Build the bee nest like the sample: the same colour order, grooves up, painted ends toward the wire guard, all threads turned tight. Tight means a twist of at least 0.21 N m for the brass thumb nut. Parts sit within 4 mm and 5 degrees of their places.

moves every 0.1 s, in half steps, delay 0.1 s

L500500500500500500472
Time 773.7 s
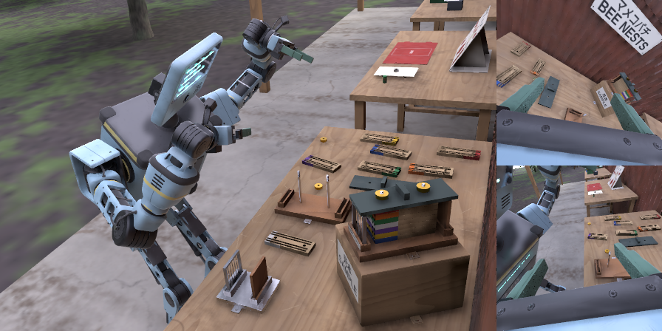C529 R473634544535535587593492465110e405675495 L539617634575540448461463416110e499646720

L510504503490494508500
L524512508475486520500
L541520513459478534500
L553526517446468543500
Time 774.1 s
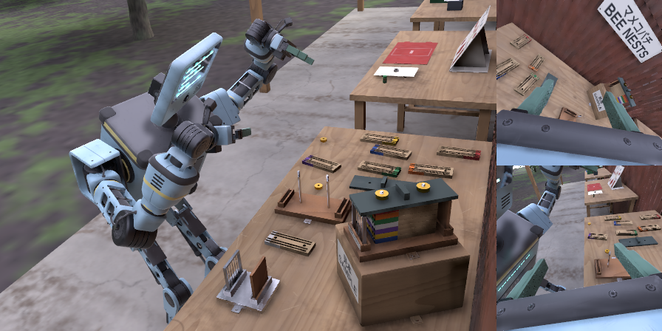C529 R473634544535535587593492465110e405675495 L544619635574542448475444421082e501650719

L561530520437462550500
L563530522436460553500
L564532519436460553500
L563532520436458551500
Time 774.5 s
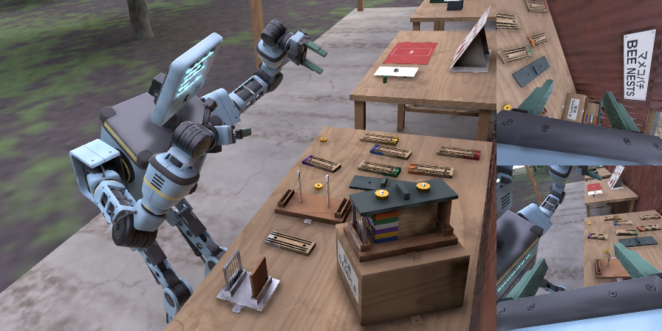C529 R473634544535535587593492465110e405675495 L557626639572546449523414454082e506658717

L563532520436456551500
L563530522438454552500
L563530522438454552500
L563530520437454550500
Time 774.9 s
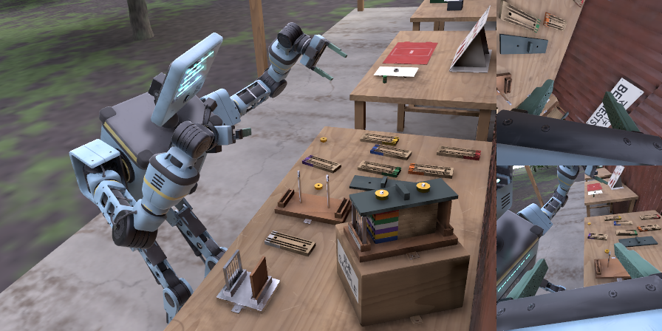C529 R473634544535535587593492465110e405675495 L571633644570551450562422509082e509663716

L563530520437452550500
L561530520439452550500
L558534519439450550500
L556536518439450550500
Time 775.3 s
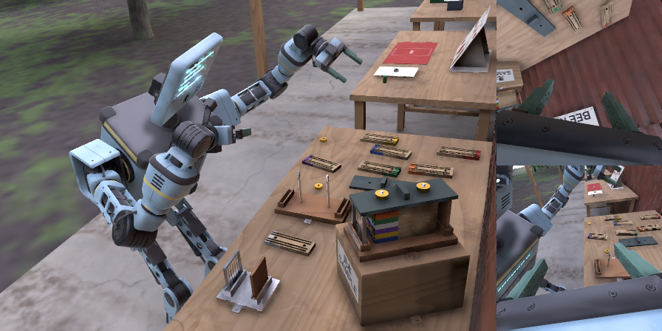C529 R473634544535535587593492465110e405675495 L584640648568555451571465561082e509664715

L549542518441448549500
L545546518441448549500
L540552515441446549500
L535556515441446549500
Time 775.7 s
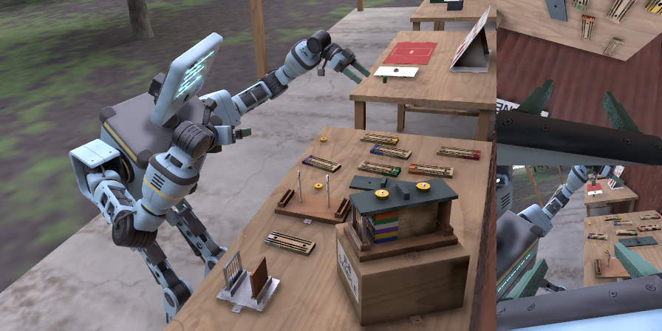C529 R473634544535535587593492465110e405675495 L594650651566559453543521588082e510665714

L529560515443444548500
L524566513443444548500
L522568513445442548500
L519570512444442546500
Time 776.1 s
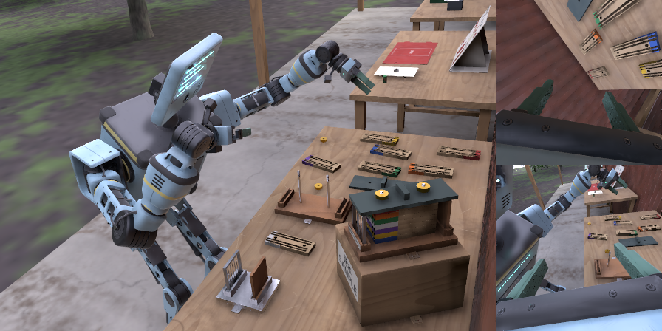C529 R473634544535535587593492465110e405675495 L599664654563563455491564577082e512675712

L517570513446442545500
L517572511447440547500
L517570513447438547500
L517572513446438545500e498546488
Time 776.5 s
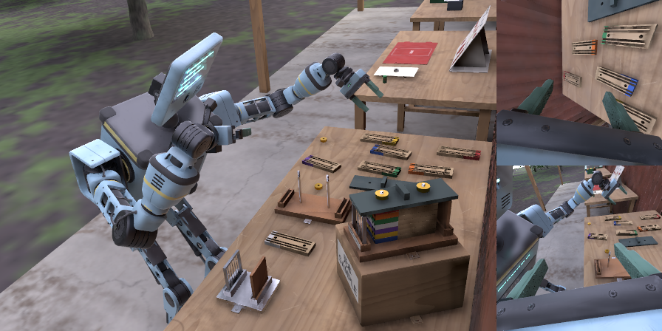C529 R473634544535535587593492465110e405675495 L603679657560567457441574532082e514687709

L517572513448438544500
L517570511448438544500
L517570511450436544500
L517570511450436544500
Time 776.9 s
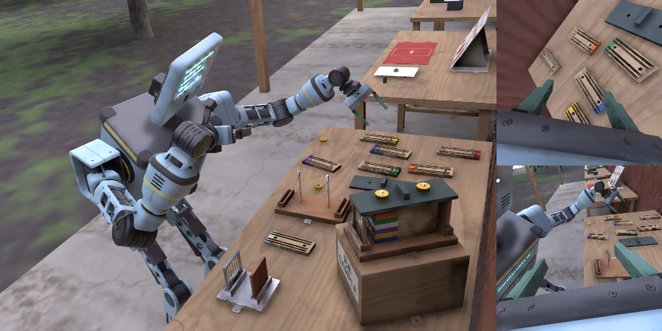C529 R473634544535535587593492465110e405675495 L606694659557570458418551473082e513696705

L517570513452436543500
L516568513454436542500
L512558510462444535500
L511542507471458525500
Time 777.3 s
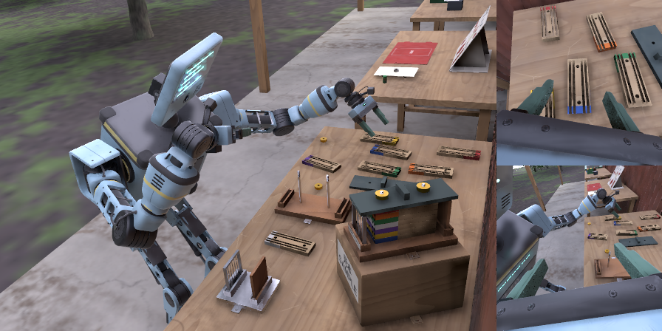C529 R473634544535535587593492465110e405675495 L610708662554574460432510427082e513703700

L506524504482474515500
L503510501
hold
L500500500
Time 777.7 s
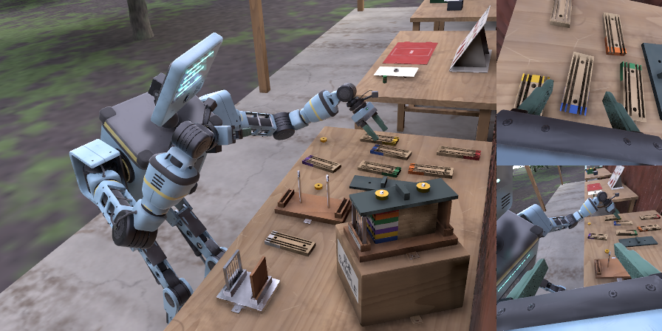C529 R473634544535535587593492465110e405675495 L611712662554574460441500420082e514705698

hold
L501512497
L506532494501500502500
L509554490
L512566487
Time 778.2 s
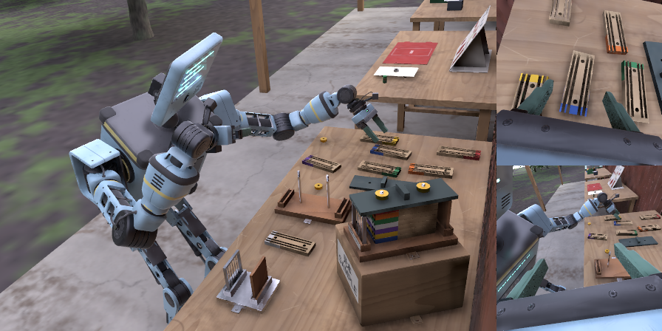C529 R473634544535535587593492465110e405675495 L611716661553575460440500420082e513707697

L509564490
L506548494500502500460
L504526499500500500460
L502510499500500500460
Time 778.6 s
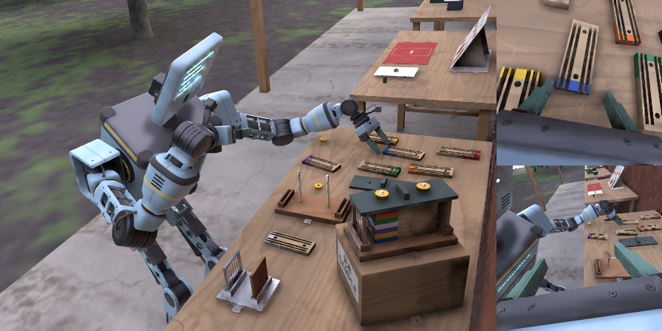C529 R473634544535535587593492465110e405675495 L613728660553575460440500420068e512711695

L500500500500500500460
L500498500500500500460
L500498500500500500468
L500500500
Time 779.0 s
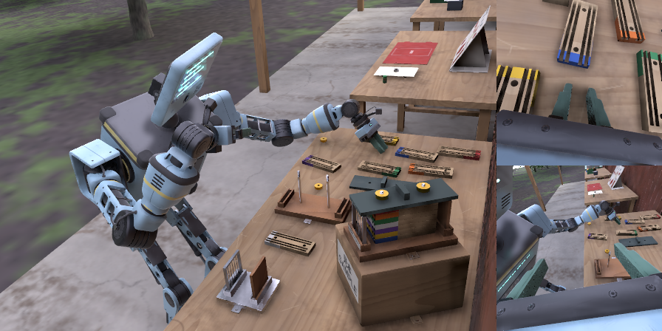C529 R473634544535535587593492465110e405675495 L613728660553575460440500420010e512711695

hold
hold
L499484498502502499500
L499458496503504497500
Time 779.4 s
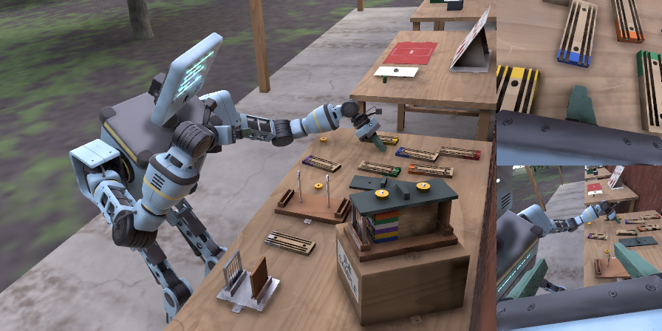C529 R473634544535535587593492465110e405675495 L613728659553575460440500420000e512711695

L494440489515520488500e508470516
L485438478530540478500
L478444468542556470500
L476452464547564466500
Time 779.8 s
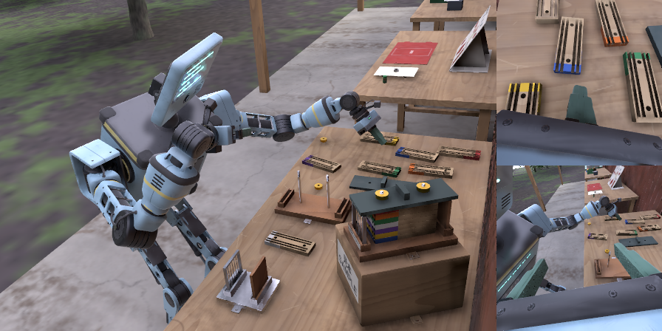C529 R473634544535535587593492465110e405675495 L611716656553575461426519435000e514704699

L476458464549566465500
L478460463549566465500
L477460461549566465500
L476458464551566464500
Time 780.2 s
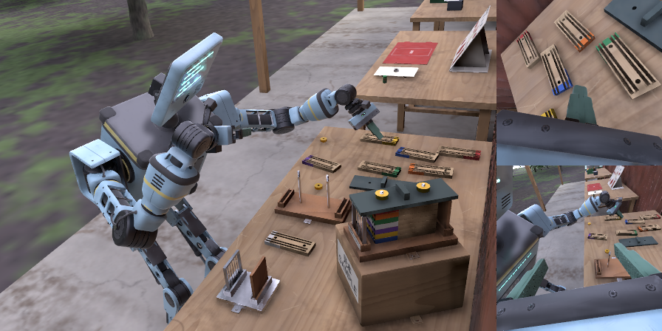C529 R473634544535535587593492465110e405675495 L606707648554575462417555490000e515698702

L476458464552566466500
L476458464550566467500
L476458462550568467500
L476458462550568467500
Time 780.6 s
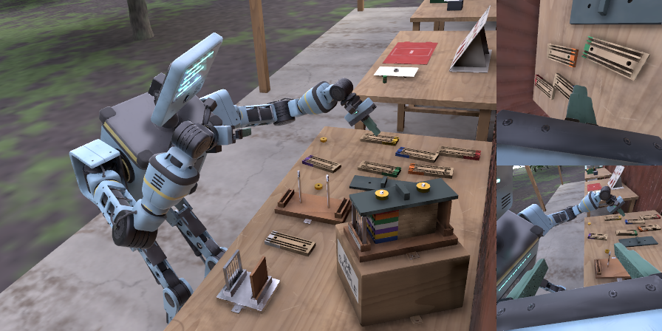C529 R473634544535535587593492465110e405675495 L601698640555575463443566549000e516689704

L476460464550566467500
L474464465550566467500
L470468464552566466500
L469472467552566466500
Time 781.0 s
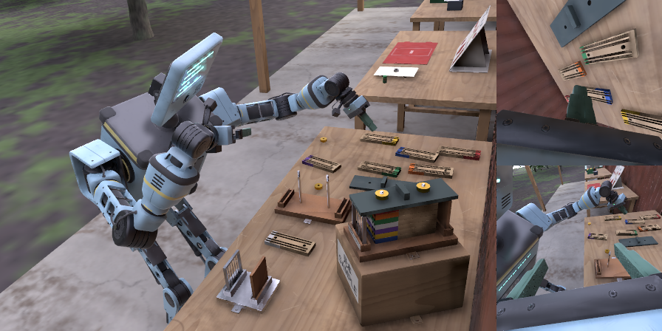C529 R473634544535535587593492465110e405675495 L595690632555575463493548588000e519685702

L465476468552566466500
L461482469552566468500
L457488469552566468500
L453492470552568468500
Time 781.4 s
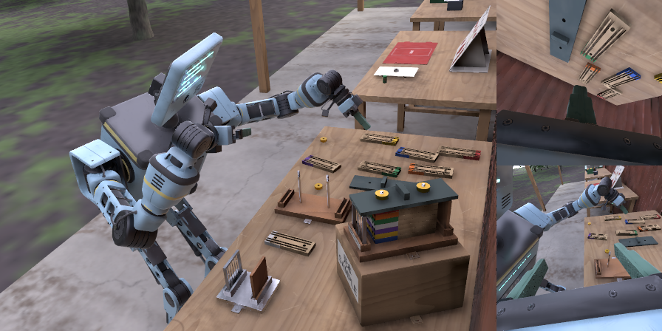C529 R473634544535535587593492465110e405675495 L587685626556575465546507589000e520683700

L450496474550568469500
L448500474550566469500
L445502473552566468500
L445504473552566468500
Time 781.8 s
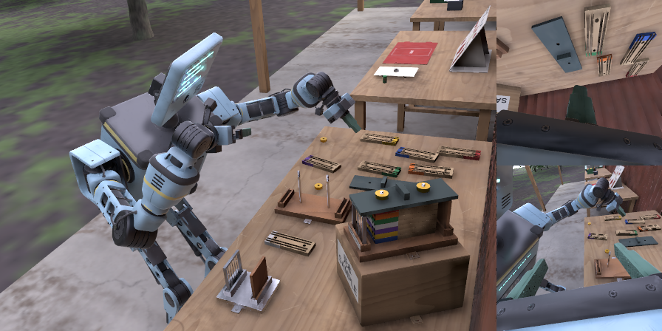C529 R473634544535535587593492465110e405675495 L576684620557575465578464551000e520681701

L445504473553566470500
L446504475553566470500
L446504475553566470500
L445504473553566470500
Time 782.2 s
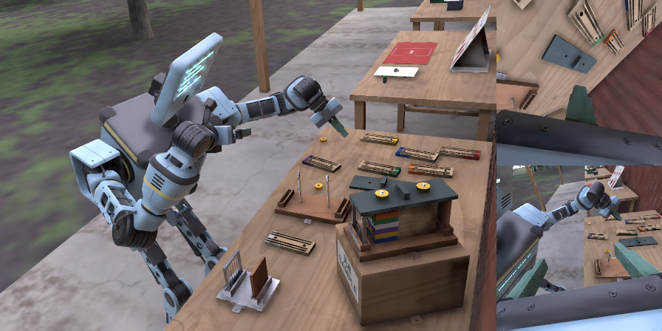C529 R473634544535535587593492465110e405675495 L564685614557575466577437491000e521681699

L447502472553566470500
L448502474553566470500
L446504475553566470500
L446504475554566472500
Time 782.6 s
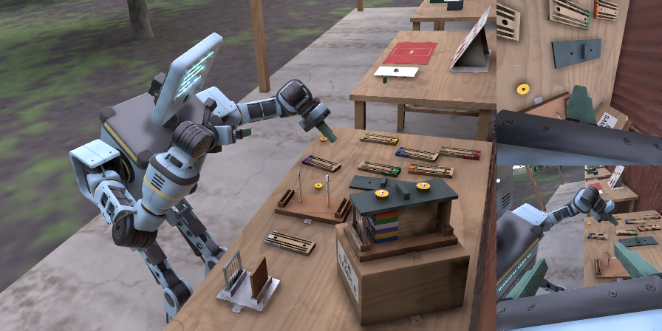C529 R473634544535535587593492465110e405675495 L553685609558575467543438434000e524681694

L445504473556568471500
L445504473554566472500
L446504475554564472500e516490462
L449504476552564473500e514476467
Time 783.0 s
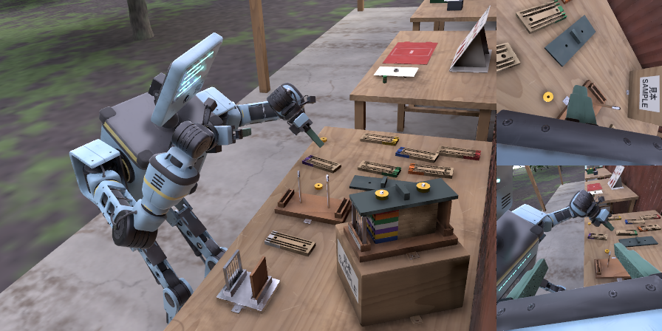C529 R473634544535535587593492465110e405674495 L541686603558575468491467406000e527681686

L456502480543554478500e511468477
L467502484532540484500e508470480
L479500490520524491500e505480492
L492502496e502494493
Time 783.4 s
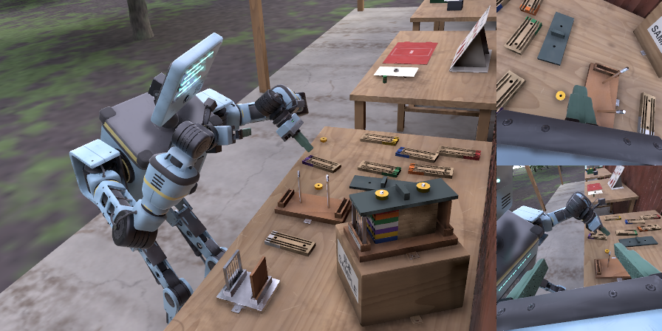C529 R473634544535535587593492465110e405675495 L532687599559575469455499411000e529675682

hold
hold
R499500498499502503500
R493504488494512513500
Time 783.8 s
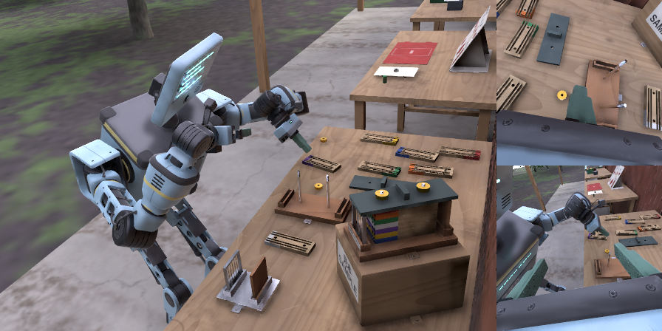C529 R473634544535535587593492465110e405674495 L532687599559575469453501412000e529675681

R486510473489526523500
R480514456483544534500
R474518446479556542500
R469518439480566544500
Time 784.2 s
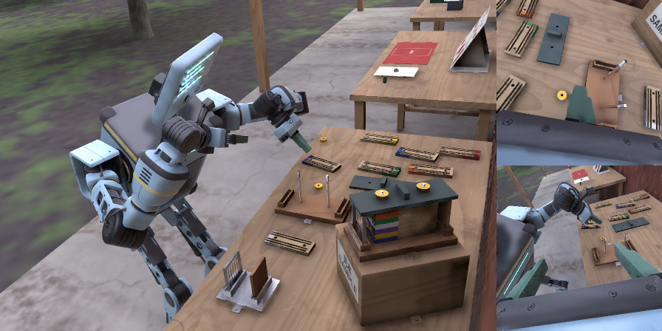C529 R470636537546551573583506444110e394667489 L532687599558575469453500412000e529675681

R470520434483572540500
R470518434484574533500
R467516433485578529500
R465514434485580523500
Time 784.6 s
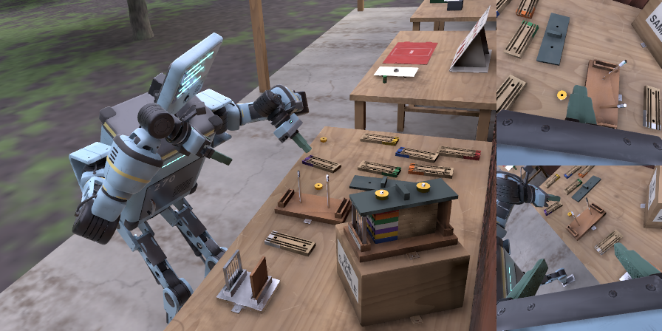C529 R463640523558573537539514409110e381656486 L532687599558575469453500412000e529675681

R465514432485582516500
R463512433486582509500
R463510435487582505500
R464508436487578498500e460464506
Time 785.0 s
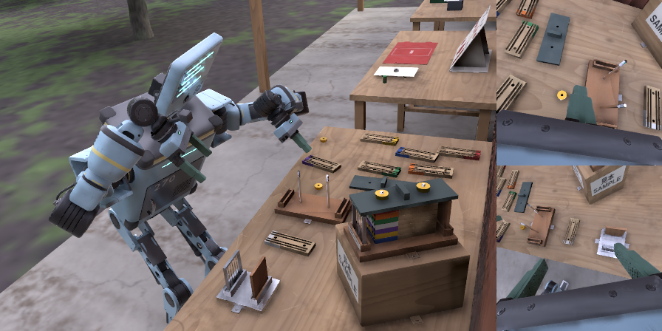C529 R455643509559581492478506403110e371649486 L532687599558575469453500412000e529675681

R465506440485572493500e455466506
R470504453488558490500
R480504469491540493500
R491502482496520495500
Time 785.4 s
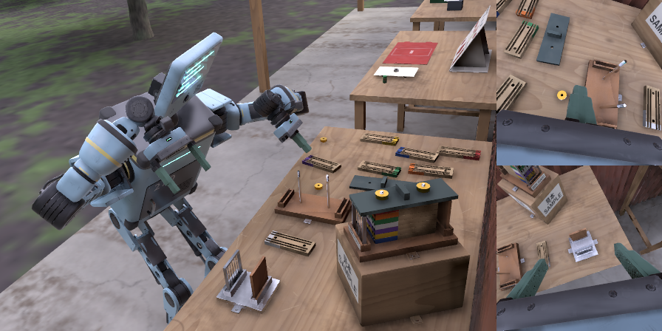C529 R448644498550575458436500424110e365645487 L532687599559575469453500412000e529675681

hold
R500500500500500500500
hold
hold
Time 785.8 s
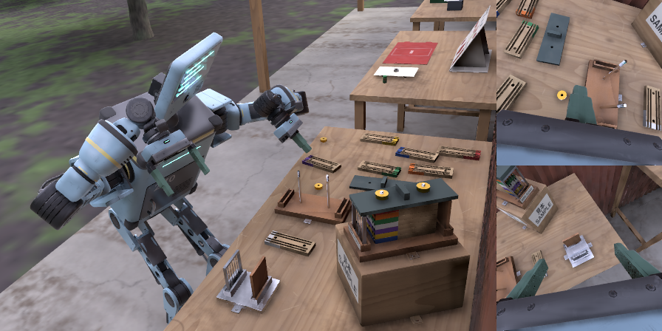C529 R447645496549574454431500427110e365645487 L532687599558575469453500412000e529675681

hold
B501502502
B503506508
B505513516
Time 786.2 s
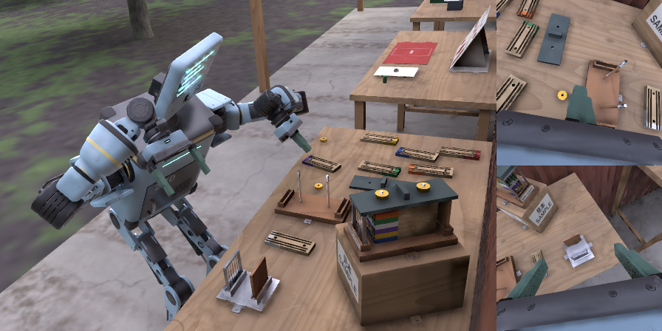C529 R449645497550574455432500426110e367645487 L533686601559575470454501411000e530675683

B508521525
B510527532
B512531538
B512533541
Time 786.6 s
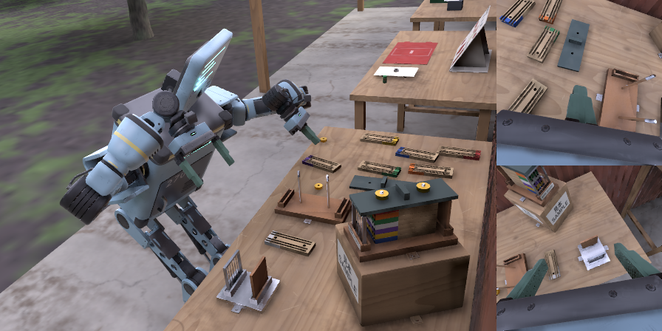C529 R471645508553574460439500421110e390645491 L545687619561575475462500407000e534675700

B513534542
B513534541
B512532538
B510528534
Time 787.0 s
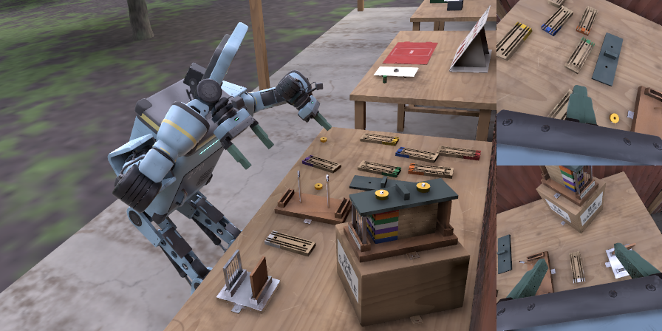C529 R499645526558574466449500414110e420645499 L559687645564575483474500403000e538675725

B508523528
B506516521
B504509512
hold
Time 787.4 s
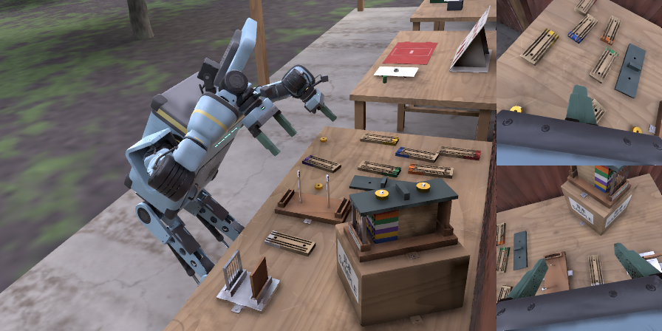C529 R513645537560574470455500411110e436645505 L565687660565575487480500402000e538675738

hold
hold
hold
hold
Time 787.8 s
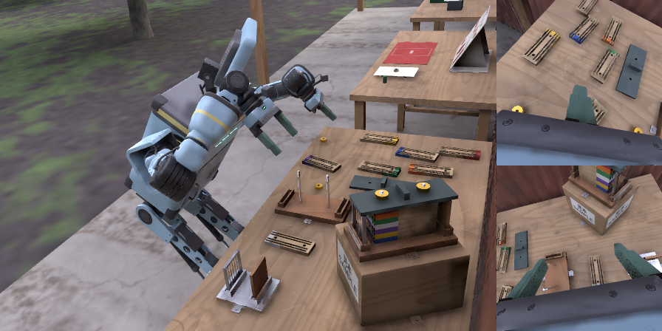C529 R512645537560574470455500411110e436645505 L564687659565575487480500402000e538675737

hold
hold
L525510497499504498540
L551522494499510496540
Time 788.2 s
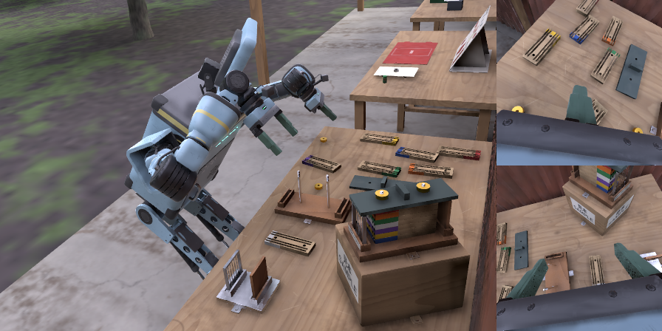C529 R512645537560574470455500411110e436645505 L566687659565575486479500402000e538675738

L576534492499514496540
L590540489498516494540
L598542488498518494540
L597544486496520495540
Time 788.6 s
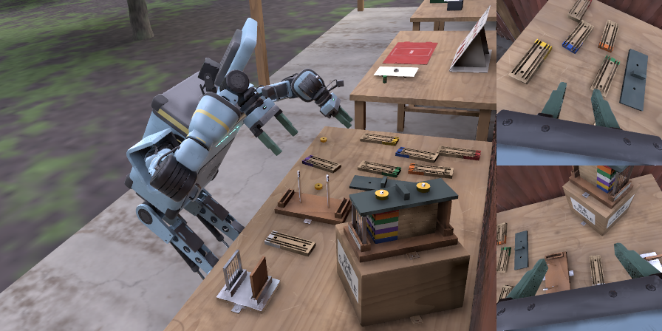C529 R513645537560574470455500411110e436645505 L584696657565573478468500405057e535680741

L600544487495520493500
L598544488497518492500
L597542486497518492500
L597542486497518492500
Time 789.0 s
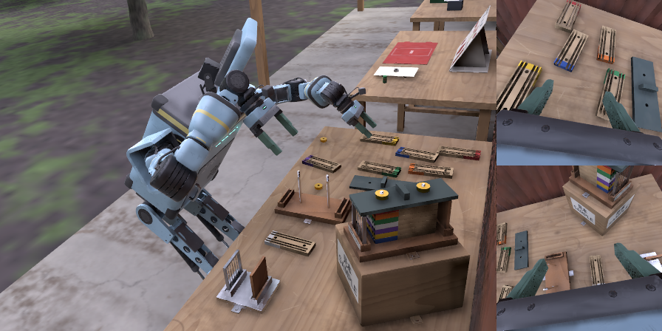C529 R512645537560574470455500411110e436645505 L605705654564570468456499410082e536684739

L597542486497518492500
L597542486495518493500
L594546485496518495500e522514456
L586548486498516494500
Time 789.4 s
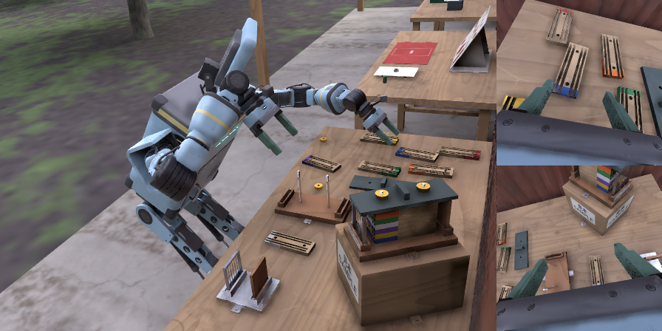C529 R513645537560574470455500411110e436645505 L626715651562567458444499417082e540688731

L563544486498510494500
L536542487
L514524493
hold
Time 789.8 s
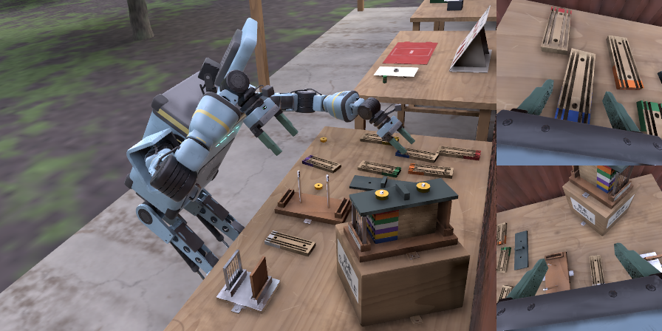C529 R513645537560574470455500411110e436645505 L635723649561565454440500420082e542691724

L499498498
L499500498
hold
hold
L502510499
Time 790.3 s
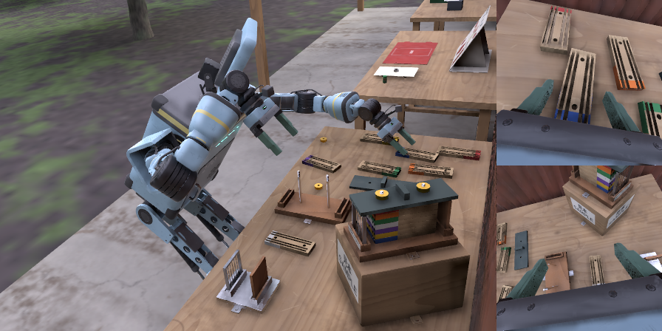C529 R513645537560574470455500411110e436645505 L635723648561565455440500420082e542691724

L503520501
L503524501
L503520501
L502512499
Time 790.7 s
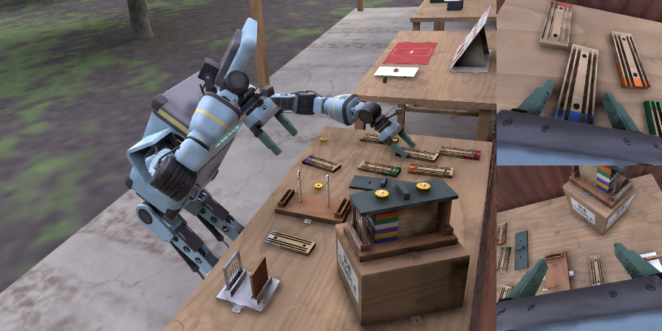C529 R513645537560574470455500411110e436645505 L635727649561565454440500420082e542693724

hold
L500500500
L500500500500500500460
L500500500500500500460
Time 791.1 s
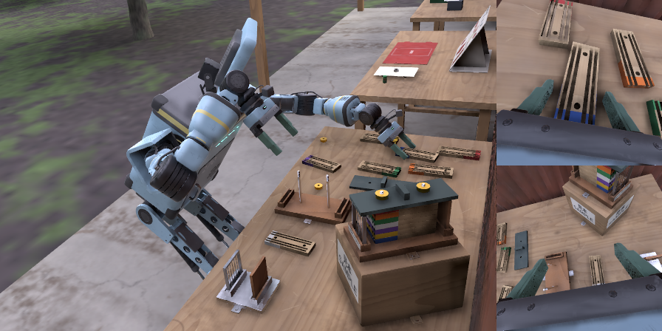C529 R513645537560574470455500411110e436645505 L635728649561565454440500420075e542693723

L500500500500500500460
L500498500500500500460
L500500500500500500490
L500500500500500500490
L500496500500500500490
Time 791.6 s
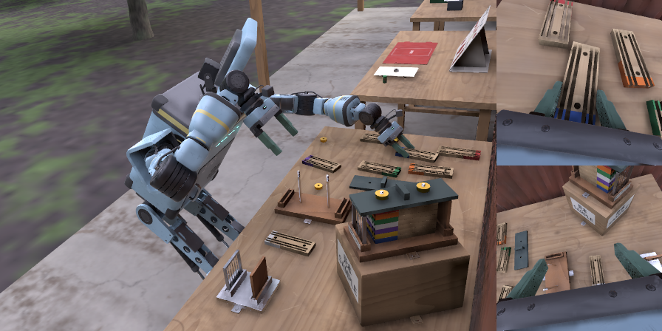C529 R513645537560574470455500411110e436645505 L635728648561565454440500420055e542693723

L497474499
L490452495
L464444483500498500500
L436450470
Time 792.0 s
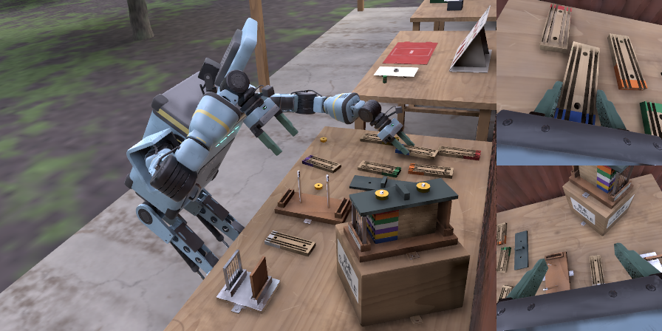C529 R513645537560574470455500411110e436645505 L634721648561565455441500420055e542691725

L420460461500496500500
L412468457
L408472457501496502500
L408472457
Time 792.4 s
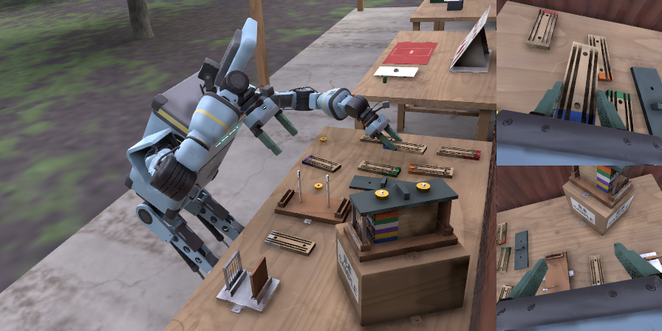C529 R513645537560574470455500411110e436645505 L616713640563565456443500418055e541689729

L409472454500496500500
L409472454
L409472454500498500500
L410472456501496502500
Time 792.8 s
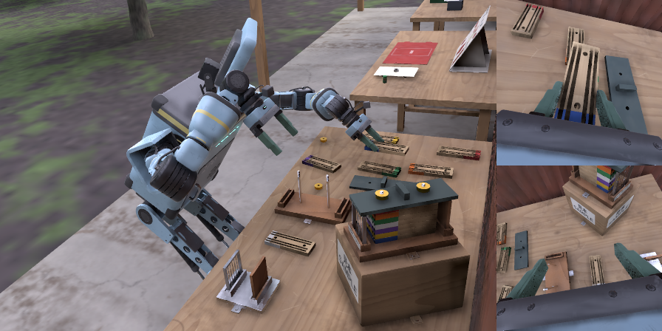C529 R513645537560574470455500411110e436645505 L596707630564565458445500417055e542689726

L410472456501496502500
L410472456500496500500
L408472457
L410472456500496500500e521488430
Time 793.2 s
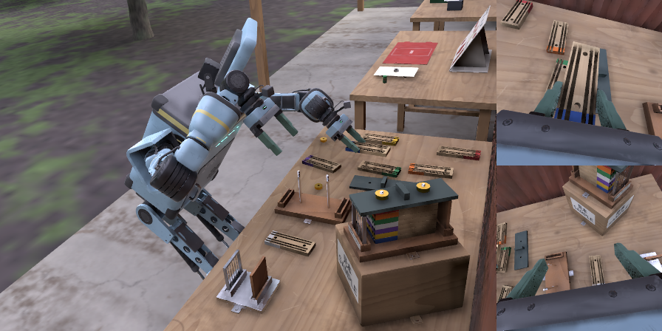C529 R513645537560574470455500411110e436645505 L576701621565565460448500415055e546689715

L409472454
L409470454500496500500
L407470455e514470405
L408470457501496502500e513440408
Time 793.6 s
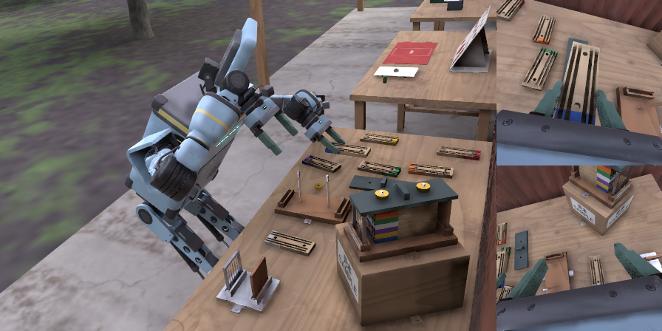C529 R513645537560574470455500411110e436644505 L556694612566564462450500413055e550685696

L410472458e506416411
L417474460500496500500e500408417
L433478467e491422429
L451484477e491444452
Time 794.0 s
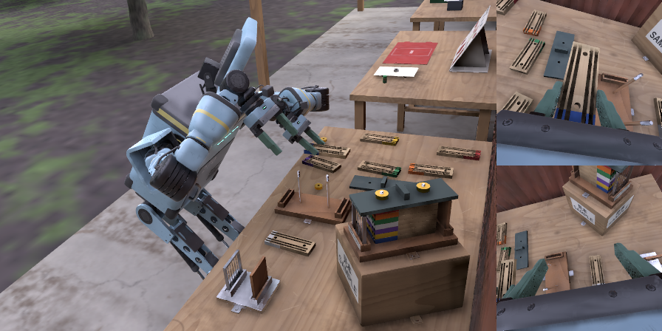C529 R513645537560574470455500411110e436645505 L538688604568564464453501412055e550667679

L474492488501500502500e493468475
L492498496
hold
hold
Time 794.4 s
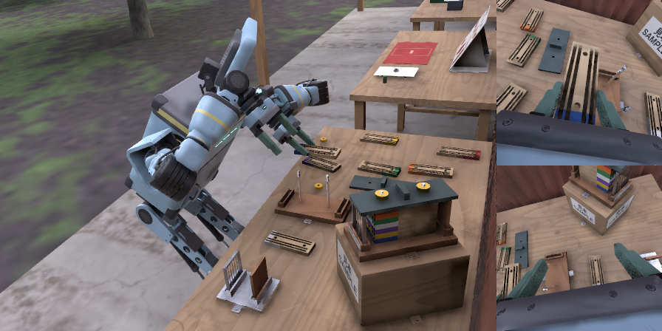C529 R513645537560574470455500411110e436645505 L533687601567565465453501412055e550663676

L492500473e492474477
L483500442499500503500e486450456
L476498422e474436441
L474498416497500503500e465428438
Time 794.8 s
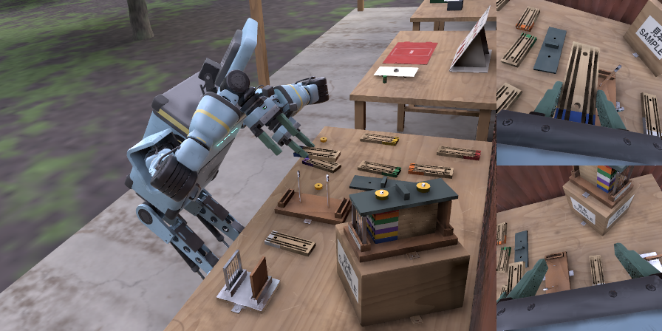C529 R513644537560574470455500411110e436644505 L531687594567566465453500412055e546655668

L475502420497500503500e464442441
L480504428497500503500e470472447
L487510452
L494516477499502503500
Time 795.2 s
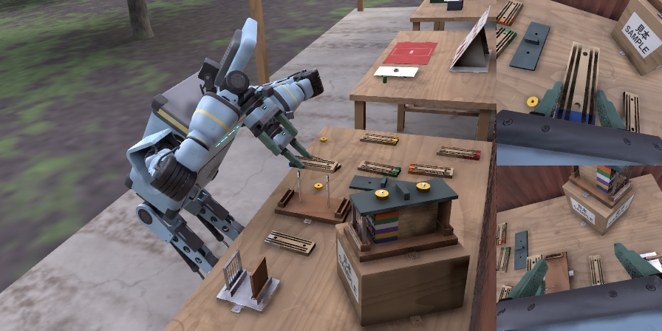C529 R512645537560574470455500411110e436645505 L526688577566566464454498411055e540647656

L497522492
L499520498
L498514501
hold
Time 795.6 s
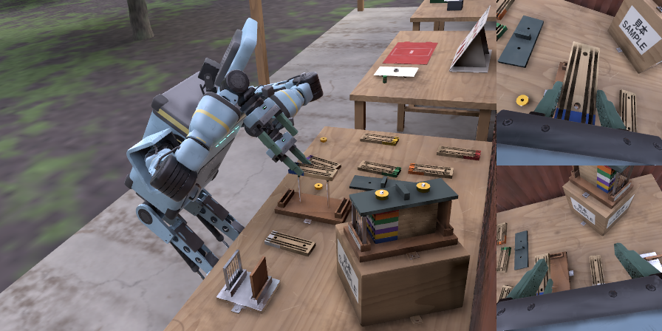C529 R513645537560574470455500411110e436645505 L526692576564567463453497412055e540650655

hold
hold
L502526499
L502556499
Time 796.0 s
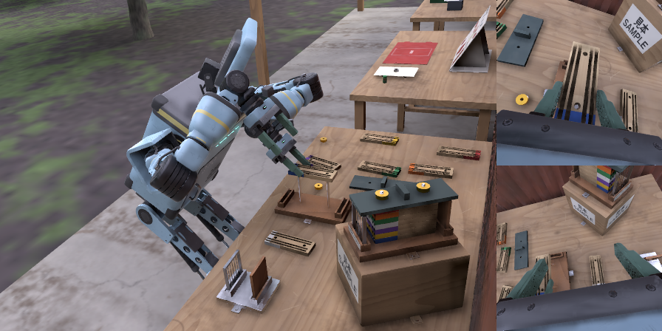C529 R512644537560574470455500411110e436645505 L526694576564567463453497412055e540651655

L500580500501500497500
L500592500501500496500
L499596498501500496500
L497588499501500496500
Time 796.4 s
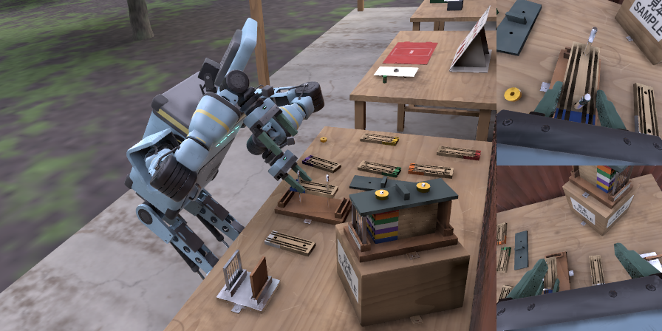C529 R512645537560574470455500411110e436645505 L526713576566565463453499412055e541661652

L498566501502500495500
L498542501
L500520500
hold
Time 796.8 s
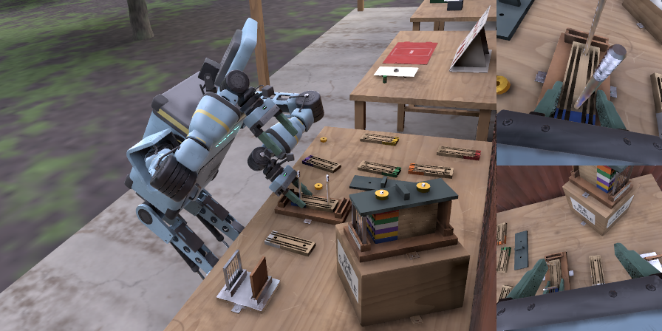C529 R513645537560574470455500411110e436645505 L525723576568564464453501412055e540667650

hold
L500500500500500500521
hold
hold
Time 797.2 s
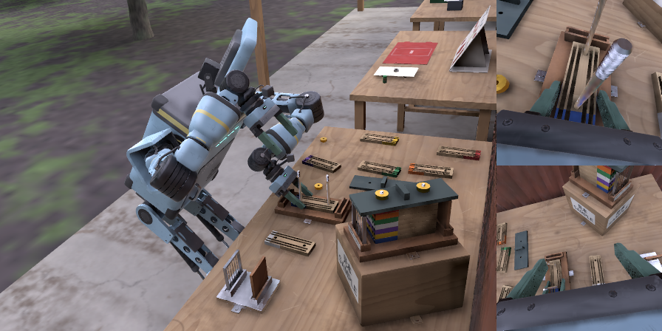C529 R513645537560574470455500411110e436645505 L525723576568564464453500412075e540667650

hold
L498498501
L486480507e497482497
L472458517498498501506
L456448537492490507500
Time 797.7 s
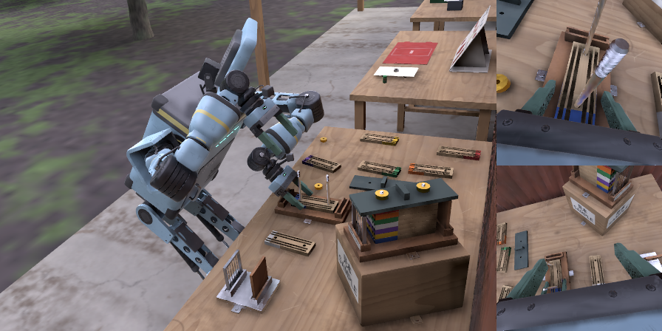C529 R513645537560574470455500411110e436645505 L523720577568564464453500412076e539664649

L447454560485480518500e502462510
Re500500500 L461474586475466530500e508438533
L486494601465454538500e518432562
L527504603464448541500e534456600
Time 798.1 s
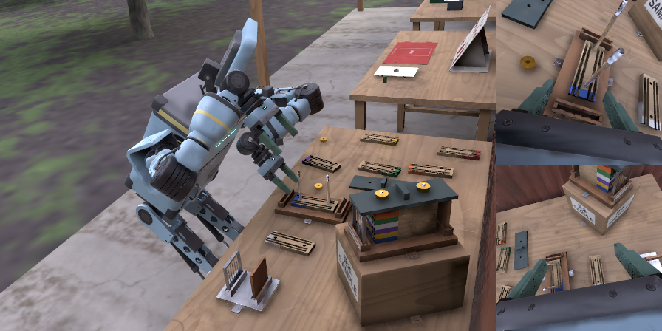C529 R512644537560574470455500411110e436644505 L515712591563570466471481406082e542653657

L560506595468448541500e547498636
L576506592472446540500e545528652
L578504591473446537500e530536659
L577502589474446535500
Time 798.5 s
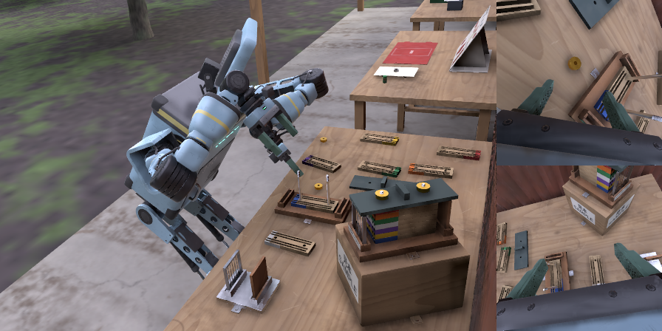C529 R513644537560574470455500411110e436644505 L527713612553580472517457411082e550656688

L576504587477446532500
L577504589479444531500
L577502589480442533500
L577502589481440530500
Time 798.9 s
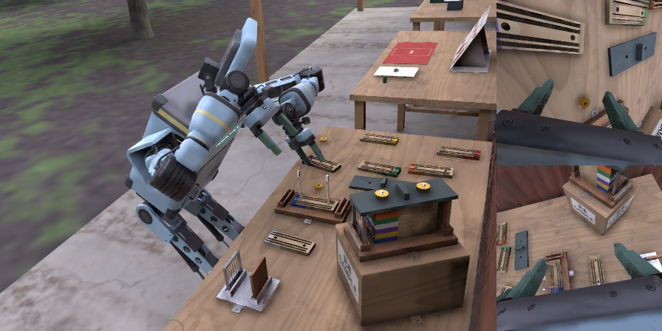C529 R513645537560574470455500411110e436645505 L544714630543587477561454436082e547663719

L576502587485440529500
L578502586487440528500
L578502586487440528500
L579502584488438526500
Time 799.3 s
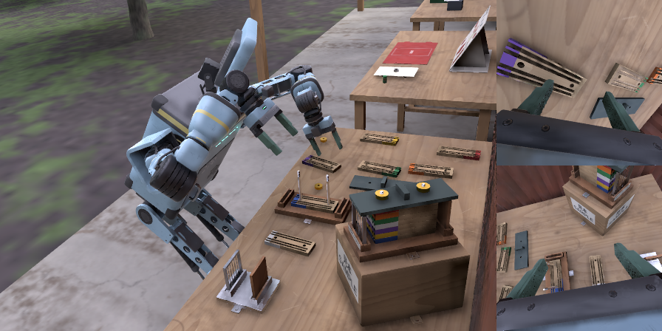C529 R512645537560574470455500411110e436645505 L560714649531594484591466476082e538667737

L584502580492436524500
L587502575494436525500e490496514
L589502570496436523500
L595500568497434520500
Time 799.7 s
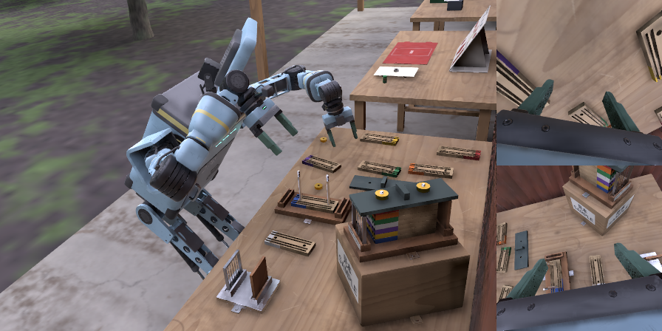C529 R513645537560574470455500411110e436645505 L579714666519598490596484523082e536667741

L596502565499434522500
L597500561501436521500
L595504557504436518500
L587518551505442515500e532498442
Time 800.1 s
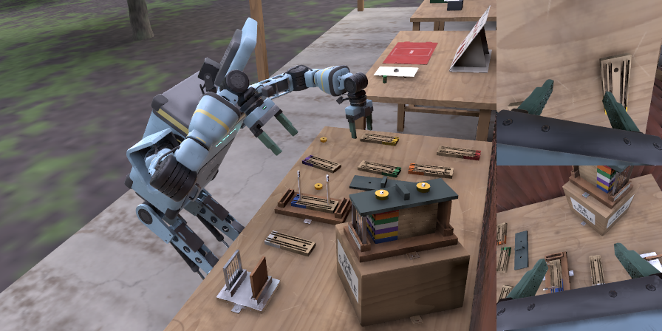C529 R513645537560574470455500411110e436645505 L600715679506600496575498566082e541667733

L573534542506452511500e530500442
L546544526505470507500
L519544510503488501500
L505528502
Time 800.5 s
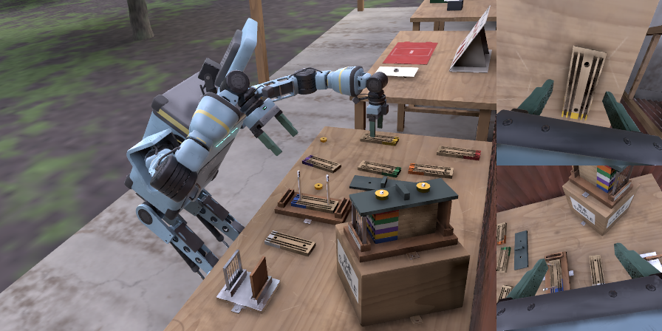C529 R513645537560574470455500411110e436645505 L612722687499600500552501585082e545669725

hold
L500502500502500499500
hold
L501502497
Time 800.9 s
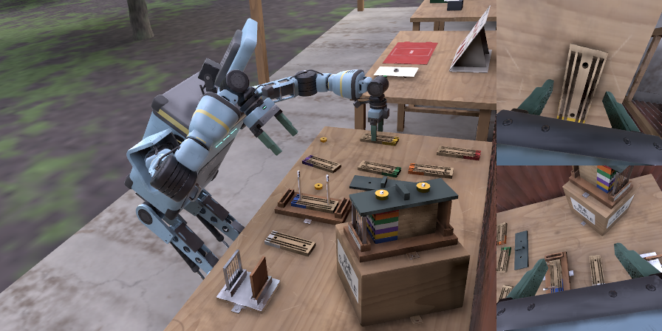C529 R513645537560574470455500411110e436645505 L612725687499600501552500586082e545670725

L500510500
L500520500
L500522500
L502520499500500500460
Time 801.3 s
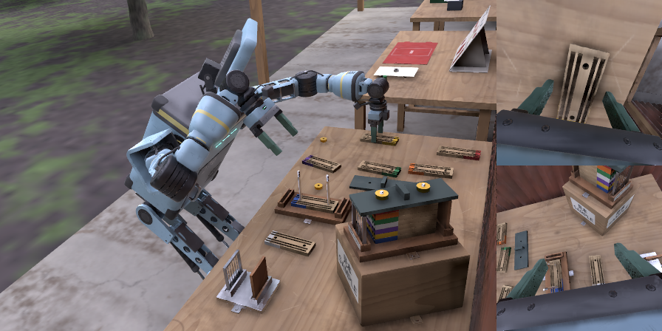C529 R513645537560574470455500411110e436645505 L613727687499600501552500586082e545671724

L500512500500500500460
L500504500500500500460
L500498500500500500460
L500494500500500500490
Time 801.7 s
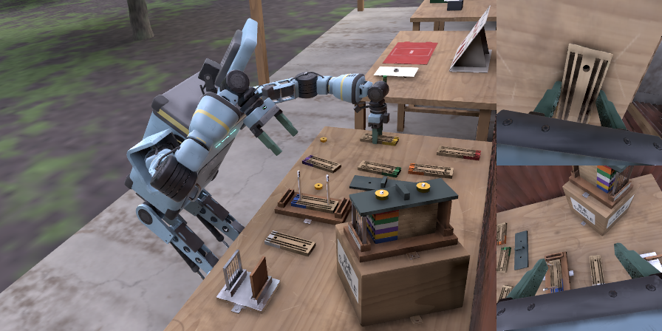C529 R513645537560574470455500411110e436645505 L613729687499600501552500586055e545672724

L499474496500504500490
L492452490500510500490
L472442465500534500500
L453448441500560500500e498476505
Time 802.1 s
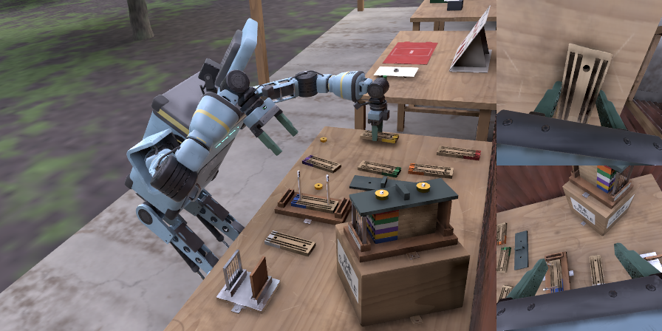C529 R513645537560574470455500411110e436645505 L611723686500600501557500582055e545669725

L438458425500578500500e497478503
L434464418500586500500e499484498
L432468414500588500500e504490488
L431470415501590502500e509492478
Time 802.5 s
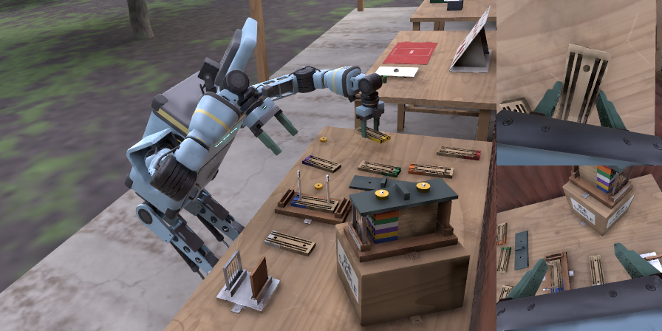C529 R512645537560574470455500411110e436645505 L598714669501600501593499537055e545665724

L431466415499590503500e509488473
L431468416501588502500e511484466
L432466414500588500500e513480459
L432468414500588500500
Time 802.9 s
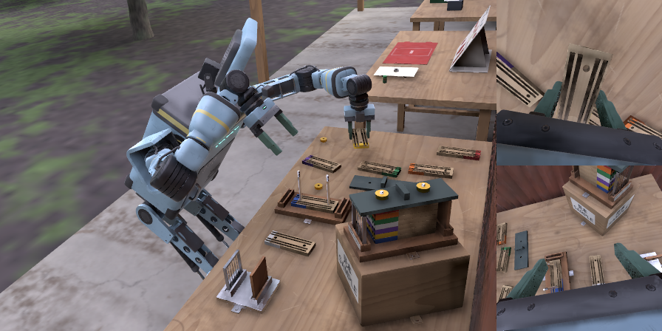C529 R513645537560574470455500411110e436645505 L583707651500600501596500471055e547662717

L431468415499590503500
L432468414499588503500
L432468414500588500500e510484435
L431468415500588500500e506476430
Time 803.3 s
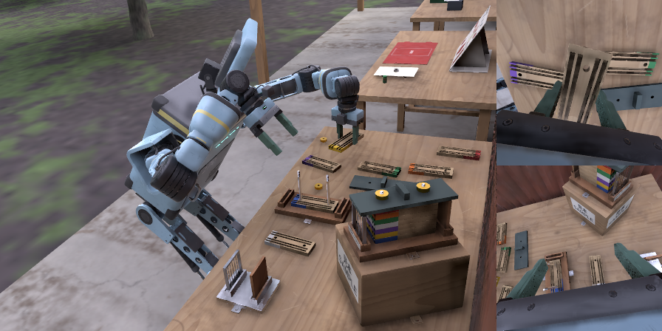C529 R513645537560574470455500411110e436645505 L568700633500600501558501418055e550659704

L431468416500588500500
L433470416498588501500
L436468417498586501500
L438470423500580500500e489468423
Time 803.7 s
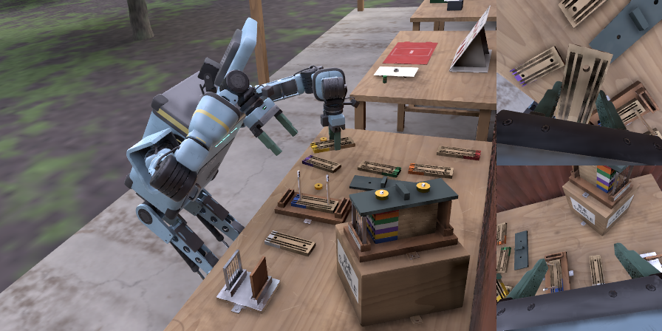C529 R513645537560574470455500411110e436645505 L554693615500600500495500400055e550655688

L450476439500564500500e485458442
L465482457500546500500e488474462
L484492478498524501500e495492481
hold
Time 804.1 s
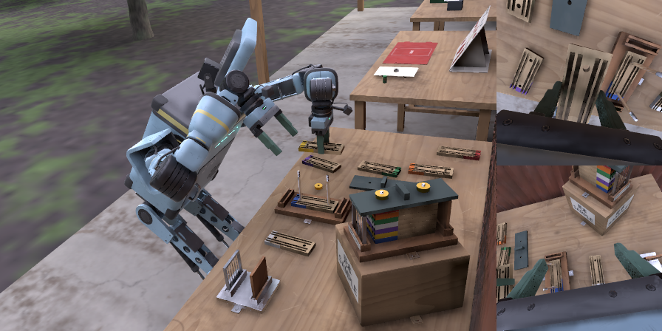C529 R512644537560574470455500411110e436644505 L544688603500600501454501411055e548650678

hold
hold
L492500477
L482500451501500502500
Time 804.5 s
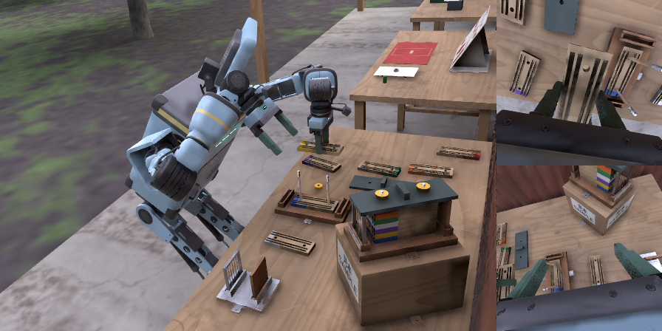C529 R513645537560574470455500411110e436645505 L544688602500600500453500412055e547650677

L477502430499500503500
L474502422499500503500
L473502420499500503500e471494427
L473500420499500503500
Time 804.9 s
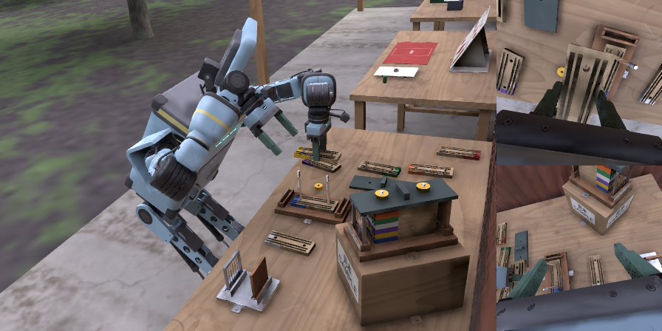C529 R513645537560574470455500411110e436644505 L538689587498600500453499412055e543650661

L476502428497500503500
L480506439
L488510462
L493516481
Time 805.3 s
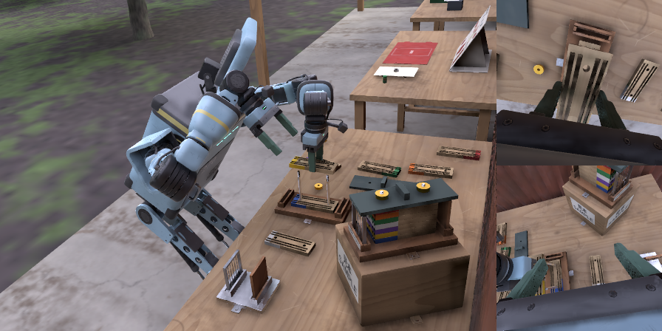C529 R513645537560574470455500411110e436644505 L534690573496600499453497412055e537650649

L498520494
L500522500
L501532502
L501546502e508518505
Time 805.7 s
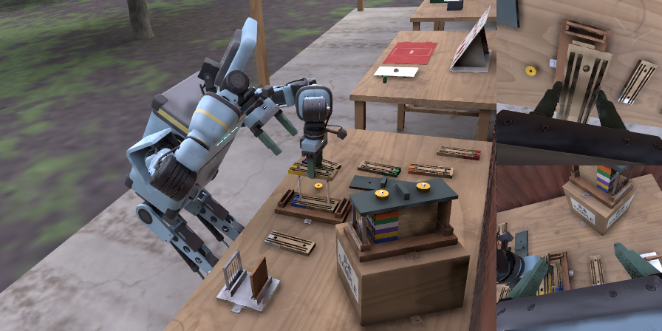C529 R513645537560574470455500411110e436644505 L533694572496600499453497412055e537653649

L500566500e510528503
L500582500501500497500e508536499
L500588500502500495500
L500580500501500496500
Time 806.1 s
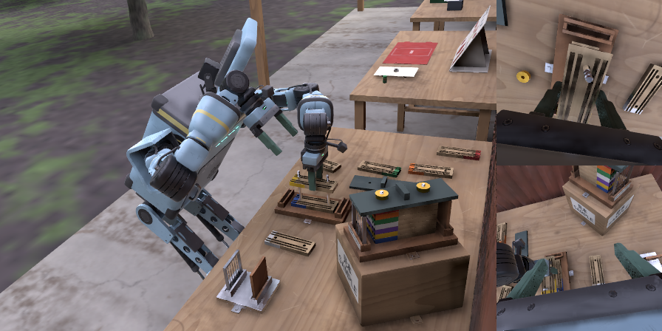C529 R513645537560574470455500411110e436645505 L533709572497600500453498412055e539660649

L500562500501500496500
L500540500
L499518498
hold
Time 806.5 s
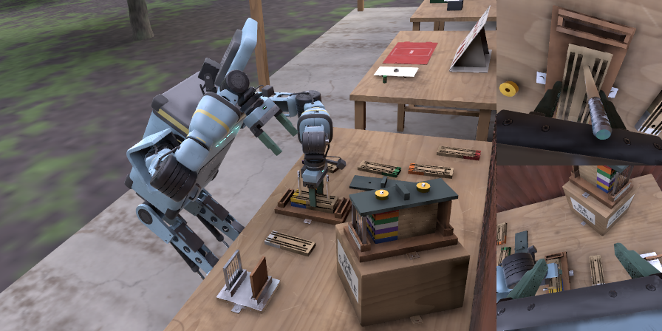C529 R513645537560574470455500411110e436645505 L533721572500600500453500412055e539666649

hold
L500502500500500500521
hold
hold
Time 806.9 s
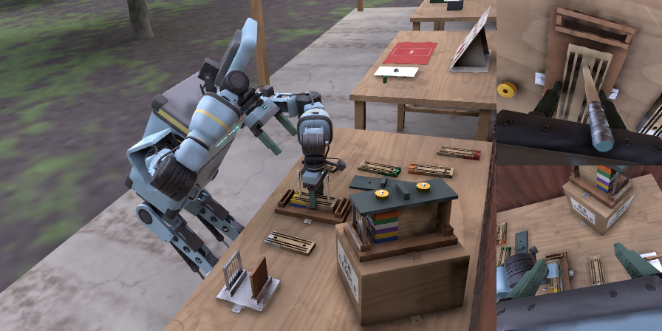C529 R513645537560574470455500411110e436645505 L533721572500600500453500412070e539666649

hold
hold
hold
L500484500
L500458500
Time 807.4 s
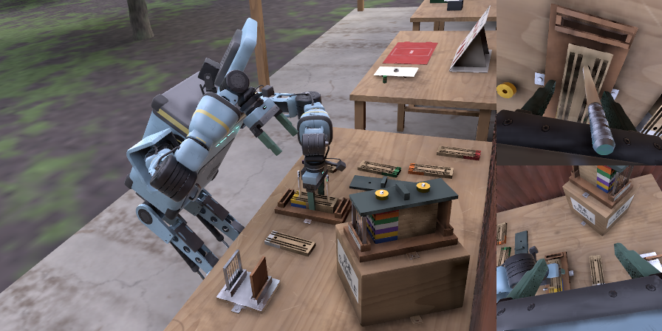C529 R513645537560574470455500411110e436645505 L533720572500600500453500412076e539665649

L501428502e496456499
L502406506499500498500
L510416522495504491500
L522452549487510481500
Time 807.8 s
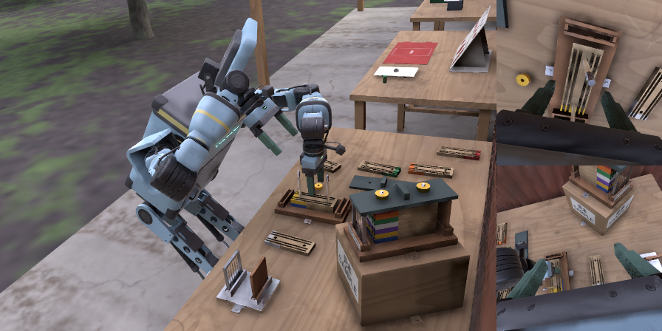C529 R512645537560574470455500411110e436645505 L534703574503600499452500412076e539656651

L532486571480514475500
L535504579480516473500e541492613
L533510578480514473500
L532510576480514473500
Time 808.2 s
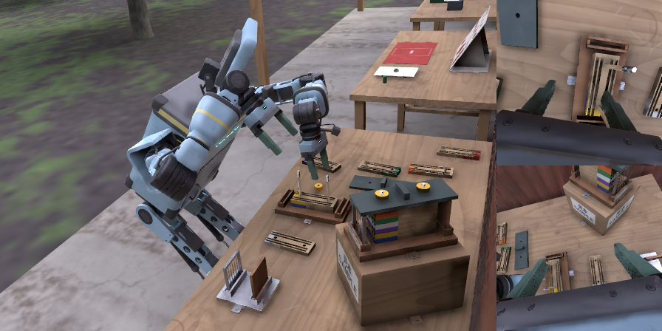C529 R513645537560574470455500411110e436645505 L541702590521596482443497418076e548654675

L532510576480516473500
L533512578480516473500
L533510578480516473500
L533510578482516473500e491522620
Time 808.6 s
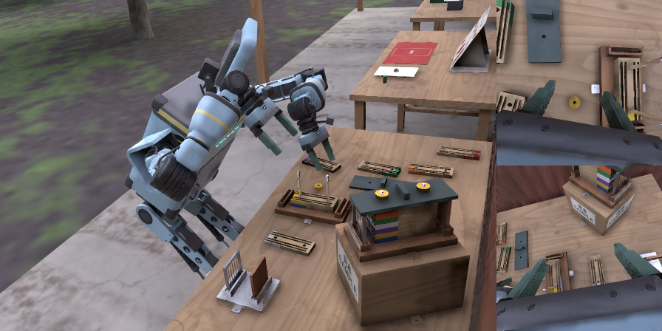C529 R513645537560574470455500411110e436645505 L548704606536586464433497426076e550658700

L528508571482514475500e483520612
L523506558484510480500
L516504537489506487500
hold
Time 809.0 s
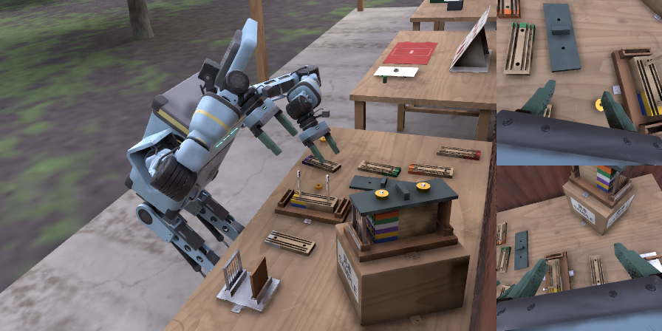C529 R513644537560574470455500411110e436645505 L553706618545575451427500432076e546663720

L501500502
hold
L500500500
B496497500
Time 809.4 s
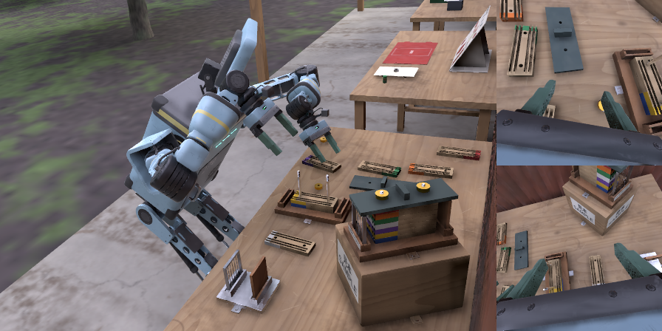C529 R513645537560574470455500411110e436645505 L553706619545575451427500432076e546663721

B486491499
B474483497
B464476496
B462474496
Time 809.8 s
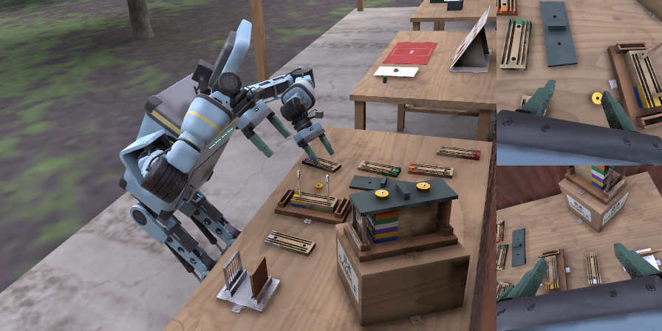C529 R501645535560574470455500411110e424645503 L542706616544575451426500432076e535663719

B467478497
B478486498
L507504502500500500500
hold
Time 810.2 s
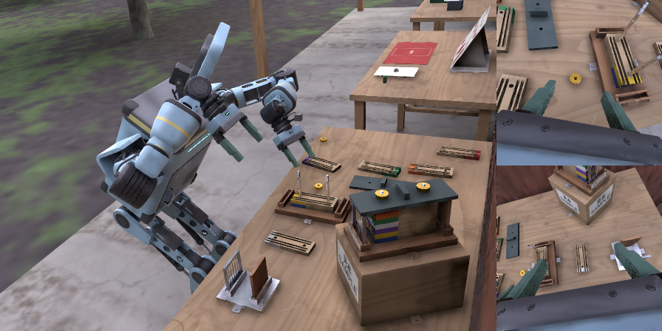C529 R486644533560574469454500411110e410645502 L528705614545575451426500433076e523663717

hold
hold
hold
hold
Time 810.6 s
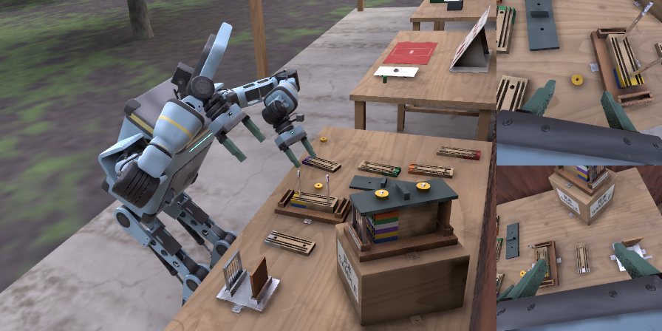C529 R488645533560574469454500411110e411645502 L530706614545575451426500433076e524663717

hold
L507508525501498502506
L512514555503498503500
L517522581506496504500
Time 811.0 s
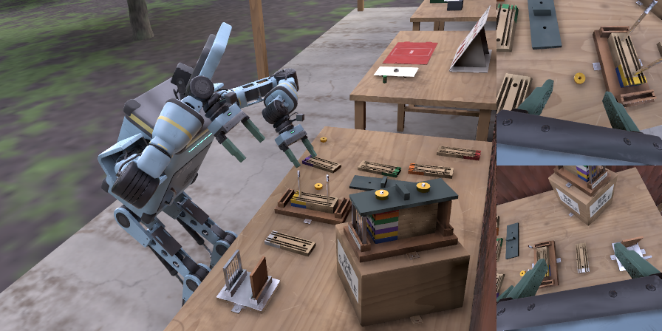C529 R488645533560574469454500411110e411645502 L531707620544576452426500432082e522664722

L522528596506496506500
L524530602506496506500
L525530604506494506500
L526534599506494506500
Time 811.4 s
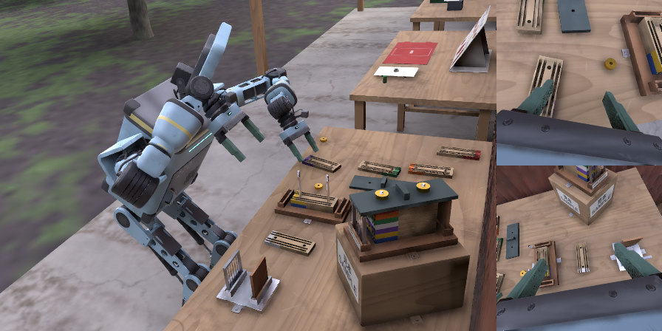C529 R488645533560574469454500411110e411645502 L536713641542580457429500430082e510668742

L524540589506496506500
L520544554504498505500
L514544520503498501500
L510528503
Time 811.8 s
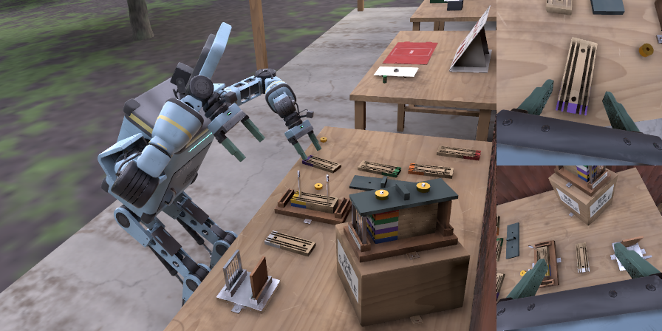C529 R488645533560574469454500411110e411645502 L541722653541582460430500428082e502671751

hold
L500500500
hold
L500502500
L501510497
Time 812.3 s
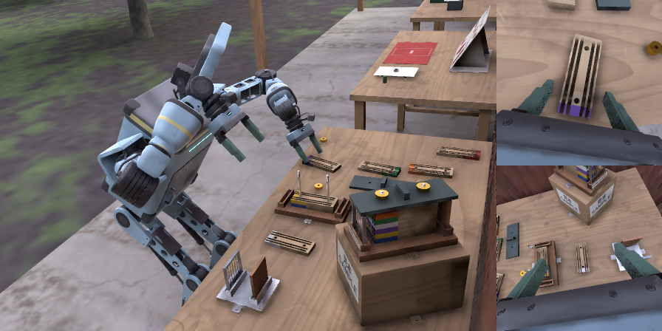C529 R488645533560574469454500411110e411645502 L541724653541582461431500428082e502672751

L501520497
L501522497
L501520497
hold
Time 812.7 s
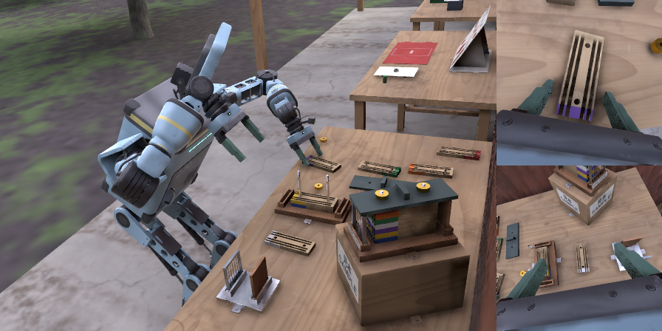C529 R488645533560574469454500411110e411645502 L541727653541582461431500428082e503673750

L500504500
hold
L500500500501500502460
L500500500501500502460
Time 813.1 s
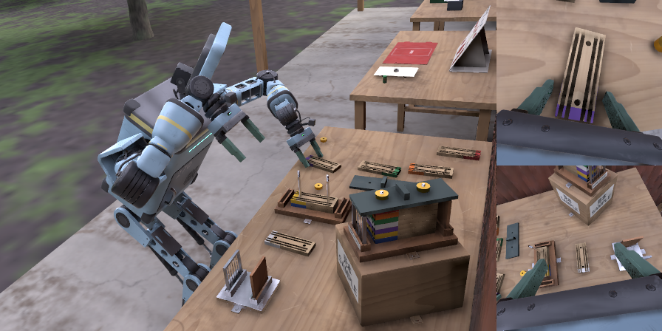C529 R488645533560574469454500411110e411645502 L541728653541583461431500428078e503673750

L500498500500500500460
L500500500500500500460
L500500500500500500490
L500500500500500500490
L499484498500500500490
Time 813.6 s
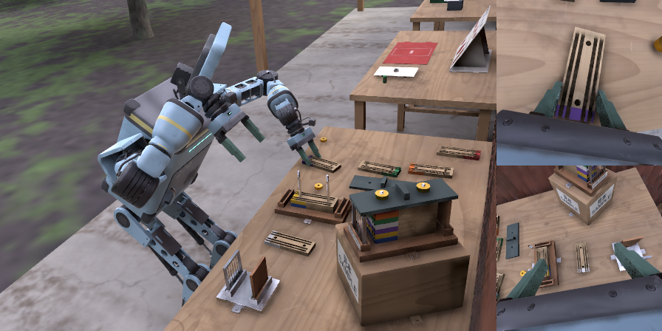C529 R488645533560574469454500411110e411645502 L541728653541583461431500428055e503673750

L499458496e502484499
L496438476500496500500e519474482
L488432445500492500500
L484436421500488500500
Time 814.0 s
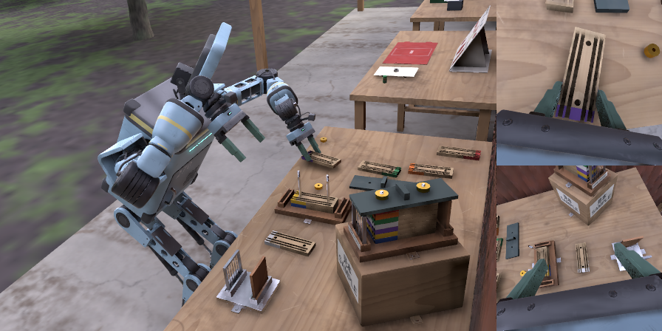C529 R488644533560574469454500411110e411645502 L541719649541583462432500427055e508668745

L482440409500488500500
L480444405499486498500
L480444405499486498500
L480444403500486500500e545454384
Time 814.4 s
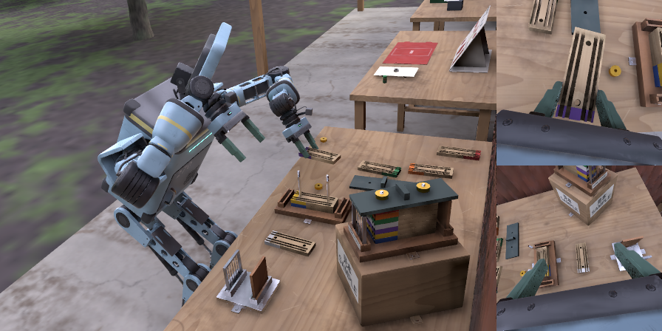C529 R488645533559574469454500411110e411645502 L536706630545582466440501420055e522661723

L480444403498488501500e531452380
L478446406499488498500e520452386
L479444408499486498500
L483452417500488500500
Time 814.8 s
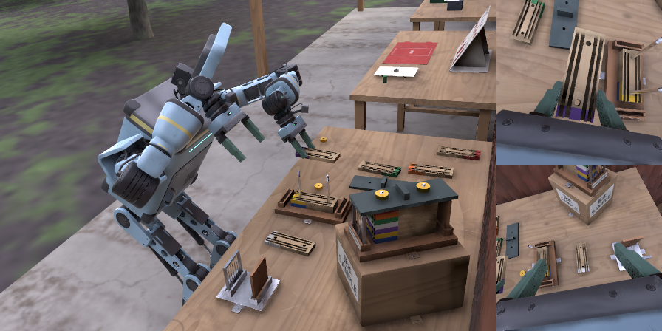C529 R488644533559574469454500411110e411645502 L532694610549582471448501415055e526651697

L487464435500492500500
L492476460498494501500
L496488484
hold
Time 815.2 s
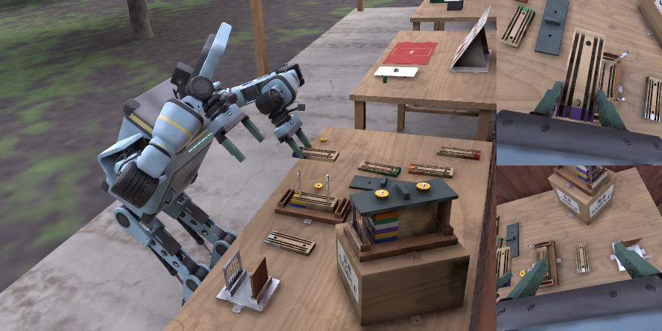C529 R488645533559574469454500411110e411645502 L529687598550582474453500412055e526647686

hold
L500500500
L497500486
L490500461501500502500
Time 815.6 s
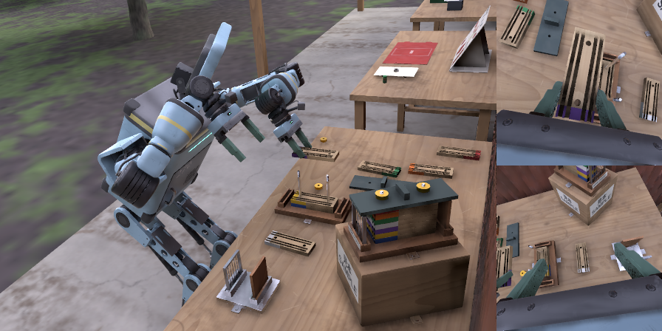C529 R488645533560574469454500411110e411645502 L529687597550582473453500412055e526647685

L485500435499500504500
L481500420499502504500
L481504424499502504500e485496429
L484508440e486498445
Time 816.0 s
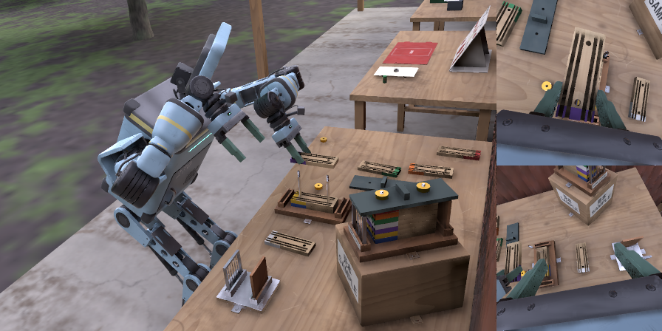C529 R488645533559574469454500411110e411645502 L526687583547584473453499412055e523647670

L491510463498500501500e492504467
L496516484e499510485
L501524496498500501500e503514497
L500526500e504514501
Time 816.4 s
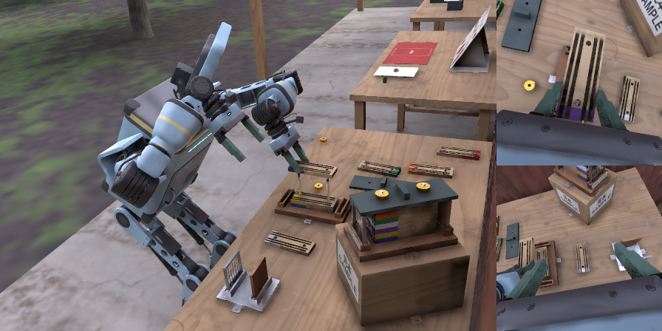C529 R488645533560574469454500411110e411645502 L524691576547584473453498412055e523649665

L501540502e505516502
L501562502
L500582500501500497500
L500588500502500495500
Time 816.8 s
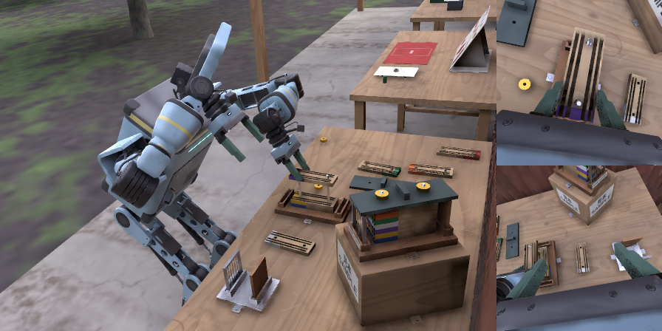C529 R488645533560574469454500411110e411645502 L524701577547584473453497412055e524654665

L500578500502500495500
L497556499501500496500
L497532499501500496500
hold
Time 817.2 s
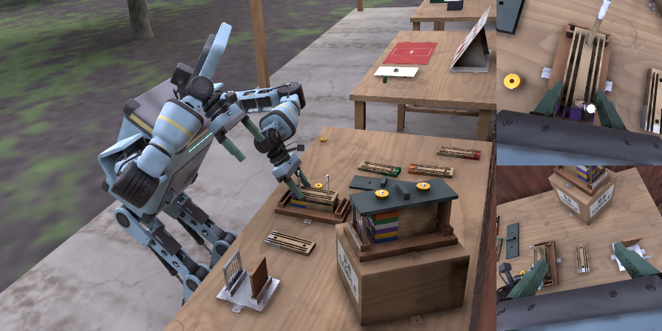C529 R488645533560574469454500411110e411645502 L524716577550583474453500412055e524661663

hold
hold
R504524501500500500472 L500502500500500500521
R507552502500502500500
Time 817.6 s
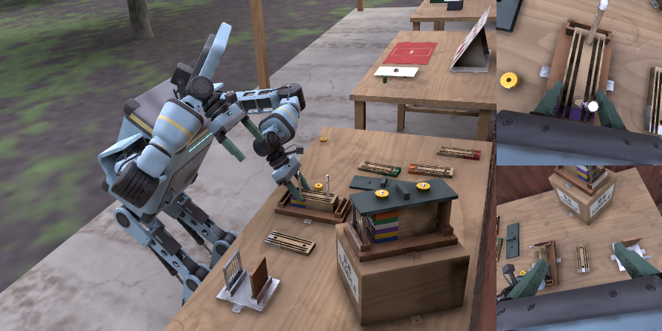C529 R488646533560574469454500411106e411646502 L524717577550582474453501412059e524661663

R511578500
R513592502500502500500 L500494500
R514600503500502500500 L491474505
R514602503500504500500e498544490 L481452513
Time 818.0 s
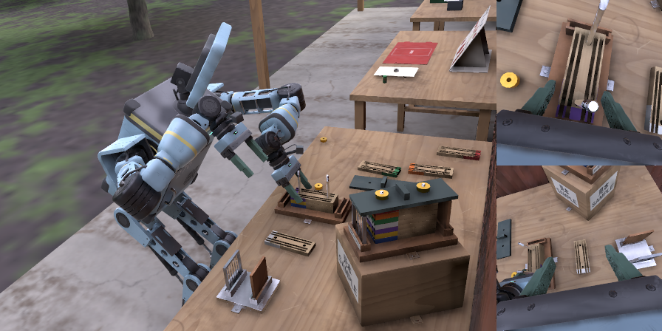C529 R491665534559574468452500412082e411655499 L523715577550582474453501412076e524660663

R514600503e499542492 L475442537500504500500
R514600503500502500500e502546495 L473444561499506498500
R516602503500502500500e506546498 L480466586499510496500
R516602503500502500500e506546498 L488488600497512497500e514488601
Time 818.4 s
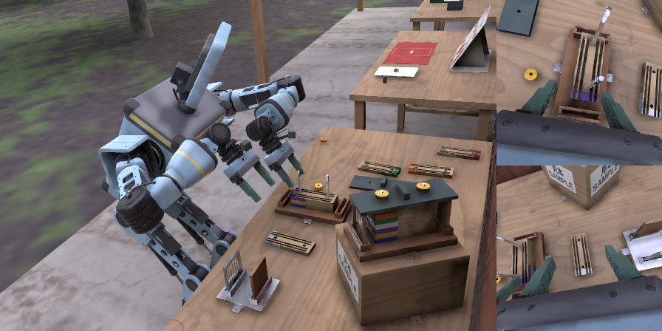C529 R494687534558574467450500413082e411665498 L518704589550581471449501414076e526654674

R516600503500502500500e506548500 L497498608497512497500
R514600503500504500500e512548504 L504500609499512498500
R516600503e513548506 L513500606499514496500
R517594500500502500500e511546507 L523500604497514497500
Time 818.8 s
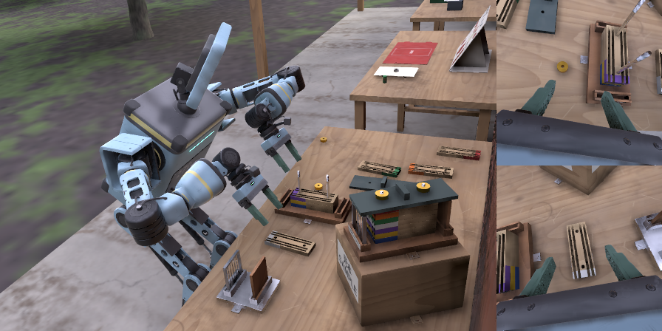C529 R498709535557574465448500414082e413675498 L519703612549579464441500420076e527654701

R516572496e506534504 L539500596497514497500
R513550495 L552500590499512496500
R509524497 L557504588499512496500
L557508588499514496500
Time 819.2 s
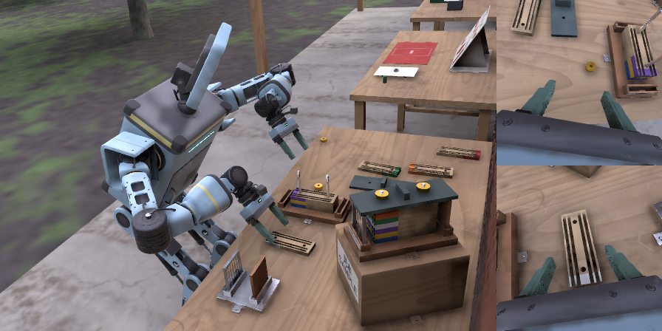C529 R501721534557574465448500415082e414681499 L529704631547577457433500426076e517661731

R500500500 L569508577497514497500
L576508564497512497500
L570508545499510496500
L551506528499508496500
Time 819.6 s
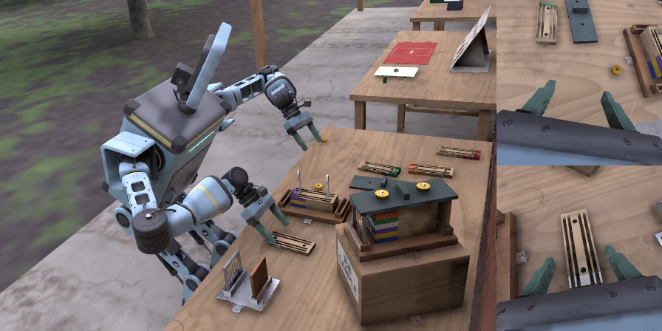C529 R501721534557574465448500415082e414681499 L544705645544575451426500432076e505667748

L526504514
L510502505
hold
hold
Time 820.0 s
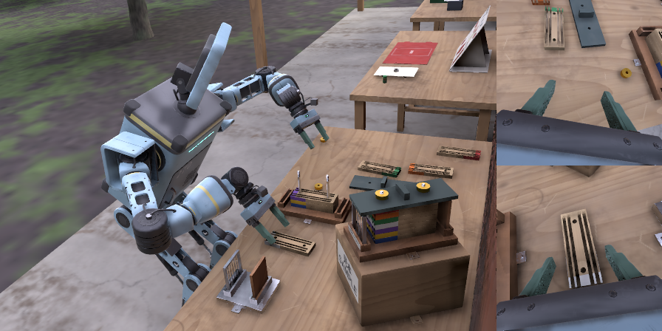C529 R501721534557574465448500415082e414681499 L547706647544575450425500434076e503668749

R503514497
R505528496
R503532497
R503526497
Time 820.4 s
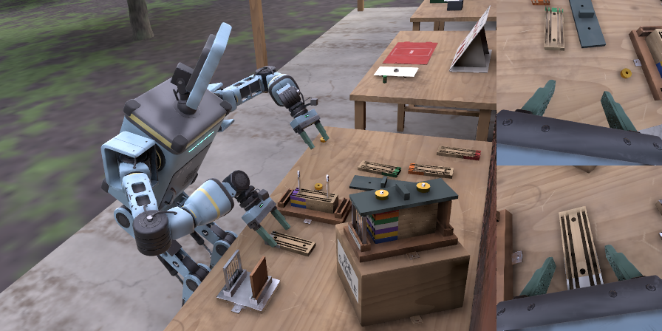C529 R502725533557574465448500415082e414683499 L547706647544575450425500434076e503668749

R502514499
hold
hold
R500500500500500500460
R500500500500500500460
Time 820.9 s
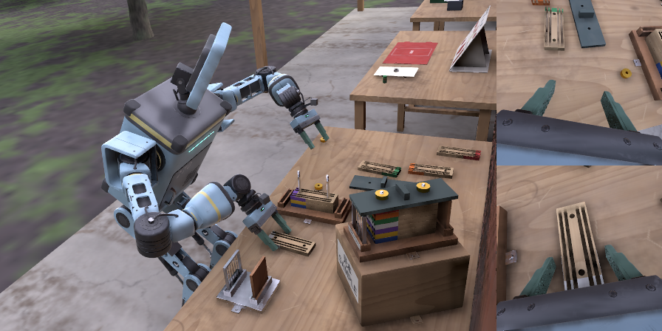C529 R502727533557574465448500415082e414684499 L547706647544575450425500434076e504668749

R500500500500500500460
R500500500500500500460
R500500500500500500490
R500500500500500500490
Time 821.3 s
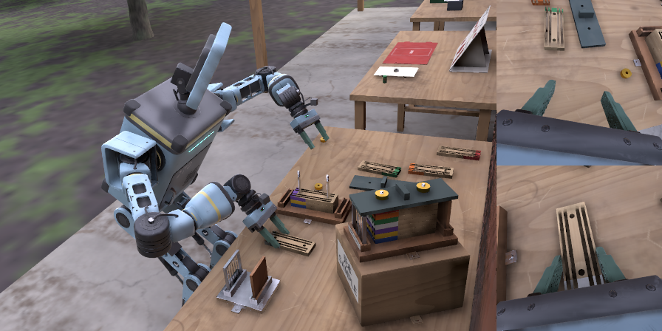C529 R502727533557574465448500415055e414684499 L547706647544575450425500434076e504668749

R500496500500500500490
R501474502
R502446506
R508422523e522462503
R516412539500496500500e538454510
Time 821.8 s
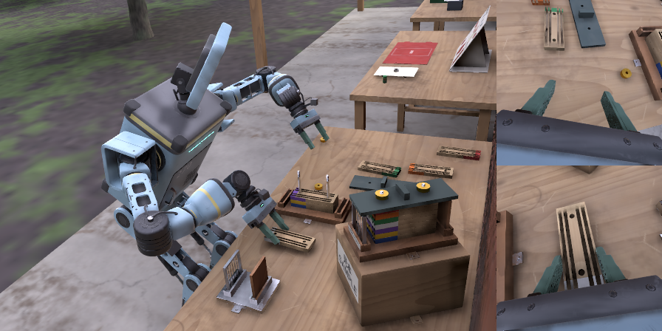C529 R502719534557574465448500415055e416679500 L547706647544575450425500434076e504668749

R521408552e551452518
R523410558500496500500e558456526
R524410559500494500500e558454530
R523414558500494500500e551452530
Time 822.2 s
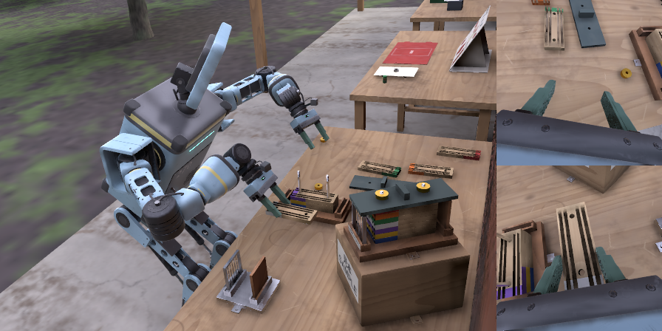C529 R507700545558574467451500413055e428669505 L547706647544575450425500434076e504668749

R517428547499496498500e543456531
R512450534499496498500
R506474517
hold
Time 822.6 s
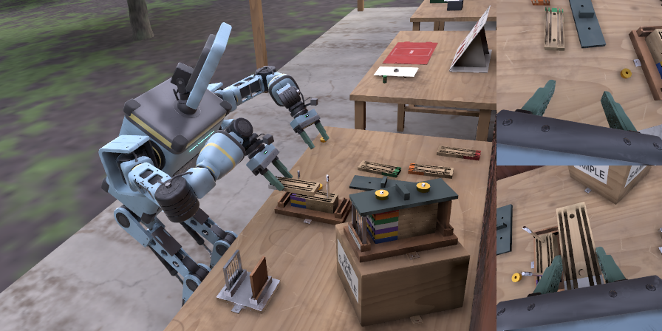C529 R510686554560574469454500411055e435663509 L547706647544575450425500434076e504668749

hold
hold
hold
R517500524
R536500546503500501500
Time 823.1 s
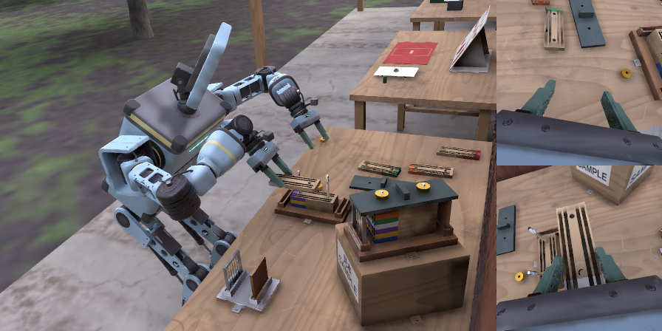C529 R510686555560574469454500411055e437662511 L547706647544575450425500434076e504668749

R550500563505500502500 L501500502
R554500567
R552502568504500501500
R545504560
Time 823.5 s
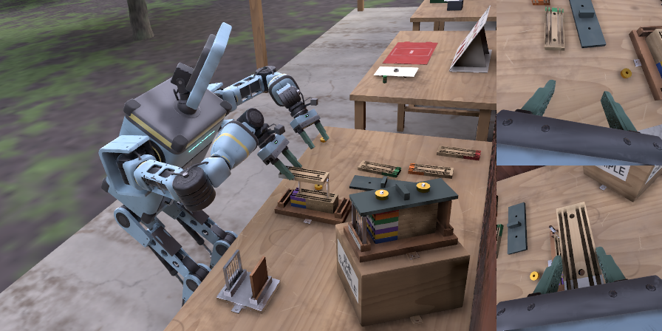C529 R521686568559576471454502411055e449662523 L547706647544575450425500434076e503668749

R531510538502500499500
R515518518e512502515
R504522505
R501520502
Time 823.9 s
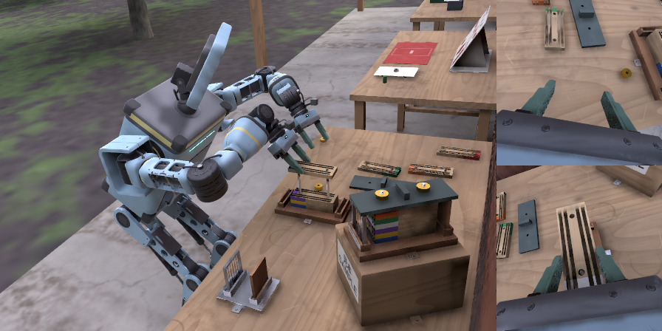C529 R527689575559576472454503411055e453662527 L547706647544575450425500434076e503668749

hold
R500504500
hold
hold
R499528498
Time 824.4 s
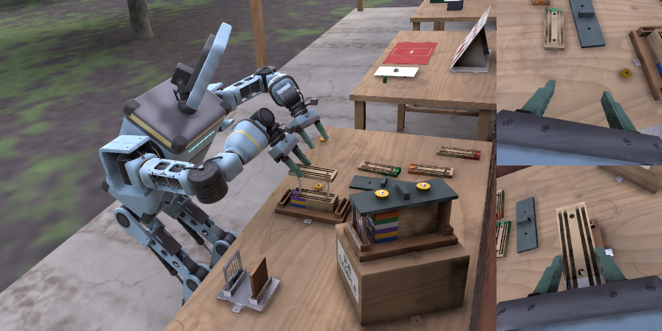C529 R527691576559576472454503411055e453663527 L547706647544575450425500434076e503668749

R499556498
R500578500497500499500
R500582500495500498500
R501568502493500498500
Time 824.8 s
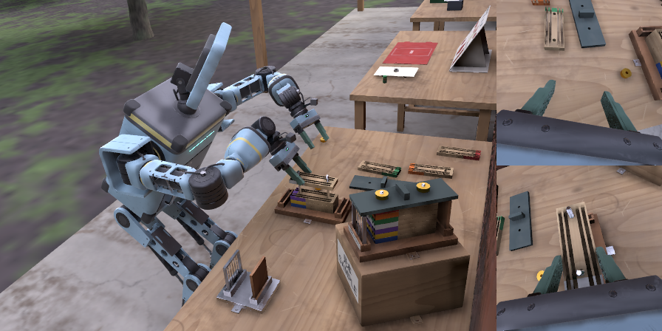C529 R527703575559575471454502411055e453672527 L547706647544575450425500434076e503668749

R500542500
R498520501
hold
hold
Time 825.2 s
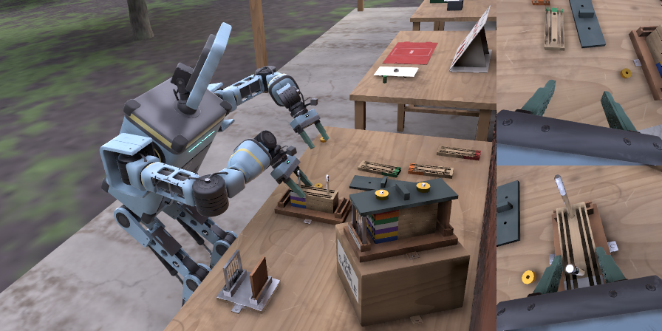C529 R527711575560574469454500411055e454675527 L547706647544575450425500434076e503668749

hold
R500502500500500500521
hold
hold
hold
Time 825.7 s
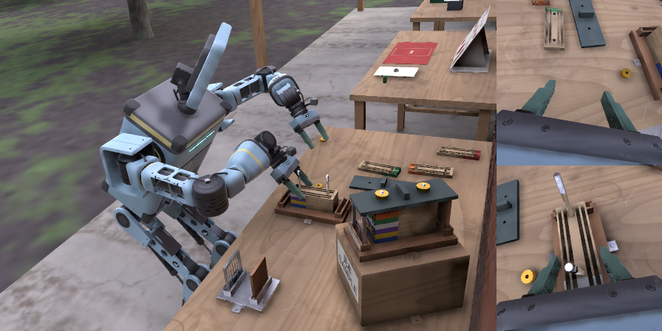C529 R526712576559574469454500411076e454675527 L547706647544575450425500434076e503668749

R499494503
R489476506
R478456510e499470498
R457442505500498500500
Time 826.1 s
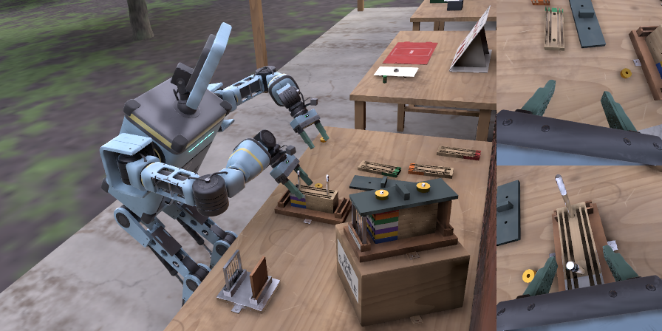C529 R525708576559574469454500411076e454672527 L547706647544575450425500434076e503668749

R439436497500494500500
R425448481500490500500
R417464464500486500500
R413476453500484500500
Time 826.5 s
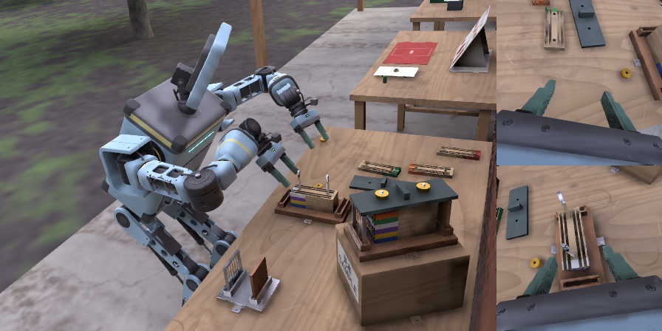C529 R511696575562574473459500409076e445667518 L547706647544575450425500434076e503668749

R415480448500484500500
R422486439501486502500e400494430
R430492430499486503500
R443496419498484501500
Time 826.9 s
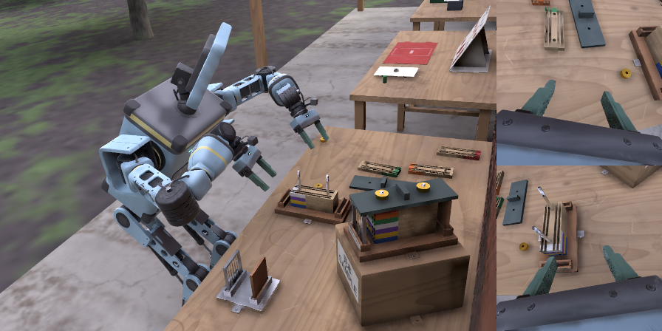C529 R494692563564574480469500405076e424666503 L547706647544575450425500434076e503668749

R456500409500484500500
R480500405501484502500
R501500408501486502500
R511500426500488500500
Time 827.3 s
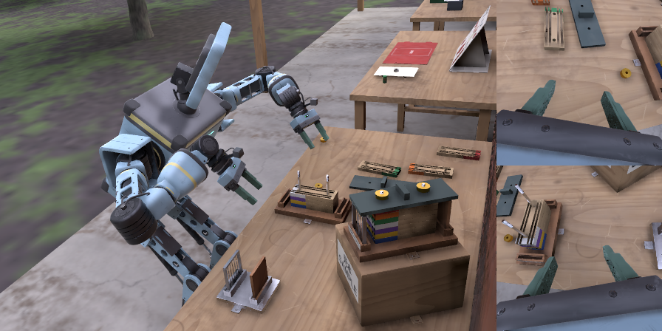C529 R487692543566574487481500402076e398670495 L547706647544575450425500434076e503668749

R513500448499492498500
R509500473
hold
hold
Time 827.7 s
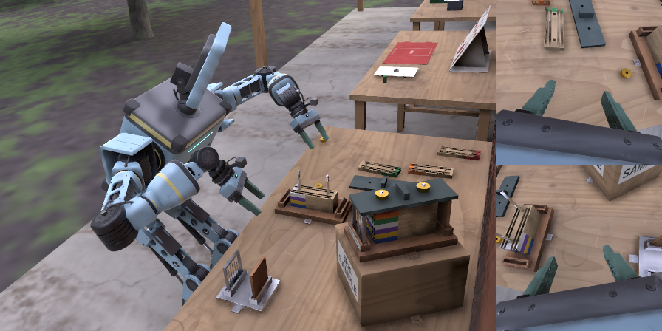C529 R489692534567574490486500401076e392671494 L547706647544575450425500434076e503668749

hold
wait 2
B503503497
B508508490
B513514483
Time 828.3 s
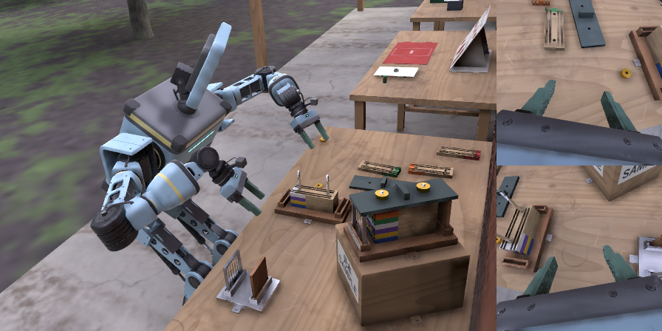C529 R489692534567573490485500401076e392671495 L548705646544575450425500434076e507668749

B518519477
B524524471
B528527466
B531530462
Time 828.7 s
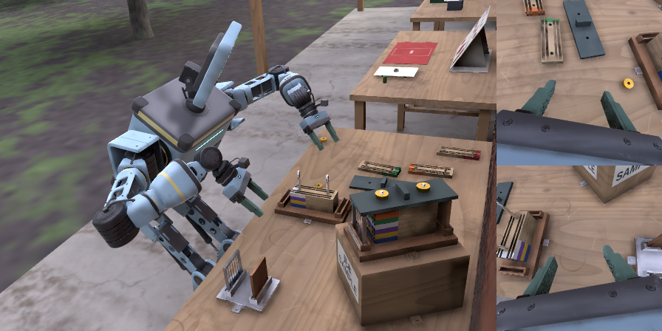C529 R492692531566573485478500403076e393671500 L560706639540575447420500440076e528668743

B533533459
B535535457
B536535456
B536535456
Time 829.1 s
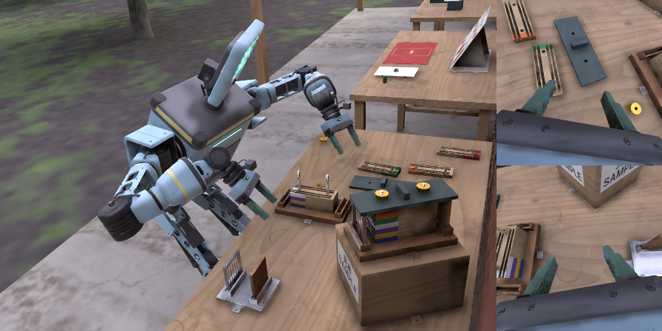C529 R497692526564573477466500406076e395671507 L578706624533575442413500450076e560668731

B535533458
B532532460
B530529463
B526526467
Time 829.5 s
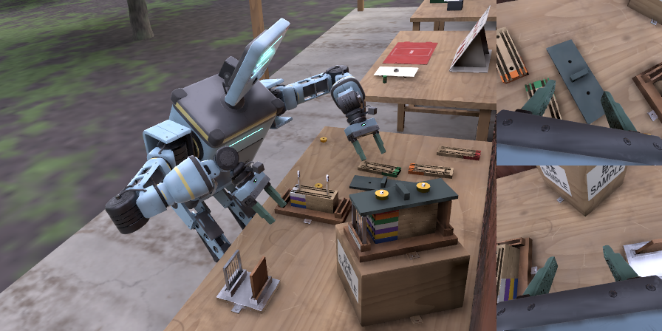C529 R502692519560574469454500411076e398671514 L594706607526575439408500462076e588668716

B522522473
B517517479
B511512485
B506506492
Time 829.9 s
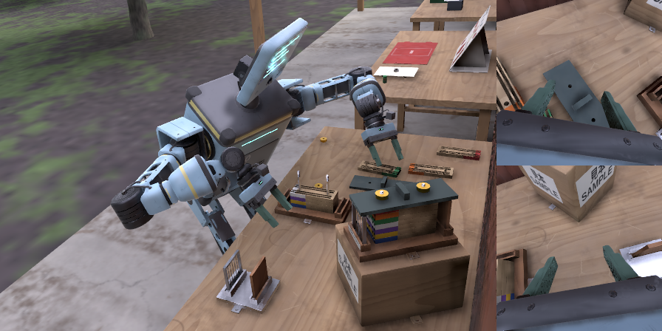C529 R504692515558574464448500415076e400671517 L603706596521575437405500469076e603668707

hold
hold
hold
hold
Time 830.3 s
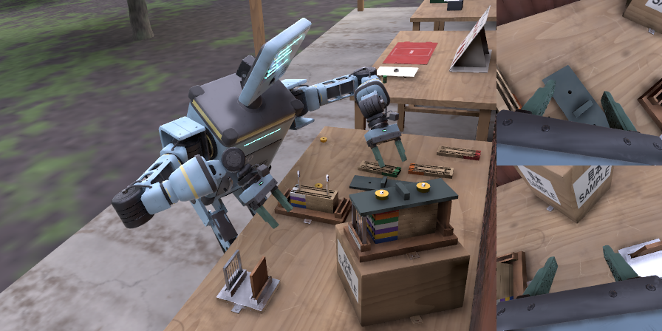C529 R504692515557574464447500415076e400671517 L603706595520575437405500469076e604668706

hold
hold
hold
L498502507498484513506
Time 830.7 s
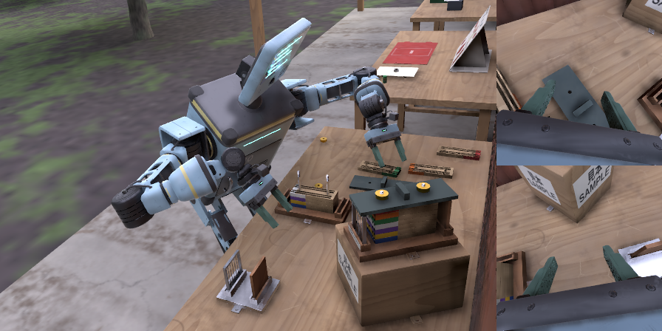C529 R504692515557574464447500415076e400671517 L603706595520575437405500469076e604668706

L498504513500468528500
L498506518499452543500
L496508523500438551500
L495508527500430553500
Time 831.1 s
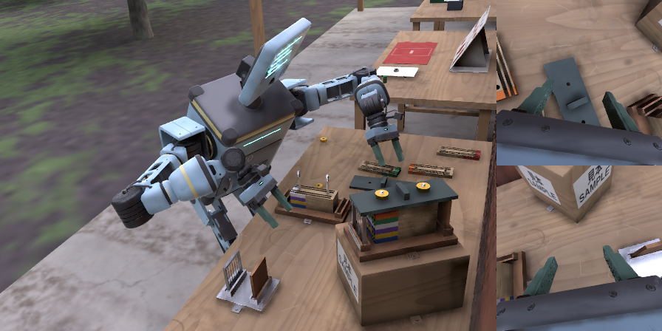C529 R504692515557574464447500415076e400671517 L603707598519580443424475440082e604668706

L495510527500428553500
L497508527500426551500
L497508527501424551500
L494508525503422548500
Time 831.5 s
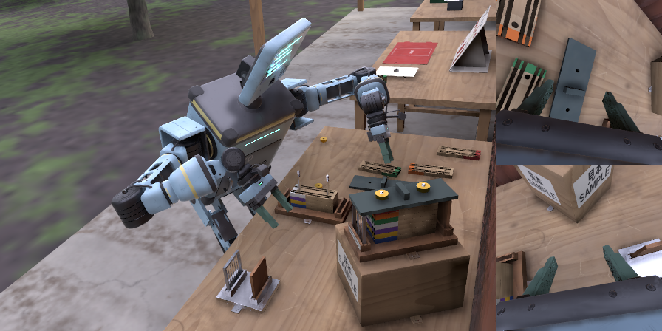C529 R504692515557574464447500415076e400671517 L602709604515587453480456412082e604668707

Re500498500 L494508525503422544500e501492497
L495508527504420541500e500492500
L495508527504418541500e498496501
L495508527505418538500e501498497
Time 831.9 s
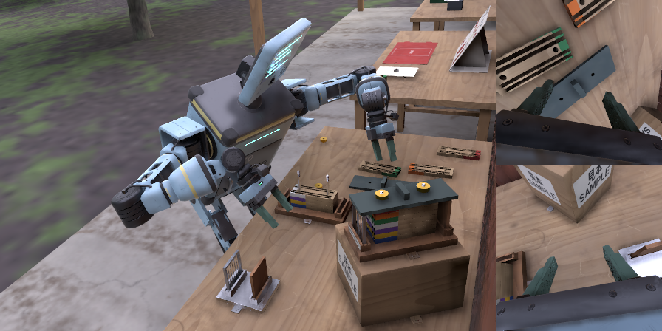C529 R504692515557574464447500415076e400671517 L601710610512593464546463419082e604667707

L495508527506418534500e501500497
L495508527507416531500e499500498
L495508527509414531500e501498497
L495506527510414528500e502498495
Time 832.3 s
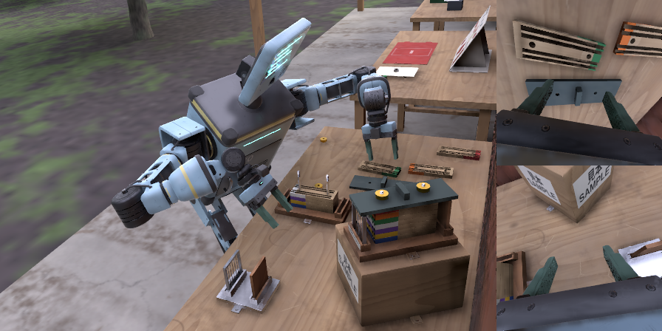C529 R504692515557574464447500415076e400671517 L600712616508597476591483463082e604667706

L496506525509414524500e501498496
L495506527509412520500e499498496
L495506527511412519500e501498497
L495506527512412517500e501498496
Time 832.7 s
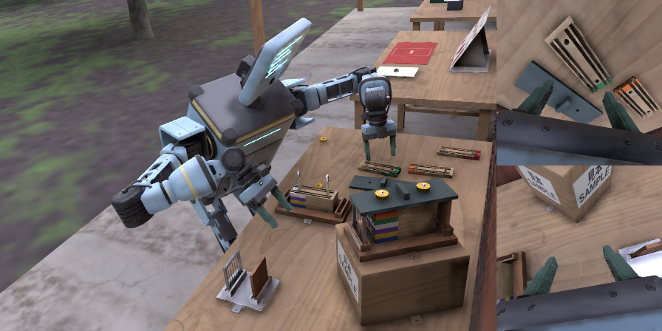C529 R504692515557574464447500415076e400671517 L599713622504599487597499525082e604666706

L495510527514412514500
L494522525514416510500
L496536523514424508500
L499546515508450505500
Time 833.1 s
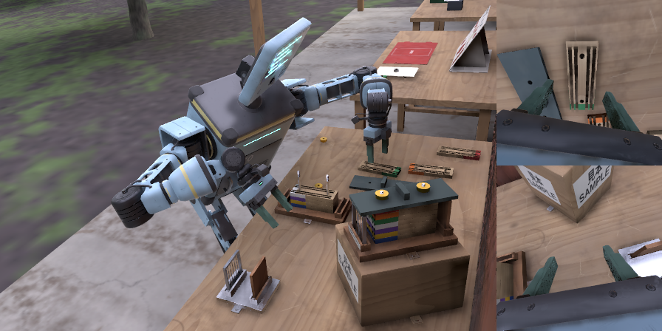C529 R504692515557574464447500415076e400671517 L598718627500600499564500577082e605667705

L500548506503478501500
L499532503500494500500
hold
hold
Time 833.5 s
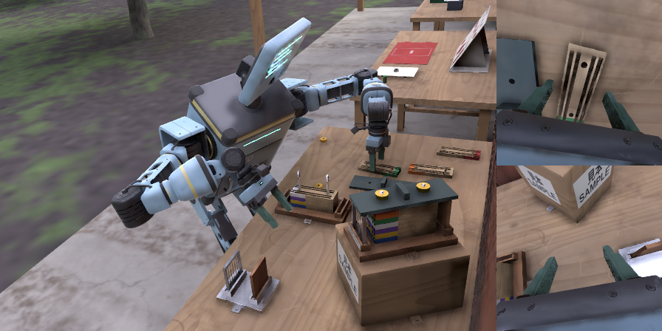C529 R504692515557574464447500415076e400671517 L597725629500600501556500583082e605669705

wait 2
L499510498
L499520496
L499524498
L500520500500500500460
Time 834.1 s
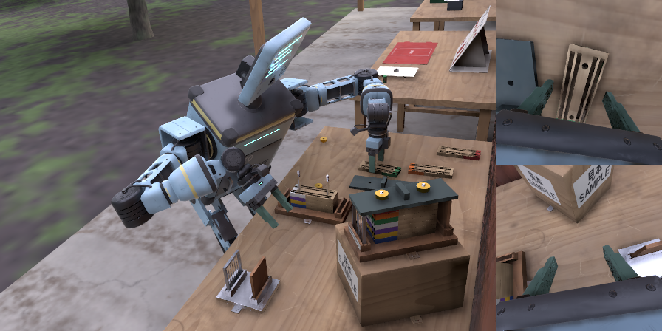C529 R504692515557574464447500415076e400671517 L597727628500600501556500583082e605670705

L500510500500500500460
L500502500500500500460
L500500500500500500460
L500500500500500500490
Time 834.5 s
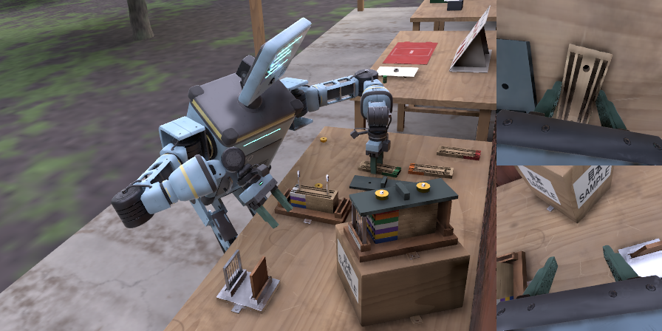C529 R504692515557574464447500415076e400671517 L597729628500600501556500583055e605670705

L500500500500500500490
L500496500500500500490
L499476498500504500500
L494452496500512500500
Re500498500 L477442489500536500500e505478485
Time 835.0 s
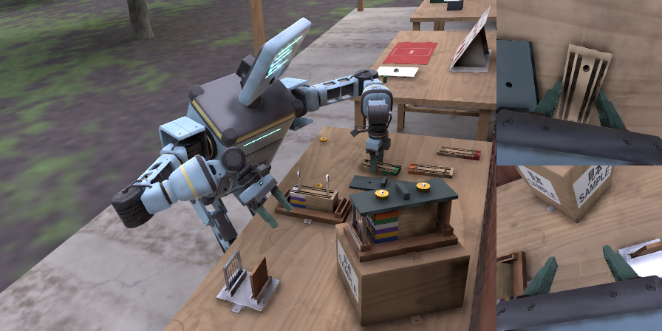C529 R504692515557574464447500415076e400671517 L597724628500600500559500580055e605669705

L460446483500562500500
L451456475500578500500
L448464474500584500500
L446468475500586500500
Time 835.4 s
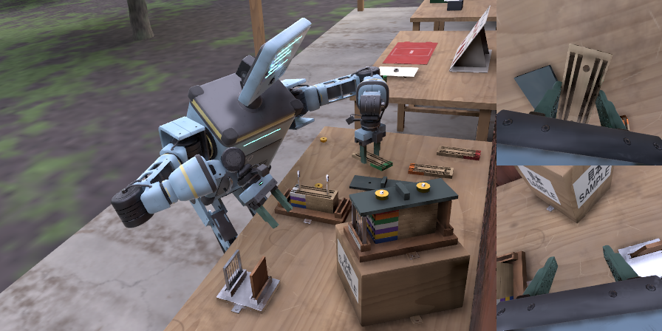C529 R504692515557574464447500415076e400671517 L587714623500600500592500539055e607665698

L446468475500588500500e509476454
L446468475500588500500
L448468474500586500500
L448468474500586500500
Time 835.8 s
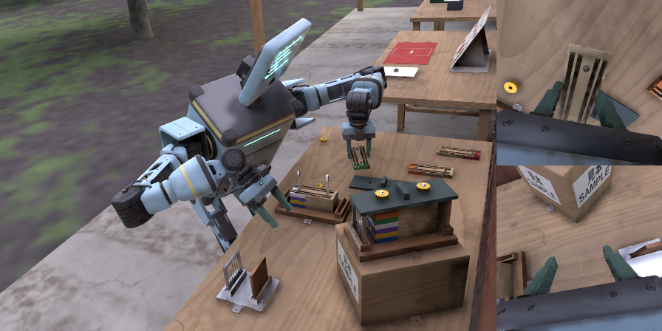C529 R504692515557574464447500415076e400671517 L576707618500600500597500475055e609660687

L449470476500586500500
L447468477501588502500e501478444
L446468475501588502500e496474437
L448468474500586500500e497478439
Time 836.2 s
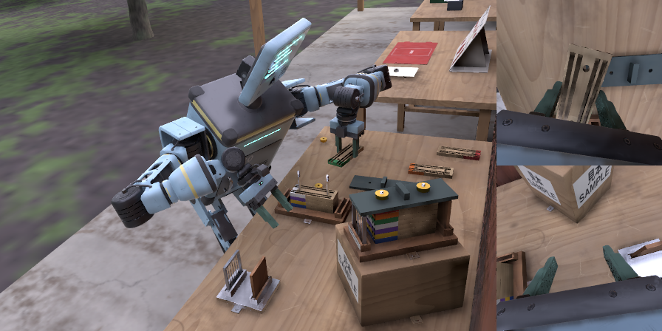C529 R504692515557574464447500415076e400671517 L564700613500600501562501421055e609656675

L448468474500586500500e494480436
L446468475500586500500e492480437
L446468475500586500500e489484434
L449470476500584500500e485486435
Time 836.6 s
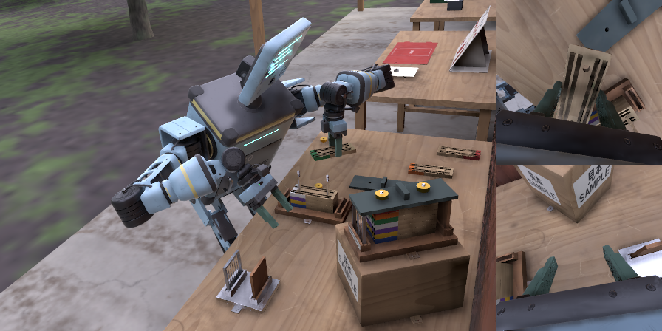C529 R504692515557574464447500415076e400671517 L553693607500600501502501400055e607652660

L451472477500580500500e484488440
L462476482498564501500e485490454
L474484488501544502500e489492470
L487492494500522500500e494496483
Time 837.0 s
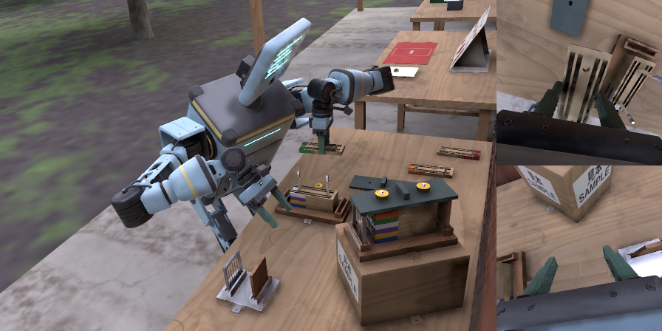C529 R504692515557574464447500415076e400671517 L545688604500600501456501410055e604649650

hold
L500500500500500500500
hold
L501500496
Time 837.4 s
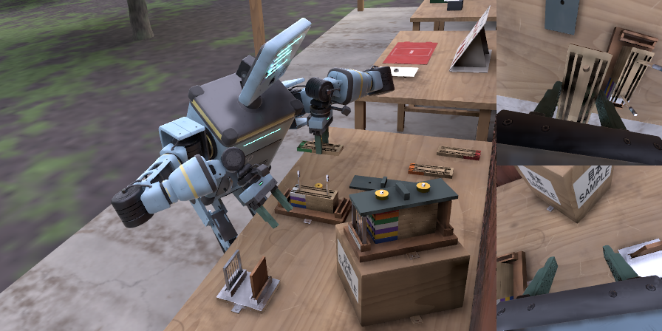C529 R504692515557574464447500415076e400671517 L544688603500600501453501412055e604649649

L493500475
L485502452499500503500
L476502434
L475500424499500503500
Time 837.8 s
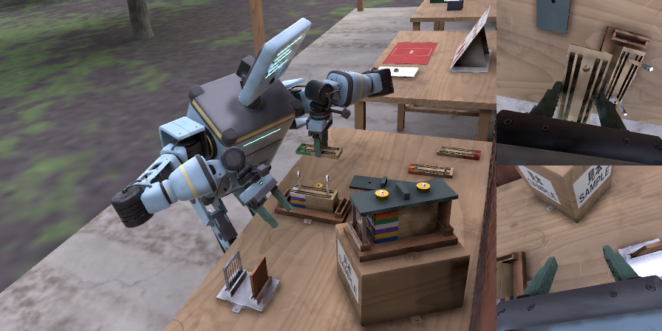C529 R504692515557574464447500415076e400671517 L541688594499600501453500412055e601649641

L473500420498500505500e467496440
L473502420
L476502428497500503500
L479504437
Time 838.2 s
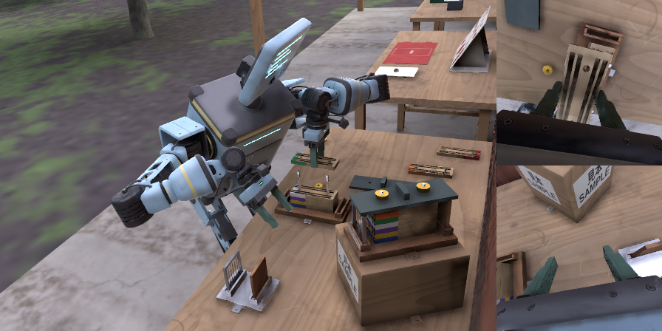C529 R504692515557574464447500415076e400671517 L535689578496600500453498412055e594649629

L486510461499500503500
L493516481
L498518494
L499522498
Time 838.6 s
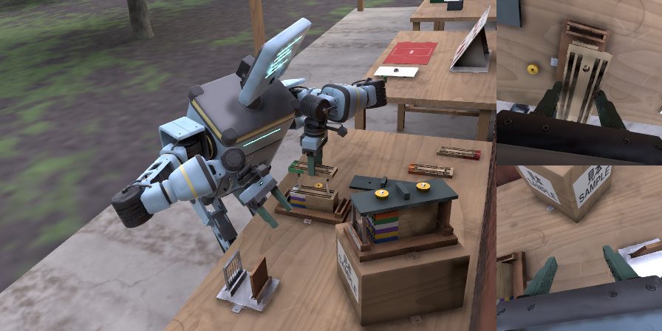C529 R504692515557574464447500415076e400671517 L533692572495600499453497412055e591651625

L500532500
L503542501e508518504
L503560501501500497500e503522497
L500572500502500495500e502528493
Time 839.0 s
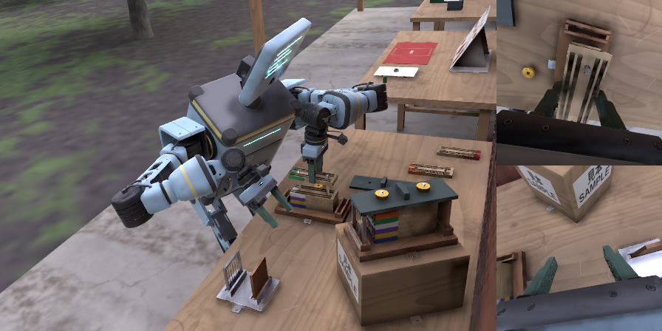C529 R504692515557574464447500415076e400670517 L533701572496600500453498412055e592656624

L500560500502500493500
L500540500
L500516500
L500506500499500498500
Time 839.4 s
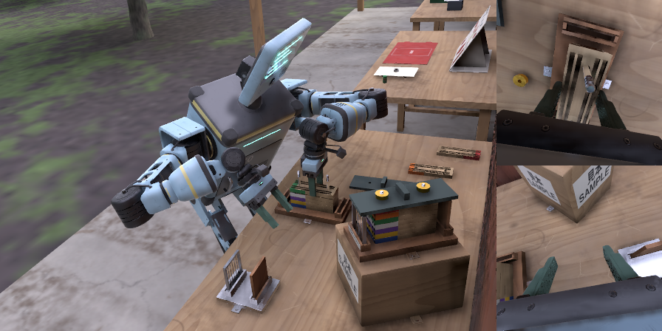C529 R504692515557574464447500415076e400671517 L533710572499600500453500412055e592659623

hold
hold
L500502500500500500521
hold
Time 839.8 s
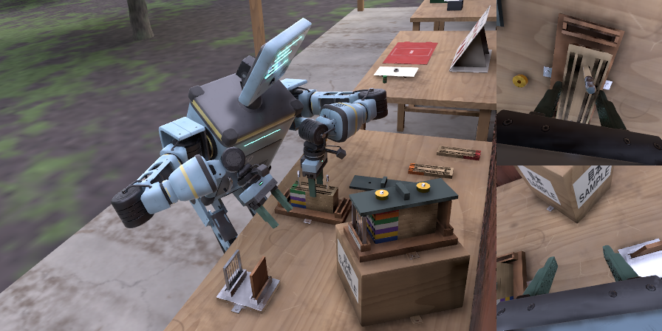C529 R504692515557574464447500415076e400671517 L533710572500600501453500412055e592659623

hold
hold
hold
hold
L500484500500500500506
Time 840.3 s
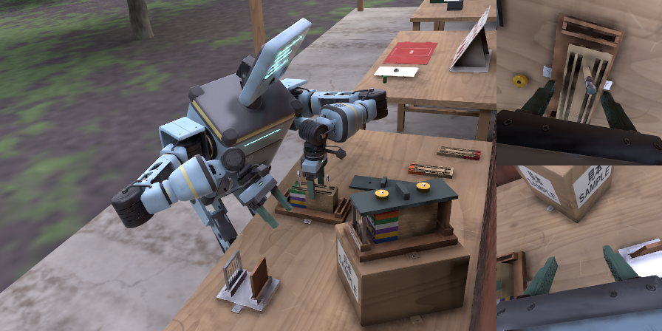C529 R504692515557574464447500415076e400671517 L533710572500600501453500412076e592659623

L501458502
L515446518499500496500
L538452546497500491500
L559468570493498488500e541474572
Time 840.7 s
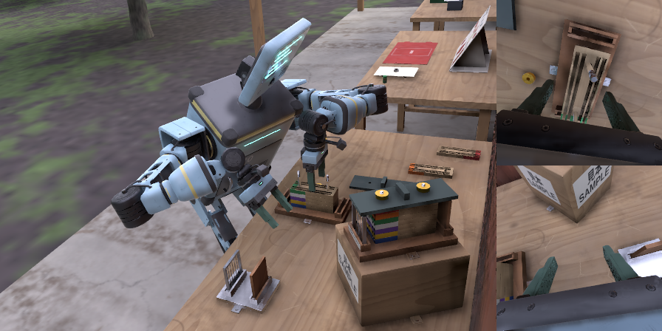C529 R504692515557574464447500415076e400671517 L537701577503600499453501412082e594654627

L568486582493498488500e547484587
L575496583495500485500e548496595
L579500578495500485500e543502601
L584500572493498486500e537506608
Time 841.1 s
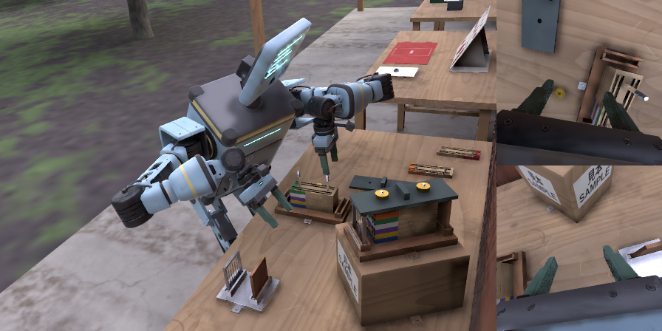C529 R504692515557574464447500415076e400671517 L553699594513599494454500411082e604653648

L590500567495498485500e530510611
L597500561494500483500
L598500554494500483500
L601502548493498486500
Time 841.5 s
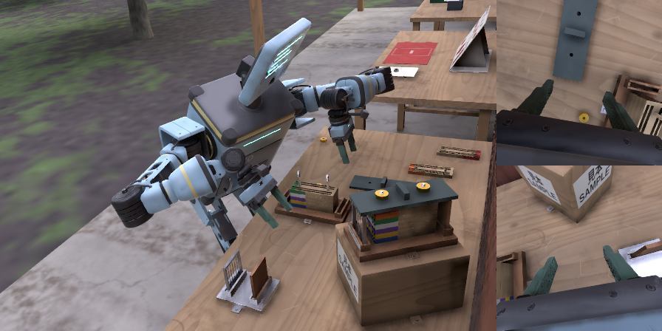C529 R504692515557574464447500415076e400671517 L573699607524596488454501411082e609656672

L603504543493498486500
L605510538494498483500
L605518532494500483500
L607526525492500484500
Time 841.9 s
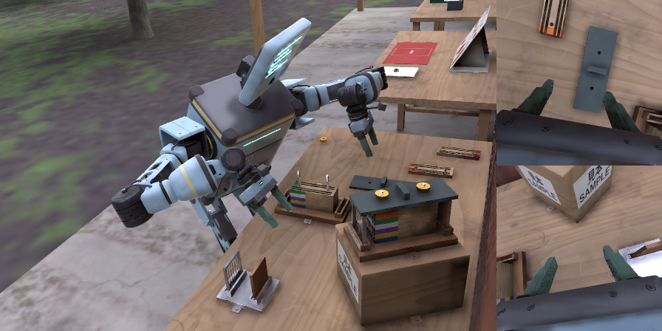C529 R504692515557574464447500415076e400671517 L596701615534592484455501411082e608663694

L607534519492498484500
L604540511492498484500
L604546505493500486500
L601550502493500486500
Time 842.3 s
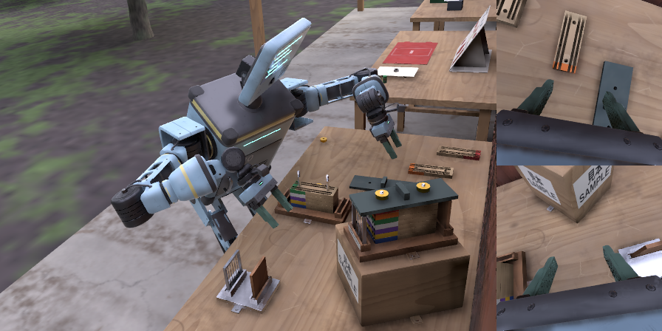C529 R504692515557574464447500415076e400671517 L618710618544587479456501410082e604669706

L594556500493498486500
L573556497494498489500
L547552494495500493500e501506497
L521538492e502500495
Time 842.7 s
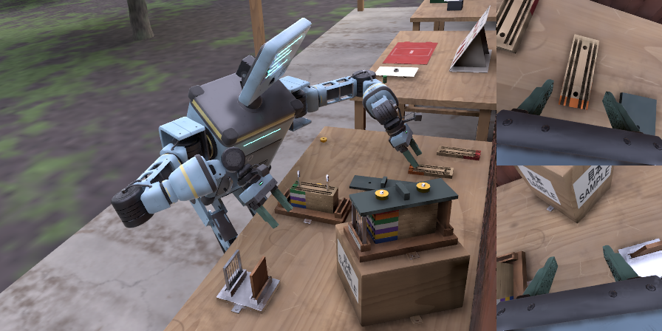C529 R504692515557574464447500415076e400671517 L634721618551583476456501410082e603672708

L507516495
L501504497500500500500
hold
hold
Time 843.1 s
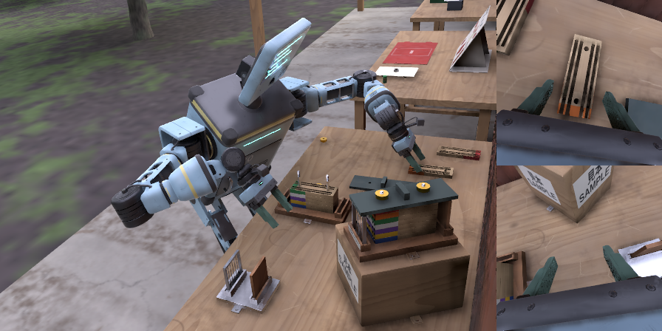C529 R504692515557574464447500415076e400671517 L635723617551582475456501410082e604672708

hold
R483500487 L500486500494500489500
R464500471 L500476500491500482500
R444500457 L504492499492500484500
R437500450500498500500 L509516495497500491500
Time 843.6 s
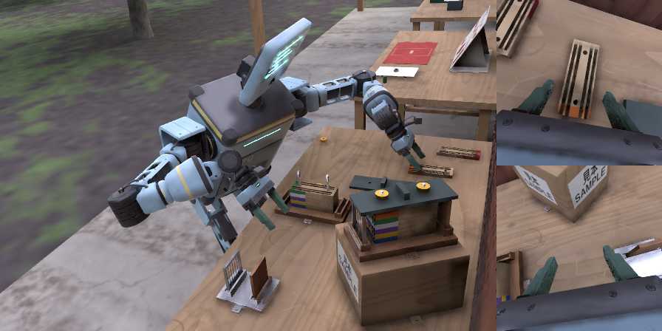C529 R499692511557574464447500415076e391671521 L635720617558577472456500410082e603672710

R448500457 L508518497
R464500471 L504506499499500498500
R482500485
R494498494
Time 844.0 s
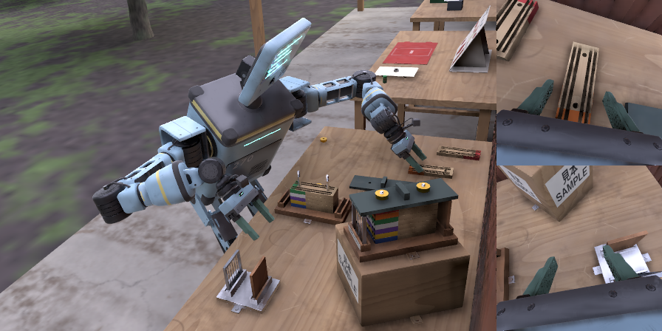C529 R489692503558574464448500415076e382671526 L636723616560575471456501410082e603673709

hold
hold
L499510498
L501520497
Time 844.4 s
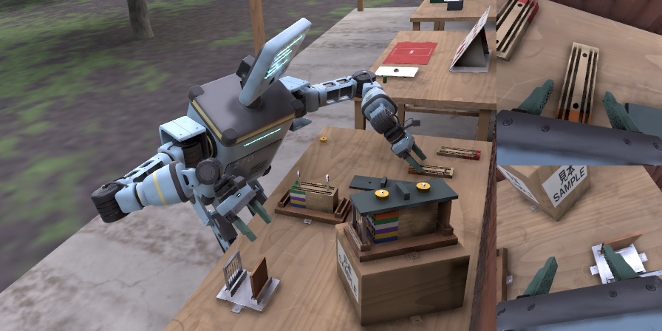C529 R488692503558574464448500415076e382671526 L636723616560575471456501410082e603673709

L504524499
L504520499
L502512499
L500504500
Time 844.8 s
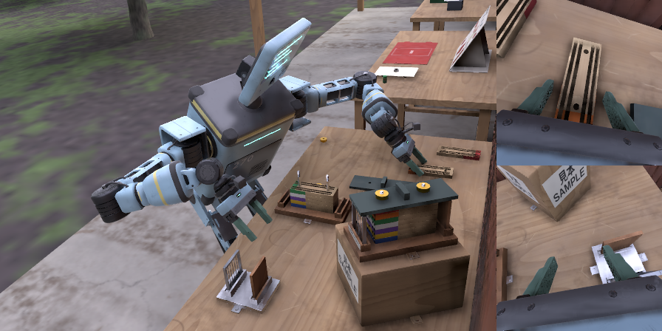C529 R488692503558574464448500415076e382671526 L637728616560575471456501410082e603674708

hold
L500500500500500500460
L500500500500500500460
L500500500500500500460
L500500500500500500460
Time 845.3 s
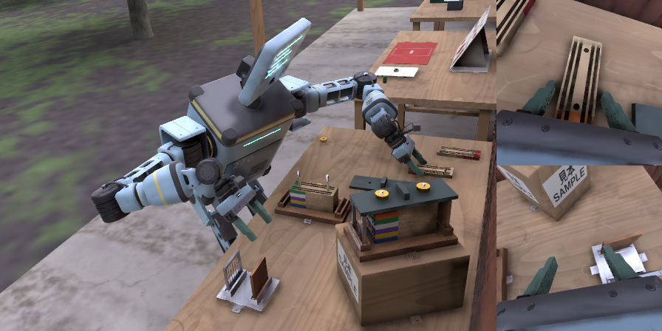C529 R488692503558574464448500415076e382671526 L637728616560575471456501410061e603674708

L500500500500500500460
L500500500500500500490
L500496500500500500490
L497474499500500500490
L490452495
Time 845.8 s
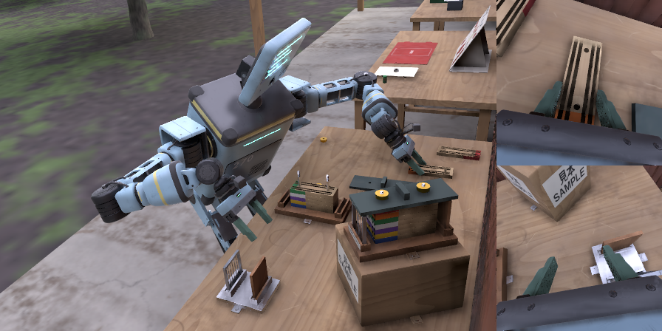C529 R488692503558574464448500415076e382671526 L637727616560575471456501410055e603673708

L466442483
L440444471
L422450462
L416456456e522482439
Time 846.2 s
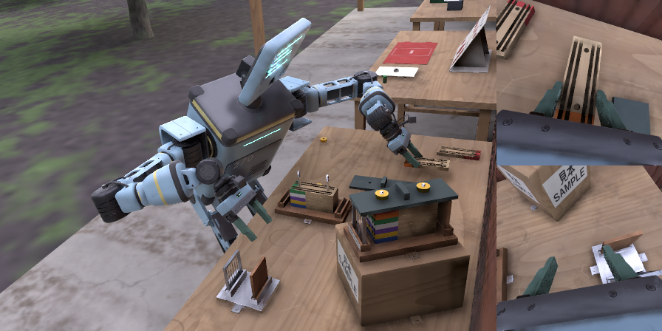C529 R488692503558574464448500415076e382671526 L628715612560575471456501410055e606671703

L413460455e523478428
L411462456
L411462456501502502500
L411460456
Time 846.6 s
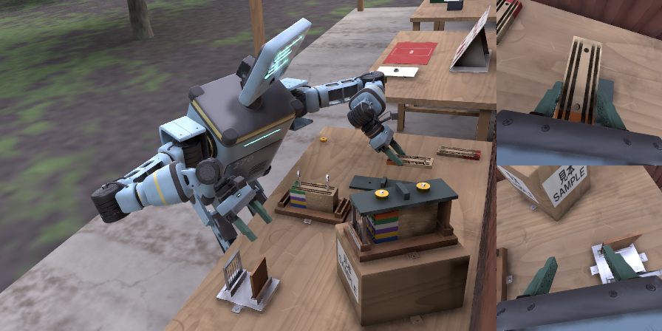C529 R488692503558574464448500415076e382671526 L609707602560574471456501410055e610667686

L412462457
L414462457e498464394
L413462455e486436399
L411462454500502500500e473414401
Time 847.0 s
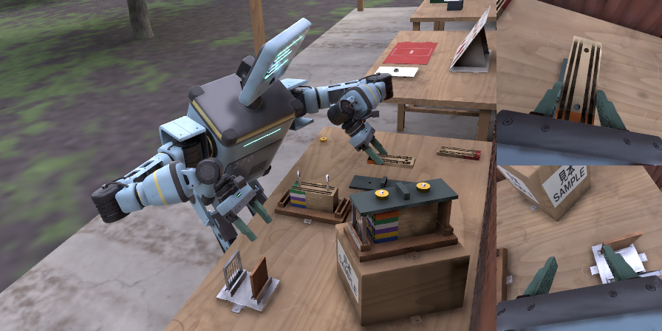C529 R489692503558574464448500415076e382671526 L590698593560575471455501410055e609658664

L410464456e459408406
L410466456e448410410
L409472454e440424411
L409476454e438448412
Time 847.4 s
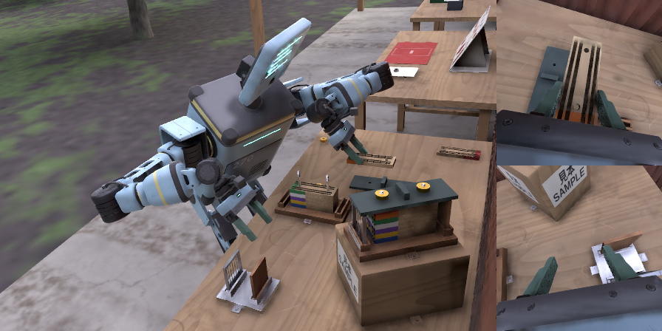C529 R488692503558574464448500415076e382671526 L571691584560574471455501411055e598639643

L407482455500502500500e438470412
L406486453e432480412
L406492451e426478419
L404496452e413462432
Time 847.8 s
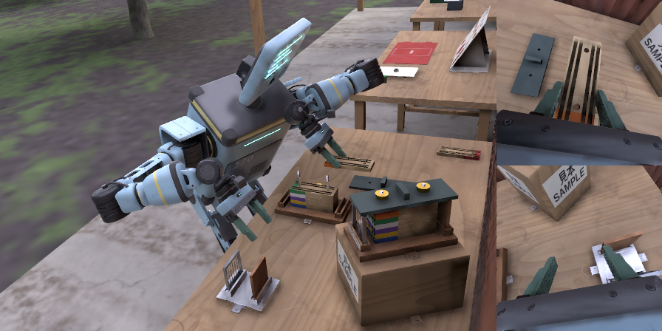C529 R489692503557574464448500415076e382671526 L551687574560574471455501411055e583634625

L404498454498502501500e412468439
L406498453e414488440
L406500453e415502442
L411500456e418506449
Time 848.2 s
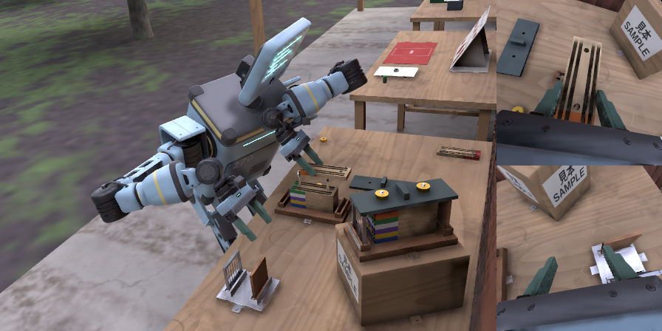C529 R488692503558574464448500415076e382671526 L530687564560574470454501411055e564630611

L428500465e431504463
L451500475
L476500487
L492500496500502500500
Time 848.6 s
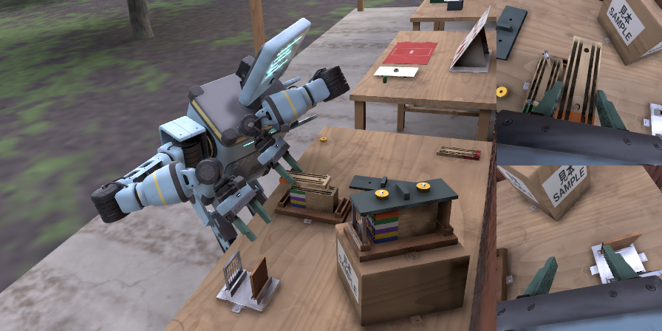C529 R488692503558574464448500415076e382671526 L516687557560574470454501411055e553631606

hold
hold
L502498499
L506498500500498500500 B499500498
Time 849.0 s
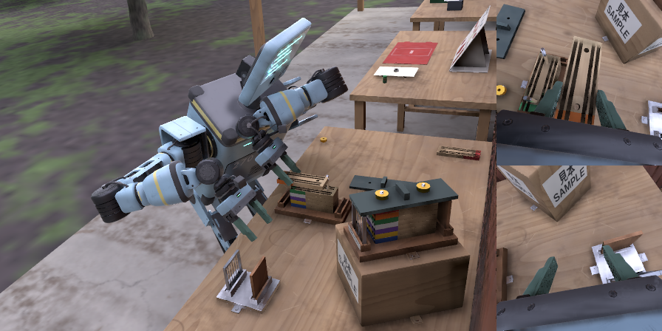C529 R488692503558574464448500415076e382671526 L516687557559574469453501412055e553631606

L510500498 B498500495
L513500500500496500500 B496501492
L519500499500496500500 B495502489
L525500499500494500500 B494503485
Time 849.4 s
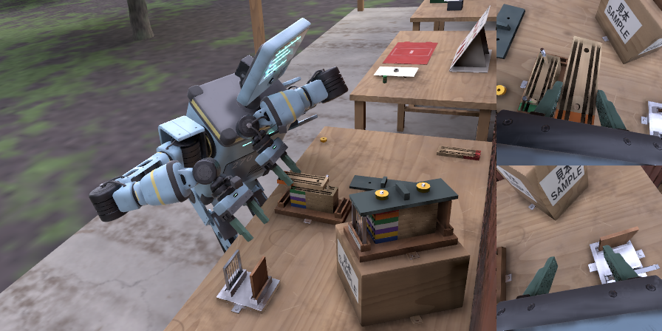C529 R485692503557574463446500416076e379671529 L516687557559574470454501411055e553631606

L529500498500492500500 B493503483
L531500497500492500500 B491503481
L533500498500492500500 B491503479
L534498500499492498500 B491503478
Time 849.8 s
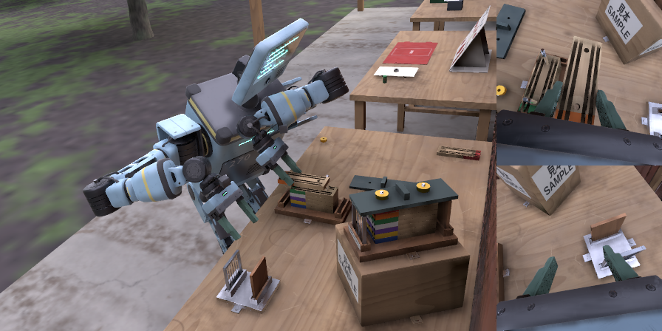C529 R475692506555574460441500419076e371671538 L516687557559575470454501411055e553631605

L535500498499492498500 B490503478
L537500495500490500500 B490503478
L533500498500490500500 B491503478
L533500498500492500500 B492503479
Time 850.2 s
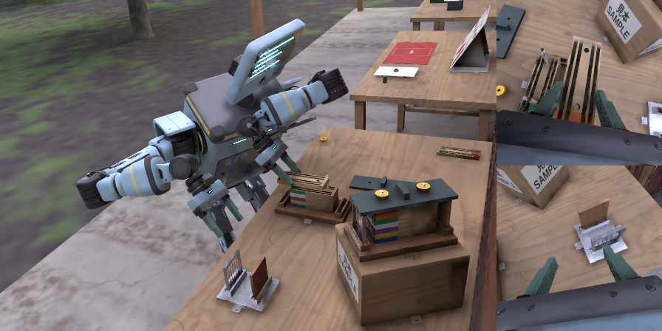C529 R464692510552574456436500423076e362671549 L516687557560574470454501411055e553632605

L531500497500494500500 B492503482
L527500499500494500500 B493503484
L521500499500494500500 B494502486
L516500498500496500500e506494506 B495502489
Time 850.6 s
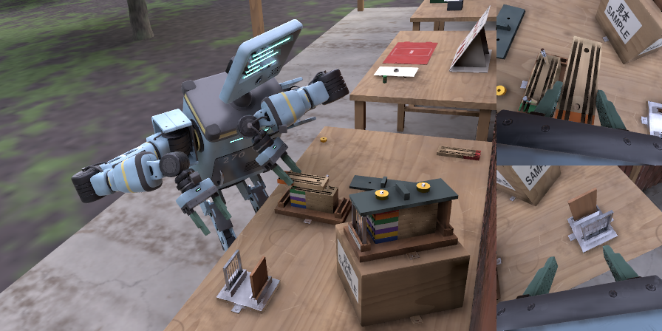C529 R456692513550574454432500427076e356671557 L516687557560574469453501412055e553633605

L512500498 B497501493
L506498500500498500500 B499500496
hold
hold
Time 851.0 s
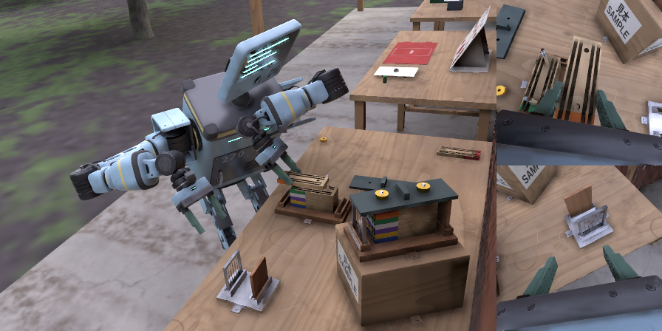C529 R453692514549574453431500428076e355671559 L516687557560574470454501411055e553632605

hold
hold
L513500525502500499500
L527500550504500501500
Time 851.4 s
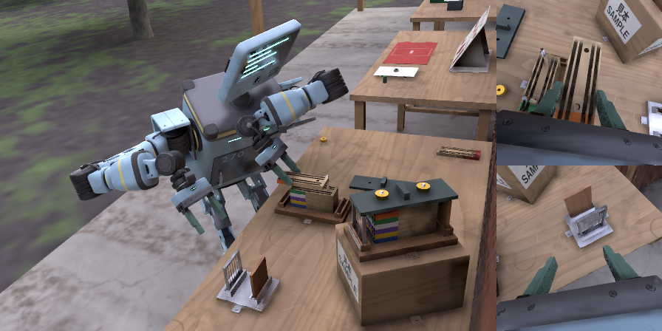C529 R453692514549574453431500428076e355671559 L517687559560574470454502411055e554631606

L535500568
L540502575504500501500
L533504562504500501500
L523508545504500501500
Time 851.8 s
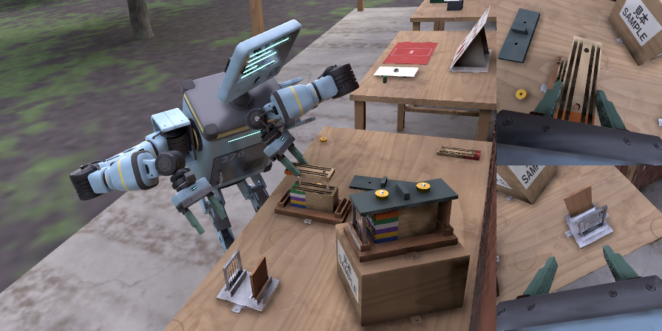C529 R454692514549574453431500428076e355671559 L525687573559576471453503412055e565630611

L511516524e514500508
L505522509e502504499
L500526500e500508494
L499530498
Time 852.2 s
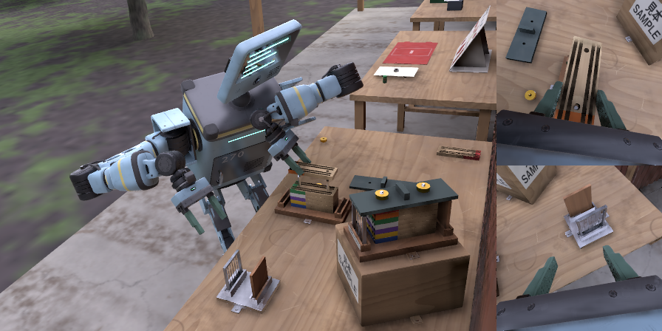C529 R453692514549574453431500428076e355671559 L526692576559576472453504412055e566631612

L500550500
L500564500
L500558500495500498500e488512485
L498540501490500497500e479486495
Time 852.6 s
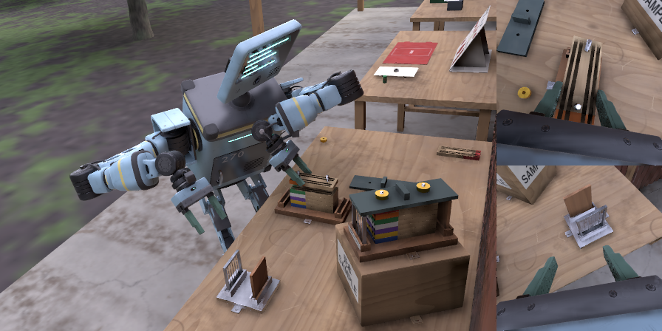C529 R454692514549574453431500428076e355671559 L526703576559575472453504412055e565636608

L499518503e485486499
Le496494501
hold
hold
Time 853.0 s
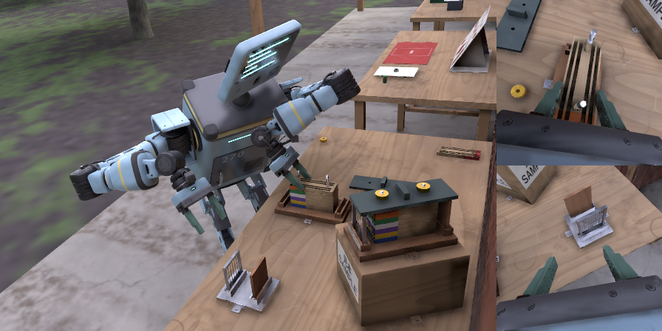C529 R454692514549574453431500428076e355671559 L526705576560574469453501412055e563634608

L500500500500500500521
hold
hold
hold
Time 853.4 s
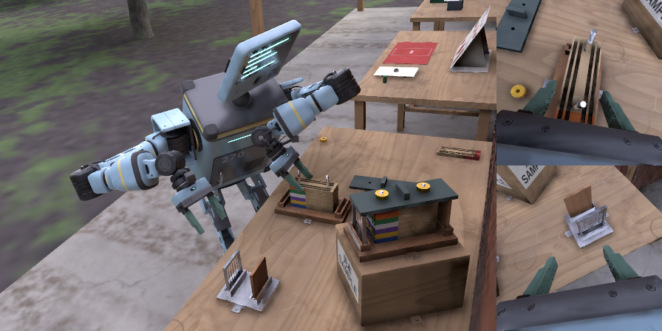C529 R454692514549574453431500428076e355671559 L526705576560574469453501412076e563634608

L498496501
L489478506
L483456512498498501506
L503450526491486510500
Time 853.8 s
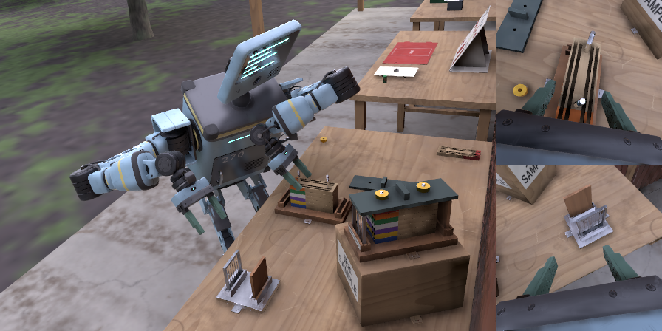C529 R454692514549574453431500428076e355671559 L524701578560574469454501411078e562632609

L538458539483474519500
L575482543477462525500e589492570
L599504543474454529500e607512584
L607514544474450529500e612528598
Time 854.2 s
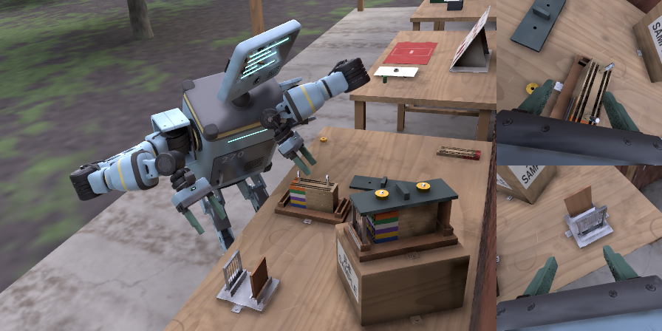C529 R454692514549574453431500428076e355671559 L538696586554579472479480404082e580630623

L607516544477450530500e607538612
L607516544477448530500e596546625
L607516544478448527500e584556631
L607516544480448526500e567560637
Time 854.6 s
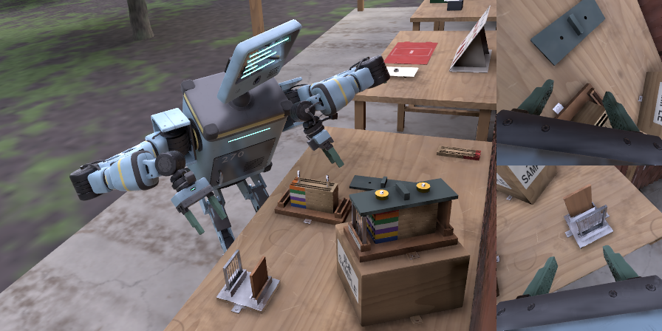C529 R454692514549574453431500428076e355671559 L561699596546586476522463410082e601640649

L609516543480446526500
L609514543482444526500e538580633
L610514545483444523500
L609514543485444523500
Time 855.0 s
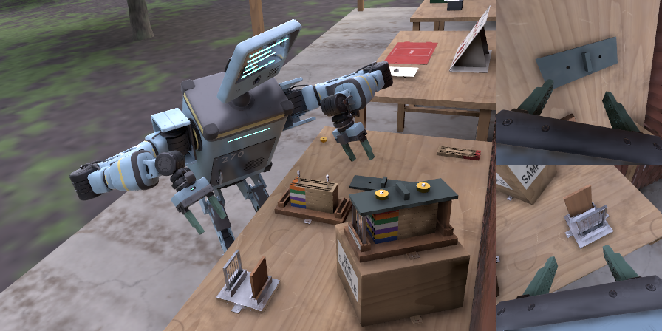C529 R454692514549574453431500428076e355671559 L584703605537591481563461433082e609656678

L607514544485444523500
L607514544487442522500
L607514544489442521500
L607514544490442521500
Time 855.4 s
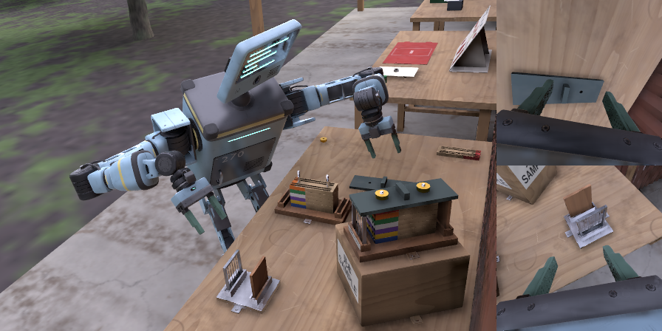C529 R454692514549574453431500428076e355671559 L608706614528595486590469470082e607666697

L607514542490442521500
L607516542492440520500
L605516543494440519500
L607514542496440518500
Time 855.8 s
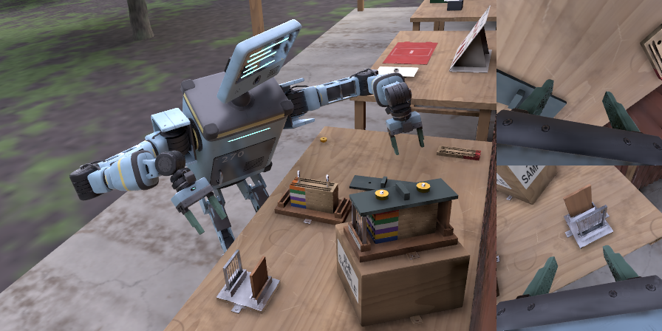C529 R454692514549574453431500428076e355671559 L631709623518598491598483514082e605669703

L607514544497440516500
L607514544497438516500
L607514542499440515500
Re499500498 L601512538503442514500e513482455
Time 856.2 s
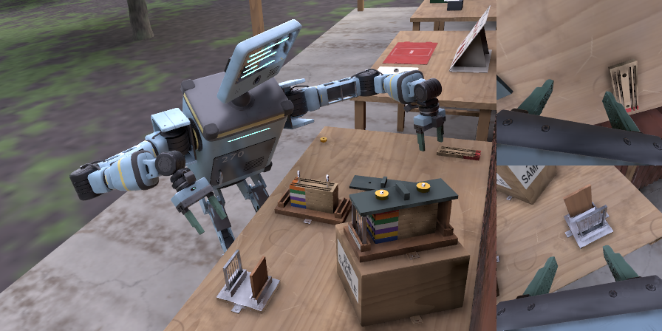C529 R454692514549574453431500428076e355671559 L654712633508600495583496556082e607668699

L596512535504446511500e513480442
L586518531503452509500e511482436
L574534528505458507500
L556540520504468505500
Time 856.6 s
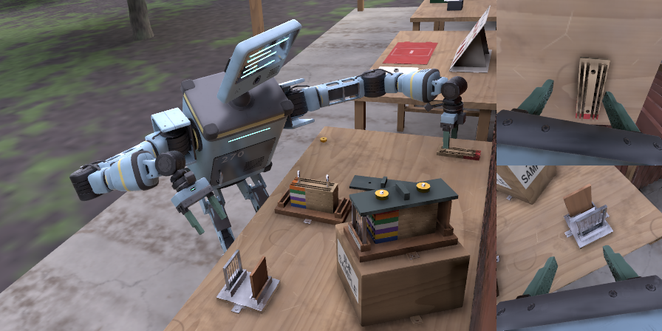C529 R454692514549574453431500428076e355671559 L673717640501600500557500582082e610665686

L531546510503484501500
L513540502502494499500
L504520499
hold
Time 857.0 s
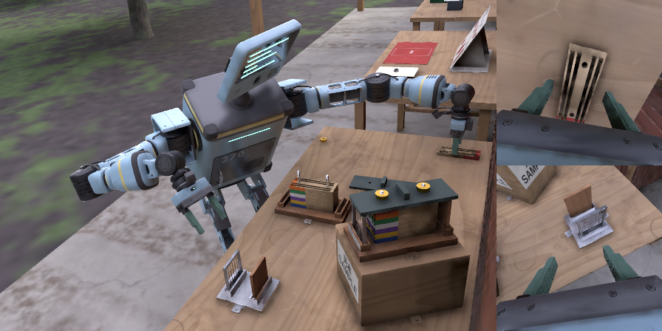C529 R454692514549574453431500428076e355671559 L677725641499600501550499587082e610667680

L499500498
hold
L500506500
L500514500
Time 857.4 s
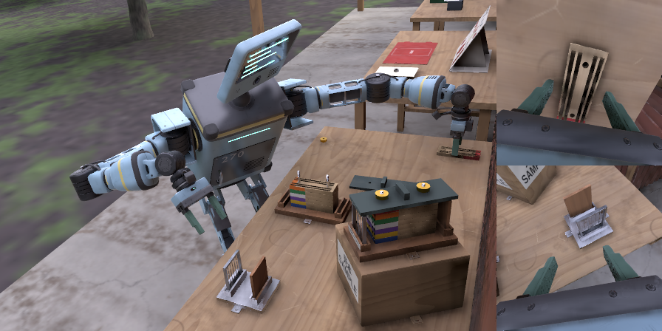C529 R454692514549574453431500428076e355671559 L677725641500600501550499587082e610667680

L500520500
L500520500
L500514500500500500460
L500508500500500500460
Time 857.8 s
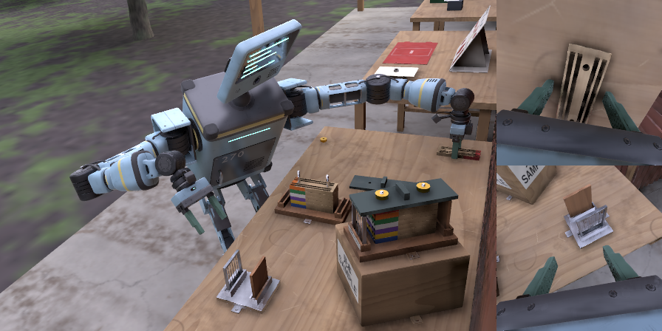C529 R454692514549574453431500428076e355671559 L677729641500600501550499587078e610669680

L500502500500500500460
L500500500500500500460
L500498500500500500490
L500498500500500500490
L497488499500502500490
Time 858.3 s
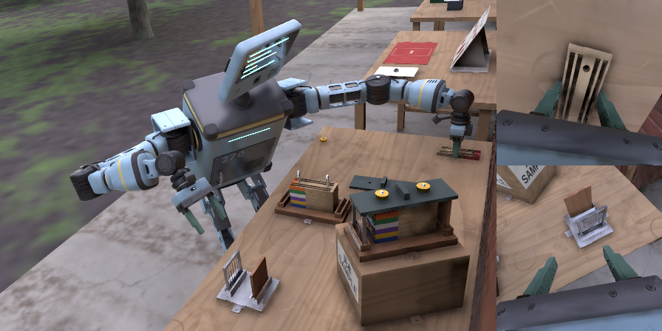C529 R454692514549574453431500428076e355671559 L677729641500600501550499587055e610669680

L495464498500504500500
L481450494500514500500
L450452486500532500500
L427460480500548500500
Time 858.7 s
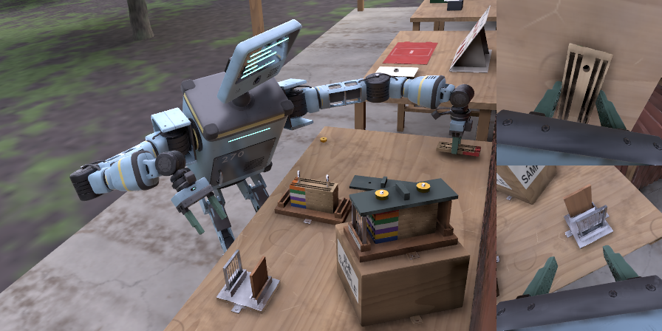C529 R454692514549574453431500428076e355671559 L674722640500600501557499582055e610667686

L408466474498562501500
L395472468499570503500
L388474466501574502500
L388474466501576502500
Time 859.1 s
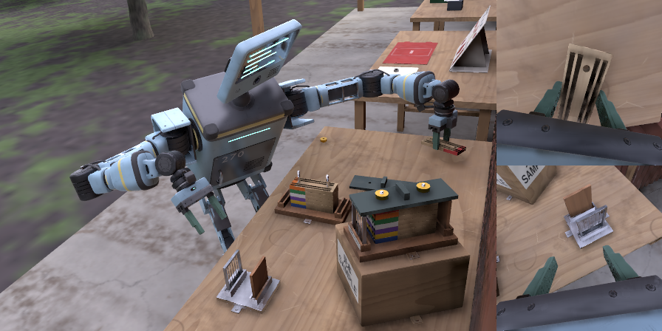C529 R454692514549574453431500428076e355671559 L654715634500600501588499548055e607668697

L388474468501574502500
L388474466499574503500
L388474466499576503500
L388474466501576502500
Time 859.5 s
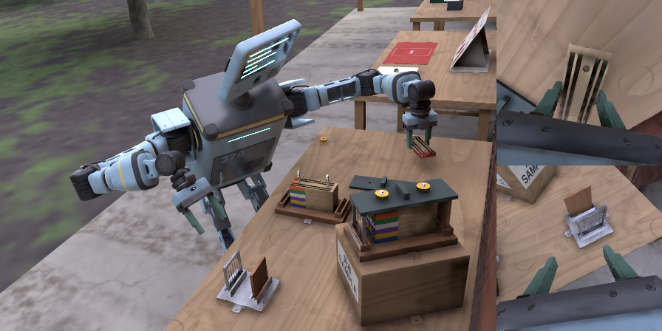C529 R454692514549574453431500428076e355671559 L630709628501600500600499495055e606668700

Re499500498 L390474466501574502500e505484483
L388474466501574502500e504480475
L388474466501576502500e507476468
L388474468501576502500e508472457
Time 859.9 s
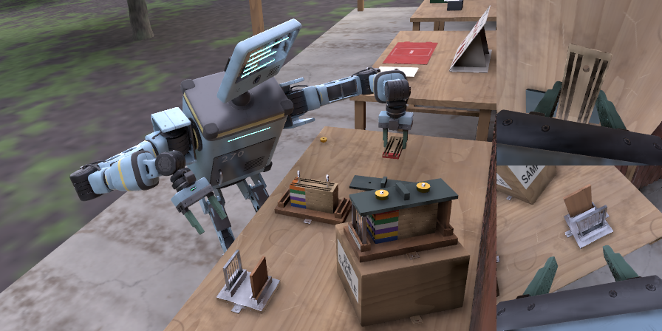C529 R454692514549574453431500428076e355672559 L606703621501600500582500443055e608665696

L388472466501574502500
L388474466501574502500
L388474466501574502500
L388474466501574502500
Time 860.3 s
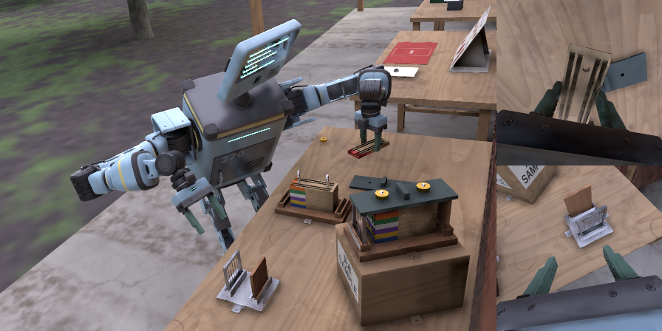C529 R454692514549574453431500428076e355672559 L583697614501600501540500408055e609657683

L388474466501576502500e495452417
L390474468501574502500e487448411
L392474467501572502500e481452407
L400476470501566502500e476458411
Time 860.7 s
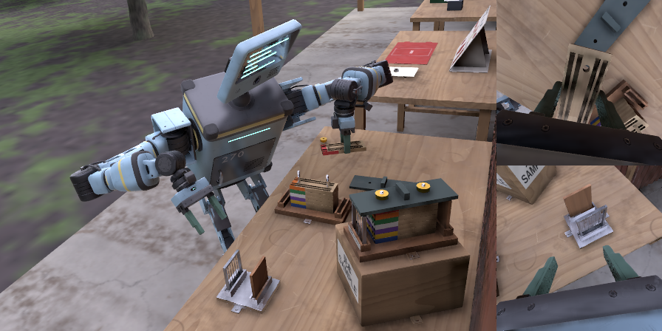C529 R454692514549574453431500428076e355672559 L559692608501600501486501401055e607647664

L422482477501552502500
L447486483499536503500
L473494491499518503500
hold
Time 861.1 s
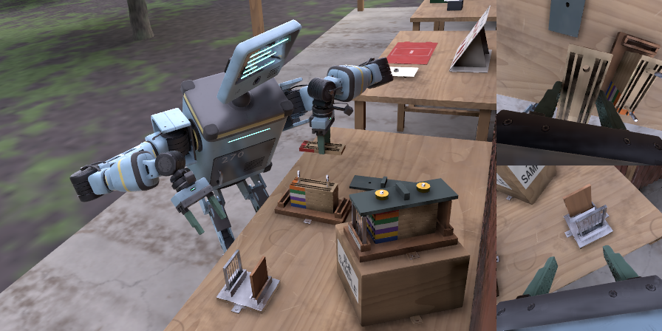C529 R453692514549574453431500428076e355672559 L544688603500600501453501412055e603643653

L500500500
hold
L498500494
L492500471
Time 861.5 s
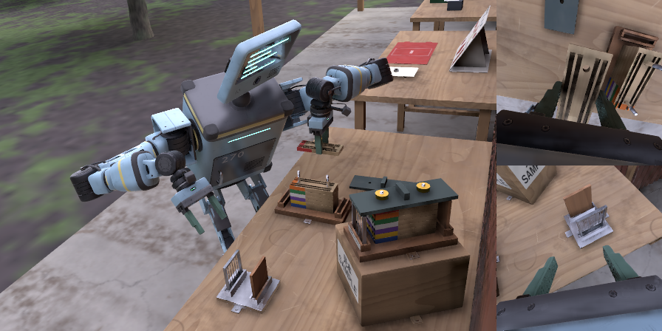C529 R454692514549574453431500428076e355672559 L544688603500600501453500412055e603643653

L482500445
L475502424499500503500e473490437
L471502415e470492434
L470502413498500505500e465494434
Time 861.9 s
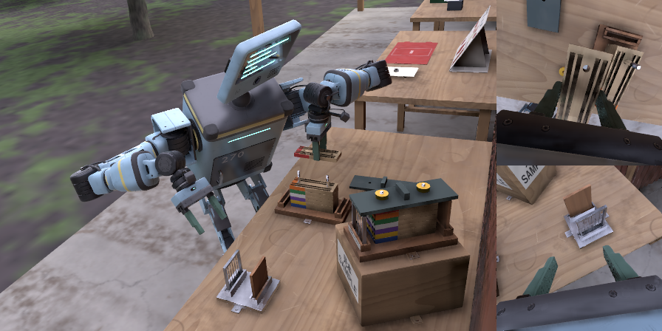C529 R454692514549574453431500428076e355672559 L539689588499600501453500412055e597641640

L472502417
L477506430
L483510449499500503500
L492514473
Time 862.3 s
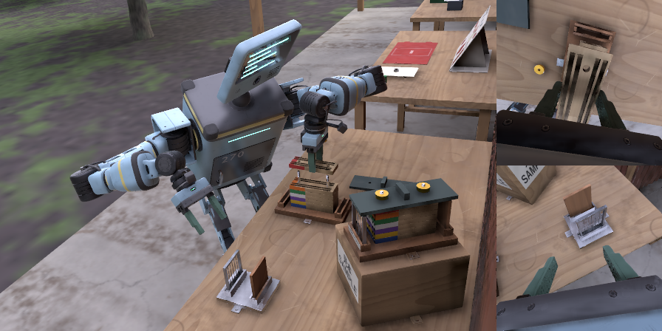C529 R453692514549574453431500428076e355672559 L534690573496600500453499412055e591641628

L497520492498500501500
L500524500
L500530500
L500544500
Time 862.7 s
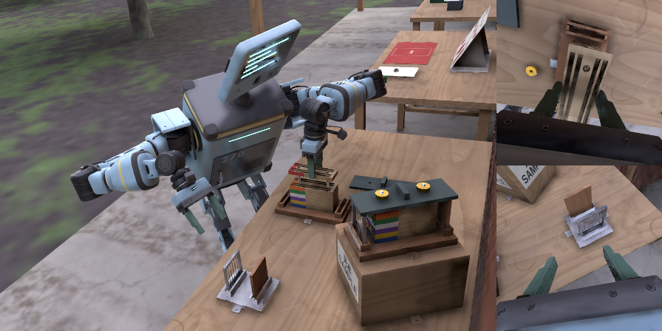C529 R454692514549574453431500428076e355672559 L533695572496600499453498412055e591644627

L502552499e505520496
L500540500502500495500e497506492
L500520500501500491500
L500508500502500493500
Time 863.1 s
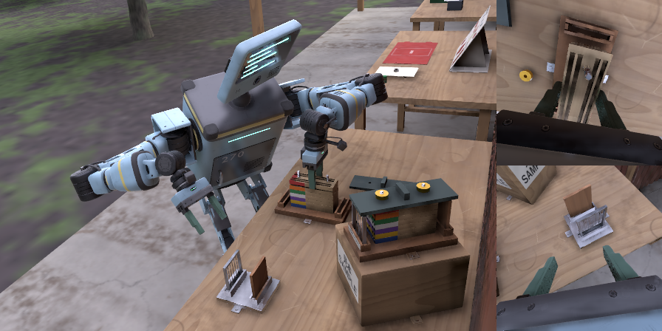C529 R454692514549574453431500428076e355672559 L533703572499600500453500412055e590646625

L500502500
hold
hold
L500500500500500500521
hold
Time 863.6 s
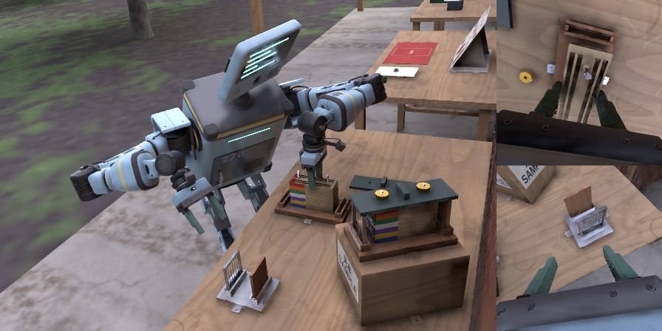C529 R454692514549574453431500428076e355672559 L533704572501600501453501412057e590646625

hold
hold
L500496500
L502476499
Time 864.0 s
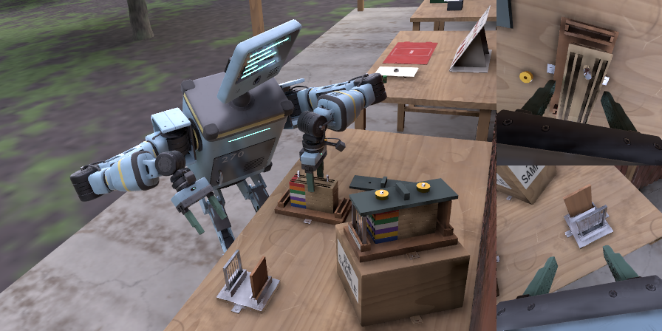C529 R454692514549574453431500428076e355672559 L533703572500600501453501412076e590646625

L510456498497500499500
L537452495492506490500
L567462492487512481500
L586480490484514478500e525488544
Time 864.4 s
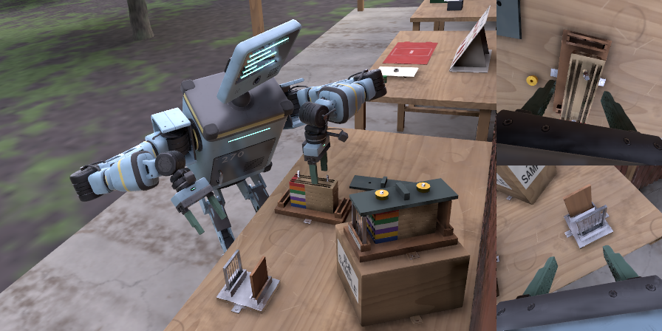C529 R453692514549574453431500428076e355672559 L541694571507600495449499414076e592643629

L591496488481514477500e528496547
L593504487480516475500e530506549
L591508488482516475500e530512547
L591514486480514475500e528514547
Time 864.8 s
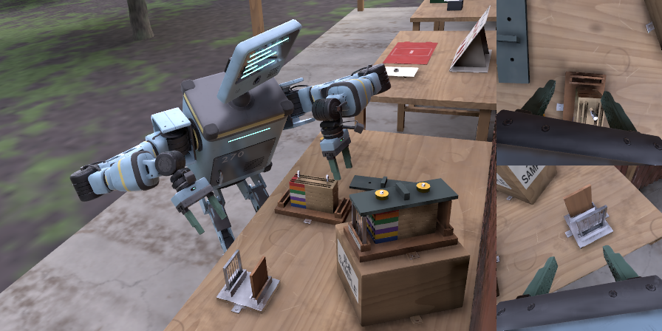C529 R454692514549574453431500428076e355672559 L561695568523595480439498421076e598643639

L589518487480514475500
L589518487480516475500
L589520487480516475500
L587522487480514475500
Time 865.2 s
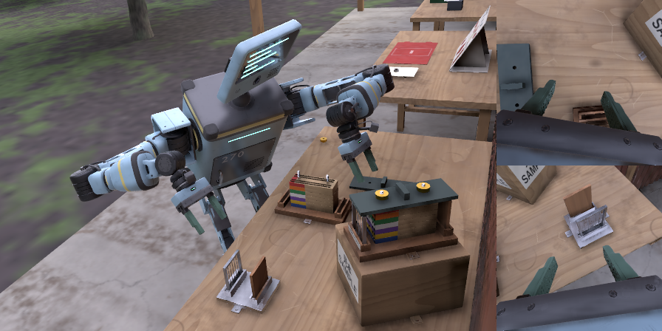C529 R454692514549574453431500428076e355672559 L580699565536586463430498428076e604649650

L581520490483514476500
L565514491486512480500
L547510494489508487500
L525506497494504494500
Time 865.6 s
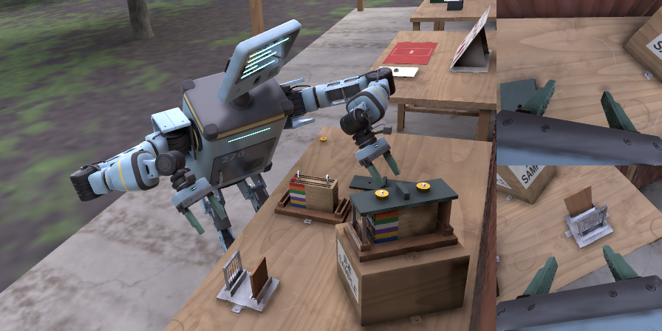C529 R454692514549574453431500428076e355672559 L594702563543576451424501435076e608655658

L508502499
hold
hold
hold
B499497505
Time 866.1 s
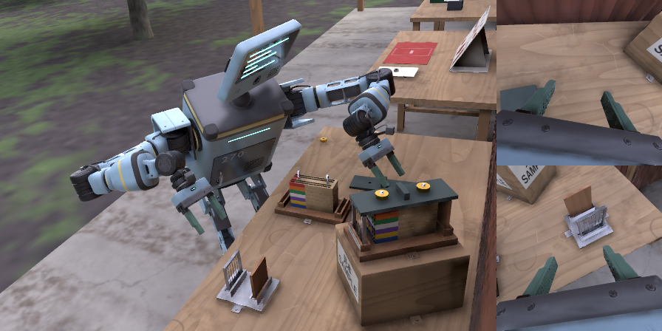C529 R454692514549574453431500428076e355672559 L595702563543575450424501435076e608655659

B498491512
B496484520
B494479527
B493474533
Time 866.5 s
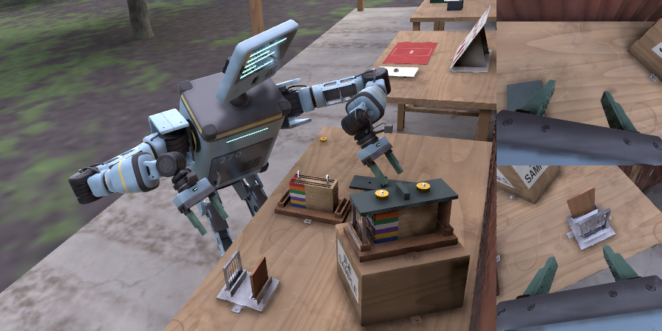C529 R456692513551574456435500424076e355672552 L595702569546575452427501431076e602655666

B493470539
B492468543
B492465546
B492464548
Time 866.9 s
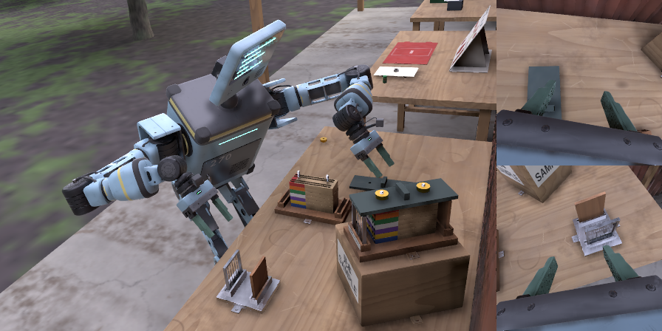C529 R461692510556574463445500416076e356672536 L592702583552575458436501423076e587655680

B492464548
B491465546
B492467544
B493469541
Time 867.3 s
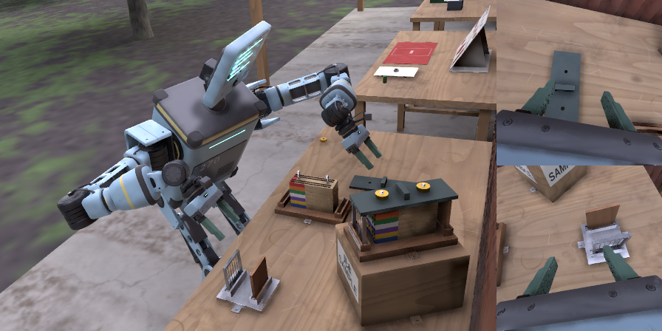C529 R467692507561574471457500410076e360672519 L586702598557575466448501415076e568655693

B493473536
B494478529
B496483522
B497489514
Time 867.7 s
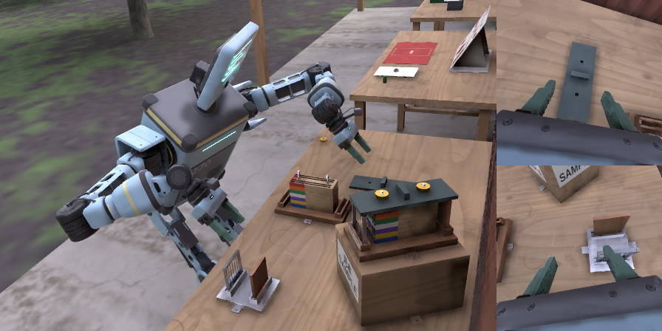C529 R472692506564574477466500406076e363672508 L582702607560575471456501410076e555655700

B499495507
hold
hold
hold
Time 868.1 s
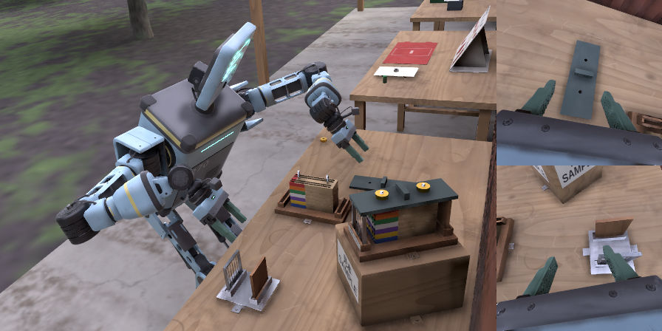C529 R473692506564574477467500406076e364672506 L582702609560575472457501410076e554655701

hold
R489506481500504500530
R481512460500510500500
R470518441500514500500
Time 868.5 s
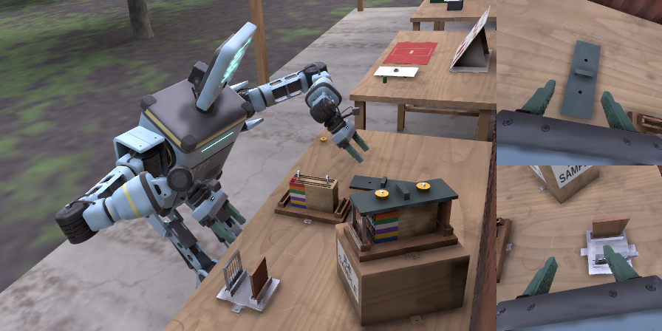C529 R471693502563574475464500407091e362672507 L582702609560575472457501410076e554655701

R465520432500516500500
R470518441500514500500
R481512458500512500500
R491506480
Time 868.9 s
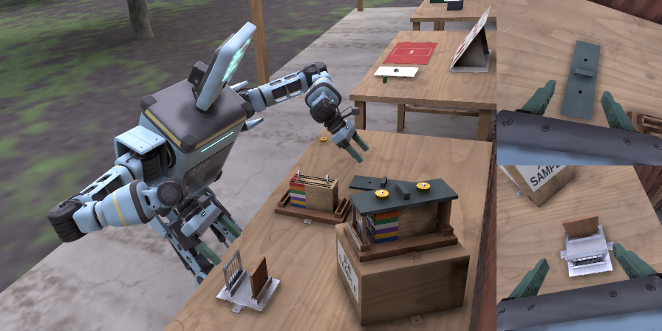C529 R464697490560574469454500411106e356672510 L581702609560575472457501410076e554655701

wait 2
R500500500
R502502499
R506516498
R512532498501500502500
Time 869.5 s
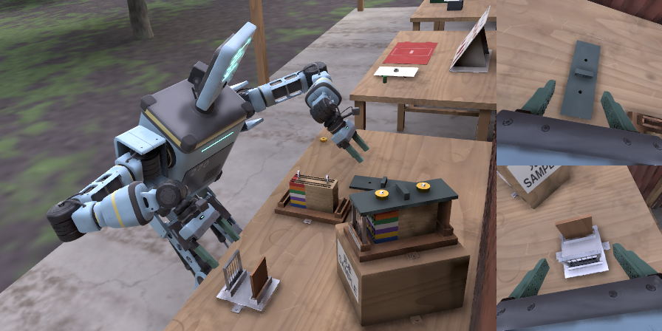C529 R464697489560574469454500411106e356672510 L581702609560575472457501410076e554655701

R514536497
R511536496
R507532495
R506526498
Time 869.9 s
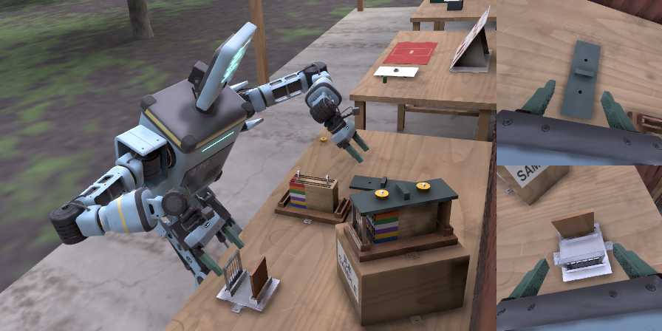C529 R467705488559574469454500411106e358674509 L582702609560575472457501410076e554655701

R504514499
hold
hold
R500500500500500500460
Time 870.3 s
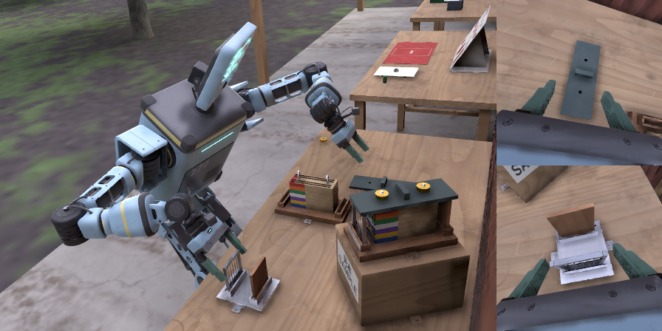C529 R467708488559574469454500411106e358675509 L581702609560575472457501410076e554655701

R500500500500500500460
R500500500500500500460
R500500500500500500460
R500500500500500500490
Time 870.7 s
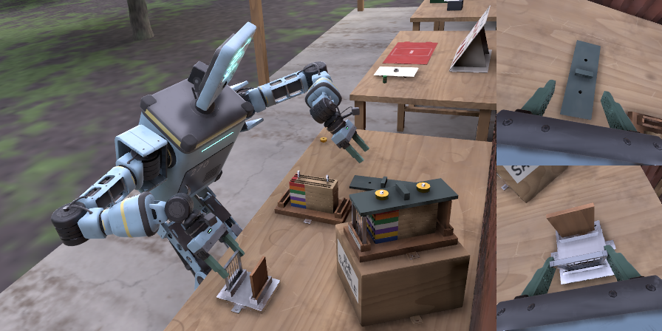C529 R467708488559574469454500411079e358675509 L581702609560575472457501410076e554655701

R500500500500500500490
R500496500500500500490
R500476500
R501454502
R507446512
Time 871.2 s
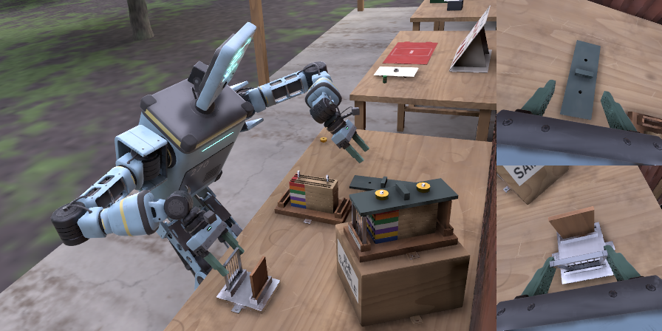C529 R467703488559574469454500411079e359674509 L581702609560575472457501410076e554655701

R513450529
R526468561e535492485
R539486590
R544494603
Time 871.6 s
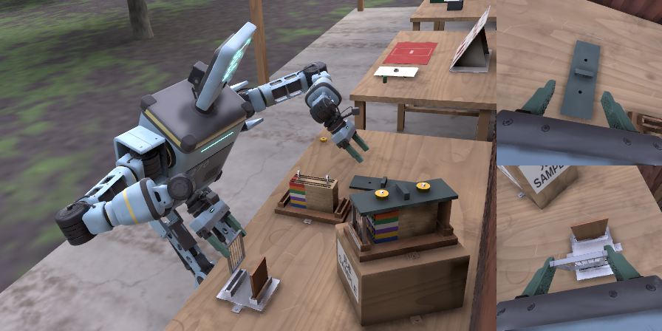C529 R473696500559574469454500411079e366673505 L581702609560575472457501410076e554655701

R544496603
R544496603
R544496603e603496484
R544496603
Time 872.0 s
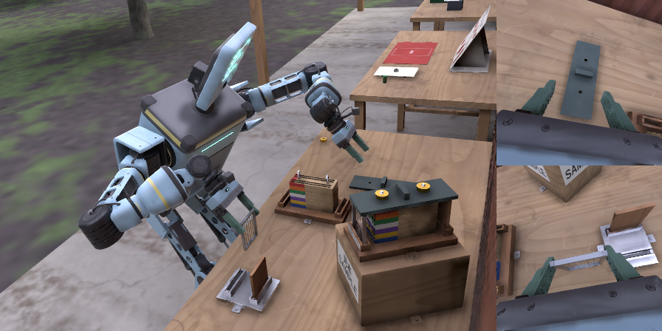C529 R482695522559574469454500411079e386674501 L581702609560575472457501410076e554655701

R544496603
R544498603
R544496603e631488520
R544496603e628482530
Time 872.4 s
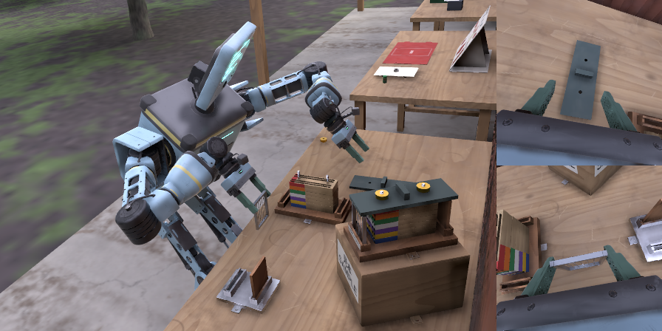C529 R492694545559574469454500411079e414672503 L582702609560575472457501410076e554655701

R542494598e616468539
R533496579e588462536
R523498558e560470529
R511500530
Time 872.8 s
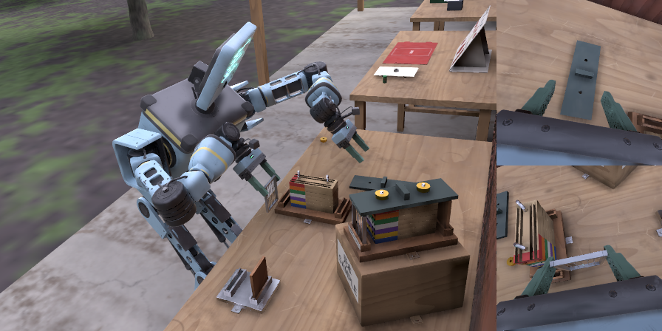C529 R499693562559574469454500411079e434666511 L582702609560575472457501410076e554655701

R503500509
hold
hold
R509502518498500501500e520482514
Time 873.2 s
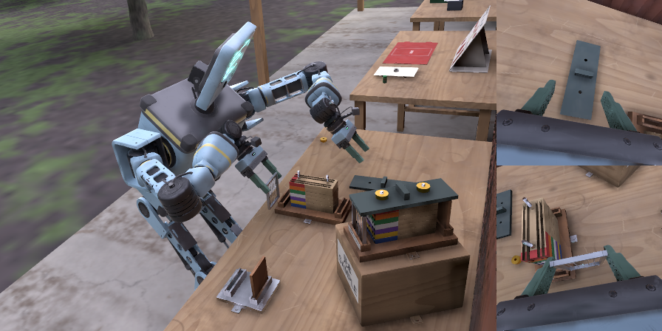C529 R500694563559574469454500411079e435665511 L581702609560575472457501410076e554655701

R518506538496500501500e541462530
R528510554495500504500e554446544 Le500502500
R531512561495500504500e563456556
R532512565493500505500e565462561
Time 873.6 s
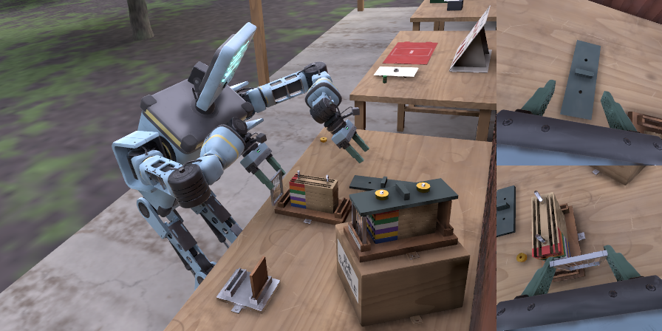C529 R505695573557575466453496412079e446656520 L582702609560575472457501410076e554655701

R531514561493498505500e557464562
R523514547e539474548
R515516529498500501500
R507518514
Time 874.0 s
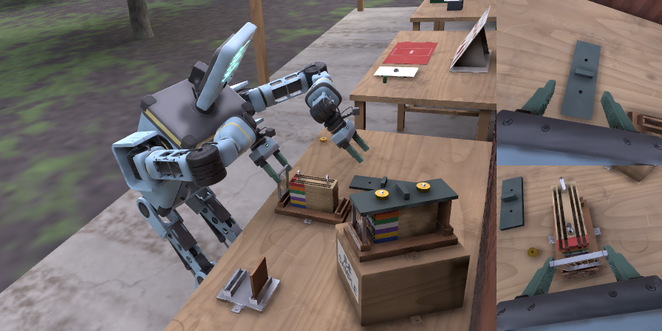C529 R510699584556575464454492412079e455651530 L582703609560575472457501410076e554655701

R503518509
R503512508
R505506509
R501502504504500501500
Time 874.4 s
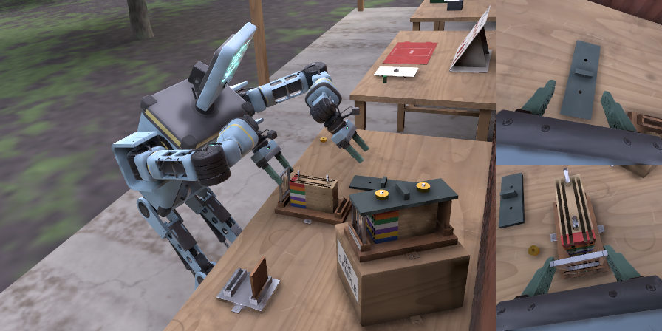C529 R511701585556575464454492412079e457653532 L581702609560575472457501410076e554655701

R499502498508500497500
R496504495511500494500
R495508493511500494500
R496514495508500497500
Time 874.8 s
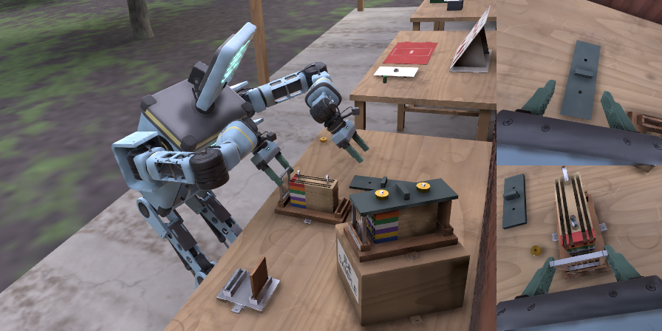C529 R511702584559575469454499411079e455655529 L581702609560575472457501410076e554655701

R499518498
R500516500
R498512501
R497508499
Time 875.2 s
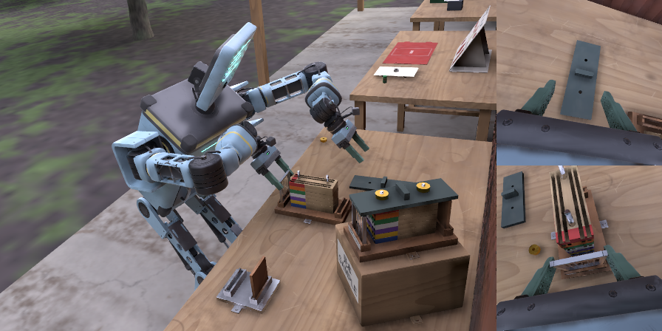C529 R511706584559575469454500411079e455658528 L582702609560575472457501410076e554655701

hold
hold
R500502500500500500521
hold
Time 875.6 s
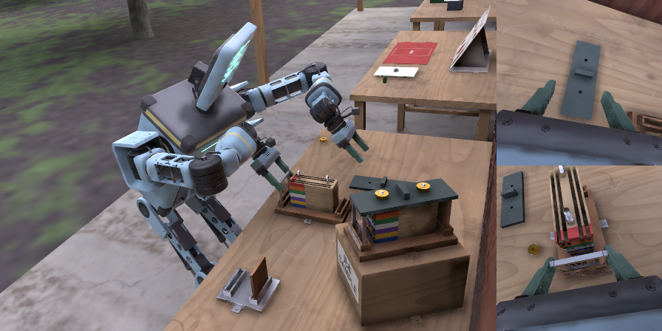C529 R510706584559575469454500411086e455658528 L582702609560575472457501410076e554655701

R500500500
hold
R498496501
R489476506
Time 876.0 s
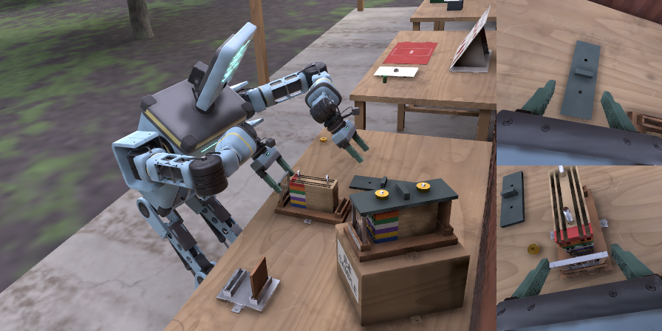C529 R510706584559575469454500411100e455658528 L581702609560575472457501410076e554655701

R477452508500500500506e492464503
R471428502
R470416488
R475432454501500502500
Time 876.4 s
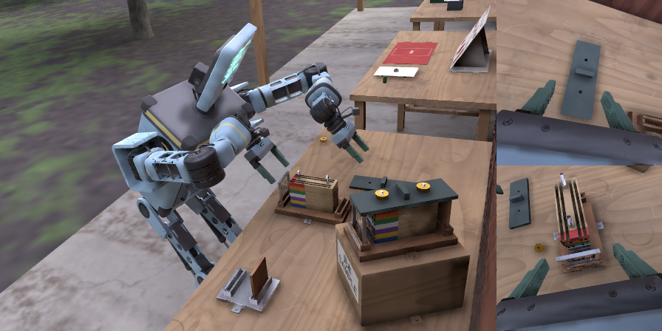C529 R505692584559575470454500411106e451649527 L582702609560575472457501410076e554656701

R479460418
R478482399
R479494395e403516433
R479500397e399520439
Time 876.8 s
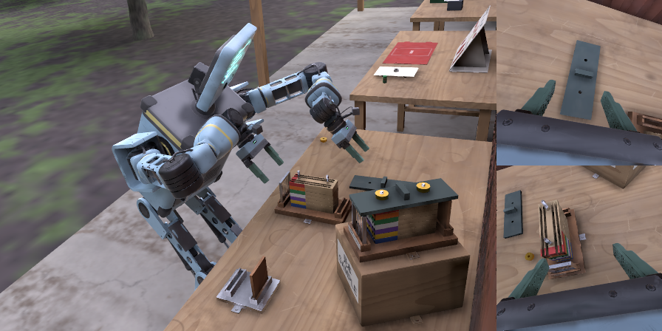C529 R500686565558575470454500411106e433651513 L581702609560575472457501410076e554655701

R479502397e399524450
R479504395e397530457
R481500394e398526467
R479500395501500502500
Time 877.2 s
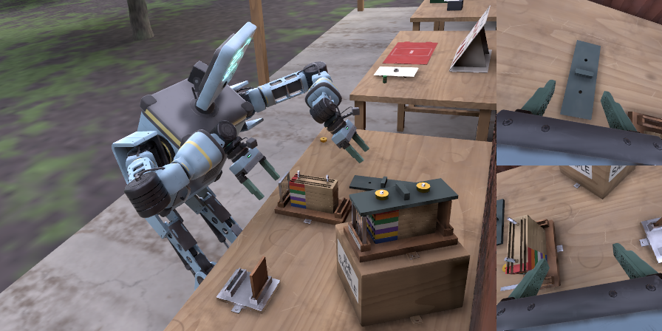C529 R495687542558575470454500411106e411656504 L582702609560575472457501410076e554655701

R479502395
R479504395
R479506397
R479510397e427520499
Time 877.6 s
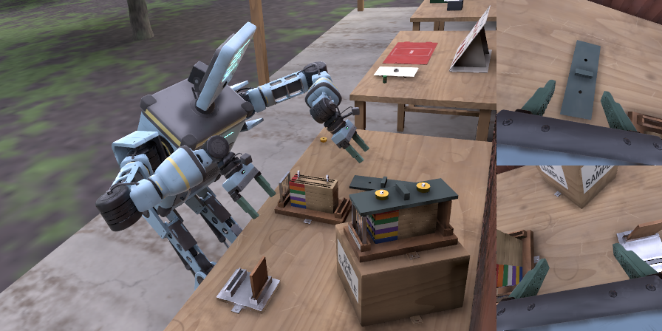C529 R491687520558576470454500411106e392662501 L581702609560575472457501410076e554655701

R479516397e435514502
R479520397
R480524399
R481528401
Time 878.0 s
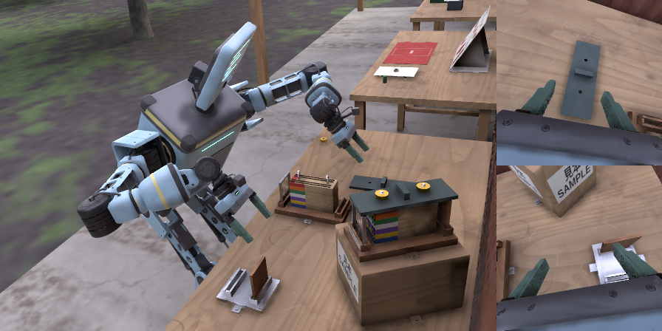C529 R486691497558576470454500411106e380666502 L581702609560575472457501410076e554655701

R480528405501500502500
R485524424
R489516447
R494508472
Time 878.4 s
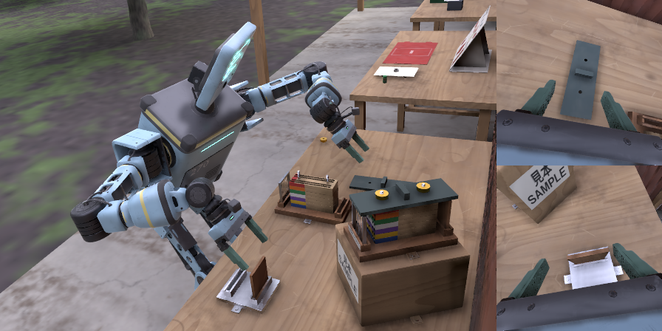C529 R483697481557577471454500411106e376669503 L581702609560575472457501410076e554655701

hold
hold
R501500502
hold
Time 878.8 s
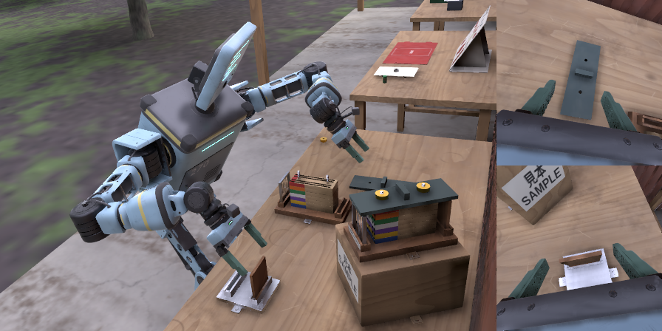C529 R483697480557577470454500411106e376669503 L582702609560575472457501410076e554655701

hold
hold
R501500502
hold
hold
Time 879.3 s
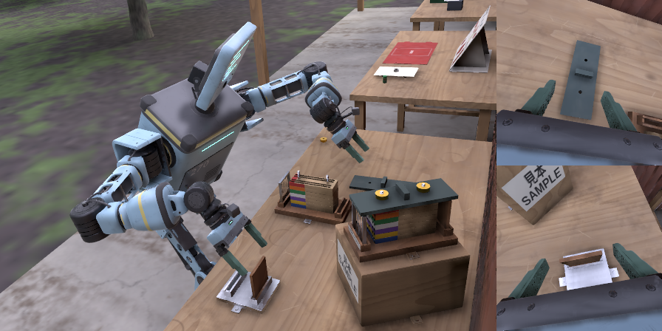C529 R483697480557577470454500411106e376669503 L581702609560575472457501410076e554655701

hold
hold
hold
R504516499
R509534497
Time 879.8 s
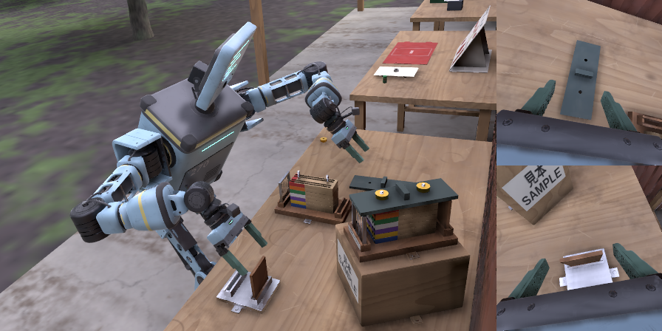C529 R483698480557576470454500411106e376669503 L581702609560575472457501410076e554655701

R509540495
R509536495e502504499
R507532495
R506526498
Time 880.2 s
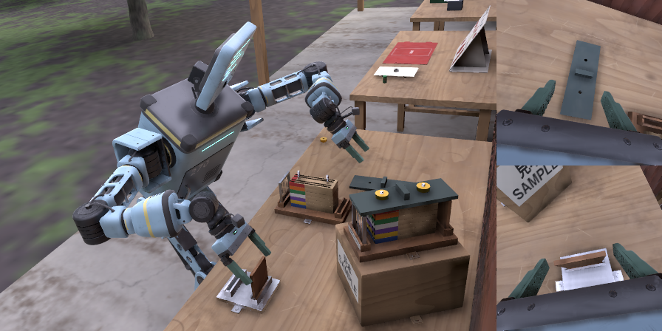C529 R485706479557577470454500411106e377671502 L581702609560575472457501410076e554655701

R504516499
hold
hold
R498500501500500500460
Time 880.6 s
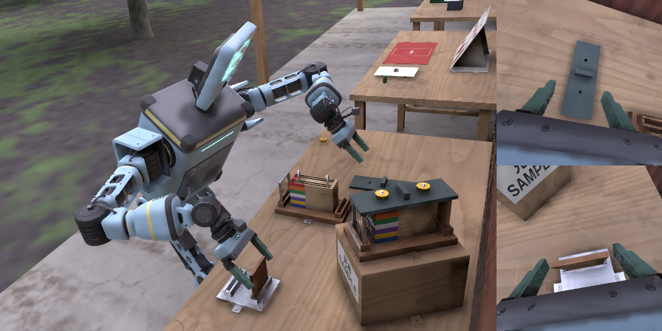C529 R485708479557576470454500411106e377671502 L581702609560575472457501410076e554655701

R500500500500500500460
R500500500500500500460
R500500500500500500460
R500500500500500500490
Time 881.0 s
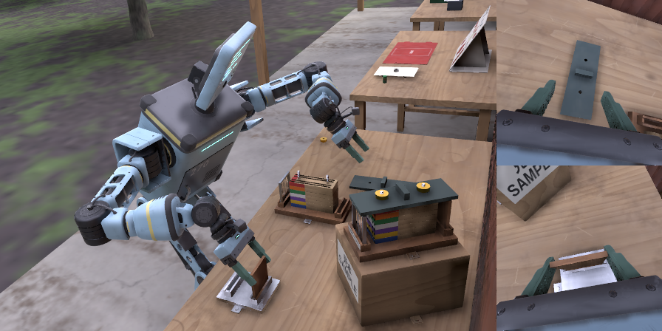C529 R485708479557576470454500411079e377671502 L581702609560575472457501410076e554655701

R500500500500500500490
R500496500500500500490
R500476500
R501454502
R508444510
R520450525
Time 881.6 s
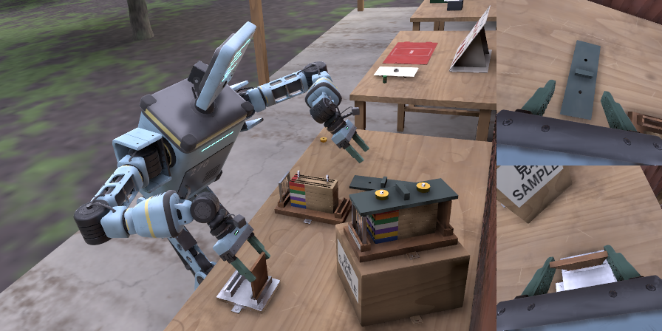C529 R485702479557576470454500411079e378669502 L581702609560575472457501410076e554655701

R541468553
R560486576e561486493
R568496588e573484495
R569496590e580486498
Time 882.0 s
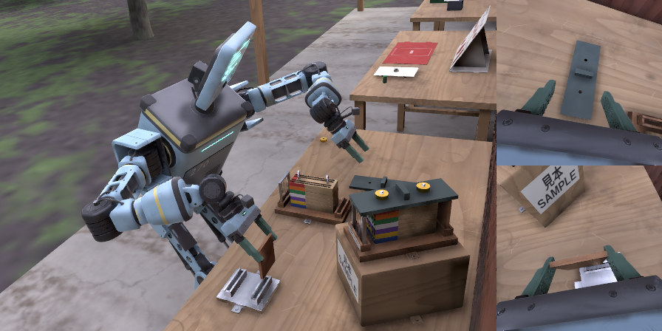C529 R495696491557577470454500411079e390666501 L581703609560575472457501410076e554655701

R566496589
R566498589
R569496590
R569496590e594488519
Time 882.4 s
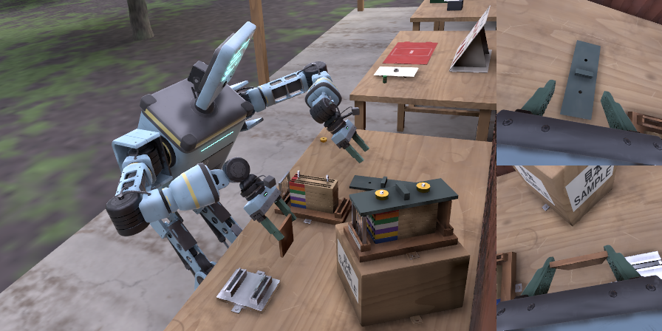C529 R510695511557577470454500411079e410665502 L581702609560575472457501410076e554655701

R568496588e592482526
R566494587
R566492587499500498500
R564498583
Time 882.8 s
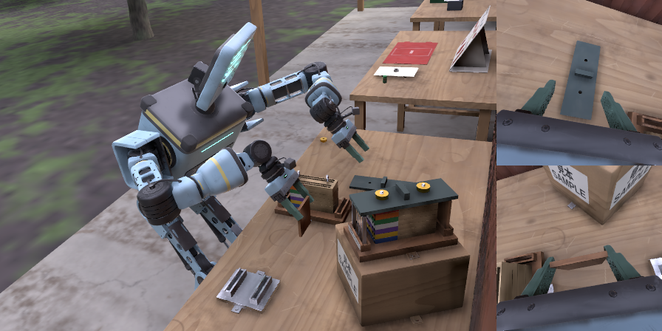C529 R525694530557577470454500411079e430662509 L581702609560575472457501410076e554655701

R552496568
R537498550
R518498525
hold
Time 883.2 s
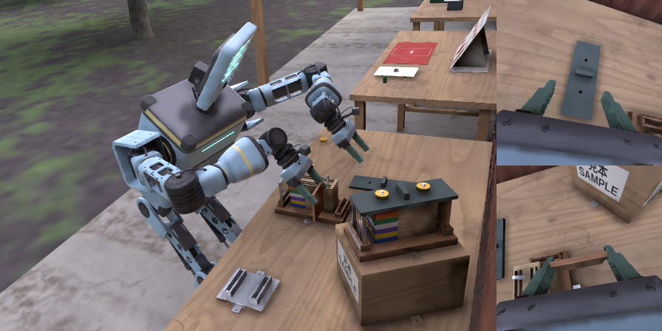C529 R535694543557576470454500411079e441661515 L582702609560575472457501410076e554655701

R500500500
hold
R504500501
R525502504e515492512
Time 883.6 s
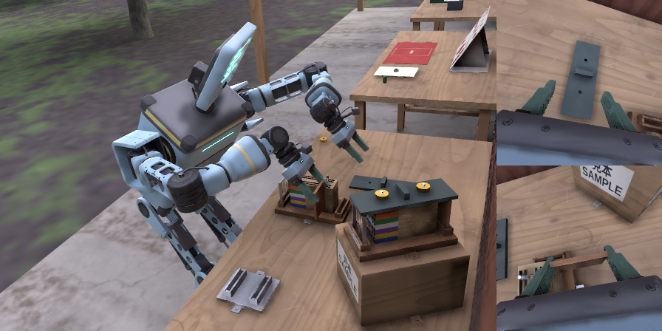C529 R535694543557576470454500411079e441661516 L581702609560575472457501410076e554655701

R548504510
R564506524499500503500
R568510539497500503500
R557514556493500505500
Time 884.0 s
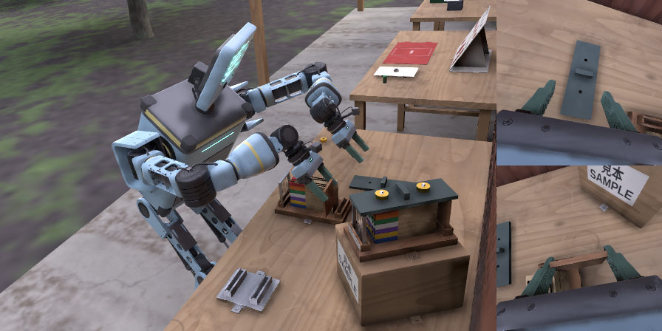C529 R546695547556577470454499411079e452661524 L581702609560575472457501410076e554655701

R543514565491500503500
R531516557491500503500
R522518543494500502500
R513520525
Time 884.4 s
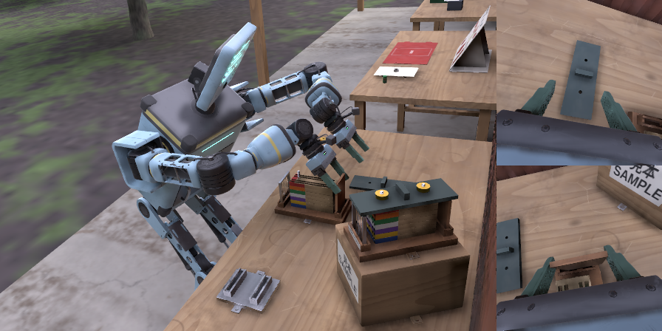C529 R555698559554577465454492411079e462661536 L582702609560575472457501410076e554655701

R507520512498500501500
R503514508
R503506509
R501502504504500499500
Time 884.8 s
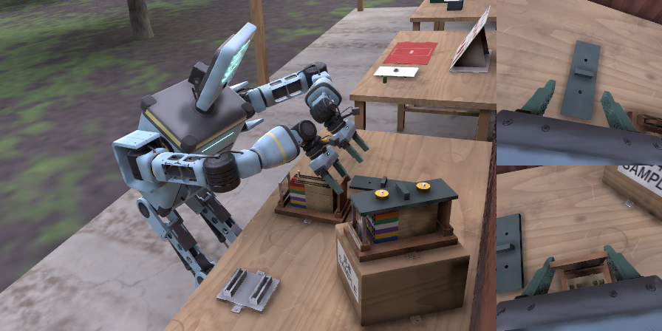C529 R556702562554577464454491412079e463663538 L581702609560575472457501410076e554655701

R499502498507500495500
R496506495512500493500
R496508495512500493500
R499514496
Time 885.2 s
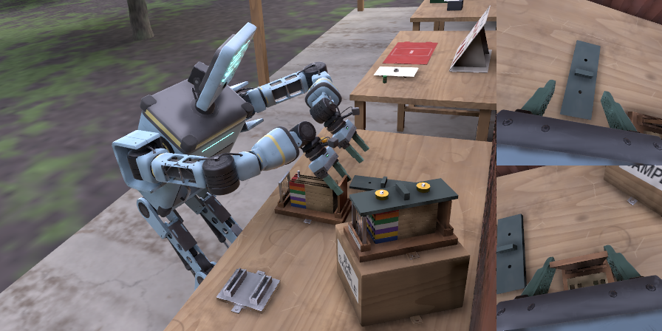C529 R556702561556577469454498411079e461665534 L581702609560575472457501410076e554655701

R499516498
R499516498
R499514498
hold
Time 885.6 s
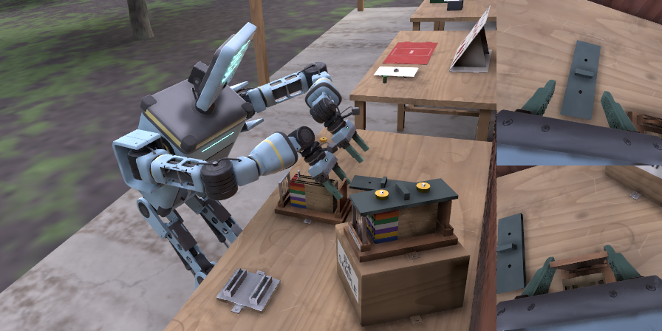C529 R556706561557577470454500411079e461667534 L582702609560575472457501410076e554655701

hold
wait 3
R499500498
hold
hold
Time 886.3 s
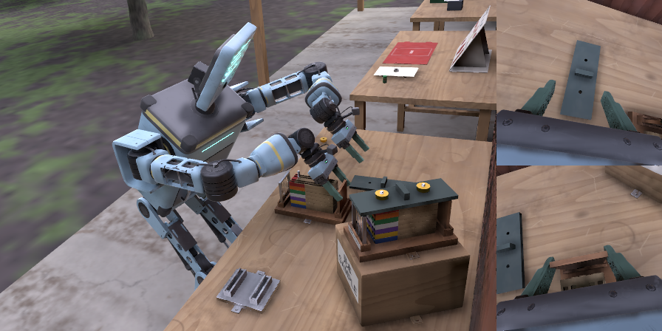C529 R555706560557577470454500411079e461667533 L581702609560575472457501410076e554655701

hold
R500500500500500500521 L510514492500500500530
L519532482
L528550473
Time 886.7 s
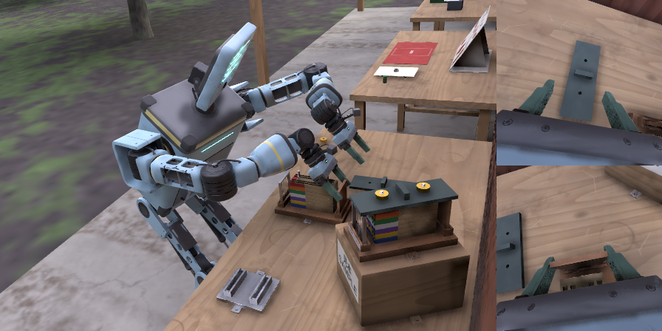C529 R555706560557577470454500411079e461667533 L583706607560575472457501410094e554657699

R498498501 L535558466
R489478506 L536562470
R476456511 L532560476e508520469
R456442518500498500500 L522550484499502498500e504514477
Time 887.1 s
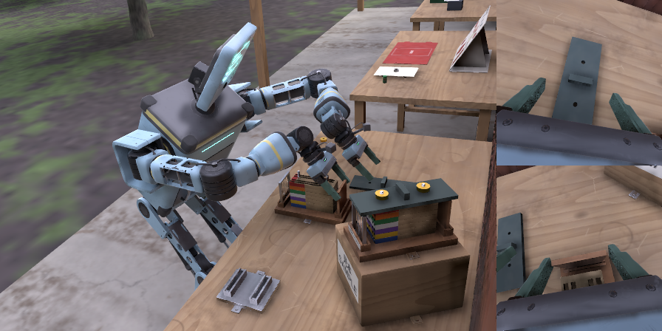C529 R553701562557577470454500411100e460664532 L591719600560575472457501410106e556662692

R434446522500496500500 L513536489
R416466514500496500500 L505520496
R404490499500494500500 L502506499
R407498472499494498500e430494436
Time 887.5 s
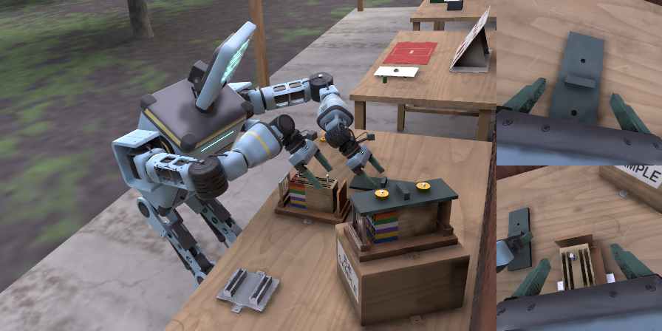C529 R536694564559576472457500410100e451660524 L592724599560575472456501410106e557663690

R417502447499494498500
R425508429500494500500
R433516422500492500500
R446524415500494500500
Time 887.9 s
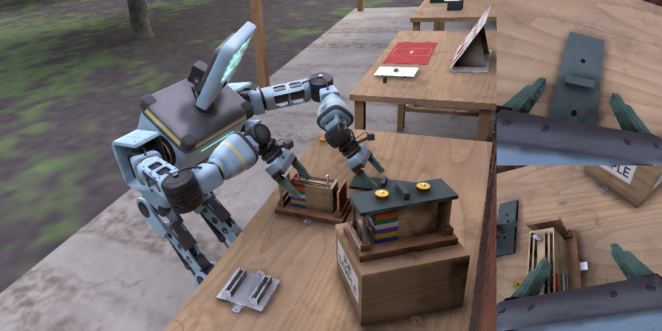C529 R520695551561575475462500408100e432662510 L592723599560575471456501410106e557663690

R455530412499494498500e401524455
R462534412499494498500
R465534415500494500500
R473528431500494500500
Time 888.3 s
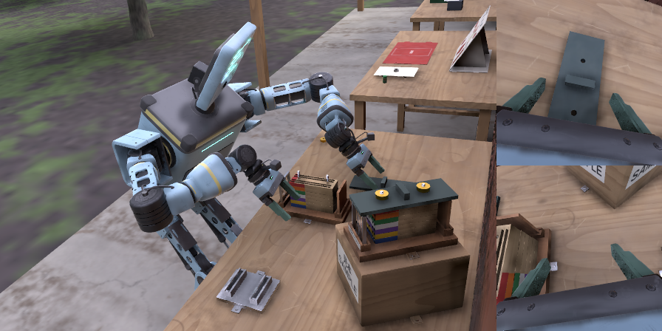C529 R511702532563574478466500406100e412668503 L592723599560575471456501410106e557664690

R482520451
R491510476
hold
hold
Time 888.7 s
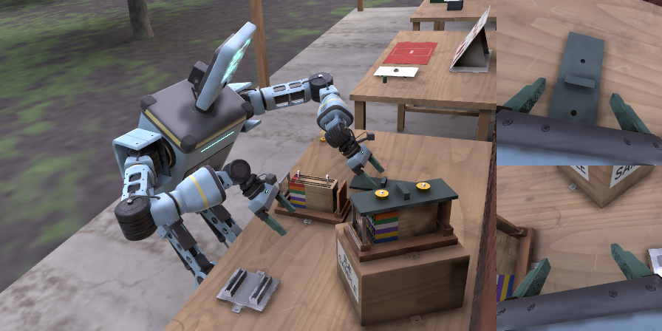C529 R508705526563574478467500405100e406670501 L592723599560575471456501410106e557663690

hold
hold
L502510499
L504520499
L504524499
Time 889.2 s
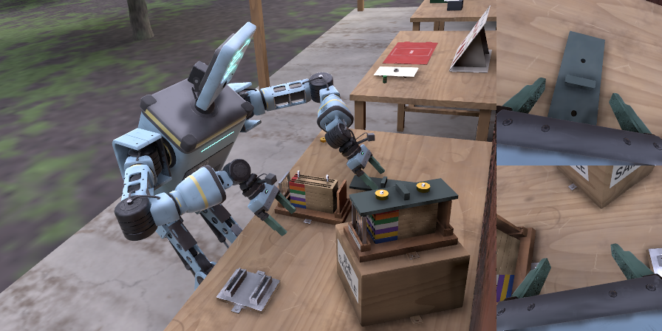C529 R508705526563574478467500406100e406670501 L593725599560575472456501410106e557664690

L502520499
hold
hold
L500500500
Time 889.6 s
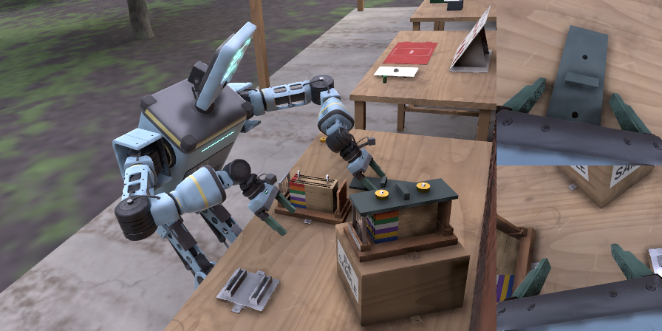C529 R508704526563574478467500406100e406670501 L593728599560575471456501410106e557666689

L500500500500498500460
L500500500500498500460
L500500500500500500460
L500500500500500500460
L500500500500500500490
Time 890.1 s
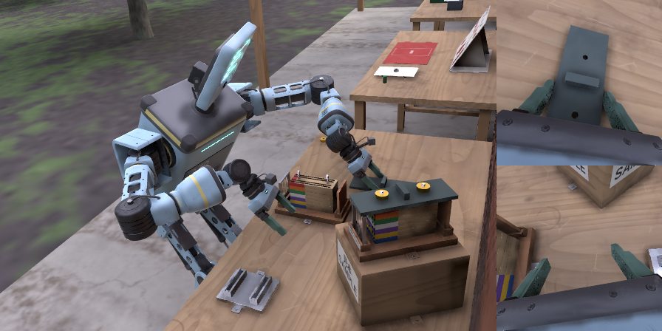C529 R508705526563574478467500406100e406670501 L593728599560574472457501410079e557666689

L500500500500500500490
L500486500500500500490
L496460501
L477438502
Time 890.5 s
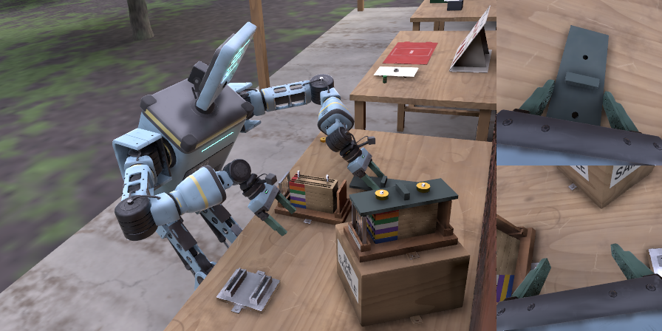C529 R508705526563574478467500406100e406670501 L593724599560575472457501410079e557664690

L448432504500502500500
L426434508e494462517
L412438511500502500500
L406442511
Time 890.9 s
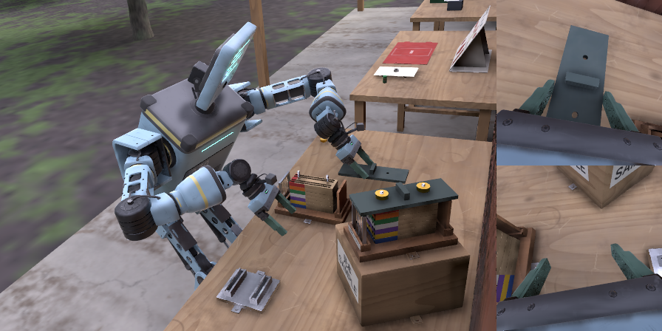C529 R508705526563574478467500406100e406670501 L579710601560574471456501410079e556657693

L405444509500502500500
L403444510
L404444511501502502500e492462484
L406444511e490456478
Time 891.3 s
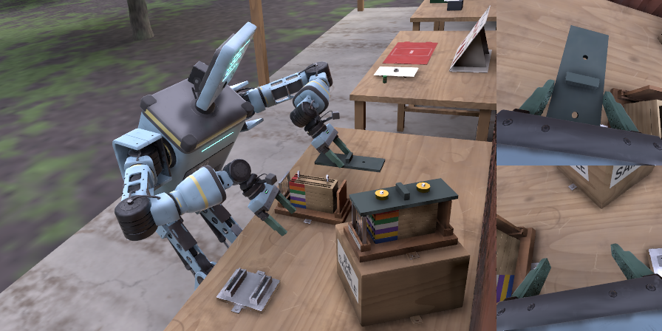C529 R508704526563574478467500406100e406670501 L558698603560575470455501411079e554650691

L405444509500502500500e489450474
L415452507
L436462506500502500500
L461478504
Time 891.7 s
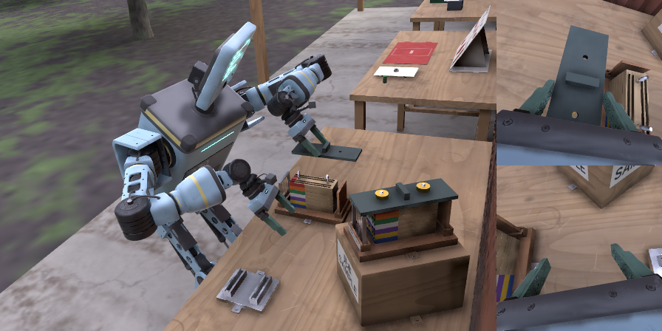C529 R508704526563574478467500406100e406670501 L541688605560574470454501411079e552641686

L484490502
hold
L500500500
hold
L495500485
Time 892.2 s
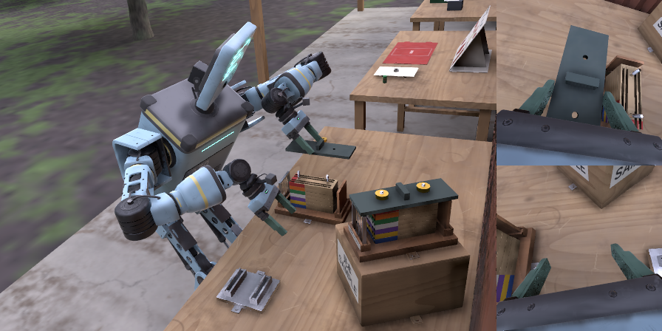C529 R508705526563574478467500406100e406670501 L539687606559575470453501411079e552640685

L488500460
L479500437499500503500
L475500424e488486419
L472500417499500503500e484486416
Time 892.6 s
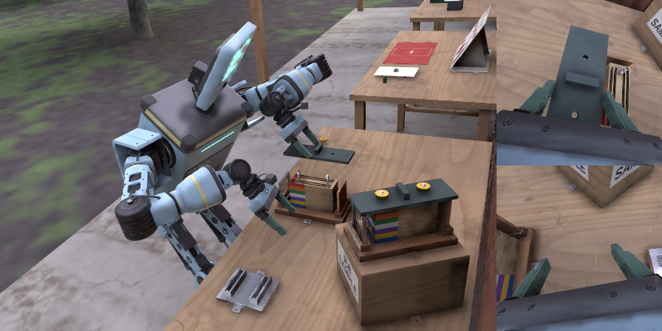C529 R508705526563574478467500406100e406670501 L535687594558575470454500411079e550638672

L471498415499500503500e479490414
L472500423499500503500e479496425
L476504434499500503500e482500438
L484510455
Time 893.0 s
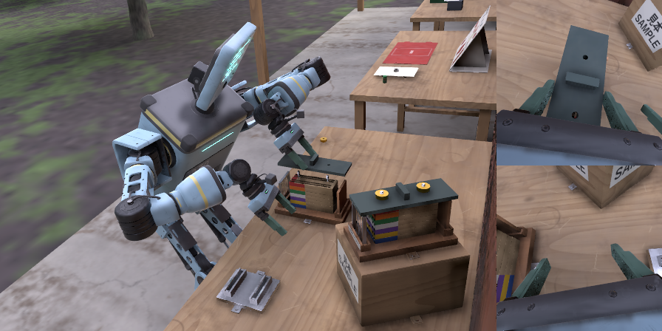C529 R508705526563574478467500406100e406670501 L530688577557576470454499411079e546637655

R500500500 L492514477498500501500
L498520494
L502522499
L501528502
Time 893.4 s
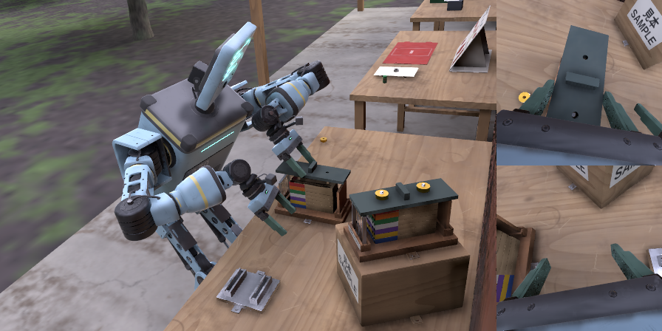C529 R508705526563574478467500406100e406670501 L529692574557576469454498411079e545639652

L501534502
L500532500501502497500
L499524498502502493500
L497512499501500491500
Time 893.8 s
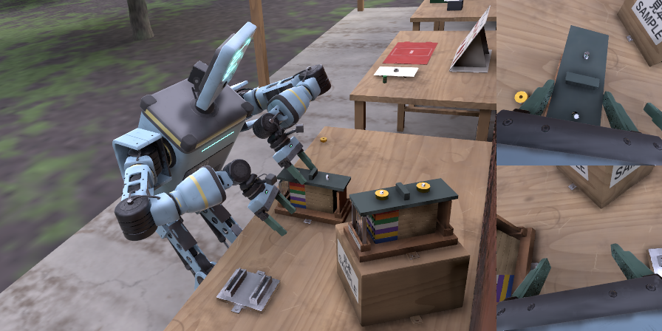C529 R508705526563574478467500406100e406670501 L529698574558575469453500412079e546642650

L498504501
hold
hold
L500500500500500500521
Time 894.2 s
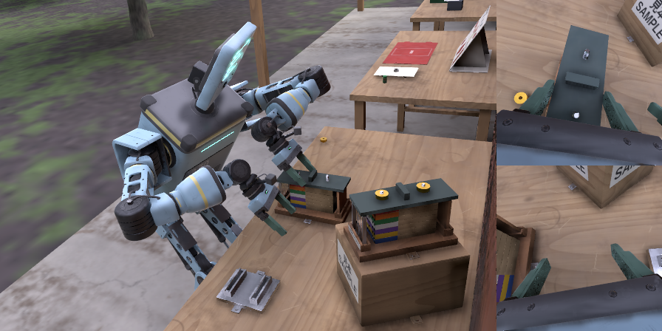C529 R508705526563574478467500406100e406670501 L528699574560574469453501411079e545642649

hold
hold
hold
L494488502
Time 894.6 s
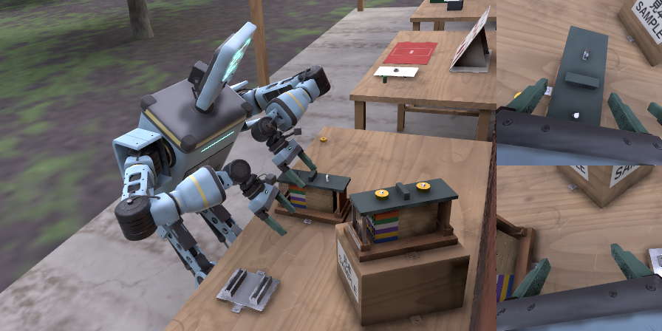C529 R508705526563574478467500406100e406670501 L528699574560574469453501411100e545642649

L484468508
L480452520496490508460
L484450533486474520460e503476531
L501466542477456532464
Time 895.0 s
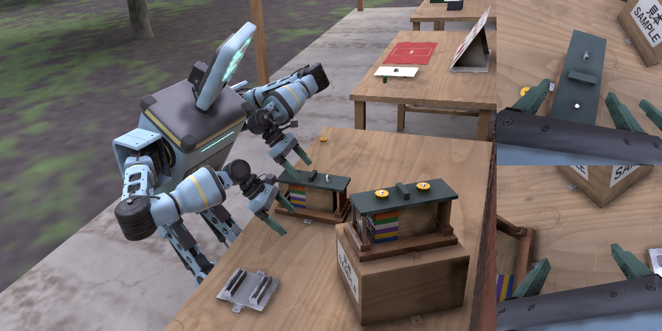C529 R508705526563574478467500406100e406670501 L525690579557577471462494408077e545638652

L516492545472442540500
L525512544471434543500
L527522544473430544500
L525528540476428541500e522528549
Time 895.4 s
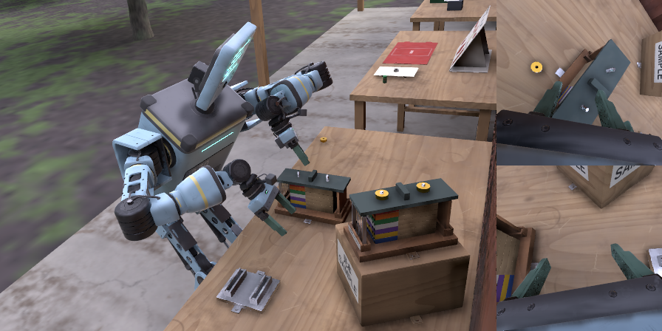C529 R508705526563574478467500405100e406670501 L529691588544587478512470405056e551644663

L524532538478424540500
L519538534482424538500
L518544532486422537500
L517546528491422533500
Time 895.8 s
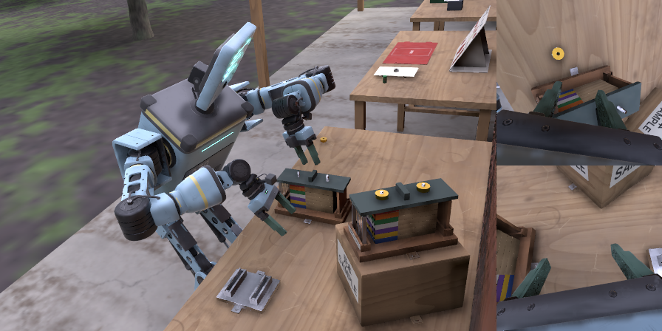C529 R508705526563574478467500406100e406670501 L534699596528595486569470434056e555651672

L515546529493420532500e508528529
Re500494500 L513546529496420531500
L515546529500418530500
L514554527503424525500
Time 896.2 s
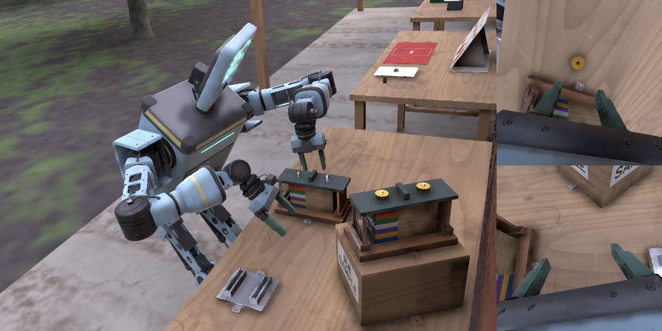C529 R508704526564574478467500405100e406669501 L537708602511599495598489487056e556657678

R500504500500500500500 L513568523506434521500
L508568516505450515500
L503560509503474508500
L501540504501492502500
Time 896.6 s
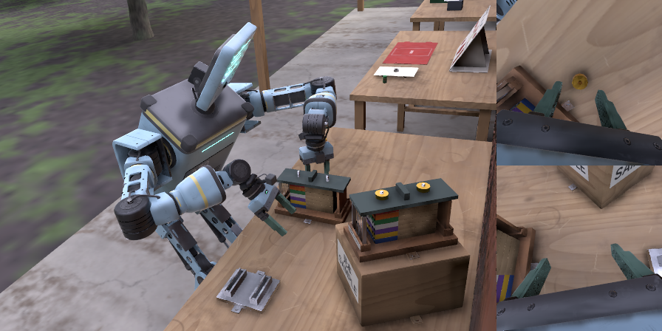C529 R508705526564574478467500405100e406669501 L539722605500600501597500523056e557665680

L501518502
hold
hold
L499510498
L499520498
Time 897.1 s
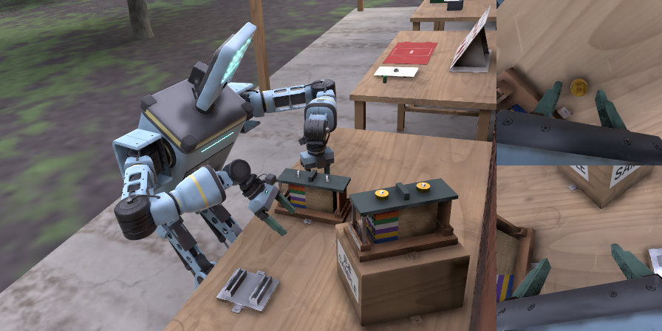C529 R508705526564574478467500405100e406669501 L539725606500600501597500524056e557667680

L500522500
L500518500500500500460
L500510500500500500460
L500504500500500500460
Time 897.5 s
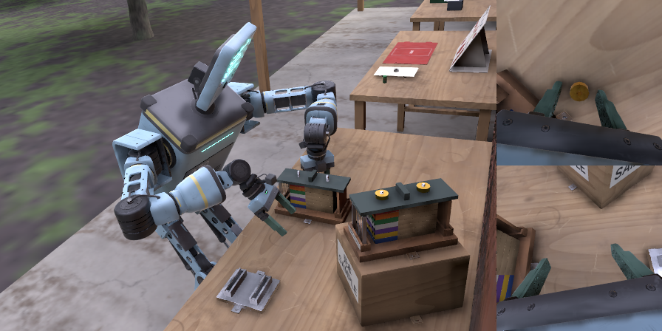C529 R508705526564574478467500405100e406669501 L539729606500600501597500524043e558669680

L500500500500500500464
hold
hold
L500496500
L499474498500496500500
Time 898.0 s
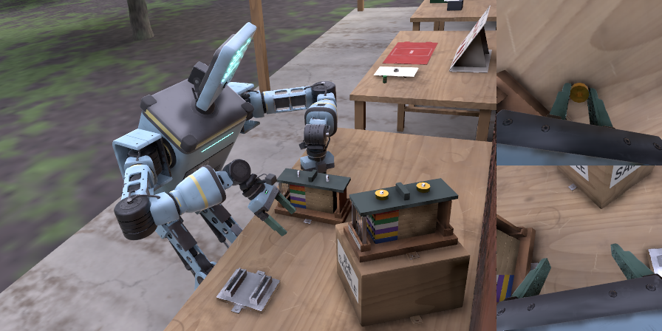C529 R508705526564574478467500405100e406669501 L539729606500600501597500524028e558669680

L501448496500488500500e499472496
L503430484500464500500e496460484
L502426471500438500500e496456476
L503428463500422500500
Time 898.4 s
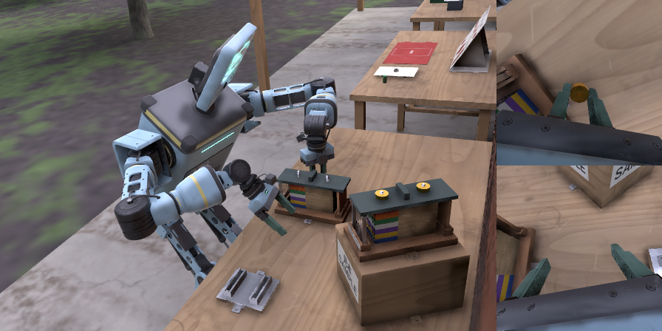C529 R508704526564574478467500405100e406669501 L539716602500600501588500548028e557661677

L503434461500414500500
L505436460500410500500
L505436460500410500500e486456462
L503438461500410500500
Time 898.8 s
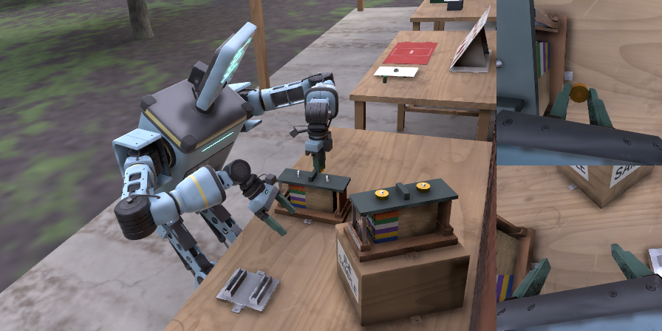C529 R508705526563574478467500406100e406669501 L540702594500600501541499591028e555653669

L503438461499410498500
L504444458499410498500
L506450453500410500500e477462453
L505460449500410500500e475466454
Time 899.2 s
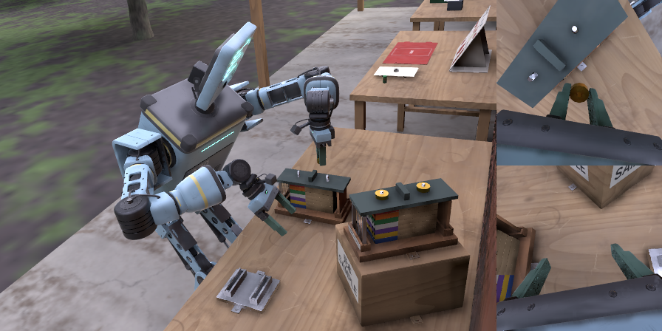C529 R508705526563574478467500406100e406669501 L541690585500600501475499597028e550645660

L505466443499410498500e472472446
L505476438499412498500e470480441
L506484440498418501500e470484441
L506494451498436501500
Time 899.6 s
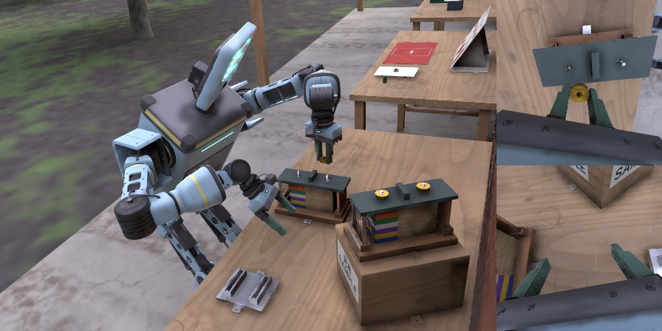C529 R508705526564574478467500406100e406669501 L542684572500600501422499562028e544640648

L504498464499454498500
L501500480499476498500
hold
hold
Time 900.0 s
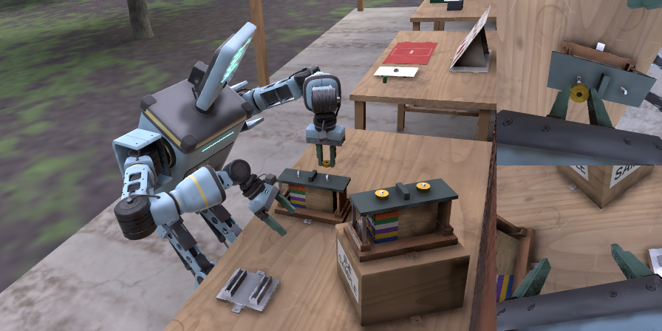C529 R508705526564574478467500405100e406669501 L542684567500600501410500544028e541640643

hold
hold
L500518500500492500500
L501536502500484500500
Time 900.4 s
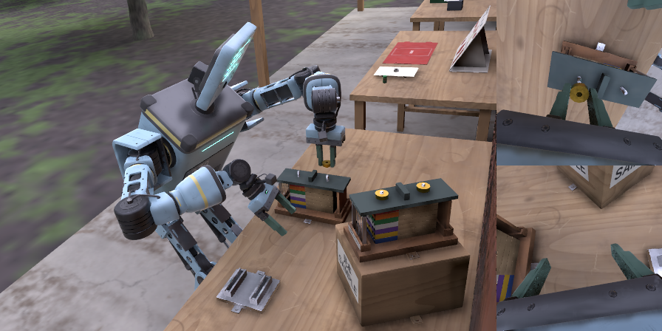C529 R508705526564574478467500405100e406669501 L542685567500600501409500542028e542641644

L501540502501484502500
L501532502501488502500
L500524500
L500522500
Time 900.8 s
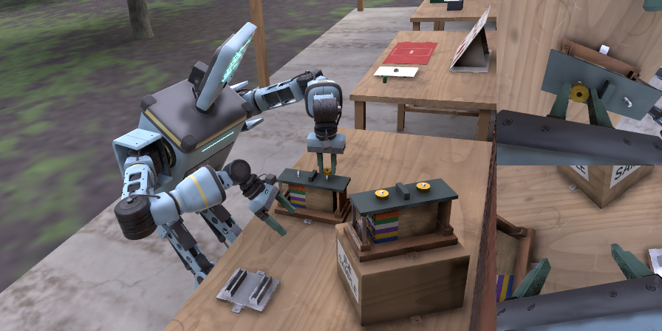C529 R508705526564574478467500405100e406669501 L542693567500600501406499534028e544644644

L500522500
L501520502500508500500
L500512500500550500500e503506501
L500504500500594500500e502506499
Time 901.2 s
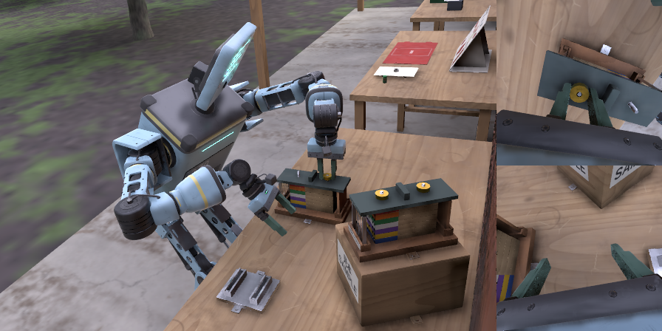C529 R508705526564574478467500405100e406669501 L542696567500600501412499548028e544646644

L500502500500616500500
L500502500500620500500
L500502500500622500500e503512497
L499502498500622500500
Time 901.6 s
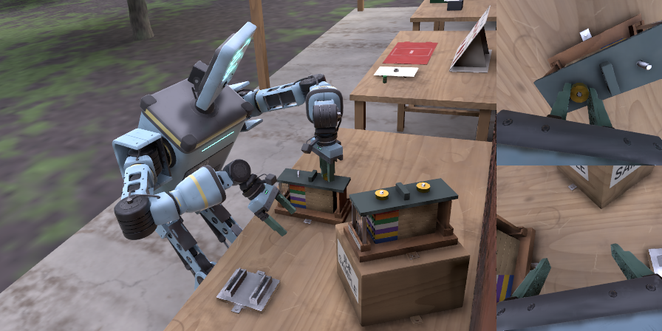C529 R508705526564574478467500405100e406669501 L542696567500600501480499598027e545649644

L499502498500620500500
L500502500500620500500e502506499
L500502500500620500500
L500502500500622500500
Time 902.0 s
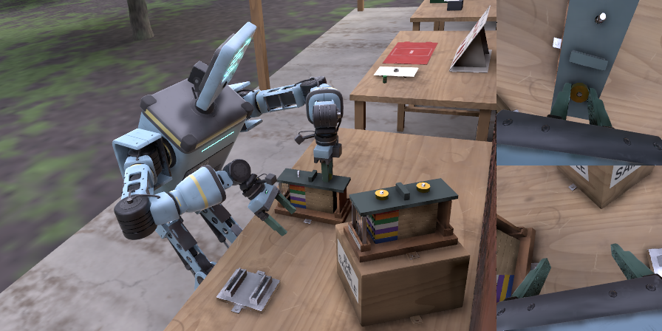C529 R508705526564574478467500405100e406669501 L542696567500600501564499577027e546651644

L500502500500620500500
L500502500500620500500e502510499
L500502500500620500500
L500502500500622500500e501508497
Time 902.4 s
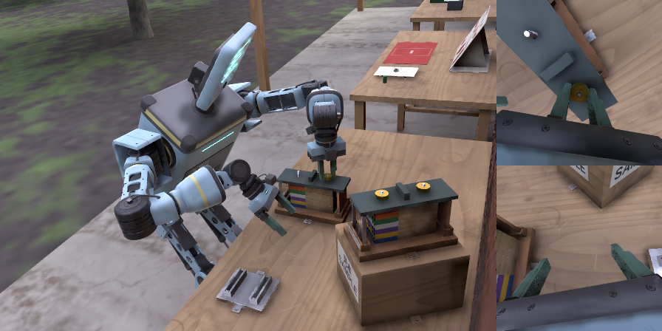C529 R508705526564574478467500405100e406669501 L542696567500600500600500499027e546653643

L500502500500622500500
L500502500500620500500e501506497
L500502500500620500500
L500502500500620500500
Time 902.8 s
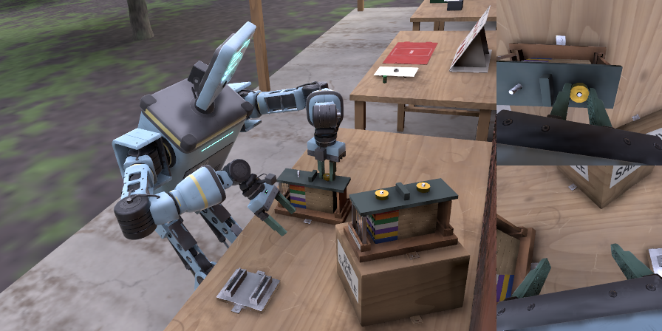C529 R508704526564574478467500405100e406668501 L542696567500600500562500422027e546655643

L500502500500620500500e500504500
L500502500500620500500
L500502500500622500500
L500502500500622500500e501508497
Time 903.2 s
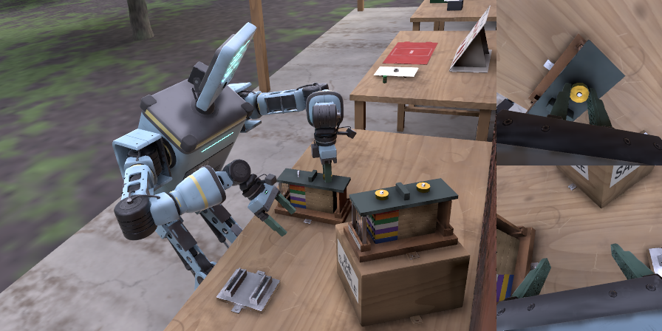C529 R508705526564574478467500405100e406669501 L542696567500600501478501403027e547657643

L500502500500620500500
L500502500500620500500e498502501
L500500500500620500500
L500500500500612500500
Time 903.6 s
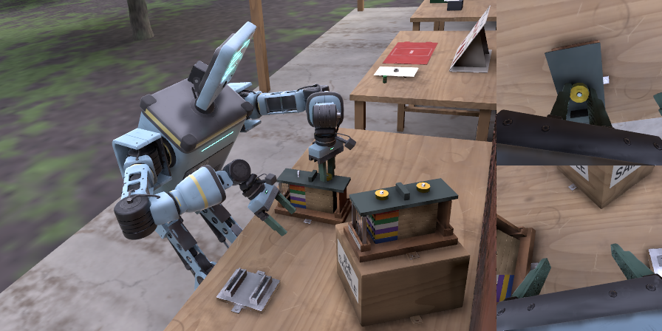C529 R508705526564574478467500405100e406669501 L542696567500600501410500455027e547657643

L500500500500572500500
L499500498500528500500
hold
hold
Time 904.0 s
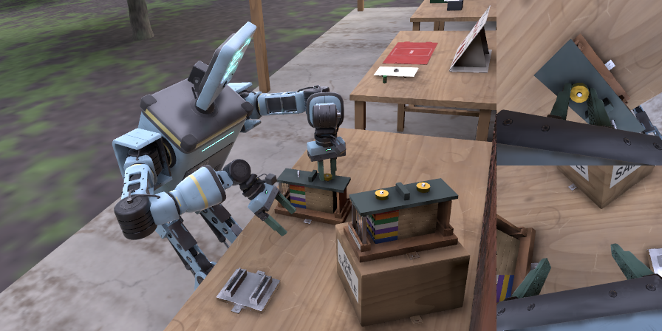C529 R508705526564574478467500405100e406669501 L542696567500600501401500487027e547658642

L499504498500472500511e501494502
L499506498500440500500e498490505
L499506498500412500500e498480507
L500500500500390500500e498476505
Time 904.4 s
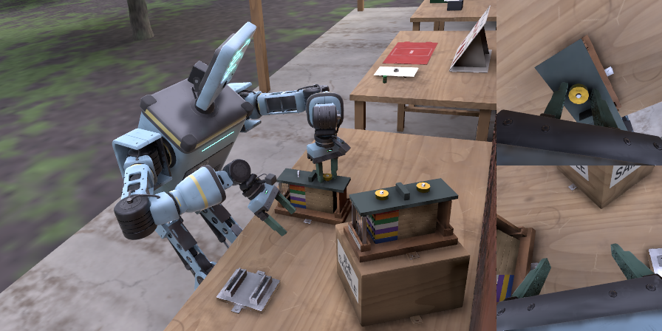C529 R508705526564574478467500406100e406669501 L542697567500600501413500451038e546656643

L500498500500380500500
L500500500500380500500e499492503
L500500500500380500500
L500500500500380500500e499490503
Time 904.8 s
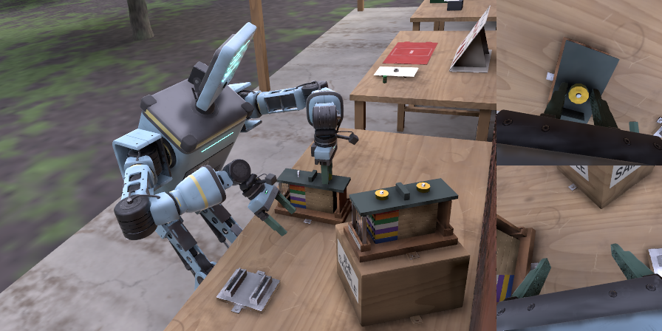C529 R508705526564574478467500405100e406669501 L542697567500600501483501401038e546654643

L500500500500380500500
L500500500500380500500e497484503
L500502500500378500500
L500498500500378500500
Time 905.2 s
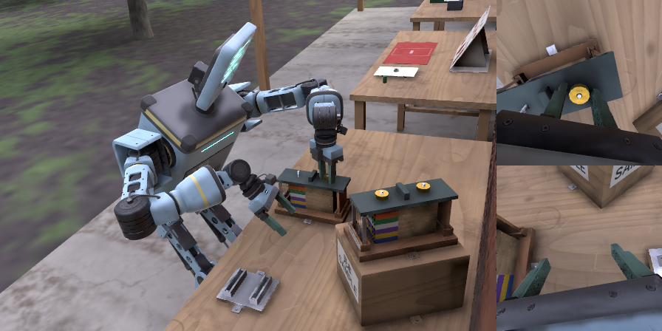C529 R508705526563574478467500405100e406669501 L542697567500600501566500425038e546651644

L500500500500380500500e498492501
L500500500500380500500
L500500500500380500500e496486501
L500500500500380500500
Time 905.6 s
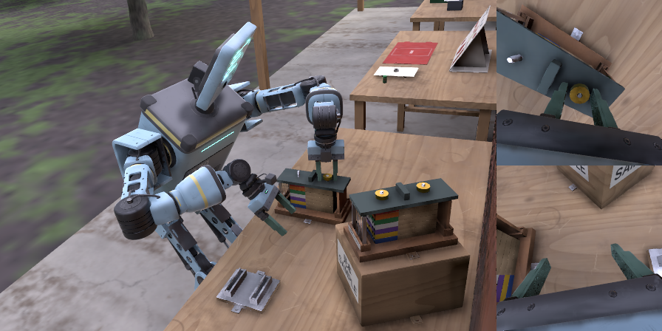C529 R508705526564574478467500405100e406669501 L542697567500600501600500505038e545649644

L500498500500380500500e496486499
L500500500500380500500
L500500500500384500500
L500500500500388500500
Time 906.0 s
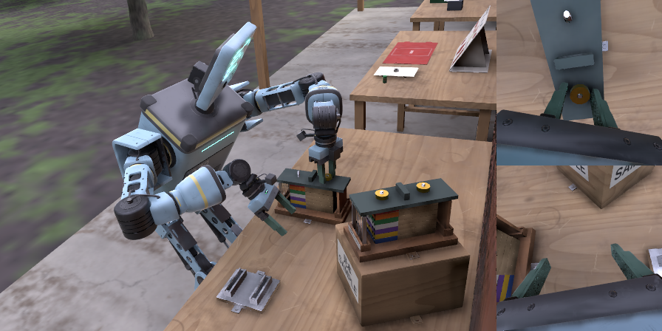C529 R508705526564574478467500405100e406669501 L542697567500600501560499580038e544647644

L500500500498386501500
L500500500498388501462e497486503
L500500500500442500500
L500500500500514500500
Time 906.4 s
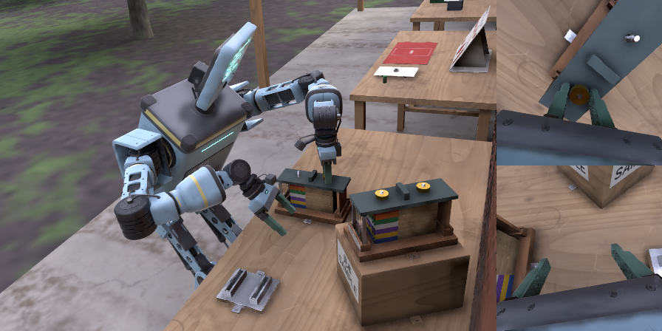C529 R508705526564574478467500405100e406669501 L542697567500600501496499600029e544645644

L499500498500574500500
L499500498500606500500e503512497
L499500498500618500500
L499500498500622500500
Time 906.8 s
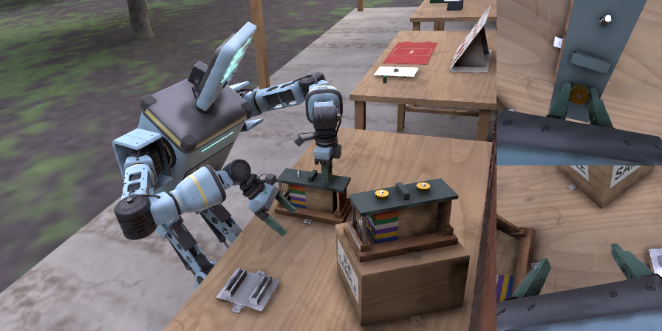C529 R508705526564574478467500405100e406669501 L542697567500600501559499581028e545647644

L499500498500622500500e502508499
L499498498500622500500
L499498498500622500500
L499498498500622500500e503514497
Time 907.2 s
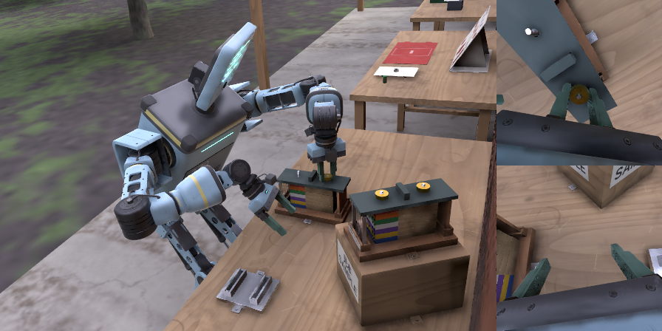C529 R508705526564574478467500405100e406669501 L542697567500600501600500504028e546650644

L499498498500622500500
L499498498500622500500e501508497
L499498498500622500500
L499498498500622500500e501506502
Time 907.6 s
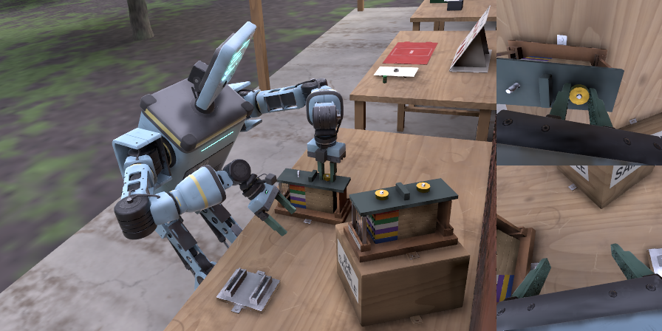C529 R508705526564574478467500405100e406669501 L542697567500600501566500425028e546652644

L499498498500622500500
L497498499500622500500
L497498499500622500500e501508496
L497498499500620500500
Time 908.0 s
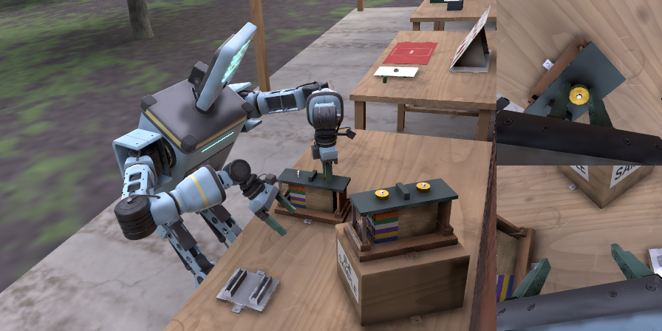C529 R508705526564574478467500405100e406669501 L542697567500600501482501402028e546655643

L497498499500620500500e500502500
L497498499500622500500
L498498501500622500500
L498498501500618500500e501504496
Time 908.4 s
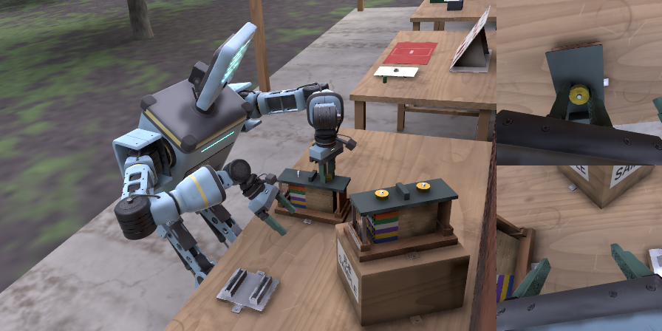C529 R508705526564574478467500405100e406669501 L542697567500600500412500452028e547656643

L498498501500580500500
L500498500500532500500
hold
hold
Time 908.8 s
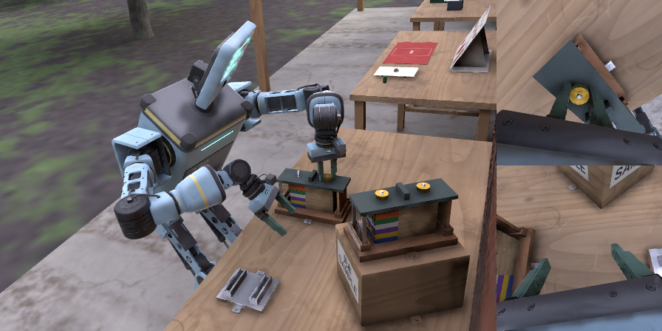C529 R508705526564574478467500405100e406669501 L542697567500600500401500486028e547656643

L500498500500500500500
hold
L500498500500490500510
L500498500500466500500
L500500500500436500500
L500500500500406500500e498490501
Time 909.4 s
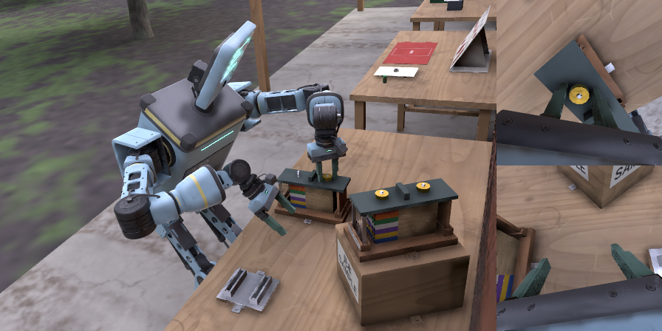C529 R508705526564574478467500405100e406669501 L542697567500600500405500469038e547656643

L500500500500388500500
L500500500500380500500
L500500500500378500500e499492503
R500500500 L500502500501380502500
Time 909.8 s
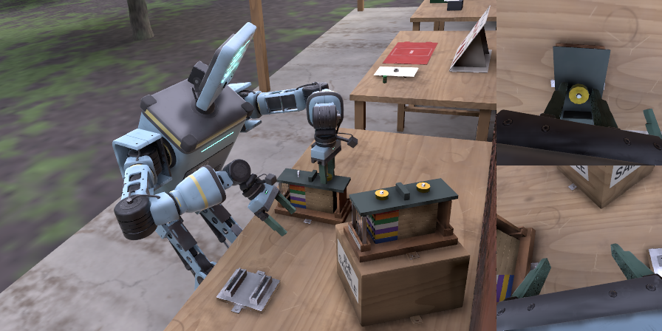C529 R508705526564574478467500405100e406669501 L542697567500600500458500409038e546655643

L500500500500380500500e498490501
L498500501500380500500
L498498501500380500500e498490501
L500500500500378500500
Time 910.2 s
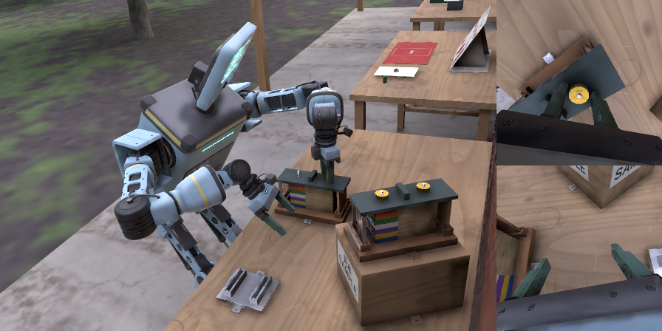C529 R508705526564574478467500405100e406669501 L542697567500600500544500410038e546653644

L502500499500378500500e496484501
L500500500500380500500
L500498500500380500500
L500502500500380500500e497492499
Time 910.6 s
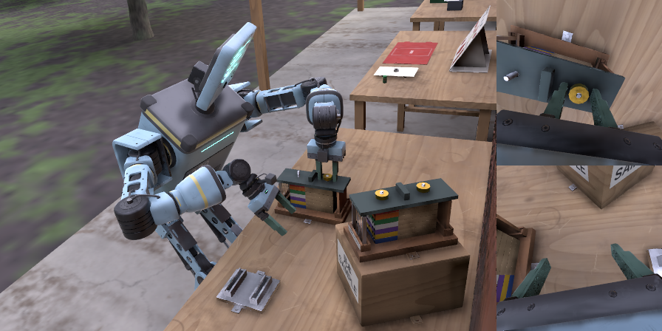C529 R508705526564574478467500405100e406669501 L542697567501600501598500478038e546651644

L500500500500380500500
L500500500500380500500e497488503
L500500500500378500500
L500500500500378500500e496484506
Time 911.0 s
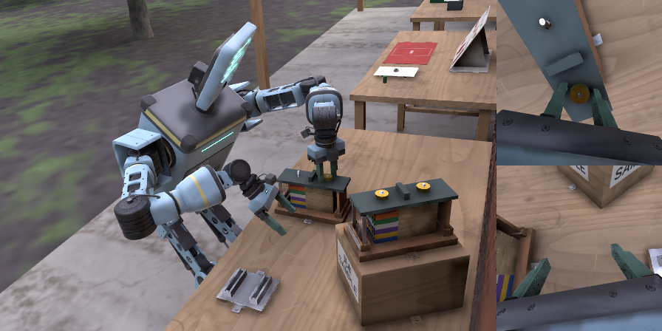C529 R508705526564574478467500405100e406669501 L542697567500600501578499562038e545648644

L500500500500380500500
L500498500500380500500
L500500500498408501462e497486503
L500500500498478501500
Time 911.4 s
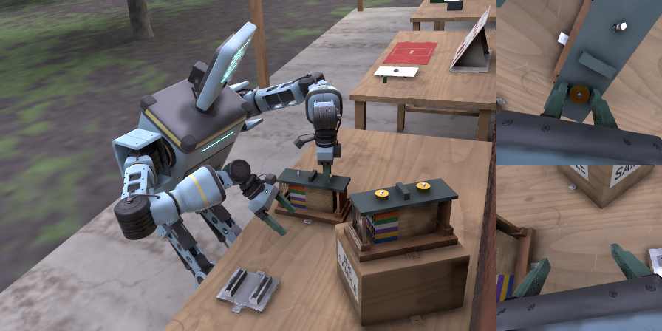C529 R508705526564574478467500405100e406669501 L542697567500600501503499600038e544645644

L501500502500546500500
L500500500500592500500
L500500500500614500500e504512499
L500498500500620500500
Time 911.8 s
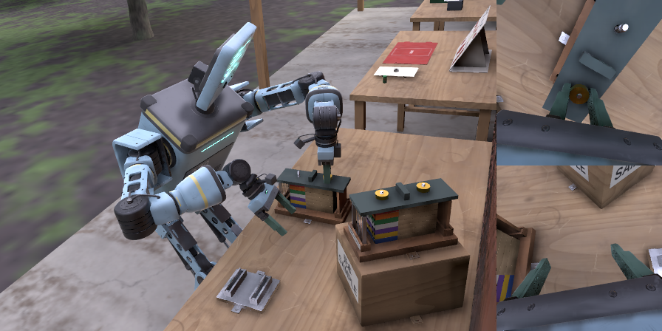C529 R508705526564574478467500405100e406669501 L542697567500600501541499591029e545647644

L500498500500620500500
L500498500500620500500e503512497
L500498500500622500500
L500498500500622500500e502508499
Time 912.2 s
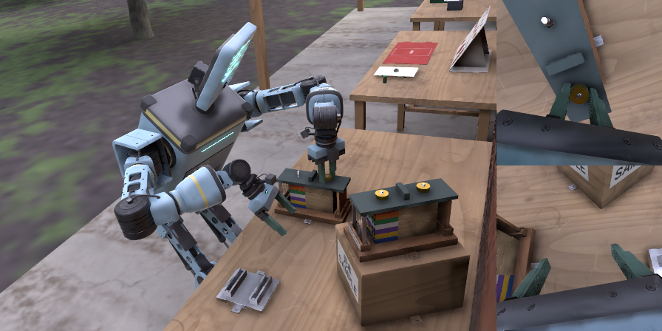C529 R508705526564574478467500405100e406669501 L542697567500600501597500526029e546650644

L500498500500620500500
L500498500500620500500e501506497
L499498498500620500500
L499498498500622500500
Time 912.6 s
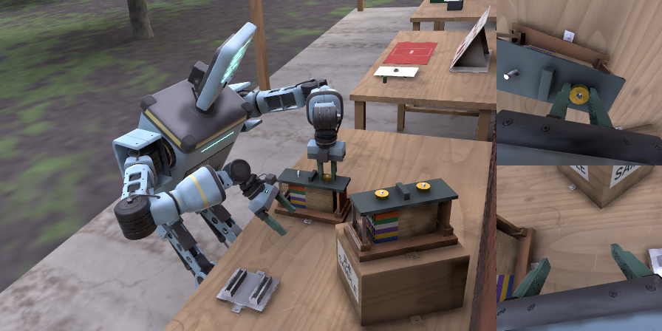C529 R508704526564574478467500405100e406669501 L542697567500600501581500441029e546652644

L500498500500620500500e501508497
L500498500500620500500
L500498500500622500500e501502502
L500498500500622500500
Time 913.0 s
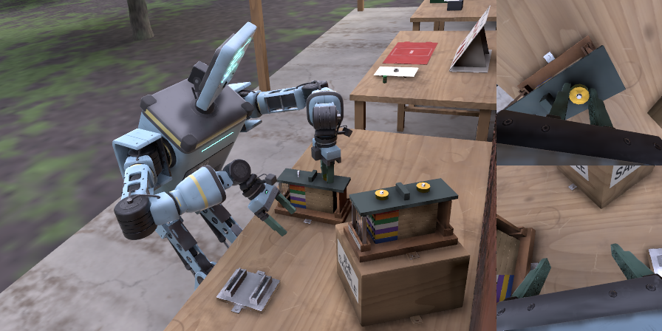C529 R508705526564574478467500405100e406669501 L542698567500600501505501400029e546654643

L500498500500620500500
L500498500500620500500e500504500
L500498500500620500500
L500498500500622500500
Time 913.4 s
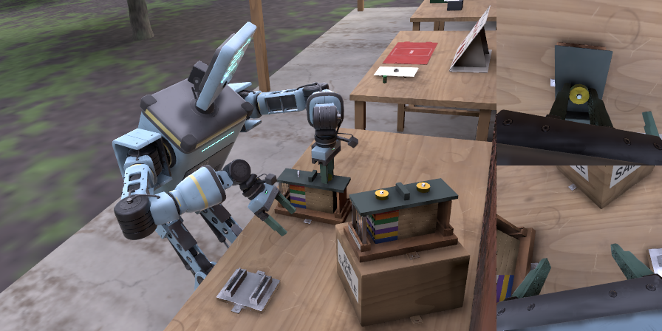C529 R508705526563574478467500405100e406670501 L542698567500600501425500434029e547656643

L500498500500602500500e500502500
L500498500500556500500
L500498500500518500500
hold
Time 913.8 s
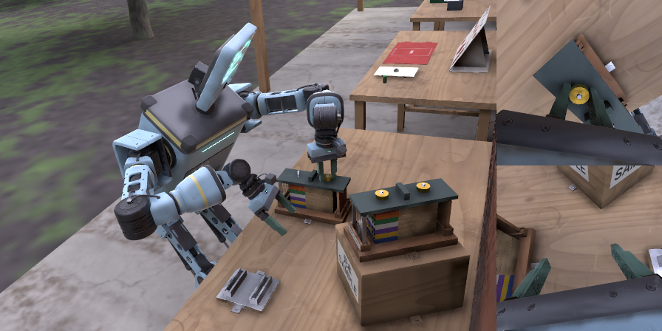C529 R508705526564574478467500405100e406669501 L542698567500600501401500486029e547656643

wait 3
L500496500
hold
hold
L500496500500472500510
L500496500500442500509
L500496500500414500500
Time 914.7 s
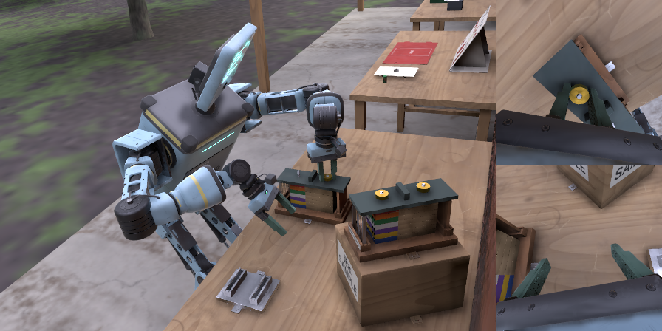C529 R508705526564574478467500405100e406669501 L542697567500600500404500473036e547656643

L500500500500392500500e499490503
L500502500500382500500
L500500500500378500500
L500502500501378502500e499492503
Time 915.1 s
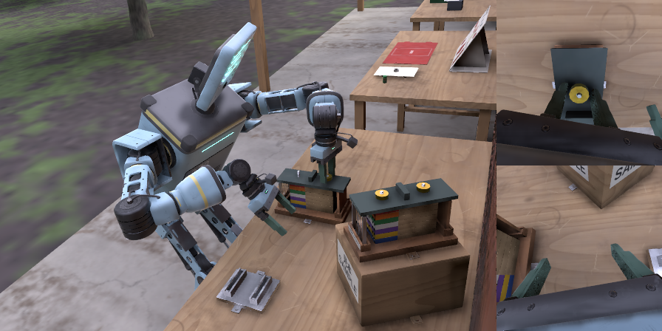C529 R508705526564574478467500405100e406669501 L542697567500600500452500412038e546655643

L500500500500380500500
L500500500500380500500
L500502500500380500500e498492501
L500500500500380500500
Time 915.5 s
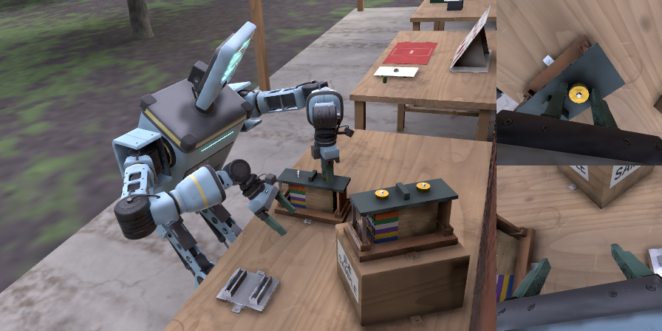C529 R508705526564574478467500406100e406669501 L542697567500600500538500408038e546653644

L500498500500378500500
L500500500500380500500e497490499
L500500500500380500500
L500498500500378500500e496484499
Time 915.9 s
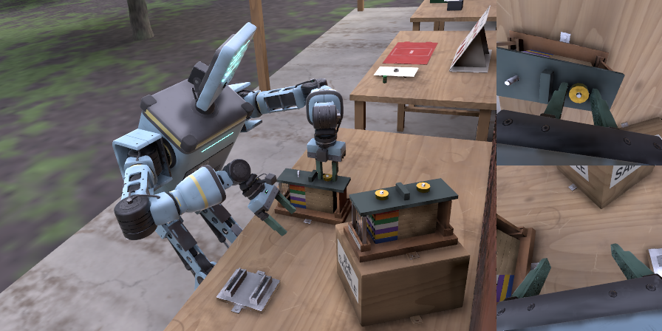C529 R508704526564574478467500405100e406669501 L542697567501600501596500471038e546651644

L500500500500378500500
L500500500500380500500e497488503
L500500500500380500500
L500500500498380501500e497484503
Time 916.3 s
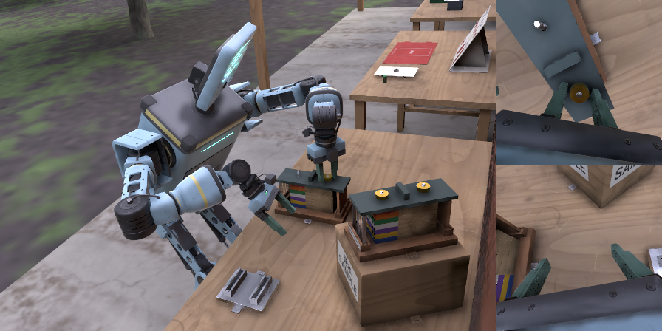C529 R508704526564574478467500405100e406669501 L542697567501600501582499557038e545648644

L500502500498378501500
L501498502500378500500
L500500500500392500462e496488499
L500500500500458500500
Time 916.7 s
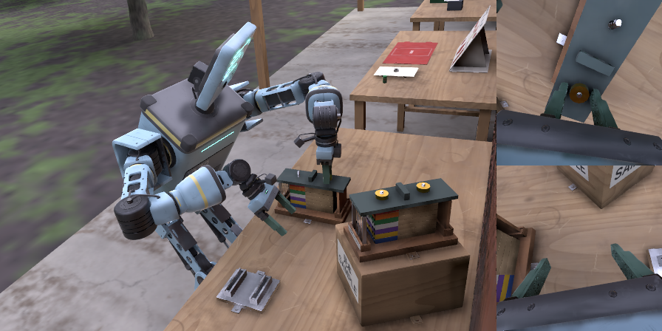C529 R508705526564574478467500405100e406669501 L542697567500600501508499600037e544645644

L500500500500530500500
L500500500500582500500
L500500500500608500500e503510497
L500500500500618500500
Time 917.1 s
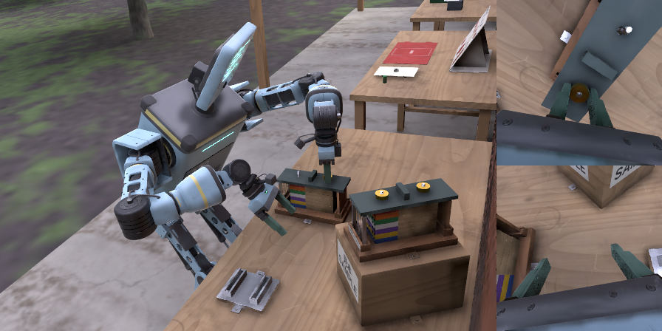C529 R508705526564574478467500405100e406669501 L542697567500600501535499594029e545647644

L500500500500620500500e503510497
L500500500500620500500
L500500500500622500500e503508501
L500500500500620500500
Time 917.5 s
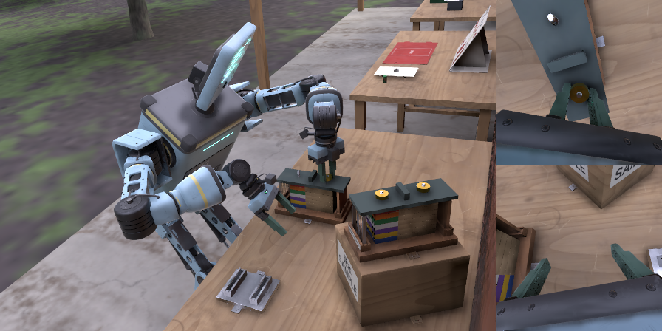C529 R508705526564574478467500405100e406669501 L542697567500600501595499533029e545649644

L500500500500622500500
L500500500500622500500e502508499
L500500500500620500500
L500500500500620500500
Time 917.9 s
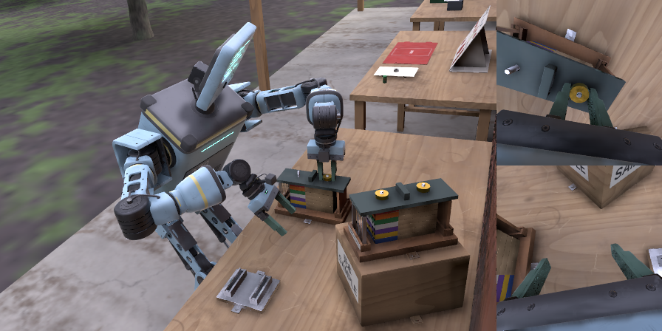C529 R508704526564574478467500405100e406669501 L542697567500600500584500446029e546652644

L500498500500620500500e501508497
L500498500500620500500
L502498499500620500500
L502498499500622500500e500504500
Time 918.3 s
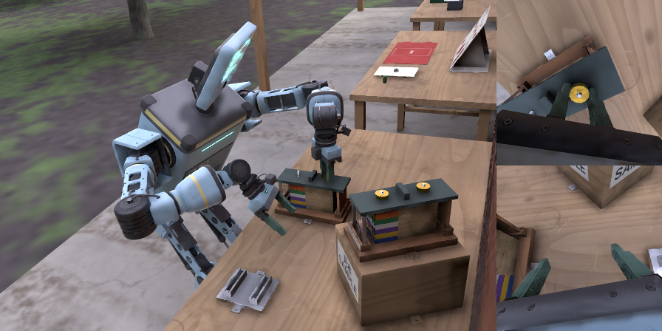C529 R508705526564574478467500405100e406669501 L542697567500600500512500401029e546654643

L502498499500622500500
L502498499500620500500
L502498499499620498500e500504500
L502498499499620498500
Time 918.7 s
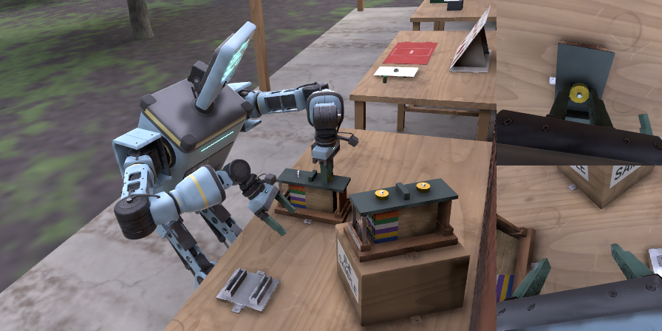C529 R508705526564574478467500406100e406669501 L542697567499600501430500429029e547656643

L501498497500612500500
L501498497500572500500
hold
hold
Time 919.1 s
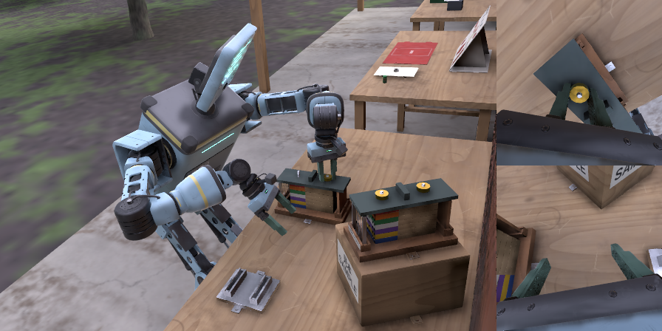C529 R508704526564574478467500405100e406670501 L542697567500600501401500486029e547657643

hold
L499498498500474500510
L499498498499442498509
L499498498499410498500
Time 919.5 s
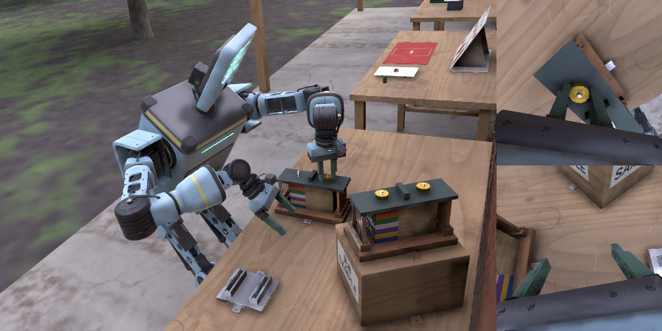C529 R508705526564574478467500405100e406670501 L542697567500600501404500474036e546657642

L500500500500390500500e499492504
L500500500500382500500
L502500499500380500500e499490503
L500502500500380500500
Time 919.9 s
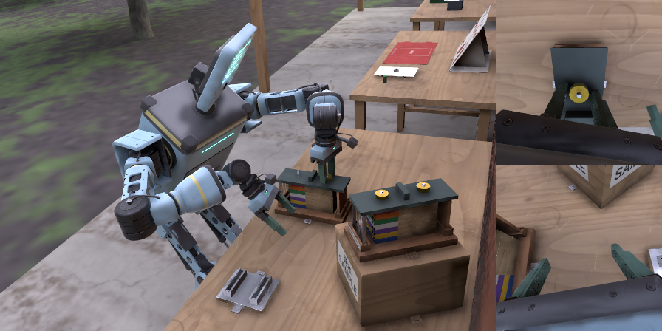C529 R508705526564574478467500405100e406669501 L542697567500600501452501412038e546655643

L500500500500378500500e499492504
L500500500500378500500
L500500500500380500500e498488501
L500500500500380500500
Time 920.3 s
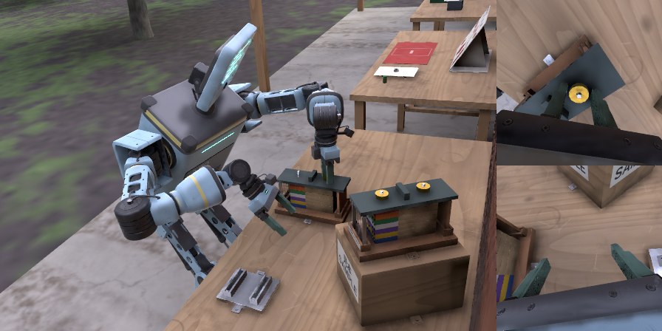C529 R508705526564574478467500405100e406669501 L542697567500600501538501408038e546654643

L501500502500380500500
L500500500500380500500e498492501
L500500500500380500500
L500500500500380500500e496484501
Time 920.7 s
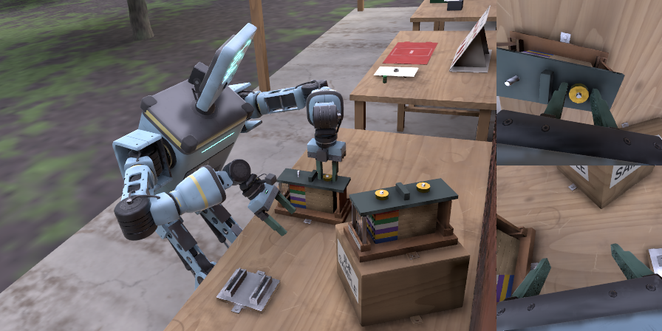C529 R508705526564574478467500405100e406670501 L542697567500600501596500472038e546652644

L500500500500378500500
L500500500500380500500
L500500500500380500500e496486501
L500500500500380500500
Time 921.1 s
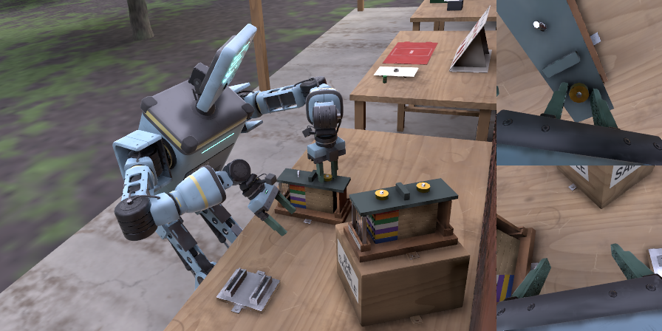C529 R508705526564574478467500405100e406670501 L542697567500600501582499557038e545649644

L498498501500380500500
L500500500500380500500e496488501
L500500500500392500462
L500500500500456500500
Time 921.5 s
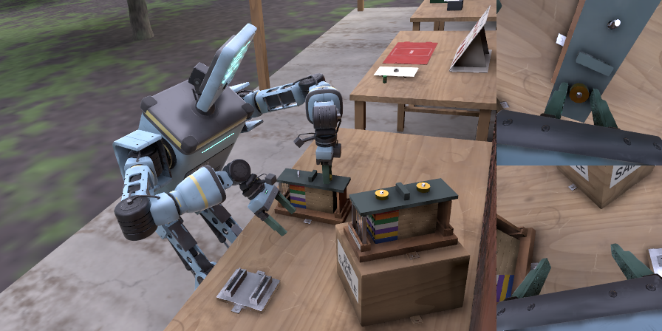C529 R508705526564574478467500405100e406670501 L542697567500600501509499600037e544647644

L500500500500528500500
L500500500500580500500e503506501
L500500500500608500500
L500500500500620500500e504512499
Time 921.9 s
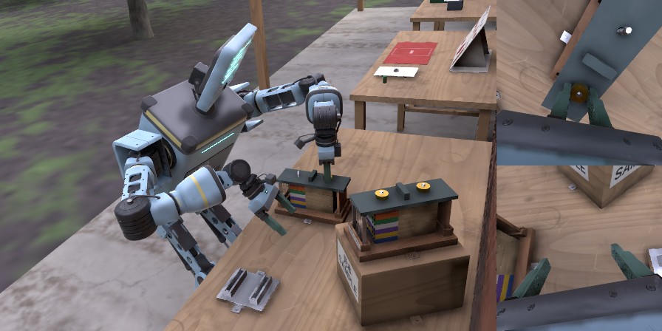C529 R508705526564574478467500405100e406669501 L542697567501600501534499594027e545648644

L500500500500620500500
L500500500500620500500e503508501
L500500500500622500500
L500500500500620500500
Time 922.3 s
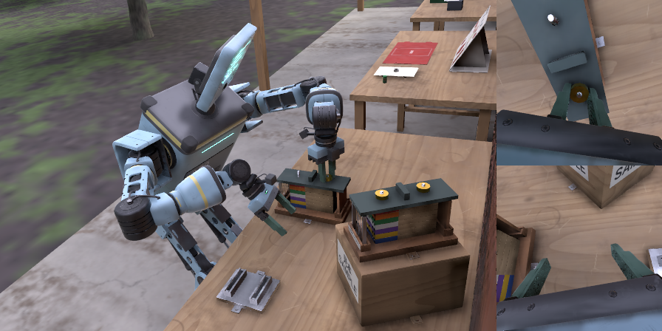C529 R508705526564574478467500405100e406670501 L542697567501600501595499532027e546651644

L500500500500620500500e502510495
L500500500500620500500
L500500500500622500500
L500500500500622500500e501504496
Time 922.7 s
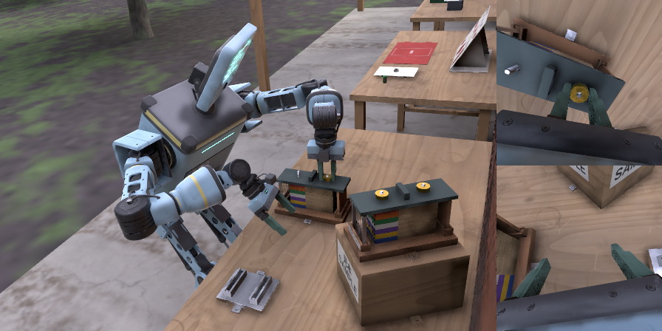C529 R508705526564574478467500405100e406669501 L542697567500600500585500447027e546654644

L500500500500620500500
L500500500500620500500
L500498500502622499500e499508498
L500498500502622499500
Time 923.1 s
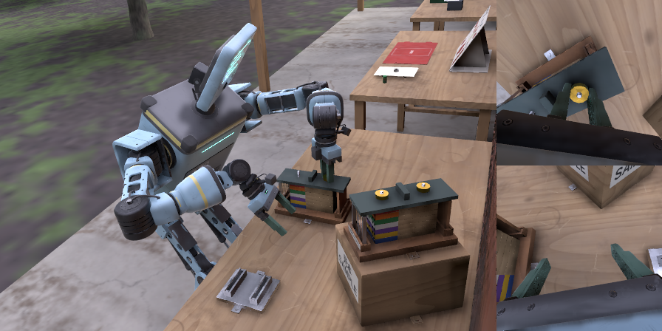C529 R508705526564574478467500405100e406670501 L542697567500600500512500401027e547655643

L500498500500620500500e500504494
L500498500500620500500
L500498500500620500500
L500498500500620500500e499504496
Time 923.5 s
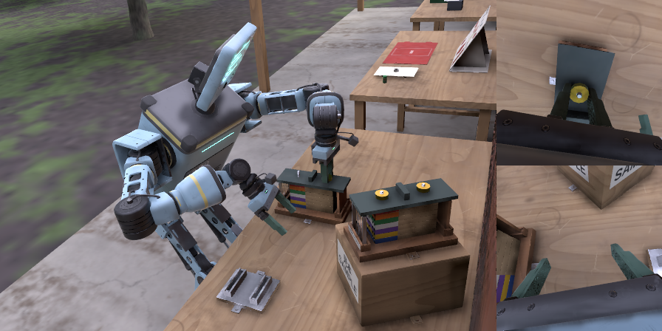C529 R508705526564574478467500405100e406669501 L542697567500600501430500429027e547657643

L500498500500614500500
L500498500500572500500
hold
L500498500500504500500
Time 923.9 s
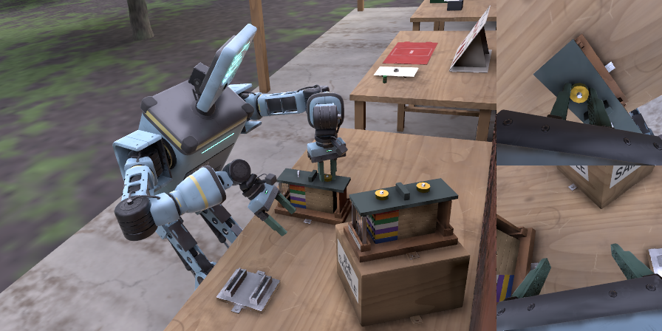C529 R508705526564574478467500405100e406670501 L542697567500600501401500486027e547658643

hold
L500498500500496500511
L500498500500472500500
L500500500500444500500e499490503
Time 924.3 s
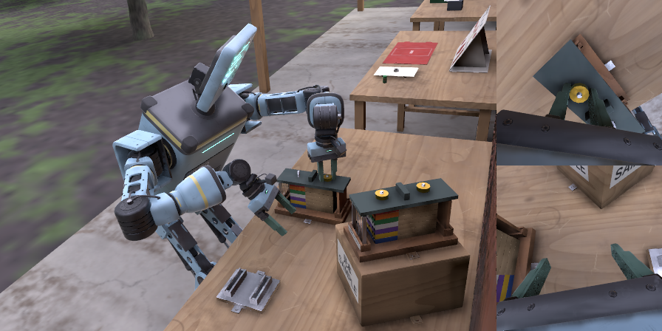C529 R508705526564574478467500405100e406670501 L542697567500600501402500483038e547658643

L500502500500414500500
L500500500500392500500
L500500500500382500500e499490503
L500500500500380500500
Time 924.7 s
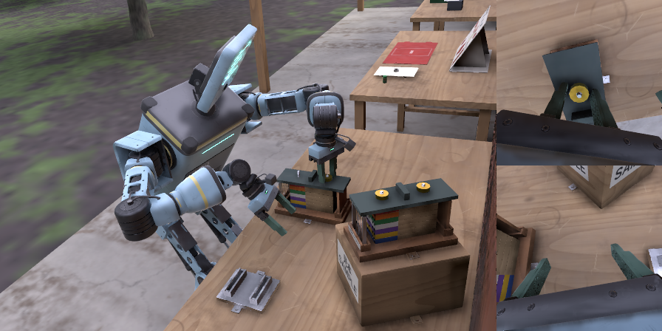C529 R508705526564574478467500405100e406670501 L542697567500600500434500425038e547656643

L500498500500380500500
L500500500500380500500
L500500500500378500500e499490503
L500500500500378500500
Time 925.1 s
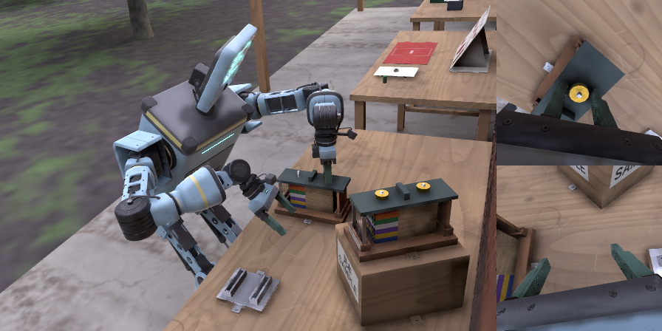C529 R508705526564574478467500405100e406670501 L542697567500600500517500401038e546655643

L500500500500380500500e497488499
L500502500501380502500
L499500498500380500500e497490497
L499500498500380500500
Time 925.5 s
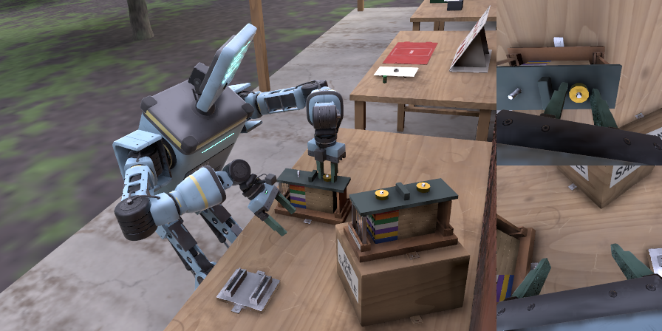C529 R508705526564574478467500406100e406670501 L542697567500600500587500451038e546653643

L500500500500380500500e497486503
L501500502500380500500
L500498500500378500500
L500500500500380500500e497488503
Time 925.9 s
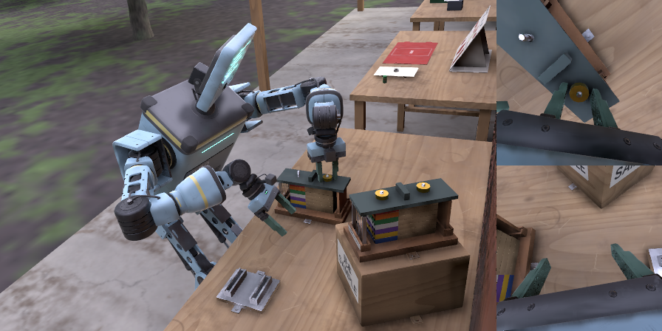C529 R508705526564574478467500405100e406670501 L542697567501600501593499537038e545650644

L500500500500380500500
L498498501500380500500e496486499
L500500500500378500500
L500500500498392501462e498486505
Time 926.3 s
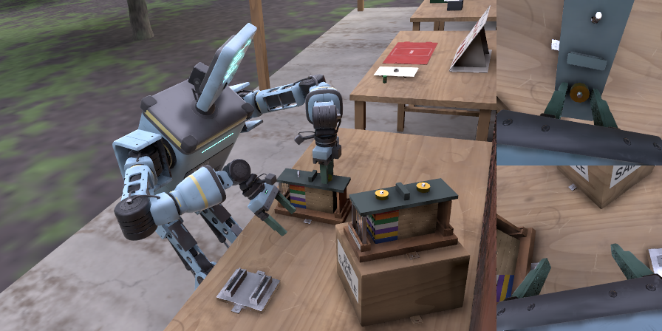C529 R508705526564574478467500405100e406670501 L542697567500600501529499596038e545648644

L500500500498456501500
L500500500500528500500
L499500498500580500500
L500500500500606500500e503510497
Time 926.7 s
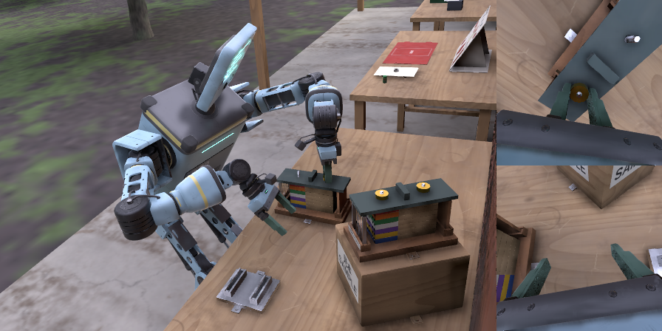C529 R508705526564574478467500405100e406670501 L542697567500600501514499599028e545648644

L500500500500616500500
L500500500500616500500
L499500498500616500500e502510499
L499500498500616500500
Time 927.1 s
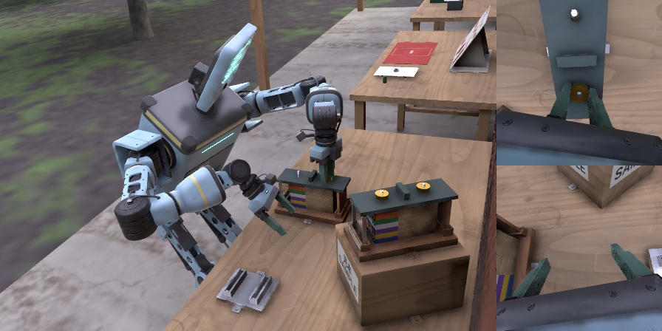C529 R508705526564574478467500405100e406670501 L542697567500600501583499555028e545650644

L499500498500616500500
L500500500500608500500e502506499
L500500500500568500500
L500500500500524500500
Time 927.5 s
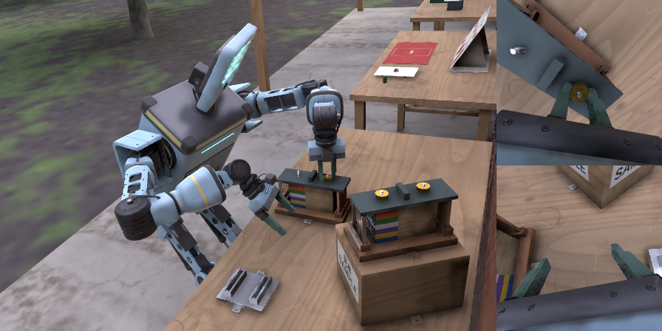C529 R508704526564574478467500405100e406669501 L542697567500600501598500480027e546652644

L500500500500504500500
hold
L500500500500508500500
L500500500500544500500
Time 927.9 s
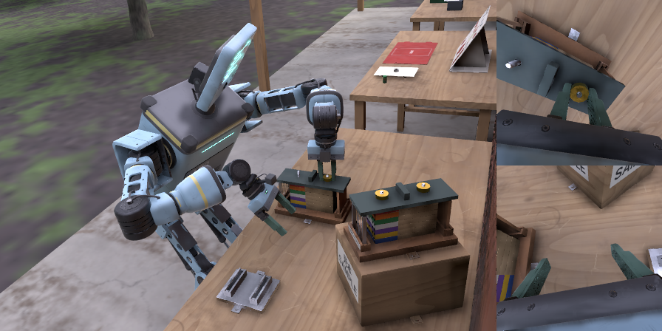C529 R508705526564574478467500405100e406669501 L542697567500600501597500475027e546652644

L500500500500582500500
L500500500500602500500e501508497
L500500500500606500500
L500500500500608500500e500502500
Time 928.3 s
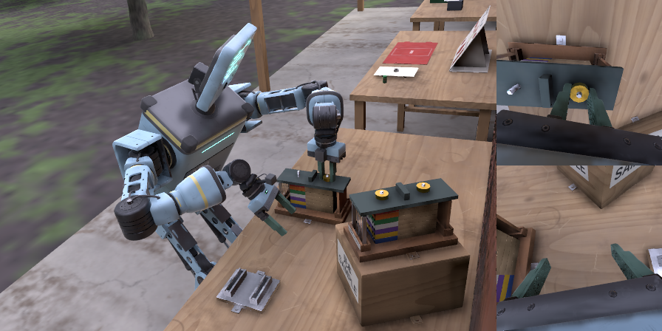C529 R508705526564574478467500405100e406670501 L542697567500600501565500424027e546654643

L500500500500600500500
L500500500500562500500
L500500500500524500500
hold
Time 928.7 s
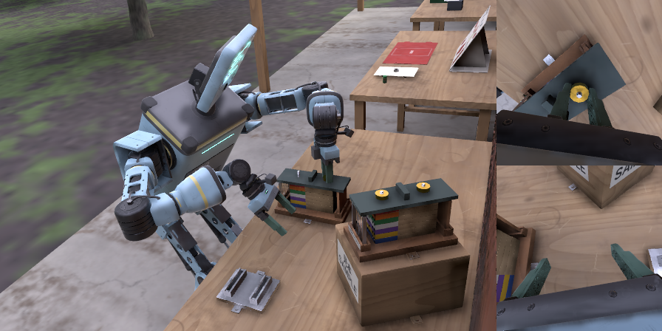C529 R508705526564574478467500405100e406670501 L542697567500600501514501401027e546655643

hold
hold
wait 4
L500502500500544500500
L500502500500586500500
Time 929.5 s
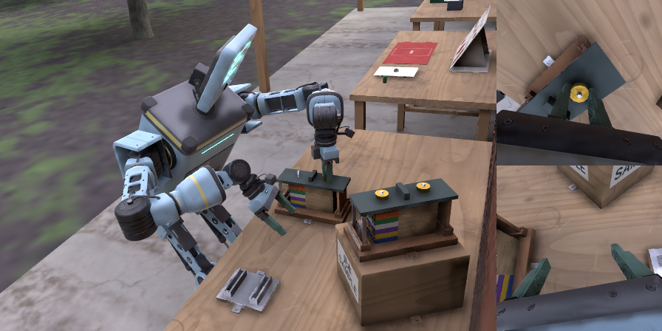C529 R508705526564574478467500405100e406670501 L542697567500600501502501400028e546655643

L500502500500606500500e501504496
L500502500500610500500
L500502500500608500500
L500502500500608500500e500504500
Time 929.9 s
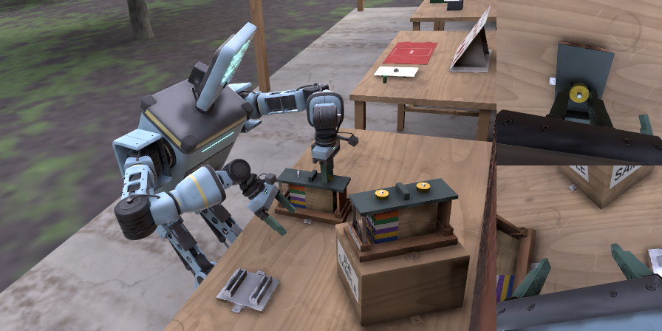C529 R508705526563574478467500406100e406669501 L542697567500600501431501427028e547657643

L500500500500608500500
L500500500500602500500
L500500500500566500500
L500500500500526500500
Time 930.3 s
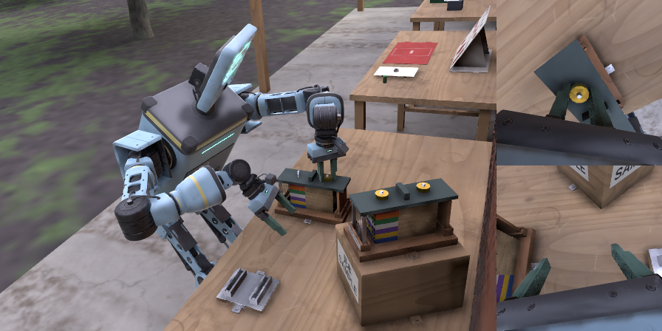C529 R508705526564574478467500405100e406670501 L542697567500600501401500485028e547658642

hold
hold
L500500500500472500511
L500500500500446500500e499492504
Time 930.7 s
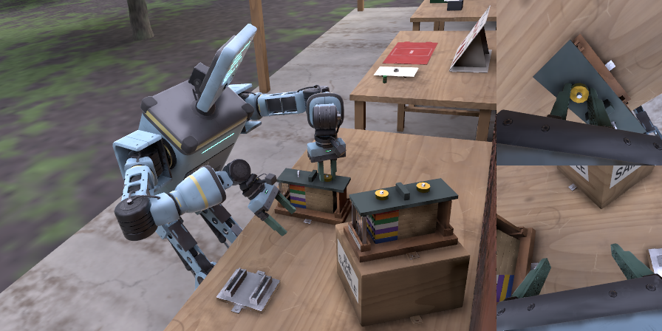C529 R508705526564574478467500405100e406670501 L542697567500600501402500480034e547658642

L500500500500432500500
L500498500500428500500
L500500500500428500500
L500500500500434500462
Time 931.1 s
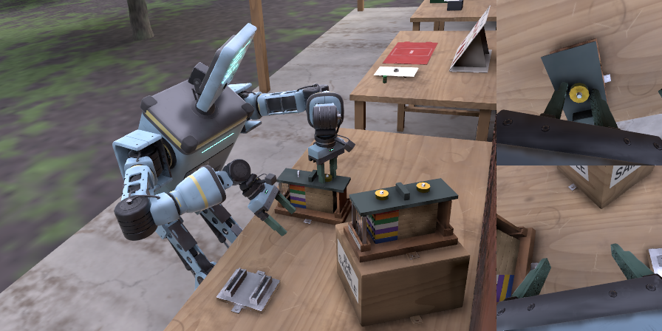C529 R508705526564574478467500405100e406670501 L542697567500600501425501434038e547657643

L500500500500466500500e499494504
L500500500500502500500
L500500500500528500500
L500500500500540500500
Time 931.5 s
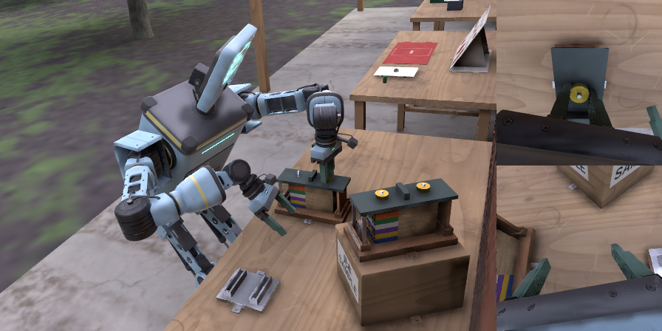C529 R508705526564574478467500405100e406670501 L542697567500600501430501428028e546656643

L500500500500530500500
hold
hold
L500500500500502500517
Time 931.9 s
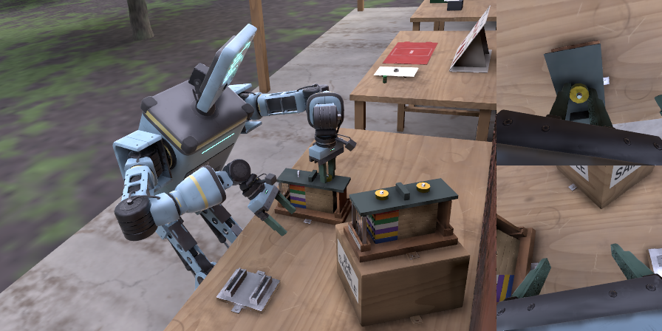C529 R508705526564574478467500405100e406670501 L542697567500600501422501437028e547657643

hold
hold
hold
L500496500500502500511
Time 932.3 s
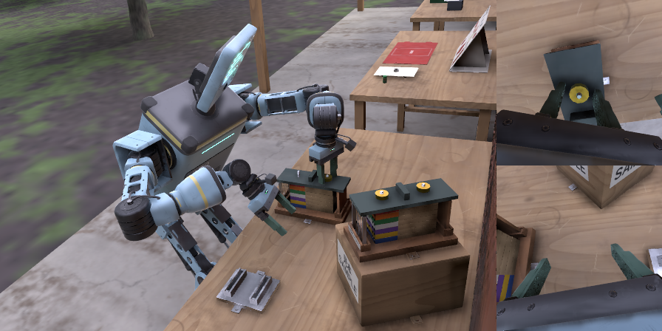C529 R508705526564574478467500405100e406670501 L542697567500600501422501438046e546657643

L500474500
L501452508500494500500
L502454542500470500500e512474540
L508474580500444500500e531480578
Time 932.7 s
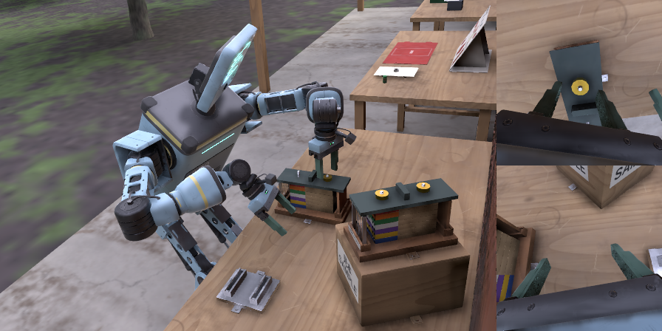C529 R508705526564574478467500405100e406670501 L542690570500600501427501431057e547653645

L513498606500426500500
L514518614500418500500
L514526614500416500500
L512526615501416502500e519510617
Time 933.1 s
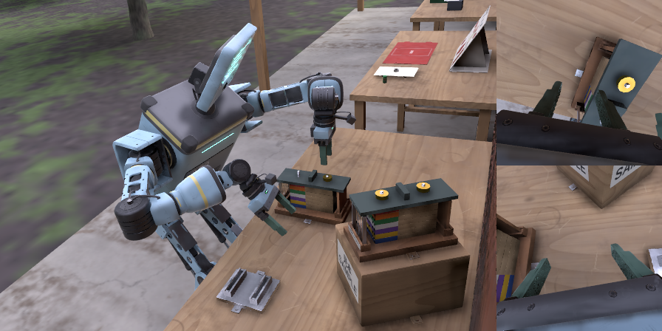C529 R508705526564574478467500405100e406670501 L546692594501600500477500403057e555654669

L511526617501416502500
L512526619501416502500
L513526617500416500500
L513526617502416499500
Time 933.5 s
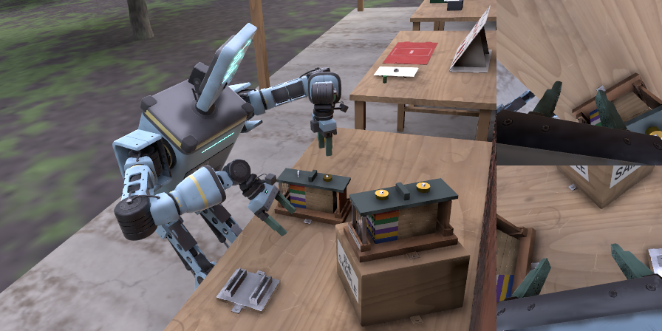C529 R508705526564574478467500405100e406670501 L548697619500600500538500407057e555658694

L513526617503416501500e473518618
L513526617501416502500
L513526617501416502500
L512526615503416501500
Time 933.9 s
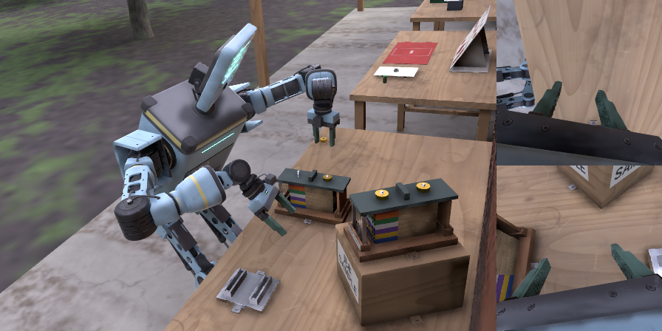C529 R508705526564574478467500405100e406670501 L551703644500600500585500447057e548663720

L512526615502416499500
L512524615500418500500
L513524617500418500500
L513526617501416502500
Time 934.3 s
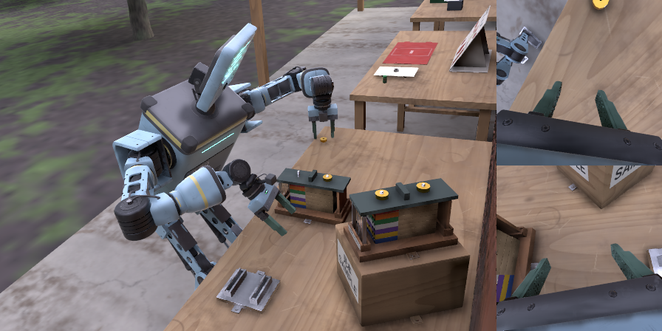C529 R508705526564574478467500405100e406670501 L554708669500600500600500507057e533670741

L514526614503416501500e415530571
Re500504500 L513526612502420499500e415532559
L510538598502430499500
L507552578500442500500
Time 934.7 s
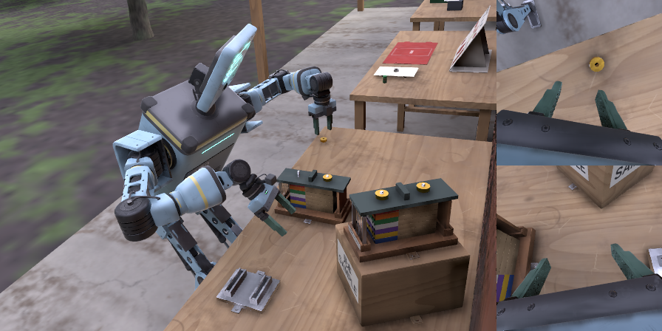C529 R508704526564574478467500405100e406670501 L557714692500600500579500561057e514676755

L505556549500464500500
L503548520500486500500
L501528504
L500510500502500499500
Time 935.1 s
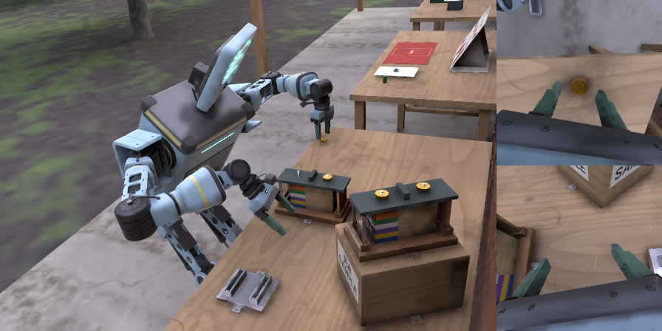C529 R508705526564574478467500405100e406670501 L557724698499600500568500573057e508677758

L500500500
hold
hold
hold
L500510500
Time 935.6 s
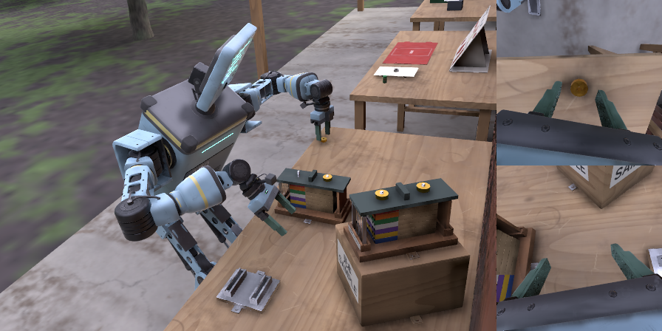C529 R508705526564574478467500405100e406670501 L557724699500600501568500573057e508677758

L500520500
L500524500
L500520500500500500460e496506501
L500510500500500500460
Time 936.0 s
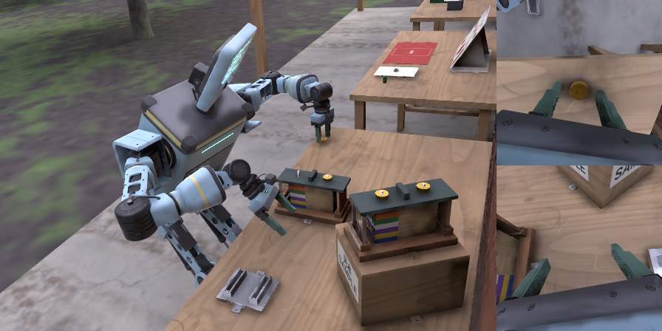C529 R508705526564574478467500405100e406670501 L557728699499600501568500573055e508677758

L500502500500500500460
L500500500500500500466
hold
hold
L499496498
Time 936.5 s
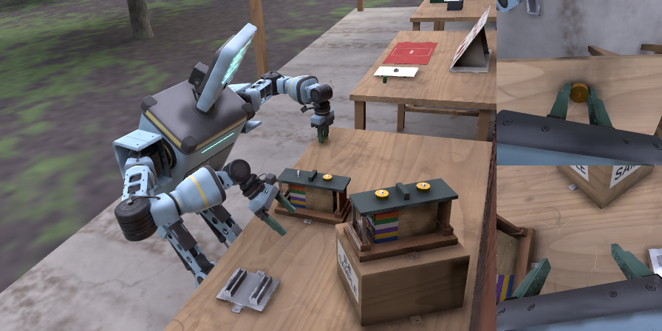C529 R508705526564574478467500405100e406670501 L557729699499600501568500573028e508677758

L499474496
L498452488499496498500
L489444457500484500500
L478448427500474500500
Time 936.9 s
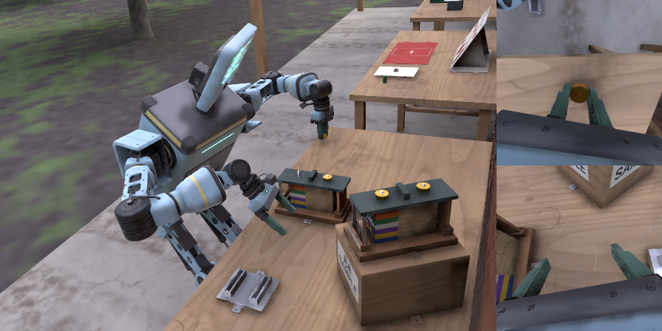C529 R508704526564574478467500405100e406670501 L556721695500600501564500577028e511676756

L471458404500466500500
L468464395498462501500
L467466391499460503500
L467466391500460500500
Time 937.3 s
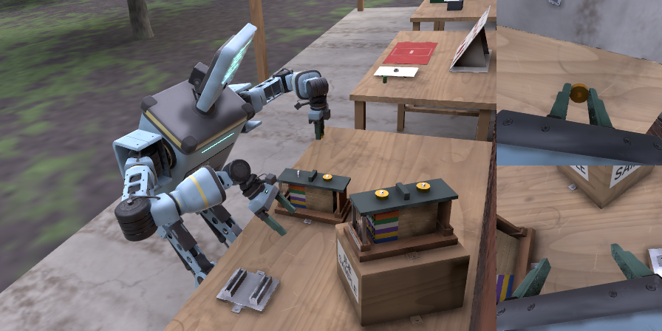C529 R508705526563574478467500406100e406670501 L549712673500600501542499591028e528672746

L467468391500460500500
Re500498500 L467468391498460501500e577462406
L469466390498460501500e568454401
L469466392500460500500
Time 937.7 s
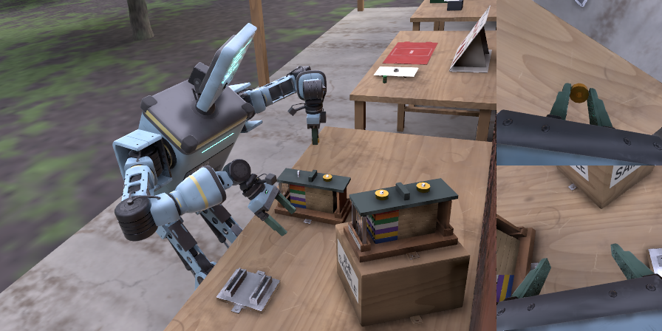C529 R508705526564574478467500406100e406670501 L542705650500600501514499599028e545664725

L467468391500460500500
L467466391498460501500
L467466391498460501500
L467468393497460499500e515456384
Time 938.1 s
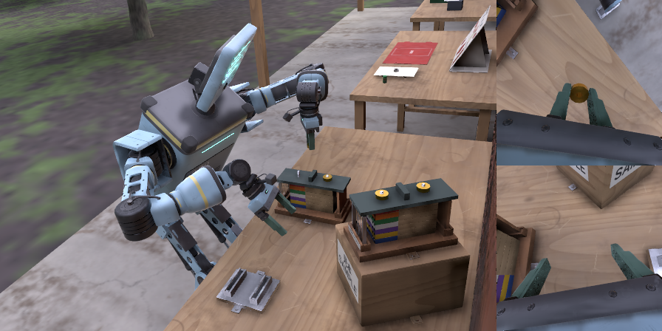C529 R508705526563574478467500406100e406670501 L535698626500600502484498599028e554655700

L467468391499460498500e505452385
L467466391500460500500e494454385
L467466391498460501500
L469468392497460499500
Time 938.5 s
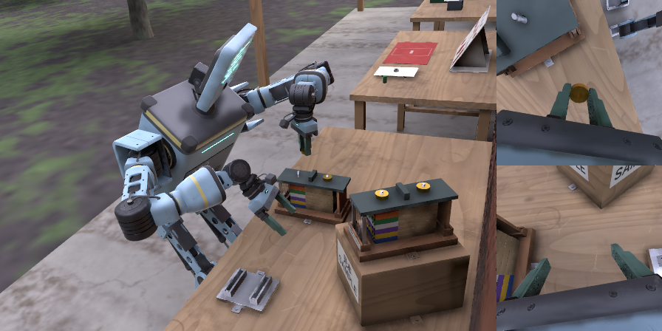C529 R508705526563574478467500406100e406670501 L528691603500600502456498590028e553646675

L469468396498462501500
L471470402500464500500
L478474421499472498500
L485484446499480498500
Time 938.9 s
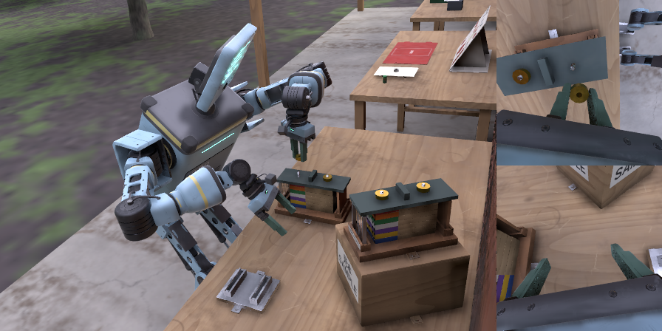C529 R508705526564574478467500406100e406670501 L521685582500600502434499575028e546640654

L492492473498490501500
hold
hold
hold
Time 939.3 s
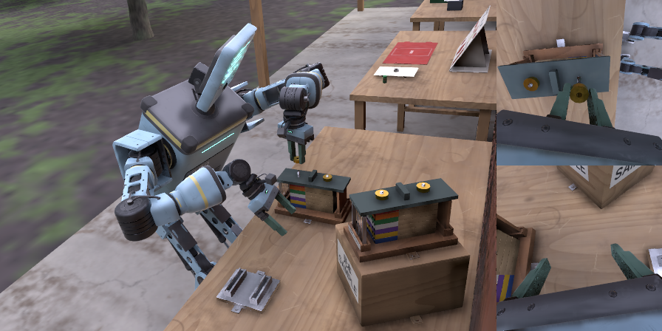C529 R508705526564574478467500405100e406670501 L520684579500600501431499572028e545640651

L500518500500490500500e501500504
L500536500500482500500
L500538500500484500500
L500532500500490500500
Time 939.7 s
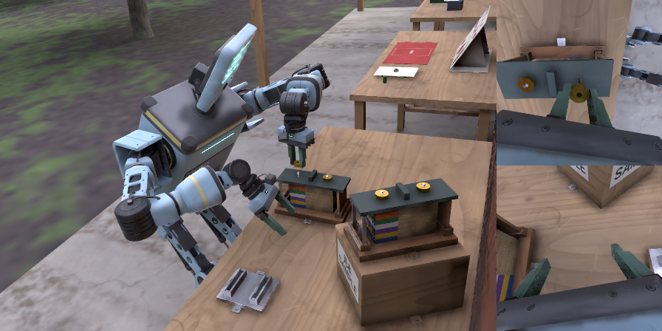C529 R508705526564574478467500405100e406670501 L520690579500600501424499566028e546641651

L500526500500494500500
L500522500
L500520500
L500520500500508500500
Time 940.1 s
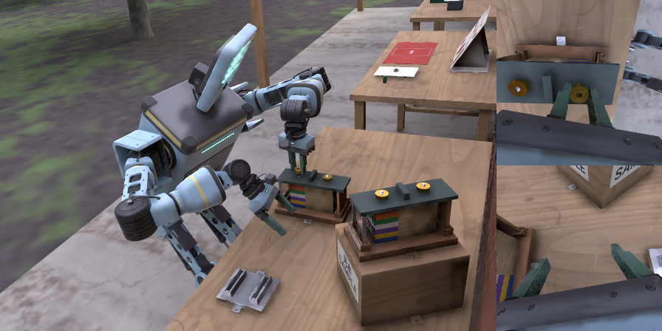C529 R508705526564574478467500405100e406670501 L520695579500600501423499563028e547644651

L501512502500550500500
L501504502500594500500e504512501
L501502502500614500500
L501502502500620500500
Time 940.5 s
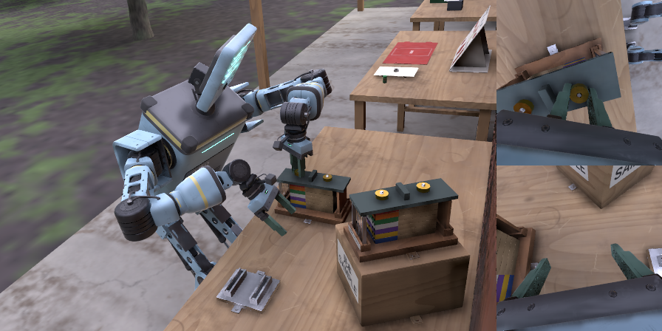C529 R508705526564574478467500405100e406670501 L520696579500600501469499595027e547647651

L500502500500622500500
L502502499500622500500e506520498
L502502499500622500500
L503502501500620500500e504516499
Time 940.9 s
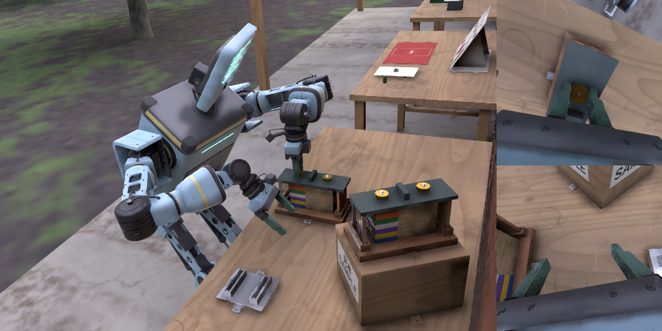C529 R508704526564574478467500405100e406670501 L520696579500600501555499583027e549651650

L502502499500620500500
L502502499500620500500e503516497
L502502499500620500500
L502502499500622500500
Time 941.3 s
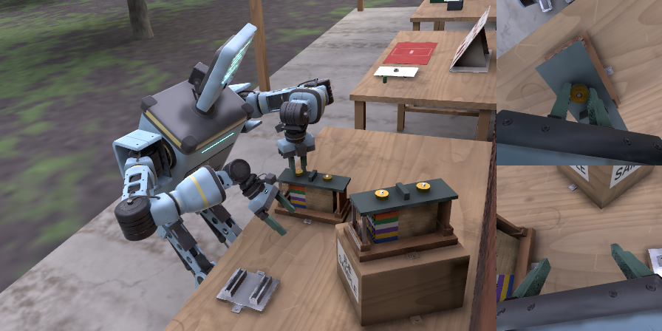C529 R508704526564574478467500405100e406670501 L520696579500600501600500510027e549655649

L502502499500622500500e501512496
L502502499500620500500
L502502499500620500500
L502502499500620500500e501512496
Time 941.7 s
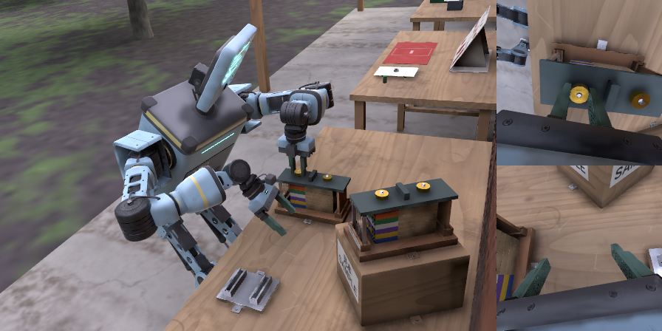C529 R508704526564574478467500405100e406670501 L520696579500600500570500429027e550658648

L500502500500620500500
L500502500500620500500
L500502500502622499500e501512496
Re500498500 L500502500500622500500
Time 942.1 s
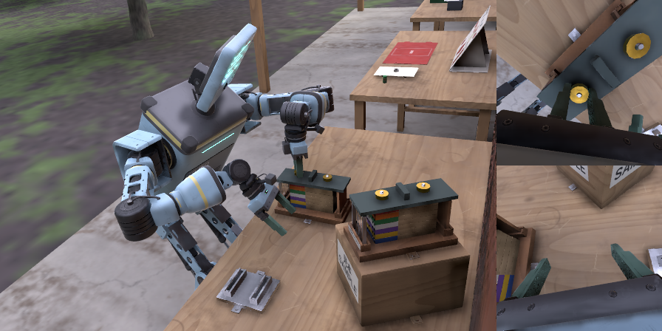C529 R508705526564574478467500405100e406671501 L520696579500600500488500401027e550661648

L500502500500620500500
L500502500500620500500
L500502500500620500500
L500500500500620500500e498504494
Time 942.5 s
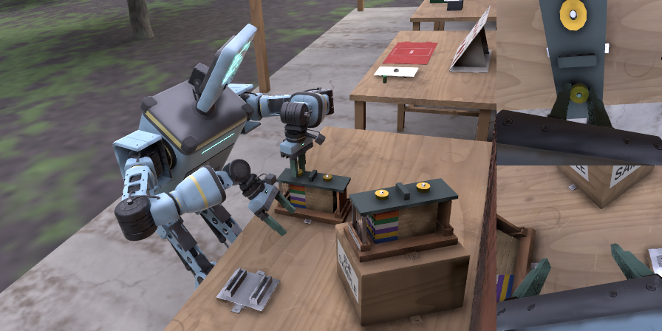C529 R508705526564574478467500405100e406670501 L520696579500600500415500447027e550663647

L500500500500620500500
L500500500500614500500
L500500500500572500500
L500500500500526500500
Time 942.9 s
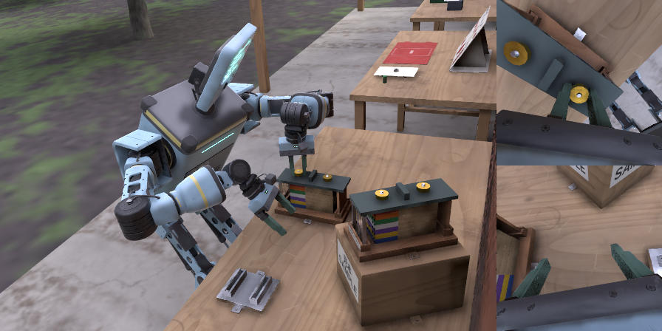C529 R508705526564574478467500406100e406670501 L520696579500600501402500518027e550665646

hold
hold
L500504500500472500511e502470512
Re500502500 L500506500500442500500e501444519
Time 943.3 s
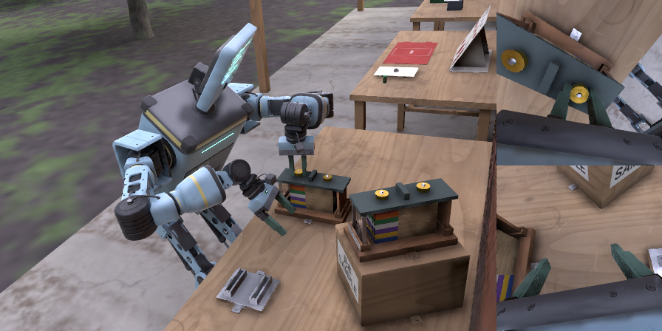C529 R508705526564574478467500405100e406670501 L520697579500600501401500513035e550662647

L500502500500412500500e499454515
L500498500500392500500
L500504500500382500500e498482505
L500502500500380500500
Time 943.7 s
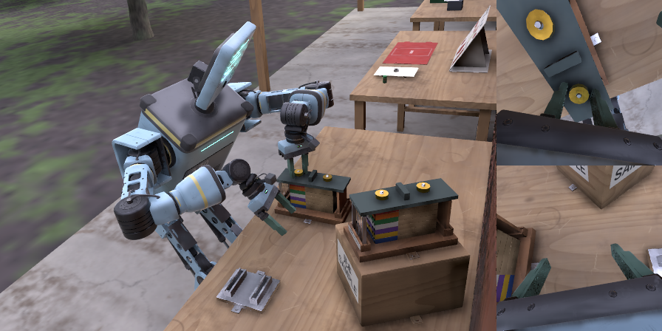C529 R508705526564574478467500406100e406670501 L520698579500600501418500442038e549655649

L500498500500380500500
L500496500500380500500e497480503
L500502500500378500500
L500500500500378500500
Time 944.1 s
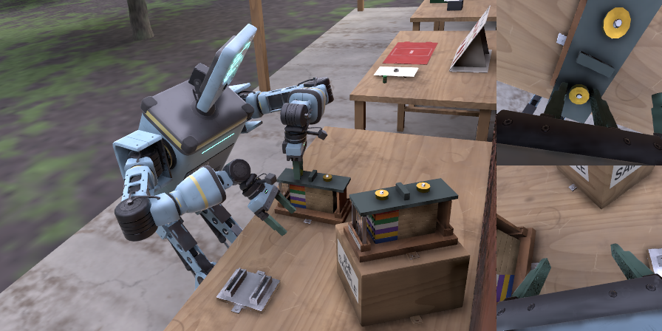C529 R508704526564574478467500405100e406670501 L520697579500600500494500400038e549652650

L501502502500380500500e497484503
L500498500500380500500
L500498500500380500500e492474503
L500500500500380500500
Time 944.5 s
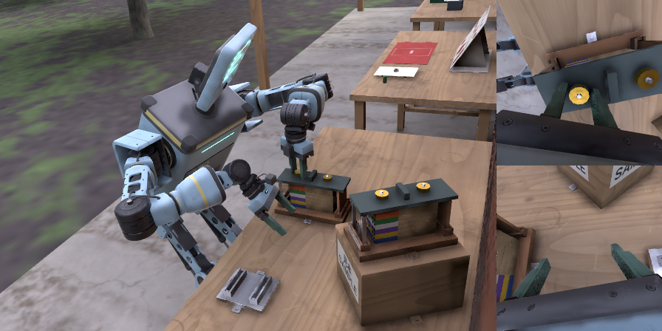C529 R508705526563574478467500406100e406670501 L520697579500600500574500433038e548648651

L500500500500386500500
L500500500500392500500
L500500500500390500500
L500500500500384500500
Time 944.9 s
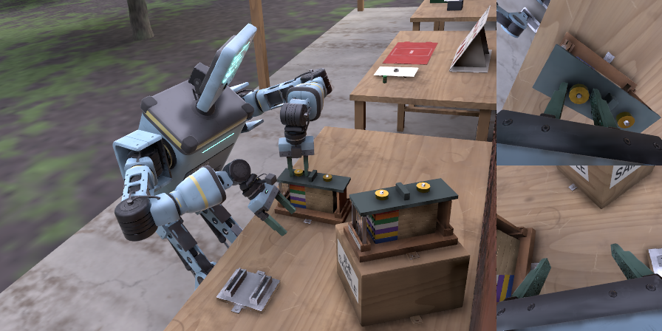C529 R508705526564574478467500405100e406670501 L520697579501600501600499509038e547645651

L500500500500380500500e494482502
L500500500500380500500
L500500500498380501500e491474503
L500500500498382501462
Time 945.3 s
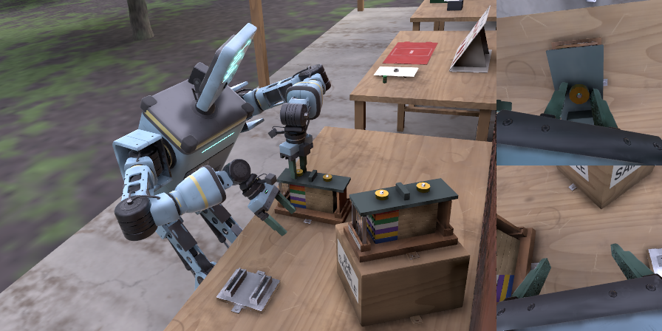C529 R508705526564574478467500405100e406670501 L520697579501600501556499583038e546641652

L500498500500434500500
L500500500500508500500
L500500500500568500500e504510499
L500500500500604500500
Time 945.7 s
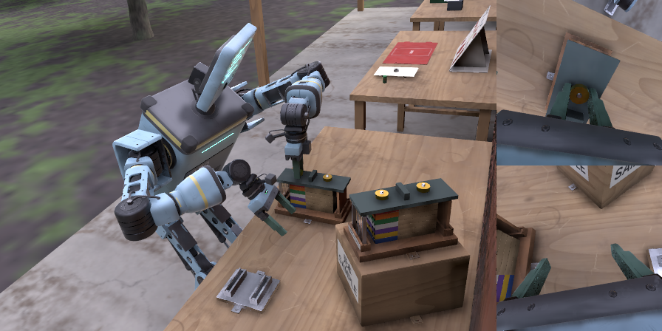C529 R508705526564574478467500405100e406670501 L520697579500600501550499587028e545640652

L500500500500618500500
L500500500500620500500e508520497
L500500500500620500500
L500500500500620500500
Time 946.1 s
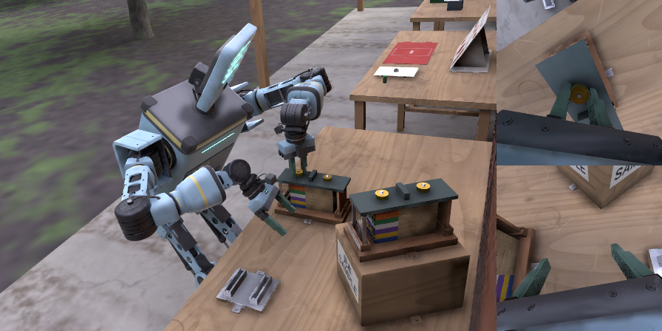C529 R508704526564574478467500405100e406670501 L520697579500600500599500517028e547645651

L500500500500620500500e505518496
L500500500500620500500
L500500500500622500500
L500500500500622500500e504522494
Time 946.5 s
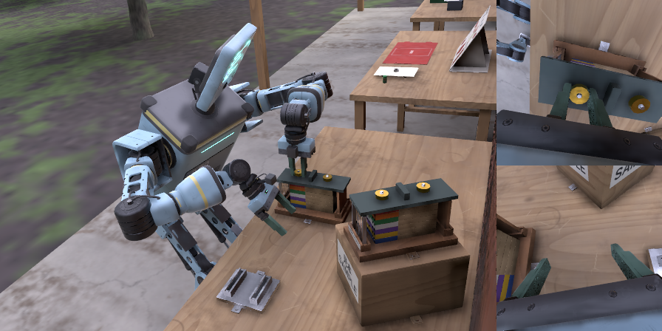C529 R508705526564574478467500405100e406670501 L520697579500600500575500434028e548650650

L500500500500620500500
L500500500500620500500e503516497
L500500500500622500500
L500500500500622500500e501510497
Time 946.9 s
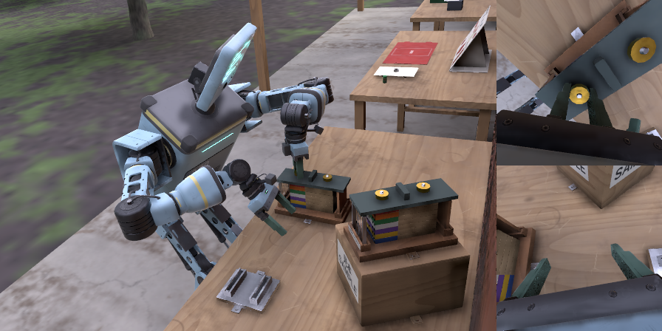C529 R508704526564574478467500405100e406670501 L520697579500600501495501400028e549654650

L500500500500620500500
L500500500500620500500
L502500499500620500500e501512496
L502500499500620500500
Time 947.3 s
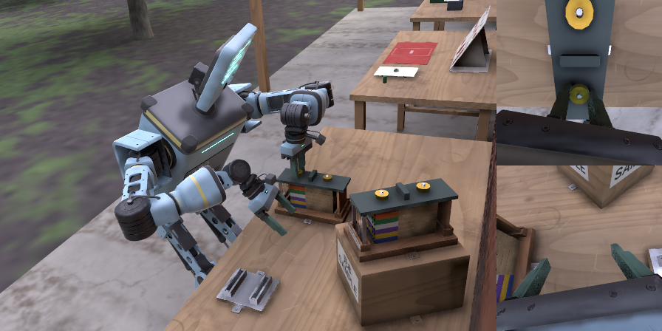C529 R508705526564574478467500405100e406670501 L520697579500600501419500441028e549657649

L500500500500620500500
L500498500498620501500e500512500
L499498498498586501500
L499498498500538500500
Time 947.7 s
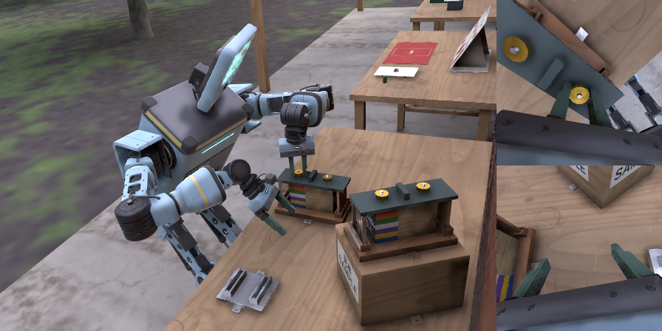C529 R508704526564574478467500405100e406670501 L520697579500600501401500516028e550659648

hold
hold
hold
hold
L500500500500472500511
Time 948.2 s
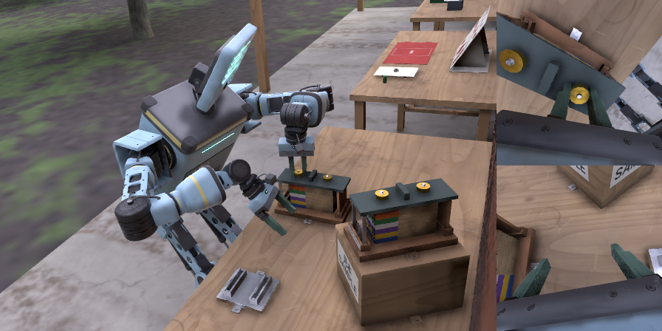C529 R508705526564574478467500405100e406670501 L520697579500600501402500520027e550659648

Re500500500 L500500500500442500500e499484504
L500498500500414500500e498464511
L500498500500392500500e497466510
L500498500500380500500e497472510
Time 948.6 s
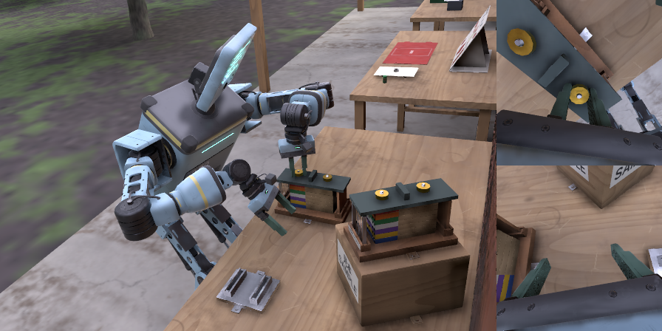C529 R508704526564574478467500405100e406669501 L520697579500600501404500472027e549654649

L500500500500380500500
L500500500499380498500
L500500500500378500500e495478504
L500500500500378500500
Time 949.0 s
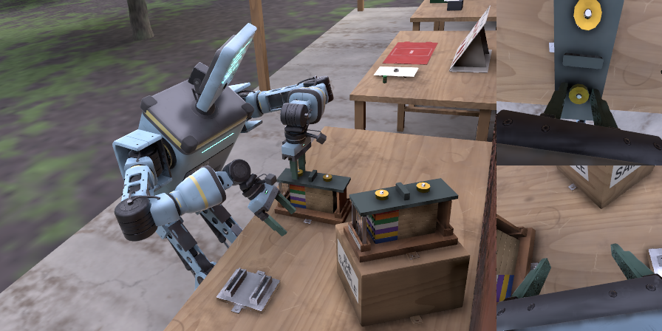C529 R508705526564574478467500405100e406670501 L520697579500600500461501408038e548650650

L502498499500380500500
L500500500500386500500e494480502
L500500500500392500500
L500500500500390500500
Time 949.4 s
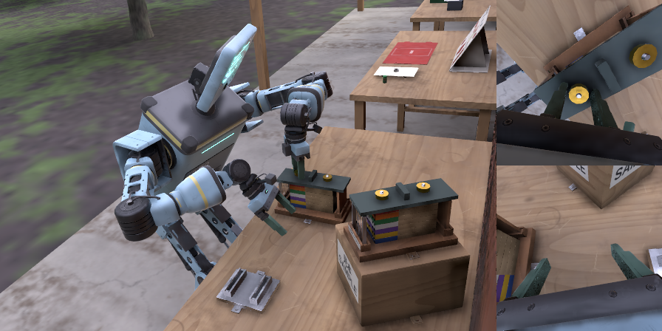C529 R508704526564574478467500405100e406670501 L520697579500600500545500411038e547646651

L500500500500384500500
L500500500500382500500
L500500500500380500500
L500500500500380500500e492478503
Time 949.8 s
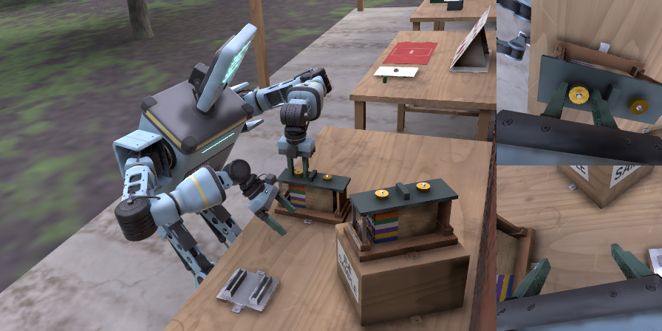C529 R508705526564574478467500405100e406670501 L520697579501600501597500475038e547643651

L500500500500380500500
L500500500500380500500e489472504
L500500500498380501500
L500498500498380501500e489472504
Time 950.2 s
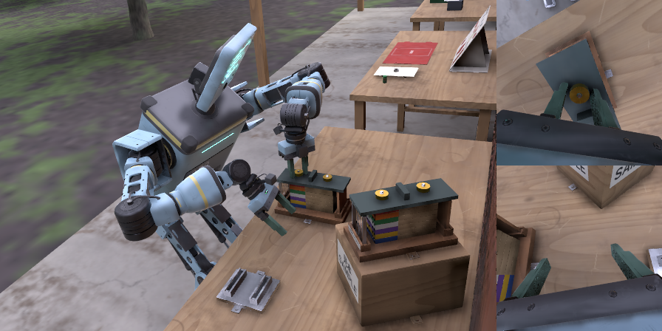C529 R508705526563574478467500406100e406670501 L520697579501600501580499560038e544638652

L498500501500382500462
hold
L500502500500508500500
L502500499499570503500e507514502
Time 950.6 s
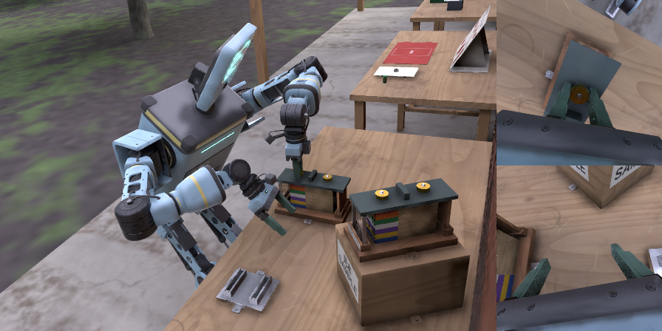C529 R508705526564574478467500405100e406670501 L520697579501600501530499595028e543635652

L502500499500604500500
L502500499500616500500
L502500499500622500500e512526498
L501500497500622500500
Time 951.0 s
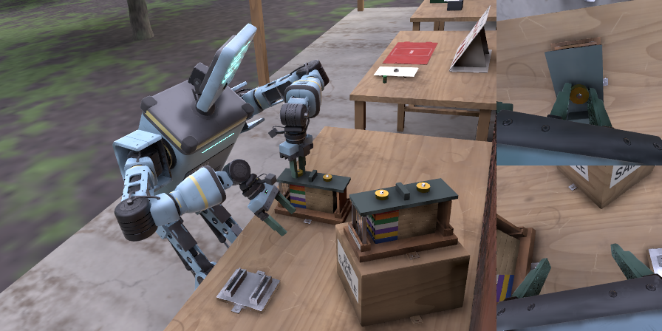C529 R508704526564574478467500405100e406670501 L520697579500600501587499549027e545640652

L501500497500620500500e508520497
L499500498500620500500
L499500498500620500500
L499500498500622500500e507524495
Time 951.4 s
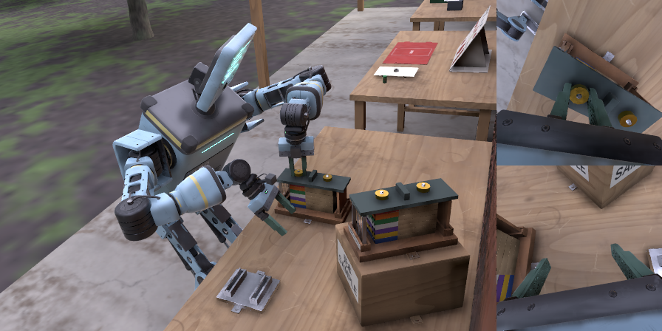C529 R508705526564574478467500405100e406670501 L520697579500600501593500462027e547646651

L499500498500620500500
L499500498500620500500e505520496
L499498498500622500500
L499498498500622500500e502514495
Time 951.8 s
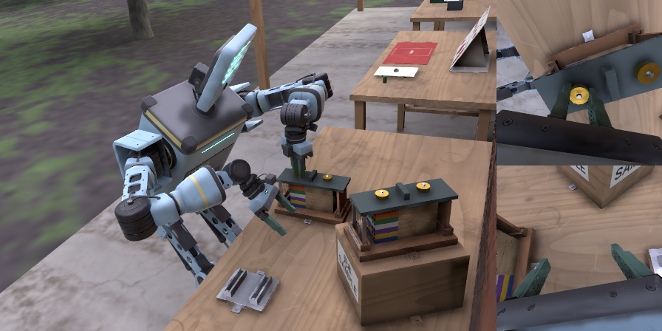C529 R508705526564574478467500405100e406670501 L520697579500600500529500404027e549650650

L500498500500620500500
L500498500500620500500
L500498500500622500500e502516495
L500498500500620500500
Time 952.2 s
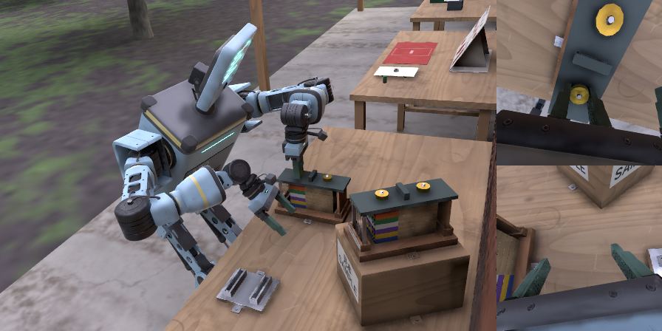C529 R508705526563574478467500405100e406670501 L520697579500600500443500418027e549654650

L500498500500620500500e501512496
L500498500500622500500
L500498500500620500500e501512496
L500498500500586500500
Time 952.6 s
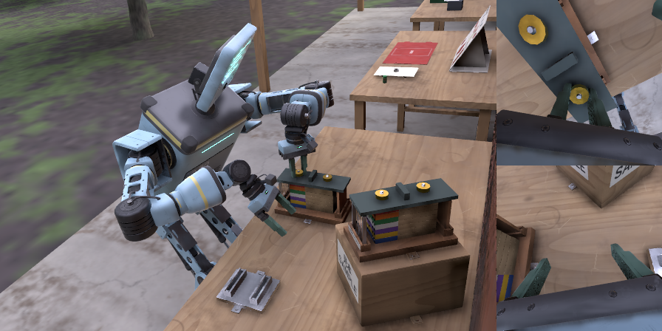C529 R508705526564574478467500405100e406670501 L520697579500600501400500493027e550657649

L500498500500536500500
L500498500500508500500
hold
L500498500500500500511
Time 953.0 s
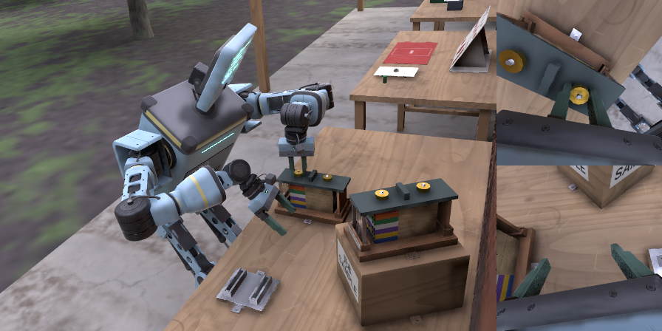C529 R508705526564574478467500405100e406670501 L520697579500600501402500520027e550658648

L500498500500480500500
L500498500500452500500
L501500502500422500500e500488506
L501502502500398500500
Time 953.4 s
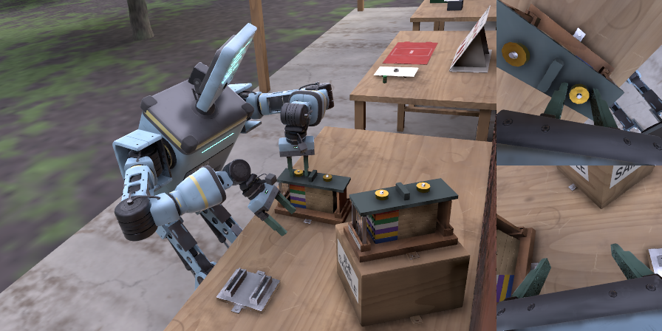C529 R508705526564574478467500405100e406670501 L520697579500600501400500496038e549656649

L500500500500384500500e497480503
L500500500500380500500
L500498500500380500500
L500500500500378500500e497484503
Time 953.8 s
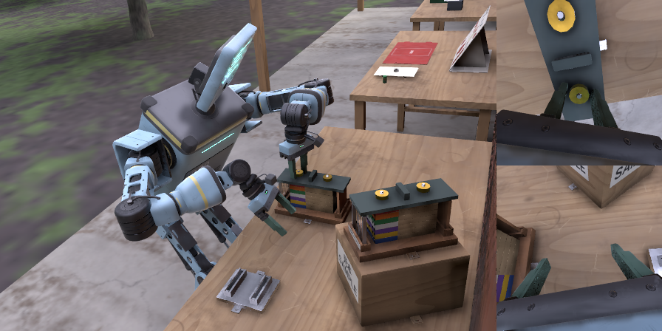C529 R508705526564574478467500405100e406670501 L520697579500600500437500423038e549653650

L500502500500378500500
L500500500500380500500e495476504
L500500500501380502500
L500498500500378500500
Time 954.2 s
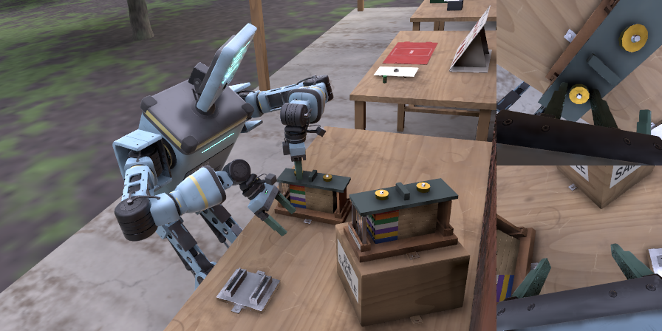C529 R508704526564574478467500405100e406670501 L520697579500600500521500402038e548649651

L500500500500380500500e494480502
L500500500500380500500
L500500500500380500500e492476503
L500500500501380502500
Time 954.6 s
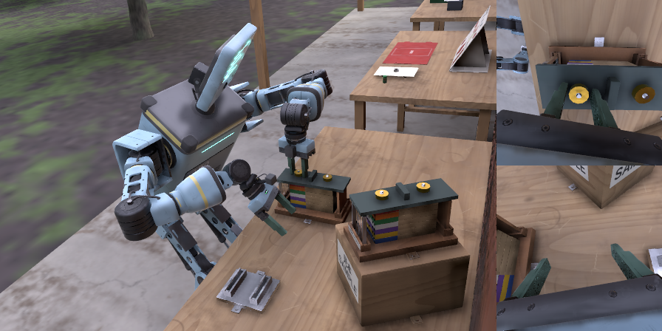C529 R508705526564574478467500405100e406670501 L520697579500600500589500455038e547645651

L500500500500380500500e491474503
L500500500500378500500
L500498500500378500500e491476503
L500500500500380500500
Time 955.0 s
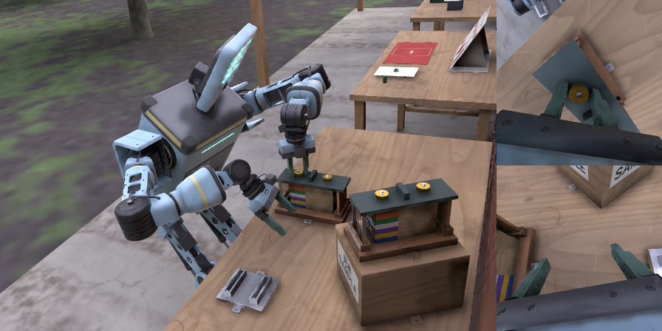C529 R508705526564574478467500405100e406670501 L520697579500600501591499541038e545640652

L500500500500380500500e488474502
L498500501500382500462
hold
L500500500500508500500e500500500
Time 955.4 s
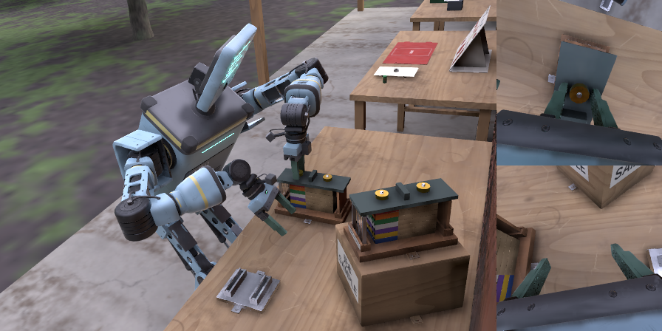C529 R508705526564574478467500405100e406670501 L520697579501600501530499595029e543635652

L500500500500570500500e506512500
L500500500500604500500
L500500500500618500500e512526498
L500500500500620500500
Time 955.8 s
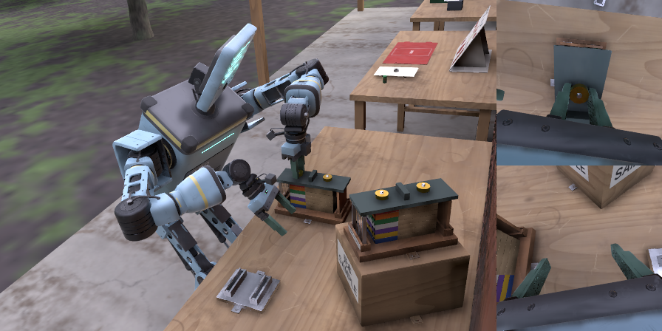C529 R508705526564574478467500405100e406670501 L520697579501600501575499567028e545639652

L500500500500622500500e509524497
L500500500501620502500
L500500500501620502500e508522497
L500500500500620500500
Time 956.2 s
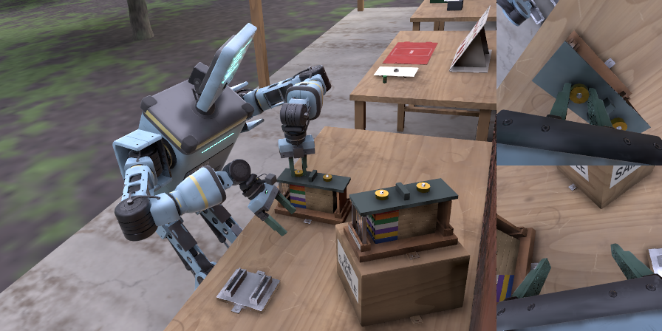C529 R508705526564574478467500405100e406670501 L520697579500600501599500483028e547645651

L500500500500620500500e505518496
L500500500500622500500
L500500500500620500500e505520496
L500500500500620500500
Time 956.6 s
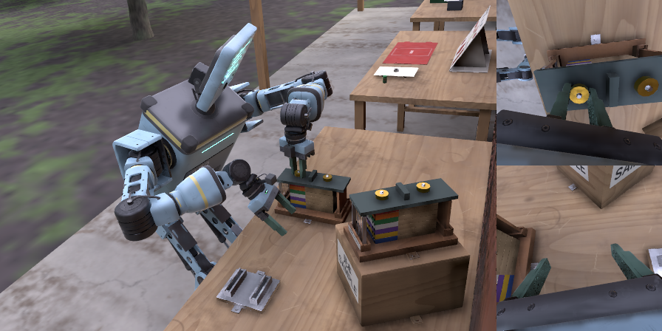C529 R508705526564574478467500405100e406670501 L520697579500600501549501413028e548649651

L500500500500622500500e503516497
L500500500500622500500
L500500500500620500500e503516497
L500500500500620500500
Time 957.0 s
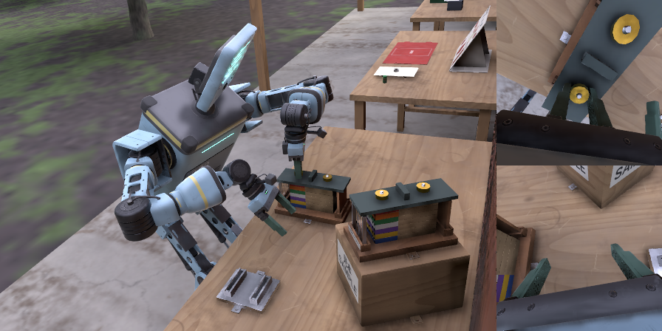C529 R508705526564574478467500405100e406670501 L520697579500600501463501407028e549653650

L500498500500622500500e501512497
Re500498500 L500498500500620500500
L500498500500620500500
L500498500500620500500
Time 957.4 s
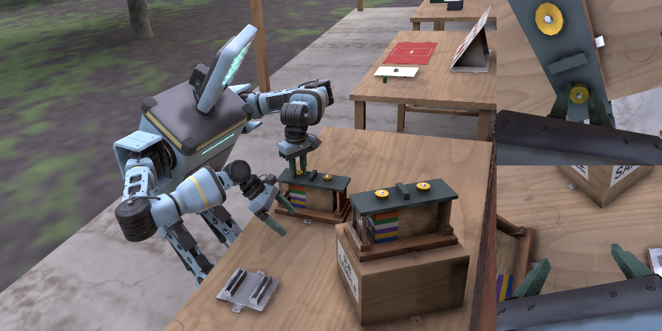C529 R508704526564574478467500405100e406669501 L520697579500600501404500470028e549656649

L500498500500586500500
L500498500500538500500
hold
hold
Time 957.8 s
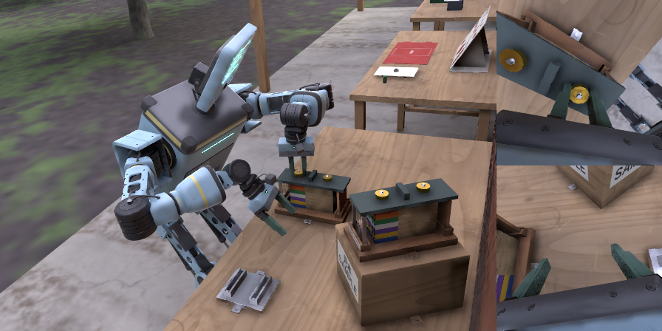C529 R508705526564574478467500405100e406669501 L520697579500600501402500520027e550658648

hold
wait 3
L500496500500472500511
L500496500500442500500e498490501
L500498500500412500500
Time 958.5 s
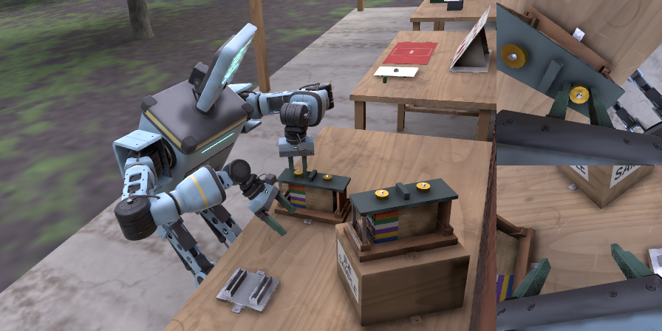C529 R508705526564574478467500405100e406670501 L520697579500600501400500500038e549657648

L500502500500392500500e498480505
L500500500500382500500
L501500502500378500500
L501500502500378500500e498484505
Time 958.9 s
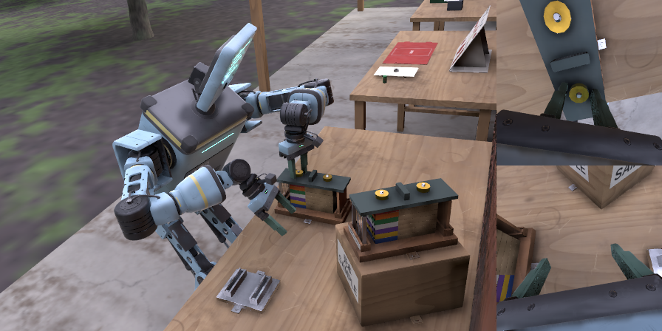C529 R508705526564574478467500405100e406669501 L520697579500600501433501425038e549654649

L500500500500380500500
L499500498500380500500e497484503
L500500500500380500500
L500500500500378500500e496478506
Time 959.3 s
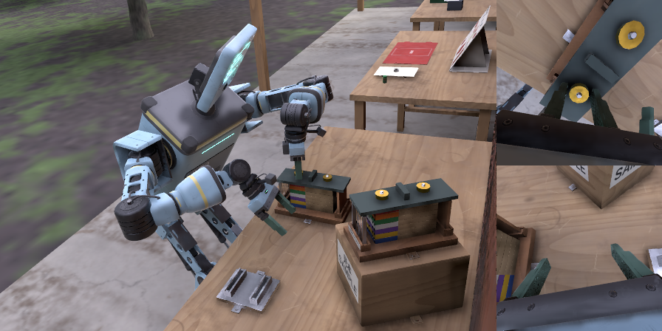C529 R508704526564574478467500405100e406670501 L520697579500600501516501401038e548650650

L500500500500378500500
L500498500500380500500e495480504
L500500500500380500500
L500500500500380500500e493476505
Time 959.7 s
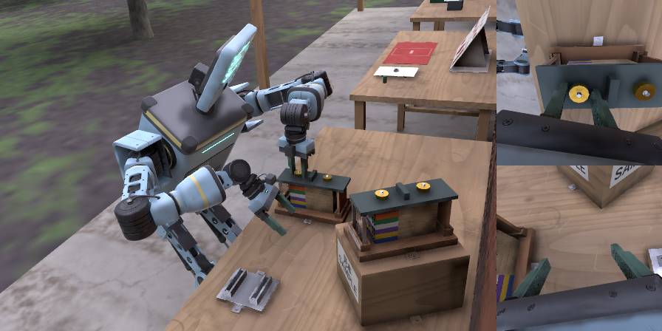C529 R508704526564574478467500405100e406670501 L520697579500600501587500451038e547646651

L500500500500380500500
L500500500500378500500e491472503
L500500500500378500500
L500498500500380500500
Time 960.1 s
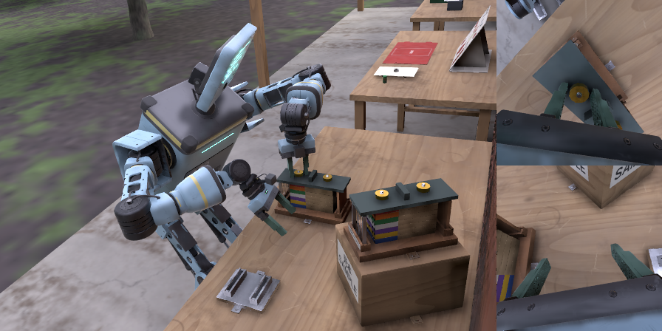C529 R508704526564574478467500405100e406669501 L520697579501600501593499537038e546640652

L500500500500380500500e489474504
L500500500500378500500
L498500501500392500462
L500500500500456500500e494488502
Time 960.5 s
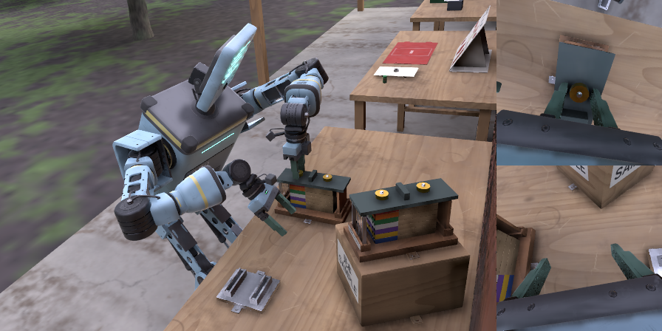C529 R508705526564574478467500405100e406670501 L520697579500600501532499595029e543636652

L500500500500530500500
L500500500500582500500
L500500500500608500500e513526500
L500500500500620500500
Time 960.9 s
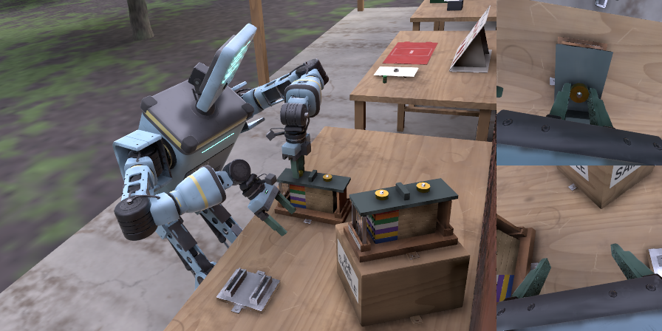C529 R508705526564574478467500405100e406670501 L520697579501600501572499570029e545638652

L500500500500622500500e510524498
L500500500500620500500
L500500500500620500500e508520497
L500500500501620502500
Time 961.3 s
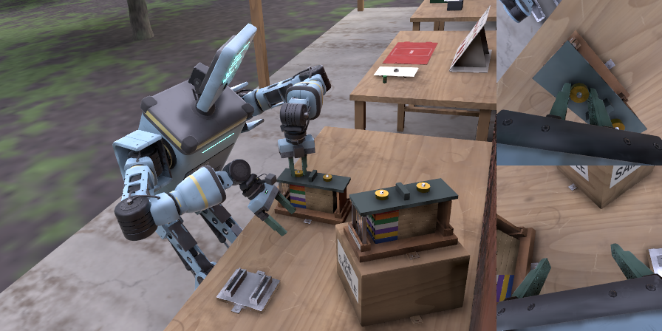C529 R508704526564574478467500405100e406670501 L520697579501600501599499488029e547644651

L500500500501620502500e508522497
L500500500500620500500
L500500500500622500500e505520496
L500500500500622500500
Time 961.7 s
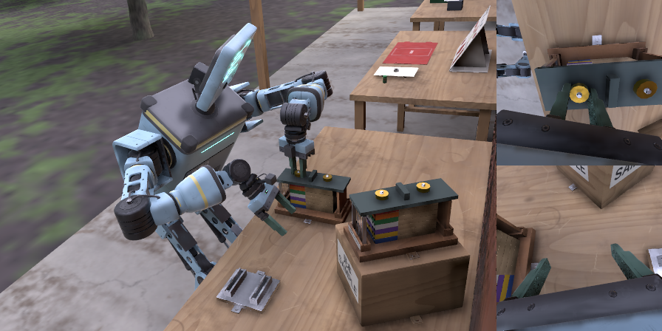C529 R508705526564574478467500405100e406669501 L520697579500600501553500415028e548648651

L500500500500622500500e503514497
L500500500500620500500
L500500500500620500500
L500498500500620500500e502518495
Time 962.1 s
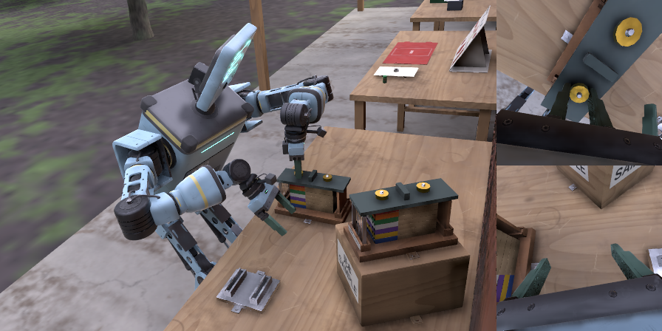C529 R508705526564574478467500405100e406669501 L520697579500600501467500406028e549653650

L500498500500620500500
L500498500500622500500e501510496
L500498500500622500500
L500498500500622500500
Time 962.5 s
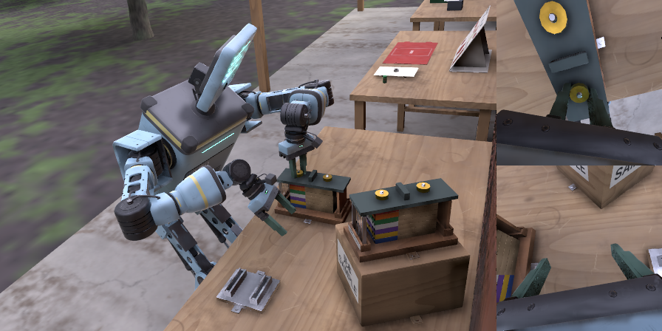C529 R508705526564574478467500405100e406670501 L520697579500600501406500466028e549656649

L500498500500612500500e500512494
L500498500500572500500
hold
hold
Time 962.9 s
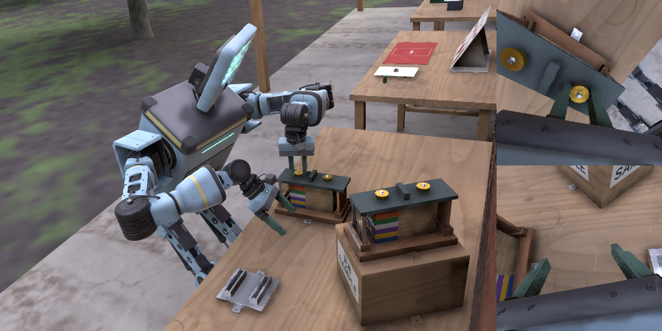C529 R508705526564574478467500405100e406670501 L520697579500600501402500520028e550658648

hold
L500498500500474500510
L500498500500442500500
L500498500500412500500e499486503
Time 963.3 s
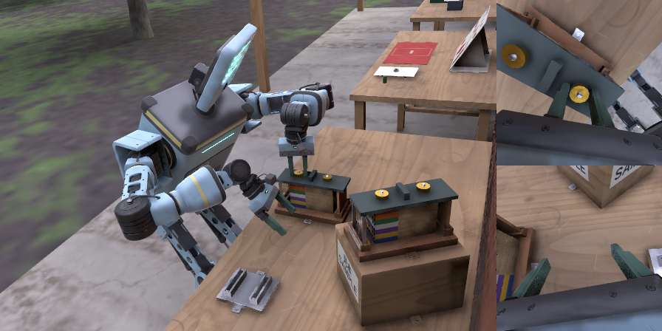C529 R508705526564574478467500405100e406670501 L520697579500600501400500500038e550657649

L500502500500390500500
L500502500500382500500e498480505
L501504502500380500500
L502498499500380500500
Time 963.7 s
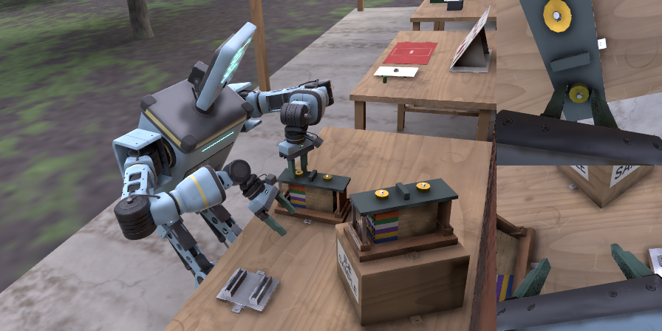C529 R508705526563574478467500405100e406670501 L520697579500600501433500426038e549654650

L500498500500378500500e498482505
L500500500500378500500
L500498500500380500500e495478504
L500500500500380500500
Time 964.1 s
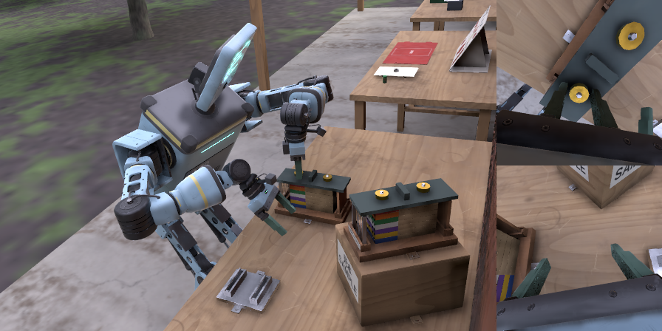C529 R508705526564574478467500405100e406670501 L520697579500600500516500401038e549650650

L500500500500380500500e495480504
L498500501500380500500
L500500500500378500500e492474503
L500500500500380500500
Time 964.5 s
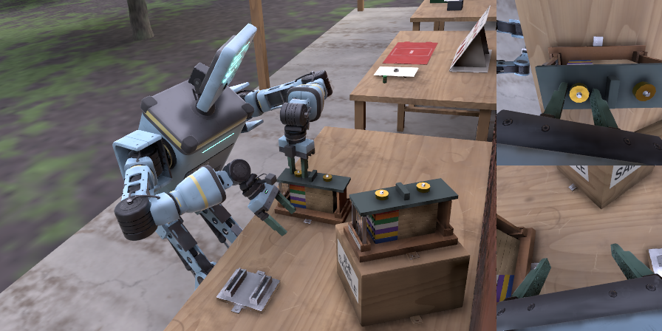C529 R508705526564574478467500405100e406670501 L520697579501600501587500451038e547646651

L500498500500380500500
L500500500500380500500e492478503
L499500498498378501500
L500500500498378501500e491476503
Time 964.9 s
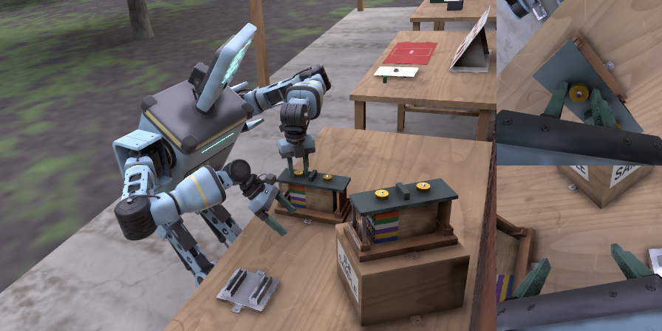C529 R508705526564574478467500405100e406669501 L520697579501600501593499537038e546641652

L500500500500380500500
L500500500500380500500e486470503
L500500500500392500462
L500500500500456500500
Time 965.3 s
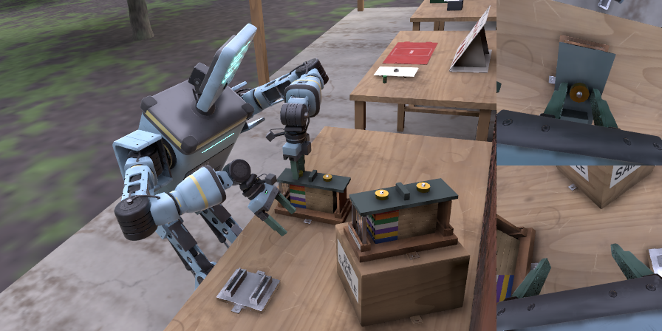C529 R508705526564574478467500405100e406670501 L520697579501600501532499595038e543635652

L500500500500530500500
L500500500500580500500e509516501
L500500500501604502500
L500500500501614502500e510522498
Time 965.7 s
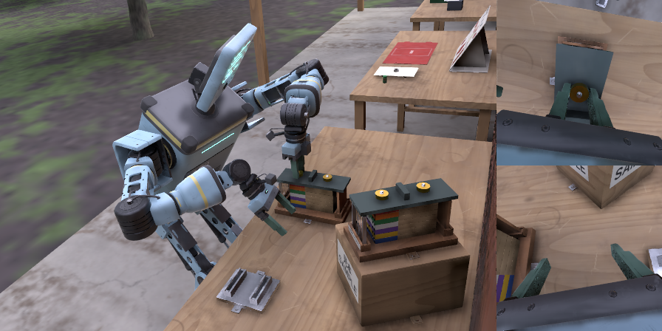C529 R508704526564574478467500405100e406669501 L520697579501600501570499571029e545639652

L500500500500616500500
L500500500498616501500
L500500500500616500500e508522499
L500500500500616500500
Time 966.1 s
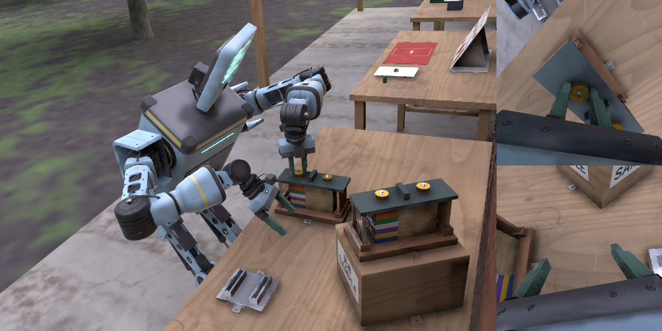C529 R508705526564574478467500405100e406670501 L520697579501600501600499493029e547644651

L500500500500608500500e506518498
L500500500500568500500
L500500500500526500500
hold
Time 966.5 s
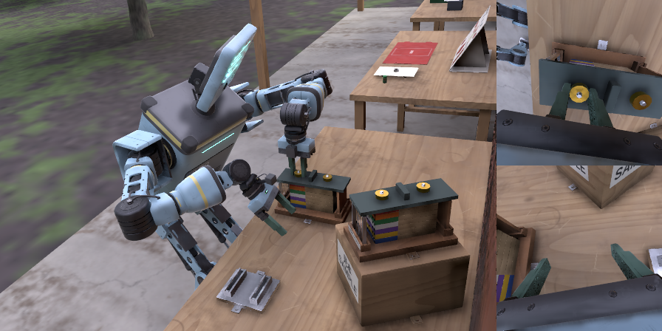C529 R508705526564574478467500405100e406670501 L520697579500600501584500445029e548646651

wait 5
L500502500
hold
hold
L500502500500540500500
L500502500500578500500e503512497
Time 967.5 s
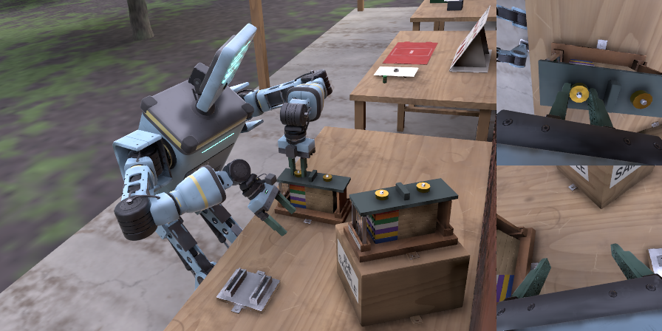C529 R508705526564574478467500405100e406670501 L520697579500600500577500436029e548647651

L500502500500596500500
L500500500500590500500
L500500500500556500500
L502500499500522500500
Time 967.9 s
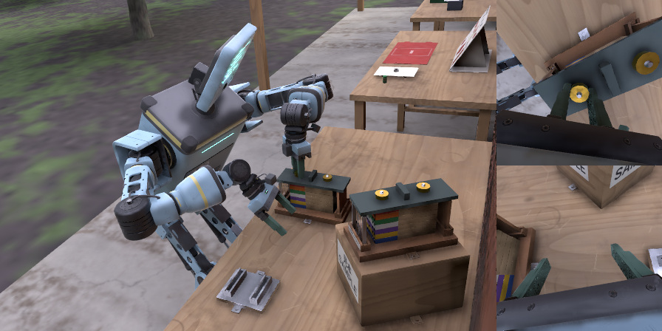C529 R508705526564574478467500405100e406670501 L520697579500600501530501404027e549650650

hold
hold
L500500500500502500518
hold
hold
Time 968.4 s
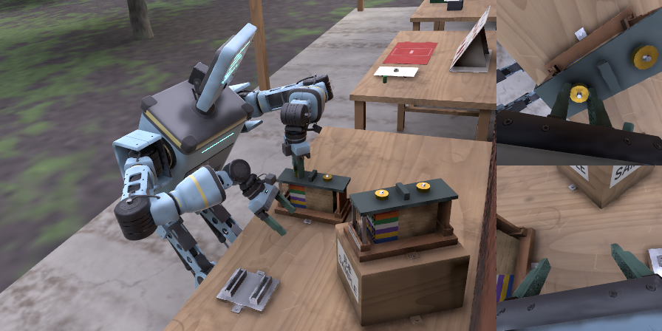C529 R508705526564574478467500405100e406669501 L520697579500600501528501404038e549651650

hold
L500496500
L500476500e494480502
L501454504498500501500
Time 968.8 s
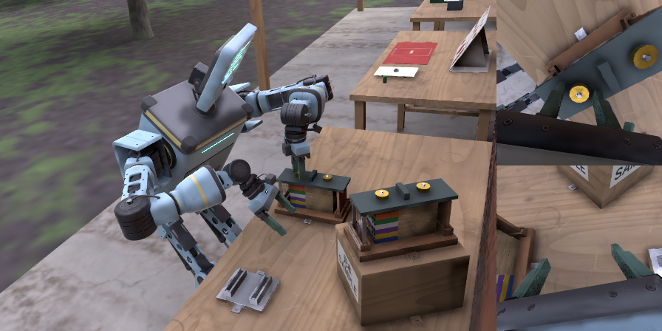C529 R508705526564574478467500405100e406670501 L520696579500600501527501404045e548649650

L509440520489500504500
L521440539480500509500
L531454555475500513500
L533470560472500517500
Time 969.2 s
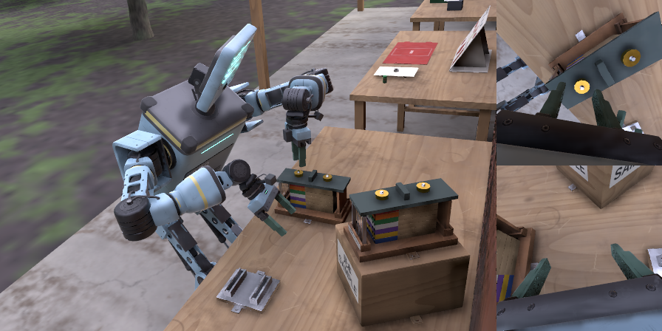C529 R508705526564574478467500405100e406670501 L523684584495599491528492404045e552647664

L531478563470500517500e523530617
L531478561469500515500e514532614
L527480550475500513500e506530598
L520486537483500511500
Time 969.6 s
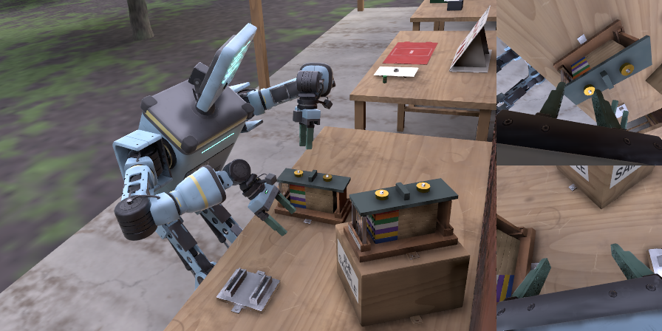C529 R508704526564574478467500405100e406670501 L530679597484594469530475408045e556654688

L511492519489502506500
hold
L500502500500500500500
hold
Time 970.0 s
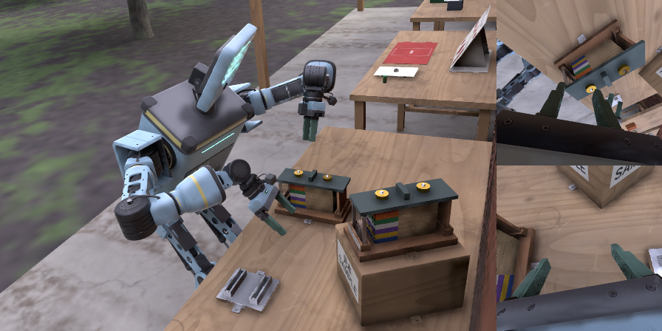C529 R508705526564574478467500405100e406670501 L532678601480591463530470410045e555656693

L500500500
hold
hold
hold
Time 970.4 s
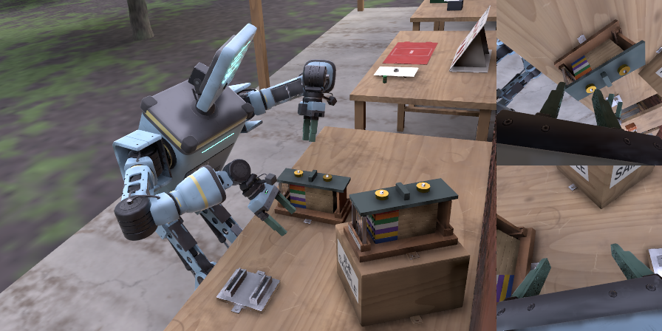C529 R508705526564574478467500405100e406670501 L532678601480591463530470410045e555656693

hold
hold
hold
hold
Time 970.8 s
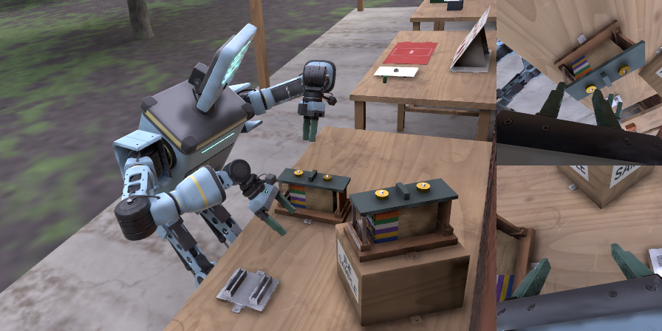C529 R508705526564574478467500405100e406670501 L532678601480591463530470410045e555656692

done
